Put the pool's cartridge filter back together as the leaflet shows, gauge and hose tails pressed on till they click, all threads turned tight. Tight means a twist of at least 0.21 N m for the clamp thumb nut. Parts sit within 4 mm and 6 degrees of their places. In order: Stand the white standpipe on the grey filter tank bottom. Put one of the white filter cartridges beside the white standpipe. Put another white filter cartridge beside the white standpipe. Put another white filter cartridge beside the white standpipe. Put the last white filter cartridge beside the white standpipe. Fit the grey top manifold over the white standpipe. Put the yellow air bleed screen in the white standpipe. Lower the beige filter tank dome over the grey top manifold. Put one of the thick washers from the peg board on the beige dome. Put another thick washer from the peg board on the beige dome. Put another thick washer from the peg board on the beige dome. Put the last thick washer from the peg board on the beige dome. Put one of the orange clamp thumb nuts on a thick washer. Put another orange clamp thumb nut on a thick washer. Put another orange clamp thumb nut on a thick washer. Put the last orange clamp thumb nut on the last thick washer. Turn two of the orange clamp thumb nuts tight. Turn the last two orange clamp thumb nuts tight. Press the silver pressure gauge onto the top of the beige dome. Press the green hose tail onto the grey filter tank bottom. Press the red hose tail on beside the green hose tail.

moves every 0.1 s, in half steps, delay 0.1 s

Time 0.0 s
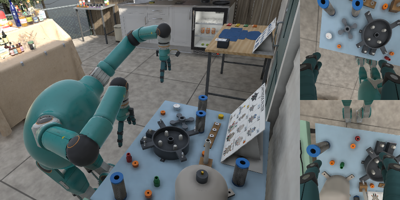C533 R463662438500600501527499596126t500425646i512574647m488574647e443618367 L511635524500600499472499404126t500575645i512426647m488426647e469602581

hold
R500492500e506508502 L498492499e509510501
R500476500500500497500e513512506 L497474500e522516500
R499458502e513504509 L497458500498500499500e528512498
R499452502e508492510 L498452499e523500494
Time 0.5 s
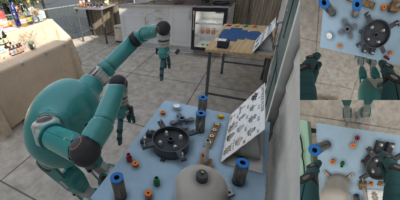C533 R463657439502600500527499596126t500425646i512574647m488574647e444619368 L511630524501600499472499404126t500575645i512426647m488426647e473604580

R500456500e503488509 L500458500e515486493
R501472498e499492509 L501472498e502474497
R501492498500500503500e501508506 L504492498500500503500
R501506498e503516502 L504506498
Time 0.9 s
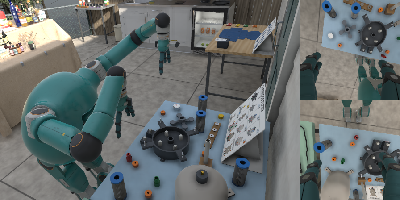C533 R463650438501600501527499596126t500425646i512574647m488574647e444618370 L511623524500600499472499404126t500575645i512426647m488426647e474600580

Re505512503 L503508500
hold
hold
hold
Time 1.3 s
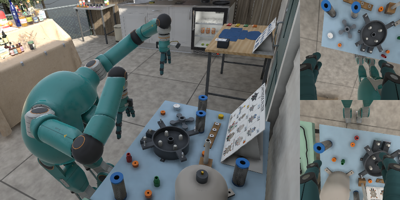C533 R463651438500600501527499596126t500425646i512574647m488574647e445619370 L511624524500600499472499404126t500575645i512426647m488426647e475600579

R502500501
R502502504501502498500
R505504506504502498500
R510508510507504497500e498502496
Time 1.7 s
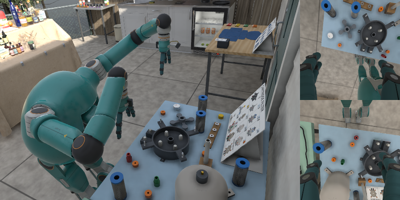C533 R464652439501600502528498596126t500425646i512574647m488574647e445620370 L511624524500600499472499404126t500575645i512426647m488426647e475600579

R515510513509506494500e496500495
R520512517510508492500e496502495
R523514519513508492500e495504494
R530518521516510491500e492506490
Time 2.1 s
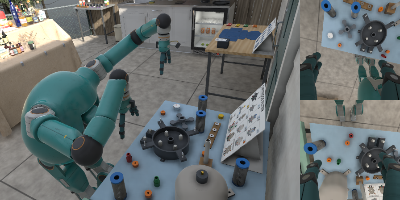C533 R468654443506599510533489594126t500425646i512574647m488574647e444620369 L511624524500600499472499404126t500575645i512426647m488426647e475600579

R533520523518510488500e492506490
R538520526519510487500e492506490
R541518526520510485500e491508489
R545516526524512483500e488508486
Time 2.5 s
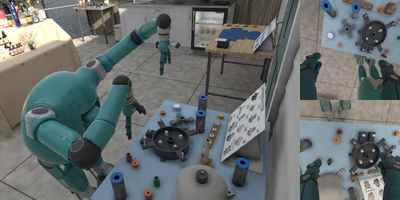C533 R477658449516596522538473588126t500425646i512574647m488574647e443622367 L511624524500600499472499404126t500575645i512426647m488426647e475600579

R548520526525510481500e487510484
R549516524525508481500e487510484
R551514525527508479500e487512484
R552508524529508476500e484510484
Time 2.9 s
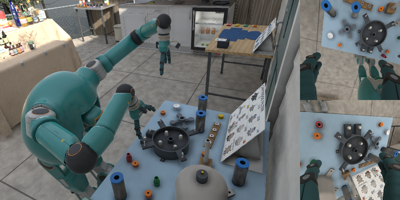C533 R488662455531587538539451578126t500425646i512574647m488574647e440624364 L511624524500600499472499404126t500575645i512426647m488426647e475600579

R550506523530506475500e484512484
R550500520529502472500e480510479
R543496518529500472500e483510483
R540488516531496470500e481508482
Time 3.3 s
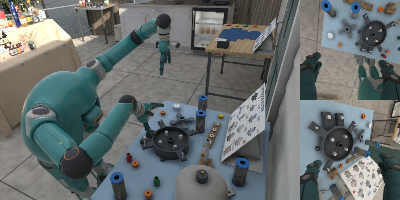C533 R499661460548569555529429564126t500425646i512574647m488574647e437626361 L511624524500600499472499404126t500575645i512426647m488426647e475600579

R534480514530492467500e481508485
R528472512528490463500e480508483
R519464511526486462500e480504483
R509458509526480459500e480502483
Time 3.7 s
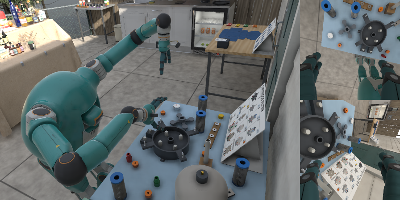C533 R505655463557542570503413549126t500425646i512574647m488574647e433627357 L511624524500600499472499404126t500575645i512426647m488426647e475600579

R499448504524476456500e480500486
R488438504519472452500e479496485
R474434502512468448500e481494489
R463434501507464444500e480492486
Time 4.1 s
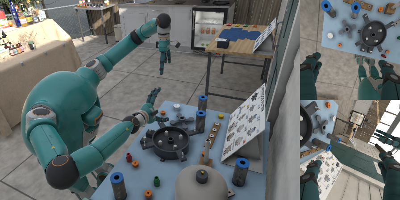C533 R503642464550512586463413534126t500425646i512574647m488574647e428626354 L511624524500600499472499404126t500575645i512426647m488426647e475600579

R451434497502460441500e481486489
R442440492495456438500e481484489
R434450486485454434500e481478492
R432468479477454435500e483476493
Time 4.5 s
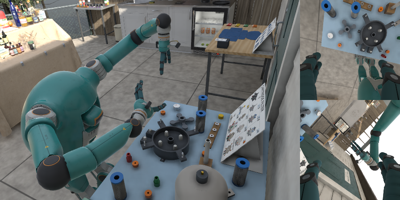C533 R489629462522499597420443518126t500425646i512574647m488574647e424622352 L511624524500600499472499404126t500575645i512426647m488426647e475600579

R433480470471454436500e482472495
R441502459464456440500e485474497
R452512447457458443500e483474496
R464526436452464450500e483480496
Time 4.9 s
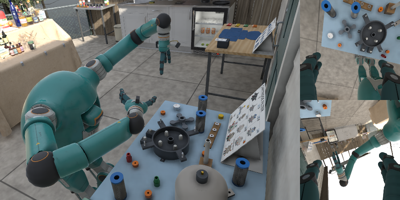C533 R476629453494522597401486497126t500425646i512574647m488574647e420617350 L511624524500600499472499404126t500575645i512426647m488426647e475600579

R478528424449468455500e482474497
R487530413446472462500e484474499
R496530404444478468500e487478498
R502524396443484473500e484478499
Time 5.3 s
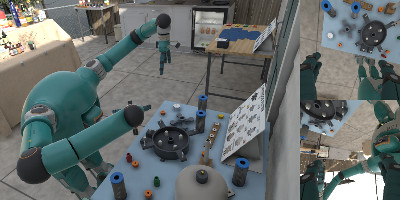C533 R472637434487560579403510477126t500425646i512574647m488574647e416612350 L511624524499600499472499404126t500575645i512426647m488426647e475600579

R505514391444488478500e484480499
R507508393448492483500e488486499
R508500391449498486500
R506492394452502488500
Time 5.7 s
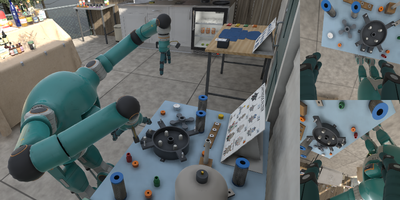C533 R473639409494587549406512467126t500425646i512574647m488574647e412608349 L511624524500600499472499404126t500575645i512426647m488426647e475600579

R503488402456504494500
R500482410459506496500e493492500
R497480417465506498500
R494480428470508498500
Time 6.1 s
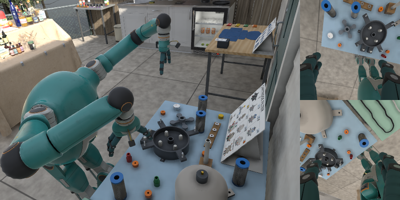C533 R473636388499598521405506468126t500425646i512574647m488574647e409606349 L511624524500600499472499404126t500575645i512426647m488426647e475600579

R493478437474508499500
R492480448478508500500
R491484457483506500500
R493486468486504500500
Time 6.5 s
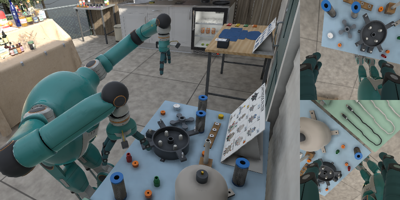C533 R471632376500600505404501473126t500425646i512574647m488574647e407604349 L511624524500600499472499404126t500575645i512426647m488426647e475600579

R496490478490504500500
R498496489
hold
R500500500
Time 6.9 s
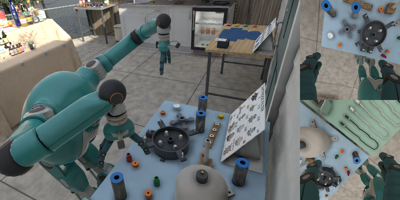C533 R471631372500600500403500475126t500425646i512574647m488574647e407603349 L511624524500600499472499404126t500575645i512426647m488426647e475600579

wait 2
R509512516t500508500i500492500m500492500
R519526533t500512500i500488500m500488500
R528540547t500511500i500489500m500489500
R535550558t500509499i500490499m500490499
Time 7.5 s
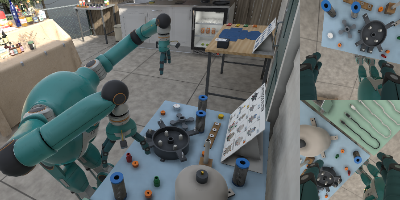C533 R473635377500600500403500475113t500434646i512564647m488564647e411604350 L511624524500600499472499404126t500575645i512426647m488426647e475600579

R537554565t500507500i500489500m500489500
R539556566t500506500i500489500m500489500
R539556566t500506500i500488500m500488500
R539556566t500507500i500489500m500489500
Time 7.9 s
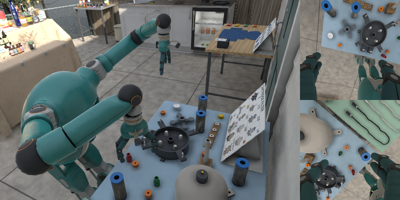C533 R482647391499600500403499475092t500443646i512552647m488552647e422608354 L511624524500600499472499404126t500575645i512426647m488426647e475600579

R537554565500500497500t500507500i500489500m500489500
R535550561t500508500i500488500m500488500
R527540548t500508500i500488500m500488500
R520528534t500509500i500489500m500489500
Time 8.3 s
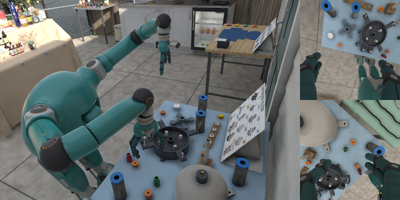C533 R490658405500600499403500475071t500451646i512539647m488539647e432613360 L511624524500600499472499404126t500575645i512426647m488426647e475600579

R512514518t500509500i500495500m500495500
Rt500509500i500496500m500496500
Rt500511500
R498500499t500507499i500492499m500492499
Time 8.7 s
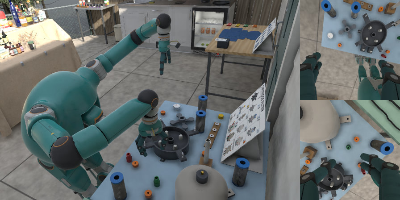C533 R492661408501600500403500475053t500462646i512531647m488531647e434613361 L511624524500600499472499404126t500575645i512426647m488426647e475600579

Rt500503500i500499500m500499500
Rt500507499i500495499m500495499
Rt500502500i500503500m500503500 B506503501
B516510503
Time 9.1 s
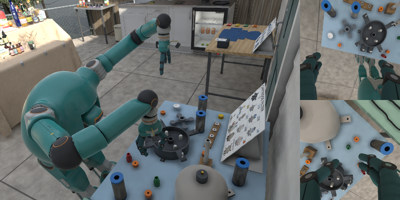C533 R492660408501600500403501475041t500469645i512527646m488527646e435613361 L511624524500600499472499404126t500575645i512426647m488426647e476600580

B528517505
B538523507
B546527509
B551530510
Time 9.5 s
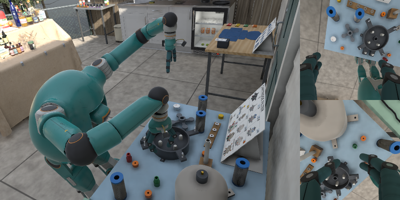C533 R508661414501600500404501473043t500469645i512530646m488530646e455613367 L525624531500600499474499403126t500575645i512426647m488426647e491600586

B553532510
B553532510
B551531509
B546528508
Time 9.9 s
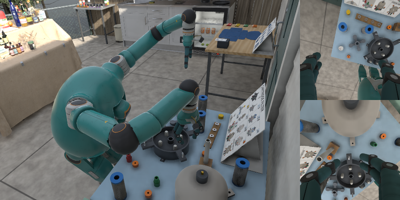C533 R536661425501600500404500470043t500469645i512530646m488530646e484613376 L550624542500600499477499403126t500575645i512426647m488426647e513600597

B539523507
B530518506
B519512504
B508505502
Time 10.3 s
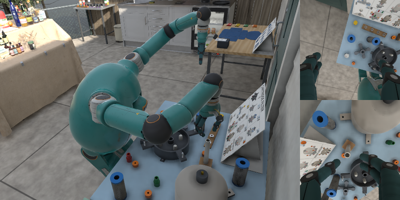C533 R556661433500600500405500469043t500469645i512530646m488530646e502613383 L567624551499600499479499402126t500575645i512426647m488426647e527600604

hold
hold
hold
L503502502
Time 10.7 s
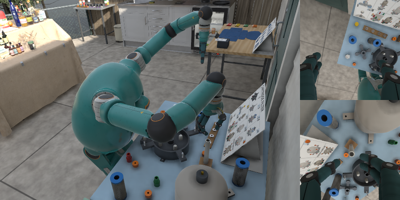C533 R555660433501600500405501468043t500469645i512530646m488530646e502613383 L567624551500600499479499402126t500575645i512426647m488426647e527600604

hold
hold
hold
hold
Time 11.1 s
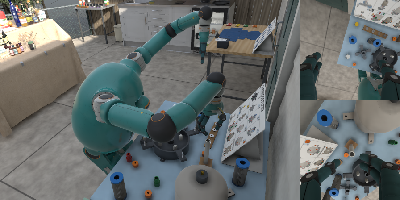C533 R556661434501600500405501468043t500469645i512530646m488530646e502613383 L567624551500600499479499402126t500575645i512426647m488426647e527600604

hold
R500516503
R501532506
R501538506502500501500
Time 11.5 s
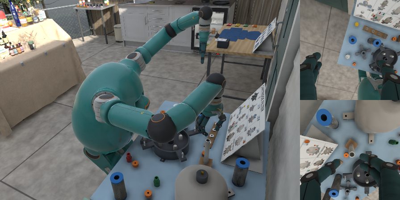C533 R556664434501600500405500468043t500469645i512530646m488530646e502615383 L567624551500600499479499402126t500575645i512426647m488426647e527600604

R502530501
R500518500
hold
hold
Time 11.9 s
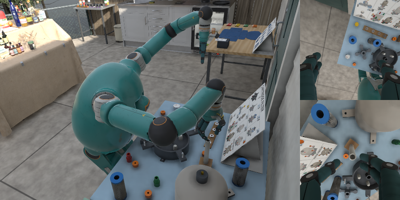C533 R556668435500600500405500468043t500469645i512530646m488530646e502617382 L567624551500600499479499402126t500575645i512426647m488426647e527600604

hold
R497520500t500505500i500495500m500495500
R493540503499500502500
R493548503
R498544503t500504499
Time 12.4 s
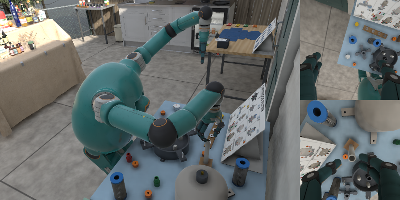C533 R555674435499600500405499468036t500473645i512526646m488526646e503620382 L567624551500600499479499402126t500575645i512426647m488426647e527600604

R499540502t500513497i500491498m500491498
R498534499t500504499i500497499m500497499
R500520500t500510497i500492498m500492498
Rt500493502i500503501m500503501
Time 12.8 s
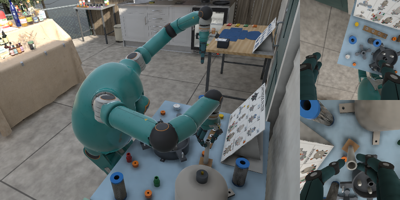C533 R555682435499600500405499469022t500481644i512521645m488521645e503623382 L567624551500600499479499402126t500575645i512426647m488426647e527600604

hold
hold
Rt500503501i500497501m500497501
Rt500505500
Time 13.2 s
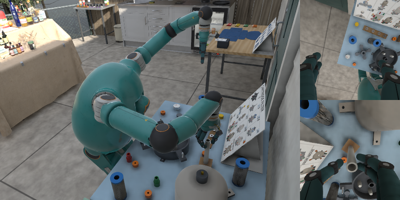C533 R555682435499600500405499468030t500475645i512523646m488523646e503623382 L567624551500600499479499402126t500575645i512426647m488426647e527600604

hold
Rt500505500i500495500m500495500
Rt500505500i500495500m500495500
Rt500505500i500495500m500495500
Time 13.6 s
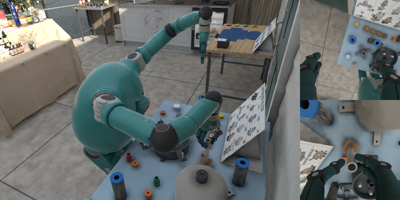C533 R555682435500600500405499468019t500482645i512518647m488517647e503623382 L567624551500600499479499402126t500575645i512426647m488426647e527600604

Rt500502500i500494500m500495500
Rt500504499i500497499m500497499
Rt500512495i500491496m500492496
Rt500520491i500486494m500487494
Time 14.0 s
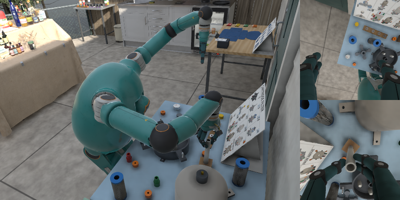C533 R555682435500600500405500468014t500483646i512515647m488514647e503623382 L567624551500600499479499402126t500575645i512426647m488426647e527600604

Rt500522489i500484493m500485493
Ri500484493m500485494
Ri500483493
hold
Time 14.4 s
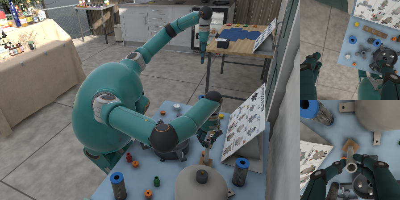C533 R555682435499600500405499468011t500486645i512514646m488514646e503623382 L567624551500600499479499402126t500575645i512426647m488426647e527600604

hold
R500478500
R499454502
R495436504
R490432510
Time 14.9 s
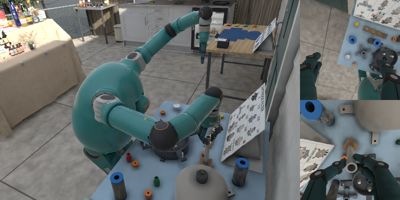C533 R555674436500600500405500468011t500486645i512514647m488513646e503620382 L567624551500600499479499402126t500575645i512426647m488426647e527600604

R472434529
R451440549e500464510
R437454563t500514494i500487495m500489496e502462514
R432470570t500513494i500488495m500490496e509472518
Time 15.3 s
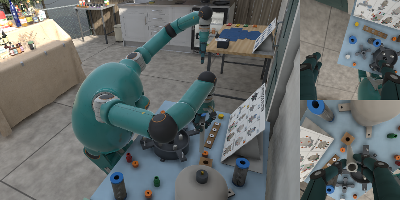C533 R545661445500600500405500468011t500486645i512514647m488513646e503612384 L567624551500600499479499402126t500575645i512426647m488426647e527600604

R429482575
R426488575
R427494573t500516493i500486494m500488495
R427498573t500514494i500487495m500489496
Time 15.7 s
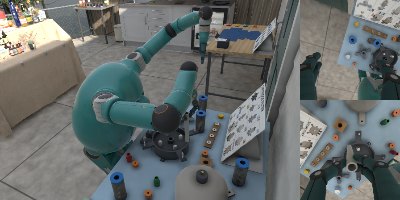C533 R530658461500600499405500468011t500486645i512514646m488513646e507608390 L567624551500600499479499402126t500575645i512426647m488426647e527600604

R428508572t500515494
R434518566t500514494i500488495m500490496
R457530543
R481536521t500516493i500486494m500488495
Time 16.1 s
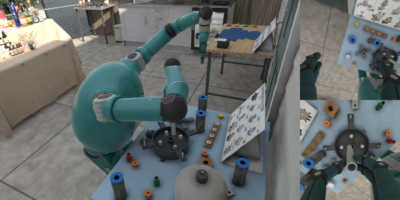C533 R516662474500600499405500468011t500486645i512514646m488513646e513607400 L567624551500600499479499402126t500575645i512426647m488426647e527600604

R493526507t500514494i500487495m500489496
Ri500488495m500490496
hold
hold
R501514496499500504500e500504497
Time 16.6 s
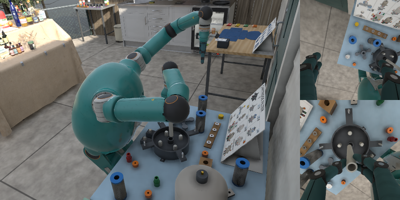C533 R515665475500600499405500468011t500486645i512514646m488513646e514609401 L567624551500600499479499402126t500575645i512426647m488426647e527600604

R503524492498500506500
R502518494
hold
hold
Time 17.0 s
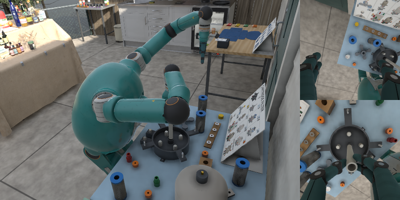C533 R516669474497600499405497468011t500486645i512514646m488513646e515611400 L567624551500600499479499402126t500575645i512426647m488426647e527600604

hold
R499508502
R499518502
R499524502
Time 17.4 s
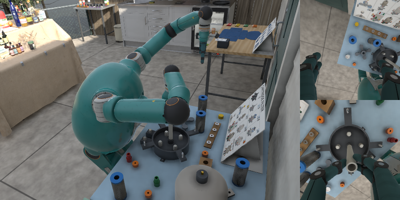C533 R515671474497600499405497468011t500486645i512514646m488513646e515612400 L567624551500600499479499402126t500575645i512426647m488426647e527600604

R500524500
R498526499
R500524500
R500514500
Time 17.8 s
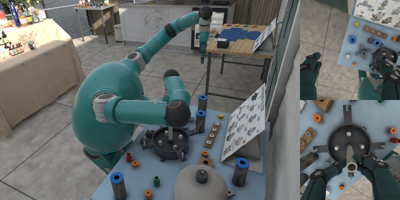C533 R515676474497600499405497469011t500486645i512514646m488513646e516615400 L567624551500600499479499402126t500575645i512426647m488426647e527600604

hold
Rt500516493i500486494m500488496
Rt500518492i500485494m500487495
Rt500514494i500488495m500489496
Rt500505498i500496499m500496499
Rt500499500i500501500m500501500
Rt500498500i500502500m500502500
Rt500497500i500503500m500504500
Rt500496500i500504500m500504500
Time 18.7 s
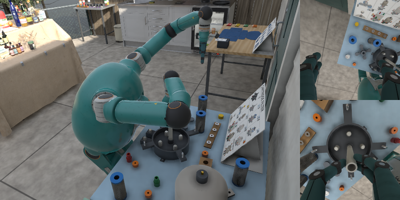C533 R515676474497600499405497469016t500483645i512516646m488516646e516615400 L567624551500600499479499402126t500575645i512426647m488426647e527600604

Rt500494500i500506500m500507500
hold
Ri500503500m500504500
hold
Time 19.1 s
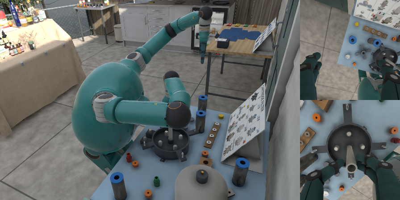C533 R515677474497600499405497469028t500477645i512522647m488522646e516615400 L567624551500600499479499402126t500575645i512426647m488426647e527600604

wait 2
R500478500 L502524497500492500500t500492500i500509500m500509500e494498505
R501454498500498500500 L506552492500484500500t500488500i500512500m500512500e493504510
R507442490500490500500 L508578489500478500500t500489500i500511500m500511500e496514512
R513440475500482500500 L509596487500474500500t500491499i500511499m500511499
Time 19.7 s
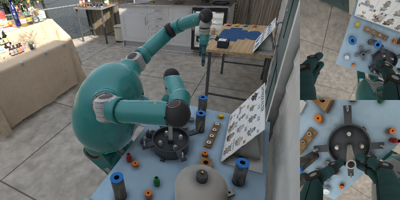C533 R516670474497600499406497467028t500477645i512522647m488522646e514611399 L568631550500600499487499401113t500566646i512436647m488436647e526601605

R521446449500470500500 L510606485500470500500t500493500i500511500m500511500
R529452423500458500500 L510606482501470498500t500494500i500511500m500511500
R534458409501454498500 L510606482501470498500t500494500i500512500m500512500
R532464408501454498500 L509604484500470500500t500493500i500505500m500505500
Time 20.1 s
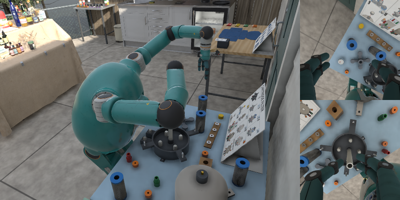C533 R521658461498600499417497444028t500477645i512522647m488522646e505609387 L570654546500600500509500400092t500558646i512448647m488448647e528608606

R535468408498452499500 L509602484500470500500t500493500i500505500m500505500
R535472408498452499500 L509594487500474500500t500492500i500503500m500503500
R536472406501452498500e445500457 L506576492498484499500t500501500
R535474405501454498500 L501554496498494499500t500489500i500513499m500513499
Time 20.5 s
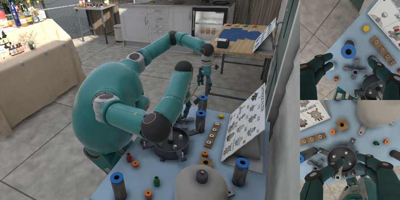C533 R528652441499600499441499419028t500477645i512522647m488522646e493611376 L572675543499600500529500404078t500549646i512454647m488454647e532615605

R535472405500452500500 L500528500t500497500i500501500m500501500
R536472406500452500500e461498475 L499510502t500496500i500499500m500499500
R535474408500454500500e463488484
R532474412498456499500e472490488 L500500500
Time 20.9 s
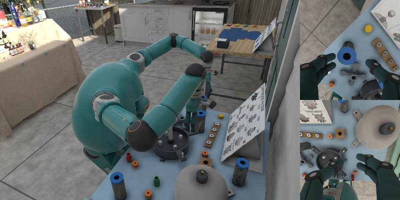C533 R536645420499600500473500404028t500477645i512522647m488522646e484610371 L572681543500600500531500405070t500545646i512458647m488458647e532616605

R525480430498462499500e485494494
R519484448500472497500e488492496
R509492472500486500500e494496498
R503498492500496500500e496496499
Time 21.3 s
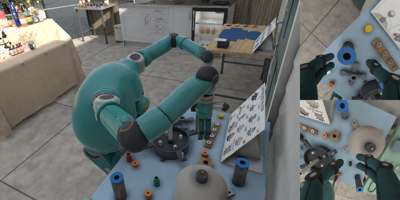C533 R541641406500600500497500400028t500477645i512522647m488522646e481609369 L572681543500600499531499405072t500545646i512456647m488456647e532617605

Re500500500
hold
hold
L497516505t500497499i500503500m500503500
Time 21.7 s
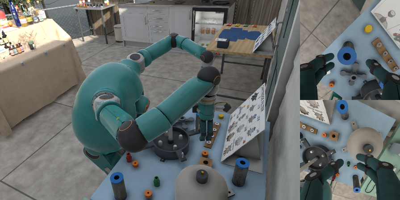C533 R541641406499600500497500400028t500477645i512522647m488522646e481609369 L572681543500600499531500405072t500545646i512456647m488456647e532617605

L496534509t500496499
L494542508502500501500t500485498i500512499m500512499
L495540507t500495500i500504500m500504500
L498538503t500501500i500499500m500499500
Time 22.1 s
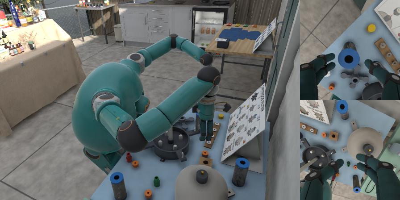C533 R541641406499600500497500400028t500477645i512522647m488522646e481609370 L571688545500600500531500405057t500537645i512463646m488463646e532620606

L499530502t500506501
L500518500i500497500m500497500
hold
Lt500501500
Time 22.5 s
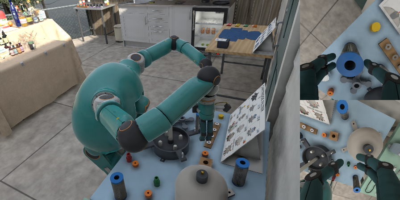C533 R541641406499600500497500400028t500477645i512522647m488522646e481609370 L571693545500600500531500405064t500541646i512460646m488460646e532621606

hold
Lt500496500i500504500m500504500
Lt500495500i500505500m500505500
Lt500495500
Lt500495500i500505500m500505500
Lt500495500i500505500m500505500
Lt500495500i500505500m500505500
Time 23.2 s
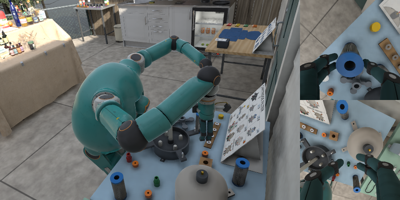C533 R541641406499600500497500400028t500477645i512522647m488522646e481609370 L571693545500600500531500405051t500535646i512467646m488466646e532621606

Lt500499500i500505500m500505500
Lt500496499i500503500m500503500
Lt500487497i500508499m500508499
Lt500478494i500514497m500514497
Lt500477493i500516496m500516496
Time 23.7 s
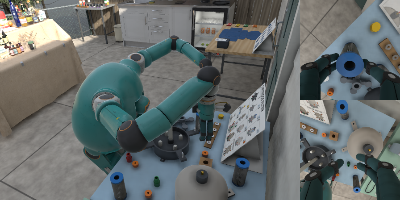C533 R541641406499600500497500400028t500477645i512522647m488522646e481609370 L571693545500600500531500405048t500533645i512468647m488468647e532621606

Lt500477493i500518495m500518495
hold
Li500518496
Lm500518496
L500496500
L497476498
L492452494e494476501
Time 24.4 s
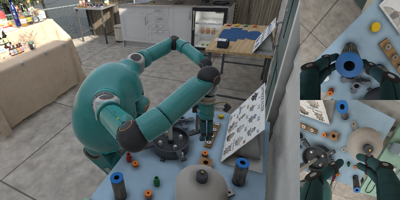C533 R541641406499600500497500400028t500477645i512522647m488522646e481609369 L571691545499600500531500405047t500532645i512468646m488468646e532621606

L473436483e493468500
L449434472e492470501
L429448462e493474503
L418462457
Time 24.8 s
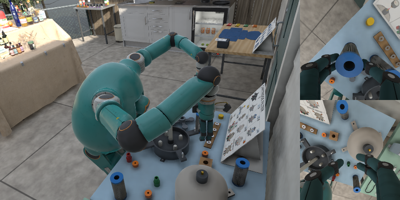C533 R541641406499600500497500400028t500477645i512522647m488522646e481609370 L561678539500600500531500405047t500532645i512468646m488468646e530614607

L414476452
L416480446
L419484438
L425484429
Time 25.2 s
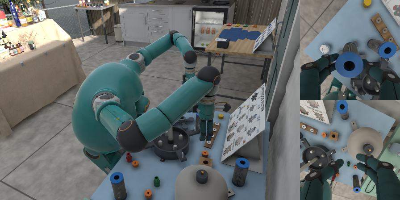C533 R541641406499600500497500400028t500477645i512522647m488522646e481609370 L543674528500600501531501405047t500532645i512468646m488468646e534612601

L438484418e544482426
L451484412
L466484406
L477484401
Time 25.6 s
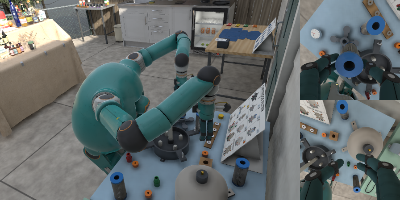C533 R541641406499600500497500400028t500477645i512522647m488522646e481609370 L531670510500600501531501405047t500532645i512468646m488468646e543608582

L488488399497498500500
L492492399e519494399
L495502402e511492400
L495512409e506502407
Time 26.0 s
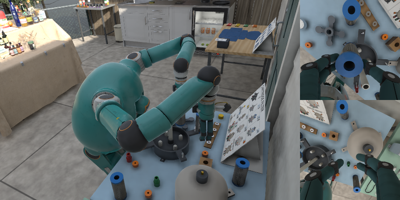C533 R541641406500600500497500400028t500477645i512522647m488522646e481608370 L529669488500600501531501405047t500532645i512468646m488468646e548607559

L497528442
L499536473
L500528493
hold
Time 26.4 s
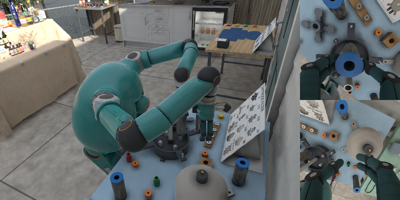C533 R541642406499600500497500400028t500477645i512522647m488522646e481608370 L529675479500600500531500405047t500532645i512468646m488468646e549611550

hold
hold
L500512503
L501524506
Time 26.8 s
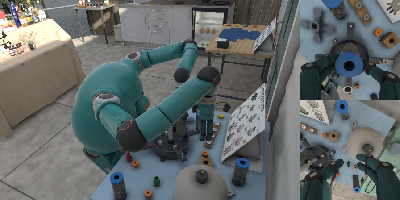C533 R541641406500600500497500400028t500477645i512522647m488522646e481608370 L529676479500600500531500405047t500532645i512468646m488468646e549611551

L500532503
L500534500
L500536500
L499532502
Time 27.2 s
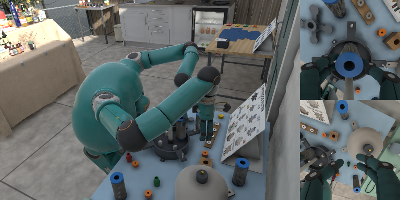C533 R541641406499600500497500400028t500477645i512522647m488522646e481608370 L529683480500600500531500405047t500532645i512468646m488468646e550616550

L499520502
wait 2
Lt500483496i500514497m500514497
Lt500494499i500505499m500505499
Lt500501500i500499500m500499500
Lt500502500i500498500m500498500
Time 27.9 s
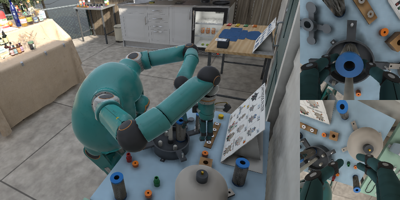C533 R541641406499600500497500400028t500477645i512522647m488522646e481608370 L529686480500600500531500405050t500534645i512467646m488467646e550617550

Lt500503500i500496500m500497500
L500502500t500503500i500496500m500496500
Lt500505500i500495500m500495500
Li500496500
hold
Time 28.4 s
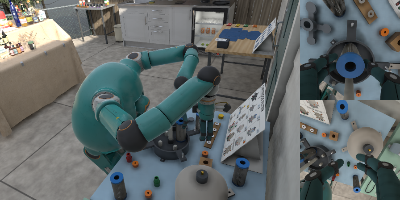C533 R541641406499600500497500400028t500477645i512522647m488522646e481608370 L529686480500600500531500405060t500539645i512462646m488462646e550617550

hold
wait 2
R519514501t500491500i500509500m500509500 L500478500
R539528503t500482500i500518500m500517500 L502454504500502500500
R557544506t500479500i500521500m500520500 L511440515500508500500
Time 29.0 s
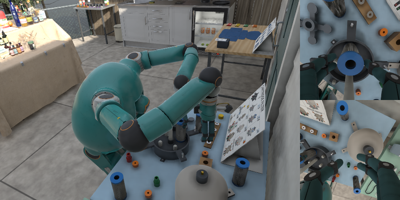C533 R545644407499600500497500400042t500470645i512529647m488529646e484610371 L529681480500600500531500405061t500540645i512461646m488461646e550614551

R570552508t500485500m500515500 L520438531500512500500
R579558509 L532440552500518500500
R579558509 L540448569502522501500
R579560509 L546452578502522501500
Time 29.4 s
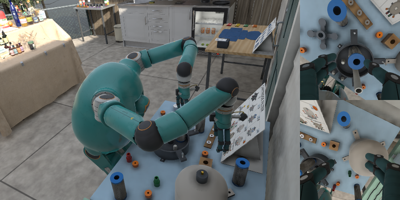C533 R561656408499600501497501400071t500455645i512543647m488543646e496616377 L535668491500600500518500402062t500540645i512461646m488461646e548609564

R579560509 L547458579500522500500e478484580
R580560507 L549460580500524500500e474488582
R579558506 L549462580500524500500e472494575
R576556507 L548462582501522498500e470492571
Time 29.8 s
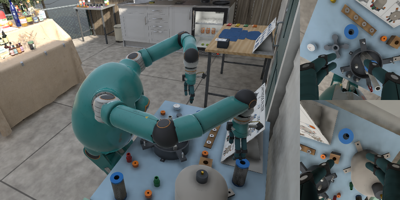C533 R578669410499600501497501400072t500455645i512544647m488544646e508622387 L546659508500600499501499400062t500540645i512461646m488461646e543607582

R569556506 L548462582501522498500
R541550504 L547462579502524501500
R516542501 L548462582502524501500
R503526500 L546464581501522498500
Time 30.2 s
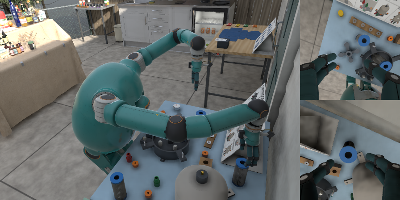C533 R588680411499600501497501400072t500455645i512544647m488544646e515628396 L556651526500600500484500401062t500540645i512461646m488461646e536606596

L548464582501522498500
R500500500 L549464580500522500500
L545466575500522500500
L535474561503518500500
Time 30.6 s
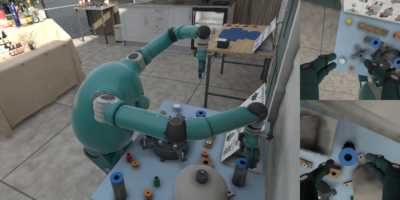C533 R588681411499600500497500400072t500455645i512544647m488544646e515628396 L566643543500600499468499405062t500540645i512461646m488461646e530607604

L525482544503512500500e486494512
L514490522
L504496505500502500500
hold
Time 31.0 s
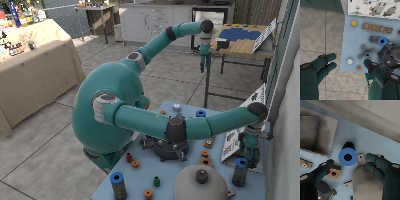C533 R588681411499600500497500400072t500455645i512544647m488544646e515628395 L570640549500600499462499407062t500540645i512461646m488461646e528606606

L500500500
R499502502t500503500i500497500m500497500
R495518507498500499500t500506500i500496500m500495500
R492534511t500503500i500497500m500497500
R492542511t500508500i500494500m500494500
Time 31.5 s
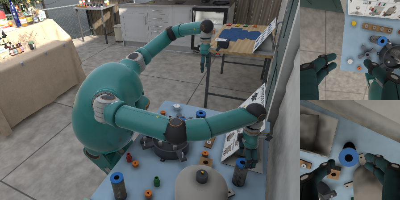C533 R587685412500600500497500400065t500459645i512541647m488540646e514630394 L570641549500600500462500407062t500540645i512461646m488461646e528606606

R497542508t500499500i500499500m500500501
R498540503m500501500
R499532502i500502500m500502500
R499518502
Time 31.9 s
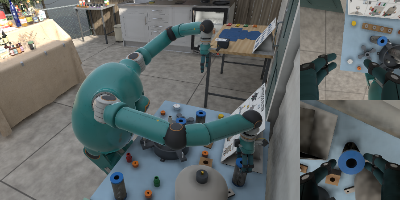C533 R586693413500600500497500400064t500459645i512539647m488540647e514634394 L570641549500600500462500407062t500540645i512461646m488461646e528606606

R500506500
hold
R500500500
Rt500504500i500496500m500496500
Rt500505500i500495500m500495500
Rt500505500i500495500m500495500
Rt500505500i500495500m500495500
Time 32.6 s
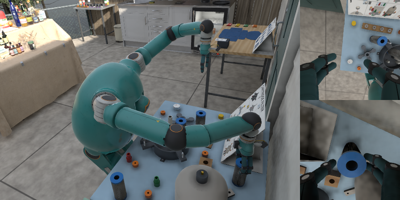C533 R586694413500600500497500400058t500462645i512537647m488537647e514634394 L570640549500600500462500407062t500540645i512461646m488461646e528606606

Rt500505500i500495500m500495500
Rt500505500i500495500m500495500
Rt500501500i500499500m500495500
Rt500503499i500497499m500497499
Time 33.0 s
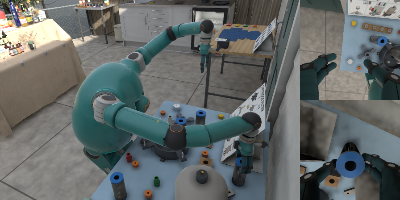C533 R586694413500600500497500400051t500465646i512534647m488532647e514634394 L570640549500600500462500407062t500540645i512461646m488461646e528606606

Rt500512497i500491498m500492498
Rt500521495i500485497m500486497
Rt500523493i500483496m500484496
Rt500523494i500482496m500483496
Ri500481496
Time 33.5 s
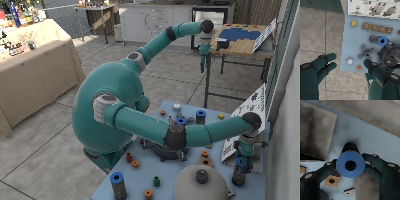C533 R586694413500600500497500400047t500468645i512533646m488531646e514634394 L570640549500600500462500407062t500540645i512461646m488461646e528606606

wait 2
R500476500500504500500
R498450503500508500500
R490426510500514500500
R480418518500520500500
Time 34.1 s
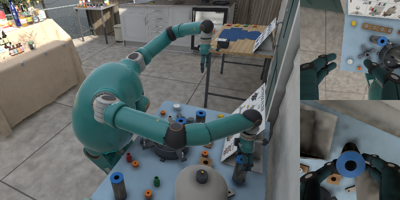C533 R586687414500600500493500400047t500468645i512533646m488531646e514630393 L570640549500600500462500407062t500540645i512461646m488461646e528606606

R464420534500522500500
R450434548500524500500
R440454558500524500500e480470479
R436470567502524501500
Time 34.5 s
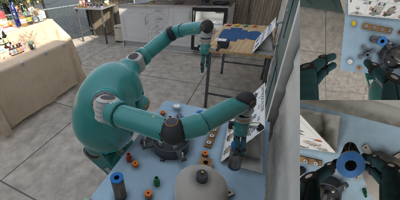C533 R577671422501600499476500403047t500468645i512533646m488531646e509622389 L570641549500600500462500407062t500540645i512461646m488461646e528606606

R442482576500524503500
R455484586500524503500
R478482594502522501500
R501482596502524501500
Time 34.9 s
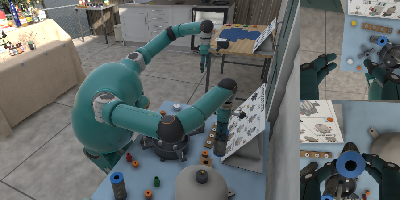C533 R566667439500600499459499409047t500468645i512533646m488531646e511620392 L570641549500600500462500407062t500540645i512461646m488461646e528606606

R522484594502524501500
R538488590502524501500
R544496587500522500500
R544504580500522500500
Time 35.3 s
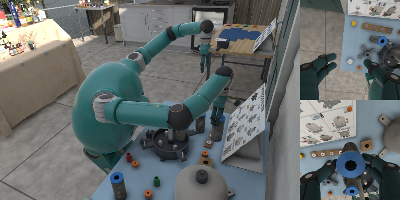C533 R572664459499600500443500418047t500468645i512533646m488531646e521618409 L570641549500600500462500407062t500540645i512461646m488461646e528606606

R533518557500518500500
R519524535500512497500
R508518513500506497500
R502506504
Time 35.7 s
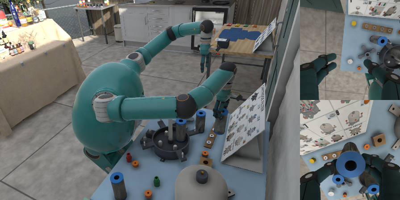C533 R578668470500600499434499425047t500468645i512533646m488531646e525620419 L570641549500600500462500407062t500540645i512461646m488461646e528606606

hold
R500500500
hold
B497503494
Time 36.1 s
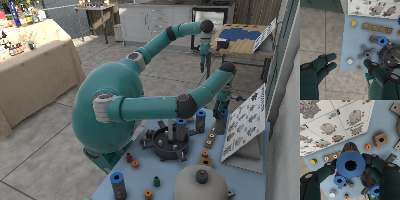C533 R578668470500600499434499425047t500468645i512533646m488531646e525620419 L570641549500600500462500407062t500540645i512461646m488461646e528606606

B492509483
B487516470
B482522460
B478528450
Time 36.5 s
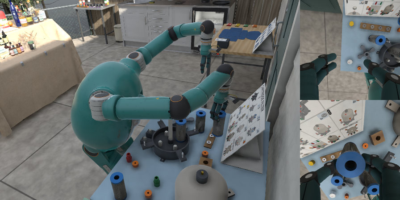C533 R572668466500600500428500430047t500468645i512533646m488531646e514620420 L570640545500600500455500411062t500540645i512461646m488461646e532606605

B476532443
B474535437
B473536434
B472536433
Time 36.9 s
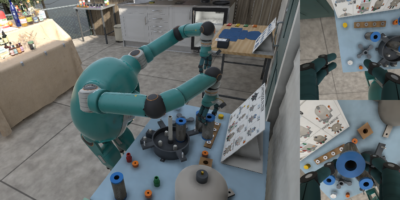C533 R556668460500600500416500445047t500468645i512533646m488531646e490620424 L568641538500600500439500421062t500540645i512461646m488461646e543606604

B473535436
B475533441
B477530446
B480525453
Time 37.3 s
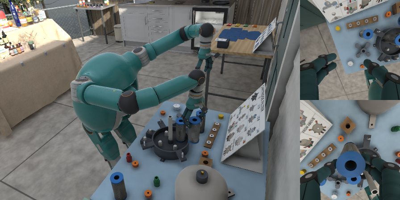C533 R539668457500600499408500461047t500468645i512533646m488531646e468620433 L565640531500600500426500433062t500540645i512461646m488461646e553606600

B485519464
B490513475
B495507488
hold
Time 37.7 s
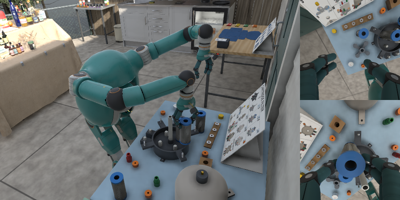C533 R531668456500600499405500469047t500468645i512533646m488531646e459620439 L564640528500600500420500439062t500540645i512461646m488461646e557606598

hold
hold
hold
hold
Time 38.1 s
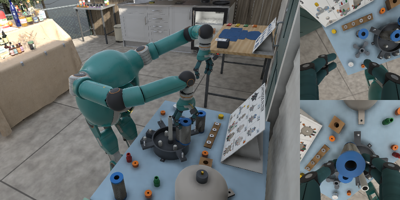C533 R532668456500600500405500469047t500468645i512533646m488531646e459620439 L564640528500600500421500439062t500540645i512461646m488461646e557606598

R483498510
R465500519500498500500
R450512526
R447526527503498500500
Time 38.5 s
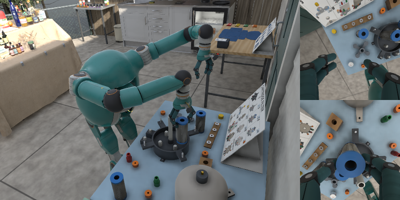C533 R525669459500600499405500468047t500468645i512533646m488531646e455621435 L564640528500600500421500439062t500540645i512461646m488461646e557606598

R466534518
R487534508
R498522503
hold
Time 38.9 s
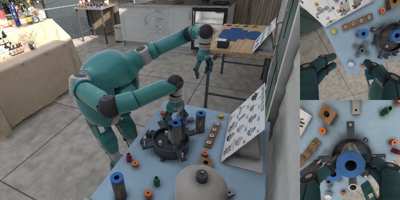C533 R520676462500600500406500467047t500468645i512533646m488531646e452624431 L564641528500600500421500439062t500540645i512461646m488461646e557606598

hold
R498508496497500500500
R496518492
R496522495497500500500
R498522499
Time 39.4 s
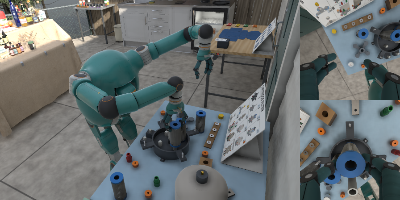C533 R520678461500600499406499467047t500468645i512533646m488531646e452625431 L564641528500600500421500439062t500540645i512461646m488461646e557606598

R500526500
R500530500
R500530500
R500526500
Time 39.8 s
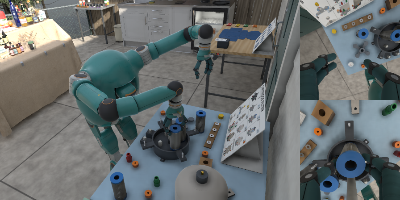C533 R520684461500600498406499467047t500468645i512533646m488531646e452629431 L564641528500600500421500439062t500540645i512461646m488461646e557606598

R500516500
R500504500
hold
hold
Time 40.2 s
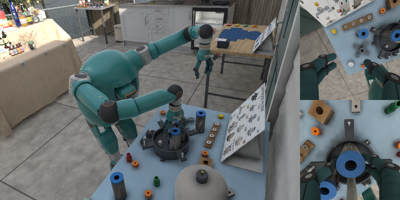C533 R520687461500600498406499467048t500467645i512533646m488532646e452630431 L564641528500600500421500439062t500540645i512461646m488461646e557606598

Rt500511497i500490498m500491498
Rt500499500i500499500m500499500
Rt500498500i500501500m500501500
Rt500498500i500503500m500503500
Rt500497500i500504500m500504500
Rt500495500i500506500m500506500
Rt500495500i500504500
Ri500502500
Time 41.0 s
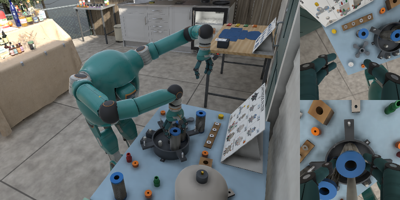C533 R520687461500600498406499467061t500461645i512539646m488538646e452630431 L564641528500600500421500439062t500540645i512461646m488461646e557606598

hold
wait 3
R500480500 L498522486500504500500t500505500i500495500m500495500
R497458498 L496546471500506500500
R481448485500498500500 L495570455500510500500
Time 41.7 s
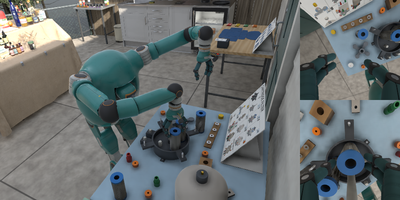C533 R520682461500600498406499467062t500460645i512539646m488539646e451627431 L563645525500600500419500441068t500543645i512458646m488458646e558607596

R465450470500496500500 L493584447500512500500
R448450456500494500500 L491590443500512500500
R438450449502494501500 L491590443500512500500
R434450444502494501500 L491590443498514499500e509532452
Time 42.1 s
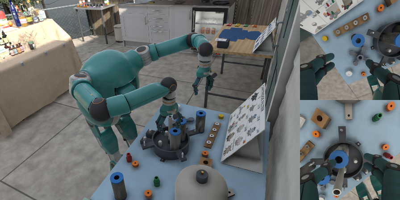C533 R509671452500600499407500464062t500460645i512539646m488539646e440622424 L562664512499600501414500449071t500545645i512457646m488457646e561615586

R432452443500492500500 L494584449498512499500
R433450446500492500500 L496568468
R431450445500494503500 L498554489500502500500
R433450446500494503500 L501528498
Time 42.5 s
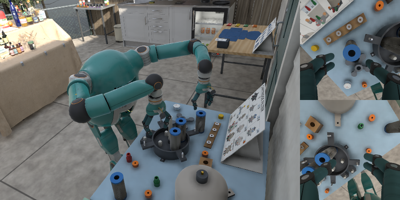C533 R494661440500600499409500459062t500460645i512539646m488539646e424617419 L561679505500600500411500454071t500545645i512457646m488457646e562621579

R433450446500492500500 L500510500
R431450445500492500500
R434450444502494501500
R437452447500494503500
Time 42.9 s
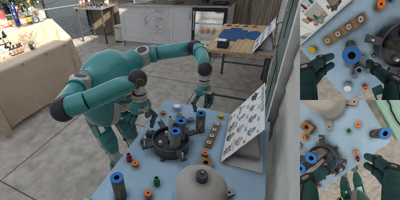C533 R480650428501600500411500454062t500460645i512539646m488539646e408613417 L561681505500600500411500454071t500545645i512457646m488457646e562622579

R439454450499494502500e444478503
R448464459500494500500e450474509
R465474470500496500500e463476508
R481488485e484484506
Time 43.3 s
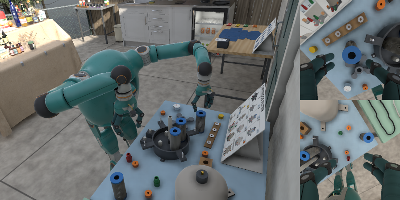C533 R468642419500600500413500450062t500460645i512539646m488539646e398608418 L561681505500600500411500454071t500545645i512457646m488457646e562622579

Re496494502
hold
hold
hold
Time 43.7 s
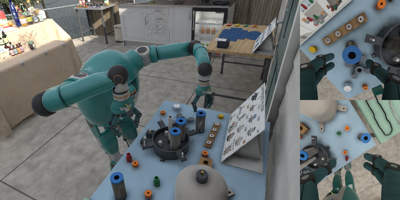C533 R468641419500600499413500450062t500460645i512539646m488539646e397608418 L561681505500600500411500454071t500545645i512457646m488457646e562622579

hold
L497518498t500497500i500502500m500502500
L495536494t500490500i500507500m500507500
R501500498 L495544494t500496500i500503500m500503500
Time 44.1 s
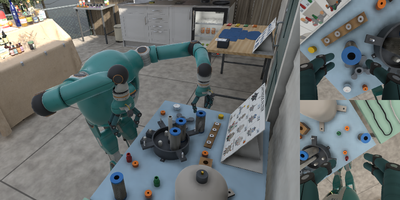C533 R468641419500600499413500450062t500460645i512539646m488539646e397608418 L560684504500600500411500454066t500542645i512458646m488458646e562624579

L496540495t500488499i500510499m500510499
L497536498t500503500i500499500m500499500
L497530500
L500518500
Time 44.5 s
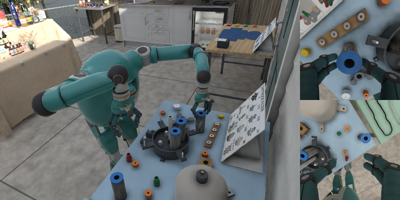C533 R468641419500600499413500450062t500460645i512539646m488539646e397608418 L560692504500600500411500454059t500539645i512462646m488462646e562628578

hold
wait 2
Lt500496500i500504500m500504500
Lt500495500i500505500m500505500
Lt500495500
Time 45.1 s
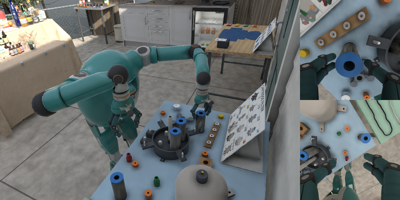C533 R468641419500600499413500450062t500460645i512539646m488539646e397608418 L560693504500600500411500454059t500539645i512462646m488462646e562628578

Lt500495500i500505500m500505500
Lt500495500i500505500m500505500
Lt500495500i500505500m500505500
Lt500499500i500500501m500505500
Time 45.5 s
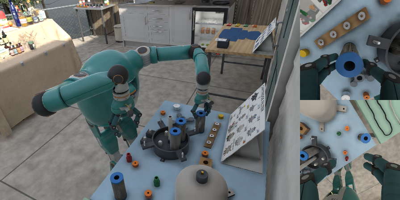C533 R468641419500600499413500450062t500460645i512539646m488539646e397608418 L560693504500600500411500454050t500534646i512466647m488468647e562628578

Lt500496500i500503500m500502500
Lt500488497i500510498m500508498
Lt500479494i500516496m500514496
Lt500478493i500518495m500517496
Lt500477493i500518495m500517496
Li500518496
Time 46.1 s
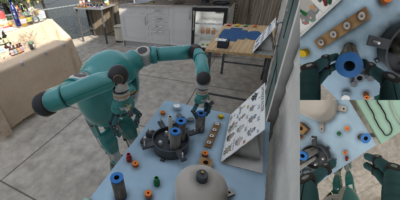C533 R468641419500600499413500450062t500460645i512539646m488539646e397608418 L560693504500600500411500454047t500532645i512468646m488469646e562628578

Lt500478494
hold
L500496500
L499474502500502500500
L498446503
L493420507500502500500
L486404512500504500500e494448515
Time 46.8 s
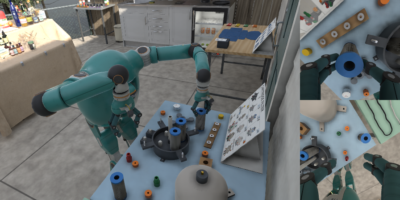C533 R468641419500600499413500450062t500460645i512539646m488539646e397608418 L560685504500600500411500455047t500532645i512468646m488469646e562624579

L473402525500504500500
L460414540500504500500
L447434555500504500500
L435450565500504500500
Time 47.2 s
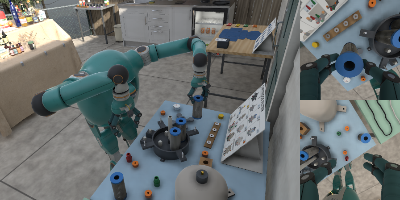C533 R468641419500600499413500450062t500460645i512539646m488539646e397607418 L553666511501600499410500457046t500532645i512468646m488469646e560614587

L429472570502504501500
L423486568502504501500
L414496557500504503500
L406498534500504503500e492480504
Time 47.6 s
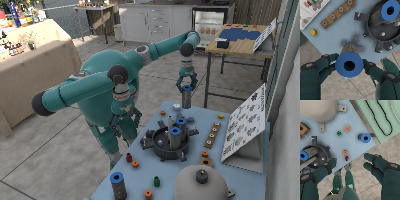C533 R468641419500600499413500450062t500460645i512539646m488539646e397607418 L537660526501600500408501460046t500532645i512468646m488469646e558610598

L410498489502504501500
L425500443502504501500
L444502412500504503500
L459502401500504503500
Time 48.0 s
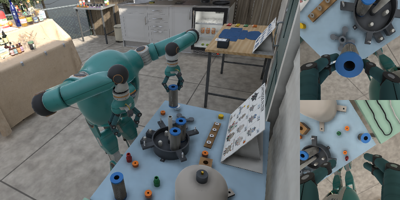C533 R468641419500600499413500450062t500460645i512539646m488539646e397608418 L519660521501600500407501463046t500532645i512468646m488469646e559608580

L468508399499504502500
L472518400498504499500e481510394
L475538410500506500500e480514410
L478554426
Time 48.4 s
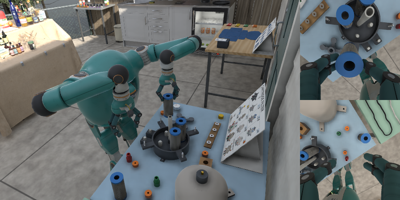C533 R468641419500600499413500450062t500460645i512539646m488539646e397607418 L513663499501600501406501466046t500532645i512468646m488469646e555611557

L486560456497502500500
L495554482497502500500
L501532498
L500510500
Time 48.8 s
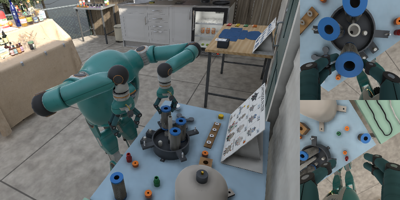C533 R468641419500600499413500450062t500460645i512539646m488539646e397607418 L510675491500600501405500468046t500532645i512468646m488469646e554617551

L500500500498500499500
hold
L501500498
L500506493
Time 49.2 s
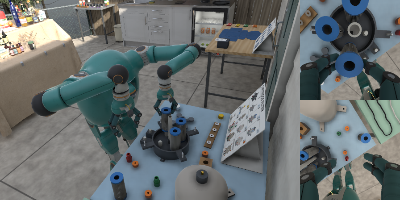C533 R468641419500600499413500450062t500460645i512539646m488539646e397607418 L510675491500600500405500468046t500532645i512468646m488469646e554617551

L499512484
L499518487
L500522497
L499528502
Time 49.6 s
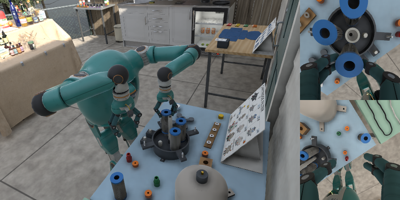C533 R468641419500600499413500450062t500460645i512539646m488539646e397607418 L510678489500600500405500468046t500532645i512468646m488469646e554619549

L500530500
L500530500
L500526500
L500516500
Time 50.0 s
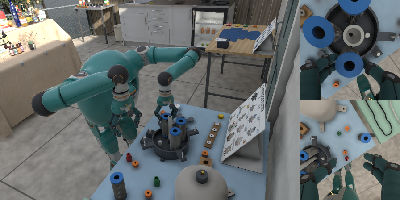C533 R468641419500600499413500450062t500460645i512539646m488539646e397607418 L510685489500600500405500468046t500532645i512468646m488469646e554623548

hold
hold
L500502500
Lt500483496i500514497m500513498
Lt500494499i500505499m500504499
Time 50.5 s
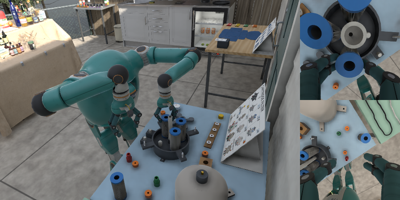C533 R468641419500600499413500450062t500460645i512539646m488539646e397607418 L510686489500600500405500468050t500534645i512466646m488467646e554623548

Lt500501500i500499500m500499500
Lt500502500i500498500m500498500
Lt500503500i500497500m500497500
Lt500504500i500496500m500496500
Lt500506500i500495500m500494500
hold
Lt500503500i500498500m500497500
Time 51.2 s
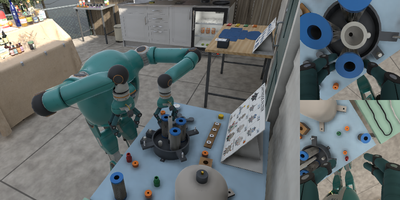C533 R468641419500600499413500450062t500460645i512539646m488539646e397607418 L510686489500600500405500468059t500538645i512462646m488463646e554623548

hold
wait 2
R495510494500514500500t500495500i500505500m500505500 L500478500
R491522489500530500500 L503458502
R487532484500544500500m500505500 L519450511500496500500
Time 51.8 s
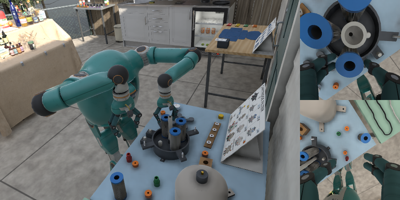C533 R467642418500600499410500457066t500458645i512541647m488540646e396608418 L510683489500600500405500468062t500540645i512461646m488461646e554621549

R484538481500556500500 L539450525500490500500
R483542479500560500500 L556450539500484500500
R482542477500560500500 L567450547500482500500
R482542477500562500500 L572450550502482501500e514470578
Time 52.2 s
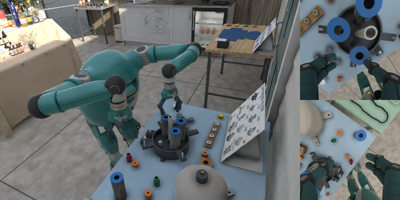C533 R464651413500600499400500497071t500455645i512544646m488544646e390611418 L519672495500600499408500460062t500540645i512461646m488461646e558615562

R482542477500562500500 L571452549503482500500
R482544477500562500500 L573450549501480498500
R482544477500560500500 L573452549500480500500
R482542477500560500500 L572450548500482500500
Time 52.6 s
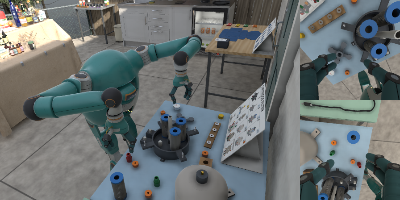C533 R460660408500600500409500542072t500455645i512544646m488544646e386613419 L535661506500600500415500447062t500540645i512461646m488461646e559610578

R482542477500562500500 L572450550503482500500
R483542479500562500500e485500504 L571452549503482500500
R482542477500560500500 L571452549501480498500
R483540479498560499500 L571452549501480498500
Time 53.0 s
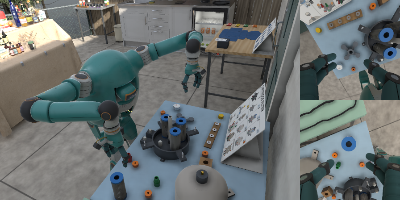C533 R456670404499600500438499579072t500455645i512544646m488544646e383614419 L551650517500600500423500436062t500540645i512461646m488461646e558607590

R484540481500554500500 L566456546500484500500
R491542489500532500500 L554464535500486500500
R496542495500512500500 L539474525501490498500
R498526499 L520488514501496498500e495490507
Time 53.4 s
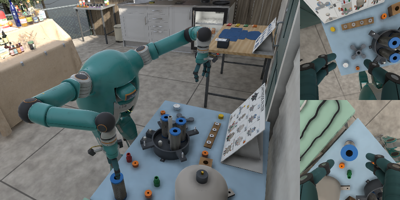C533 R453679400499600500466500594072t500455645i512544646m488544646e381616419 L563642526500600500432500427062t500540645i512461646m488461646e557606596

R500508500
hold
L498500499
hold
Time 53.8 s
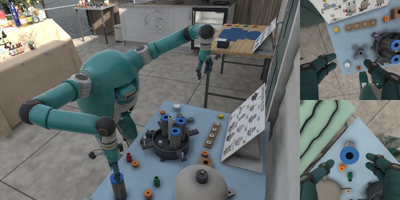C533 R453681400500600500466500594072t500455645i512544646m488544646e381616419 L565641527500600500432500427062t500540645i512461646m488461646e557605597

hold
hold
L500500497
hold
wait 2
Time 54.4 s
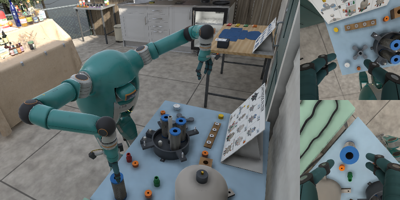C533 R453681400500600500466500594072t500455645i512544646m488544646e381616419 L565641526501600500432500427062t500540645i512461646m488461646e557605597

R500518500t500503500i500498500m500498500
R501536498t500510500i500493500m500492500
R501546498t500504500i500497500m500497500
R501542498498500499500t500512499i500490499m500490499
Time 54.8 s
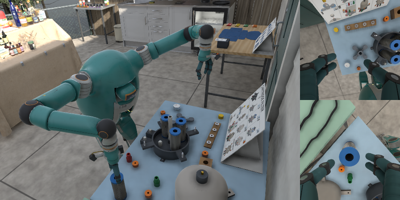C533 R454686400499600500466499594063t500460645i512541646m488540646e382618418 L565641526501600500432500427062t500540645i512461646m488461646e557605597

R500538500t500497500i500501500m500501500
R500530500
R500518500
hold
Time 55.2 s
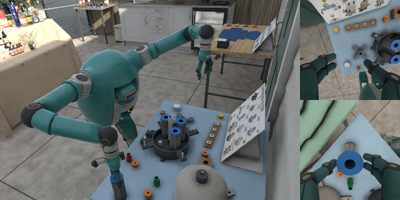C533 R454694400500600500466500594062t500460645i512539646m488539646e382620418 L565641526501600500432500427062t500540645i512461646m488461646e557605597

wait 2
Rt500505500i500495500m500495500
hold
Ri500495500m500495500
Rt500505500i500495500m500495500
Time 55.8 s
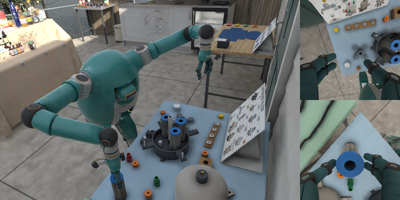C533 R454694400500600500466500594056t500463645i512536646m488536646e382620418 L565641526501600500432500427062t500540645i512461646m488461646e557605597

Rt500505500i500495500m500495500
Ri500495500m500495500
Rt500499500i500499500m500499500
Rt500508499i500495499m500495499
Rt500517496i500489498m500489498
Rt500524493i500483496m500484496
Rt500522494m500483496
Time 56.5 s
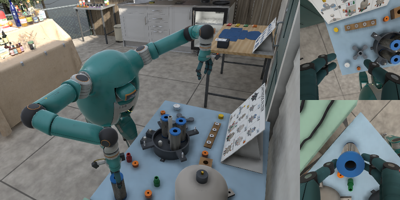C533 R454694400500600500466500594048t500467645i512533646m488532646e382620418 L565641526501600500432500427062t500540645i512461646m488461646e557605597

Rt500522494i500481496m500482496
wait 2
R502476504i500482496
R508452510
R521438529
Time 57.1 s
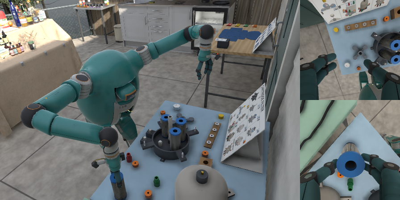C533 R454690401500600500466500594047t500468645i512532646m488532646e382619418 L565641526501600500432500427062t500540645i512461646m488461646e557605597

R535436551
R546442566500502500500e533482494
R552454575e545484492
R554464579e552490492
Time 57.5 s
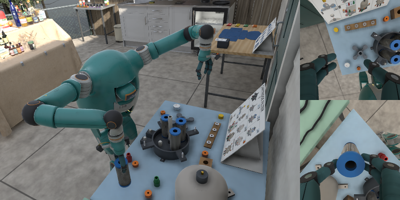C533 R462677412500600499467501594047t500468645i512532646m488532646e388615417 L565640526501600500432500427062t500540645i512461646m488461646e557604597

R555470582e556496493
R557472583e564490496
R557476583e567492498
R557478583503502500500e575498501
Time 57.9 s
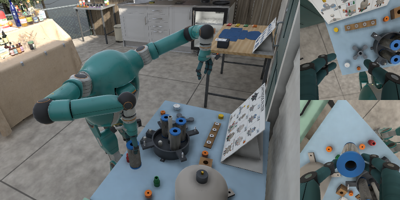C533 R474671430500600499467501594047t500468645i512532646m488532646e402614416 L565641526501600500432500427062t500540645i512461646m488461646e557605596

R555476582e576492507
R557480583e580488512
R558482584
R555490585
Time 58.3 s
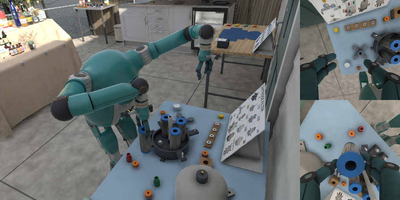C533 R486667448500600500467500595047t500468645i512532646m488532646e420612419 L565641526501600500432500427062t500540645i512461646m488461646e557605597

R555496585
R553514578500502500500
R546532566
R527544541
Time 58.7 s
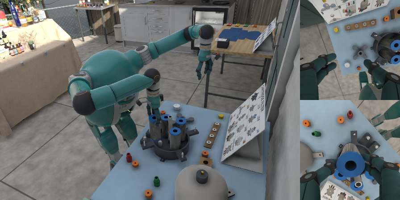C533 R498668466499600499468500595047t500468645i512532646m488532646e438613425 L565641526501600500432500427062t500540645i512461646m488461646e557605597

R510546517
R500530503
hold
hold
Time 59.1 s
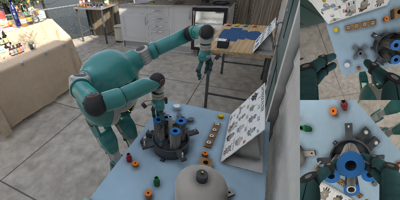C533 R501675470500600500468500595047t500468645i512532646m488532646e440617425 L565641526501600500432500427062t500540645i512461646m488461646e557605597

hold
R503512500
R503526500
R501532498
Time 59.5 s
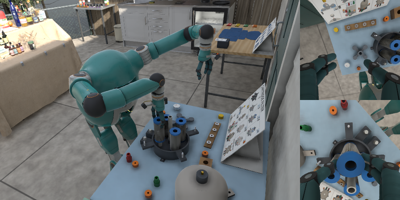C533 R501677470500600500468500595047t500468645i512532646m488532646e441618425 L565641526501600500432500427062t500540645i512461646m488461646e557605597

R500534500
R500536500
R500534500
R500520500
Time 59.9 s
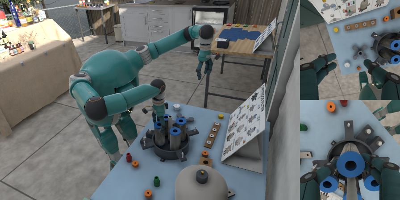C533 R501685469500600500468500595047t500468645i512532646m488532646e441622425 L565641526501600500432500427062t500540645i512461646m488461646e557605597

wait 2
Rt500517496i500486497m500486497
Rt500506499i500495499m500495499
Rt500499500i500501500m500501500
Rt500498500i500502500m500502500
Rt500497500i500503500m500504500
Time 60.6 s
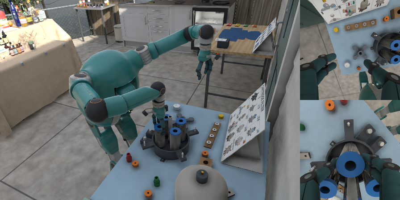C533 R501686469500600500468500595051t500465645i512534646m488533646e441623425 L565641526501600500432500427062t500540645i512461646m488461646e557605597

Rt500497500i500504500m500504500
Rt500495500i500505500m500505500
R500500500
hold
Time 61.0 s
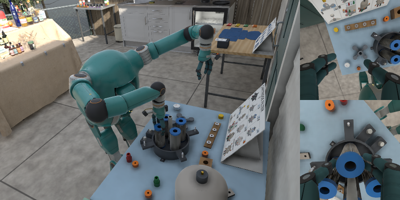C533 R501687469500600500468500595061t500460645i512538646m488538646e441623425 L565641526501600500432500427062t500540645i512461646m488461646e557605597

Rt500499500
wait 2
R500478500 L490522498500498500500t500499500i500501500m500501500
R498454496500498500500e493470500 L476546496500496500500
R486444478500484500500e472466491 L465568495500496500500
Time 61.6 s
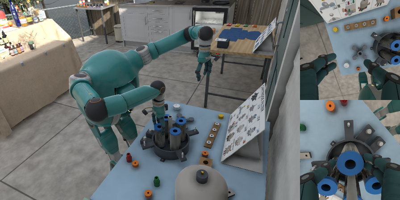C533 R501682469500600500468500595062t500460645i512539646m488539646e440620425 L562645526501600500433500425061t500540645i512461646m488462646e557606597

R470444455500468500500e454474482 L456584494500496500500
R460444438500458500500e434476476 L452592491500494500500
R454446426500452500500e426476477 L451594490
R452444425500448500500 L452592491499496502500
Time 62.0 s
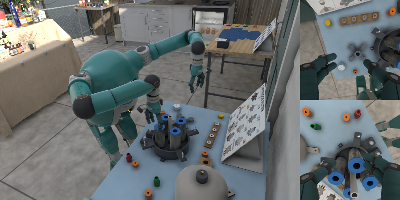C533 R493670457501600500442501581062t500460645i512539646m488539646e427614420 L553665524501600500436501423060t500539645i512462646m488462646e558611598

R451444424499446502500 L451594493499494502500
R451444424499448502500 L451594493500494500500
R451444424500448500500 L451594490500494500500
R451446424500446500500 L454590490e509532472
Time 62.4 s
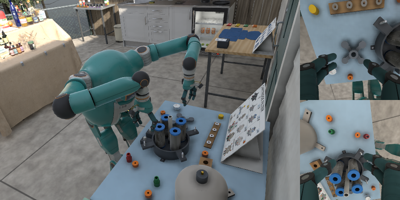C533 R482657440501600500415500552062t500460645i512539646m488539646e411611418 L542685522501600501440501420060t500539645i512462646m488462646e561619593

R452446425499446502500 L459584493500496500500
R454444426499448502500 L473570496
R456448430499452502500 L488554499
R464458443499460502500 L498528499
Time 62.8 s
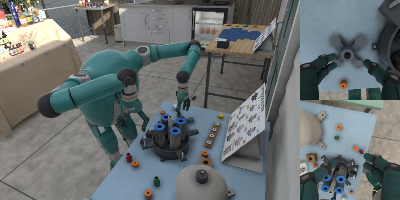C533 R472645425500600500401500517062t500460645i512539646m488539646e400609418 L536701521501600501441501419060t500539645i512462646m488462646e562626588

R473470459499470502500
R486484478500484500500 L502500501
hold
hold
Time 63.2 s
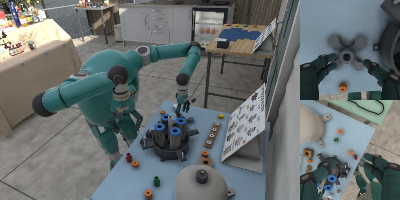C533 R468641419500600501400500502062t500460645i512539646m488539646e397608418 L536702521501600501441501419060t500539645i512462646m488462646e562627588

hold
hold
L500516507499498502500t500496500i500504500m500504500
L501532513t500495500
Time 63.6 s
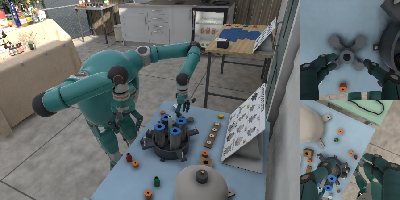C533 R468641419500600501400500503062t500460645i512539646m488539646e397608418 L536703522500600500442500419059t500539645i512462646m488462646e562627589

L501540513499498502500t500497500i500503500m500503500
L499540509t500494500i500505500m500505500
L499538504t500500501i500501500m500501500
L500530503t500501500
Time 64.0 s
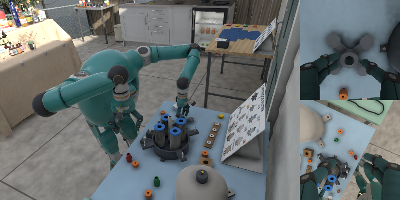C533 R468641419500600501400500503062t500460645i512539646m488539646e397608418 L536712524499600500442500418049t500533645i512467647m488467646e562632590

L499516502t500502500
Li500499500m500499500
L500500500
hold
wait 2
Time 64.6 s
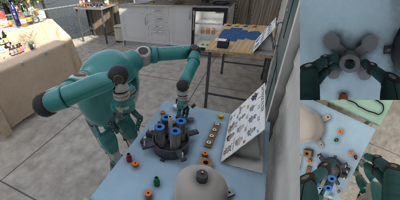C533 R468641419500600501400500503062t500460645i512539646m488539646e397608418 L536714524499600500442500418052t500535645i512466647m488466646e562633590

Lt500495500i500505500m500505500
hold
Lt500495500i500505500
Lt500495500i500505500m500505500
Lt500495500i500499500m500505500
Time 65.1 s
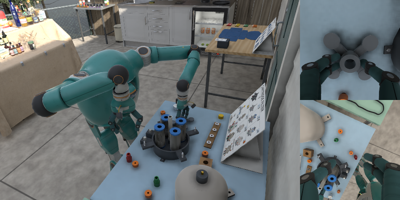C533 R468641419500600501400500503062t500460645i512539646m488539646e397608418 L536714524499600500442500418042t500530646i512470647m488471646e562633590

Lt500499500i500499500
Lt500501500m500501500
Lt500491498i500508499m500506499
Lt500482494i500515496m500513496
Lt500473490i500521494m500520494
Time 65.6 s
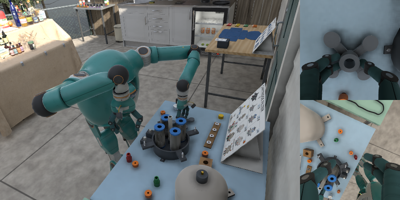C533 R468641419500600501400500503062t500460645i512539646m488539646e397608418 L536714524499600500442500418038t500527645i512472646m488473647e562633590

Lt500474489i500520494m500521493
Lt500474490i500521494m500521493
hold
hold
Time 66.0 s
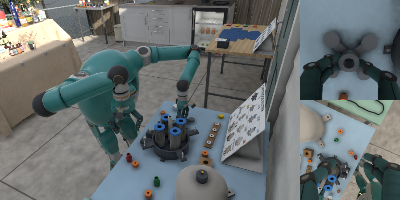C533 R468641419500600501400500503062t500460645i512539646m488539646e397608418 L536714524499600500442500418034t500526645i512473646m488474646e562633590

L498474499500498500500
L500446497
L501420498498496499500e496452509
L500402500500494500500e495444514
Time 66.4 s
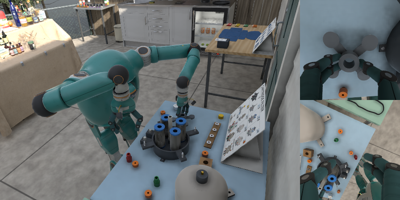C533 R468641419500600501400500503062t500460645i512539646m488539646e397608418 L536703523500600499444499417034t500525645i512473646m488474646e562627591

L500394497500494500500e493446510
L497394493502496501500
L495394487502496501500
L489396478500494500500
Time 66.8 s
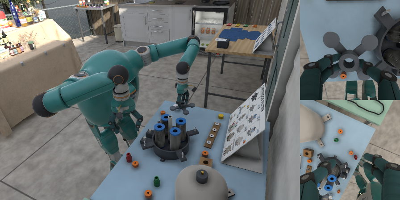C533 R468641419500600501400500503062t500460645i512539646m488539646e397608418 L536680522500600500447500415034t500525645i512473646m488474646e560616592

L482402466500494500500
L474408453500494500500e494460445
L468422441502494501500e493464429
L460434431502494501500e489468414
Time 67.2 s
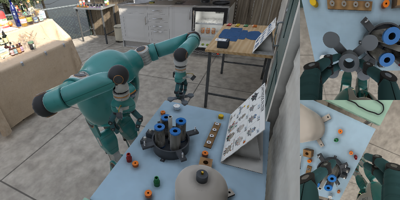C533 R468641419500600500400500503062t500460645i512539646m488539646e397608418 L530661513500600500451499413034t500525645i512473646m488474646e559608582

L453450421500496500500e483472405
L450462414500496500500
L450472411500494500500
L449480409500494500500
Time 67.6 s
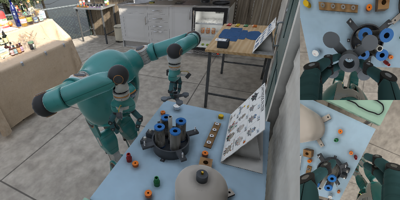C533 R468641419500600501400500503062t500460645i512539646m488539646e397608418 L520651495500600500454500411034t500525645i512473646m488474646e554603560

L450490411498494499500
L453502416
L467520443497498500500
L482534470
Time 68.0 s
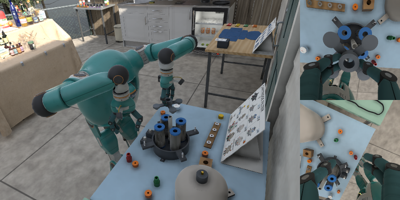C533 R468641419500600501400500503062t500460645i512539646m488539646e397608418 L510652478500600500457500410034t500525645i512473646m488474646e546603542

L496526492498498499500
hold
hold
hold
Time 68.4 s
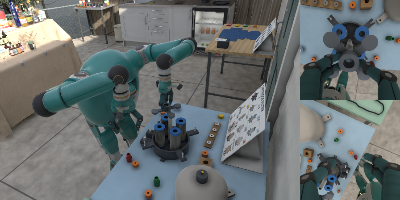C533 R468641419500600501400500503062t500460645i512539646m488539646e397608418 L509655477500600499458500409034t500525645i512473646m488474646e546605541

L512514494500502500500
L525530488
L522534489503502500500
L513528495e501508496
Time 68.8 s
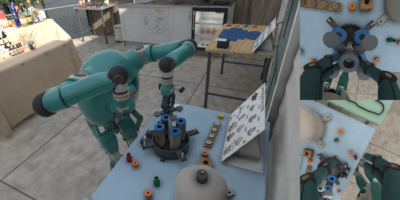C533 R468641419500600501400500503062t500460645i512539646m488539646e397608418 L513660475500600500456500410034t500525645i512473646m488474646e547608541

L504526498
L503528500
L500532500
L500538500
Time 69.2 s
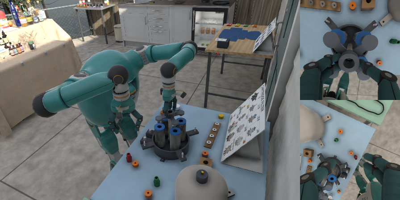C533 R468641419500600500400500503062t500460645i512539646m488539646e397608418 L514667475500600501456501410034t500525645i512473646m488474646e547610540

L500538500
L501538498
L500534500
L502532501
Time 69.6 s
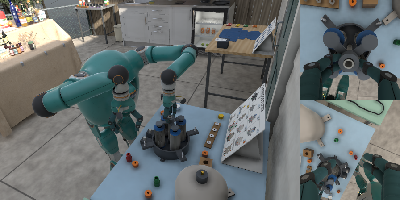C533 R468641419500600501400500503062t500460645i512539646m488539646e397608418 L514675474500600501456501410034t500525645i512473646m488474646e548615540

L500518500
hold
L500504500
hold
Lt500481494i500516496m500516496
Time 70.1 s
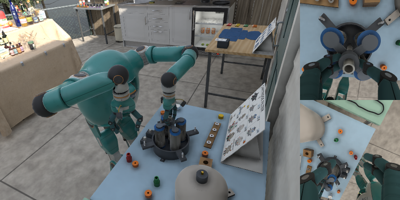C533 R468641419500600501400500503062t500460645i512539646m488539646e397608418 L514677474501600501456501410036t500526645i512473646m488474646e548616540

Lt500493498i500506499m500506499
Lt500501500i500499500m500499500
Lt500502500i500498500m500498500
Lt500503500i500497500m500497500
Lt500504500i500496500m500496500
Lt500506500i500494500m500494500
Li500494501m500494501
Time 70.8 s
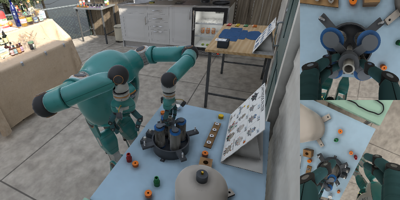C533 R468641419500600501400500503062t500460645i512539646m488539646e397608418 L514677474501600501456501410042t500530645i512470646m488471646e548616540

Li500495501m500493501
Li500499500
Li500501500m500493502
Lm500493502
Li500501500
hold
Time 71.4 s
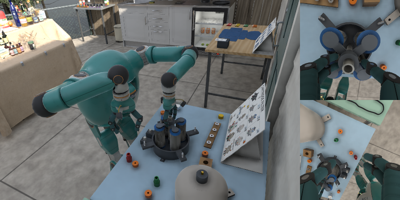C533 R468641419500600501400500503062t500460645i512539646m488539646e397608418 L514677474500600501456501410050t500534645i512466647m488467646e548616540

Lm500494501
L500502503m500497501
L500482503t500496500i500504500m500503500
L502458501t500490499i500508499m500509499
L504436501t500483496i500513497m500515497
L513432509t500503501i500499500m500499500
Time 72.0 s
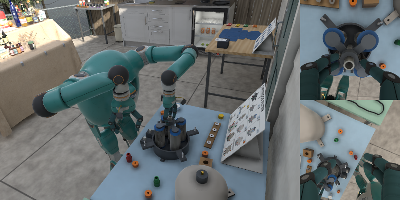C533 R468641419500600501400500503062t500460645i512539646m488539646e397608418 L514671475500600501456501410040t500528645i512471646m488471646e548612541

L539448527
L568470545
L583494556e533496572
L585512557t500501500
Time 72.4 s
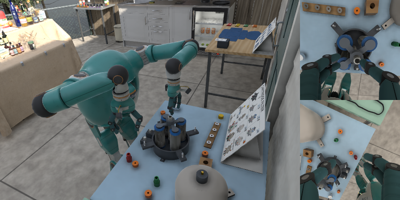C533 R468641419500600501400500503062t500460645i512539646m488539646e397608418 L524661481500600500456500410046t500533646i512469646m488469646e553609552

L585522557
L585528557
L583530556
L582532557
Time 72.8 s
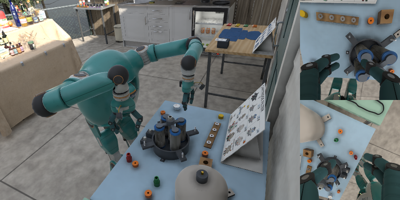C533 R468641419500600501400500503062t500460645i512539646m488539646e397608418 L543666494500600500456500410047t500533646i512469646m488468646e559613568

L582534557
L582532554
L583532556e504508557
L583532556
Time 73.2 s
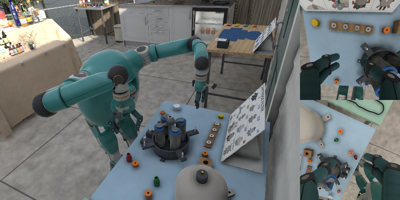C533 R468641419500600501400500503062t500460645i512539646m488539646e397608418 L561673506500600500456500410047t500533646i512469646m488468646e561616581

L582534554
L579536555
L580538556
L579540555
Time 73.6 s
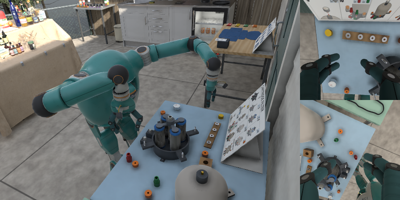C533 R468641419500600501400500503062t500460645i512539646m488539646e397608418 L579681517500600500456500410047t500533646i512469646m488468646e561620590

L575548553
L571556549
L557568540
L544576531
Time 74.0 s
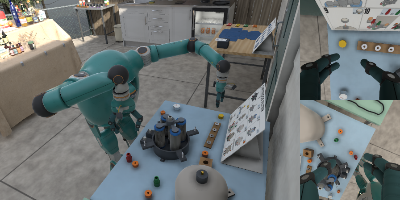C533 R468641419500600501400500503062t500460645i512539646m488539646e397608418 L595692528499600500457500410047t500533646i512469646m488468646e561625594

L523570516
L508556506500502500500e502516490
L500530500e501504491
L498508499e501502498
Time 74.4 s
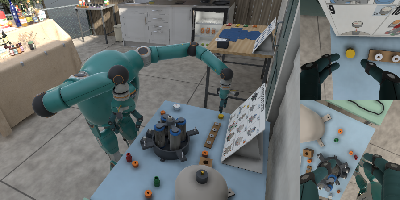C533 R468641419500600500400500503062t500460645i512539646m488539646e397608418 L599706531499600500456500410047t500533646i512469646m488468646e562629592

hold
hold
hold
hold
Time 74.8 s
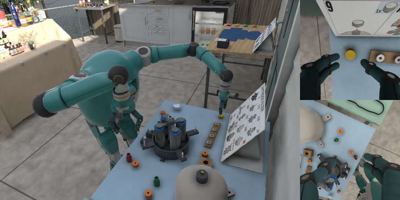C533 R468641419500600500400500503062t500460645i512539646m488539646e397608418 L599706531499600500456500410047t500533646i512469646m488468646e562629593

L498518499t500497500i500501500m500502500
L498536496501500498500t500489498i500508499m500508499
L498544496t500497499i500502500m500502500
L498540499t500487497i500510498m500510498
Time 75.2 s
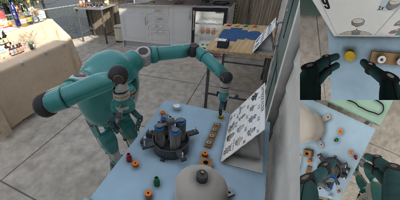C533 R468641419500600501400500503062t500460645i512539646m488539646e397608418 L599711531500600500456500410038t500527645i512472646m488472646e562632591

L500536500t500502501i500500501m500500501
L500530500
L500518500
Lm500498500
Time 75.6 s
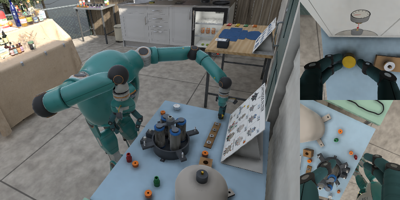C533 R468641419500600501400500503062t500460645i512539646m488539646e397608418 L599718531500600500456500410036t500527645i512474647m488474647e562635590

L500500500i500499500
Lt500501500
Lt500496500i500505500m500505500
Lt500495500
Lt500495500i500506500
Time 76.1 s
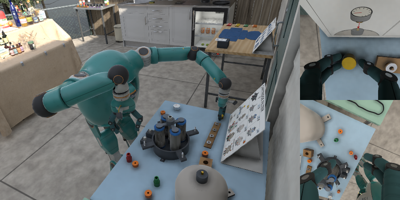C533 R468641419500600501400500503062t500460645i512539646m488539646e397608418 L599718531500600500456500410032t500525645i512476647m488476647e562635590

Lt500495500i500506500m500505500
Lt500495500i500506500m500505500
Lt500499500i500501500m500505500
Lm500502500
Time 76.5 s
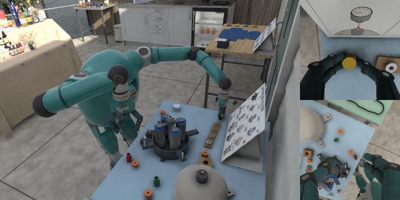C533 R468641419500600501400500503062t500460645i512539646m488539646e397608418 L599718531500600500456500410026t500522646i512479648m488480647e562635590

Lt500493498i500506498m500504499
Lt500486495i500511496m500508497
hold
Li500511497m500508497
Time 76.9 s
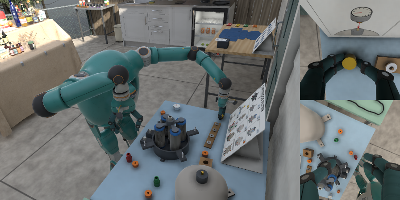C533 R468641419500600501400500503062t500460645i512539646m488539646e397608418 L599718531500600500456500410023t500521645i512480647m488481647e562635590

Lm500508497
Lt500488496i500512497
Lt500487496i500512496m500509497
hold
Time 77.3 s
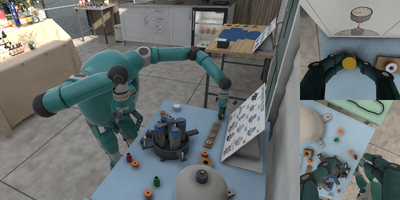C533 R468641419500600501400500503062t500460645i512539646m488539646e397608418 L599718531500600500456500410023t500521645i512480647m488481646e562635590

L500496500t500487495
L497474498t500486495i500512496
L490450493i500513496m500510497
L474432482
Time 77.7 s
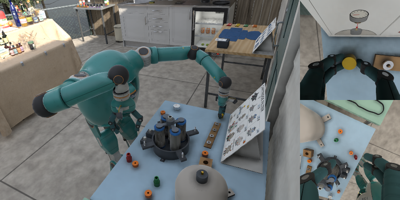C533 R468641419500600501400500503062t500460645i512539646m488539646e397608418 L598713530500600500456500410023t500521645i512480647m488481646e562633591

L455424471t500485495
L440428460t500484494i500514495m500511496
L430434454
L426442453i500514495e499470480
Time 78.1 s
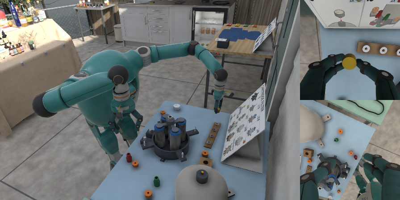C533 R468641419500600501400500503062t500460645i512539646m488539646e397608418 L586697522501600500456501410022t500520645i512480647m488482646e562626591

L422446451
L421452450499498502500
L419454448
L419454448
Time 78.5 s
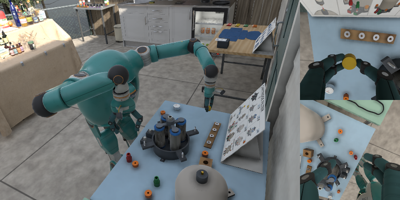C533 R468641419500600501400500503062t500460645i512539646m488539646e397608418 L568686512501600500456500410022t500520645i512480647m488482646e562621585

L419454448
L419454448
L419452448e491474443
L419454448e488472440
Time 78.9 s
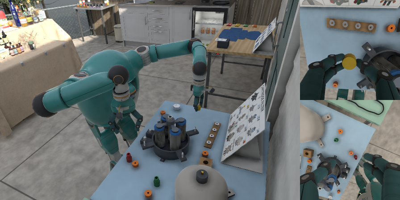C533 R468641419500600501400500503062t500460645i512539646m488539646e397608418 L550676501501600500456501410022t500520645i512480647m488482646e561617574

L419454448e486478436
L419456448e483480434
L419454448e476472432
L418456450499500502500
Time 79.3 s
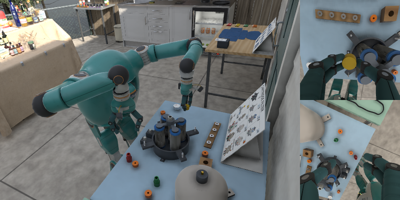C533 R468641419500600501400500503062t500460645i512539646m488539646e397608418 L533666490501600501456501410022t500520645i512480647m488482646e556611560

L415460448
L417466447
L422476451
L444502466
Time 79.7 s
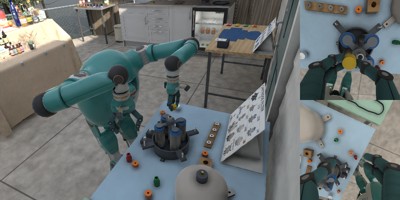C533 R468641419500600501400500503062t500460645i512539646m488539646e397608418 L515659479500600500456500410022t500520645i512480647m488482646e549607545

L469524481
L489524492
hold
hold
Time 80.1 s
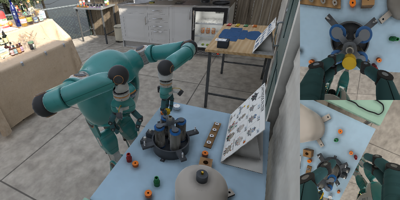C533 R468641419500600501400500503062t500460645i512539646m488539646e397608418 L511663476500600500456500410022t500520645i512480647m488482646e547609541

hold
L512508496500500497500
L523516492501500496500
L518520491501500496500
L509518494
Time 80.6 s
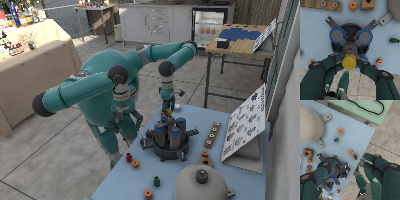C533 R468641419500600501400500503062t500460645i512539646m488539646e397608418 L514665475502600500457501410022t500520645i512480647m488482646e547610540

L504520498
L502520501
L499518502
L500516500
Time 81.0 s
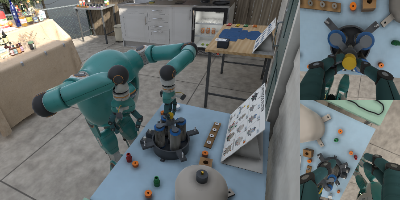C533 R468641419500600501400500503062t500460645i512539646m488539646e397608418 L514669475503600500456501410022t500520645i512480647m488482646e548612540

L500510500
hold
L500500500
hold
Lt500488496i500511497m500508498
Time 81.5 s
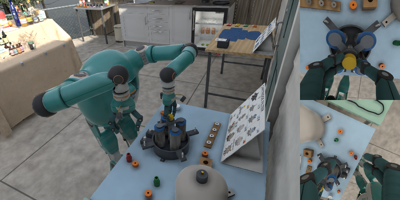C533 R468641419500600501400500503062t500460645i512539646m488539646e397608418 L514671475503600500456501410022t500520645i512480647m488482646e548613540

Lt500496499i500504499m500503499
Lt500501500i500499500m500499500
Lt500502500i500498500m500498500
Lt500503500i500497500m500497500
Lt500504500i500496500m500496500
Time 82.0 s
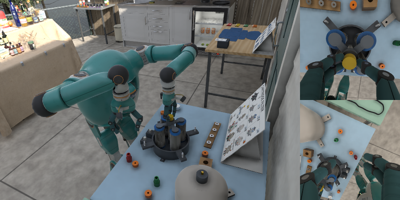C533 R468641419500600501400500503062t500460645i512539646m488539646e397608418 L514671475503600500456501410027t500523646i512478647m488479646e548613540

Lt500505500i500495500m500494500
hold
Li500498499m500497500
hold
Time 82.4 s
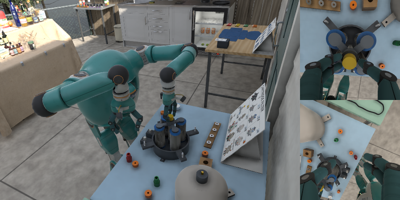C533 R468641419500600501400500503062t500460645i512539646m488539646e397608418 L514671475503600500456501410037t500528646i512474646m488474647e548613540

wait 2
R488506479 L500476500
R475514456 L504452505
R463520435 L524440524500502500500
R453524421 L546442546502504501500e520466555
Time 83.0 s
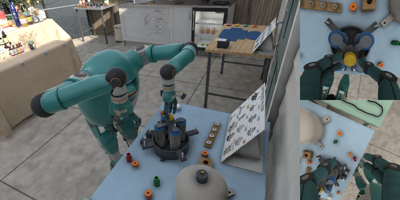C533 R465643413500600501400500502062t500460645i512539646m488539646e393610418 L515664476503600500456501410037t500528646i512474646m488474647e548609543

R450524414 L565450565502506501500
R450524411497500500500 L571460574500506500500
R451526412 L574468576500506503500
R452524418 L576468577500506503500
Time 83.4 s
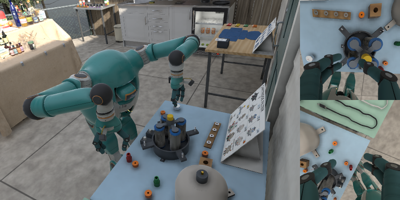C533 R454649394500600500400500503062t500460645i512539646m488539646e386612419 L529654490502600500452501412037t500528646i512474646m488474647e555605561

R463520435 L576470577502506501500
R472514453 L576472577
R486508475 L574474576500504500500
L576474577502506501500
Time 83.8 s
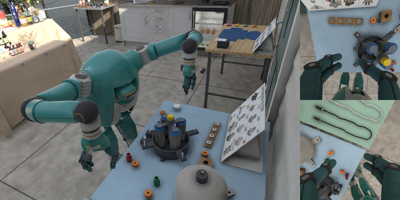C533 R446652381500600500400500503062t500460645i512539646m488539646e384613419 L545647507501600500449500414037t500528646i512474646m488474647e558605581

L574474576502506501500e496496573
Re502492501 L571474574502506501500e492494568
L558478560
R500498500500500500500 L542484544500502500500
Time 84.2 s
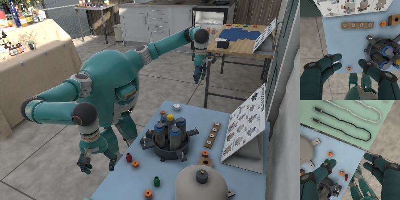C533 R446653381500600500400500503062t500460645i512539646m488539646e384612419 L561642523500600500445500416037t500528646i512474646m488474647e557604595

L523492523
hold
R500500500
hold
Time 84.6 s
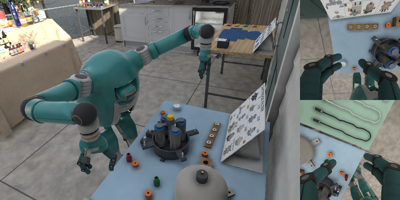C533 R446653381500600500400500503062t500460645i512539646m488539646e384612419 L565640527500600500445499417037t500528646i512474646m488474647e557605597

B501499501
B502498508
B505494521
B509490535
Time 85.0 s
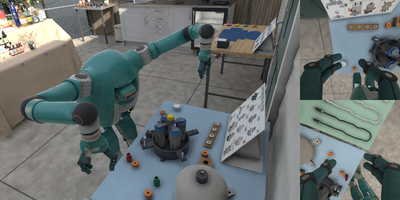C533 R449652380500600500400500501062t500460645i512539646m488539646e388612416 L565640528500600500446500416037t500528646i512474646m488474647e555605599

B513487549
B516484559
B518482566
B519481571
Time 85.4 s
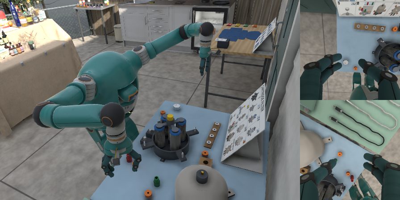C533 R476652377500600500401500486062t500460645i512539646m488539646e412612402 L568640541500600500460500408037t500528646i512474646m488474647e546605611

B519480574
B519481572
B517483566
B515485557
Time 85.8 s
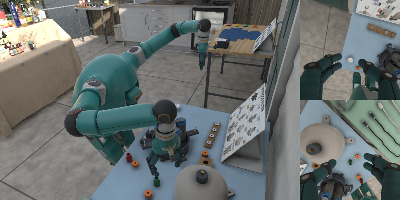C533 R513653379500600500407500464062t500460645i512539646m488539646e446612391 L568640559500600500481500402037t500528646i512474646m488474647e531605623

B512487546
B509491534
B505495520
hold
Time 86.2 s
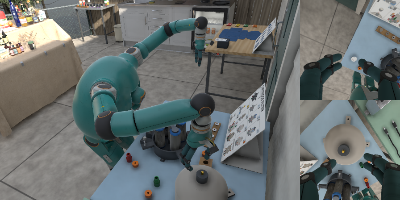C533 R535653385500600500412500453062t500460645i512539646m488539646e463612387 L566640570500600500493500400037t500528646i512474646m488474647e523605628

hold
hold
hold
hold
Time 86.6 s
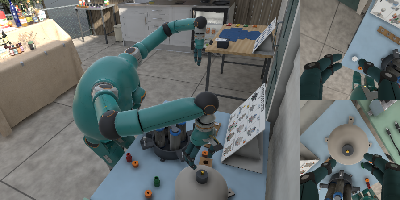C533 R536652385500600500412500452062t500460645i512539646m488539646e463612388 L566640571500600500494500400037t500528646i512474646m488474647e523605628

hold
hold
R503516502
R506532502
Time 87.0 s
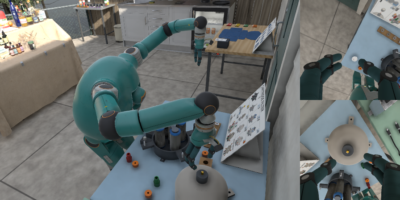C533 R536653385500600500412500452062t500460645i512539646m488539646e463613387 L566640571500600500494500400037t500528646i512474646m488474647e523605628

R506536502500498500500
R504530501
R502516501
hold
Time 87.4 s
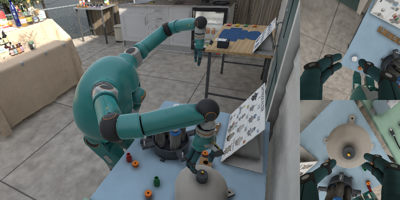C533 R537660386500600500412500452062t500460645i512539646m488539646e463614387 L566640571500600500494500400037t500528646i512474646m488474647e523605628

R500500500
hold
R500504500t500503500i500497500m500497500
R502518501t500506500i500496500m500496500
R505532503t500503500i500497500m500497500
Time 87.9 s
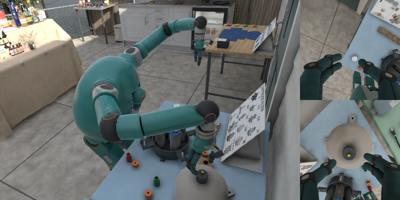C533 R537661386500600500412500452060t500461645i512538646m488538646e463615387 L566640571500600500494500400037t500528646i512474646m488474647e523605628

R505540503t500507499i500494499m500494499
R503540502t500499500i500499500m500499500
R502540501m500501500
R502538501t500497501
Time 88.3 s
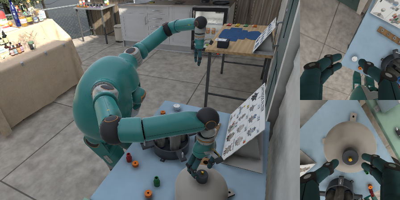C533 R538669386500600500412500452051t500465645i512534646m488534646e463617386 L566640571500600500494500400037t500528646i512474646m488474647e523605628

R500534500
R500528500i500501500
R500516500
R500506500
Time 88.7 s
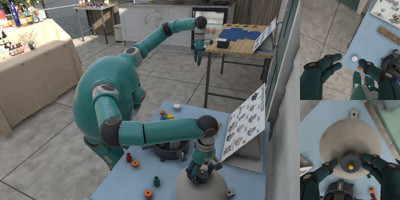C533 R538676386500600500412500452055t500463646i512535646m488535646e463619386 L566640571500600500494500400037t500528646i512474646m488474647e523605628

hold
hold
Rt500504500i500496500m500496500
Rt500505499i500495500
Rt500505499m500495500
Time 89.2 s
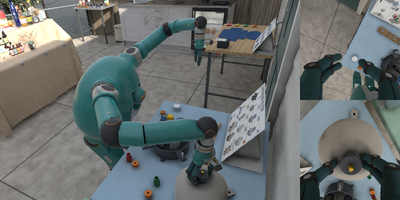C533 R538676386500600500412500452050t500466646i512533646m488533646e463619386 L566640571500600500494500400037t500528646i512474646m488474647e523605628

Rt500505500i500495500m500496500
Rt500504500i500495500m500496500
Rt500504500i500495500m500496500
Rt500504500i500500501m500496500
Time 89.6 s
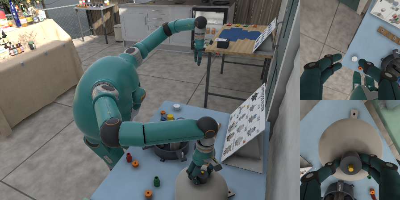C533 R538676386500600500412500452040t500471645i512528647m488528646e463619386 L566640571500600500494500400037t500528646i512474646m488474647e523605628

Rt500504500i500501500m500496500
Rt500499500m500496500
Rt500505499i500494499
Rt500518494i500484496m500487496
Rt500525491i500479494m500482494
Ri500481494
Rt500524491i500480494m500481494
Rt500525490i500479494
Rm500480494
Rt500526490
R500496500t500527489i500478493m500479493 L498500499500498500500t500504500i500496500m500496500
R500474500i500477493 L492502487500490500500t500512500i500487500m500487500
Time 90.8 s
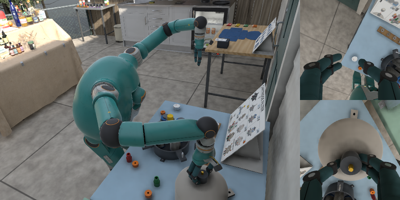C533 R538676386500600500412500452035t500474645i512527646m488525646e463619386 L566640571500600500494500400037t500528646i512474646m488474647e523605628

R500446500t500529487i500476492m500477492 L487502474500480500500t500520500i500479500m500479500
R502414501t500532485i500473490m500475491 L477502462500470500500t500525500i500474500m500474500
R500392503 L473504454500462500500t500526500i500472500m500472500
R499386504 L471506451500458500500t500528499i500475500m500473499
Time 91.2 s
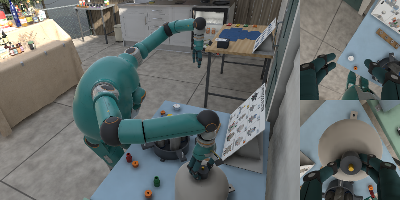C533 R538664386500600500412500452034t500475645i512527647m488525646e464615387 L562641564500600500512500401082t500550646i512451647m488451647e525604625

R500390507500502500500e519464515 L471506448500456500500t500521499i500479499m500484500
R496396517 L471508448500458500500t500514499m500488499
R493396527 L469508449500458500500
R490402542e512462518 L469508449497458500500t500501500i500499500
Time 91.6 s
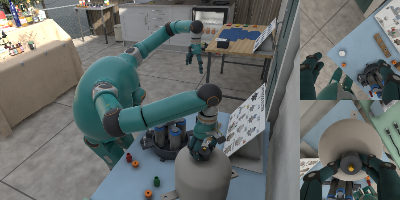C533 R537641389500600500412500452034t500475645i512527647m488525646e468608390 L556642553500600501542500409126t500575645i512426646m488428647e529602619

R486410556e503450519 L469508449497458500500
R481422570e492448519 L471510451500458500500
R478436580e490454518 L471512451500458500500
R476450590e492462514 L471516451500456500500e511488464
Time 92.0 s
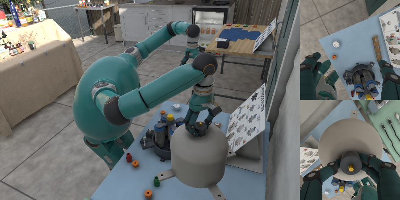C533 R534624401500600500412500452034t500475645i512527647m488525646e467598394 L550644542500600500569500427126t500575645i512426646m488426646e532600612

R475462595e495468514 L474520453499458502500e510488465
R475470599e497470515 L479530464499464502500
R473478601e502476514 L484542477500470500500
R473482601e509480516 L491548489500482500500
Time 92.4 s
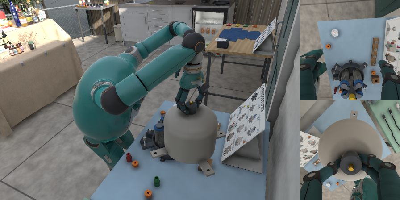C533 R528617422500600499412500452034t500475645i512527647m488525646e467592397 L544650533500600501587501450126t500575645i512426646m488426646e534599606

R475482602503500500500e513478519 L498546496
R475482602e518478523 L500532500
R473482601e521474527
R472488603e525474530
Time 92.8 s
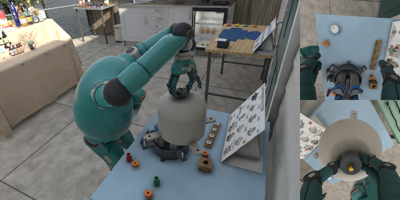C533 R523614444500600500412500452034t500475645i512527647m488525646e471587402 L544658532500600500589501455126t500575645i512426646m488426646e536602606

R472494603502502501500e526474533
R473508601e528476534 L499500502
R478522592e527482531
R482540568e521492519
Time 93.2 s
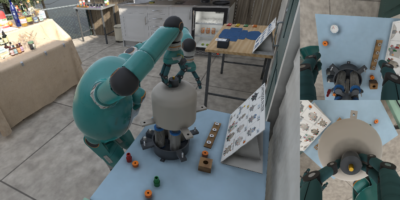C533 R517615465500600499412500453034t500475645i512527647m488525646e477582409 L544658532500600500589501455126t500575645i512426646m488426646e536602606

R489558541e517508504
R496560517e511514495
R499548504e504514491
R500524500
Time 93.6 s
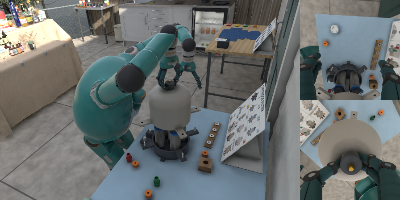C533 R515628473500600500412500453034t500475645i512527647m488525646e479584409 L544658532500600500589501455126t500575645i512426646m488426646e536601606

hold
hold
hold
R500496500
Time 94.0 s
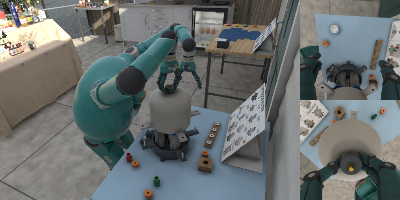C533 R515630473500600500412500453034t500475645i512527647m488525646e479584408 L544658532500600500589500455126t500575645i512426646m488426646e536602606

hold
hold
L499500502
hold
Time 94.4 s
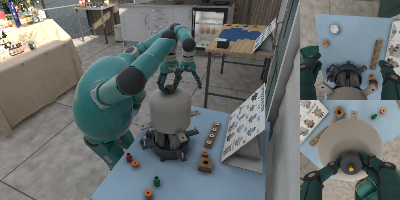C533 R515630473500600500412500453034t500475645i512527647m488525646e479584408 L544658532500600500589500455126t500575645i512426646m488426646e536602606

hold
hold
R499506504
R497520508
R498538506499498502500
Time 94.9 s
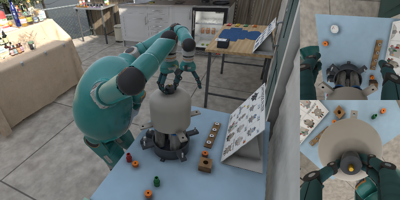C533 R515632474500600500412500453034t500475645i512527647m488525646e480585408 L544658532500600500589500455126t500575645i512426646m488426646e535602606

R498548503
R497554500
R500552500
R500546500e505512496
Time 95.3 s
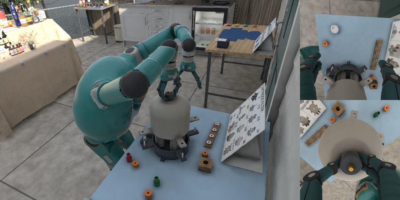C533 R515643474499600500412499453034t500475645i512527647m488525646e482589407 L544658532500600500589501455126t500575645i512426646m488426646e536602606

R499538502e502506497
R497520500
hold
R500496500
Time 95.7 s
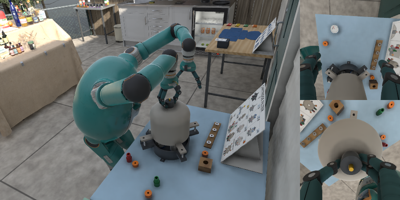C533 R514651474499600500412499453034t500475645i512527647m488525646e483590407 L544658532500600500589500455126t500575645i512426646m488426646e535602606

hold
hold
hold
R500502500
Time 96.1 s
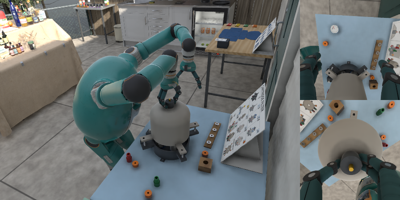C533 R515651474499600500412499453034t500475645i512527647m488525646e483590407 L544658532500600500589501455126t500575645i512426646m488426646e536602606

R502508501
R502510501
R500510500498500499500
R498512499
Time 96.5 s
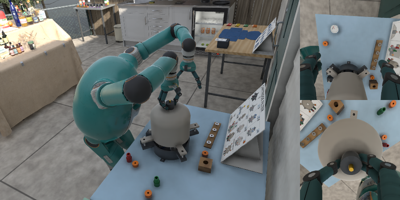C533 R515654474500600499412499453034t500475645i512527647m488525646e484591407 L544658532500600500589501455126t500575645i512426646m488426646e536602606

R500514500
R500518500
R500520500
R498520499
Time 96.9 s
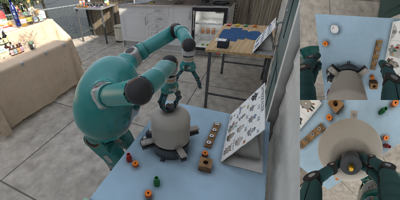C533 R515659474500600499412499453034t500475645i512527647m488525646e485593406 L544658532500600500589501455126t500575645i512426646m488426646e536602606

R499518502
R499510502
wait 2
R498506499t500517494i500486496m500486496
Rt500500501i500499500m500499500
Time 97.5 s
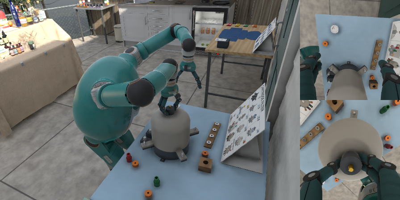C533 R515661474500600499412499453037t500473645i512527646m488526646e486594406 L544658532500600500589500455126t500575645i512426646m488426646e536602606

Rt500498500i500501500m500501500
Rt500498500i500503500m500503500
Rt500497499i500504500m500504500
Rt500492500i500509500m500509500
Rt500488500i500512500m500512500
Rt500490501i500513501m500513501
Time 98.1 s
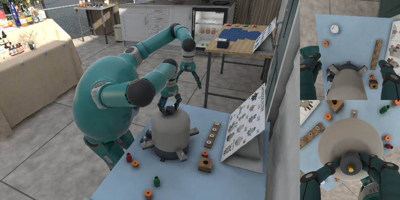C533 R515662474500600499412499453049t500466645i512533646m488532646e486595406 L544658532500600500589501455126t500575645i512426646m488426646e536602606

Rt500492501i500511501m500512501
Rt500495501i500508501
hold
Rt500503500i500499500m500499500
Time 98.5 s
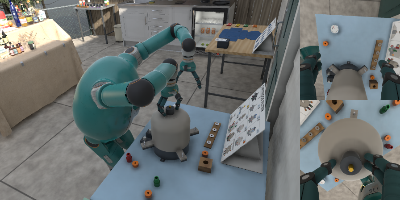C533 R515661474500600499412499453065t500459646i512542647m488541646e486595406 L544658532500600500589500455126t500575645i512426646m488426646e536602606

Rt500513498i500489499m500489499
Rt500525494i500480497m500480497
Rt500532490i500474495m500474495
R500492500t500517495i500484497m500485497 L508508496500492500500t500491500i500509500m500509500
R500468500t500513497i500488499m500490499 L522522489500480500500t500488500i500513500m500513500
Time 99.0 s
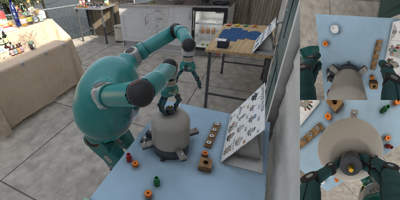C533 R515662474500600499412499453036t500475643i512528645m488526645e486595406 L544658532500600500590500455126t500575645i512426646m488426646e536602606

R502446497500498500500t500506500i500494500m500495500 L535538481500464500500t500488500i500512500m500512500
R506434492500494500500t500503500i500496500m500497500e478474500 L549550475500450497500t500491500i500511500m500512500
R512432472500482500500t500502500i500497499m500499500 L557560471501442498500t500493500i500512500m500512500
R526444442500468500500t500501500i500499500m500501500 L561564469500438500500t500494500i500512500m500512500
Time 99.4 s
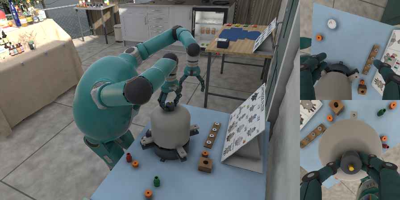C533 R516651473500600499414499449035t500474644i512527646m488526646e482591405 L553667528500600500599500484101t500561646i512442647m488442647e540607599

R536472418500460500500t500492502i500505501m500505501 L560562466498438499500t500494500i500512500m500512500
R539486405500458500500t500486501i500512501m500512501 L560564466500438497500t500493500i500512500m500512500
R532490422500464500500 L549550475501450498500t500493500i500512500m500512500
R516494460t500492500 L525524488t500492500i500512500m500512500
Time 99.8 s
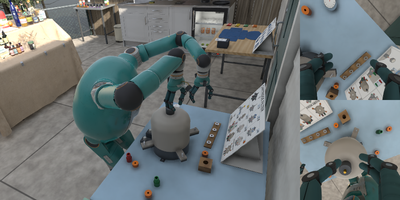C533 R523644455500600500432500427049t500467645i512533647m488532647e475596398 L566681520500600500595500530079t500553646i512456647m488457647e544614589

L504504498498494499500t500491500i500512500m500512500
L499500502498500499500t500490500i500512500m500512500
Lt500491500i500506500m500506500
Lt500490500i500505500m500505500
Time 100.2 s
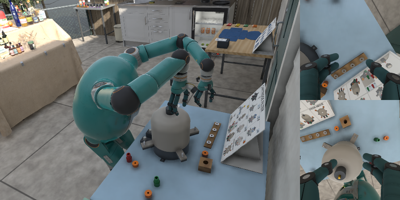C533 R524643453500600500435500424059t500462645i512537646m488537647e474596398 L567682520500600500593500536055t500543646i512470647m488470647e544614589

Lt500488500i500504500m500504500
R500500500 Lt500488500
Lt500497499i500504499m500504499
Lt500497499i500501500m500501500
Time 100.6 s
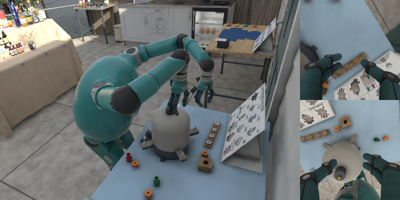C533 R524644453500600499435499424059t500462645i512537646m488537647e474596398 L568682520500600500593500536038t500530646i512474647m488475647e544614589

R501494498500498500500 L504506498500496500500t500495499i500503500m500503500
R503476492500494500500 L517522490500482500500t500488498i500506499m500506499
R510466478500486500500 L531542483500468500500t500499500i500499500m500499500
R523478446500476500500 L546560473500454500500t500501500i500498500
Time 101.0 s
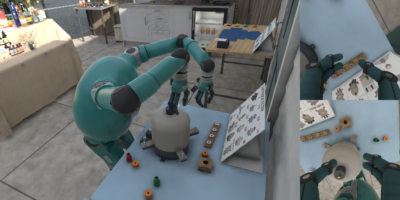C533 R525640452500600499438500422059t500462645i512537646m488537647e474595398 L570685518500600500590500544027t500523645i512478646m488479646e545617586

R533496421500468500500 L555570470500446500500t500504501
R536510413500464500500 L559576468501442498500
R533514421500464500500 L554570472501446498500
R526512438500472500500 L540554477500456497500
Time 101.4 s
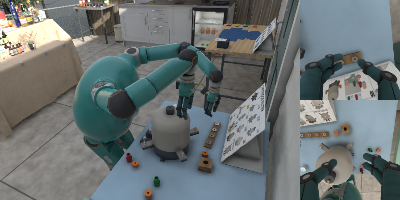C533 R531640435500600500458500409059t500462645i512537646m488537647e471600395 L582700512499600501565500576034t500526645i512476646m488475646e546628573

R517510458500482500500 L529536483500470497500
R508506481498492499500 L515516493498486499500
hold
hold
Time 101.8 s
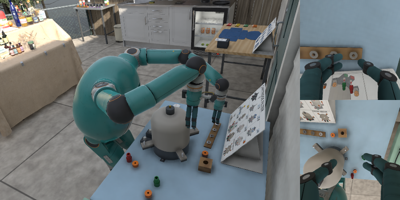C533 R535641428500600500469500405059t500462645i512537646m488537647e470601394 L587707509499600500550500587034t500526645i512475646m488475646e546632568

L500500500
L500506500501500498500
L504522505501496498500t500495499i500503499m500503499
L505536511501494498500t500499500i500500501m500500501
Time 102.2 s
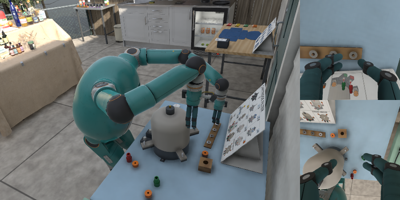C533 R535641428500600500469500405059t500462645i512537646m488537647e470601394 L587708509500600500550500587034t500526645i512475646m488475646e546633568

R500500500 L505538511t500494498i500504499m500505499
L503532507500498500500t500501500i500499500m500499500
L502528501500498500500t500494499i500505499m500504499
L498524499t500501501i500500501m500500501
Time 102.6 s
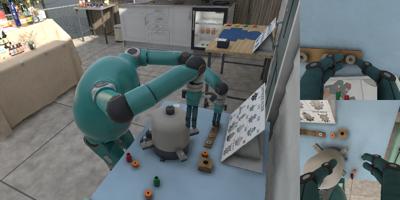C533 R535641428500600500469500405059t500462645i512537646m488537647e470601394 L588715511500600500547499588028t500523644i512477646m488477646e546637568

L498514499t500495499i500505499m500505499
Lt500503501i500498501m500498501
hold
Li500496502m500497502
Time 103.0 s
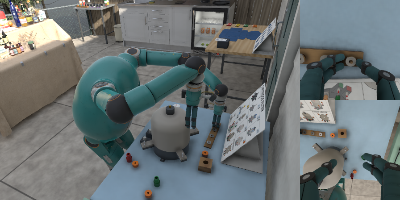C533 R534641428500600500469500405059t500462645i512537646m488537647e470601394 L588717510501600500547500588025t500522645i512480645m488479646e546637567

Lt500503502
L500508503m500496502
L500506503t500503501i500495502
Lt500504501i500495502m500496502
L499506502i500495502
Lm500496502
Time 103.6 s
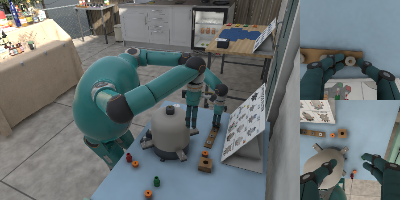C533 R534641428500600500469500405059t500462645i512537646m488537647e470601394 L588716511501600500547500588030t500525646i512478647m488478647e546637568

Lt500501500m500496501
Lt500494499i500504500m500504500
Lt500493499i500505500m500505500
Li500505500m500506500
Lt500499500i500505500m500505500
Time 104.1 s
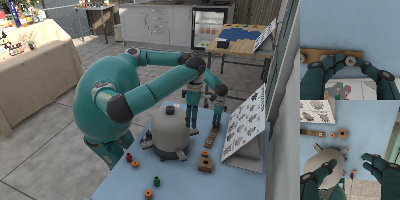C533 R534641428500600500469500405059t500462645i512537646m488537647e470601394 L588716510501600500547500588024t500522646i512481647m488480647e546637568

Li500505500m500506500
Li500505500m500506500
Li500505500m500505500
Li500505500m500505500
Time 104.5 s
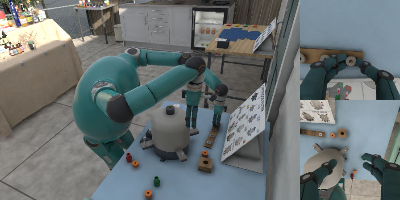C533 R534641428500600500469500405059t500462645i512537646m488537647e470601394 L588716510501600500547500588019t500522646i512485647m488486647e546637568

Li500505500m500505500
Li500500499m500505500
Li500499500m500506500
Lt500495498i500503499m500502499
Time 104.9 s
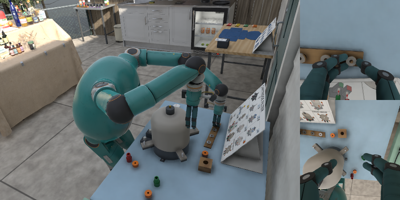C533 R534641428500600500469500405059t500462645i512537646m488537647e470601394 L588716510500600500547500588017t500522646i512486647m488490647e546637568

Lt500489496i500509497m500505497
Lt500484494i500512496m500508496
Lm500510496
hold
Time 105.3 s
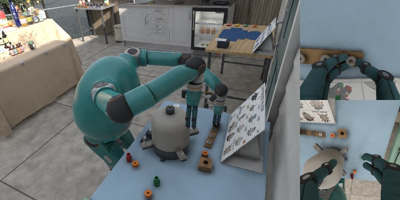C533 R535641428500600500469500405059t500462645i512537646m488537647e470601394 L588717510501600500547500588013t500520645i512487646m488492646e546637568

hold
L494480501500502500500
L484452501500506500500i500511496
L462428498500512500500
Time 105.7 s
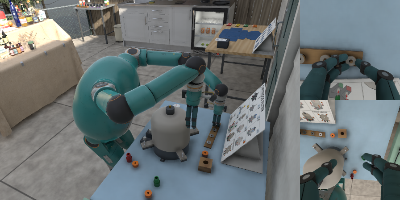C533 R535641428500600500469500405059t500462645i512537646m488537647e470601394 L587714510500600500547500588013t500520645i512487647m488492646e546634570

L438422498500516500500
L422424499500518500500
L416428498500520503500
L415432497500520503500e492444526
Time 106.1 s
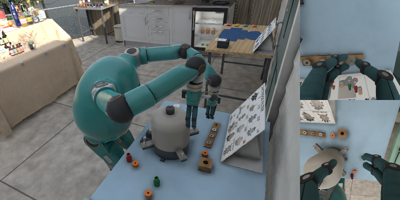C533 R535641428500600500469500405059t500462645i512537646m488537647e470601394 L573697510501600500558499581013t500520645i512487647m488492646e546621579

L413434498502518501500
L411434499502518501500
L409436498500520503500
L410432496499520502500i500513495m500508496
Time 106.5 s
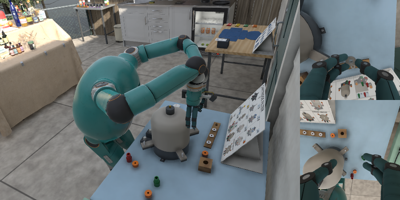C533 R535641428500600500469500405059t500462645i512537646m488537647e470601394 L554683510501600501569499572013t500520645i512487647m488492646e544610583

L410434496499518502500
L412436497500518503500
L412436497500520503500
L409438498500520503500
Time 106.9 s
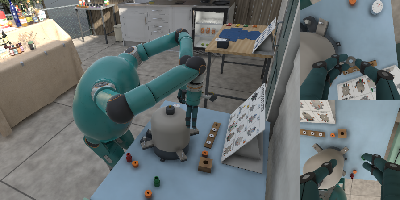C533 R535641428500600500469500405059t500462645i512537646m488537647e470601394 L534669510501600500579499561013t500520645i512487646m488492646e541601583

L405446497500518503500e481454485
L400466496502518501500
L399492498500520500500
L416536498499520502500
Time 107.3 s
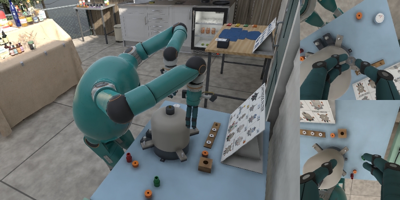C533 R535641428500600500469500405059t500462645i512537646m488537647e470601394 L513660510502600500587498549013t500520645i512487646m488492646e537593578

L440576499500520503500
L466598500500518503500
L483602500499518502500
L493586500500514500500
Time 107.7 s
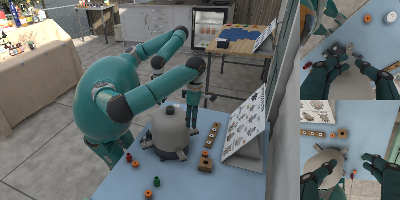C533 R535641428500600500469500405059t500462645i512537646m488537647e470601394 L502676510501600500593499536013t500520645i512487646m488492646e541602570

L498564499500508500500
L500534500
hold
hold
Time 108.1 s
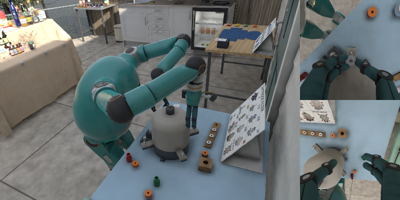C533 R535641428500600500469500405059t500462645i512537646m488537647e470601394 L502688510501600500595499531013t500520645i512487646m488492646e543608568

hold
L504522498
L508546499e506524492
Re497496500 L507548500
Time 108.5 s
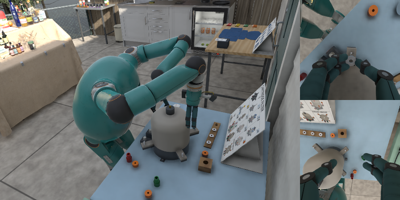C533 R535641428500600500469500405059t500462645i512537646m488537647e470601394 L503693510500600501595499532013t500520645i512487646m488492646e543611567

L503536500
L500520500
hold
R500500500
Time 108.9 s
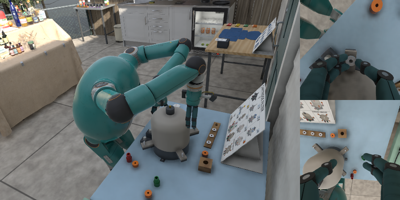C533 R535641428500600500469500405059t500462645i512537646m488537647e470601394 L503697510501600500595499532013t500520645i512487646m488492646e544614566

hold
Li500514494m500507497
hold
L500502497
L500504497
L500506500
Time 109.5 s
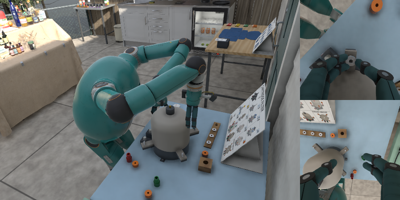C533 R535641428500600500469500405059t500462645i512537646m488537647e470601394 L503698509501600500595499532013t500520645i512487646m488492646e544614565

L499506502
L499504502
L500502500
hold
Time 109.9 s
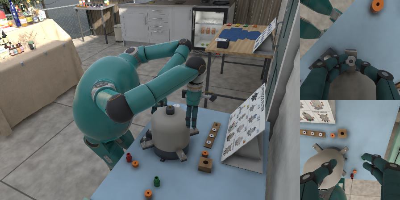C533 R535641428500600500469500405059t500462645i512537646m488537647e470601394 L503699509501600500595499532013t500520645i512487646m488492646e544614565

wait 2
Lt500494498i500507497m500504499
Lt500499500i500501500m500501500
Lt500501500i500498500m500499500
Lt500502500i500497500m500497500
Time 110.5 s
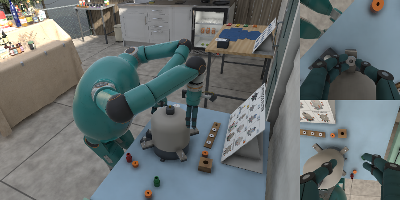C533 R535641428500600500469500405059t500462645i512537646m488537647e470601394 L503699509501600500595499532015t500521645i512487647m488491646e544614565

Lt500503500i500496500m500496500
Lt500504500i500496500m500496500
hold
Lt500500499i500496500m500492500
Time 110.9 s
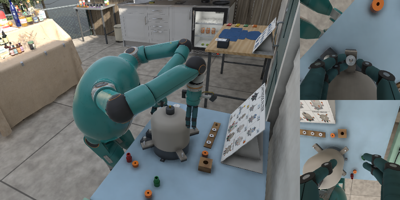C533 R535641428500600500469500405059t500462645i512537646m488537647e470601394 L503699509501600500595499532022t500525646i512482647m488487646e544614565

Lt500497500m500492500
Li500497500
hold
Lm500498500
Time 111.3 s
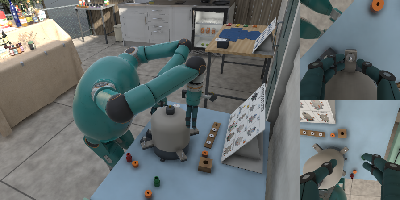C533 R535641428500600500469500405059t500462645i512537646m488537647e470601394 L503699509501600500595499532026t500522645i512479647m488479646e544614565

hold
hold
R510518514t500508500i500492500m500492500 L505480506500504500500
R521538527500502500500t500512500i500488500m500488500 L516458516500510500500
R531556539500504500500t500508500i500492500m500492500 L538446536500522500500
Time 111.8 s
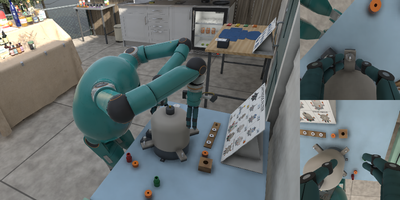C533 R537645430500600500468500405048t500467646i512532647m488532647e473602395 L504694511501600500596499528027t500522645i512478647m488479646e544612569

R539566549501506498500t500509498i500493499m500493499 L559444556500530500500
R542572556500506500500t500503500i500497500m500497500 L566446563500534500500
R542574556500506500500t500510498i500493499m500492499e554514528 L567444564500538500500
R543576554501506498500t500520494i500484496m500484496 L567442564500538500500
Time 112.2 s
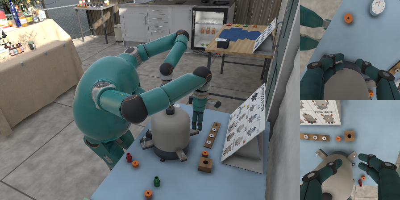C533 R546661442499600500464500407033t500475645i512525646m488525646e484605399 L518682523500600499600500503027t500522645i512478647m488478646e541606592

R541574553501506498500t500504499i500497499m500497499 L567444564501538498500
R541576553500506500500t500493502i500504501m500504501 L567446564503538500500
R543574554500506500500 L567444564502538501500
R543576554501506498500 L567444564500538500500
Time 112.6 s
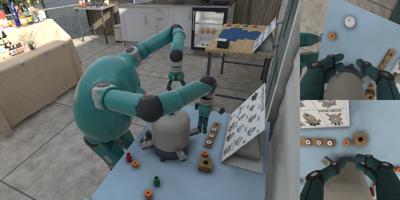C533 R555677454499600500460500408029t500477645i512523646m488523646e497612407 L532669537500600499597500475027t500522645i512478647m488478646e534603612

R543574554501506498500 L566444563501538498500
R543574554501506498500 L566444563501536498500
R543576554498506499500 L567444564503536500500
R539572552498506499500 L566444566503538500500
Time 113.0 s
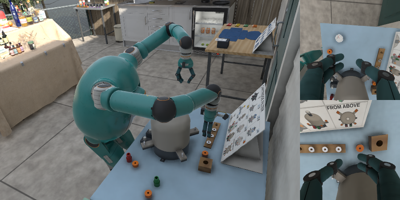C533 R564693465499600500456500410033t500474645i512525646m488524646e508622418 L546657551500600499587500450027t500522645i512478647m488478646e527603623

R536568547501504498500e537536552 L566444566500538500500e476492524
R522560528501504498500 L564446562500538500500
R509546511 L561448560501536498500
R502524501 L550456547501528498500
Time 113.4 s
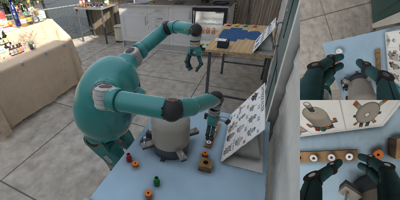C533 R570706472500600500453500412033t500474645i512525646m488524646e513629426 L561645565499600499569500428027t500522645i512478647m488478646e523602627

R500508500 L536468535503520500500
L519484518503512500500
hold
L500500500
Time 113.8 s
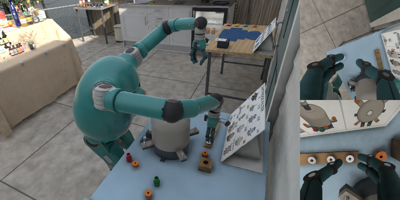C533 R570708472500600500453500412033t500474645i512525646m488524646e513629426 L565641570499600500562500421027t500522645i512478647m488478646e523602627

L500500500
R497504500t500502500i500498500m500498500
R493518507t500506498i500495499m500495499
R488532514t500502500i500498500m500498500
R488536514t500508498i500494499m500494499
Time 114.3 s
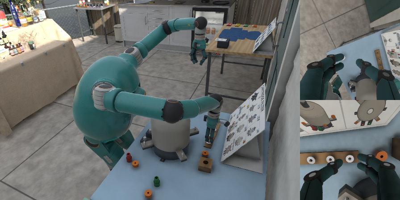C533 R568710473500600500453500412028t500478644i512523646m488522646e514631427 L565641570500600500562500422027t500522645i512478647m488478646e523602627

R493532507t500498501i500501501m500501501
R496528502t500498501i500501501
R499524502
R500516500i500501500
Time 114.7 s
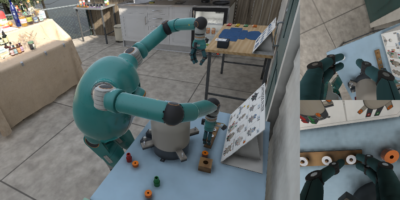C533 R567717475500600500453500412027t500478645i512522647m488521647e514634428 L565641570500600500562500422027t500522645i512478647m488478646e523602627

Rm500501500
hold
hold
Rt500504500i500497500m500497500
Ri500496500m500496500
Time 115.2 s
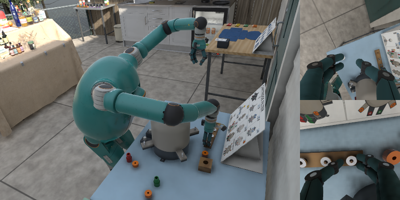C533 R567717475500600500453500412028t500477645i512522646m488522646e514634428 L565641570500600500562500422027t500522645i512478647m488478646e523602627

hold
Rt500505500i500496500m500496500
Ri500501500m500496500
Rt500505500m500496500
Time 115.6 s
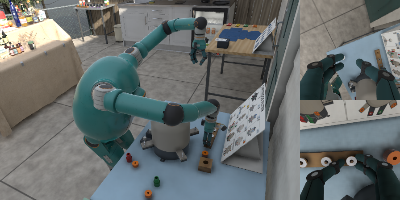C533 R567717475500600500453501412022t500480645i512520646m488518646e514635428 L565641570500600500562500422027t500522645i512478647m488478646e523602627

Rt500505500m500496500
Rt500505500m500501500
Rt500505500
Rt500505500i500501500
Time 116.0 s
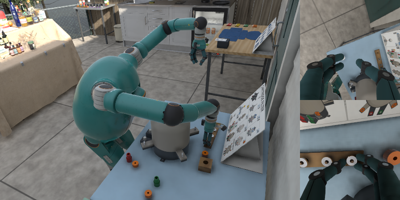C533 R567717475501600501453501412018t500484646i512522646m488517646e514635427 L565641570500600500562500422027t500522645i512478647m488478646e523602627

Rt500505500
Rt500503499i500498500m500498500
Rt500506497i500492498m500493498
Rt500510495i500488497m500489497
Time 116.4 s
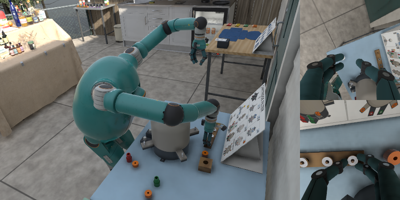C533 R567717475501600501453501412016t500487645i512523646m488518646e514635427 L565641570500600500562500422027t500522645i512478647m488478646e523602627

Rt500512494m500489496
Ri500488497m500491497
Rt500512495
Rm500493498
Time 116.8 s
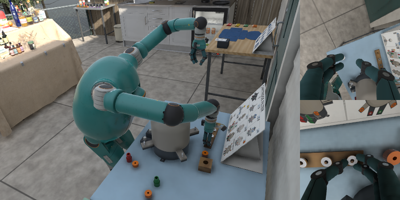C533 R567717475500600500453500412013t500488644i512521646m488514645e514635428 L565641570500600500562500422027t500522645i512478647m488478646e523602627

hold
R500504497
R499484494500502500500
R498462489500506500500
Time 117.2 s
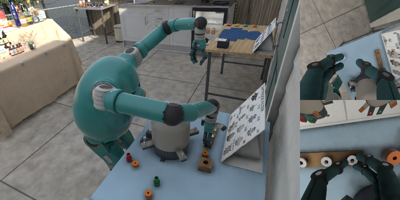C533 R567717475500600500453500412011t500488644i512521646m488512645e514634427 L565641570500600500562500422027t500522645i512478647m488478646e523602627

R497442469500516500500t500509496i500487496m500499499
R493436444500524500500t500506498i500487496m500502501
R487440425500526500500m500503501
R485448416500526500500
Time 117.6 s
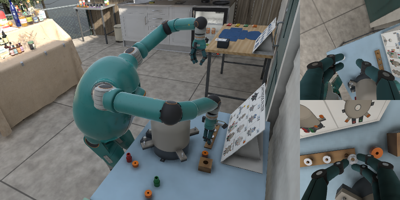C533 R566705466501600500442500419011t500489644i512522647m488511645e508626418 L565641570500600500562500422027t500522645i512478647m488478646e523602627

R481452416500526503500i500488496m500501500
R473450420500528503500e452462450
R459448430499528502500
R444446444500526500500
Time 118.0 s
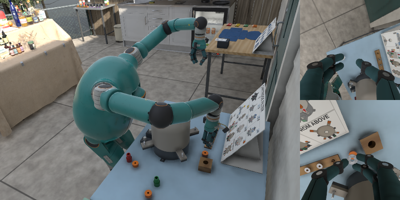C533 R561694448500600500426500432012t500488645i512522646m488512645e497618406 L566641570500600500562500422027t500522645i512478647m488478646e523601627

R430448461500526500500t500508496m500498499
R421450477499528502500t500509496i500487496
R415456489499526502500t500511495i500486495m500497499
R412468497502526501500i500485495
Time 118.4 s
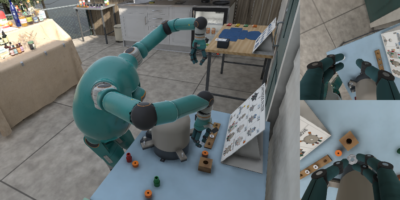C533 R545683441501600500414500449011t500489645i512522646m488512645e482611396 L565641570500600500562500422027t500522645i512478647m488478646e523601627

R415496499502526501500t500511495
R428526501500524503500m500498500
R458544500500518503500
R484544501500510503500e501510498
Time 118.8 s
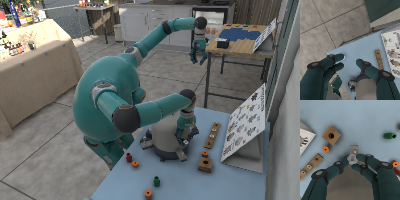C533 R528684440500600500406500465010t500489645i512522646m488510645e473611391 L565641570500600500562500422027t500522645i512478647m488478646e523601627

R497528500499504502500e504502501
R500508500
hold
hold
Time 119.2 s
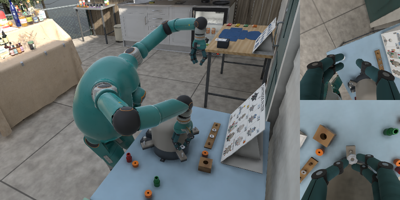C533 R527688440500600499405500468010t500489645i512522646m488511645e474612392 L566641570500600500562500422027t500522645i512478647m488478646e523602627

R503524502
R504546505
R502548504
R500536503
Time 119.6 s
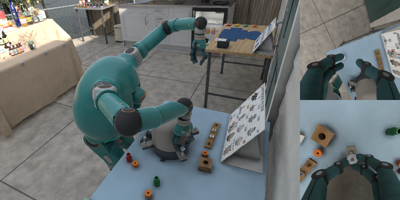C533 R528695441500600499405499468010t500489645i512522646m488511645e476615392 L566641570500600500562500422027t500522645i512478647m488478646e523602627

R499520502
R500506500i500484494m500499500
hold
hold
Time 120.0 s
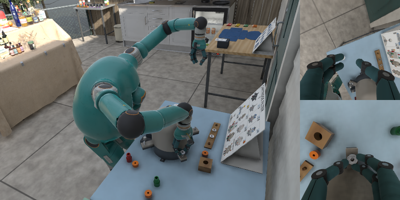C533 R528698441500600499405500468010t500489645i512522646m488510645e477616392 L565641570500600500562500422027t500522645i512478647m488478646e523602627

hold
R502502501
R502504501
R500504500
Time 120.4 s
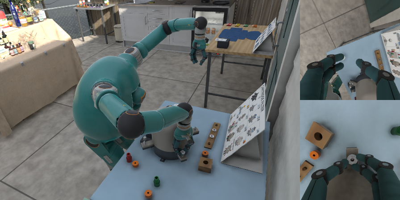C533 R528699441500600499405500468010t500489645i512522646m488510645e477616392 L565641570500600500562500422027t500522645i512478647m488478646e523602627

R498504499
R500506500
R500504500
hold
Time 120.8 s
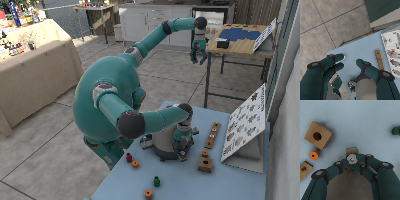C533 R528700441500600500405500468010t500489645i512522646m488510645e477617392 L565641570500600500562500422027t500522645i512478647m488478646e523602627

hold
Rt500506498i500492498m500501500
Rt500500501i500499500m500499500
Rt500498500i500501500m500502500
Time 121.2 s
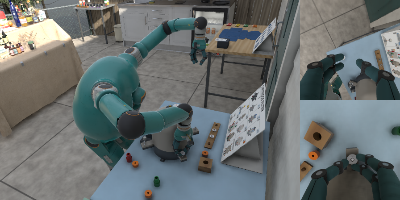C533 R528700441500600499405500468011t500488645i512522647m488510645e477617392 L565641570500600500562500422027t500522645i512478647m488478646e523602627

Rt500497500i500502500m500503500
Rt500497499i500504500m500505500
Rt500492500i500505500m500508501
Ri500503500m500508501
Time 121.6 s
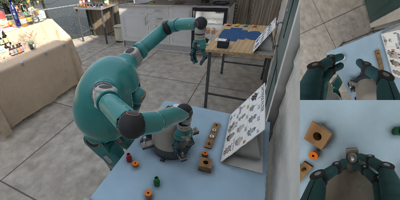C533 R528700441500600499405500468020t500484645i512526647m488515645e477617392 L565641570500600500562500422027t500522645i512478647m488478646e523602627

Ri500499500
Rt500497500i500496500m500504501
Ri500494500
hold
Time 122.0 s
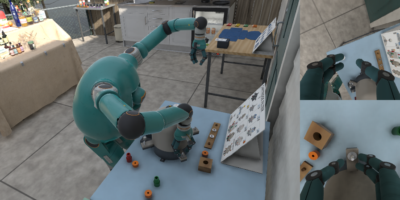C533 R528700441500600499405500468027t500478645i512524647m488521646e477617392 L565641570500600500562500422027t500522645i512478647m488478646e523602627

hold
R502476497500498500500i500499500 L503516482500508500500t500504500i500497500m500496500
R505446493500492500500 L507534461500518500500
R508420486501482498500 L513550443500528500500i500497500m500497500
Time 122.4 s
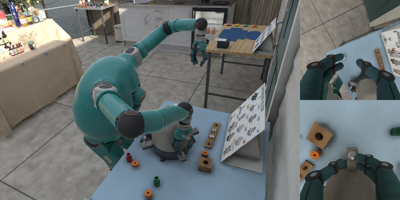C533 R528694441500600499406500466027t500478645i512522647m488521647e476615392 L566644566500600500557500418031t500525645i512477647m488476646e525603625

R512404479500474500500e474460499 L515560433500534500500
R513396475500470500500 L515564425498534499500e538516453
R514394473500470500500 L515566423498536499500
R514394473502470501500 L515566423498536499500
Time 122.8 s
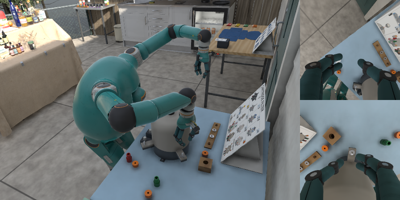C533 R531672435501600500415501447027t500478645i512522647m488521647e470606391 L570657550500600500534500406034t500526645i512475647m488475646e534607614

R514398473500468503500 L515570425500536500500
R516394474500468500500 L517566424500536500500
R514400476500470500500 L515566425498536499500
R511418481500476500500 L514566424498536499500
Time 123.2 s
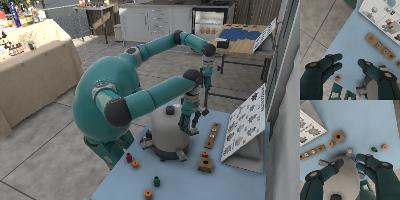C533 R534649430500600501430501428027t500478645i512522647m488521647e469602393 L573672533499600500507501400034t500526645i512475647m488475646e541614600

R508442486499484502500 L514566424498536499500
R505470493499492502500 L515566425500536500500
L515566425500536500500
R501500498 L515566425498536499500
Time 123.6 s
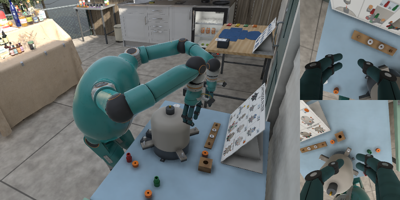C533 R535641428499600501436500423027t500478645i512522647m488521647e470600394 L576687517499600501480500402034t500526645i512475647m488475646e546624584

R501500498498500499500 L515564425500536497500
R500500500 L513564429500534497500
L511560435498530499500
L509554460500520500500
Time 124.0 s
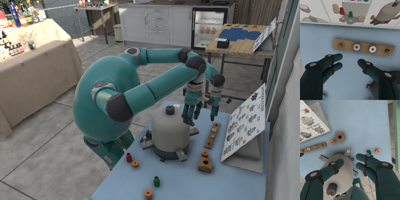C533 R535641428500600500436500423027t500478645i512522647m488521647e470600394 L579701501499600500456500410034t500526645i512475647m488475646e546633566

L503548485
L501528498
hold
hold
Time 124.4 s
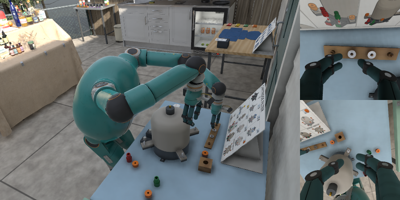C533 R535641428500600500436500423027t500478645i512522647m488521647e470600394 L580707499499600501453500412034t500526645i512475647m488475646e545637563

hold
L501514496498498499500t500498500i500502500m500501500
L502528490t500494498i500505498m500504499
L500532490t500498500i500502500m500501500
L500528493t500493498i500506499m500505499
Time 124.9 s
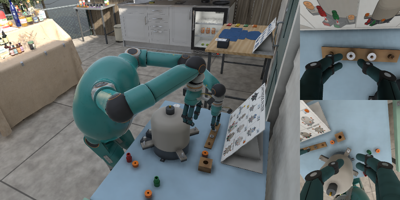C533 R535641428500600500436500423027t500478645i512522647m488521647e470600394 L580711498500600500453500412029t500523645i512478646m488477646e544639561

L500526497t500499500i500501500m500501500
L500522500t500501501i500499501m500500501
Li500497501m500499501
L500504500t500503501
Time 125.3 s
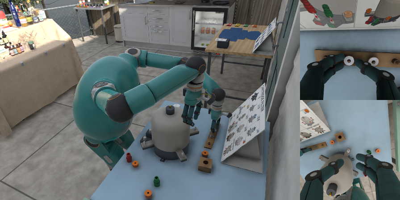C533 R535641428500600500436500423027t500478645i512522647m488521647e470600394 L580716497500600500453500412026t500522645i512479646m488478646e544642560

Li500499500
hold
hold
L500502500
L500504500
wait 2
Lt500495500i500505500m500505500
hold
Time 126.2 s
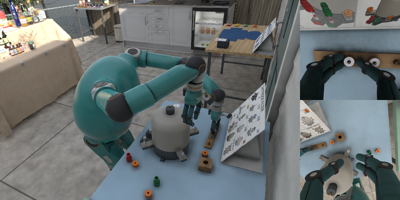C533 R535641428500600500436500423027t500478645i512522647m488521647e470600394 L580716497500600500453500412029t500524645i512478647m488478647e544642560

Lt500495500i500505500m500505500
Lt500495500i500505500m500505500
Lt500495500i500505500m500505500
R500500500 Lt500495500i500505500m500505500
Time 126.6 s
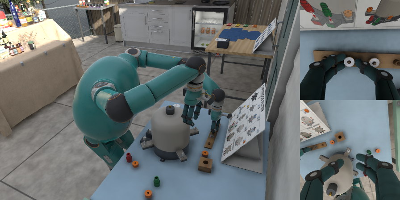C533 R535641428500600500436500423027t500478645i512522647m488521647e470600394 L580716497500600500453500412018t500519646i512483647m488483647e544642560

L502504501501498498500t500497499i500502499m500502499
Lt500492496i500506497m500506497
L499504502500500500500t500487494i500509496m500510496
Lt500486494i500510496m500511496
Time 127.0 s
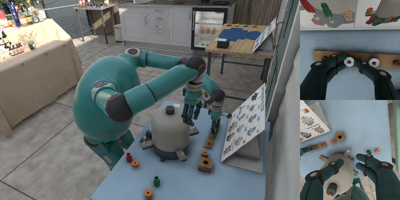C533 R535641428500600500436500423027t500478645i512522647m488521647e470600394 L580716497500600500454500411015t500517645i512485646m488484646e544642560

hold
L500502500
hold
hold
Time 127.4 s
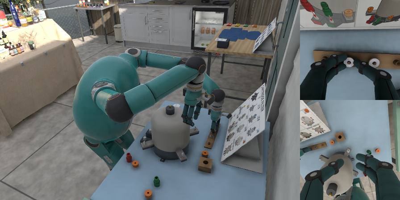C533 R535641428500600500436500423027t500478645i512522647m488521647e470600394 L580716497500600500454500411014t500516645i512486646m488485646e544642560

L494482498500496500500
L486462495500488500500
L470442487498474499500
L449436479500460500500e504452508
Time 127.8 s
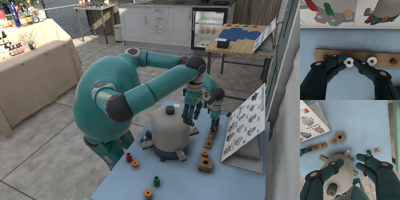C533 R535641428500600500436500423027t500478645i512522647m488521647e470600394 L578711497500600500460500408014t500516645i512486646m488484646e545638562

L441430476500454500500
L438430477500452500500
L437430475499450502500
L437432475499450502500
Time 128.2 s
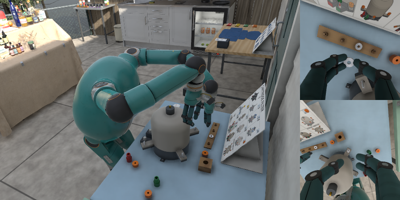C533 R535641428500600500436500423027t500478645i512522647m488521647e470600394 L565696492501600500493500400014t500516645i512486646m488484646e545627563

L435440474502452501500
L437452475502456501500
L457488482499470502500
L480518491499482502500
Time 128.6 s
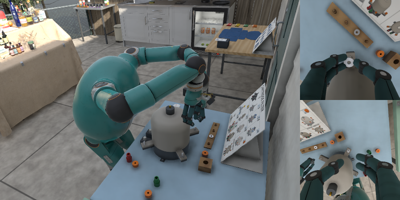C533 R535641428500600500436500423027t500478645i512522647m488521647e470600394 L551685487501600500526500404014t500516645i512486646m488484646e544621560

L494522498
hold
hold
hold
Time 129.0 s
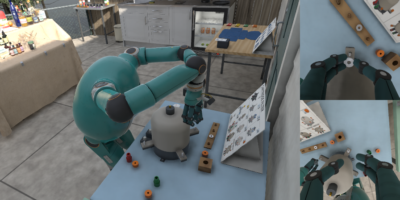C533 R535641428500600500436500423027t500478645i512522647m488521647e470600394 L550688486500600500531500405014t500516645i512486646m488484646e544622560

L500524500
L501546498
L500548497
L500536497
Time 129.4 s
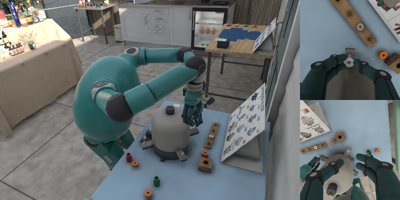C533 R535641428500600500436500423027t500478645i512522647m488521647e470600394 L550695486500600500531500405014t500516645i512486646m488484646e544626559

L499520502
hold
L500500500
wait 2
L501502498
hold
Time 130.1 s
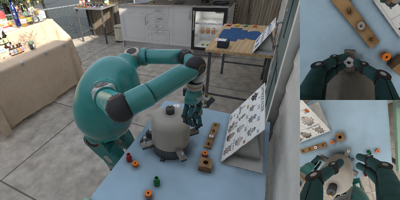C533 R535641428500600500436500423027t500478645i512522647m488521647e470600394 L550698486500600500531500405014t500516645i512486646m488484646e544628559

L501504498
L500504500
L500506500
hold
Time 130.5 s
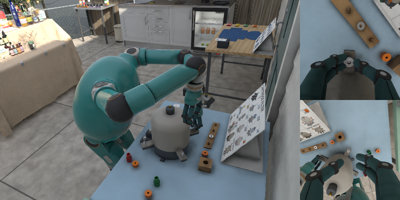C533 R535641428500600500436500423027t500478645i512522647m488521647e470600394 L550699485500600500531500405014t500516645i512486646m488484646e544628559

hold
Lm500512495
hold
L500502500
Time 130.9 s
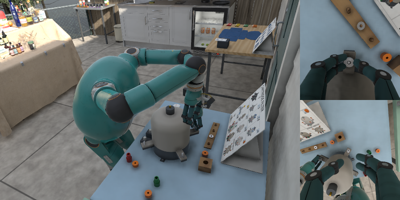C533 R535641428500600500436500423027t500478645i512522647m488521647e470600394 L550699485500600500531500405014t500516645i512486646m488485646e544629559

hold
hold
Lt500494498i500504499m500506498
Lt500499500i500501500m500501500
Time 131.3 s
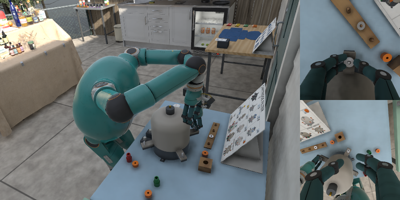C533 R535641428500600500436500423027t500478645i512522647m488521647e470600394 L550699485500600500531500405014t500516645i512486646m488485646e544629559

Lt500502500i500498500m500499500
Lt500502500i500497500m500497500
Lt500503500i500496500m500496500
hold
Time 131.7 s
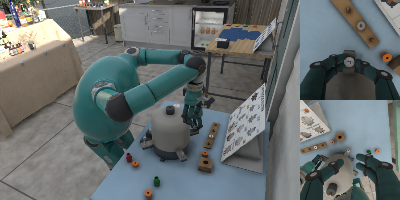C533 R535641428500600500436500423027t500478645i512522647m488521647e470600394 L550699485500600500531500405020t500519645i512482646m488482646e544629559

Li500497500
Lt500502500m500498500
Li500498500
hold
Lt500501500
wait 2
R510516514500498500500t500496500i500504500m500504500 L500478510
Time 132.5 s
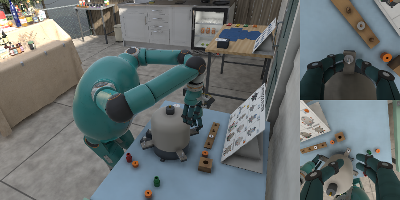C533 R535641428500600500436500423027t500478645i512522647m488521647e470600394 L550699485500600500531500405026t500522645i512479646m488479647e544629559

R523532530500496500500 L504456522500502500500
R533548547500496500500i500503500e537504516 L510446548500506500500
R539560556500494500500e547510520 L515446574500508500500
R543564561500492500500e553514525 L517444587500510500500
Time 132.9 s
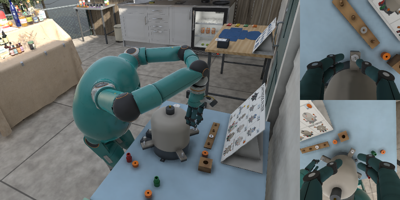C533 R541651437500600500439500421034t500474645i512525647m488525647e478602397 L552689495501600500528500404026t500522645i512479646m488479647e546622569

R543566561501494498500 L516442589502510501500e497460585
R543566561501494498500 L517442587502510501500e490460584
R543564561501494498500 L517442587502510501500
R541568563500494500500 L516444589502510501500
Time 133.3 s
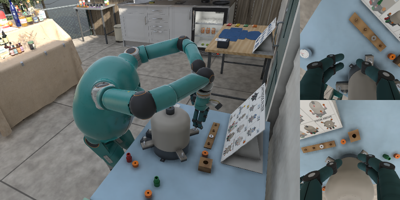C533 R551666450500600500443500418034t500474645i512525647m488525647e491606405 L555676515501600500520500402026t500522645i512479646m488479647e544615588

R544566563500494500500 L517440587500510500500
R544566563500492500500 L519442589502510501500
R543566561501492498500 L518444590500510503500
R543566561501494498500 L517444587500510503500
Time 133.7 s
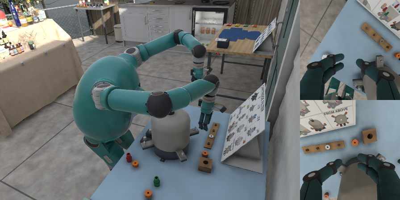C533 R560680464499600500447500415034t500474645i512525647m488525647e504614415 L559663534500600500512500401026t500522645i512479646m488479647e538610606

R543568561501494498500 L516442589502510501500
R544566563500494497500 L516442589502510501500
R543566561498494499500 L516442589500510500500e459478555
R539562559500494500500 L517444587500510500500
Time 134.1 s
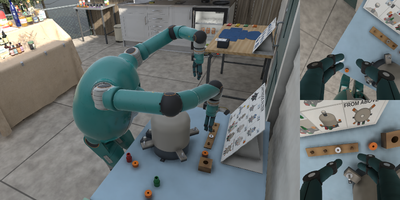C533 R570695478499600500451500413034t500474645i512525647m488525647e514623429 L562651554500600500505500400026t500522645i512479646m488479647e530606619

R535560554501494498500 L517446585503510500500
R523554533 L514456568503508500500
R509546511501498498500 L510468548502506501500
R503526500 L504482525
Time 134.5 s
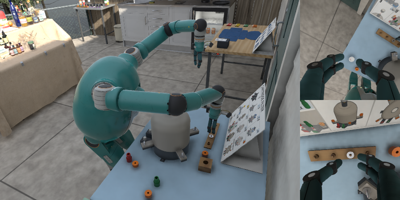C533 R575706485500600501454500411034t500474645i512525647m488525647e518631439 L565641569500600500498500400026t500522645i512479646m488479647e524604627

R500510500
hold
hold
R495516504498498499500t500501500i500498500m500499500
R491532506t500506499i500495499m500495499
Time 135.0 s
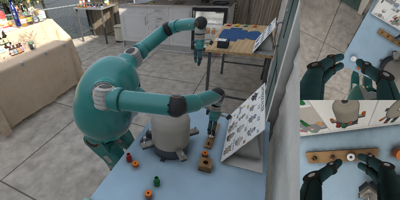C533 R575708485500600501454501411034t500474645i512525647m488525647e518632439 L565640570500600500498500400026t500522645i512479646m488479647e524604627

R493538507499498502500t500502500i500498500m500498500
R495532504t500507499i500495499m500494499
R498526503t500499500i500501500m500501500
R499522502m500501500
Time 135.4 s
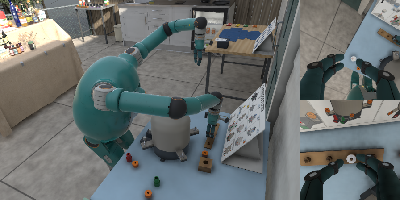C533 R573715487500600500455500411025t500479645i512521646m488521646e519636440 L566641570500600500498500400026t500522645i512479646m488479647e524604627

R500514500t500497501
Rt500499501
Ri500501501m500501501
hold
Rt500503501i500497501m500497501
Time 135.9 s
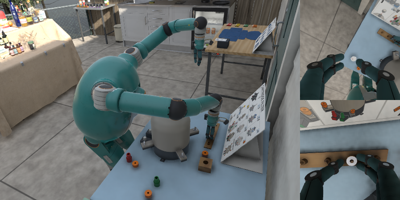C533 R573717487500600500455500411028t500477645i512522646m488522646e519637440 L565641570500600500498500400026t500522645i512479646m488479647e524604627

Rt500504500i500496500m500496500
Rt500505500i500495500m500495500
Rt500506500i500494500m500494500
Rt500505500i500499500m500495500
Rt500505500m500495500
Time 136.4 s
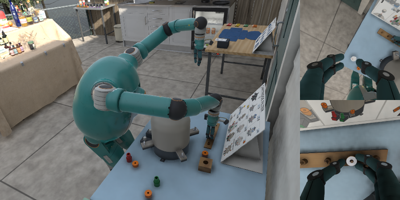C533 R573717487500600500455500411019t500482646i512519647m488517647e519637440 L565641570500600500498500400026t500522645i512479646m488479647e524604627

Rt500506500m500499500
Rt500505498i500494498m500496498
Rt500509496i500489497m500492497
Rt500513493i500485495m500488495
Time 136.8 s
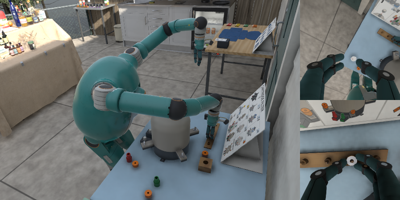C533 R574717487500600500455500411016t500485646i512520647m488516647e519637440 L565641570500600500498500400026t500522645i512479646m488479647e524604627

Rt500512494
Rt500512495m500491497
hold
hold
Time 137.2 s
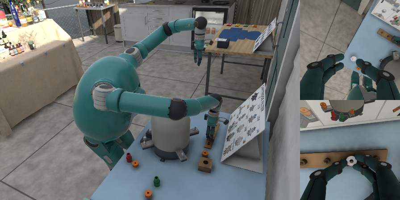C533 R573717487500600500455500411013t500486645i512519646m488513646e519637440 L565640570500600500498500400026t500522645i512479646m488479647e524604627

R500480500500508500500e500480497
R498454499500518500500
R495430497500538500500
R486420492500556500500
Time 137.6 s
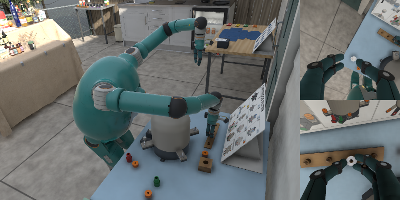C533 R573711486500600500446500416013t500485645i512518646m488513646e518631439 L566640570500600500498500400026t500522645i512479646m488479647e524604627

R480414486500564500500
R474416484500566500500
R471420482502566501500
R466422479500564503500
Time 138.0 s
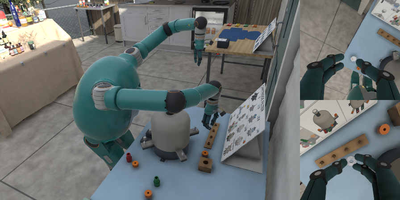C533 R568693484501600500414500450013t500485645i512518646m488513646e515619431 L565640570500600500498500400026t500522645i512479646m488479647e524604627

R463426476499564502500
R458426476499566502500e466444464
R457428475502566501500e464444465
R456430472502566501500
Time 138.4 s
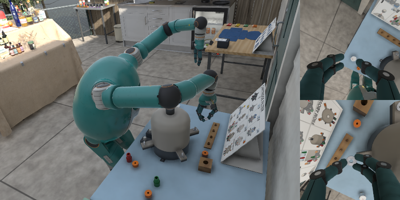C533 R560676478500600500400500496013t500485645i512518646m488513646e507607423 L565640570500600500498500400026t500522645i512479646m488479647e524604627

R455434471500566503500
R455432471499564502500
R452432471499564502500
R452432471500564503500
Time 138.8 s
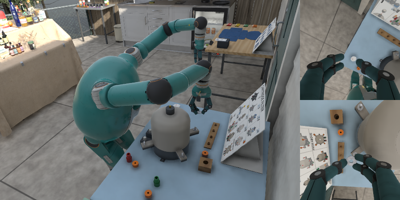C533 R550661472500600500410500544013t500485645i512518646m488513646e498598416 L566641570500600500498500400026t500522645i512479646m488479647e524604627

R453434472500564503500
R456438472499562502500
R463450476500550500500e458468483
R473462483500538500500
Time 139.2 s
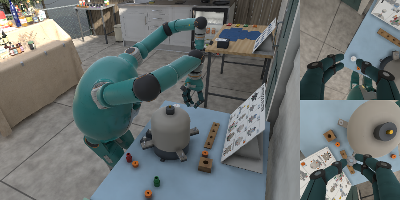C533 R540647466500600500440500580013t500485645i512518646m488513646e488591410 L565641570500600500498500400026t500522645i512479646m488479647e524604627

R486480492499520502500
R497494498
hold
hold
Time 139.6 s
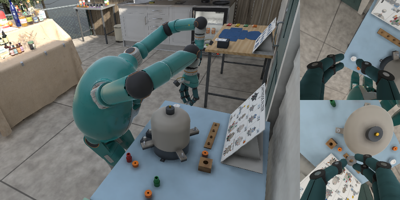C533 R537643464500600500451500587013t500485645i512518646m488513646e486589410 L566641570500600500498500400026t500522645i512479646m488479647e524604627

B499500500
B493498500
B481495501
B468491501
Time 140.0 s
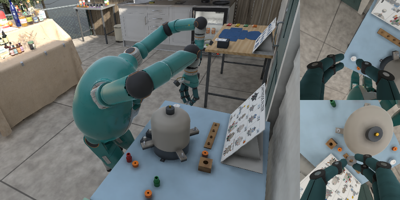C533 R536644465499600500450500587013t500485645i512518646m488513646e482589410 L564641570499600500498500400026t500522645i512479646m488479647e520604627

R488496499501500498500 B456488502
B447485502
B442484502
B440483502
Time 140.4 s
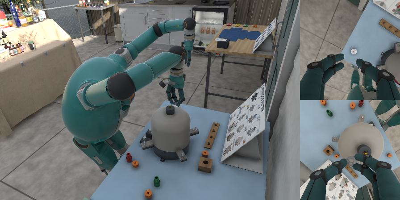C533 R515643464500600500450500586013t500485645i512518646m488513646e460589408 L543640569500600500499500400026t500522645i512479646m488479647e497604626

R500500500 B443484502
B448486502
B456488502
B467491501
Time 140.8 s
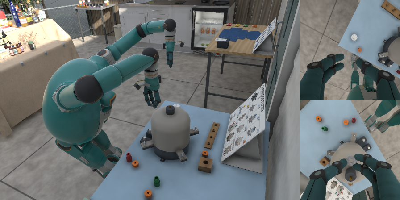C533 R489643463500600500449500586013t500485645i512518646m488513646e437589407 L517640568500600500499500400026t500522645i512479646m488479647e472604625

B480494500
hold
Rm500493498
hold
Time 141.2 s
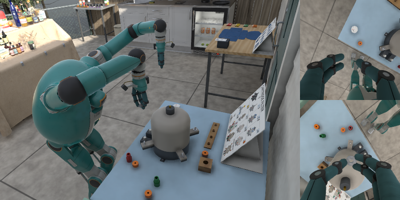C533 R481643462500600500449500586013t500485645i512518646m488513646e432589407 L509640567500600500499500400026t500522645i512479646m488479647e467604624

hold
hold
hold
hold
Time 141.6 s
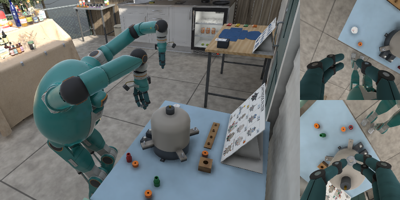C533 R482643462500600500449500586013t500486645i512518646m488513646e432589407 L510640568500600500499500400026t500522645i512479646m488479647e467604624

hold
hold
R498504499
R497524500
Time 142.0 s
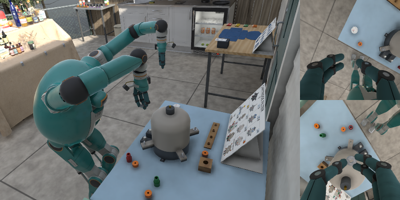C533 R482643462500600500449500586013t500486645i512518646m488513646e432589407 L510641568500600500499500400026t500522645i512479646m488479647e467604624

R496548502
R493574503
R492592501
R492602501
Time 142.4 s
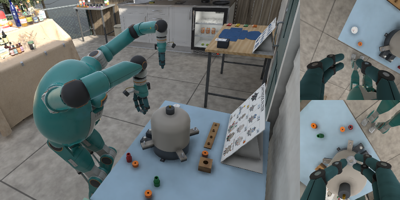C533 R481656463500600500449500586013t500486645i512518646m488513646e434594405 L510641568500600500499500400026t500522645i512479646m488479647e467604624

R493604503e518534495
R495602504e518532498
R496596502
R497578500
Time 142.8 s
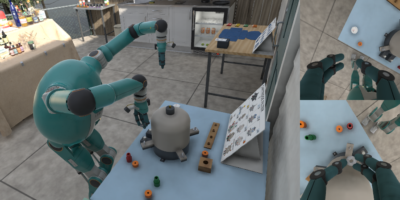C533 R480679463499600500449500586013t500486645i512518646m488513646e438603404 L510641568500600500499500400026t500522645i512479646m488479647e467604624

R500552500
R498530499
hold
R500500500
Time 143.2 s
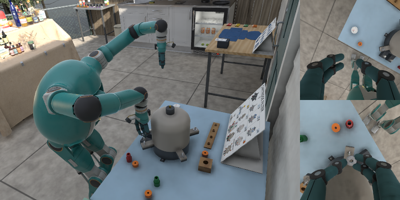C533 R480688463500600500449500586013t500486645i512518646m488513646e440606404 L510640568500600500499500400026t500522645i512479646m488479647e467604624

hold
R500502500
R504522498
R508542496
R508546496
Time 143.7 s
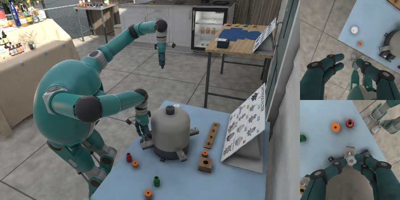C533 R481693462500600500449500586013t500486645i512518646m488513646e441608404 L510641568500600500499500400026t500522645i512479646m488479647e467604624

R504536498
R500520500
hold
hold
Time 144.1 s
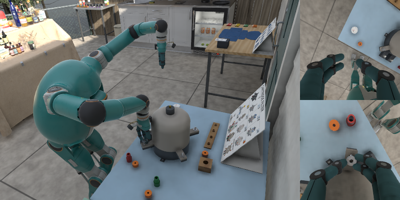C533 R481698462500600500449500586013t500486645i512518646m488513646e443611405 L510640568500600500499500400026t500522645i512479646m488479647e467604624

hold
R498502499
R498504499
R500506500
R500506500
R500504500
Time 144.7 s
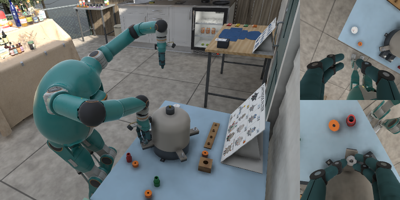C533 R481699462500600500449500586013t500486645i512518646m488513646e443611405 L510641568500600500499500400026t500522645i512479646m488479647e467604624

hold
hold
Rt500510496i500491497m500494497
Rt500503499i500497499m500498499
Rt500499500i500501500m500501500
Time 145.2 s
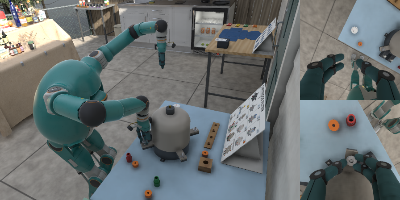C533 R481699462500600500449500586013t500485645i512518646m488513646e443612405 L510641568500600500499500400026t500522645i512479646m488479647e467604624

Rt500498500i500502500m500502500
Rt500497500i500503500m500503500
Rt500496500i500504500m500504500
Rm500504500
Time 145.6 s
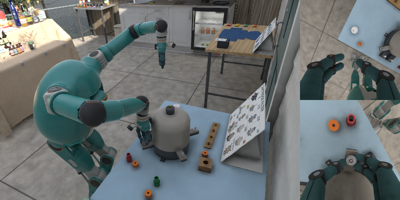C533 R481699462500600500449500586019t500482645i512521646m488516646e443612405 L510641568500600500499500400026t500522645i512479646m488479647e467604624

R500502500t500497500i500501500m500505500
Rt500498500i500498500
Rt500498500i500498500
hold
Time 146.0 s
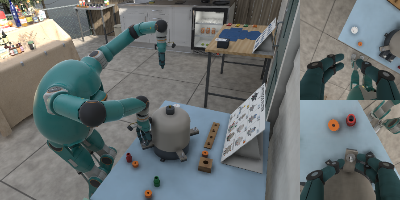C533 R481699462500600500449500586026t500478645i512522646m488521646e443612405 L510641568500600500499500400026t500522645i512479646m488479647e467604624

hold
R501476496500494500500e491480499 L499518494500486500500t500509500i500491500m500492500
R499450487500486500500 L498536489500470500500t500511500i500489500m500489500
R500430468500470500500 L497554483500456500500
R500424451500454500500 L497568481500444500500
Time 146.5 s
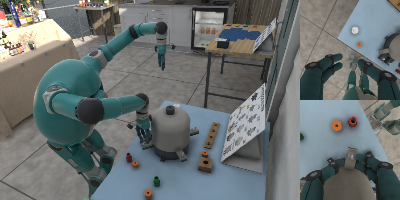C533 R481692460500600500443500582027t500478645i512522646m488521646e438607402 L509646566500600500514500401042t500530646i512471647m488471647e468605624

R501414442501446498500 L496570478500440500500m500498500
R501410440500442500500 L494572477500438500500
R500410441498442499500 L494574477498438499500
R501412442498442499500 L496572478500440497500
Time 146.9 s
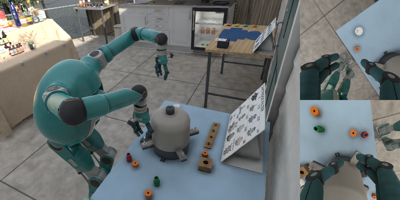C533 R481673448500600501415500552027t500478645i512521646m488521646e426602395 L508661561499600500556501417048t500533645i512468647m488468647e470610624

R501412442499442502500 L495574479500438500500
R501414442499442502500 L496574478500438500500e514518490
R501416442500444500500e469482493 L496574478500438500500e516516484
R500420444500446500500 L496570478500438500500
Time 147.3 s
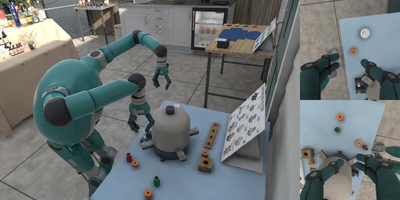C533 R481654435500600501401500512027t500478645i512521646m488521646e418599392 L508678556499600500588501452048t500533645i512468647m488468647e474614621

R501434457498456499500 L494570477498440499500
R500452468497468500500 L494574477500440497500
R501476484499482502500 L497572481501440498500
R501492496 L497566481500446500500
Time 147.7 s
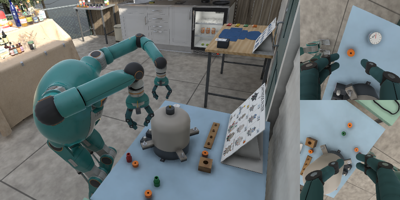C533 R481641426500600501402500483027t500478645i512521646m488521646e416597392 L507693551500600500600500495048t500533645i512468647m488468647e478620617

L496560488500466500500
L498548496500486500500
L500528500
hold
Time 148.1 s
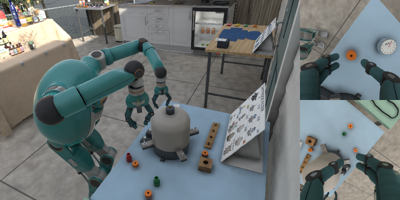C533 R481641426500600501402500481027t500478645i512521646m488521646e416597392 L506705549499600500599501517048t500533645i512468647m488468647e480626615

hold
hold
L502516497498500499500t500499500i500501500m500501500e503502495
L505534496t500495499i500504499m500504499
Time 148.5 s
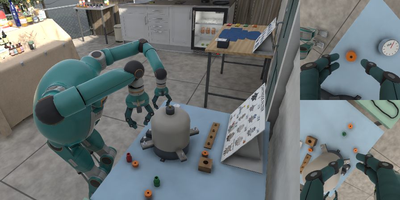C533 R481641426500600500402500481027t500478645i512521646m488521646e416597392 L507707549500600500599500517048t500533645i512468647m488468647e480626614

L505540496t500497500i500503500m500503500
L504540498t500497500m500503500
L503536500t500492498i500506499m500507499
L501530498t500498500i500501500m500501500
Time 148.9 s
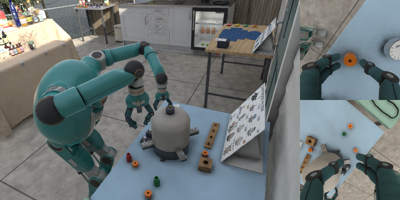C533 R481641426500600501402500482027t500478645i512521646m488521646e416597392 L508715548500600500599500517039t500529645i512472646m488472646e481630612

L500516500t500493499i500506499m500505499
Lt500503501i500499501m500498501
L500500500
hold
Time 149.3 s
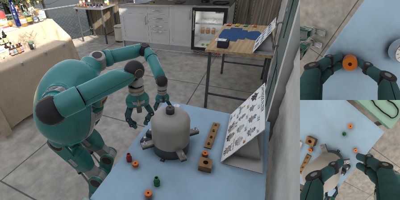C533 R481641426500600501402500482027t500478645i512521646m488521646e416597392 L508717548500600500599500517036t500527645i512474646m488474646e481631612

Lt500496500i500504500m500504500
Lt500496500i500505500m500505500
Lt500496500i500505500m500505500
Lt500496500i500505500m500505500
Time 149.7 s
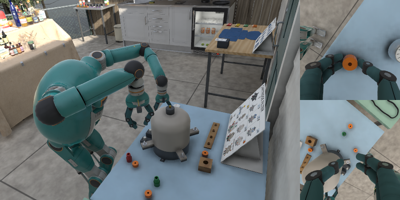C533 R481641426500600501402500482027t500478645i512521646m488521646e416597392 L508717548500600500599500517030t500524645i512477647m488477647e481631612

Lt500496500i500505500m500505500
Lt500496500i500505500m500505500
Lt500500501i500501500m500501500
Lt500492498i500506498m500506498
Lt500484494i500512496m500512496
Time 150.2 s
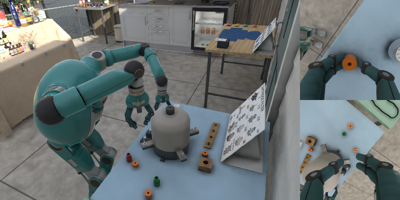C533 R481641426500600501402500482027t500478645i512521646m488521646e416597392 L508717548500600500599500517026t500523646i512480647m488480647e481631612

Lt500478491i500516494m500516494
Lt500480491m500516494
Lt500479491i500517493m500517493
hold
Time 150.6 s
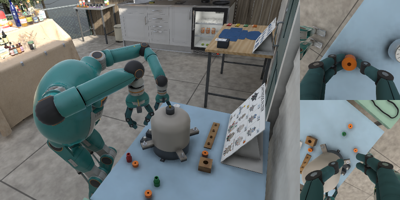C533 R481641426500600501402500482027t500478645i512521646m488521646e416597392 L508717548500600500599500517022t500520645i512481647m488481647e481631612

hold
L498480489i500517494m500517494
L497456473
L495436451
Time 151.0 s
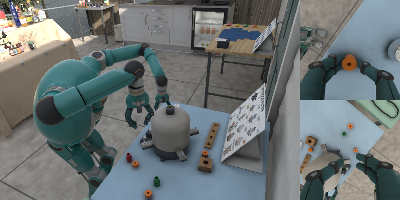C533 R481641426500600500402500482027t500478645i512521646m488521646e416597392 L507714547500600499599500517021t500520645i512481646m488481646e482630611

L491428435500498500500
L490422427500496500500e518464449
L490422427e518462442
L492422424500498500500e517466441
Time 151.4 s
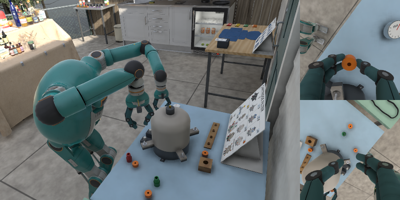C533 R481641426500600500402500482027t500478645i512521646m488521646e416597392 L505699533500600500598500519021t500520645i512481646m488481646e486622601

L492426424500496500500e515468437
L491428423
L489438424500498500500
L493478447500498500500
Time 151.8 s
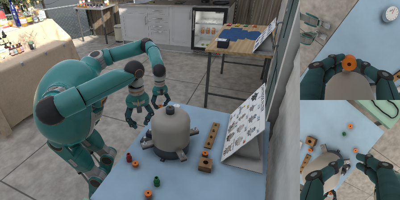C533 R481641426500600500402500482027t500478645i512521646m488521646e416597392 L503683516501600500598499520021t500520645i512481646m488481646e488616587

L496512471
L498520489
hold
hold
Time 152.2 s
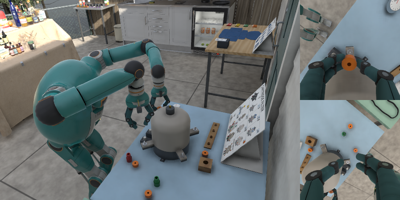C533 R481641426500600500402500482027t500478645i512521646m488521646e416597392 L502683510500600500598500521021t500520645i512481646m488481646e489617583

hold
L501522498
L502544497
L502552497
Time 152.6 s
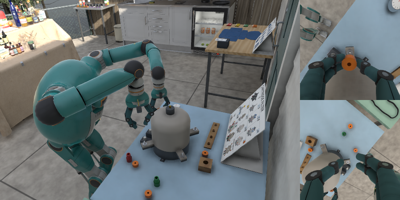C533 R481641426500600501402500482027t500478645i512521646m488521646e416597392 L503688510500600500598500521021t500520645i512481646m488481646e489620582

L502546497
L500534497
L500526500
L500514500
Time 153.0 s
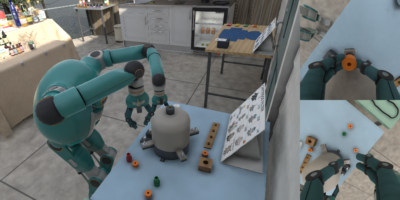C533 R481641426500600501402500482027t500478645i512521646m488521646e416597392 L503696509500600500598500521022t500520645i512481646m488481646e490624581

hold
hold
L500506500
L500512500
L500512500
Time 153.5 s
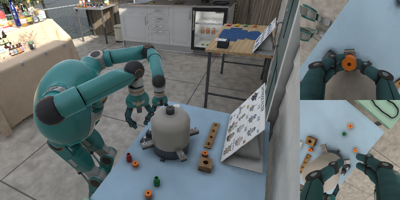C533 R481641426500600501402500482027t500478645i512521646m488521646e416597392 L503697509501600500598500521022t500520645i512481646m488481646e490625581

L500508500500506500500
L498506499500534500500
L498504499500564500500
L498504499500578500500
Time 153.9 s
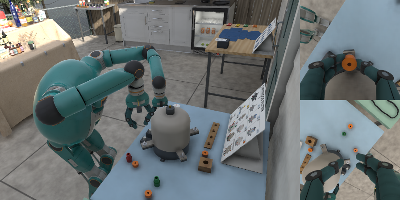C533 R481641426500600501402500482027t500478645i512521646m488521646e416597392 L503698509501600499600499504022t500520645i512481646m488481646e490626581

L498504499500576500500e500500497
L498504499500548500500
L498504499500518500500
hold
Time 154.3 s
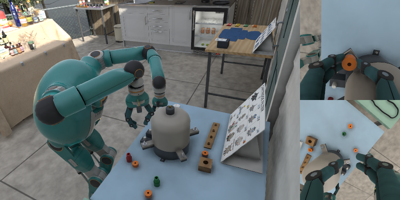C533 R481641426500600501402500482027t500478645i512521646m488521646e416597392 L503699509500600499593499462021t500520645i512481646m488481646e490626581

hold
Lt500484494i500513496m500513496
Lt500495498i500505499m500504499
Lt500501500i500499500m500499500
Lt500502500i500498500m500498500
Lt500503500i500496500m500497500
Lt500503500i500496500m500496500
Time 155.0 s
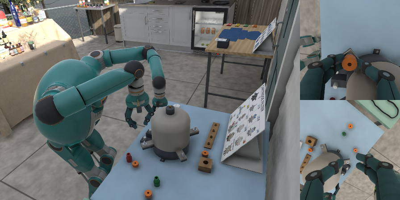C533 R481641426500600501402500482027t500478645i512521646m488521646e416597392 L503699509500600499592500462027t500523645i512479647m488479647e490626581

Lt500503500
Li500497500m500497500
Lm500498500
hold
Lm500499500
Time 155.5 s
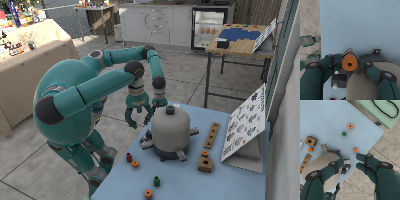C533 R481641426500600501402500482027t500478645i512521646m488521646e416597392 L503699509500600499592499462034t500526645i512475647m488475647e490626581

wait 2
R495524507500496500500t500491500i500509500m500509500 L499478502
R489550512500492500500t500489500i500511500m500511500 L500456507500504500500t500501500
R483576520500488500500 L503444527500516500500
R481590523500486500500i500505500 L506442551502526501500
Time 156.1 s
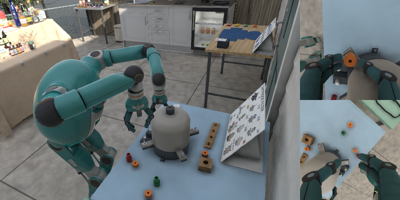C533 R479651429500600500403500476045t500468646i512530647m488530646e415600390 L503691512500600499590499457035t500527645i512475647m488475647e489622585

R479598527500484500500e497520491 L507438566502534501500
R478598528501482498500 L508436572500538500500
R476598527501482498500 L509434575500540500500
R477600526500484500500 L509432575502540501500
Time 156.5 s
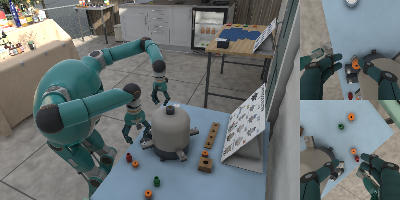C533 R474672434500600500407500464048t500467645i512532647m488532646e415605388 L505677527500600499575499434035t500527645i512475647m488475647e485615599

R479598527500484500500 L509434575502540501500
R479600527502484501500e523528502 L509434575502540501500
R477596526501484498500e523530502 L508434576502540501500
R478588524501484498500e527530507 L509434575502540501500
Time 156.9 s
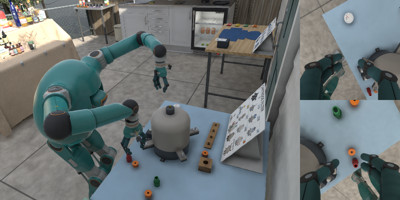C533 R470694440500600500412500453048t500467645i512532647m488532646e421612388 L506663543500600500552500415035t500527645i512475647m488475647e478610612

R487572515 L509432575500540500500
R497554505 L509434575502540501500
R500530500500500500500 L507436573502540501500
L507440566502538501500
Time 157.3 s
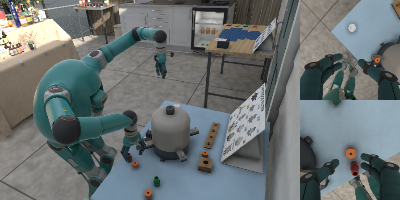C533 R468706442500600501414500449048t500467645i512532647m488532646e424617389 L508648559500600500524500403035t500527645i512475647m488475647e471606621

L506450555500530500500
L504464539500520500500
L502482521502512501500
hold
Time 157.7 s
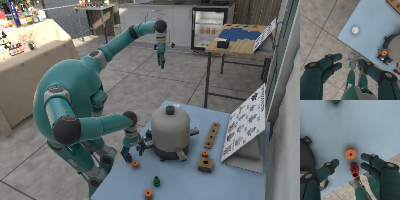C533 R468706442500600501414500449048t500467645i512532647m488532646e424617389 L509640568499600500507500400035t500527645i512475647m488475647e467605625

hold
hold
hold
R500518500t500501500i500499500 L502500501
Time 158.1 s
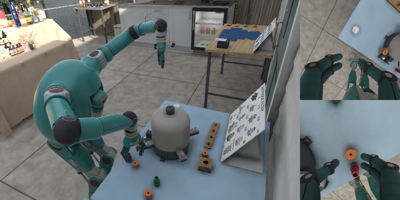C533 R468706442500600501414500449048t500467645i512532647m488532646e424617389 L509640568499600500507500400035t500527645i512475647m488475647e467605625

R500536500t500505499i500496499m500497499
R500544500t500503500i500497500m500497500
R500540500498500499500t500503500
R500536500t500508498i500494499m500494499
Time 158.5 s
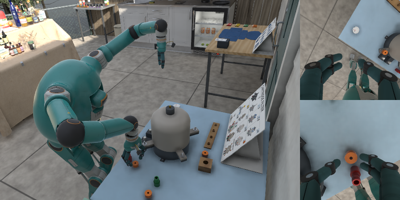C533 R468714442500600500414500450042t500470645i512529646m488530646e427621390 L509640568499600500507500400035t500527645i512475647m488475647e467605625

R500530500t500501500i500499500m500500501
R500518500t500506499i500495499m500496499
Rt500497501i500501501m500500501
hold
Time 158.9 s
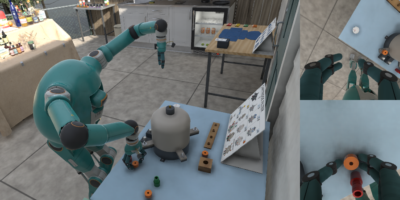C533 R468719442500600500414500449034t500475644i512526646m488527646e428623390 L509640568499600500507500400035t500527645i512475647m488475647e467605625

hold
Rt500503500i500496500m500497500
Rt500504500i500495500m500495500
Ri500495500m500495500
Rt500504500i500495500m500495500
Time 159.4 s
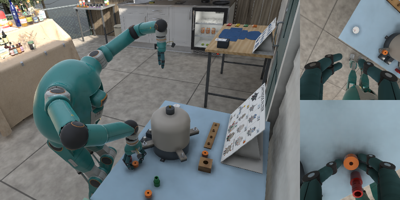C533 R468719442500600500414500449032t500475645i512524647m488524647e428623390 L509640568499600500507500400035t500527645i512475647m488475647e467605625

Rt500504500i500495500m500495500
Rt500504500i500495500m500495500
Rt500499500i500500499m500495500
Rt500501500i500498499m500499500
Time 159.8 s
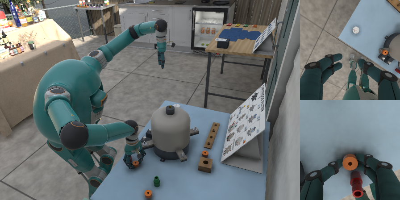C533 R468718442500600500414500449026t500477645i512521647m488519647e428623390 L509640568499600500507500400035t500527645i512475647m488475647e467605625

Rt500508498i500493498m500495498
Rt500517494i500487496m500490496
hold
Rt500516494i500487496m500489496
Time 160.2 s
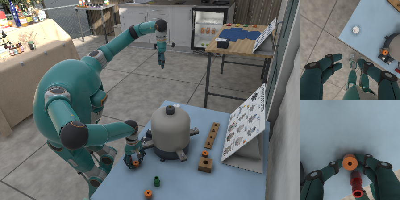C533 R468718442500600500414500449023t500479645i512520646m488518646e428623390 L509640568499600500507500400035t500527645i512475647m488475647e467605625

hold
hold
R500474500t500516494i500486496m500488496
R502446501
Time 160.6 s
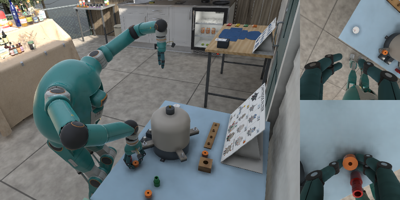C533 R468717442500600500414500449023t500479645i512520647m488518646e427622390 L509640568499600500507500400035t500527645i512475647m488475647e467605625

R504420505t500517493i500485495e484458499
R504408508500502500500e483452500 Le496496502
R506408512500516500500t500519492i500484494m500487495e486456502 L500500500
R510416514502532501500t500520492i500483494m500485495
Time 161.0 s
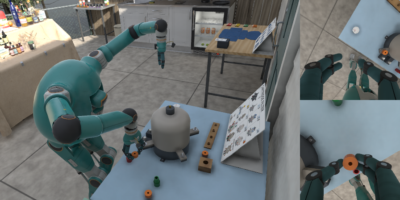C533 R469698444501600500411501454022t500479645i512519647m488518646e424613390 L509640568499600500507500400035t500527645i512475647m488475647e467604625

R510434517500546503500
R514446522499558502500
R517452529499564502500
R520458534500564500500e524478522
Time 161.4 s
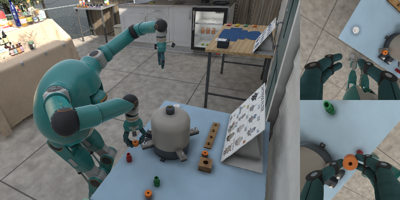C533 R472685448500600500400500493022t500479645i512519647m488517646e426608392 L509640568499600500507500400035t500527645i512475647m488475647e467604625

R523466540500564500500e532480527
R525474544500562500500e539482535
R527484548500560500500e541484536
R528496547500554500500e543492537
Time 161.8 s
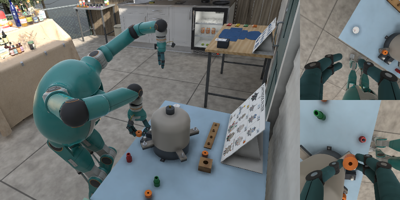C533 R477679458500600500408500538022t500479645i512519647m488517646e433604399 L509640568499600500507500400035t500527645i512475647m488475647e467604625

R519520535502534501500e533504526
R509536518
R504526505
R502508501
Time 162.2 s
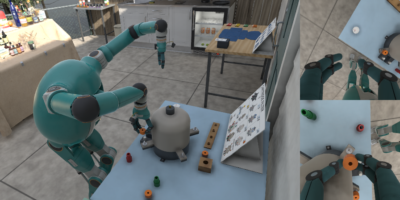C533 R480684463500600500415500552022t500479645i512519647m488517646e439606403 L509640568499600500507500400035t500527645i512475647m488475647e467604625

hold
hold
R501524498
R501546498
R503552500
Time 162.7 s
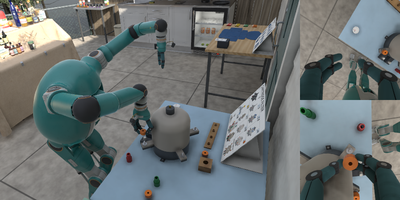C533 R480687463500600500414499552022t500479645i512519647m488517646e440608403 L509640568499600500507500400035t500527645i512475647m488475647e467604625

R503546500
R503536500
R500526500
hold
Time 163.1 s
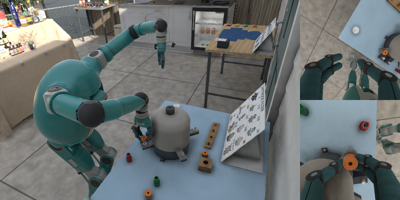C533 R481696463500600500414500552022t500480645i512520647m488518646e442612404 L509640568499600500507500400035t500527645i512475647m488475647e467604625

R500504500
hold
hold
R500506500
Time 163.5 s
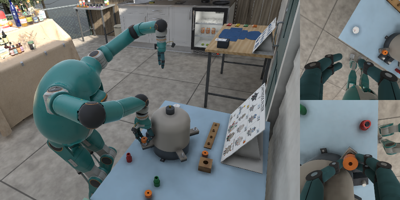C533 R481697463500600500414500552022t500480645i512519647m488518646e442613404 L509640568499600500507500400035t500527645i512475647m488475647e467604625

R500512500
R500512500
R500508500500506500500
R500506500500536500500
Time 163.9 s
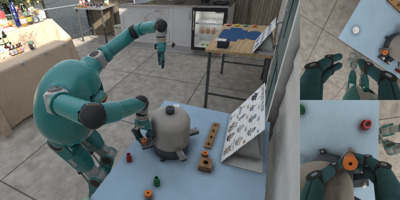C533 R480699463500600500415500552022t500480645i512520647m488517646e443614404 L509640568499600500507500400035t500527645i512475647m488475647e467604625

R500504500500566500500e500492503
R500504500500580500500
R500504500500582500500
R500504500500582500500
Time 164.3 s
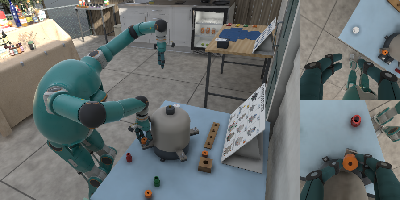C533 R481699463500600500448500585022t500479645i512519647m488517646e443613404 L509640568499600500507500400035t500527645i512475647m488475647e467604625

R499504502499584502500
R499504502499584502500e504496505
R499504502500576500500
R499504502500548500500
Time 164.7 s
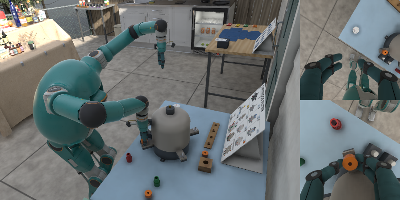C533 R481700462500600500506500600022t500479645i512519646m488517646e443612404 L509640568499600500507500400035t500527645i512475647m488475647e467604625

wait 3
Rt500510496i500491497m500492497
Rt500501500i500499500m500499500
Rt500499500i500502500m500502500
Rt500498500i500503500m500503500
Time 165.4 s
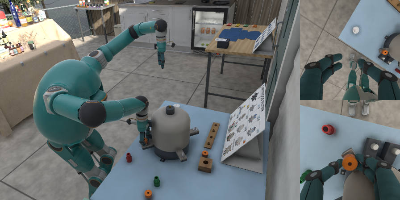C533 R481700463500600500520500598025t500477645i512520647m488518646e443612405 L509640568499600500507500400035t500527645i512475647m488475647e467604625

Rt500497500i500504500m500504500
Ri500504500m500504500
Rt500498500
Ri500503500m500504500
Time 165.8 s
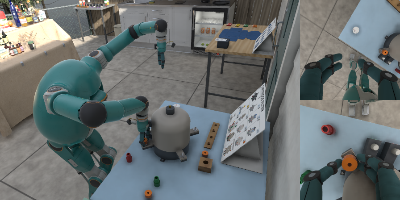C533 R480700463500600500520500598032t500474645i512524647m488522646e443612405 L509640568499600500507500400035t500527645i512475647m488475647e467604625

hold
Ri500501500m500503500
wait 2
R500478500t500493500i500507500m500507500
R500456497500496500500
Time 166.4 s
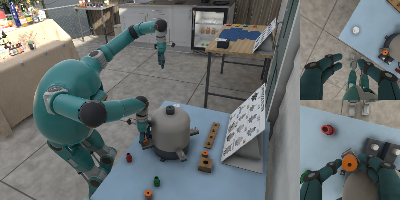C533 R480700463500600500520500598035t500473645i512526647m488526646e443611404 L509640568499600500507500400035t500527645i512475647m488475647e467604625

R502444487500476500500
R501448471500454500500t500498500i500502500e471474482
R504460452500444500500
R506478436500440500500
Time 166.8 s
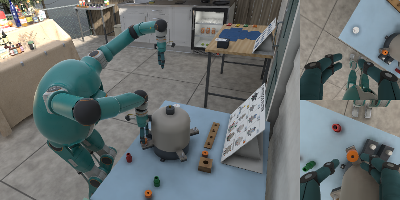C533 R481688458500600500497500600048t500467645i512532647m488532647e436607400 L509640568499600500507500400035t500527645i512475647m488475647e467604625

R506492429500438500500
R505498426500438500500
R505506426500438500500
R507508427498438499500
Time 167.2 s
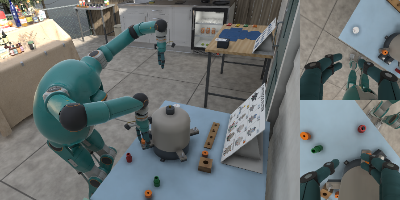C533 R482686443500600501453499588048t500467645i512532647m488532647e427609393 L509640568499600500507500400035t500527645i512475647m488475647e467604625

R505512426498436499500
R504514427498436499500e471508482
R504516427500438500500e473502486
R506516429500438500500e478508487
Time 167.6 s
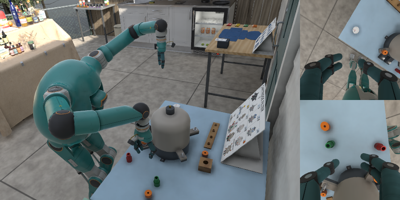C533 R483689427500600500418500557048t500467645i512532647m488532647e420611389 L509640568499600500507500400035t500527645i512475647m488475647e467604625

R506518429498438499500e480516486
R506520429498438499500e479512488
R505522430498438499500
R504526432498438499500
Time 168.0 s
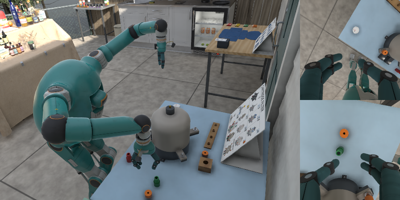C533 R484693411500600500401500514048t500467645i512532647m488532647e416614386 L509640568499600500507500400035t500527645i512475647m488475647e467604625

R505534437498438499500
R505542447500442500500
R502546470500462500500
R502546490498484499500
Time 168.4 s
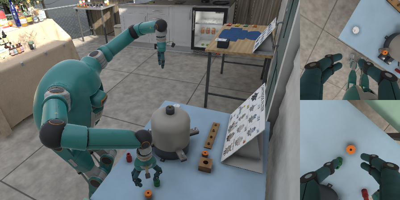C533 R485701399500600501404500472048t500467645i512532647m488532647e416618385 L509640568499600500507500400035t500527645i512475647m488475647e467604625

R501528498
R499510502
R499500502500500500500
hold
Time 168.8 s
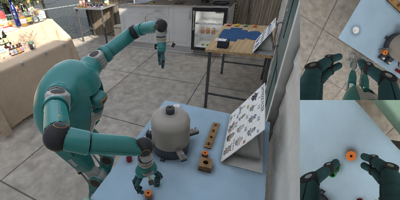C533 R485706399500600500405500469048t500467645i512532647m488532647e417619385 L509640568499600500507500400035t500527645i512475647m488475647e467604625

R500500500
R500504500t500504500i500496500m500496500
R499518502t500503500i500497500m500498500
R498532503t500510498i500492499m500492499
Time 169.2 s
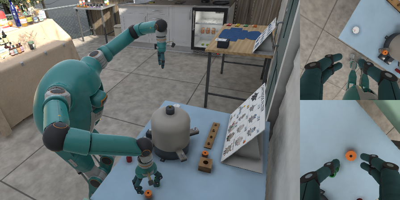C533 R485708399500600500405500469044t500469645i512530647m488530647e417620385 L509640568499600500507500400035t500527645i512475647m488475647e467604625

R499540504t500502500i500498500m500498500
R500540503t500510498i500492498m500492498
R500536500t500498501i500501500m500501500e514510505
R500530500
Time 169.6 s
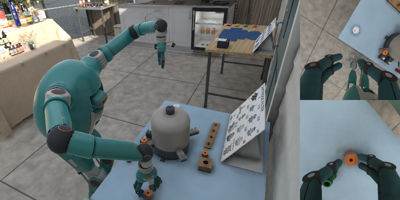C533 R485716399500600500405500469031t500476644i512524646m488525645e420623386 L509640568499600500507500400035t500527645i512475647m488475647e467604625

R500516500500500500500m500503501
hold
R500500500
Rt500499500
Rt500504500i500497500m500496500
Ri500496500
Rt500505500m500496500
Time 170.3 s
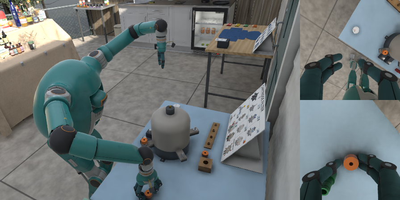C533 R485718399500600500405500469034t500475645i512525646m488525646e420624386 L509640568499600500507500400035t500527645i512475647m488475647e467604625

Rt500505500i500496500m500496500
Rt500505500i500496500m500496500
Rt500505500i500496500m500496500
Rt500499500i500501500m500496500
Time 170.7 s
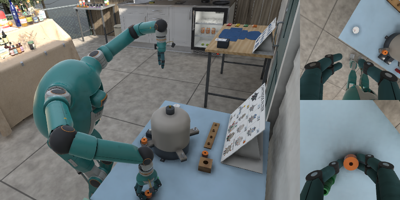C533 R485718399500600500405500469026t500479646i512522647m488521646e420624386 L509640568499600500507500400035t500527645i512475647m488475647e467604625

Rt500501500i500499500m500500501
Rt500509497i500494498m500495498
Rt500517493i500488496m500489496
Rt500516494
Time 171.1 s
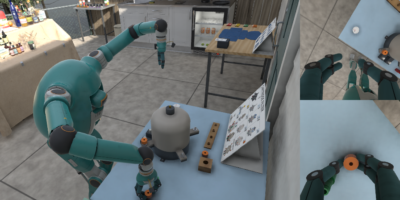C533 R485718399500600500405500469023t500481645i512522646m488520646e420624386 L509640568499600500507500400035t500527645i512475647m488475647e467604625

Ri500488496m500489496
hold
hold
R500478503i500488497
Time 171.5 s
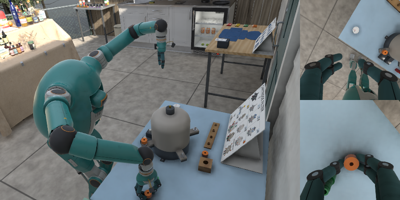C533 R485718399500600500405500469022t500481645i512521646m488520646e420624386 L509640568499600500507500400035t500527645i512475647m488475647e467604625

R500452507
R498432520500494500500
R496420537502488501500
R497418549500482500500
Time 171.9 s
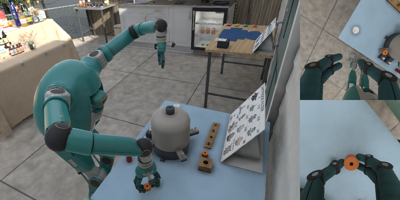C533 R484705404500600500407500464022t500481645i512521646m488520646e417618385 L509640568499600500507500400035t500527645i512475647m488475647e467604625

R496420558500476500500t500515494i500487496m500488496
R495424563500474500500t500516494m500487496
R494428564500472503500t500517493i500486495e506468512
R494430569500472503500t500518493i500485495m500486495
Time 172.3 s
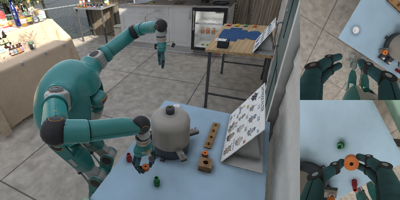C533 R483688417500600500415500447022t500481645i512521646m488520646e417612387 L509640568499600500507500400035t500527645i512475647m488475647e467604625

R495430574502474501500
R493434573500474500500
R493434573500472500500
R493434573502474501500
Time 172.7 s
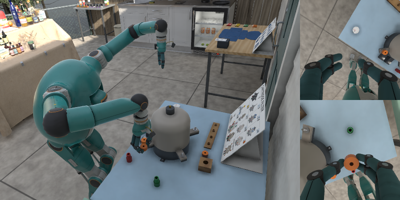C533 R482673433500600500428500431022t500481645i512521646m488520646e420607390 L509640568499600500507500400035t500527645i512475647m488475647e467604625

R496432573502474501500
R496434573500474500500
R494438569500476500500e525466530
R494450554502480501500
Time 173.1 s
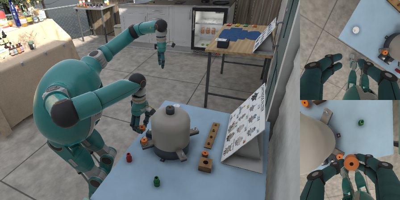C533 R480659448500600500442500418022t500481645i512521646m488520646e426600396 L509640568499600500507500400035t500527645i512475647m488475647e467604625

R497464539502486501500
R499482519500492500500
hold
hold
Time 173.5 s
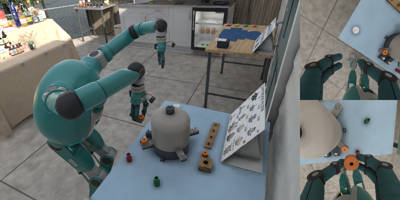C533 R480654453500600500448500414022t500481645i512521646m488520646e429598399 L509640568499600500507500400035t500527645i512475647m488475647e467604625

hold
R500500500
B504500500
B514499500
B528498500
L509504497500500500500 B541497500
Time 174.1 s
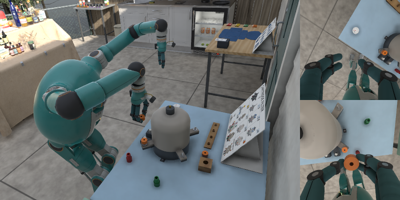C533 R482653453501600500448500415022t500481645i512521646m488520646e434598397 L512640568500600500507500400035t500527645i512475647m488475647e473604623

B552496499
B558496499
L500500500 B560496500
B557496500
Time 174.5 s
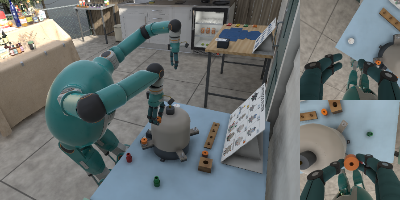C533 R506654446500600500448500415022t500481645i512521646m488520646e457598390 L535640561500600500507500400035t500527645i512475647m488475647e496604617

B551496500
B540497499
R494498501500500500500 B527498499
B513499500
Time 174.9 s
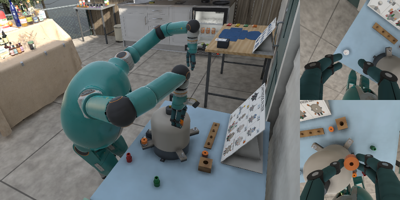C533 R526654440500600500448500415022t500481645i512521646m488520646e475598385 L556641555499600500507500400035t500527645i512475647m488475647e514604612

hold
hold
hold
hold
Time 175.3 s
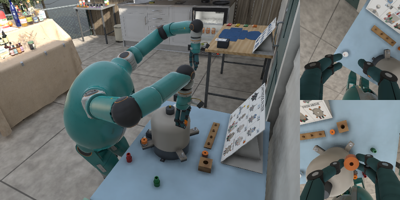C533 R527654440500600500448500415022t500481645i512521646m488520646e476598385 L556640555500600500507500400035t500527645i512475647m488475647e514604612

hold
hold
hold
hold
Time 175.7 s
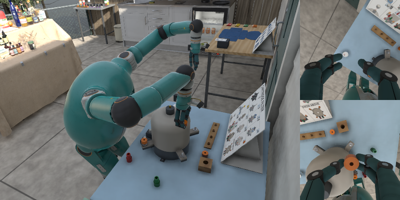C533 R527654440500600500448500415022t500481645i512521646m488520646e476598385 L557640555500600500507500400035t500527645i512475647m488475647e515604612

hold
R500522500
R500546500
R502568501
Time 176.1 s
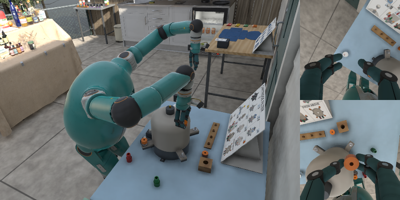C533 R527657440500600500448500415022t500481645i512521646m488520646e476600385 L557640555500600500507500400035t500527645i512475647m488475647e515604612

R504582501
R503592500
R503586500i500483494m500485494e514530498
R500570500t500519492m500484494e510520500
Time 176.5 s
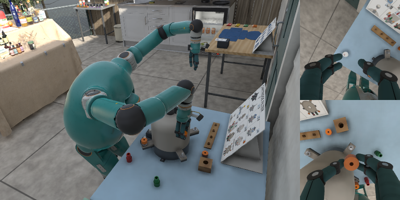C533 R528675440499600500448500415022t500481645i512521646m488520646e480607384 L557640555500600500507500400035t500527645i512475647m488475647e515604612

R499548502
R500526500
hold
hold
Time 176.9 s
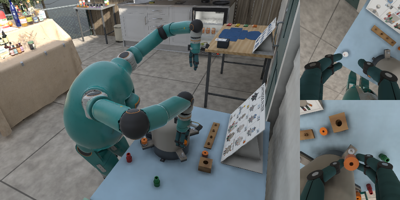C533 R528684440500600500448500415022t500481645i512521646m488519646e481609384 L557640555500600500507500400035t500527645i512475647m488475647e515604612

hold
R497522500
R494544501
R493550500
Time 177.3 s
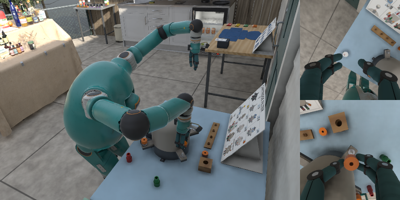C533 R527689440500600500448500415022t500481645i512521646m488519646e482612384 L557640555500600500507500400035t500527645i512475647m488475647e515604612

R496544499
R497536500
R499524502
R500512500
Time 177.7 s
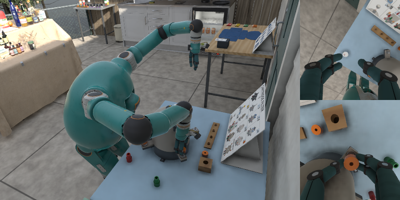C533 R527697440500600500448500415022t500481645i512521646m488519646e483615384 L557640555500600500507500400035t500527645i512475647m488475647e515604612

hold
hold
hold
R500506500
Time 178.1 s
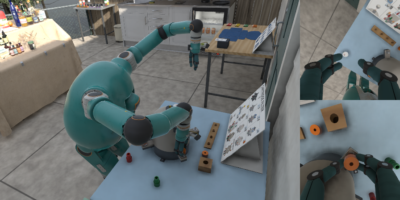C533 R527697440500600500448500415022t500481645i512521646m488519646e483616384 L557640555500600500507500400035t500527645i512475647m488475647e515604612

R500512500
R500514500
R500510500500506500500
R502504501500534500500
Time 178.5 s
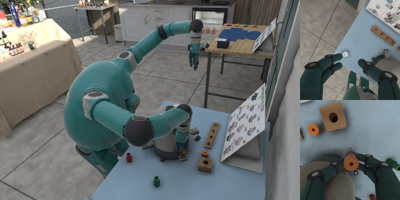C533 R527699440500600500446500416022t500481645i512521646m488519646e483617384 L557640555500600500507500400035t500527645i512475647m488475647e515604612

R502502501500564500500e504494505
R502502501500580500500
R502502501500582500500
R502502501500582500500
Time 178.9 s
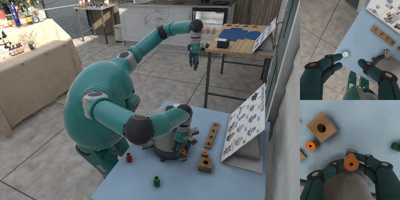C533 R527699440500600499411500454022t500481645i512521646m488519646e484616384 L557640555500600500507500400035t500527645i512475647m488475647e515604612

R503502502501582498500
R504502501503582500500e502496504
R504502501502576501500
R503502502500548500500
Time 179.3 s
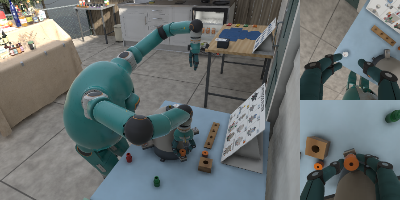C533 R528700439500600500401500512022t500481645i512521646m488519646e484615385 L557640555500600500507500400035t500527645i512475647m488475647e515604612

hold
R503502502501504498500
hold
Rt500514495i500487496m500488496
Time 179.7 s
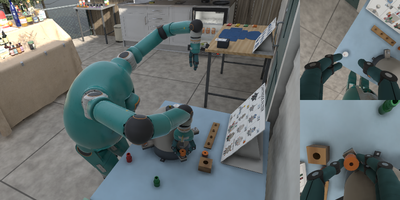C533 R528700439500600500402500520023t500481645i512521646m488520646e484615384 L557640555500600500507500400035t500527645i512475647m488475647e515604612

Rt500505499i500495499m500496499
Rt500499500i500501500m500501500
Rt500498500i500502500m500502500
Rt500497500i500503500m500503500
Rt500497500i500503500m500503500
hold
R500500500m500501500
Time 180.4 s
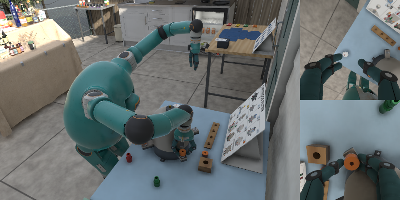C533 R528700440500600500402500520030t500477645i512525646m488523646e484616385 L557640555500600500507500400035t500527645i512475647m488475647e515604612

hold
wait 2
R500476500t500491500i500507500m500507500
R504452498500498500500i500506500m500508500
R518434491500496500500t500492500
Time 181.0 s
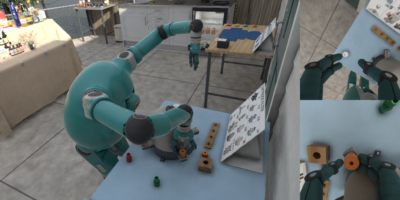C533 R528696440500600500402500520038t500473645i512529647m488527646e483613384 L557640555500600500507500400035t500527645i512475647m488475647e515604612

R537434482500494500500
R563464466500492500500
R583504461499490502500e526510518
R590532475499490502500e548520536
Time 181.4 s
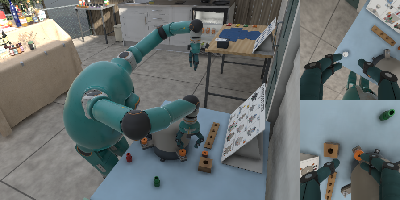C533 R538686434500600501401500515047t500467645i512532647m488532646e485612386 L557640555500600500507500400035t500527645i512475647m488475647e515604612

R587544505498490499500e558534546
R567546544498490499500e562536555
R544544577500492497500e560526564
R530538594500492497500e554522567
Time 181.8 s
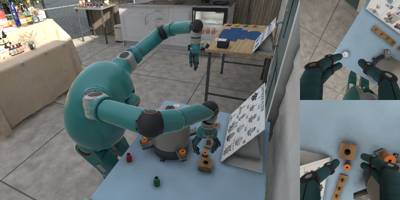C533 R555695438499600500400499507047t500467645i512532647m488532646e498618398 L557640555500600500507500400035t500527645i512475647m488475647e515604612

R519538591500492497500
R510540558501494498500
R504542522
R500528503
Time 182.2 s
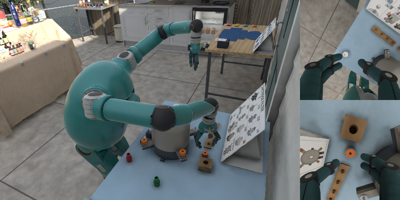C533 R558703454500600500400500503047t500467645i512532647m488532646e504624407 L557640555500600500507500400035t500527645i512475647m488475647e515604612

hold
hold
hold
R500518500t500504500i500496500m500496500
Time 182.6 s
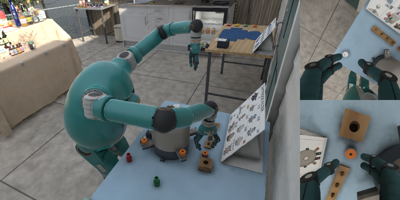C533 R558706454500600500400500503047t500467645i512532647m488532646e504625407 L557640555500600500507500400035t500527645i512475647m488475647e515604612

R500536497499500502500t500503500i500498500m500498500
R500544497t500510498i500492499m500493499
R500540497t500502500i500498500m500499500
R500536500t500510498i500492499m500493499
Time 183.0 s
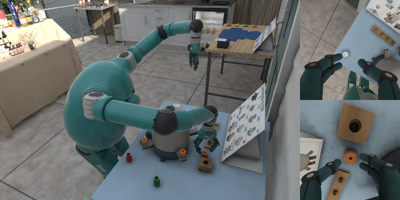C533 R559714453500600500400500503036t500474644i512527646m488527646e505629408 L557640555500600500507500400035t500527645i512475647m488475647e515604612

R500530500t500497501i500501501m500500501
R500518500
hold
hold
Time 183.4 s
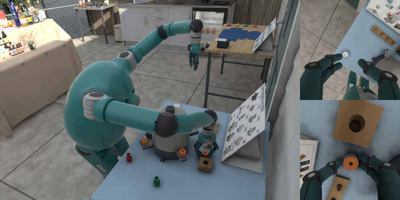C533 R558718454500600500400500503038t500472645i512527647m488527647e506632409 L557640555500600500507500400035t500527645i512475647m488475647e515604612

Rm500501500
Rt500504500i500495500m500496500
Rt500505500i500494500m500495500
Ri500494500m500495500
Rt500505500i500494499m500495500
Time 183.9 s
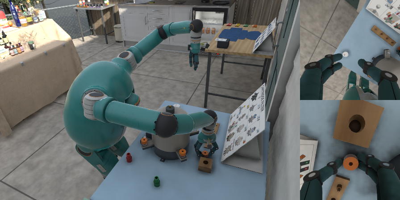C533 R558718453500600500400500503030t500476645i512522647m488523647e506632409 L557640555500600500507500400035t500527645i512475647m488475647e515604612

Rt500505500i500494499m500495500
Rt500502500i500497500m500495500
Rt500499500i500499500m500495500
Rt500505499i500496499m500497499
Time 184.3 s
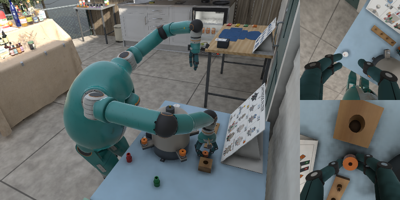C533 R558718453500600500400500503026t500477646i512521647m488519647e506632409 L557640555500600500507500400035t500527645i512475647m488475647e515604612

Rt500514495i500490496m500492497
Rt500518494i500487496m500490496
Ri500488496
Ri500487496m500489496
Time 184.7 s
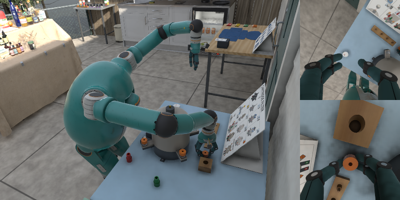C533 R558718453500600500400500503023t500479645i512520647m488518647e506632409 L557640555500600500507500400035t500527645i512475647m488475647e515604612

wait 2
R500480503500488500500
R505462506500472500500
R513452516500456500500
R521452527500442500500
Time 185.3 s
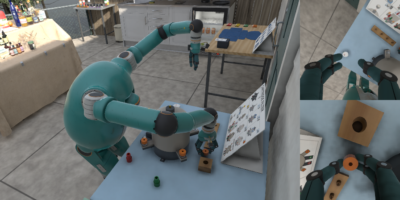C533 R559713454500600500401500489023t500479645i512520647m488518647e506629409 L557640555500600500507500400035t500527645i512475647m488475647e515604612

R528456534498436499500
R531460536498434499500t500516494i500486495m500488496
R531464539500434500500t500518493i500485495m500486495
R530466541500434500500t500520492i500483494m500485494
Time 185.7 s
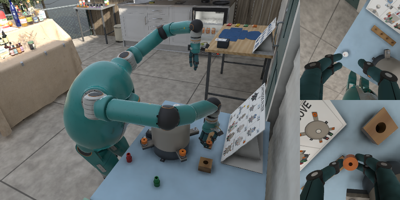C533 R565704462500600499417500444022t500479645i512520647m488518647e509627417 L557640555500600500507500400035t500527645i512475647m488475647e515604612

R526464543500434500500t500521491i500482493m500484494
R524462543500434500500
R512462542500434500500
R499458543501436498500
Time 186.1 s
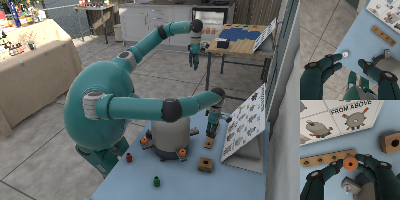C533 R571696471500600500454500411022t500480645i512519647m488518646e512625426 L557640555500600500507500400035t500527645i512475647m488475647e515604612

R485458539501436498500
R473460535500434500500
R465462529500434500500
R457464526500434500500e494470488
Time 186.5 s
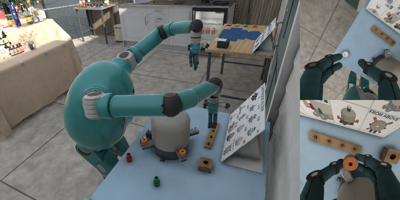C533 R567687479501600500502500400022t500480645i512519647m488518646e512621427 L557640555500600500507500400035t500527645i512475647m488475647e515604612

R452468523500436500500
R451472522500436500500
R451480522500436500500
R453494518500440500500
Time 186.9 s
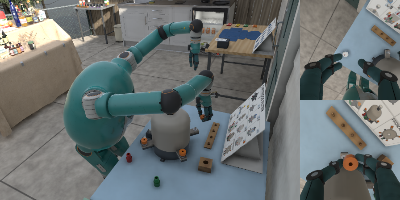C533 R556680484501600500549499413022t500480645i512519647m488518646e510616424 L557640555500600500507500400035t500527645i512475647m488475647e515604612

R466516513500454503500
R485530507500472503500
R495524504
R499508502500496500500
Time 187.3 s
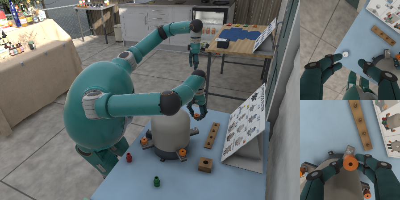C533 R550684487500600500572500431022t500480645i512519647m488518646e511619423 L557640555500600500507500400035t500527645i512475647m488475647e515605612

hold
hold
R497522498
R496544495
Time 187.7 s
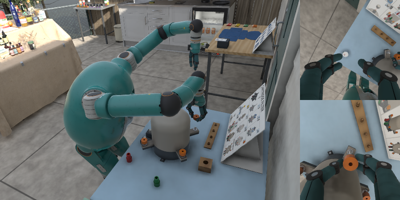C533 R550684487501600500573500432022t500480645i512519647m488518646e511620423 L557640555500600500507500400035t500527645i512475647m488475647e515604612

R496552495
R497546498
R497536498
R498524499
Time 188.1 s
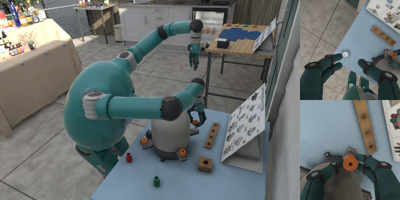C533 R549695486500600500573500432022t500480645i512519647m488518646e511625422 L557640555500600500507500400035t500527645i512475647m488475647e515604612

R500512500
hold
hold
hold
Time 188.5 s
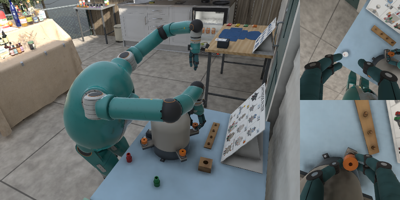C533 R549697486500600500573500432022t500480645i512519646m488518646e511626422 L557640555500600500507500400035t500527645i512475647m488475647e515604612

R500506500
R500512500
R500514500
R500510500500506500500
R498506499500528500500
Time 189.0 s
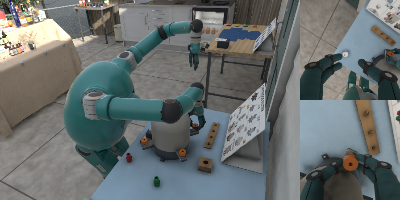C533 R550699486501600500573500431022t500480645i512519646m488518646e511627422 L557640555500600500507500400035t500527645i512475647m488475647e515604612

R498504499500554500500
R498504499500566500500e500492503
R501504498499568502500
R501504498499570502500
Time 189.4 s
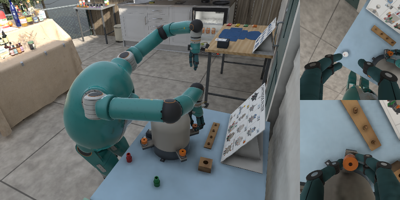C533 R550699486501600500541500409022t500480645i512519646m488518646e511626423 L557640555500600500507500400035t500527645i512475647m488475647e515604612

R500502497500570500500
R500502497500568500500
R500504497500564500500
R500504497500540500500
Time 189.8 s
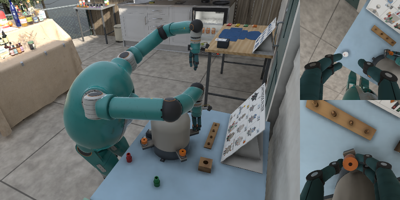C533 R550700486501600500492500400022t500479645i512519646m488518646e511625423 L557640555500600500507500400035t500527645i512475647m488475647e515604612

R500502497500516500500
hold
hold
Rt500516494i500487496m500488496
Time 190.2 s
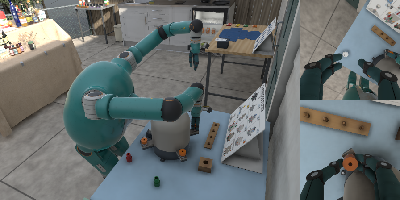C533 R550699486501600500480500402023t500478645i512519647m488518646e511625423 L557640555500600500507500400035t500527645i512475647m488475647e515604612

Rt500506498i500495499m500496499
Rt500499500i500501500m500501500
Rt500498500i500502500m500502500
Rt500498500i500504500m500504500
Rt500497500i500504500m500505500
Rt500497500m500504500
Ri500502500
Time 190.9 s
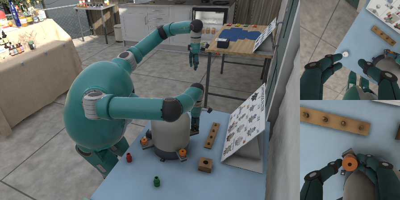C533 R550700486501600500480500402031t500475646i512523647m488522646e511625423 L557640555500600500507500400035t500527645i512475647m488475647e515604612

Rt500500499i500502500m500502500
Rt500501500m500502500
Rt500501500
Rt500500501
Rt500499500
R500496500t500497500i500502500m500503500 L500502497500496500500t500502500i500498500m500498500
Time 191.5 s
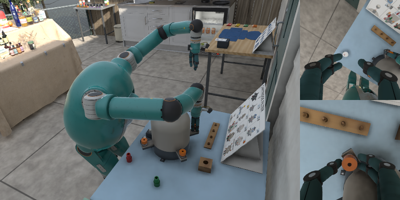C533 R550700486501600500480500402034t500474646i512525647m488525646e511625423 L557640555500600500507500400035t500527645i512475647m488475647e515604612

R500476500 L499516477503480500500
R502454494500496500500m500502500 L499532453508460499500
R509440470505482496500 L499546431513438499500
R517436441509470494500 L499556414514422500500
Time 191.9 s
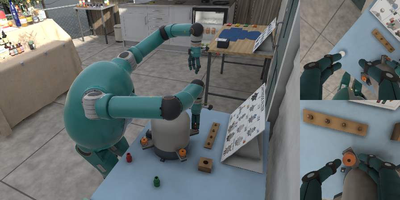C533 R550691484502600501485502401039t500471645i512527647m488527646e510621420 L557646546499600505535505406039t500529645i512473647m488473647e520605605

R522446416512464494500 L499560407513416502500e551504416
R524460407512462494500 L498562408514416505500e546506413
R518464401513462495500 L500562410513414506500
R508466398513462495500e449496423 L500564410511414508500
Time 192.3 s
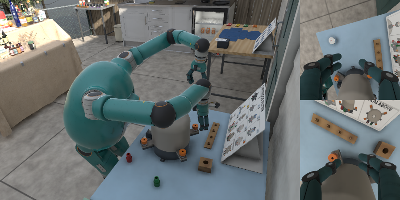C533 R555681464505599512514511402039t500471645i512527647m488527646e501619402 L556660526489599513583516446039t500529645i512473647m488473647e531607586

R486462405512460496500e439492423 L500560410510416510500
R461464412512460496500e434490427 L500562410506414512500
R439468423513462499500 L499564411504414512500
R423468436514462500500 L499562414504414512500
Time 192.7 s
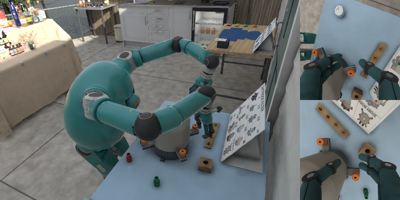C533 R548673445503597523542520411039t500471645i512527647m488527646e486617386 L556673506473596507596526507039t500529645i512473647m488473647e536614568

R414492445513460502500 L498562416501416513500
R416518453513460502500 L498560418498420513500
R437554468515462503500 L494554442498444510500
R463580484514464505500 L492544470498470503500
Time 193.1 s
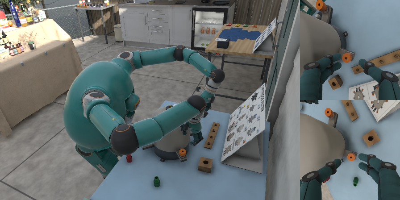C533 R531677435494594533565528429039t500471645i512527647m488527646e471620375 L555686490464593491575535556039t500529645i512473647m488473647e538624559

R481578496508474503500 L494526488
R494558501503486502500
R499532502 L500500500
L500500500499500502500
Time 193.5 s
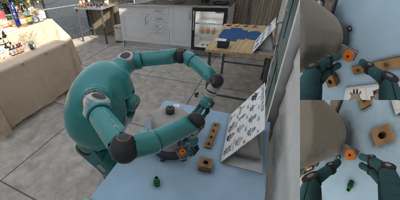C533 R528690435488593535573533440039t500471645i512527647m488527646e472626375 L554689488465593488573535559039t500529645i512473647m488473647e538625559

hold
L500500500500500500500
R500500500501498498500t500501500i500499500 L500502500501496498500
R499506504499480492500t500505499i500496499m500497499 L497506498508480499500t500496499i500504499m500504499
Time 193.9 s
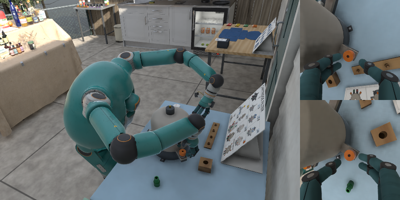C533 R528690435488593536573532440039t500471645i512527647m488527646e472626375 L554689488465593488572535560039t500529645i512473647m488473647e538625559

R498514506499462484500t500501500i500499500m500499500e507498505 L492512497516460499500t500498500i500501500m500501500
R498518510499448480500t500506499i500495499m500495499e508506503 L490516493520444499500t500494499i500505499m500505499
R496520512502440477500t500499500i500501500m500500501e506512502 L490520493523436502500t500501500i500499500m500499500
R495524511506438477500e503516500 L489524495525434506500
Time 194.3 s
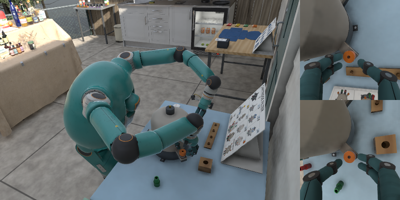C533 R527694437489594531593521471032t500476645i512524646m488524646e473628375 L552693487469594489543524587032t500525645i512476646m488476646e538624558

R500520507509438477500e498512499 L492518494524434507500t500502501
R495524507509440480500m500501500 L492524497522434510500t500501501
R498518506511444481500 L494518498518438513500
R498516506512452486500 L494516498515450513500
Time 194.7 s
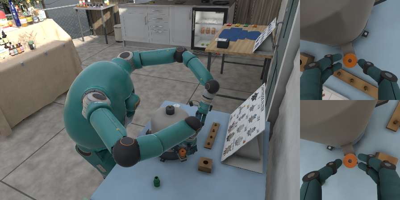C533 R527698439490594533599505516036t500473645i512526646m488526647e473631375 L550697486467594490496510599036t500527645i512474646m488474646e538623556

R499512504510466490500 L496510499510464510500
R500506503505482493500 L498506499504480505500
L500502500502494501500
hold
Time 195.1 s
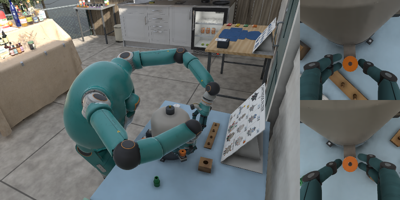C533 R527699440488593536595499532036t500473645i512526646m488526647e473633375 L550699486465593488478504597036t500527646i512474646m488474646e538624556

hold
R501500498500502503500t500503501i500497501m500496500 Lt500496500i500503501m500503501
R501500498500504503500t500504501i500496501m500495500 L502500501498504499500t500495500i500504501m500504501
R501500498499504502500t500504500i500495500m500495500 Lt500495500i500504500m500505500
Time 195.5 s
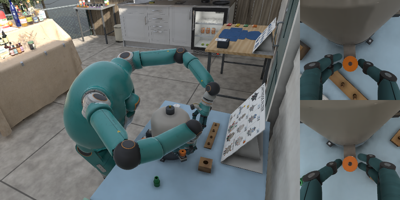C533 R527699439488593536595501531032t500475646i512524647m488524647e473633375 L550699486465593489480504598032t500525646i512476647m488476647e538624556

R500500500499504502500t500506500i500494500m500495500 L500500500497504500500t500499500i500506500m500506500
R500498500500504500500t500501500i500494500m500495500 L500500500497504500500i500506500m500506500
R500500500499512504500i500495500m500499500 L500500500496512499500m500505500
R500500500495544518500i500494500 L500500500483546493500i500506500m500500499
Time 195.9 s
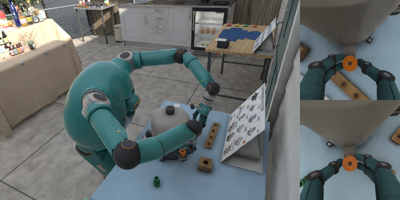C533 R527699439488593536597502526026t500476646i512518647m488521647e473633375 L550699486464593488484507599026t500524646i512481647m488480647e538625556

R500500500490580532500t500506498i500498499m500496499 L500502500471580489500t500498499i500502499m500502499
R500500500486598537500t500511497i500495498m500492498e502482501 L499500502465598488500t500493498i500504498m500505498
R498500499486600537500t500513496i500495498m500490497 L500500500462600488500t500489497i500508497m500509498
R500500497486600537500t500513496i500494498m500489497 L500500500460602487500t500491497i500508497m500508498
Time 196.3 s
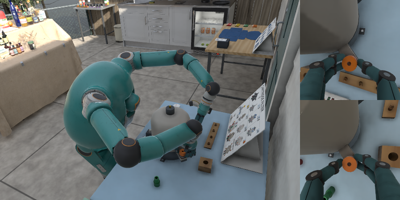C533 R527699439489593536588526460024t500478646i512517646m488521647e474630376 L550699486465593489549529582025t500523645i512481647m488481647e538629558

R500500497487600540500t500514495i500493497m500488496 L498500499460600487500t500491498i500509497m500508498
R497500498487600540500m500487496e503486502 L500498497460602487500m500509497
R496500499489600541500t500515494m500488496 L500500497462602488500t500491498i500510497
R496498499489600541500i500494499 L498498499462600488500i500509497
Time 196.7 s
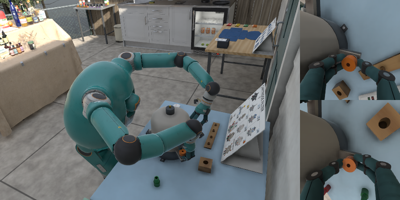C533 R528700439489593535529537411023t500478646i512516644m488520647e474628376 L550699486465593488592537516024t500523645i512482647m488481647e538633559

R494498501489602541500 L498498499460602487500t500490497i500509497m500509497e499510502
R493498503489600541500 L498498499460602487500t500488496i500509497m500510496
R493500503489600541500i500495500m500487495 L497498498460600487500t500489497i500508498m500509497
R492500504489600541500e505488503 L497498498462600488500t500487496
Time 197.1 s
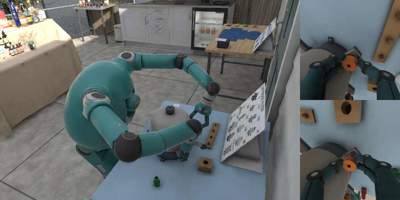C533 R528699438489593534450525417023t500478646i512516644m488520647e475626376 L550699486465593488577521440024t500523646i512483646m488482647e538636559

R494500505490600539500e505486503 L498496496460602487500t500486495i500509497m500510496
R494502505490598539500e505484506 L497498498460602487500
R494502505491600540500 L497500498460602487500i500510497
R494502508490602539500 L498500496459602489500
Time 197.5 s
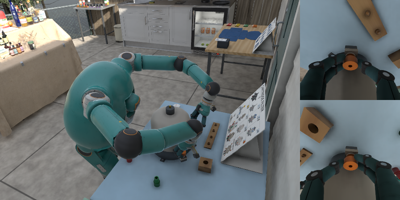C533 R528699438489593535403498474022t500480645i512518646m488521647e475622377 L550698486465593489513493401023t500523646i512482646m488483646e538638559

R494502508489600541500t500512496i500491498m500486495 L497502498459602489500
R494500508489600541500 L497500498459602489500
R494502508490600542500e507482507 L497498498459602489500i500511497m500507498
R494502508490600542500t500509498i500489496m500483494e510480510 L497498498459602489500
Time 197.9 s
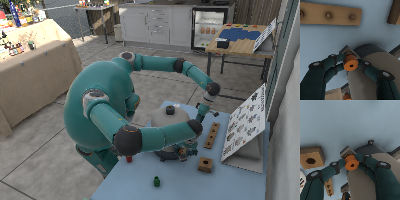C533 R527699438489593535417472548022t500482643i512519647m488523648e475619378 L550699486464593489442469425023t500523646i512482646m488484645e537642559

R495502511490600542500e508490506 L498498496458602487500
R496502512489600541500e507494505 L497498498459600489500
R498502510490600542500e509488509 L497496498459602489500
R500500507491600540500 L498492499460602487500t500490496i500509497m500508498
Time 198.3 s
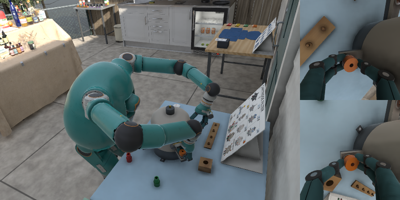C533 R527699438488593534483464592024t500479644i512519648m488521647e476616379 L550699486464593489407464497022t500521645i512481647m488482646e537645559

R500502507490600539500t500512497m500486495 L498494499459600489500t500489496i500512496m500509498
R501502506490600539500 L500494497459602489500i500514495
R501502506490592535500 L500496497464594489500i500515494
R502502504495558521500m500489497 L500496497476560493500
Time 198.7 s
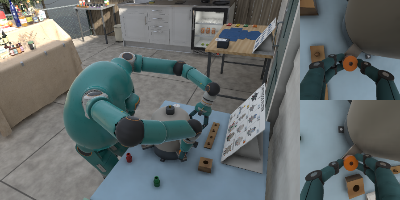C533 R527699439488593535557478579023t500478645i512518647m488518646e477613381 L550699486465593489429481568022t500521645i512481648m488482646e537646559

R500502503499522509500 L497496498490524498500
hold
hold
R500502503503498500500t500511497i500493497m500493498 L497496498499498502500t500492497i500510496m500507498
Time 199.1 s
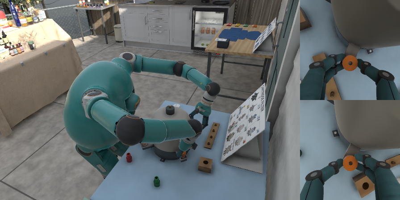C533 R527699439488593535565481573023t500478646i512518647m488518646e478612381 L550699486465593489436485576022t500521645i512481647m488482647e537647559

R500502503504496498500t500504499i500498499m500498499 L498496496500496500500t500497499i500503499m500502499
R499502502502494497500t500499500i500501500m500501500 L498498496502496501500t500501500i500499500m500499500
R499502502502488497500t500498500i500502500m500502500 L497498498503490502500t500502500i500498500m500498500
R502502501506454485500t500497500i500503500m500503500 L497498498515456506500t500503500i500496500m500496500
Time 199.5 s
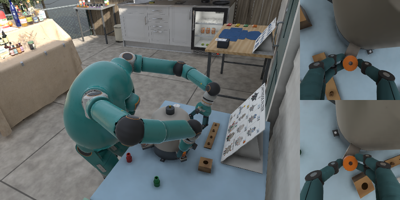C533 R527699439488593536561479576027t500476646i512519647m488519646e477613381 L550699486464593489433483573026t500523645i512480647m488481647e537646559

R500502500512420469500t500496500i500504500m500504500e498508496 L498498499529420511500t500504500i500495500m500496500
R500500500514404463500t500496500i500507500m500505501 L500500500537402514500t500505500i500494500m500494500
R500498500512400462500i500505500 L499502502538400512500t500503500i500496499m500495499
R502500501513400460500t500501500m500503501 L499502502538400512500t500501500
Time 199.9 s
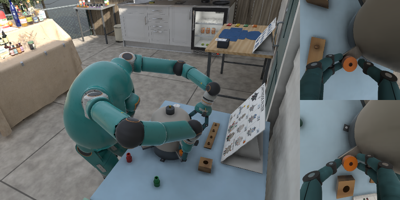C533 R527699439487593536496464593036t500471646i512525647m488524646e477616380 L550699486464593488407465511036t500528645i512474647m488474647e537645559

R500500500513400460500 L500500500540400513500t500499500
R500500500512402462500 L502500501538400512500m500500501
R500500500512402462500m500501500 L500500500538400512500m500501500e503484502
R500500500514400463500e498512496 L502500501537400514500
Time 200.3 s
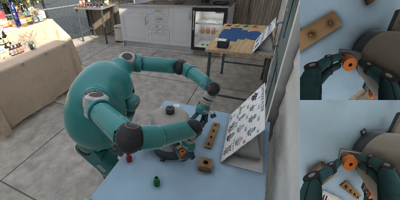C533 R527699439488593535426468559036t500473646i512526647m488525647e476620378 L550699486464593488431466436037t500527645i512474646m488473647e538643559

R500500500514400463500 L500498500537400514500
R500500500512402462500 L500500500538400512500m500501500
R500500500513400460500 L500500500540400513500
R500500500514400463500e497506498 L500500500537402514500
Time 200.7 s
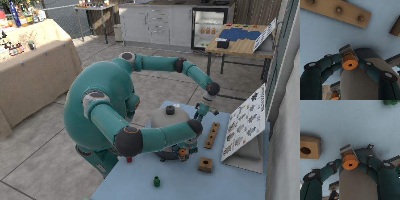C533 R527699439488593535401492488036t500473646i512526647m488526647e476623377 L550699486464593488498486401036t500527645i512474646m488474646e538640560

R500500500512400462500 L500500500538400512500
R500500503513402460500 L500500500538400512500
R497502500514402463500 L500502500537400514500
R501498498514402463500 L500498500537402514500
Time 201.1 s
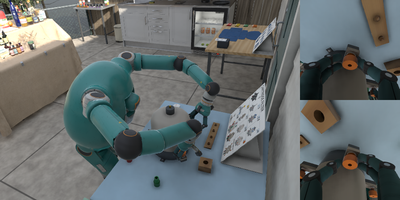C533 R527699439488593535437520425037t500473646i512527647m488526647e475625377 L550699486465593487567516427036t500527645i512474646m488474646e538637559

R503500500512402462500i500499499 L502500501538402512500
R499502502513400460500e497508498 L502500501538400512500
R497500500512400462500 L500500500537400514500
R500500500512400462500 L500498500537400514500e502476497
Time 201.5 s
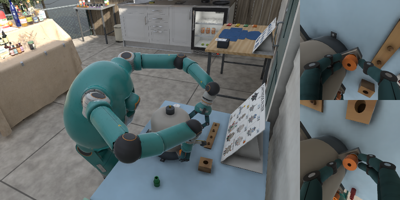C533 R527699439489593535511536407036t500473646i512526646m488526647e474627376 L550699486465593488594535497036t500527645i512474646m488474646e538634559

R500500500514400463500 L500500500540400513500
R500500500514402463500 L500498500538402512500
R501498498513402460500e497506498 L501498498538400512500
R500500500512400462500 L500502500537400514500
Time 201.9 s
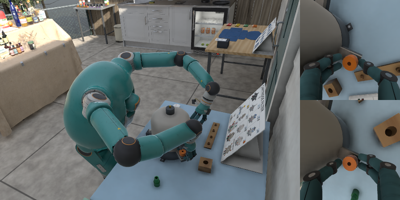C533 R527699439489593536579530446036t500473646i512526646m488526647e474630375 L550699486465593488564533570036t500527645i512474646m488474646e538629558

R500500500512400462500 L500500500537400514500
R500500500514400463500 L500498500538400512500
R500500500512408465500e498508499 L500500500535408512500
R500500500508442479500 L500500500521442508500
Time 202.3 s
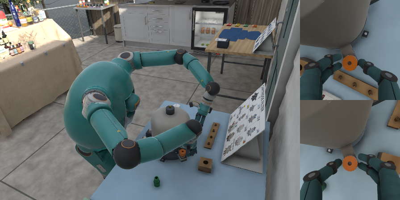C533 R527699439488593536598506516036t500473646i512526646m488526647e473633375 L550699486465593488496511599036t500527645i512474646m488474646e538625556

R500500500503480492500
hold
L500502500500500500500
hold
Rt500505500i500496500m500496500 Lt500496500i500504500m500504500
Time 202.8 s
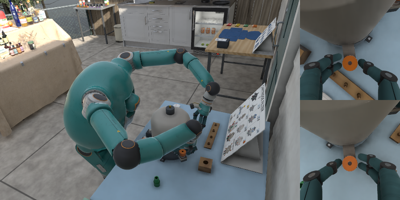C533 R527699439488593536597502525036t500473646i512526646m488526647e473633375 L550699486465593488487508599036t500527645i512474646m488474646e538625556

R500500500499502502500t500506500i500495500m500495500 L500500500500502500500i500505500
R500502500499504502500t500506500m500495500 L500500500498504499500t500496500m500504500
R500502500499504502500t500501499i500495500m500495500 L500500500498504499500t500495500i500505500m500504500
R500500500499504502500i500495500m500495500 L500500500497504500500t500501500i500505500m500504500
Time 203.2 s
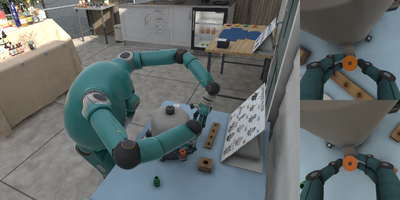C533 R527699439488593536597504523027t500477646i512521646m488522647e473633375 L550699486465593488489508599028t500524646i512479646m488478646e538625556

R500500500499504502500m500499500 L500500500497504500500t500501500m500504500
R500502500499510504500i500495500 L500500500496512499500i500505500m500499500
R500500500496544517500t500502500i500499500m500497499 L500502500485544494500t500493498i500502499m500502499
R500500500491580530500t500507498i500496499m500493498 L500502500471580489500t500488497i500506498m500505498
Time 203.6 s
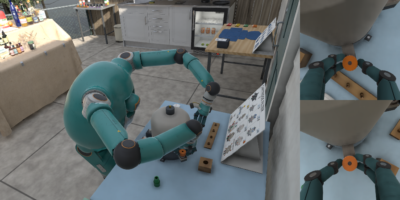C533 R527699439488593536599510507027t500476645i512518647m488521647e473633375 L550699486464593488505515599027t500525646i512481647m488480646e538626557

R498500499486596537500t500511497i500495498m500490497e502484501 L500500500465596488500m500506498
R498502499487600540500t500511496i500494497m500488496 L500500497462600488500t500489497i500507497m500507498
R498500499488598538500t500512496i500493497m500487496 L500500497462598488500t500489497i500509497m500509498
R497500498488598538500 L498500496460600487500t500488496i500510496m500510497
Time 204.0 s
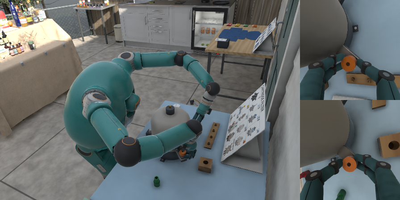C533 R527700439489593536573532440024t500477645i512516645m488521647e474630376 L550699486465593489569534563024t500522645i512481647m488480647e538630558

R497500498487600540500i500494499e503484502 L498498496460600487500
R496498499487600540500t500513495 L497496498462600488500
R494498501489600541500 L497496498462600488500
R494498501490598539500i500496500 L497496498461600490500
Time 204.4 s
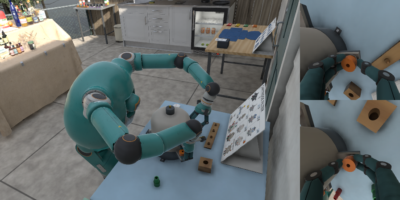C533 R528700439489593535502535406024t500477646i512516644m488521647e474627376 L550699486465593489593534489024t500522645i512482645m488481647e538635559

R493500503490598539500e502486504 L497496498461600490500t500487496i500507498
R495500504489600541500 L497498498460600487500
R494500505490600539500 L497498498460600487500
R494502505490600539500 L497498498462600488500
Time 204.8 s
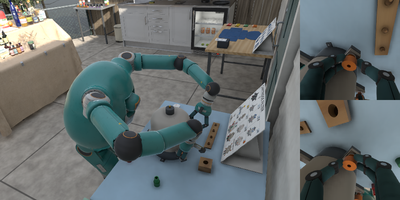C533 R528699438489593534430517430023t500478645i512516645m488520647e475625377 L550699486465593488561513421023t500522645i512482645m488481646e538638560

R494502505490600539500e505488503 L497498498462602488500
R495502507490598539500e507484505 L497498498461600490500e500510500
R495500507490598539500i500493499e505484506 L497500500461600490500
R495500507490598539500 L497500498460600487500
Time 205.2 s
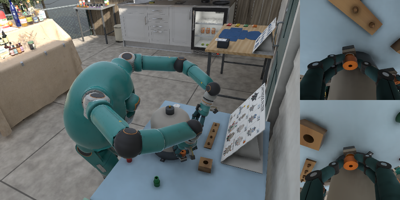C533 R527699438489593535401489497023t500480644i512518646m488521648e475621377 L550699486464593489490484402023t500522646i512481645m488483646e538640559

R495502507489598541500t500509498i500492498m500486495 L497500498460600487500
R495500507489598541500 L498498499459600489500
R496502509490598539500i500490496m500484494 L498500499459600489500t500487495i500510498m500506499
R496502509490600539500 L497500498459600489500
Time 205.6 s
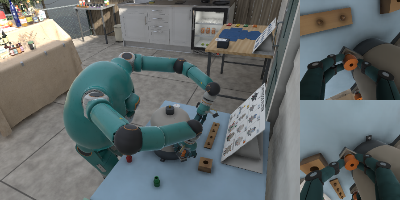C533 R527699438489593534431468565023t500480643i512519647m488522648e476619378 L550699486465593489426465442024t500523646i512481646m488483644e537643559

R499502509491600540500e509484509 L497500498461600490500
R499502509491598540500e509484509 L497500498461598490500
R499502509491598540500e510488510 L497500498461600490500
R501502508491598540500e509488509 L497500498461600490500
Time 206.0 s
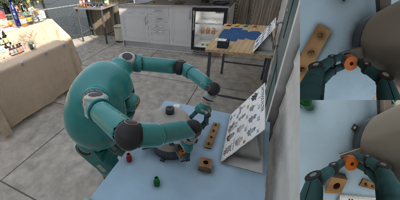C533 R527699438488593534504466594023t500479644i512519647m488521647e476615379 L550699486465593489407467518024t500522646i512480647m488481646e537645559

R501502506490600539500 L498498499461600490500
R502504504490594535500m500488496 L498498499462594491500
R500504503495556521500 L500498497476558496500t500489496i500511496m500510497
R502504501499520509500t500512496m500491497
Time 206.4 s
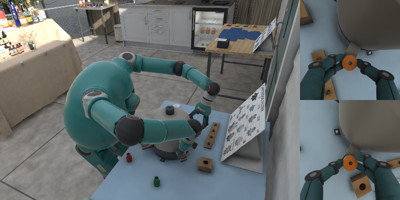C533 R527699439488593535564480574023t500477645i512518647m488518646e477612381 L550699486464593489436484575023t500520645i512480647m488480646e537646559

hold
hold
R500502500503498500500t500509498i500494498m500494499 L498498496500498500500t500492497i500508497m500508497
R500502500504496498500t500503499i500498499m500498499 L498498496500496500500t500497499i500503499m500503499
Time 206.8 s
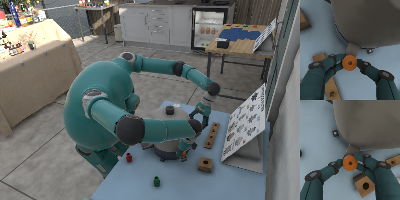C533 R527699439488593535566481573023t500477645i512518647m488518645e478613381 L550699486464593489436485576023t500521645i512481647m488480646e537647559

R500502500502494497500t500499500i500501500m500501500 L498498496500496500500t500501500i500499500m500499500
R500502500501488496500t500498500i500502500m500502500 L498500496503488502500t500502500i500497500m500498500
R502502501506456485500t500497500i500503500m500503500 L497500498517454507500t500503500i500496500m500497500
R500502500512420469500t500497500i500503500m500503500 L498500499532420510500t500503500i500496500m500496500
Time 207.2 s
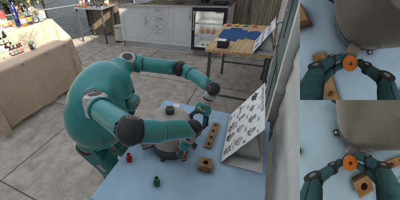C533 R527699439488593536552476582028t500475645i512520647m488520645e478614380 L550699486464593488426479563029t500524645i512478647m488477646e537646559

R500502500514404463500t500497500e498510496 L500500500536404511500i500497500
R500500500513400460500 L500500500538400512500t500501500i500498500m500498500
R500500503512400462500t500501500i500504500m500502501 L500500503537402514500i500498500
R500502500512400462500t500501500m500503501 L502502501537400514500i500498500
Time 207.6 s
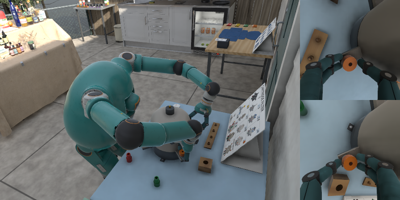C533 R527700439488593535476463590033t500472645i512523647m488523646e477617379 L550699486464593488408463491033t500526645i512476647m488474646e537644559

R500500500514402463500 L501500498538400512500t500501500
R500498500514402463500 L500500500540400513500i500497500
R500498500513400460500 L499500502540400513500i500499500
R500500500512402462500e498512496 L502500501538402512500
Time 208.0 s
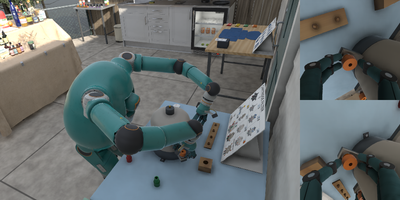C533 R527699439488593536414472543035t500473645i512526647m488525646e476621378 L550699486464593488446469422035t500526645i512474647m488474646e537643559

R500502500512402462500 L500500500536402511500e503484502
R502500501513400460500 L500500500537400514500
R500498500514402463500m500501500 L500498500537400514500
R498502499514400463500 L500502500538400512500
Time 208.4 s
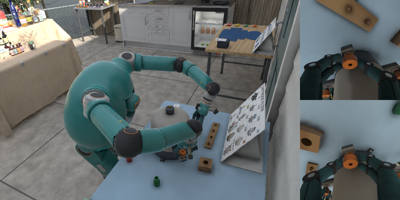C533 R527699439488593535404499471035t500473645i512526647m488525646e475623377 L550699486464593488517493402036t500526645i512473647m488474646e538640560

R500500500512400462500e497506498 L500500500538400512500
R500500500512400462500 L500500500538400512500
R499500502512402462500 L502500501537400514500
R498502499515400461500 L500502500539400515500
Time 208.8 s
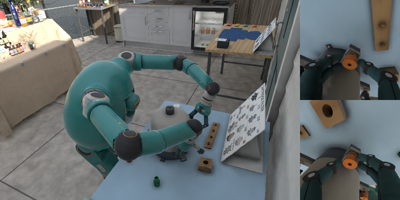C533 R527700439488593535453525415036t500473645i512525647m488526646e475626377 L550699486465593488578522442036t500527645i512473647m488474646e538637559

R500500500515400461500 L500498500538400512500
R500500500512400462500e500508497 L500498500538400512500e502476497
R500500500512400462500 L502500501537400514500
R500500500514400463500 L500500500537400514500
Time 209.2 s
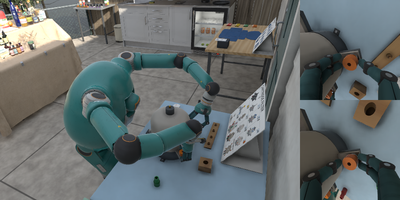C533 R527700439488593535531537412036t500473645i512525647m488526646e474628376 L550699486465593488591537518036t500527645i512473647m488474646e538633559

R500500500514402463500 L500498500538400512500
R500500500513402460500e497508498 L500500500540400513500
R500500500513400460500 L500500500537400514500
R500500500512400462500 L500500500537400514500
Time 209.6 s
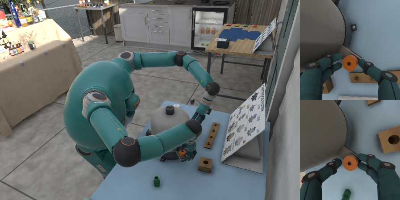C533 R527699439489593536589525462036t500473645i512525647m488526646e473631375 L550699486465593488549529583036t500527645i512473647m488474646e538629558

R500500500514400463500 L500498500538400512500
R500500500512408465500e500508500 L500500500535408512500
R500500500508444479500 L500500500521442508500
R500500500503480492500
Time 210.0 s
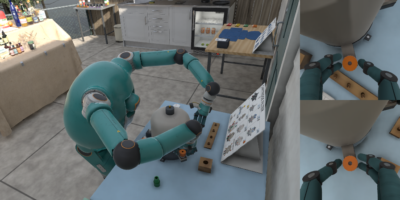C533 R527699439488593536597503523036t500473645i512525647m488526646e473633375 L550699486465593488488508599036t500527645i512473647m488474646e538626557

L500500500
L500500500500500500500
hold
Rt500504500i500495500m500496500 L500500500t500497500i500505499m500504500
Rm500495500 L500500500500502500500t500496500m500505500
R500500500499504502500t500504500i500494500 L500500500498504499500t500496500i500505500
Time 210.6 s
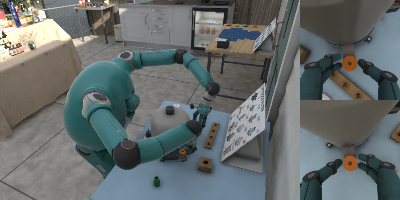C533 R527700439488593536597503525032t500475645i512524647m488524646e473633375 L550699486465593488487507599033t500526645i512475647m488476646e538626557

Rt500504500i500494500m500495500 L501502498498504499500t500496500i500504500m500505500
R502502501499504502500t500502500i500494500m500495500 L501502498498504499500t500501500i500504500m500505500
R502502501499504502500t500499500i500494500m500501500 L500500500498506499500i500505500
R500500500499512504500t500505499i500497499m500497499 L500500500496512499500m500499500
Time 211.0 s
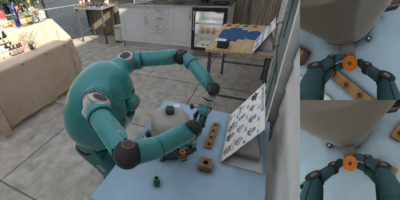C533 R527700439488593536598504522026t500477646i512518647m488521647e473633375 L550699486465593488490509599027t500524645i512480646m488480647e538626557

R498502499496544517500t500511497i500495498m500494498 L500500500483544496500i500504500m500499500
R498502499489578529500i500495497m500493498 L500500500470578491500t500495499i500503499m500504499
R500500500486596537500e503486502 L499502502463596486500t500491498i500505498m500508498
R500500500487598540500t500510496i500494498m500492498 L500502500463598486500m500507498
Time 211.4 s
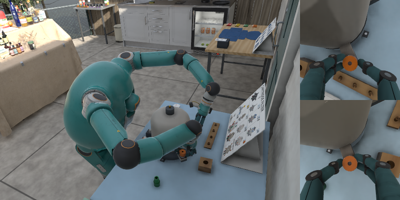C533 R527700439489593536597519481025t500478646i512517646m488521646e474632375 L550699486465593488530524592026t500525645i512482647m488481647e538629558

R498500499487600540500t500512495i500494498m500491497 L500500500462600488500t500494498m500504498
R498500499488600538500t500514495i500493498m500490497 L500500497462600488500t500494498i500506498m500506498
R497500500490600539500i500494499e502484501 L498500499462600488500t500492498i500508498m500507498
R496500499489598541500 L498498499462600488500
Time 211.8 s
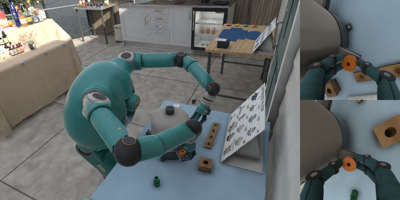C533 R528700439490593535550535421024t500477646i512516645m488521646e474629376 L550699486465593488585537538025t500523645i512481647m488481647e538633559

R496500499489600541500i500495500 L498498499460600487500t500491497i500508497m500508497
R494500501489600541500 L500498497460600487500t500492498i500506498m500507497
R493500503489600541500 L498498499462600488500t500491498m500508497
R495502504490598539500e504486505 L498498499462598488500t500490497i500506498m500509497e499508502
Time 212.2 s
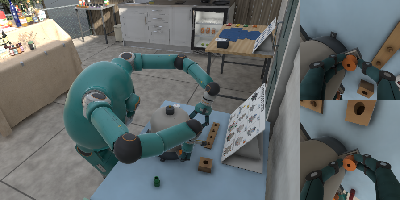C533 R528700439489593534472530409024t500477646i512516645m488520646e475627376 L550699486465593488587528459024t500524645i512483646m488482647e538637559

R494502505490598539500 L498500499462598488500t500488496i500507497m500510496
R494502505490598539500 L498500499460600487500t500488496i500508498
R494502505490600539500 L500500497460602487500
R494502505490600539500e504484505 L500498497460600487500m500508497
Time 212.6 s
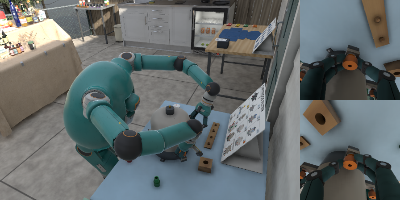C533 R528699438489593534412507452023t500479645i512517646m488520647e475624377 L550699486464593488536502407023t500523645i512483645m488483646e538639559

R495504507490598539500 L500500497462598488500
R495504507490598539500t500511496i500492497m500489496 L498502496462600488500
R495502507489598541500 L498502496459600489500
R494502508489598541500 L498502496459600489500
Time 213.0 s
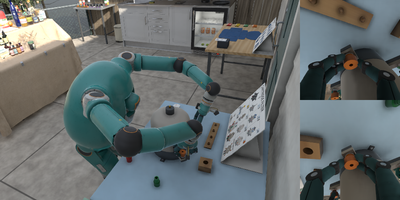C533 R528699438489593535405480525023t500481644i512519647m488522647e475621378 L550699486465593489463475411023t500523645i512481646m488484645e537642559

R496502509490598539500t500509498i500490497m500486495e509484509 L498502496459600489500i500510497m500506499
R496502509491600540500 L496500495459600489500
R496502509491600540500 L495500497459600489500
R499502509491598540500 L495500497458600490500t500487495m500505500
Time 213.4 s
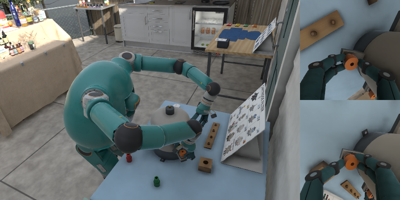C533 R527700438489593535456464582023t500480643i512520648m488522647e476617379 L551699486465593489412464469024t500524646i512482646m488484644e537644559

R499502509491598540500t500509498i500488495 L495500497460602491500
R500502507490598539500 L495502497461600490500
R501502506490598539500m500489496e511478512 L494502498461600490500
R501502506490592535500 L494502498464594492500
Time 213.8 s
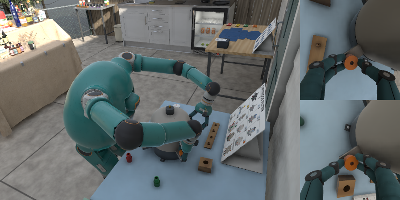C533 R527700438488593535533471590023t500479644i512519648m488520646e477614380 L551699486466593488415475547024t500524646i512482646m488483644e537646559

R502502504495558521500 L494504498478558497500
R500502503500520507500t500512496i500490496m500492498 L494504498493520500500
L494504498499504502500
R502502501502500501500
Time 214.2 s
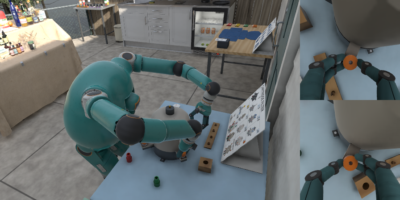C533 R527700439488593535566480573023t500478645i512518647m488519645e478612381 L551699486465593489437486576023t500522645i512482646m488482645e537646559

hold
hold
R500502503501496498500t500509497i500493497m500495499 L495504497500498503500t500492497i500507497m500506499
Rt500503499i500498499m500498500 L495504497500496503500t500497499i500502499m500502500
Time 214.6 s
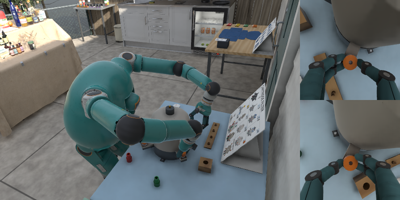C533 R527700439488593535566481573023t500478645i512518647m488519645e478612381 L551699486465593488437486576023t500522645i512482646m488482645e537646559

R502502501501494498500t500499500i500501500m500501500 L494504498502496501500t500501500i500499500m500499500
R502502501503488495500t500498500i500502500m500502500 L494504498505490503500t500502500i500497500m500498500
R500502503507456483500t500497500i500503500m500503500 L497502498514460508500t500503500i500496500m500497500
R499500502512420469500t500497500i500503500m500503500 L497502498526430511500t500503500m500497500
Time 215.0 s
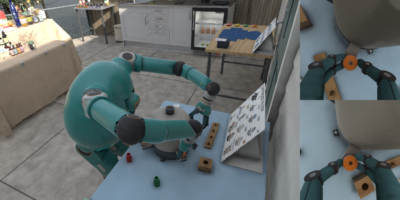C533 R527700439488593536559478578027t500476645i512520647m488520645e478613381 L550699486465593488432483571028t500525645i512480646m488479645e537646559

R500500500512402462500m500503500 L497502500534416511500
R503500500513402460500m500501500 L499502502534414511500t500499500
R500500500514400463500i500501500 L502500501532414510500t500499500
R500500500514400463500 L500500500532414510500m500501500
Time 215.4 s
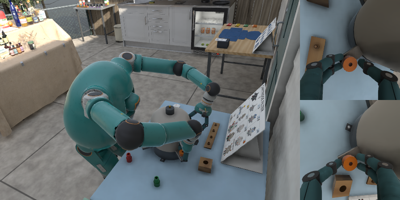C533 R527700439488593536487463592033t500473645i512522647m488523645e477617379 L550699486464593488407466513032t500526645i512477646m488476646e537645559

R502500501513400460500 L500500500534414511500
R500500500511408464500e498510496 L500500500534414511500
R499500502508444479500 L500500500532416510500e504488501
R500500500503480492500t500501500i500504499m500501500 L499500502529420511500
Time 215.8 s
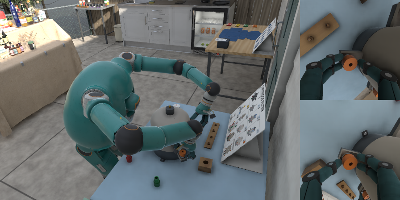C533 R527700439488593535423468556033t500473645i512523647m488523645e476620378 L550699486464593488424464446032t500526645i512477646m488476646e537644559

Rm500502501 L500498500518450505500
Ri500503500 L500502500508482503500i500498500m500499500
Ri500501500
hold
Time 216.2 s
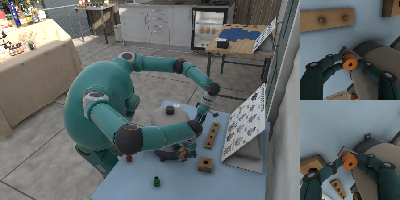C533 R527700439488593536421469553035t500474645i512526647m488525646e476620378 L550699486464593488445469422032t500526645i512476646m488476646e538642559

Rt500503501i500496500m500497501 Lt500497501i500504500m500503501
Rt500504501i500495500m500496501 L500502500498502499500
R502502501499502502500t500499500i500495500 L500502500498504499500t500496500i500505500
R502502501499504502500i500495500m500495500 L498500499497506500500i500499500m500505500
R500502503500506503500i500495500m500494500 Lt500496499i500503499m500502499
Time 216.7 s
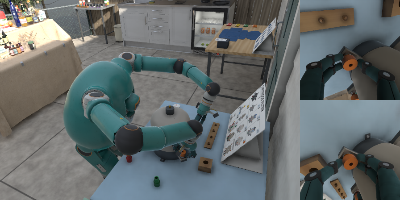C533 R527700439488593535422469554030t500475646i512522647m488521647e476620378 L550699486464593488444469423029t500524646i512477647m488478647e537643559

Rt500499500i500495500m500494500 L498500499498504499500t500492497i500507498m500506498
R500500500499510504500i500499500m500494500 L498502499497510498500t500491497i500509497m500507497
R501500498493544517500t500502500i500498499m500497499 L500500500486538495500t500491497i500510497
R501500498489580529500t500508498i500495498m500494497 L500500500473568493500
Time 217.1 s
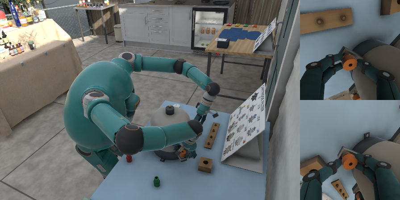C533 R527700439487593536428467561028t500473645i512519647m488517648e477620378 L550699486465593489437467429027t500522645i512477647m488479646e537643559

R503500500488594535500t500512497i500491497m500491496e502484504 L500500500467582492500i500509498m500506499
R501500498488596538500t500510497i500492497 L500500497466584489500m500506499
R500500500488598538500t500507498i500493498m500493498 L500500497466584489500t500489496i500510497m500507498
R500498500488600538500e503480507 L498500496467586492500t500488495i500512496
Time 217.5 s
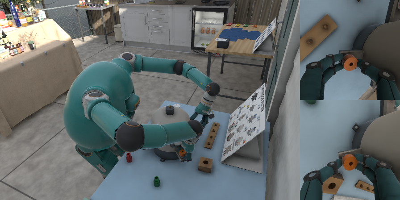C533 R527700439488593536494463593025t500475645i512518646m488516646e477617379 L550699486465593488408464486028t500523645i512475647m488480646e537645560

R500498500488600538500t500509497i500492497 L498500496467586492500t500487495i500515495
R499500502489592536500t500513497m500492497 L498500496467586492500i500518495m500506499
R500502500494558523500t500512497i500492497m500492497 L498500496465586490500t500487496i500507499m500509498
Rm500490496 L498500496470580491500
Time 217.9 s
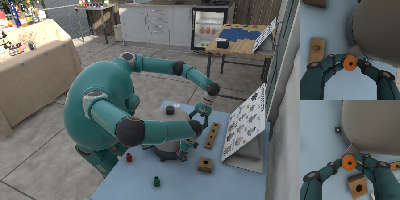C533 R527700439488593536562479575024t500475645i512516646m488516646e478613381 L550699486465593489418475551025t500522645i512480646m488480646e537647559

R500500500499504502500 L498500496480552493500
hold
hold
hold
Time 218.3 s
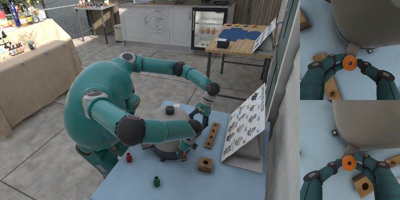C533 R527700439488593535565480573024t500475645i512516646m488516646e478613381 L550699486465593489437485576024t500521645i512480646m488479646e537647559

R500500497502500501500t500506499i500497499m500495499 L498500496499498502500t500494498i500503499m500505499
R500500497503498500500t500501500i500499500m500499500 L497500498500496503500t500499500i500499500m500501500
R498500499501496498500t500498500i500501500m500501500 L497500498502496501500t500502500i500498500m500499500
R498502499501490496500t500497500i500503500m500503500 L497502498504490501500t500503500i500497500m500497500
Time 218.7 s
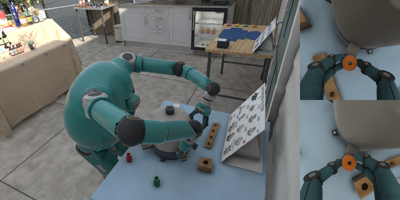C533 R527700439488593536563479574026t500474645i512517647m488517647e478613381 L550699486464593489436485575027t500523645i512479647m488478646e537647559

R500502500506458485500t500496500i500504500m500504500 L497502498515456506500t500503500i500497500m500497500
R500500500511424471500 L498502499529422511500
R501500498511406464500t500500499i500503500m500503500e496510495 L500502500537406514500m500498500
R500500500512402462500t500503500i500505500m500505500 L500502500537402514500
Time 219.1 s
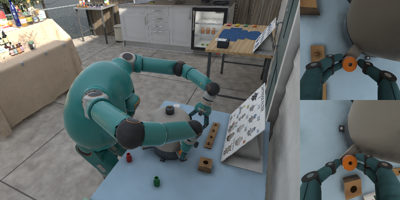C533 R527700439488593536517467593033t500471645i512521647m488521647e477616380 L550699486464593488411470533032t500525645i512476647m488475646e537646559

R502500501514402463500t500503500 L500502500538402512500
R500500500514402463500m500504500 L502502501538402512500
R500498500512402462500 L502500501537404514500i500497500m500501500
R500500500512402462500e498510496 L502500501537404514500e503484502
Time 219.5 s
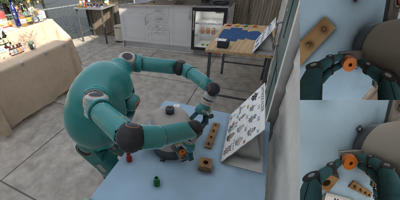C533 R527700439488593535442464573035t500473645i512525647m488525647e477619378 L550699486464593488418463457033t500525645i512478646m488474646e537644559

R502500501514402463500 L500502500538404512500i500495501
R500500500514402463500 L498500499536404511500i500498501
R500500500512404462500i500501500 L500498500536404511500t500501500
R499500502510402461500t500499500 L502500501536402511500m500499500
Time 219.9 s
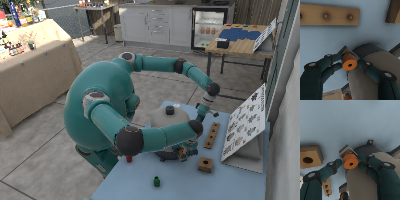C533 R527700439488593535402483510035t500473645i512525647m488526647e476622378 L550699486465593488473478406034t500526645i512473647m488475646e538641559

R499500502506402463500e500504500 L500500500537402506500m500499500
R499500502504402463500 L498498499538402502500
R499500502501400464500 L500498500534402500500t500501500
R499502502500400466500 L499502502533402498500
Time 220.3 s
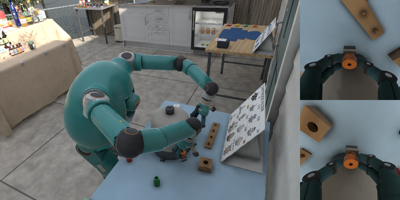C533 R527700439489595529420510440036t500473645i512526647m488526647e476624378 L550699486470595490544504410035t500526645i512474647m488474646e538637560

R500498503498400467500e507496505 L500498500533400498500
R499498502499408470500 L498500499527406499500
R500498500498442482500 L498500499516442499500
R500500500499478494500 L500500500507478500500
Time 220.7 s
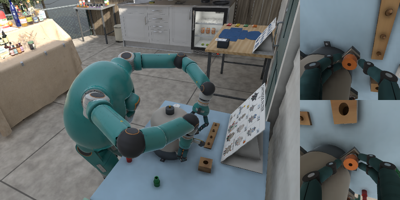C533 R527700439493597523473520406036t500473645i512526647m488526647e477624378 L550699486477597492588517455036t500527645i512474647m488474646e538634560

R502500501
hold
Rt500504500i500496500m500496500 Lt500497500i500505499m500503500
R498500499500502500500i500495500m500495500 L500500500498502499500t500496500i500506499m500504500
R497500500500504500500t500505500i500495500m500495500 L500500500498504499500t500496500
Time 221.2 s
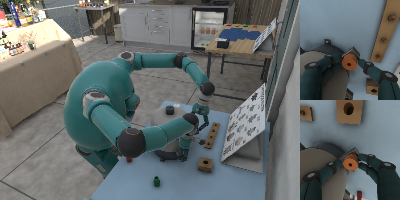C533 R527700440492597522475520405033t500474645i512525647m488524647e477624378 L550699486477597492588517456033t500526645i512475647m488475646e538634560

R499500502500504500500t500504500i500495500m500495500 L500500500500506500500t500496500i500505500m500504500
R500500500500504503500t500504500i500499500m500499500 L500500500500506500500t500496500i500504500m500504500
R500500500500506503500t500501500m500499499 L500500500498504499500t500501500i500504500m500504500
R500500503499512502500t500512496i500490497m500489497 L499500502496510499500i500499500m500504500
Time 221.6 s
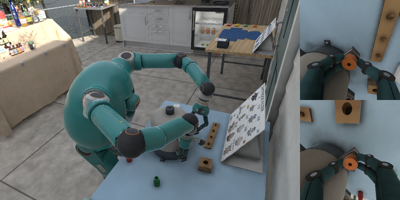C533 R527700439492597523472520406028t500478646i512522647m488522647e477624378 L550699486477597492587517453026t500523645i512480647m488480646e538634560

R499500502496544509500t500524489i500480492m500479492 L499500502490544498500t500499500i500501500m500499500
R500500500495578518500t500531483i500472488m500473488 L500500500482578495500t500485496i500510497m500507498
R500500500494594523500m500474489 L500500500479594492500t500475490i500518493m500514494
R499498502493596524500t500528486i500475490m500476490e505486506 L500500500477596491500t500478491i500516494m500514495
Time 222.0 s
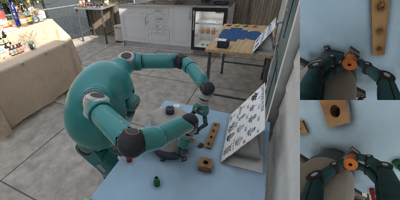C533 R527700439493597523436513425023t500481644i512521646m488520646e477623378 L550699486477597492562508422024t500522645i512480647m488481646e538635560

R499498502493598524500t500522490i500479492m500480492 L500500500477598491500t500477490i500518493m500516494
R497498500492592521500t500525489i500476491m500478491 L500500500479592492500m500515495
R496498502494560515500t500527486i500474489m500475489 L500500500486558495500t500474487i500520492m500517493
Rt500529485i500474489m500474488 L501498498494520498500t500470485i500522491m500518493
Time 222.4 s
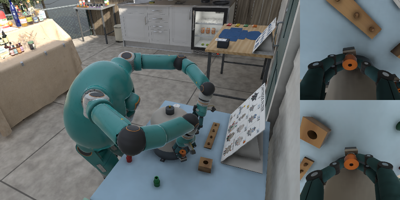C533 R528700439493597522402497482021t500481644i512520646m488519646e478621379 L550699486477597493499493400022t500522645i512481645m488483645e538637560

R498498503500504503500 Lt500467482i500524490m500520492
L501498498
R496498502500506503500 L501498498496506499500
R495498504499534509500 L501498498490534498500
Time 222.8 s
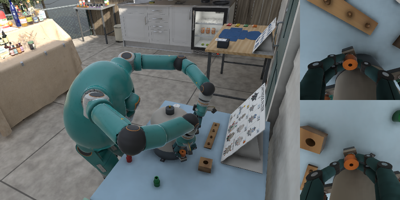C533 R528700439493597522401496486021t500481644i512520646m488519646e478621379 L550699486477597493494492400022t500521645i512481645m488484645e538637560

R497498505496558517500 L501498498483558496500
R497498505498546513500 L501498498485544497500
hold
L502500497496504499500
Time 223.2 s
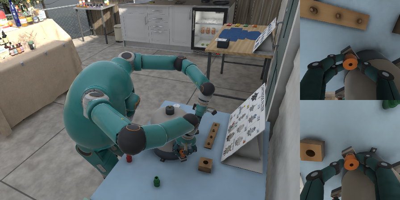C533 R528700439493597522402490515021t500481644i512519646m488519646e477621379 L550699486477597494466486407021t500521645i512481645m488485644e538638560

Li500526490m500517493
R497498505499508504500 L502500497494506501500
R497498505498536510500 L502500497488534499500
R497498505497560518500e505486506 L502500497483558496500
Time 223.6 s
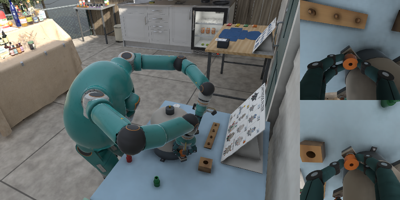C533 R528700439493597522403489521021t500481644i512519646m488519646e478620379 L550699486477597493461485409021t500521645i512481645m488485644e538638560

R497498505498546513500 L502500497487544498500
L502500497493518500500
hold
hold
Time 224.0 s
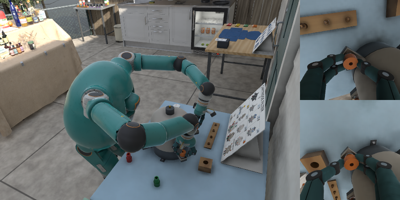C533 R527700439493597522412484544021t500481644i512519646m488519646e478619380 L550699486477597494439481423021t500521645i512480646m488485644e538639560

Rt500515494i500487495m500486495 L502500494496500502500t500482493i500514496m500508498
R498498506503500502500t500501500i500499500m500499500 L502500494496498502500t500501500i500501500m500501500
R498498506503498502500t500499500i500502500m500502500 L500500493497496500500t500502500i500499500m500499500
R499498504503490500500t500498500i500503500m500503500 L502500494499490502500t500503500i500498500m500498500
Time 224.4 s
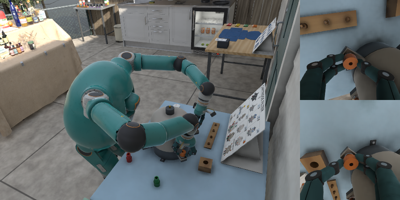C533 R527700439493597522411483543025t500478644i512520647m488520647e478619380 L549699486477597494441481422025t500523646i512478646m488484645e538638560

R499500502505460493500t500498500i500504500m500504500 L502502494507458505500t500503500i500497500m500497500
R499502502506426485500m500504500 L501502496515426506500t500504500i500496500m500494501
R499502502508412479500 L501502498520410507500i500495500m500492501
R499500502508408479500t500500499 L501500498521406508500i500497500m500491501e502486501
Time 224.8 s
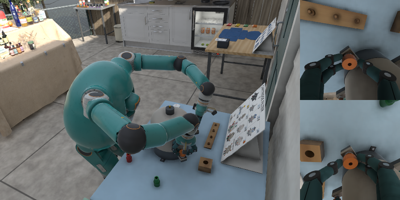C533 R527700440492597523400492498031t500476645i512524647m488524647e478621379 L550699486477597492482488402034t500527646i512474646m488478645e538638560

R500498500508408479500t500499500i500502500m500502500 L500500500521406508500t500501500m500495501
R501500498508408479500 L502500501521410508500t500501500
R501500498508408479500t500498501e500502500 L502500501521410508500
R500500500506410477500t500498501 L500500500521408508500
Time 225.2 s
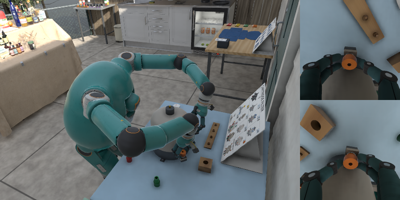C533 R527700439492597523425509435033t500475644i512525647m488526647e478623379 L550699486477597492550505413038t500528646i512473646m488472646e538635560

R500498500506410477500 L500498500521408505500
R500500500507414480500 L499500502520414507500
R500502500506446487500t500499500 L500500500514446505500
hold
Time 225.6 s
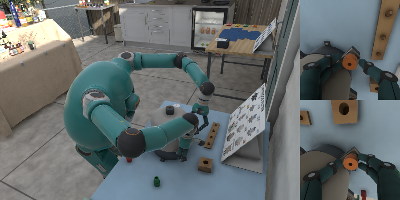C533 R527700440492597523474520406035t500474645i512526647m488526647e477624378 L550699486477597492588517456038t500528646i512473646m488472646e538634560

R500500500500498500500 L500500500500498500500
hold
hold
R500500500500502500500t500503500i500495500m500495500 L500500500500502500500t500496500i500503500m500504500
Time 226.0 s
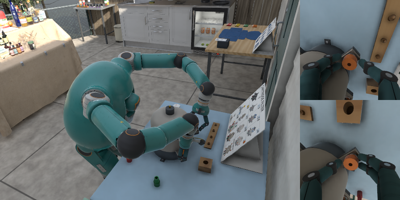C533 R527700440492597523474520405036t500473645i512526647m488526647e477624378 L550699486477597492589517457038t500528646i512473646m488472646e538634560

R498500499500504500500t500504500 L500500500500504500500t500495500i500504500
R498500499500504500500t500504500i500495500m500495500 L500500500498504499500t500495500m500505500
R499500502499504502500t500504501i500500499m500495500 L500500500498504499500t500495500i500504500m500504500
R499500502499504502500t500504501i500501500m500495500 L500500500500506500500t500500499i500504501m500504500
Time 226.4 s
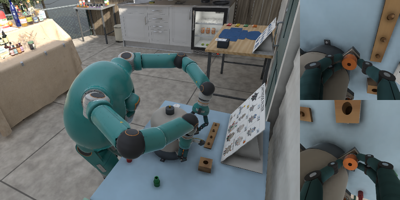C533 R527700439492597522472520406028t500477645i512523647m488521647e477624378 L550699486478597492587516454030t500524646i512477646m488477646e538634560

R499500502499510502500t500505500m500499499 L498500499497510500500t500501500m500504501
R500500500497534508500t500506498i500495499m500495498 L498500499491534499500i500504500m500504500
R500500500497560515500t500517492i500484495m500485494e502492501 L499500502486560495500i500505500m500505500
R500500500495572518500t500528485i500475490m500476490 L500500500483572493500i500501500m500506500
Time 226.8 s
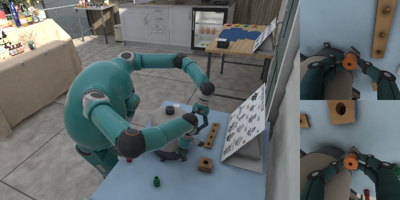C533 R527700440492597523448516416024t500480645i512523647m488520646e477623378 L550699486477597492573512433027t500525646i512480647m488481647e538635560

R500500500494568515500t500528485i500475490m500476490 L502500501485568494500
R504498498496546509500t500531483i500473489m500478491 L503498500491544496500t500493498i500505498m500504498
Rm500480492 Lt500480493i500516494m500513494
Rm500482492 Lt500470486i500525489m500522489
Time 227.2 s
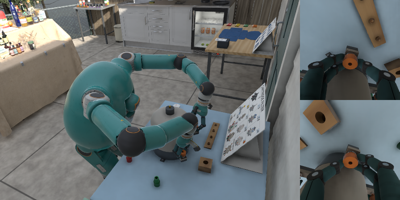C533 R526700440492597522424508436020t500481645i512522646m488514645e478623379 L549699486477597492547504412023t500522645i512480647m488485646e538636560

Lt500469484i500527488m500524488
R503498495499508502500 L504500501498504499500t500469484i500528488m500524488
R503498495497538508500 L504500501492532497500
R503500495495562514500 L504500501486558495500t500470485
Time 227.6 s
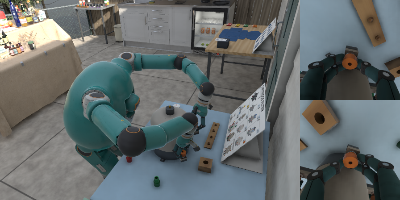C533 R527700440492597522417506444020t500481645i512522646m488514645e478623379 L549699486477597492538502407020t500521644i512480646m488486646e538637560

R505500493498548510500 L506500502490544498500i500529487m500523489
R505500489t500529484i500472488m500489496
Ri500471488m500493498 L507500500498504499500m500521490
hold
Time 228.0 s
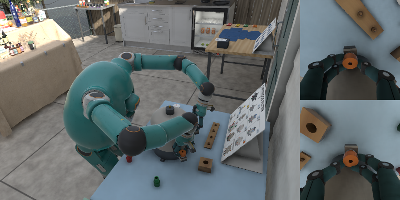C533 R527700441492597523408501462016t500483644i512522646m488508643e478623379 L549699486476597493519497402020t500521644i512480646m488487645e538637560

L507500500497506498500
L507500500491534496500e499496502
L507500500486560495500
L508500499488546496500
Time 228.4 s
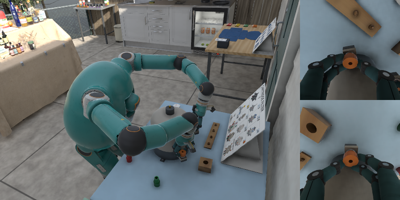C533 R527700441492597523408501462016t500483644i512522646m488508644e478622379 L549699486477597493497492400020t500521645i512480646m488488645e538637560

hold
Lt500469484i500531487m500518491
Ri500470487m500494497
Rt500522489i500477491m500496498 Lt500476489i500524491m500512494
Rt500508497i500492498m500498499 Lt500492497i500509498m500504498
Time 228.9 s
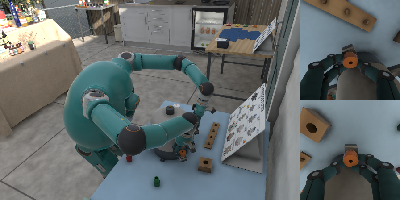C533 R527700441492597523408501462016t500482644i512523646m488509644e478622379 L549699486476597493489490401020t500521645i512479647m488489645e538637560

Rt500499500i500501500m500501500 Lt500501500i500499500m500499500
Rt500498500i500502500m500502500 Lt500502500i500498500m500498500
Rt500498500i500503500m500503500 L509500497498500499500t500503500i500498500m500498500
Rt500497500i500504500m500504500 Lt500504500i500497500m500497500
Rt500490500i500508500m500518501 Lt500509500i500493500m500484500
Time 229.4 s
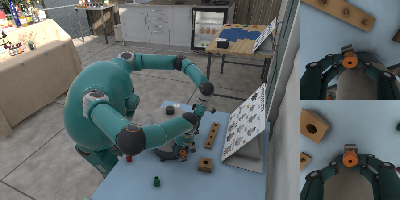C533 R527700441492597523407501463023t500478645i512526646m488511644e478622379 L549699486476597493488489401027t500525645i512475647m488486646e538637560

Rt500490500i500505500m500523502 Lt500506500i500492499m500480500
R503502492500500500500t500493500i500502500m500523501 Li500495500m500480500
Rm500509501 Li500499500m500492501
Rm500500501 Lm500500501
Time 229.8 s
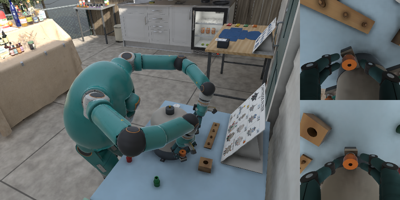C533 R527700439492597523407501463046t500469645i512530647m488534646e477622378 L550699486477597492488489401045t500530645i512469647m488467646e538637560

Rt500500501m500496501 L500500500t500500501
Li500501500m500503500
hold
hold
R500474500t500501500 L502478501t500499500
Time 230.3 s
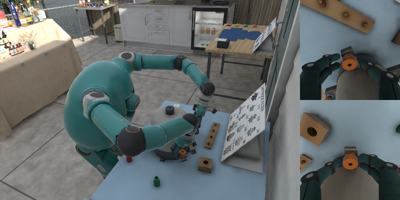C533 R527700439492597523407501463044t500469646i512530647m488530647e477622379 L550699486477597492488489401043t500531646i512470647m488470647e538637560

R500448500t500507498i500495499m500496499 L505458503500494500500t500494498i500504499m500505499
R501422498t500502500i500498500m500498500e487464498 L507452517502470501500t500498500i500502500m500503500
R501408498t500508498i500494499m500494499e487458501 L507462532505444503500t500493498i500506499m500506499
R503396500t500498501i500500501m500500501e489454505 L508468547505426506500t500502500i500500501m500500501
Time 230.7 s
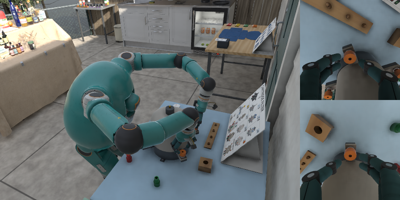C533 R527687439492597523407501463037t500473645i512527646m488528646e475615378 L551691488478597490504490401037t500527645i512472646m488473646e538632565

R503390502 L508476555506418509500t500502500m500499500
R502390511t500496501 L507482561505418511500i500498500
R502400518499494502500i500501500m500501500 L507486561503418509500m500499500
R506418523495466504500 L507486561501416508500
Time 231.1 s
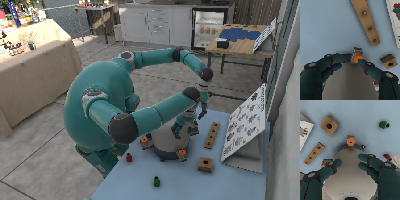C533 R527664441492597523407501463039t500472646i512527647m488527647e474607380 L553686500481596481560496420038t500528645i512473647m488473647e535629582

R506440526491432506500 L505490562500418510500
R505456528489416505500 L505490562499420512500e467480579
R504464529488412504500e555480558 L505490562498418510500e462474576
R502468533487410501500 L505490562496416509500
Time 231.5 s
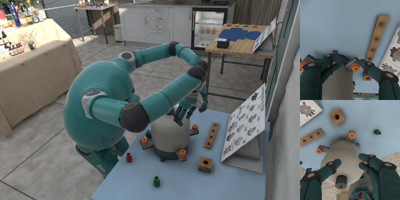C533 R528651446481598509437495423039t500471646i512527647m488528647e486603391 L554684513489595471595502470039t500528645i512472646m488472647e528624600

R502468536487412498500e539470559 L505490562494418508500
R503472538488412496500e524456556 L504494561494420508500
R503474538487412494500e513446555 L503494556495424507500
R500478539489412492500e503446548 L502494546495438504500
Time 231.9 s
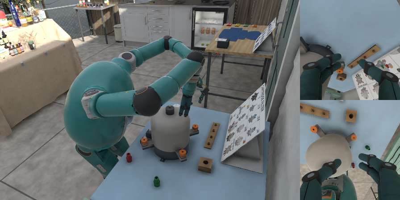C533 R529644453484598487498487401039t500471646i512527647m488528647e492594403 L555682526504593465595508530039t500528645i512472646m488472647e518620614

R499482540491412491500e502464536 L502496533496456502500
R500480542494410491500e503480524 L502496518497476500500
R500486542495410489500e504492515 L501500506499492502500
R500488542496412488500e499496502
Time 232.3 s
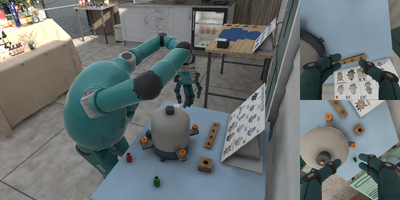C533 R529640462503597476558478422039t500471646i512527647m488528647e493589409 L556682532512593464583510555039t500528645i512472646m488472647e514619618

R500490542499412487500e498500496
R500492542502412487500e496508485
R501492540504412488500e493512475
R501494540504412488500e493518471
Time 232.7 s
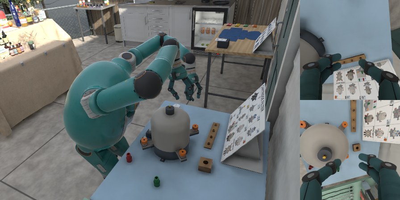C533 R530638471527595486592470474039t500471646i512527647m488528647e492590407 L556682532512593464583511555039t500528645i512472646m488472647e514619618

R501496537505416489500e501532471
R503496531506428492500
R503496524506444495500
R501498513505470496500
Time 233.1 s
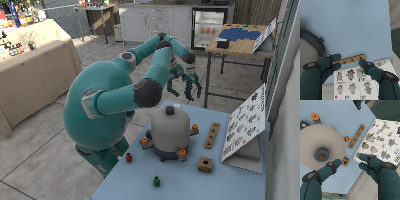C533 R530637479536593508589463527039t500471646i512527647m488528647e492596402 L556681532512593464583510555039t500528645i512472646m488472647e514618618

R499500504501490498500
hold
hold
B499500500
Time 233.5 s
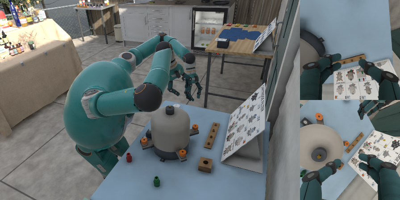C533 R530637480536593512586462535039t500471646i512527647m488528647e492597401 L556681532512593464583510555039t500528645i512472646m488472647e514618618

B494496500
B484490500
B472484500
B461478500
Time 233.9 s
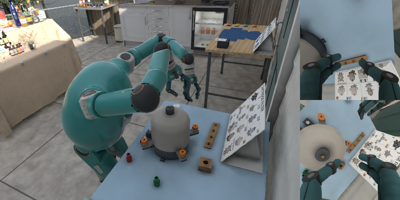C533 R524637478535593512586463534039t500471646i512527647m488528647e485597399 L550682530511593464583511555039t500528645i512472646m488472647e507618615

B453473500
B448470500
B447469500
B448469501
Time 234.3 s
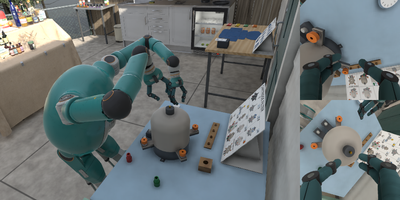C533 R499637470536593512586462534039t500471646i512527647m488528647e461597391 L525681522512593464583510555039t500528645i512472646m488472647e483618607

B451471501
B458475500
B467481500
B477487500
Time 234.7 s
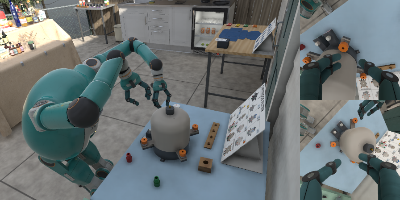C533 R478637463536592512586462534039t500471646i512527647m488528647e441597384 L503681514512593465583510555039t500528645i512472646m488472647e462618600

B489493500
hold
hold
R504502501
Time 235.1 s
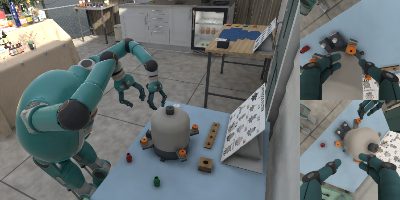C533 R476637462536593512586462534039t500471646i512527647m488528647e438597383 L501682513512593464583510555039t500528645i512472646m488472647e459618599

hold
hold
hold
hold
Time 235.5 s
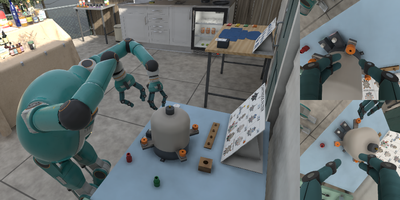C533 R476637462536593512586462535039t500471646i512527647m488528647e438597383 L501681513512593464583510555039t500528645i512472646m488472647e459618599

hold
hold
R498522499 L494516501
R497548498 L493532500
R497572498 L494536498
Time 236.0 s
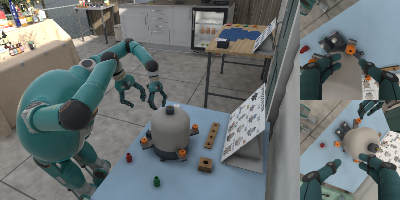C533 R475640462536593512586462534039t500471646i512527647m488528647e438599382 L500684514512593464583510555039t500528645i512472646m488472647e459620599

R496586499 L497530493
R494594498 L498518496
R494596498e512544494
R496598499e512544496 L502500501
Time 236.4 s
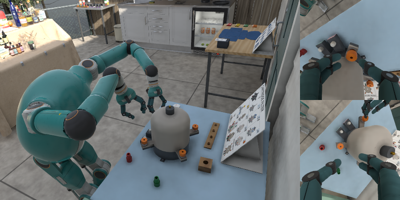C533 R475659461536593512586462534039t500471646i512527647m488528647e441609380 L500689513512593464583511555039t500528645i512472646m488472647e460621599

R498598499
R498596499
R498590499
R500572500
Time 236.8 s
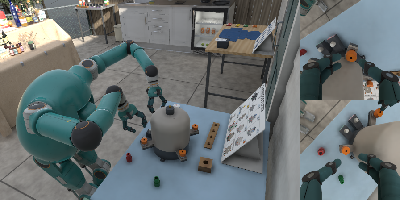C533 R474680461536593512586462534039t500471646i512527647m488528647e444620380 L500689513512593464583511555039t500528645i512472646m488472647e460621599

R502550501
R502526501
R500508500
hold
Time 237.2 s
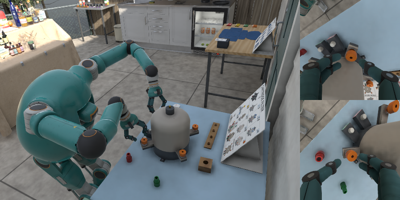C533 R475690461536593512586462534039t500471646i512527647m488528647e445625380 L500689513512593464583510555039t500528645i512472646m488472647e460621599

hold
R504506501493480503500t500503499i500498499m500498499 L502506497501480508500t500498500i500501500m500502500
R509512501486462502500t500507498i500495499m500494499 L505512493501458516500t500491498i500507499m500508498
R513518502481450499500t500503499i500498499m500498499 L506518492501446520500t500497500i500503500m500503500
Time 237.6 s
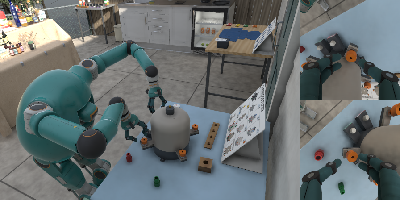C533 R475691461533594512581465548035t500474645i512526646m488526646e445625381 L501690512512594467573515567035t500526645i512474646m488474646e461622597

R513520502478442497500t500506499i500495499m500495499e509490516 L506522492498438523500t500489497i500509498m500509498
R512522504476442496500t500497501i500502501m500502501 L506524492494436525500t500504502i500498501m500497501
R509522504479442492500i500502501m500502501 L505522493491436523500e509506491
R508522503481442489500 L503522492490438522500t500507502e504506498
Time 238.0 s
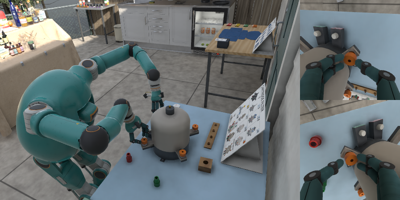C533 R478696462532594510551474582033t500475645i512525646m488525646e447623384 L502695511510594469531527591030t500524645i512476646m488477646e464624594

R506518502482446490500 L501518491487440518500e502506497
R505514503487456491500 L501516496488452514500
R503510502490466490500 L501510498490464510500
R500508500495482494500 L501508498495480507500
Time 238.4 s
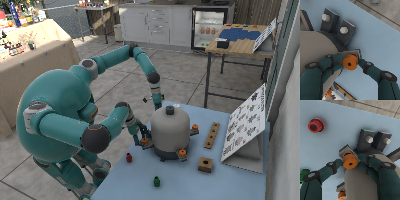C533 R479699462535593511518481597036t500473645i512526647m488526647e447623385 L502699509511593465493536593035t500527646i512474647m488474647e464626595

hold
hold
R500500500
Rt500504500i500496500m500496500 Lt500496500i500505500m500504500
R500500500502502501500i500495500m500495500 L500498500500502497500t500495500m500505500
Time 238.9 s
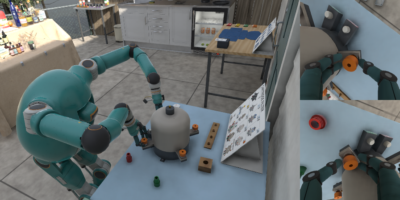C533 R479699462536593512516482597035t500474645i512525647m488525647e447623384 L502699509511593465490536593035t500527646i512475647m488475647e464626594

R503500500502504501500t500504500i500495500m500495500 L500498500500504497500t500495500i500505500m500505500
R503500500502504501500t500499500i500495500m500495500 Lt500501500i500505500m500505500
R500500500502504501500t500499500i500495500m500495500 L501500498501504498500t500501499i500505500m500505500
R500500500502504501500i500495500m500495500 L501500498501506498500i500505500m500505500
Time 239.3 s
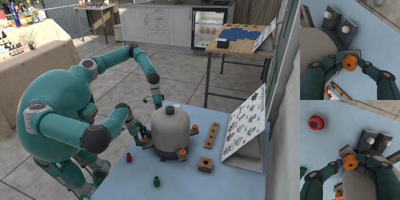C533 R480699462535593512519481596028t500475645i512520647m488520647e447624384 L502699509512593464493536593029t500526646i512481647m488480647e464626595

R500500500503510502500t500501500i500499500m500499500 L502500501502512497500i500505500m500501500
R501500498515544506500t500506498i500496498m500496498 L502500501506544485500i500501500m500501500
R501502498529580511500t500511497i500493497m500492497 L500500500510580468500t500494498i500504498m500504498
R500500500538598512500t500513496i500490496m500489496 L499502502512598462500t500489497i500508496m500508497
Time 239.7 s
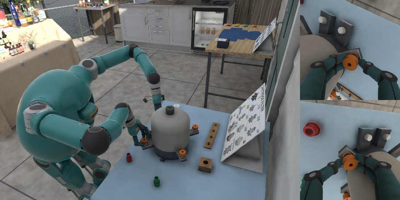C533 R480699462535593511549472583026t500477645i512519647m488520647e447627384 L503699509512593464528531591027t500527645i512483647m488482647e464626595

R500500500540602513500 L499500502515602461500t500486496i500511495m500510496
R500500500540602513500i500490496m500489496 L500500500515602461500e501496498
R500498500538600512500 L500500500513602460500i500510497
R500498500538600512500i500489496e496528495 L502498501513602460500m500508498
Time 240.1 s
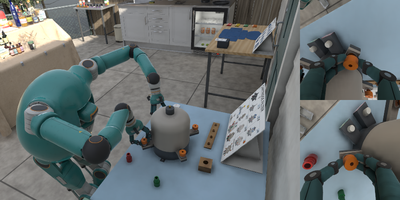C533 R479699462535593512592464516025t500477645i512519647m488519646e446635382 L502699509512593465589506545023t500525645i512484645m488484645e464626595

R502500501540600513500 L502500501513600460500m500507498
R500500500540602513500 L504500501513602460500e501498498
R500500500538600512500 L504502501513602460500
R500500500538600512500m500492498 L506502499514602459500
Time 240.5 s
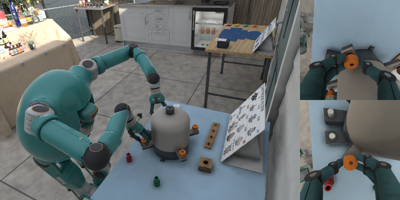C533 R480699462535593512577479440024t500477645i512518647m488517645e445642381 L502698509511593465593478472023t500525645i512483646m488486645e464626595

R500500500540602513500 L504502498513602458500m500504499
R500500500540600513500 L505500496511602459500e500498500
R500500500540602513500 L505500496511604459500
R502500501540602513500 L505500493511602459500
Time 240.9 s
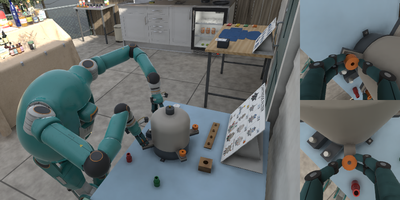C533 R479699462535593512514508401023t500477645i512517646m488517645e443651381 L502699510511593466539464415024t500526646i512483646m488485644e464626595

R500500503540600513500t500513496i500493498m500493499 L505500493510602458500
R500502503540600513500 L503500492509602460500e499498502
R503502502540602513500 L502502494509604460500e499496502
R503502502540600513500e489542512 L500502493510604461500
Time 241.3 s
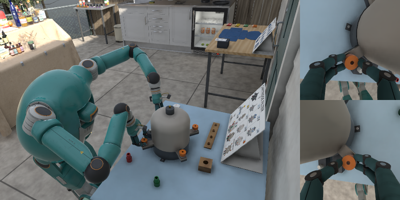C533 R479699462535593511442531425024t500476646i512516645m488518645e442661384 L502698510512593465459473413024t500524645i512483647m488484644e464626595

R503502502541602511500 L500502493510604461500
R504502501539602510500 L500502493510602461500i500512495
R504504501539602510500e488538514 L500502493510602461500
R504504501539602510500t500515494i500495500e493520507 L499502494512602462500i500513495m500509498
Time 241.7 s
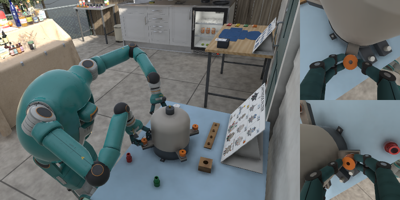C533 R479699462535593511407536496025t500475646i512516644m488518646e439670387 L502698510512593465406499466023t500522644i512482647m488482646e464626595

R504504501539600510500e496510502 L499502494513602460500
R506504499541602511500e498502496 L501502496513604460500
R504504498541602511500e500492493 L501500496512604462500t500493498i500515494
R503504500538602512500e496508502 L501500496513604460500
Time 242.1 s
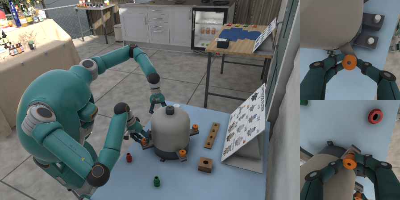C533 R479699462535593512430518570024t500478645i512518645m488518647e439670387 L502699510511593465413526541022t500521643i512481648m488482647e464626595

R503504500535594512500t500512496i500491499m500491497 L501500496510596461500
R503506500523558506500 L501500496504560476500
R502504501509522501500 L501502496501522491500
Rt500510497i500490497m500489496
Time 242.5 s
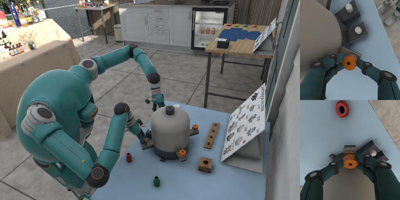C533 R479699462535593511468501595023t500479644i512519646m488519647e438675390 L503698510511593465446535576023t500522643i512482647m488482647e464626595

hold
Rt500508498i500493498m500492497 Lt500494499i500512495m500508497
R503504500498496499500t500503499i500498499m500497499 Lt500498500i500504499m500503499
Rt500499500i500501500m500501500 L500502497497496500500t500501500i500499500m500499500
R503504500498494499500t500498500i500502500m500502500 L500502497497494500500t500502500i500498500m500498500
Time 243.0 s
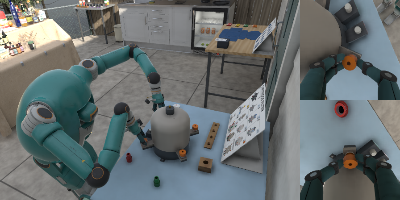C533 R479699462535593511467501595025t500478644i512520646m488520647e438674390 L503698510511593465445535576025t500523643i512481648m488481647e464626595

R503504500497488498500t500497500i500503500m500503500 L500502497496488502500t500503500i500497500m500497500
R502502501483454493500t500496500i500504500m500504500 L500500497491454516500t500503500i500497500m500497500
R500500500468418490500 L500500497488418531500
R500500500462400488500t500501500 L500500500486400537500e500496500
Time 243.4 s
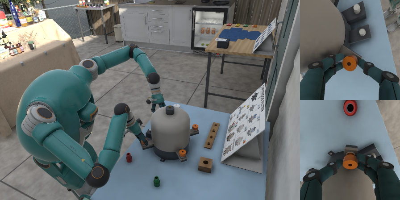C533 R480699462536593511439514578032t500474644i512524646m488523648e439670387 L502698509512593464420530552032t500527643i512478648m488478647e464627595

R500500500462398488500t500502500 L500502500487398540500t500500501i500496500m500495500
R500500500463398486500t500501500i500502500m500503499 L500500500485398539500i500496499m500496499
R500500500461398485500t500499501 L500500500485398539500t500499502
R499500502460398487500t500498501e509446487 L499500502487398540500t500500501e502496501
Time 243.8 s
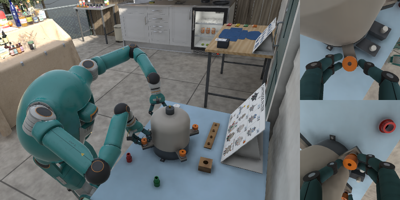C533 R480699462536592512407536508033t500475645i512525646m488526647e442659383 L503699509512592464403504478035t500527644i512474647m488474647e464627595

R499500502460398487500m500501500 L500500500487398540500t500500501
R500500500463398486500 L501500498486398537500
R498502499462398488500 L500504500487398540500e502498497
R498498499460398487500m500499500 L500498500487398540500
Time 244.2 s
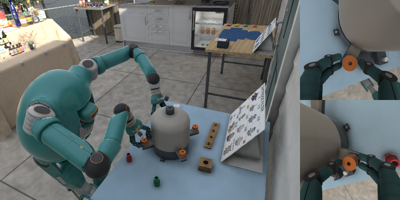C533 R480699462536593512435534433036t500474645i512526646m488527647e444649381 L502699509512593464448475418036t500527645i512474647m488474646e464626595

R500500500460396487500t500499500 L500498500485396539500
R500502500463398486500 L499502502486398537500
R501500498463398486500 L500500500487398540500
R500498500461400485500e508456503 L500500500487400540500e502496497
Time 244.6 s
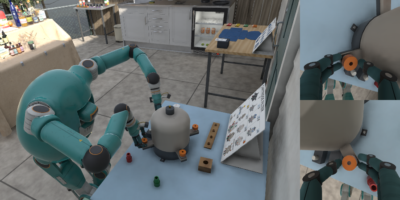C533 R480699462536593513505512401036t500473645i512526646m488526647e445641381 L502699509512593464527462411036t500527645i512473647m488474646e464627595

R500500500460398487500 L500500500487398540500
R500500500460398487500 L500500500488398538500
R500500500463398486500 L500500500488398538500
R500500500463398486500 L500500500485398539500e499500502
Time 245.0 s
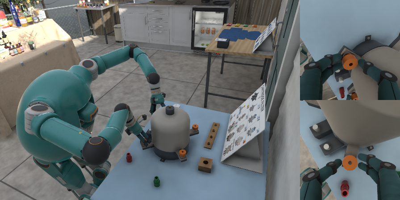C533 R480699462535593513572482433036t500473645i512526646m488526647e446632382 L502699509512593465588474461036t500527645i512473647m488474646e464627595

R500498500460398487500 L500500500485398539500
R500498500460398487500e505460511 L500500500487396540500
R499500502461398485500 L500500500487398540500
R500500500461398485500 L500500500487398540500e501496498
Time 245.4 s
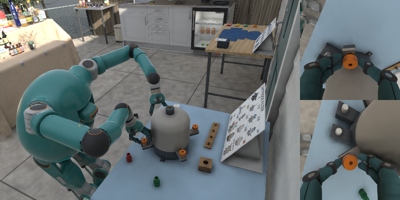C533 R480699462535593512593463509036t500473645i512526646m488526647e447625384 L503699509512593465593502537036t500527645i512473647m488474646e464627595

R500502500460398487500 L500500500487398540500
R500500500460398487500 L500500500486396537500
R499500502465404488500e501462513 L500500500486398537500
R499500502479440492500 L500500500487398540500
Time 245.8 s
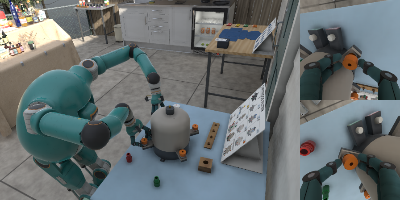C533 R479699462535593512555469578036t500473645i512526646m488526647e448618386 L502699509512593465537529588036t500527645i512473647m488474646e464626595

R500498500492480497500 L500500500486406537500e500496500
L498502499491440523500
hold
hold
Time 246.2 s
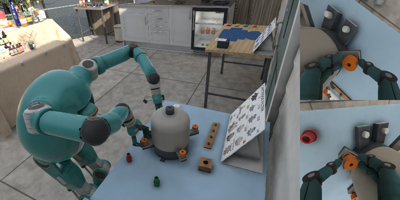C533 R479699462535593512547471583036t500473645i512526646m488526647e448616387 L502699509512593464490537592036t500527645i512473647m488474646e464626595

L500500500500500500500
hold
Rt500504500i500496500m500496500 Lt500496500i500504500m500504500
R500502500t500505500i500495500m500495500 L500500500500502500500t500495500i500505500m500505500
R500502500502504501500m500495500 L500500500501504498500t500501500i500505500
Rt500499500i500495500m500495500 L501500498501504498500t500501500i500505500m500505500
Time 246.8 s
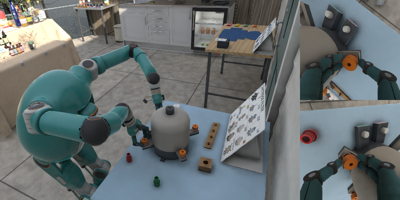C533 R479699462535593512548471583030t500476645i512523646m488523647e448617387 L502699509512593464490537592031t500525646i512477647m488477646e464626595

R500500500502504501500i500495500m500495500 L501500498501506498500i500505500m500505500
R500502500502504501500i500495500m500499500 Li500505500m500505500
R500502500503512502500t500503499i500499499m500498499 L500500500501510496500i500505500m500505500
R500500500517546507500t500509498i500497499m500495498 L500500500505546482500i500505500m500500499
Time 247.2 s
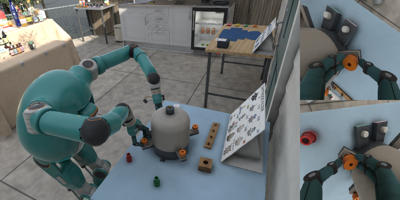C533 R480699462535593512551470581029t500474645i512519647m488521647e448617387 L503699509512593465494536593028t500527646i512482647m488482647e464626595

R500500500531580512500t500513496i500493497m500490496 L500502500512582469500i500503500m500499500
R500500500536596511500t500509498i500494498m500492498 L500502500514596463500t500494498i500504498m500503499
R500500500538600512500i500493498m500492498 L500500503512600462500t500489497i500507497m500508498e500496497
R500500500540602513500 L500500503513602460500t500489497i500508497m500509498
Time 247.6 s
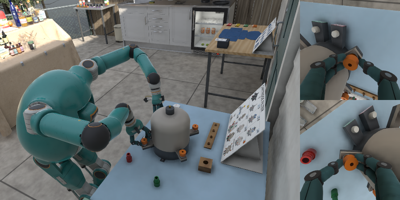C533 R479700462535593512588463531025t500477645i512519647m488520646e447624384 L502699509512593465554524580026t500526645i512483647m488483646e464626595

R501498498540602513500i500492497 L502498501513604460500t500492498i500508497m500507498
R500500500537600514500m500494498e499530492 L500500500515602461500t500492497i500510496m500508497
R500500500537600514500 L502500501515602461500t500490497i500511496
R500500500540602513500 L503500502513602460500t500488496i500512496m500507497e500496500
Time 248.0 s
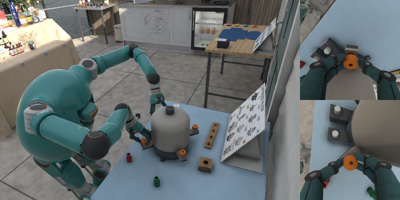C533 R480700462535593512584475453025t500477645i512519647m488518646e447631383 L502699509511593465598496519023t500525645i512483646m488485646e464627595

R500500500540602513500 L504500501511602459500i500511497m500506498
R500500500540602513500 L506500499513602458500
R500500500540602513500t500509497e495534497 L506500499513602458500m500505499
R499500502540602513500t500510497i500493498m500494499 L507498497513602458500
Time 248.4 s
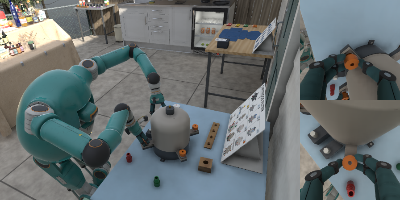C533 R480699462536593512527502404024t500477645i512517646m488518645e445639381 L502699509511593465579471446024t500525645i512482646m488486644e464627595

R499502502539600515500t500512496i500493498m500493499 L505498496513604458500
R499502502539600515500t500513495i500493498m500492498 L505498496511604459500e500496500
R500502503540602513500 L506498495511602459500
R500502503541602511500i500494499 L505498493510602458500
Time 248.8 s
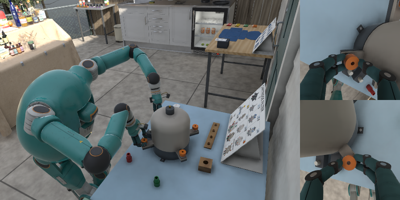C533 R479699462535593511453528416024t500476646i512516645m488518646e444648382 L502699510511593466509465407024t500525646i512482647m488485644e464626595

R502502501541600511500e491540503 L503498492509604460500
R503502502541600511500i500496500 L503500492510604461500
R503502502541600511500 L501500491510602461500e501498498
R503504502541602511500 L500500493510602461500e500496500
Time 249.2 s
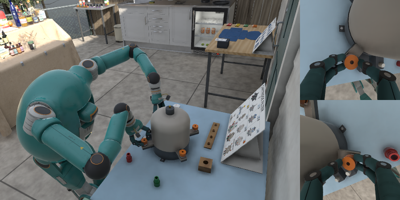C533 R479699462535593511409537481025t500476646i512516644m488519646e443657383 L502699510512593466434482427023t500524645i512483647m488484645e464626595

R503504502541602511500 L500502493510604461500t500490497i500513495m500508499
R504504501538602512500 L500502493510604461500
R504504501538600512500 L500500493512602462500
R504504501539602510500 L499500494513602460500i500514494m500510497
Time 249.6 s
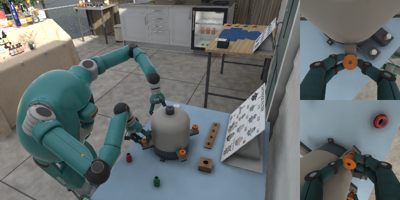C533 R479699462535593511422522558024t500477645i512517645m488518646e440667386 L503699510512593465401510495022t500522644i512482647m488483646e464627595

R503504500536594511500 L499500494510602461500e500496500
R503504500523558506500i500492498m500491497e489526512 L501500496510602461500
R502504501509522501500 L501498496512598462500
L501500496507562476500
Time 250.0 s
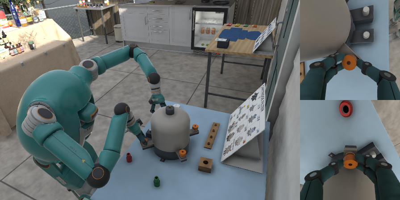C533 R479699462535593511464503593023t500479644i512519646m488520647e438674389 L503699510511593465430533564023t500522644i512481648m488482647e464626595

L501500496
Lt500493499i500515494m500512496
hold
Rt500508498i500493498m500492497 Lt500494499i500512495m500509496
R502504501500498500500t500503499i500498499m500497499 L500500497497498498500t500498500i500504499m500503499
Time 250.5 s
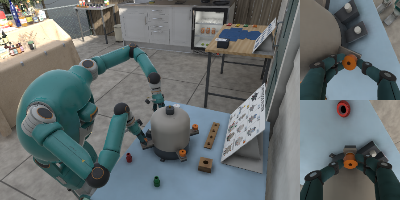C533 R479699462535593511464502593023t500479644i512519646m488519647e438674389 L503699510511593465446535576023t500523644i512482647m488483648e465626594

R502504501498496499500t500499500i500501500m500501500 L500500497497496498500t500501500i500499500m500499500
R502504501498494499500t500498500i500502500m500502500 L500500497497496500500t500502500i500497500m500497500
R502502501497488498500t500497500i500503500m500504500 L500502497497488505500t500503500i500496500m500496500
R502502501483454493500i500503500 L500502497493454517500t500503500i500496500m500496500
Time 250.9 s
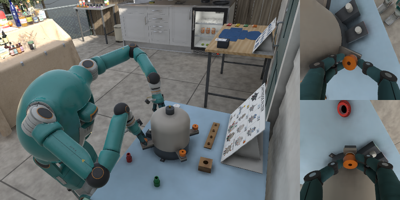C533 R479699462536593511462503592027t500477644i512520646m488521647e438673389 L503699509511593465444535575028t500525644i512480648m488480648e464626595

R502500501468418490500t500498500 L501500498489418529500
R500500500462400488500 L500500500486400537500
R500500500462398488500t500501500 L500500500485398539500i500496499m500496499e498498503
R500500500463398486500i500501500m500502500 L500500500485398539500t500499501i500497499m500496499
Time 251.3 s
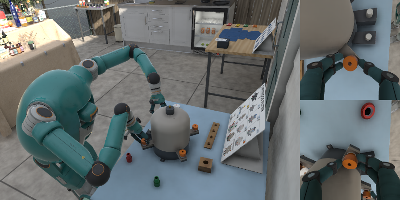C533 R479700462536593511418525551032t500475644i512523646m488524647e441664385 L503699509512593464406522525034t500527644i512476648m488477648e464627595

R500500500463400486500i500502500 L500500500487398540500m500497499
R500500500461400485500 L499500502487398540500
R500500500460398487500 L500500500488398538500t500500501e501494498
R498500499460398487500t500501500 L500500500488398538500
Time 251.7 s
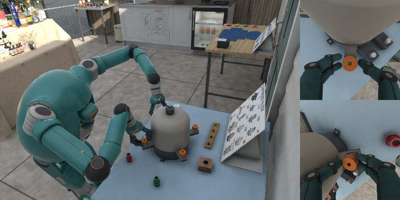C533 R480700462536592512411538474033t500475644i512524646m488525647e443654382 L503699509512593464413492451036t500527645i512474647m488474647e464626595

R498500499462398488500m500501500e507452493 L498500499485398539500
R498500499462400488500 L500502500485398539500
R500498500463400486500 L500500500487398540500
R500500500463398486500t500502500 L500500500487398540500e501496498
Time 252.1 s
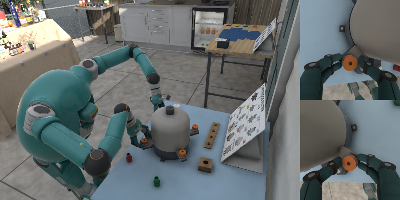C533 R480700462536593512461527412034t500475645i512525646m488526647e445644381 L503699509512593464476468408036t500527646i512473647m488474647e464627595

R500500500461398485500 L500500500488396538500
R500500500461398485500t500501500 L500500500488398538500
R500500500462400488500e505458503 L500500500485398539500
R500498500460400487500 L500500500485398539500
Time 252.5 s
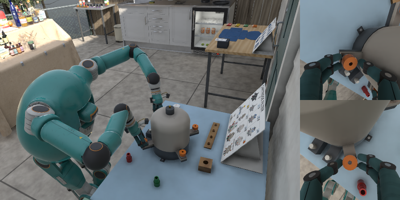C533 R479700462536593513536499407032t500476645i512525646m488526647e446636381 L503699509512593465555464424036t500527646i512473647m488474647e464626595

R500498500461398485500 L500500500487398540500
R498502499462398488500t500500499 L500502500487398540500e502496497
R500500500462400488500 L500500500488398538500
R502500501463400486500e505462511 L500498500488398538500
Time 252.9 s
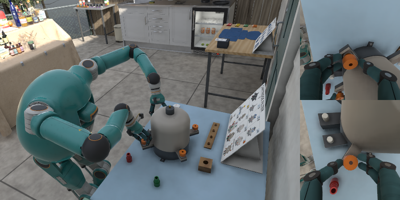C533 R479700462535593512588472461033t500476644i512525646m488526647e447628383 L503699509512593465598484490036t500527646i512473647m488474647e464626595

R500500500463398486500 L500500500485398539500
R500498500461398485500t500500501 L500500500485398539500
R500500500461400485500 L500500500488400538500
R500500500460398487500 L500500500487398540500e501494498
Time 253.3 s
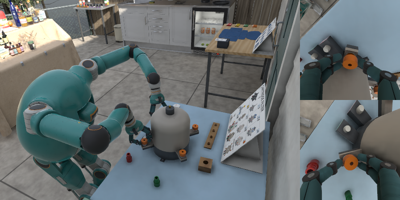C533 R479699462535593512584463539034t500475644i512525646m488526647e448621385 L503699509512593465578513561036t500527646i512473647m488474647e464627595

R500500500465406488500t500501500 L500500500485398539500
R502500501479440492500 L500500500485398539500
L500500500488406535500
L500500500493440524500
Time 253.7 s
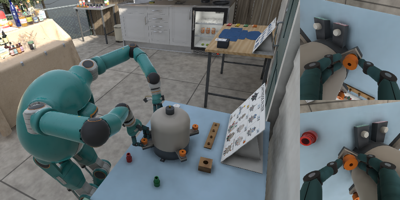C533 R479700462535593512547472584034t500475645i512525646m488526647e448617387 L503699509512593464508535593036t500527646i512473647m488474647e464626595

hold
Rt500501499 L500500500499496502500
R500500500
Rt500502499
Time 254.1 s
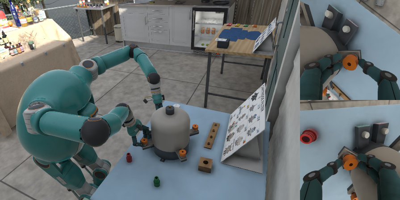C533 R480700462535593512547472584034t500475645i512525646m488526647e448617387 L503699509512593464489537592036t500527646i512473647m488474647e464627595

Rt500499501i500498501m500495500 Lt500495500i500505500m500505500
Rt500498501i500497501m500494500 L500502500501502498500t500494500
R500500500500502500500 L500502500501504498500t500499500i500505500m500505500
R500500500502504501500i500495500m500494499 L501500498501504498500i500506500m500505500
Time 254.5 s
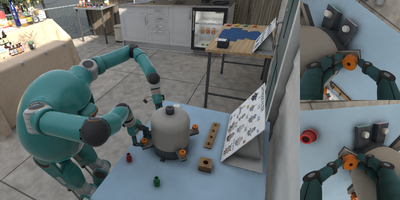C533 R480700462535593512547472583032t500474645i512523647m488522647e448617387 L502699510512593465491537593030t500525646i512478647m488478647e464627595

R500502500502506501500i500495500m500494499 L501500498501504498500i500505500m500505500
R498502499502506501500i500495500m500499500 L501500498501504498500i500506500m500505500
R498500499504510501500i500495500e499496502 L500500500501512496500i500506500m500506500
R498500499517544507500i500499500m500499500 L500500500504546483500t500496499i500502499m500502499
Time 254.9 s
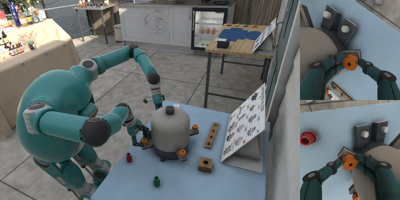C533 R480700462535593512552470580029t500473645i512519647m488521647e448617387 L503699509512593465497536593027t500527646i512482647m488482647e464627595

R501500498531580512500t500505499i500496498m500494498 L500502500511580471500t500490497i500505498m500504498e500496500
R501502498537598514500t500510497i500493497m500490497 L499502502514598463500t500485495i500508496m500507496
R500500497537602514500t500513496i500491496m500488496 L500500500513602460500t500485495i500510496m500510496
R500500497537602514500i500490497 L500498500513602460500
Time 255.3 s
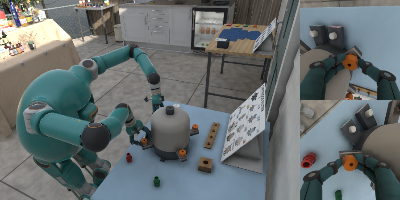C533 R480700462535593512591464521026t500476644i512518646m488519647e447624384 L503699509511593464563521575024t500524645i512483646m488483646e464627595

R500498497538602512500i500489496e495530489 L500498500513602460500e501496498
R498498499540602513500 L502500501513602460500
R498498499540602513500 L502500501514602459500
R498498499540602513500 L503500500514602459500
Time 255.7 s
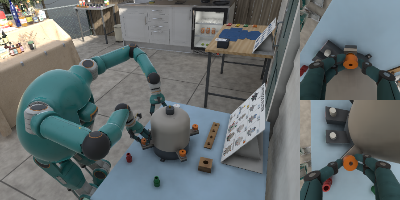C533 R480700462535593512579478443024t500476645i512517647m488517646e447631382 L502699509511593465599492510023t500524645i512483645m488484645e464626595

R497498500539600515500e496532495 L503502500513602460500
R497500500539600515500 L504502501513602460500m500506499e501496498
R499500502540602513500 L506502499513602458500
R498500503540602513500t500511497i500491497m500493499 L505500496513602458500
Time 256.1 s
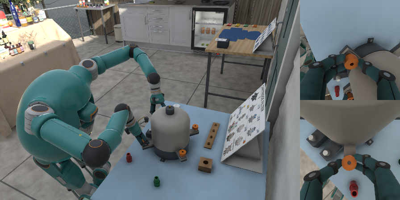C533 R480700462535593512518506402023t500476645i512516646m488516645e445639381 L502699510511593465572469439024t500525646i512482645m488485645e464626595

R498500503540600513500 L505502496511602459500
R499500504540600513500 L505502496510604458500
R501502506541602511500t500513496i500494498m500494499e494540501 L503502495510604458500e499498502
R502502504541602511500 L503500495509602460500
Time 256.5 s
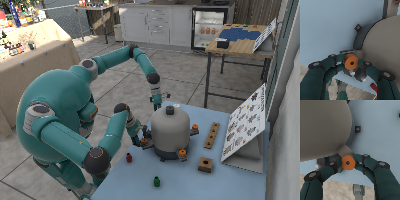C533 R479700462536593511445530422024t500474646i512514645m488517645e444647381 L502699510512593466499466406024t500525646i512482646m488484645e464626595

R502500504541600511500 L503500495510602461500
R505500503541600511500 L502502494510602461500
R505502503541602511500 L502502494510602461500
R505504503541602511500e489546509 L502502494510602461500e500498500
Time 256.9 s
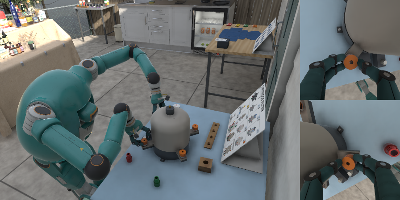C533 R479699462535593511407536492025t500475646i512515644m488518646e443657383 L502699510512593466427485434023t500523645i512482647m488483646e464627595

R504504501541602511500 L502502494510602461500
R504504501539602510500t500514495i500495500m500492498 L501502496512604462500i500512496m500509498
R504506501538602512500 L501502496512604462500
R506506499540602513500 L502502497513604460500t500491498i500514495m500511497
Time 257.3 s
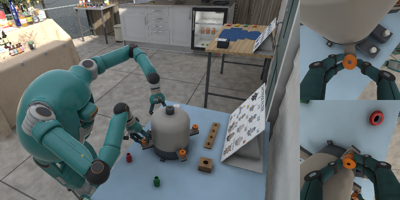C533 R479699462535593511428519566024t500476645i512516644m488518647e440667386 L502699510511593465401513504022t500521644i512481648m488482647e464627595

R506506499536596511500 L502502497511602459500e500498500
R503506500523560506500t500511496i500492499m500491496 L502502494511602459500
R503504500509522501500 L502500494511596464500
Rt500509497i500490498m500489496 L501500496507562476500
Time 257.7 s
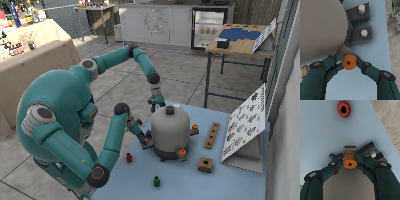C533 R479699462535593511465502594023t500478644i512518646m488519647e438674389 L502699510511593465437534570023t500521644i512480648m488482648e464627595

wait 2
Li500515494m500512495
Rt500507498i500493498m500492497 Lt500493499i500512496m500509496
R503504500498498499500t500502499i500498499m500497499 Lt500498500i500504499m500503499
R503504500498496499500t500499500i500501500m500501500 L501500496497496500500t500501500i500499500m500499500
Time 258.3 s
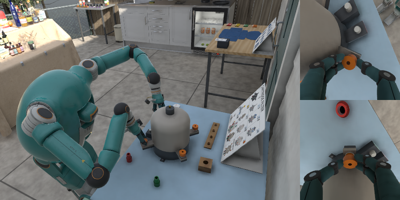C533 R479699462535593511465502594023t500478644i512517646m488519647e438674389 L503699510511593466445535576024t500522644i512480648m488481648e464627595

R503504500498494499500t500498500i500502500m500502500 Lt500502500i500498500m500498500
R503504500497488498500t500497500i500503500m500504500 L501502496496490502500t500503500i500497500m500497500
R503502500485460494500t500497500i500503500 L501502496492458514500t500504500i500495500m500496500
R503500500472428491500m500503500 L500502497488426528500t500505500i500494499m500493499e499496502
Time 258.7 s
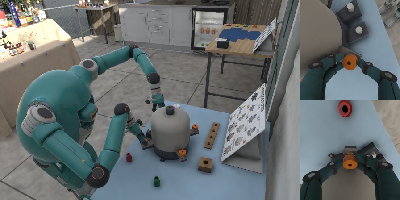C533 R479700462535593511452508587030t500475644i512521646m488522647e439673388 L503699509512593465433534566031t500526644i512477648m488478648e464627595

R502500501468412487500t500501500i500502500e513448478 L498500499487410532500t500506501i500496499
R500500500466412489500t500503500 L500500500489408534500t500504501i500498499m500497499
R498498499466410489500 L500500500488408535500t500499501
R500502500466410489500i500499500 L500502500488408535500t500496501
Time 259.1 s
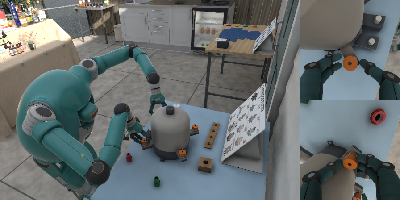C533 R480700462536593511411530535031t500476644i512523646m488524648e441662384 L503699509512593464401515505040t500531645i512473647m488474647e464626595

R499500502466412489500 L500500500488410535500
R499498502466412489500 L500500500488410535500t500498500i500501500
R499500502466410489500 L500500500488408535500e500496500
R500500500468412490500 L500500500488416531500
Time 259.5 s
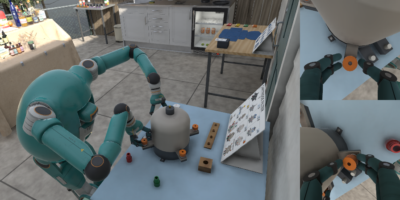C533 R480700462536592512414538465031t500476644i512523646m488523647e443654382 L503699509512593464420488441036t500527646i512474647m488474647e464627595

R498500499466412489500 L500500500493446520500
R498502499469418488500t500502499
R500502500480448493500
hold
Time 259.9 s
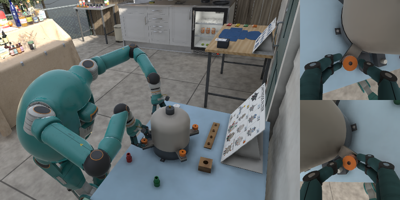C533 R480700462536592512450530419030t500476644i512523646m488523647e444647381 L503699509512593464437479425036t500527645i512474647m488474647e464627595

Rt500503499
R498500499500500500500
Rt500498502i500497501m500495500 Lt500496500i500505500m500505500
R500502500t500497502m500494500 Lt500495500i500506500m500506500
R500502503502502501500i500496500m500493499 L498500499501504498500t500495500
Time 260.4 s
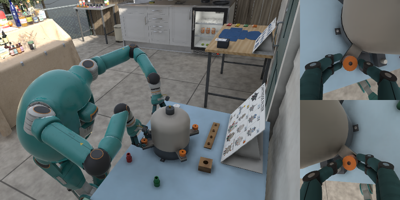C533 R479700462536593512450530419030t500474645i512521647m488521647e444647381 L503699509512593464437479425030t500524645i512477647m488477647e464627595

R500502503503504500500i500495500m500499499 Lt500495500i500506500m500501500
R502500504503506500500i500495500 L500500500500504497500t500501500i500506500
R502500504503506500500t500503499i500498499m500496499 L500500500500504497500t500497499i500503499m500505499
R502500504504510501500t500509498i500495498m500492498 L500502500502510497500t500492497i500506497m500509497
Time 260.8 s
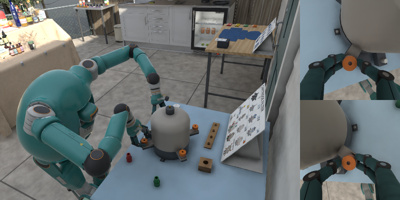C533 R479700462536593512447531421030t500473646i512519647m488521647e444648382 L503699509513593464434481427027t500523646i512481648m488477647e464626595

R500500503517538504500t500513496i500491497m500488497e499510502 L500502500505540486500t500489496i500506497m500509497
R500500503528570509500t500512496i500490496m500488496 L500500500509574472500t500490497i500507498
R502500504534586511500t500512496i500490497m500487496 L500500500511588466500i500506498m500508498
R502498504535590510500 L500500500511590466500e500494500
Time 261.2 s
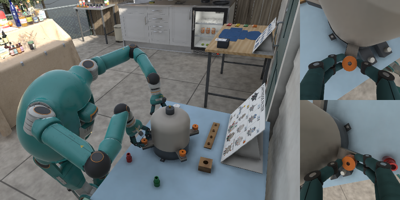C533 R479700462535593511418537456026t500476645i512517646m488519647e444652382 L502699509512593464407498463024t500521645i512481647m488478647e464627595

R502498504535590510500 L502500501512590465500i500507498m500509498
R502500504536590511500t500513496 L503500502512590465500i500506498
R503500502536590511500 L503502502512590465500t500491497i500507497m500509497
R503500502535590510500i500492498m500491497 L503502502512590465500t500490497i500508497m500510497
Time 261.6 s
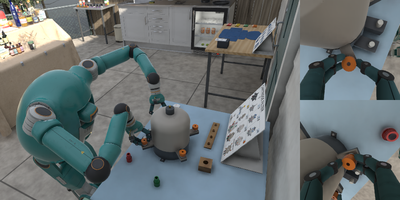C533 R479700462535593511409531526025t500475645i512517645m488517646e442662384 L502699509511593464407523530023t500520644i512481647m488479647e464627595

R503500502535590510500e488538514 L504502501512590465500t500489496i500509496m500511496
R503500502535590510500 L507502500511584466500t500489497
R504502501535590510500 L507502500506554477500
R503502502532582510500 Li500509497
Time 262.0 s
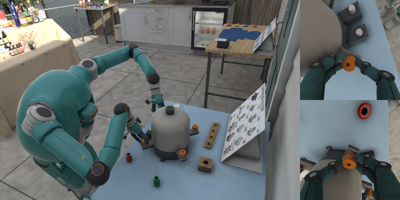C533 R479700462536593511444511582024t500477645i512518646m488517647e439670388 L502699509511593465444534575023t500520644i512482646m488478647e464627595

R503502502520552507500
hold
R502502501503504500500
hold
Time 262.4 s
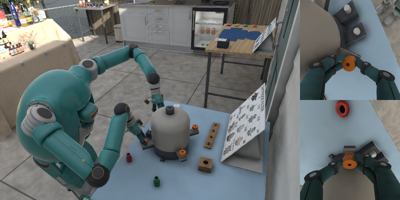C533 R479700463536593511465503594023t500477645i512517646m488517647e438674390 L502699509511593466445534576023t500520644i512482646m488478647e464627595

hold
R503502500500498500500t500508497i500493498m500492497 L507502497497498498500t500492499i500507498m500510497
R503502500500496500500t500503499i500498499m500497499 L507502500496496499500t500497499i500502499m500503499
R503502500500494500500t500499500i500501500m500501500 L507502500497494500500t500501500i500499500m500499500
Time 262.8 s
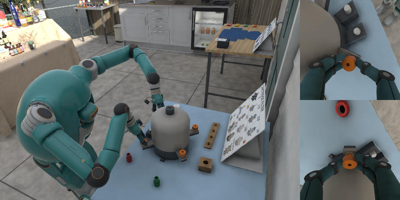C533 R479700463536593511464503593024t500477644i512518646m488518647e438674389 L502699510511593465445535576024t500520644i512481646m488478648e464627595

R503500500497490500500t500498500i500502500m500502500 L506502499496488502500t500502500i500498500m500498500
R504500501487466501500t500497500i500503500m500503500 L506502499492454514500t500503500i500497500m500497500e499498502
R503500502474440502500t500496500i500503500m500503500 L504504501489418529500t500504500i500496500m500495500
R502500501472426502500i500503500m500503500 L503502500488402535500t500506501i500493500m500496499
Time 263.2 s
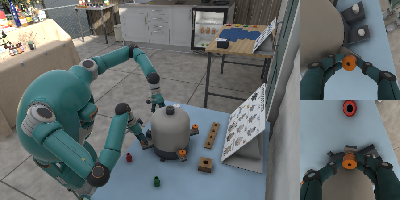C533 R480700463532594510442511580030t500474645i512521646m488521647e440670389 L502699510511593465420530552031t500524644i512478647m488475648e464627595

R503500500472424502500t500500501 L500500497486400537500t500506501i500495500e500496500
R503500500473424503500t500502500 L500500497486402537500
R502498501478428504500 L500500500486400537500t500500501
R500500500488456504500i500499500 L500500500486402537500
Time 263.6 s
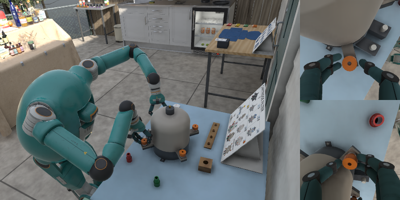C533 R480700463525597508408521534032t500474645i512523646m488522647e444661388 L502699509512593464402505480040t500529645i512473647m488472647e464627595

R500500500496484502500t500501500 L500500500486402537500e499496502
Ri500500499m500501500 L500500500486402537500m500501500
Ri500502500m500503500 L501498498486400537500
L500500500487400540500
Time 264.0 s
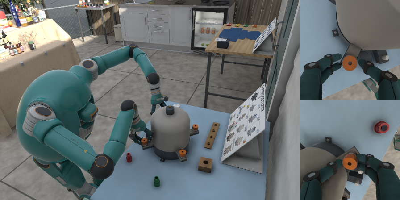C533 R480700463523597508406520526031t500475645i512523646m488523647e445661388 L503699509513593464444477421038t500528646i512473647m488473647e464627595

Rt500499500 L500500500487400540500e501496498
Rm500502500 L502500501486402537500
Ri500501501 L503500500488402535500
Rt500499501 L500502500488402538500
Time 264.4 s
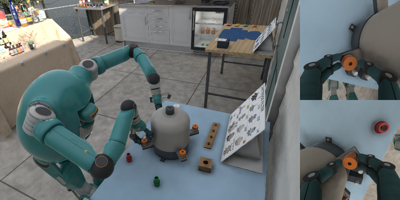C533 R480700463523597508406520527034t500474645i512525646m488526647e445661388 L503699509512593464520463409038t500528646i512473647m488473647e464627595

Ri500501500 L500500500488400538500e501496498
L500500500486400537500
L500500500486402537500
L500502503488402538500
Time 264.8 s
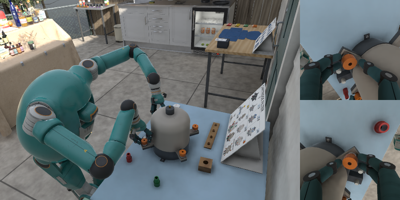C533 R480700463523597508406520527036t500473646i512525646m488526647e445661388 L503699509512593465583471453038t500528646i512473647m488473647e464627595

L502500501488400538500e501496498
L500500500491400538500
L498500499495400538500
L500500497501400537500
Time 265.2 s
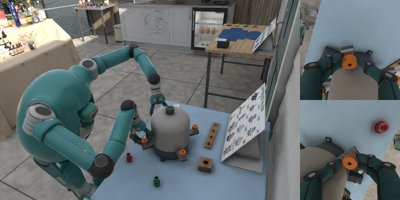C533 R480700463523597508406520527036t500473646i512526646m488526647e445660388 L503699510511594468597498526038t500528646i512473647m488473647e465626593

L501498498502398536500e515494481
L501498498502398533500
L500500497501404530500
L501498498500440517500
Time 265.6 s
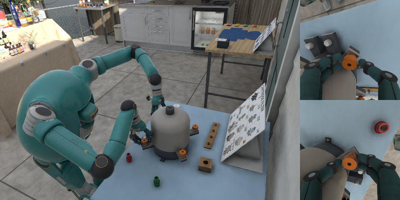C533 R480700463523597508406520527036t500473646i512526646m488526647e445661388 L503699509508597476552516584038t500528646i512473647m488473647e468626589

L500500500501478506500
hold
L500500500500500500500
Rt500505500i500496501m500495500 L500500500t500495500i500504500m500505500
R500500500500502500500t500506500i500496501m500494500 L500500500500502500500i500505500m500506500
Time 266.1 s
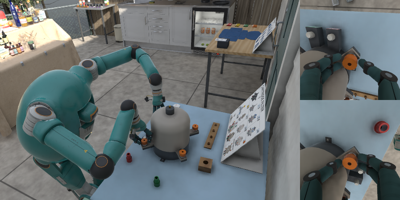C533 R480700463523597508406520527036t500473646i512526646m488526647e445661388 L503699509508597477543517589038t500528646i512473647m488473647e469626589

Ri500495500m500494500 L500502500500504500500t500495500i500505500
R500500500500504500500t500501500i500494500m500494500 L500500500500504500500t500499500i500505500m500506500
R500500500502506501500i500498499m500494499 L498500499501504498500i500505500m500506500
Rm500494499 L500500497501506498500i500505500m500506500
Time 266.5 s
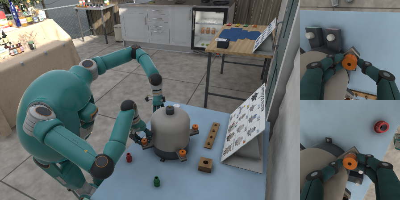C533 R480700463523597507406520529027t500477646i512522647m488520647e445661389 L503699509507597477545517588028t500524646i512479647m488480647e469626589

R501500498503510500500t500514495i500490496m500491496 L500500500500512497500i500505500m500501500
R501500498510544502500t500526489i500481493m500483493 L500500500502542490500i500501499m500502499e500492497
R500500500518578505500t500526488i500480493m500482492e494516508 L500502500507578483500t500486495i500509496m500510496
R500500500521594508500t500527487i500479492m500479491e499506504 L500500500508594479500t500476490i500516493m500519492
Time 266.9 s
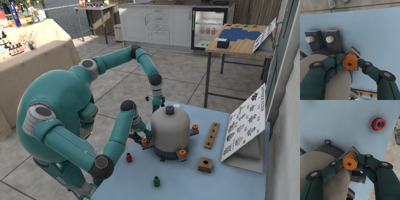C533 R480700463523597507415517551023t500479645i512521646m488518647e444663389 L503699509508597477565513575026t500525646i512481647m488482647e469625588

R499498502523598509500t500529485i500476491m500477490 L499502502509598477500t500475490i500519493m500519493
R499498502523598509500t500531483i500474489m500474488 L502500501507598476500m500517493
R497498500521592508500t500531484i500473489 L502498501508590479500
R496500502514558505500m500476489 L502498501505556486500t500475489i500519493m500518493
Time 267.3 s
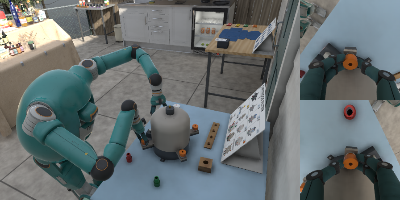C533 R480700462523597507470501595021t500481644i512521647m488517646e443668392 L502699509507597477599496513022t500522645i512482646m488485646e469626589

Ri500473488 L502500501502522494500t500472486i500521492m500519492
R495500504 Lt500469484i500523491m500521491
R495500504503502500500 Lt500467483i500524490m500522490
hold
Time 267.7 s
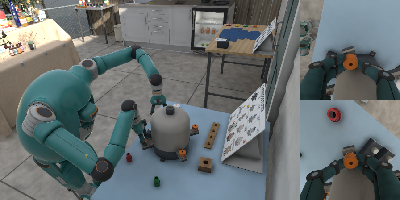C533 R480700462523597506486497599021t500481644i512521647m488517646e443669392 L502699509506597478600493495021t500523645i512483645m488485645e469626588

hold
L502498501501532488500
L502498501504562481500
L503498500503546485500
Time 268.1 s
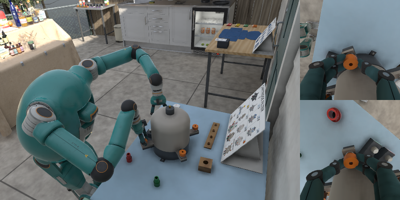C533 R480700462523597507486497599021t500481644i512521647m488516646e442669392 L502699509506597477597489480021t500523646i512483645m488486645e469627589

hold
L504498501
Lt500467482i500523491m500521492e498494503
Re501496498
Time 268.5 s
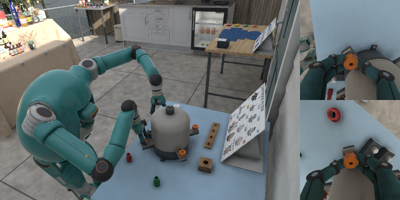C533 R480700462523597507486497599021t500481644i512521647m488516646e443669392 L502699509506597478593486466021t500523646i512483645m488486645e469626588

hold
hold
L503498500501534488500
L503498500503564482500
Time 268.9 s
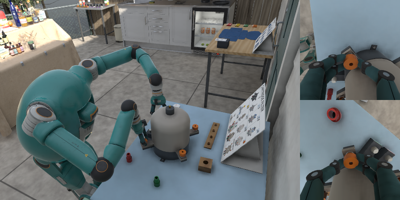C533 R480700462524597506486497599021t500481644i512521647m488516646e443668392 L502699509506597478592486463021t500523645i512483645m488486645e469626588

L504498501503548485500
hold
hold
hold
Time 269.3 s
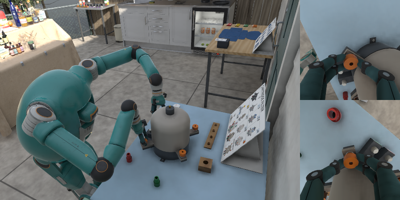C533 R480700462524597507486497599021t500481644i512521647m488516646e443668392 L502699509506598479578482440021t500523646i512483645m488486645e469626588

R495500504502500501500t500516494i500485495m500488495 Lt500482493i500512496m500511497
R495500504502498501500t500501500i500499500m500499500 L507498497496498495500t500499500i500501500m500501500
R495500504502496501500t500499500i500501500m500501500 L507498497497496498500t500502500i500499500m500499500
R495500504499490502500t500498500i500503500m500503500 L506500499496488499500t500503500i500498500m500498500
R496502502490456498500t500498500i500504500m500504500 L506502499495458507500t500504500i500498500m500498500
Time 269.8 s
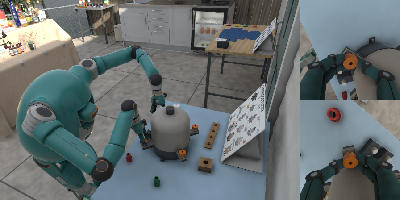C533 R480699462523597507484497599025t500478645i512522647m488518647e443668392 L502699509506597478579482441026t500524646i512480646m488483645e469626588

R497502500480418493500t500496500i500505500m500509500 L503502500492426514500t500504500i500496500m500493500e499494502
R498502499479402492500t500494500m500509500 L501502498492410519500t500502500i500495501m500492501
R500500500479400492500m500506500 L501500498492408521500i500494501m500492501
R500498500477400491500t500498500 L500500500492408521500i500497501m500496501
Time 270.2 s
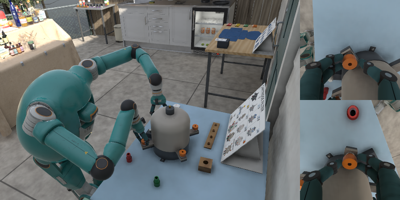C533 R480700462523597507432511573037t500472645i512526647m488526647e445661388 L503699509508597477599490491035t500528646i512476646m488476646e469626588

R500500500477406491500 L499500502492406521500i500499500m500499500
R500500500486442495500 L499500502492408521500e499496502
R500500500496478499500 L499502502492408521500
L500500500492408521500
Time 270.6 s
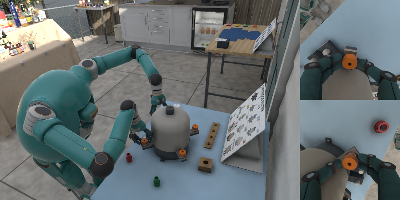C533 R480700463523597507405521525039t500471645i512527647m488527647e446657387 L503699509508597477582507557037t500528646i512474647m488473646e469626589

L498500499493416520500
L500500500496448512500
L500500500499482504500
hold
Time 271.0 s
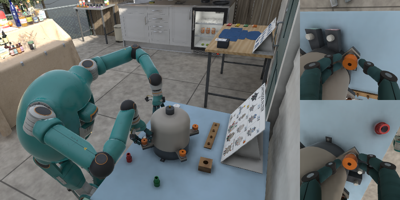C533 R480700463523597508405521524039t500471645i512527647m488527647e445657387 L503699509508597477544517588037t500528646i512474646m488473646e469626589

hold
R500500500500502500500t500504500i500495500m500496500 L500500500500502500500t500495499i500504500m500504500
R500500500500504500500i500494500m500495500 L500500500500504500500t500494499i500505500
R500500500500504500500t500504500m500495500 L500500500498504499500t500494500m500504500
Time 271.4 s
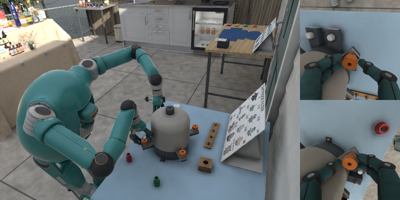C533 R480700463523597507406521526033t500474645i512524647m488525647e446657387 L503699509507597477545517588032t500525645i512476646m488476646e469626589

R500500500502504501500t500504501i500494500m500495500 L500500500500504497500t500495500i500505500m500504500
R500500500502504501500t500504501i500499500m500495500 L500500500501504498500t500501500i500505500m500504500
R500500500503510500500t500499500m500495500 L500500497501510498500i500505500m500504500e502490494
R500500500508534503500m500495500 L500500497503534492500i500499500m500504500
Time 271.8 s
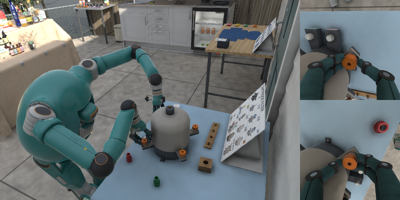C533 R480700463523597507407520531028t500476646i512522647m488520647e445657387 L503699509507597477549516586027t500525646i512481647m488480646e469625589

R500500500514560505500t500509497i500492498m500495498 L500500500505560486500i500499500m500504500
R500502500517572507500t500522492i500483494m500486494 L499502502506572485500m500504500
R502500501517568504500t500526489i500480492m500482492 L502500501506568485500t500495499i500504499m500503499
R500500500510542502500t500526488i500481492m500481492 L502502501504542491500t500484495i500513496m500511496
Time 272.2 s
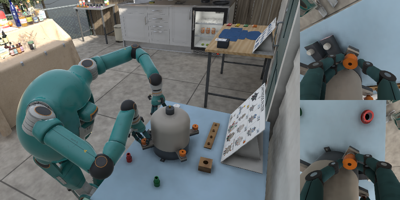C533 R480700462523597507431511572023t500478645i512519646m488518646e444662389 L503699509507597477584506553026t500525645i512480647m488483647e469626588

R500500500504516501500t500528486i500479491m500479491 L500500503501516496500t500474489i500522492m500519492
Rt500531484i500476490m500477489 Li500520492
Rt500532483i500475489m500475489 L499500502t500476489i500521491m500519492
R499498502500508500500m500476489 L499500502501504498500t500472486i500525489m500522490
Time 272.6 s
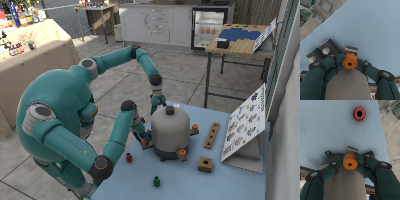C533 R480700462523597508435509576022t500479645i512519646m488518646e444663389 L503699509508597477588504547021t500521645i512481646m488484646e469626589

R499498502508538503500 L499500502503532492500t500471485i500526488m500523489
R500500500514562505500 L499498502505558486500
R499500502512546504500 L499498502504544491500
R499500502504520501500 L500498503502518494500
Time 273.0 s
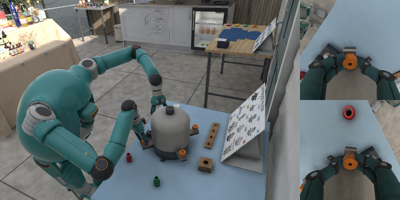C533 R480700462522597507460502592021t500479644i512518646m488517646e443666390 L503699509507597477598498521021t500522645i512482646m488485645e469626588

hold
L500498503501502498500
hold
hold
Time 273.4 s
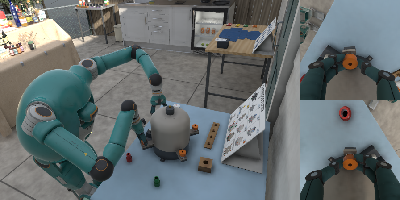C533 R480700462522597507461502592021t500479644i512518646m488517646e443666391 L503699509507597477598498520021t500522645i512482646m488485645e469626588

R502498501509536501500 L500498503502536490500
R502498501517564504500 L500498503504564483500
R503498502512550504500i500478491m500475489e498514506 L500498503504550488500
L500498503502520494500t500470485i500525489m500520491e500492500
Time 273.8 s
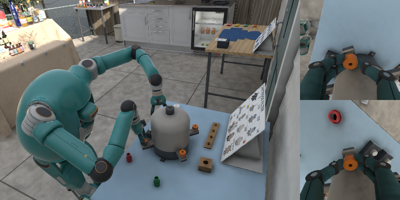C533 R479700462522597507489495599021t500480644i512517646m488519646e442669392 L502699509506597477599491491021t500522645i512482646m488486645e469627589

hold
L502498504
L502498504501508496500
L502498504502536490500
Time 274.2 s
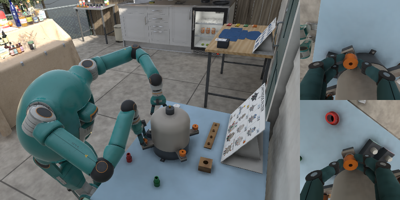C533 R479700462522597507490495599021t500480644i512517646m488519646e443669392 L502699509507597477599490488021t500522645i512482646m488486645e469626588

L502498504504560483500
R503498502501506498500 L504500508505546486500i500527489m500516493
L506500509
L506500509501506496500i500529488m500513494
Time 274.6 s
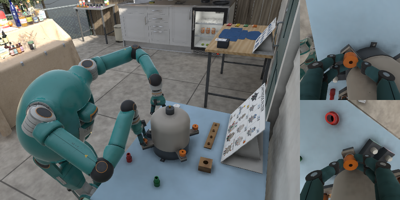C533 R479700462523597507491495599021t500480644i512517646m488519646e443669392 L502699508507597477590485460019t500521644i512480646m488490644e469626588

hold
hold
R503498502501502498500t500524489i500483493m500479492
R503498502501500498500t500509497i500494498m500493498
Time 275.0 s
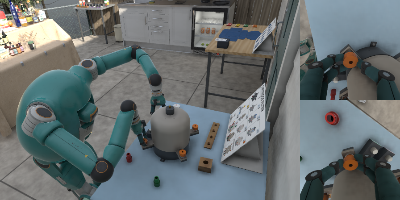C533 R479700462523597507490495599021t500480644i512517646m488519646e443669392 L502699508507597477590484460019t500521644i512480646m488490644e469626588

R503498502500500500500t500499500i500501500m500501500
R503498502498494499500t500498500i500502500m500502500
R503498502492468497500t500497500i500503500m500503500
R503500502486438495500t500497500i500503500m500504500
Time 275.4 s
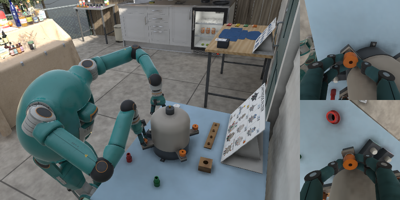C533 R479700462523597507478498598027t500476645i512520646m488521647e443668391 L502699508507597477590484460019t500521644i512480646m488490644e469626588

R502500501482424495500i500503500
R500500500480422493500
R502500501483422493500t500501500
R500500503482422495500t500501500i500503500m500501500
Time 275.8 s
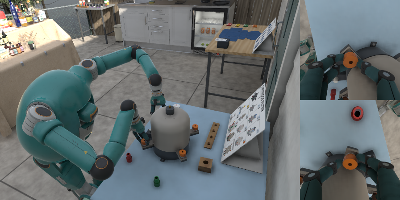C533 R480700462523597507429512569032t500474645i512522646m488524647e444662389 L502699508507597477590484460019t500521644i512480646m488490644e469626588

R499500502482422495500m500501500 Li500530487m500512495
R500500500483426493500t500499500m500501500
R502500501489454495500
R502500501496484499500i500501500
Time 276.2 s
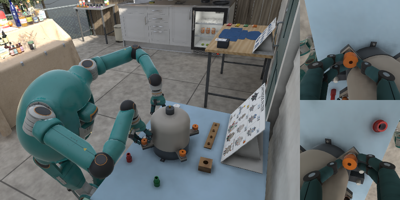C533 R480700462524597507406521526034t500474645i512525646m488525647e445657387 L502699508507597477590484460019t500521644i512480646m488489645e469626588

Rt500499501
hold
hold
Rt500499500
hold
R500500503
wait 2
R502500501
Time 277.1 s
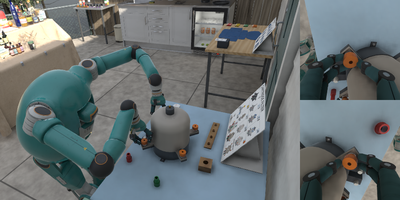C533 R480700463523597507405521525036t500473646i512526646m488525647e446657387 L502699508507597477590484460019t500521644i512480646m488489645e469626588

hold
R502500501500502500500t500505500i500495500m500495500
hold
R502500501500504500500t500505500m500495500
R500500503502504501500t500505500i500495500m500495500 Lt500470484i500530486m500511495
R499500502502504501500t500501500i500501500m500495500
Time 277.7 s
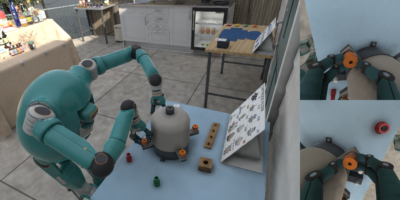C533 R480700463523597507406521527027t500477646i512522647m488521647e446657388 L502699508507597477590484460019t500521644i512480646m488489645e469626588

R500502500502506501500i500501500m500494500
R502502501504520501500t500508497i500495498m500495498
R502500501510548502500t500520492i500485495m500487494
R502500501515568506500t500526489i500480493m500482492
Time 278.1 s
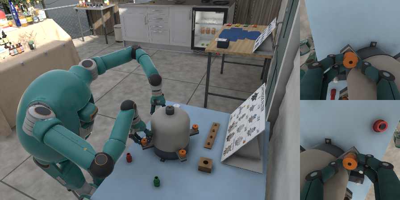C533 R480700463524597508410519539025t500478645i512521646m488519647e445659388 L502699508507597477590484460019t500521644i512480646m488489645e469626588

R500500503517574507500t500527487i500480493m500479491
R498500499513558506500t500530485i500477491m500480492
R499500502506530502500t500532482i500476490m500477490
Rt500532483i500478491
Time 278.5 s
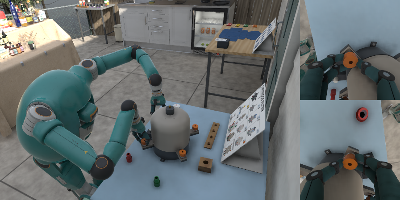C533 R480700462522597507435509576021t500480645i512518646m488518646e444663389 L502699508507597477590484460019t500521644i512480646m488489645e469626588

hold
hold
R500498503509536501500e499506502 Lm500510496
R500498503517564504500
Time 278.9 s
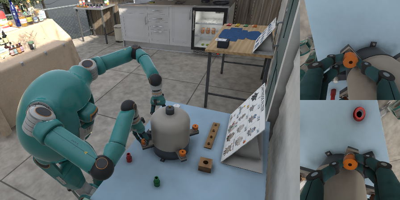C533 R480700462523597507444507582021t500480645i512518645m488518646e444664389 L502699508507597477590484460019t500521644i512480646m488489645e469626588

R502498504512548504500
R504498505504522501500m500474488
hold
Ri500481492m500472488
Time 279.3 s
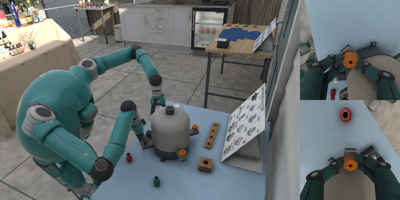C533 R479700462522597507462502593021t500480645i512516645m488520646e443666390 L502699508507597477590484460019t500521644i512480646m488489645e469626588

R507498505503508500500
R507498505509536501500
R508498506515560503500
R508498506510546502500
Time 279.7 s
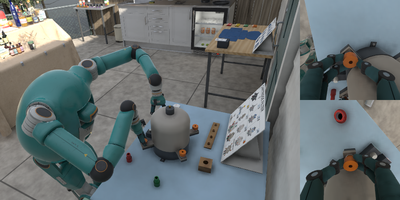C533 R479700462522597507483497599020t500480645i512514645m488520647e443669391 L502699508507597477590484460019t500521644i512480646m488489645e469626588

R511496505504520501500i500485493m500471486
hold
hold
R511496505502504497500t500517493i500493497m500484494 Lt500484493i500517494m500505498
Rt500499500i500499500m500499500 Lt500499500i500501500m500501500
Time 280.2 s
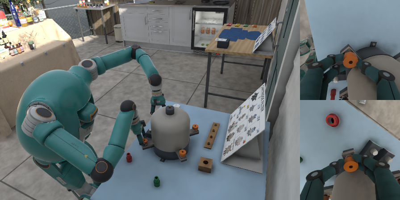C533 R478700462522597507491495599020t500480645i512513645m488521647e442669392 L502699508507597477590484460020t500521644i512479646m488489645e469626588

Rt500498500i500501500m500501500 Lt500501500i500499500m500498500
Rt500498500i500503500m500502500 Lt500502500i500498500m500497500
Rt500498500i500505500m500503500 Lt500503500i500497500m500496500
Rt500493500i500513501m500507500 Lt500508500i500493500m500487501
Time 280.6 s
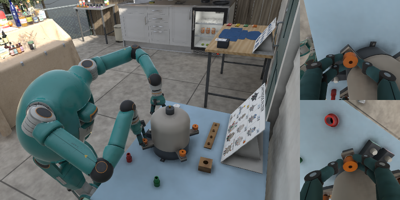C533 R479700463523597507492495600027t500476645i512517645m488523647e443669392 L502699508508597477590483459026t500524645i512476647m488486645e469626588

R506500502t500492500i500513501 Lt500508500i500492500m500483501
Ri500514501 Lt500504501i500495500m500482501
Rt500498501i500506501 Li500499500m500490500
Rt500501500i500501500 Lm500498500
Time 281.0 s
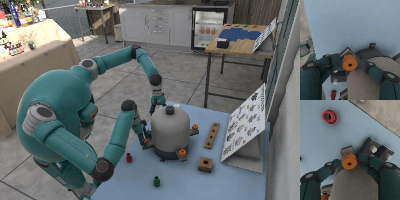C533 R480700463523597507492494600044t500469645i512531646m488529647e443669392 L503699509508597477590483459044t500531646i512470647m488469646e469626589

Ri500498500 Lm500502500
Rt500501500
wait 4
R498500499
hold
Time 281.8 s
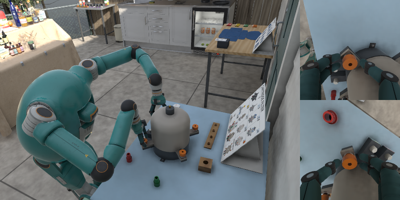C533 R480700463523597507492494600042t500470645i512529646m488529647e443669392 L503699509508597477590483459042t500530646i512471647m488471646e469626589

hold
hold
R495476497 L499478502t500508500i500492500m500492500
R491454489499496502500e511460484 L501458508t500511500i500489500m500489500
R494442464498482503500e503432453 L515452530504500501500
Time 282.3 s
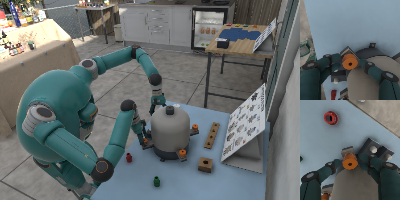C533 R479696462523597507492494600042t500470645i512529646m488529647e444665391 L503696509508597477590483459049t500534646i512468647m488468646e468624590

R496442436498468506500e489416429 L528460554508498503500m500495500
R496438422497460508500e475408417 L541476570509498504500
R495436416496458509500e467414426 L549492580511500505500
R496432414494456508500e461430436 L554500587512500504500
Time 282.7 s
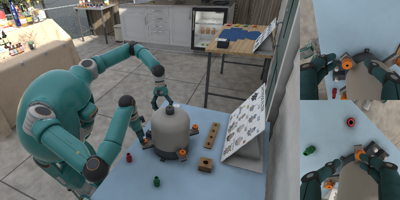C533 R477683448517598510468496595042t500470645i512529646m488529647e439647375 L509689522506598483590487459063t500541646i512460647m488461646e465621593

R496434414494456508500e458434444 L554506587512500504500
R496436414493456507500e458432451 L551510584512498504500
R496434414492456504500e455428459 L552512583512498504500
R496434414492456504500e457432467 L552516583512500504500
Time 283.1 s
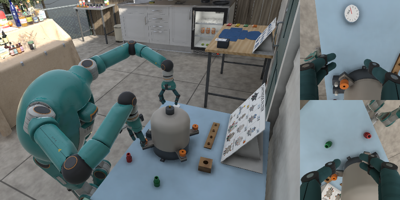C533 R476669430508599510439497580042t500470645i512529646m488529647e430632364 L521690540503600491591493458063t500541646i512460647m488461646e464622594

R496434414492456504500e458436473 L550520582510500502500
R496436414491456506500e460440480 L543536571510500502500
R496434414491456503500e458438483 L535544558510500502500
R495434416492456501500e456436486 L522546532
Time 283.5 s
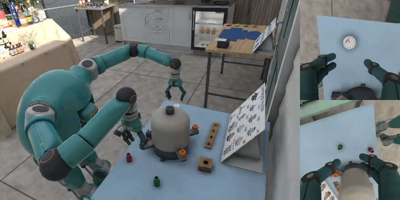C533 R475654411503600506417499556042t500470645i512529646m488529647e420618359 L531696557500600498591499458063t500541646i512460647m488461646e467625591

R493442419491458503500e465450490 L506546512
R496448436492466501500e472462498 L502522501
R497464452494476501500e480474498
R498480474497486500500e488484499 L501500498
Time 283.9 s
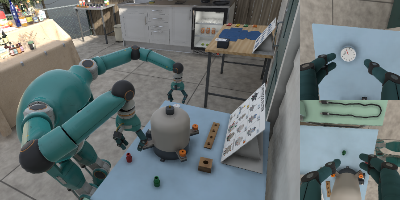C533 R474642395501600501405500531042t500470645i512529646m488529647e413609357 L533703560500600500591500458063t500541646i512460647m488461646e468628590

Re497494500
hold
R502502501498500499500
hold
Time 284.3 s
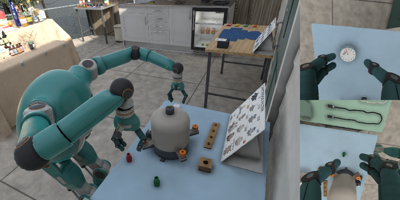C533 R474641393500600500404500527042t500470645i512529646m488529647e413609357 L533703559500600500591500458063t500541646i512460647m488461646e468628590

R500500500 L498502499t500496500i500504500m500503500
L496516502t500491499i500506500m500506500
L494534505t500497500i500503500m500503500
L495542504t500490498i500508499m500508499
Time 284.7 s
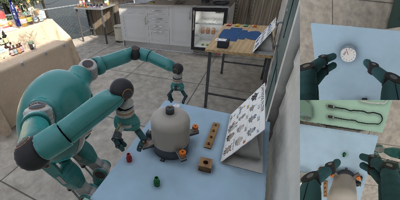C533 R474641393501600500404501527042t500470645i512529646m488529647e413609357 L533706560500600500591500458055t500536645i512464647m488464646e468630591

L495542504502500501500t500502500i500499500m500499500
L499536502i500499500m500499500
L499530502
L500516500
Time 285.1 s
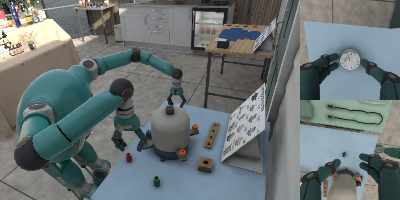C533 R474641393501600500404501527042t500470645i512529646m488529647e413609357 L532714560499600501591501458054t500536645i512465647m488465646e468633590

L500506500
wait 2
Lt500496500i500504500m500504500
Lt500495500i500505500
Lm500505500
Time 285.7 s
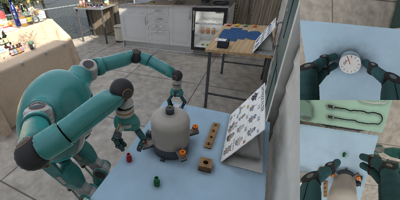C533 R474641393501600500404501527042t500470645i512529646m488529647e413609357 L532716560500600501591501458053t500535645i512466647m488466646e468634590

Lt500495500i500505500m500504500
Lt500495500i500505500m500504500
Lt500495500i500505500m500504500
Lt500501500i500499500m500504500
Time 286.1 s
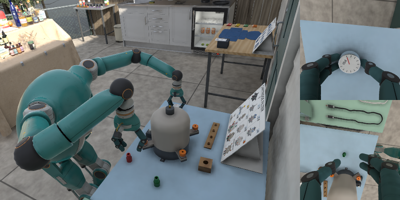C533 R474641393501600500404501527042t500470645i512529646m488529647e413609357 L532716560500600500591501458043t500531646i512470647m488470646e468634590

Lt500494499i500505499
Lt500480494i500515496m500513497
Lt500468487i500524492m500522493
Lt500466485i500527491m500525491
Lt500467485i500528490m500527491
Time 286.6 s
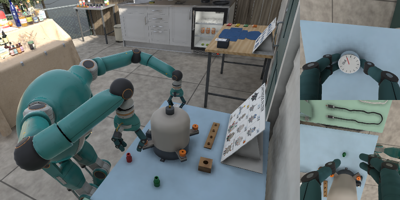C533 R474641393501600500404501527042t500470645i512529646m488529647e413609357 L532716560500600501591501458039t500528645i512471646m488472646e468634590

hold
Lt500468486
hold
L498496499
L500474497500498500500
L500450493500496500500
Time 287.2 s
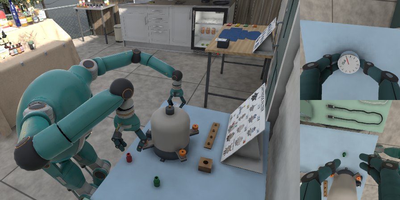C533 R474641393501600500404501527042t500470645i512529646m488529647e413609357 L532715560499600501591501458039t500527645i512471646m488472646e468633590

L498428479500494500500
L495414465500492500500
L493410451500490500500
L491412443500490500500
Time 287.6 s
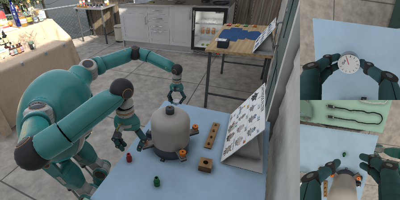C533 R474641393501600500404501527042t500470645i512529646m488529647e413609357 L531699555500600500593500463038t500527645i512471646m488472646e468625590

L492418438500490500500e509462480
L491420435500490500500e510460475
L488424433500490500500
L489422429500490500500
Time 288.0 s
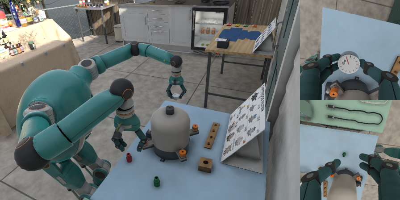C533 R474641393500600500404501527042t500470645i512529646m488529647e413609357 L529681542500600501595500470038t500527645i512471646m488472646e470617585

L489428429499490502500
L488428426499492502500
L488430423500492500500
L486434422500490500500
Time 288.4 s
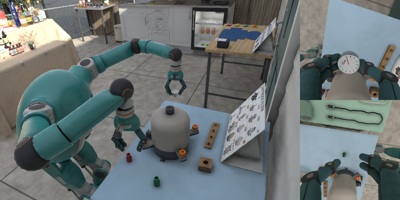C533 R474641393500600500404501527042t500470645i512529646m488529647e413609357 L526665526500600500597500477038t500527645i512471646m488472646e473611576

L487438420500490500500
L488440416500490500500
L485446414500490500500
L484450411500492500500
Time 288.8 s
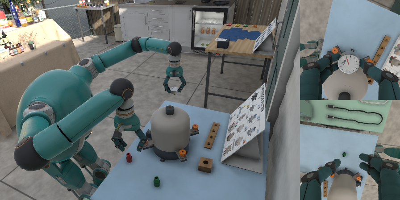C533 R474641393501600499404501527042t500470645i512529646m488529647e413609357 L523652508500600501599500484038t500527645i512471646m488472646e477606562

L485456409500492500500
L483460405498490499500
L483466405500490500500
L483470403500490500500e495478409
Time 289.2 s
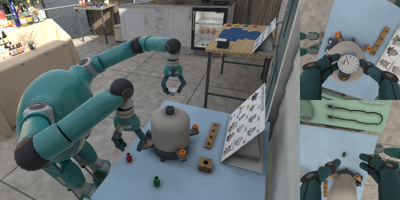C533 R474641393501600499404501527042t500470645i512529646m488529647e413609357 L519642488500600501600500491038t500527645i512471646m488472646e478601544

L483482403500490500500e490484410
L485494409498492499500
L489516439498494499500
L495530469
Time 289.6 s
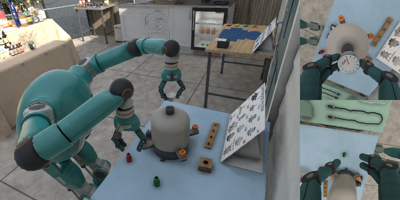C533 R474641393501600500404501527042t500470645i512529646m488529647e413609357 L515640468500600500600500498038t500527645i512471646m488472646e476600528

L498524489
hold
L500500500
hold
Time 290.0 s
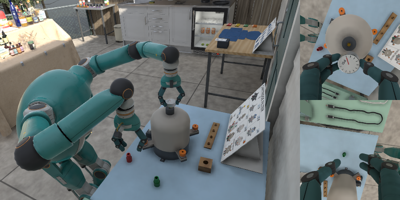C533 R474641393501600500404501527042t500470645i512529646m488529647e413609357 L515643466500600500600500499038t500527645i512471646m488472646e476602527

L499500504
L498504523500498500500
L497508539
L499514540
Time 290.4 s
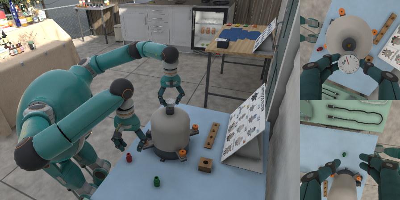C533 R474641393501600500404501527042t500470645i512529646m488529647e413609357 L515644469500600500600500499038t500527645i512471646m488472646e477602533

L499518529
L500522514502498501500
L499522504
L500514500
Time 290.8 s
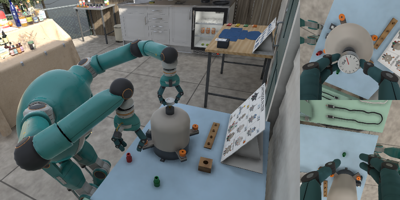C533 R474641393501600500404501527042t500470645i512529646m488529647e413609357 L515648474500600501600500500038t500527645i512471646m488472646e478603537

hold
hold
hold
L502508501
L503504502
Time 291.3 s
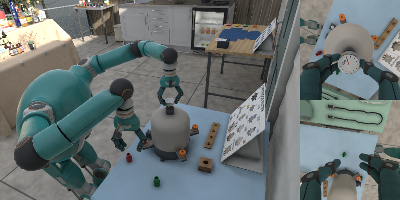C533 R474641393501600500404501527042t500470645i512529646m488529647e413609357 L515648474500600500600500500038t500527645i512471646m488472646e478603537

L502504504
L501504506
L498504506500500500500t500468487m500527490
L496504502
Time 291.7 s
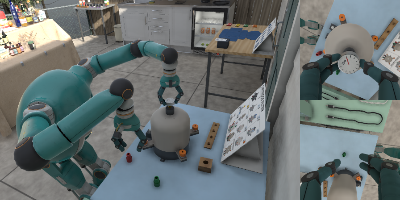C533 R474641393501600500404501527042t500470645i512529646m488529647e413609357 L514648475500600500600500500038t500527645i512471646m488472646e478603538

L495504497
L495504494
L496504492
L501504491
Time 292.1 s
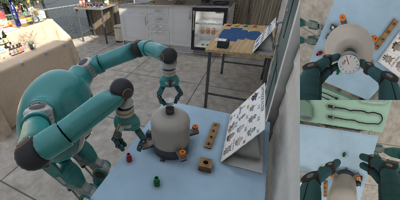C533 R474641393501600500404501527042t500470645i512529646m488529647e413609357 L514648474500600500600500501038t500528645i512472646m488472646e478603538

L505504493
L506504495
L507502497
L507500500
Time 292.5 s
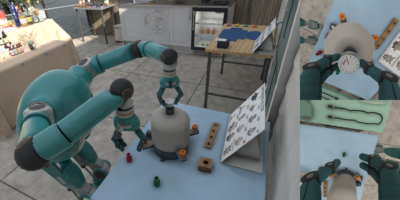C533 R474641393501600500404501527042t500470645i512529646m488529647e413609357 L514648473500600501600500500038t500527645i512471646m488472646e478604536

L508500503
L508500506
L504500508
L503500507
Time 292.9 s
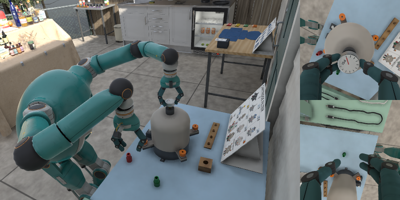C533 R473641393501600500404501527042t500470645i512529646m488529647e413609357 L515648474499600500600501500038t500527645i512471646m488472646e479604537

L502500504
L500500500
L500504500
L500508500
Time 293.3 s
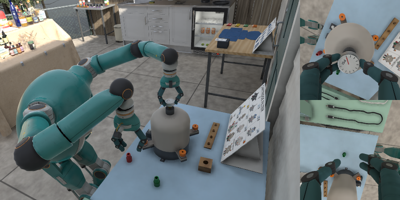C533 R474641393501600500404501527042t500470645i512529646m488529647e413609357 L514649474500600500600500500038t500527645i512471646m488472646e479604537

hold
hold
hold
L502508501
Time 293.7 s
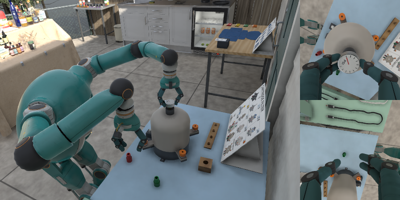C533 R474641393501600500404501527042t500470645i512529646m488529647e413609357 L514650474500600500600500500038t500527645i512471646m488472646e479604538

L502516501
L499522502
L499526502
L500526503
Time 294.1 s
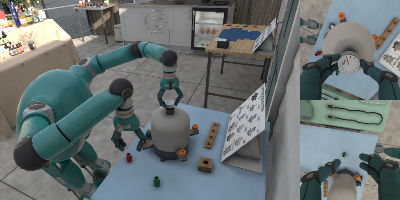C533 R473641393501600500404501527042t500470645i512529646m488529647e413609357 L514651474500600500600500500038t500528645i512472646m488472645e479605538

Lt500467485i500527491m500525492
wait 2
L500516503
L500508503
L500500503
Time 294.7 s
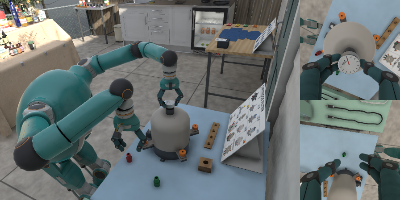C533 R474641393500600500404501527042t500470645i512529646m488529647e413609357 L514651474500600500600500500038t500528645i512472646m488473645e479605538

L500494503
hold
hold
hold
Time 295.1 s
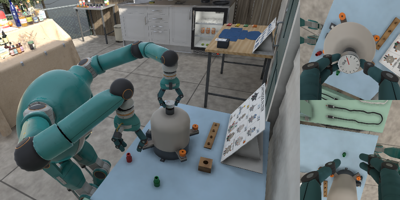C533 R474641393501600500404501527042t500470645i512529646m488529647e413609357 L514651474499600500600501500038t500528645i512472646m488472646e479605538

hold
Lt500474490i500521494m500520494
Lt500491498i500507499m500507499
Lt500501500i500499500m500499500
Lt500502500i500498500m500498500
Lt500503500i500497500m500497500
Lt500503500i500496500m500497500
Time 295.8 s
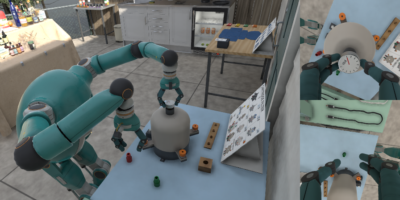C533 R474641393501600500404501527042t500470645i512529646m488529647e413609357 L514650474500600500600500500044t500530645i512469646m488470646e479604538

Li500497500m500497500
hold
Lt500502500m500499500
Lt500502500m500499500
Lt500502500i500499500
hold
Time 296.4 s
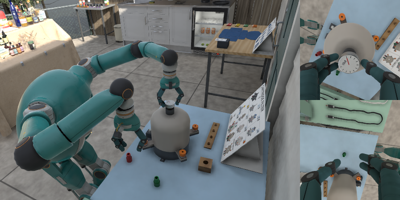C533 R474641393501600500404501527042t500470645i512529646m488529647e413609357 L514650474500600500600500500051t500535645i512466646m488466646e479604538

hold
R509522509500504500500t500499500i500501500 L500476500500502500500
R517546517500508500500 L500454507500506500500
R526570526500512500500 L494450537500524500500
R531584529500516500500 L486462573500544500500
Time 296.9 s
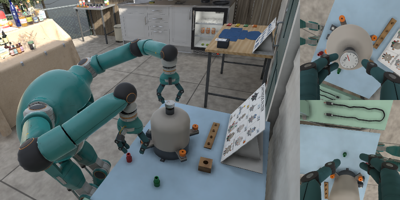C533 R477650396501600500405501532043t500469645i512530646m488529647e416612358 L514642477500600500600500492052t500535645i512466646m488466646e478601540

R534592536500516500500 L481478597500552500500
R534594536500516500500 L480490606499556502500
R535594534500516500500 L479496607500556503500
R536592532501516498500 L478500604502556501500
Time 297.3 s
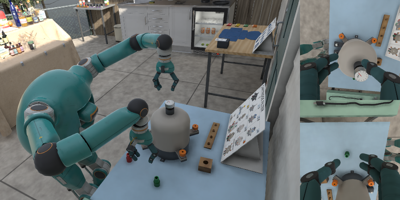C533 R485670404500600499410500544043t500469645i512530646m488529647e424620361 L509639500500600500588500453052t500535645i512466646m488466646e475601562

R535594534501518498500e537536521 L478502604502556501500e468506595
R533592533500518500500 L480504606502556501500e461506590
R533588533500516500500 L480502606499556502500
R530584531500514497500 L480502598499552502500
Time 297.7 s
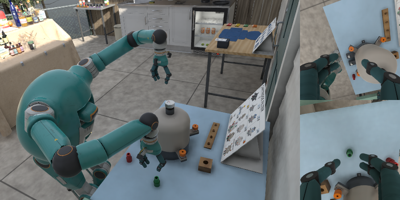C533 R492690411500600500416500555043t500469645i512530646m488529647e432628366 L505640522501600500561499421052t500535645i512466646m488466646e467603583

R519574518 L483506581502542501500
R508554506501504498500 L487502557502532501500
R500528500 L494500530502518501500
hold
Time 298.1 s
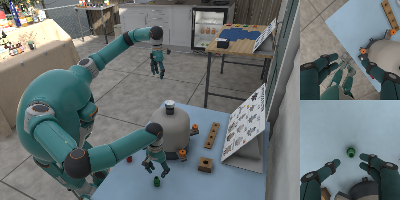C533 R495702413500600500419500558043t500469645i512530646m488529647e435635369 L502640535500600500540500408052t500535645i512466646m488466646e460605593

hold
R500500500
R500502500t500504500i500496500m500495499 L500500500
R500516500t500505500
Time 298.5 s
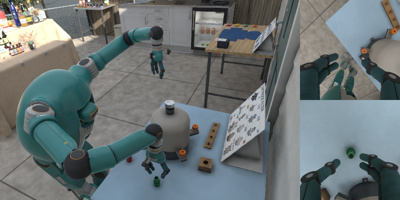C533 R495702413501600500419500558042t500470645i512529646m488529647e435635369 L502640536500600500540500408052t500535645i512466646m488466646e461605592

R498532499t500505500i500496500m500495500
R498540499t500503499m500498500
R501538498t500512496i500491498m500491498
R500534500499500502500t500503500i500498500m500498500
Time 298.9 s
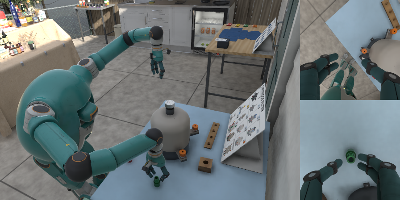C533 R495710413500600500419500558030t500476644i512524646m488523646e435639369 L502640536500600500540500408052t500535645i512466646m488466646e461605592

R500528500t500510497i500493498m500492498
R500516500t500494502i500503501m500504501
hold
hold
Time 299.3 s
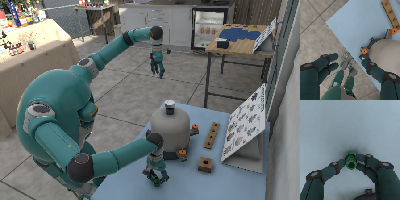C533 R495714413500600499419500558027t500478645i512522646m488522646e436641370 L502640536500600500540500408052t500535645i512466646m488466646e461605592

Rt500497501
Rt500503500i500496500m500496500
Rt500504500
Rt500505500
Rt500504500i500496500m500496500
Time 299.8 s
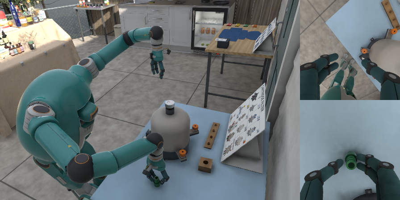C533 R495714413500600499419500558025t500478645i512521646m488520646e436641370 L502640536500600500540500408052t500535645i512466646m488466646e461605592

Rt500504500i500496500m500496500
Rt500504500i500496500m500496500
Rt500504500i500496500m500496500
Rt500504500i500496500m500496500
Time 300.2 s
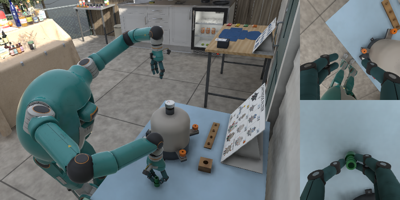C533 R495714413500600499419500558017t500483645i512517646m488516646e435641370 L502640536500600500540500408052t500535645i512466646m488466646e461605592

Rt500499500i500501500m500496500
Rt500506498i500496499m500496499
Rt500518491i500486494m500487494
Rt500524488i500482492m500483492
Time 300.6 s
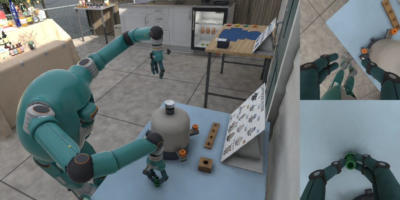C533 R495714413500600499419500558014t500484645i512516647m488515647e435641370 L502640536500600500540500408052t500535645i512466646m488466646e461605592

Rt500522489
Ri500480492m500481492
Rt500519491m500481491
Ri500480491
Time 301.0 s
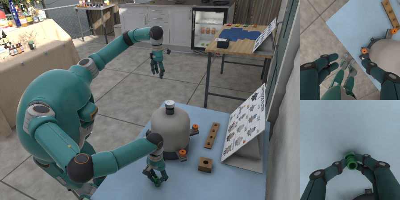C533 R495714413500600499419500558010t500488643i512516647m488514647e435641370 L502640536500600500540500408052t500535645i512466646m488466646e461605592

Rt500520489m500481491
R497500500
R484488509500502500500t500520490
R465472519500508500500
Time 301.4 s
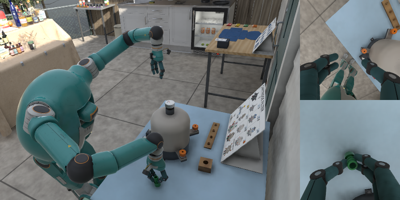C533 R494713413500600499419500559010t500488643i512516647m488515647e435640369 L502641536500600500540500408052t500535645i512466646m488466646e461605592

R440464534501514498500
R419464543501516498500
R409464546502518501500t500521489i500479490m500479490
R408464548500520503500t500524487i500476489m500477489
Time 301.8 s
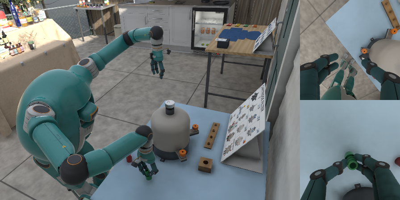C533 R480706421501600500425501566010t500488643i512516647m488515647e430636365 L502640536500600500540500408052t500535645i512466646m488466646e461605592

R410462552500520503500t500527484i500474487m500475487e496478495
R415460555500520503500e506478502
R427456566500520503500e523482519
R443452578502518501500
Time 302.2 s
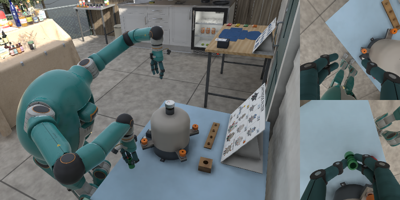C533 R461698432500600500436500577010t500489643i512517647m488515647e431632365 L502641535500600500540500408052t500535645i512466646m488466646e461605592

R471450587502518501500
R498450591500520503500
R526452592499520502500
R545458590500520500500
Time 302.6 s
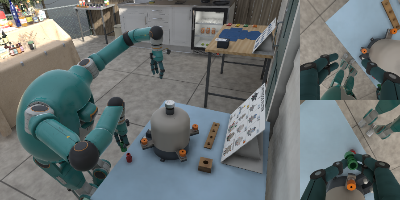C533 R457687451500600500448500585010t500489643i512517647m488515647e445628380 L502640535500600501540500408052t500535645i512466646m488466646e461605592

R557464586502520501500
R565470582502518501500
R569484580500518500500
R567504579501518498500
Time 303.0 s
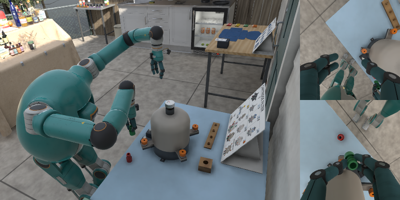C533 R469679470499600500461500592010t500489643i512516647m488515647e455626399 L502640535500600501540500408052t500535645i512466646m488466646e461605592

R558536567501520498500
R543564550501518498500
R525572527501512498500
R510560510501508498500
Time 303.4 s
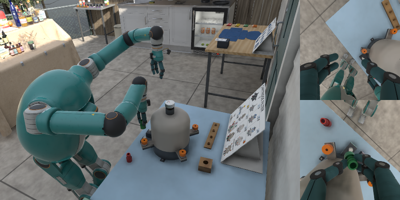C533 R480688483499600500474500596010t500489643i512517647m488515647e459632412 L502641536500600501540500408052t500535645i512466646m488466646e461605592

R503534500
R500512497
hold
hold
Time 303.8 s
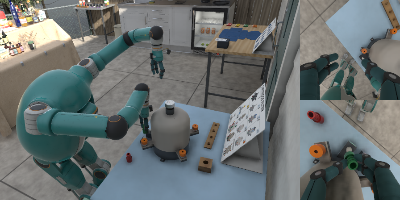C533 R481694483499600500476500597010t500489643i512517647m488515647e459634412 L502640535500600500540500408052t500535645i512466646m488466646e461605592

R498510496506500502500
R496518492513502502500e493512471
R496522488517502504500
R495524487518500505500
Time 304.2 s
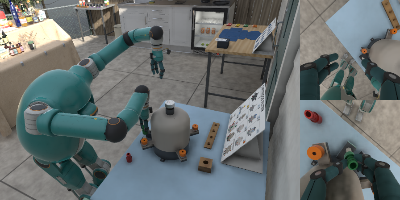C533 R480697482498600507477493597010t500489643i512517647m488515647e457637406 L502641536500600500540500408052t500535645i512466646m488466646e461605592

R496524492515500503500
R498520496509500501500
R500520497
R500520497
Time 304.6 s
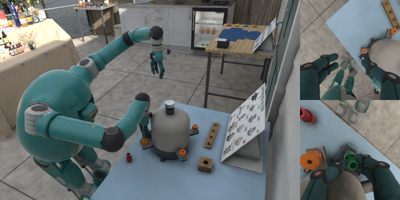C533 R480702481496599516477484596010t500489643i512517647m488515647e455642402 L502640536500600500540500408052t500535645i512466646m488466646e461605592

R500514500
hold
hold
hold
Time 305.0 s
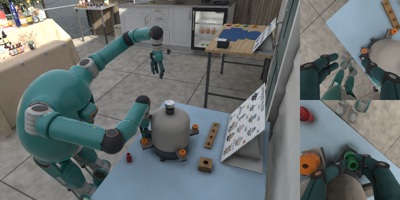C533 R480704481496599516477484596010t500489643i512517647m488515647e455643402 L502640536500600500540500408052t500535645i512466646m488466646e461605592

R500508500
R500516500
R500520500
R500524500
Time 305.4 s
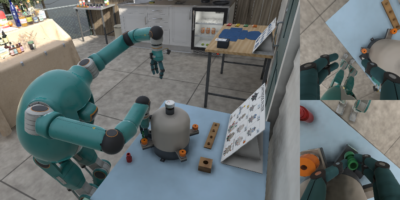C533 R480705481496599516477484596010t500489643i512517647m488515647e455643402 L502640535500600500540500408052t500535645i512466646m488466646e461605592

R498528499
R498532499
hold
hold
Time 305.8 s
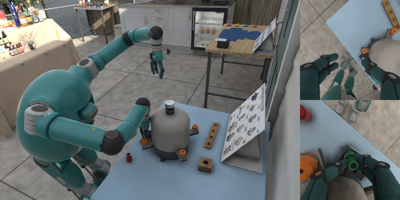C533 R480707481496599516477483596010t500489643i512517647m488516647e455644402 L502640535500600500540500408052t500535645i512466646m488466646e461605592

R500516500
R500510500
R500502500
R500498500
R500496500
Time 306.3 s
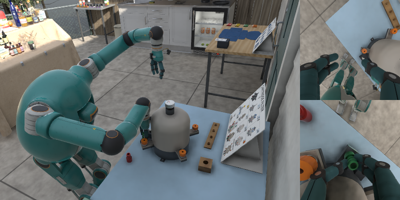C533 R480707481496599516477484596010t500489643i512517647m488516647e455644402 L502641536500600500540500408052t500535645i512466646m488466646e461605592

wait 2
Rt500526485
Rt500518491i500480491m500481491
Rt500501499i500494497m500495497
Rt500489502i500504499m500505499
Rt500487503i500505500m500507500
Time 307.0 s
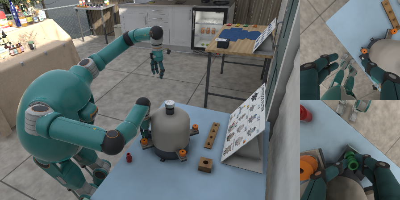C533 R480707481496599516477484596012t500487643i512517647m488516647e455644402 L502640536500600500540500408052t500535645i512466646m488466646e461605592

Rt500488503i500506500m500508500
Rt500491502i500504500m500505500
Rt500493501i500501500m500501500
hold
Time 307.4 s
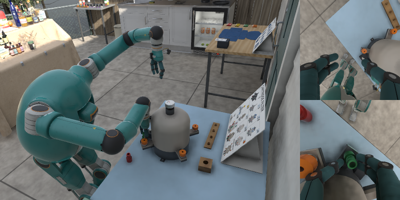C533 R480706482496599516477484596031t500475646i512523647m488523646e455644402 L502640536500600500540500408052t500535645i512466646m488466646e461605592

Rt500497500
hold
Rt500499500
Rt500500499
R498500496t500501500 L498502496t500496500i500504500m500504500
R499480494t500501500 L489512478500496500500i500503500m500503500
R500456490500500500500t500501500 L478522455500492500500t500485497i500511498m500511498e508496489
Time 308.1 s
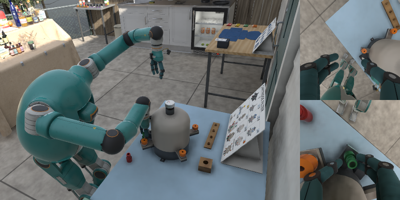C533 R480704481496599515477484596031t500474646i512522647m488522646e455643402 L501642534500600500541500409047t500532645i512468646m488468646e461606592

R500438478498490499500t500502500 L466532433500490500500t500497500i500503500m500502500
R499434463497480500500 L458540420500488500500t500486497i500511498m500511498
R498434443497472500500 L456546413500486500500t500506501i500497501m500497501
R497434424496466499500 L457544411498486499500t500506501
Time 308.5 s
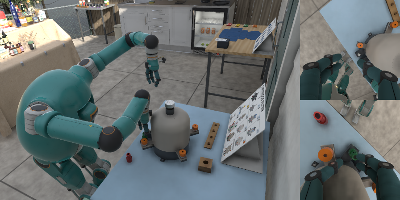C533 R480690473495599513464486592029t500476646i512522647m488522646e454635396 L493650518500600501549501413029t500522643i512476645m488476645e466606585

R495438413495464497500 L455544410497486500500t500509502
R495442413495466497500 L454544412499486502500m500497501e534504441
R495446413496466499500 L454544412499486502500e532502432
R494446411496464499500 L454544412498484499500
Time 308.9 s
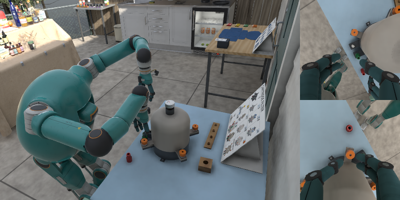C533 R478677454494599509441489580029t500476646i512522647m488522646e447627383 L483659498500600501558501419043t500531645i512471646m488470647e474607572

R494448408495464497500 L454546412498484499500
R494446411495466497500 L456546413499486502500
R494446411497466498500 L456546413499486502500
R494446411497464498500 L456546413500486500500
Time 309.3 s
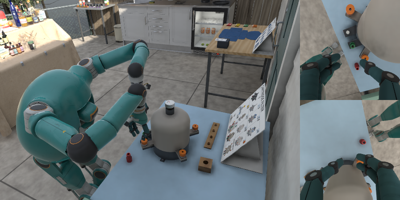C533 R477666434494600505422493562029t500476646i512522647m488522646e437621371 L473670480500600501567501426043t500531645i512470646m488470647e480610553

R494446408496464495500 L455548415498486499500e511516408
R494446411496466495500 L455552418498486499500e504516410
R494446411498464496500e447464468 L457558421500486500500
R494446411498464496500e445460471 L462562425498486499500
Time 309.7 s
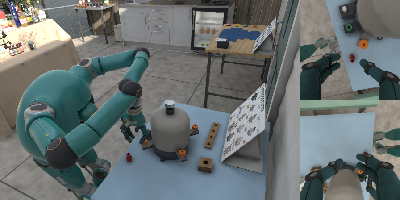C533 R475653414497600502408497539029t500476646i512522647m488522646e425615363 L464681461500600501575501433043t500531645i512470646m488470647e481614533

R494450411498466496500e446472472 L467578438497486500500
R493452415498468496500e454482478 L474584453499488502500
R494458432498472496500e460480484 L487574474500492500500
R497470452500480497500e468480490 L496556492498496499500
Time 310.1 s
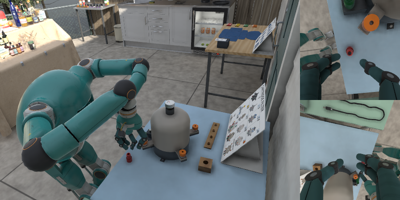C533 R474643396500600501401500516029t500476646i512522647m488522646e414610358 L458698451500600501580501440043t500531645i512470646m488470647e480624520

R498484474498490499500e485486497 L499530502
L500512503
hold
R500500500500500500500
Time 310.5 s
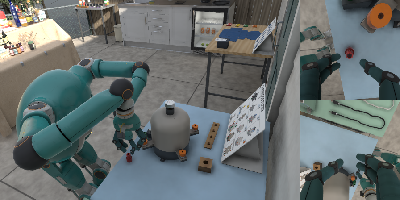C533 R474641393500600500401500512029t500476646i512522647m488522646e412608357 L458702451500600500581500441043t500531645i512470646m488470647e480627520

R500500500
L500502500t500496500i500504500m500504500
L502514501t500495500m500505500
L503528502i500504500m500505500
L502536504t500497499m500503499
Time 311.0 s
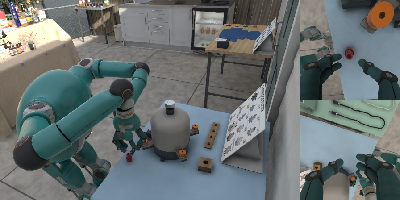C533 R474641393500600500401500512029t500476646i512522647m488522646e412608357 L459705451500600500581500441035t500527645i512474646m488474647e480629520

L500538503t500487496i500510498m500510497
L500534500t500497500i500502500m500503500
L500526500t500490497i500508498m500508498
L500514500t500506502i500497501m500496501
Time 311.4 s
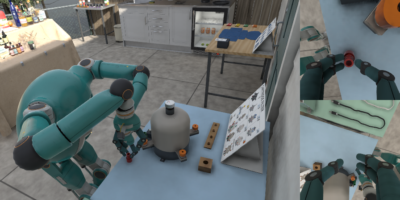C533 R474641393500600500401500512029t500476646i512522647m488522646e412608357 L459712451500600500581500441023t500520644i512479645m488480646e480633519

Lm500496501
hold
hold
Lt500497500i500503500m500503500
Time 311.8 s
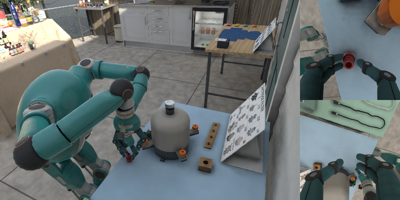C533 R474641393500600500401500512029t500476646i512522647m488522646e412608357 L459713451500600500581500441031t500525645i512477646m488476646e480633519

Lt500496500i500504500m500504500
Lt500496500m500504500
Lt500496500i500504500m500504500
Lt500496500i500504500m500504500
Lt500496500i500504500m500504500
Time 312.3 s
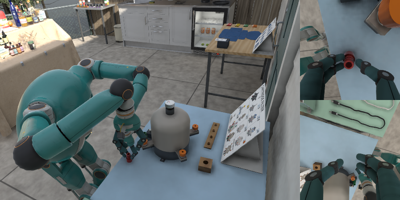C533 R474641393500600500401500512029t500476646i512522647m488522646e412608357 L459713451500600500581500441021t500520645i512481646m488481646e480633519

Lt500496500i500504500m500504500
Lt500496500i500504500m500504500
Lt500501500i500504500m500505500
Lt500495499i500504499m500504499
L500502500t500483492i500513495m500512495
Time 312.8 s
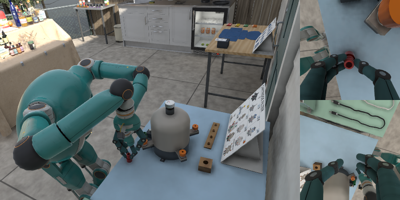C533 R474641393500600500401500512029t500476646i512522647m488522646e412608357 L459712451500600500581500441014t500517646i512486647m488486647e480633519

Lt500471484i500520490m500520490
Lt500469481i500524488m500523488
Li500524488
Lt500471483i500525488
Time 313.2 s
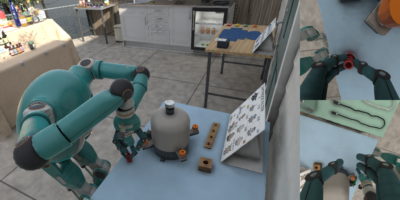C533 R474641393500600500401500512029t500476646i512522647m488522646e412608357 L459713451500600500581500441009t500513644i512486646m488487646e480633519

L500500500
hold
L499496502
L500478507
L500456514500496500500
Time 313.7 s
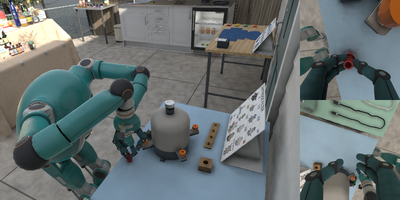C533 R474641393500600500401500512029t500476646i512522647m488522646e412608357 L459712452500600500581500441009t500513644i512486646m488487646e480632520

L495442538500482500500
L490440564500466500500
L489442582500456500500
L490450588502454501500e504454581
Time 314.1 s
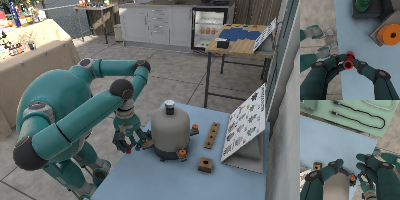C533 R474641393500600500401500512029t500476646i512522647m488522646e412608357 L457700462501600500590499456009t500513644i512486646m488487646e482624532

L498452587502452501500
L512450584502452501500
L531448578500454503500
L551446570502454501500
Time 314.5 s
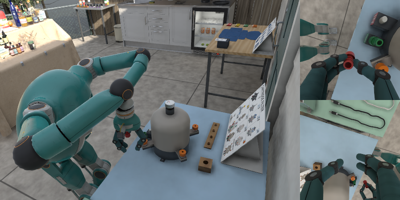C533 R474641393500600500401500512029t500476646i512522647m488522646e412608357 L458689481500600500600500490009t500513644i512486646m488487646e481615553

L568450552502454501500
L580456539500454500500
L589476533502454501500
L589500530503458500500e492498526
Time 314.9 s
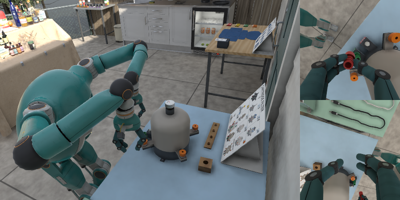C533 R474641393500600500401500512029t500476646i512522647m488522646e412608357 L474678491500600499597500525009t500513644i512486646m488487646e477611566

L569540524501474498500t500472484i500525487
L544568514
L518572505
L506554502
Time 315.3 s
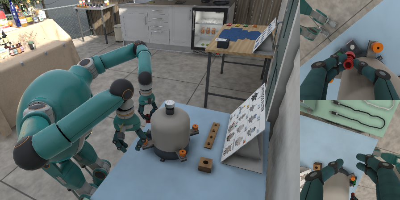C533 R474641393500600500401500512029t500476646i512522647m488522646e412608357 L487688496500600500592500540009t500513644i512486646m488487646e478617568

L500528500
L497510500500500500500
hold
hold
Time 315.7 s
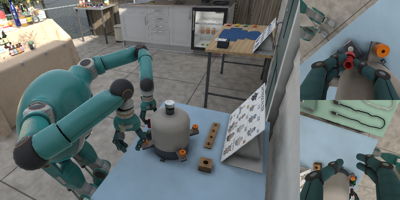C533 R474641393500600500401500512029t500476646i512522647m488522646e412608357 L487694496500600500592500540009t500513644i512486646m488487646e478619568

L503516507499500504500
L504532512500500507500
L504534512500500507500
L503528507499500504500
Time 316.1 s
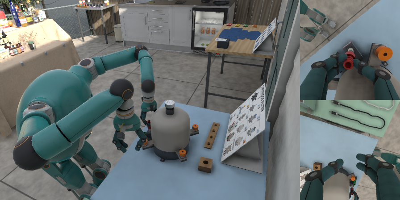C533 R474641393500600500401500512029t500476646i512522647m488522646e412608357 L487698497496600500592503540009t500513644i512486646m488487646e478622569

L499524504
L499520502
L500512500
hold
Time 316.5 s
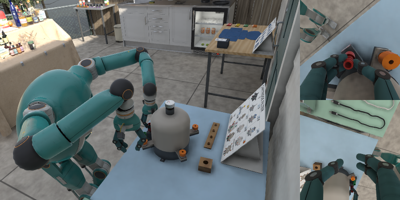C533 R474641393500600500401500512029t500476646i512522647m488522646e412608357 L487703498495600500592505540009t500513644i512486646m488487645e479624569

L500504500
hold
hold
L500510500
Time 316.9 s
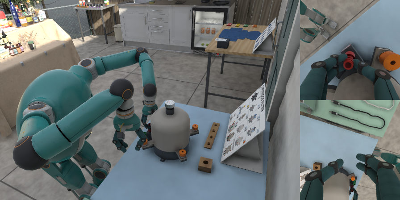C533 R474641393500600500401500512029t500476646i512522647m488522646e412608357 L487703498495600500592505540009t500513644i512486646m488487645e479625569

L500518500
L499524502
L500524500e502506497
L499528502t500473485i500526487
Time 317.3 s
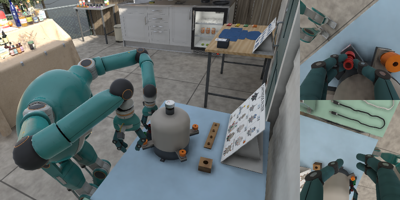C533 R474641393500600500401500512029t500476646i512522647m488522646e412608357 L487704498495600499592504540009t500513644i512486645m488488645e479625568

R503500500 L499532502t500472484i500524489m500523489
L500526500
hold
hold
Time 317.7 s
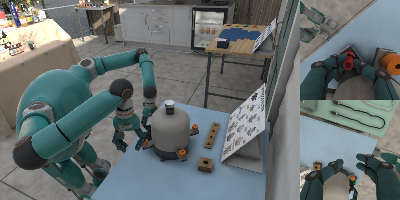C533 R473641393500600500401500512029t500476646i512522647m488522646e413608357 L488706498495600499592504540008t500513643i512486645m488488645e479626568

L498518499
L498510499
L498502499
L498498499
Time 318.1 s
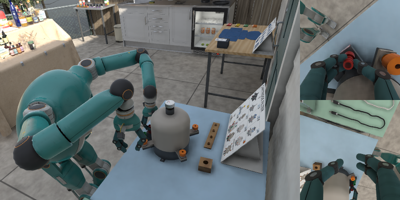C533 R474641393500600500401500512029t500476646i512522647m488522646e413608357 L488705498495600500591505540009t500513643i512486646m488488645e479626568

L498498499
hold
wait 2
Lt500478488i500519492m500517492
Lt500492497i500507498m500506498
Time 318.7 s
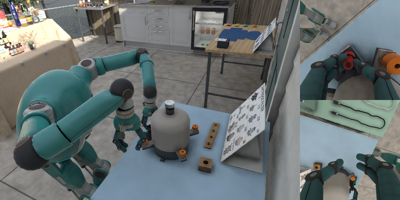C533 R474641393500600500401500512029t500476646i512522647m488522646e412608357 L487705498495600500591505540011t500515644i512485646m488487646e479625568

Lt500501500i500499500m500499500
Lt500502500i500498500m500498500
Lt500502500i500497500m500497500
L500500500t500503500i500496500m500496500
Lt500506500i500495500m500493500
Lt500507501
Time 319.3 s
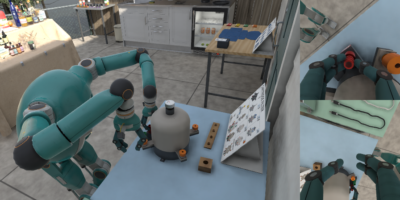C533 R474641393500600500401500512029t500476646i512522647m488522646e412608357 L487705498495600500591505540019t500519644i512481646m488483646e479625568

Lt500504501m500495501
hold
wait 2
L502478501
L500456503
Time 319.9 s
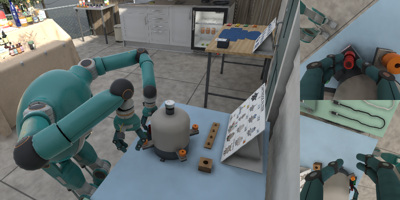C533 R474641393500600500401500512029t500476646i512522647m488522646e413608357 L487705498495600500591505540027t500523645i512479646m488478647e479624569

L494444515
L484442533
L475438551
L468432560
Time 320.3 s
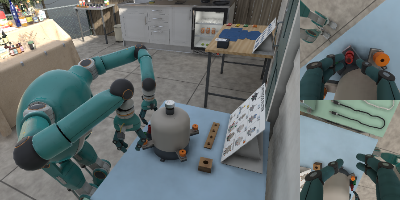C533 R474641393500600500401500512029t500476646i512522647m488522646e412608357 L485693503495600500591504540027t500523645i512479646m488478647e475617577

L465430564e454456563
L465432564500500503500
L468432563
L469438559
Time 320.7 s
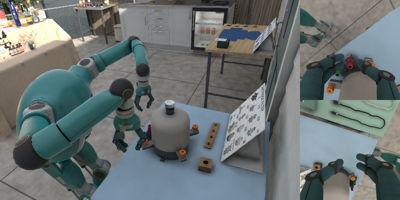C533 R474641393500600500401500512029t500476646i512522647m488522646e412608357 L478677517495600499591505540027t500523645i512479646m488478647e463609591

L474450548
L480464535
L493482517
L499494504
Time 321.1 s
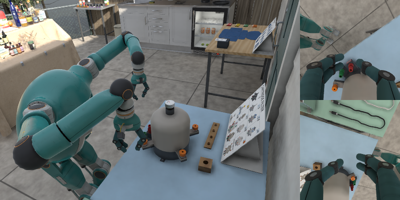C533 R474641393500600500401500512029t500476646i512522647m488522646e412608357 L473668526495600499591505540027t500523645i512479646m488478647e456606598

hold
hold
hold
hold
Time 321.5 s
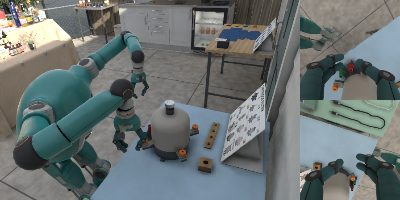C533 R474641393500600500401500512029t500476646i512522647m488522646e412608357 L473667526494600500592505540027t500523645i512479646m488478647e456606598

hold
hold
hold
hold
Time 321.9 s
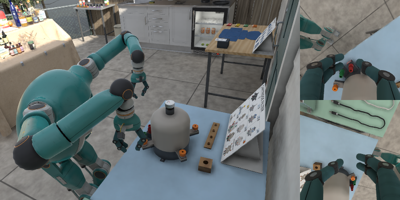C533 R474641393500600500401500512029t500476646i512522647m488522646e412608357 L473668526494600500591505540027t500523645i512479646m488478647e456606598

hold
hold
hold
hold
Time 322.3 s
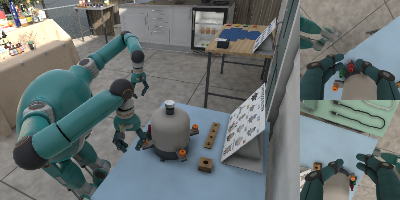C533 R474641393500600500401500512029t500476646i512522647m488522646e412608357 L473668526494600500591505540027t500523645i512479646m488478647e456606598

done
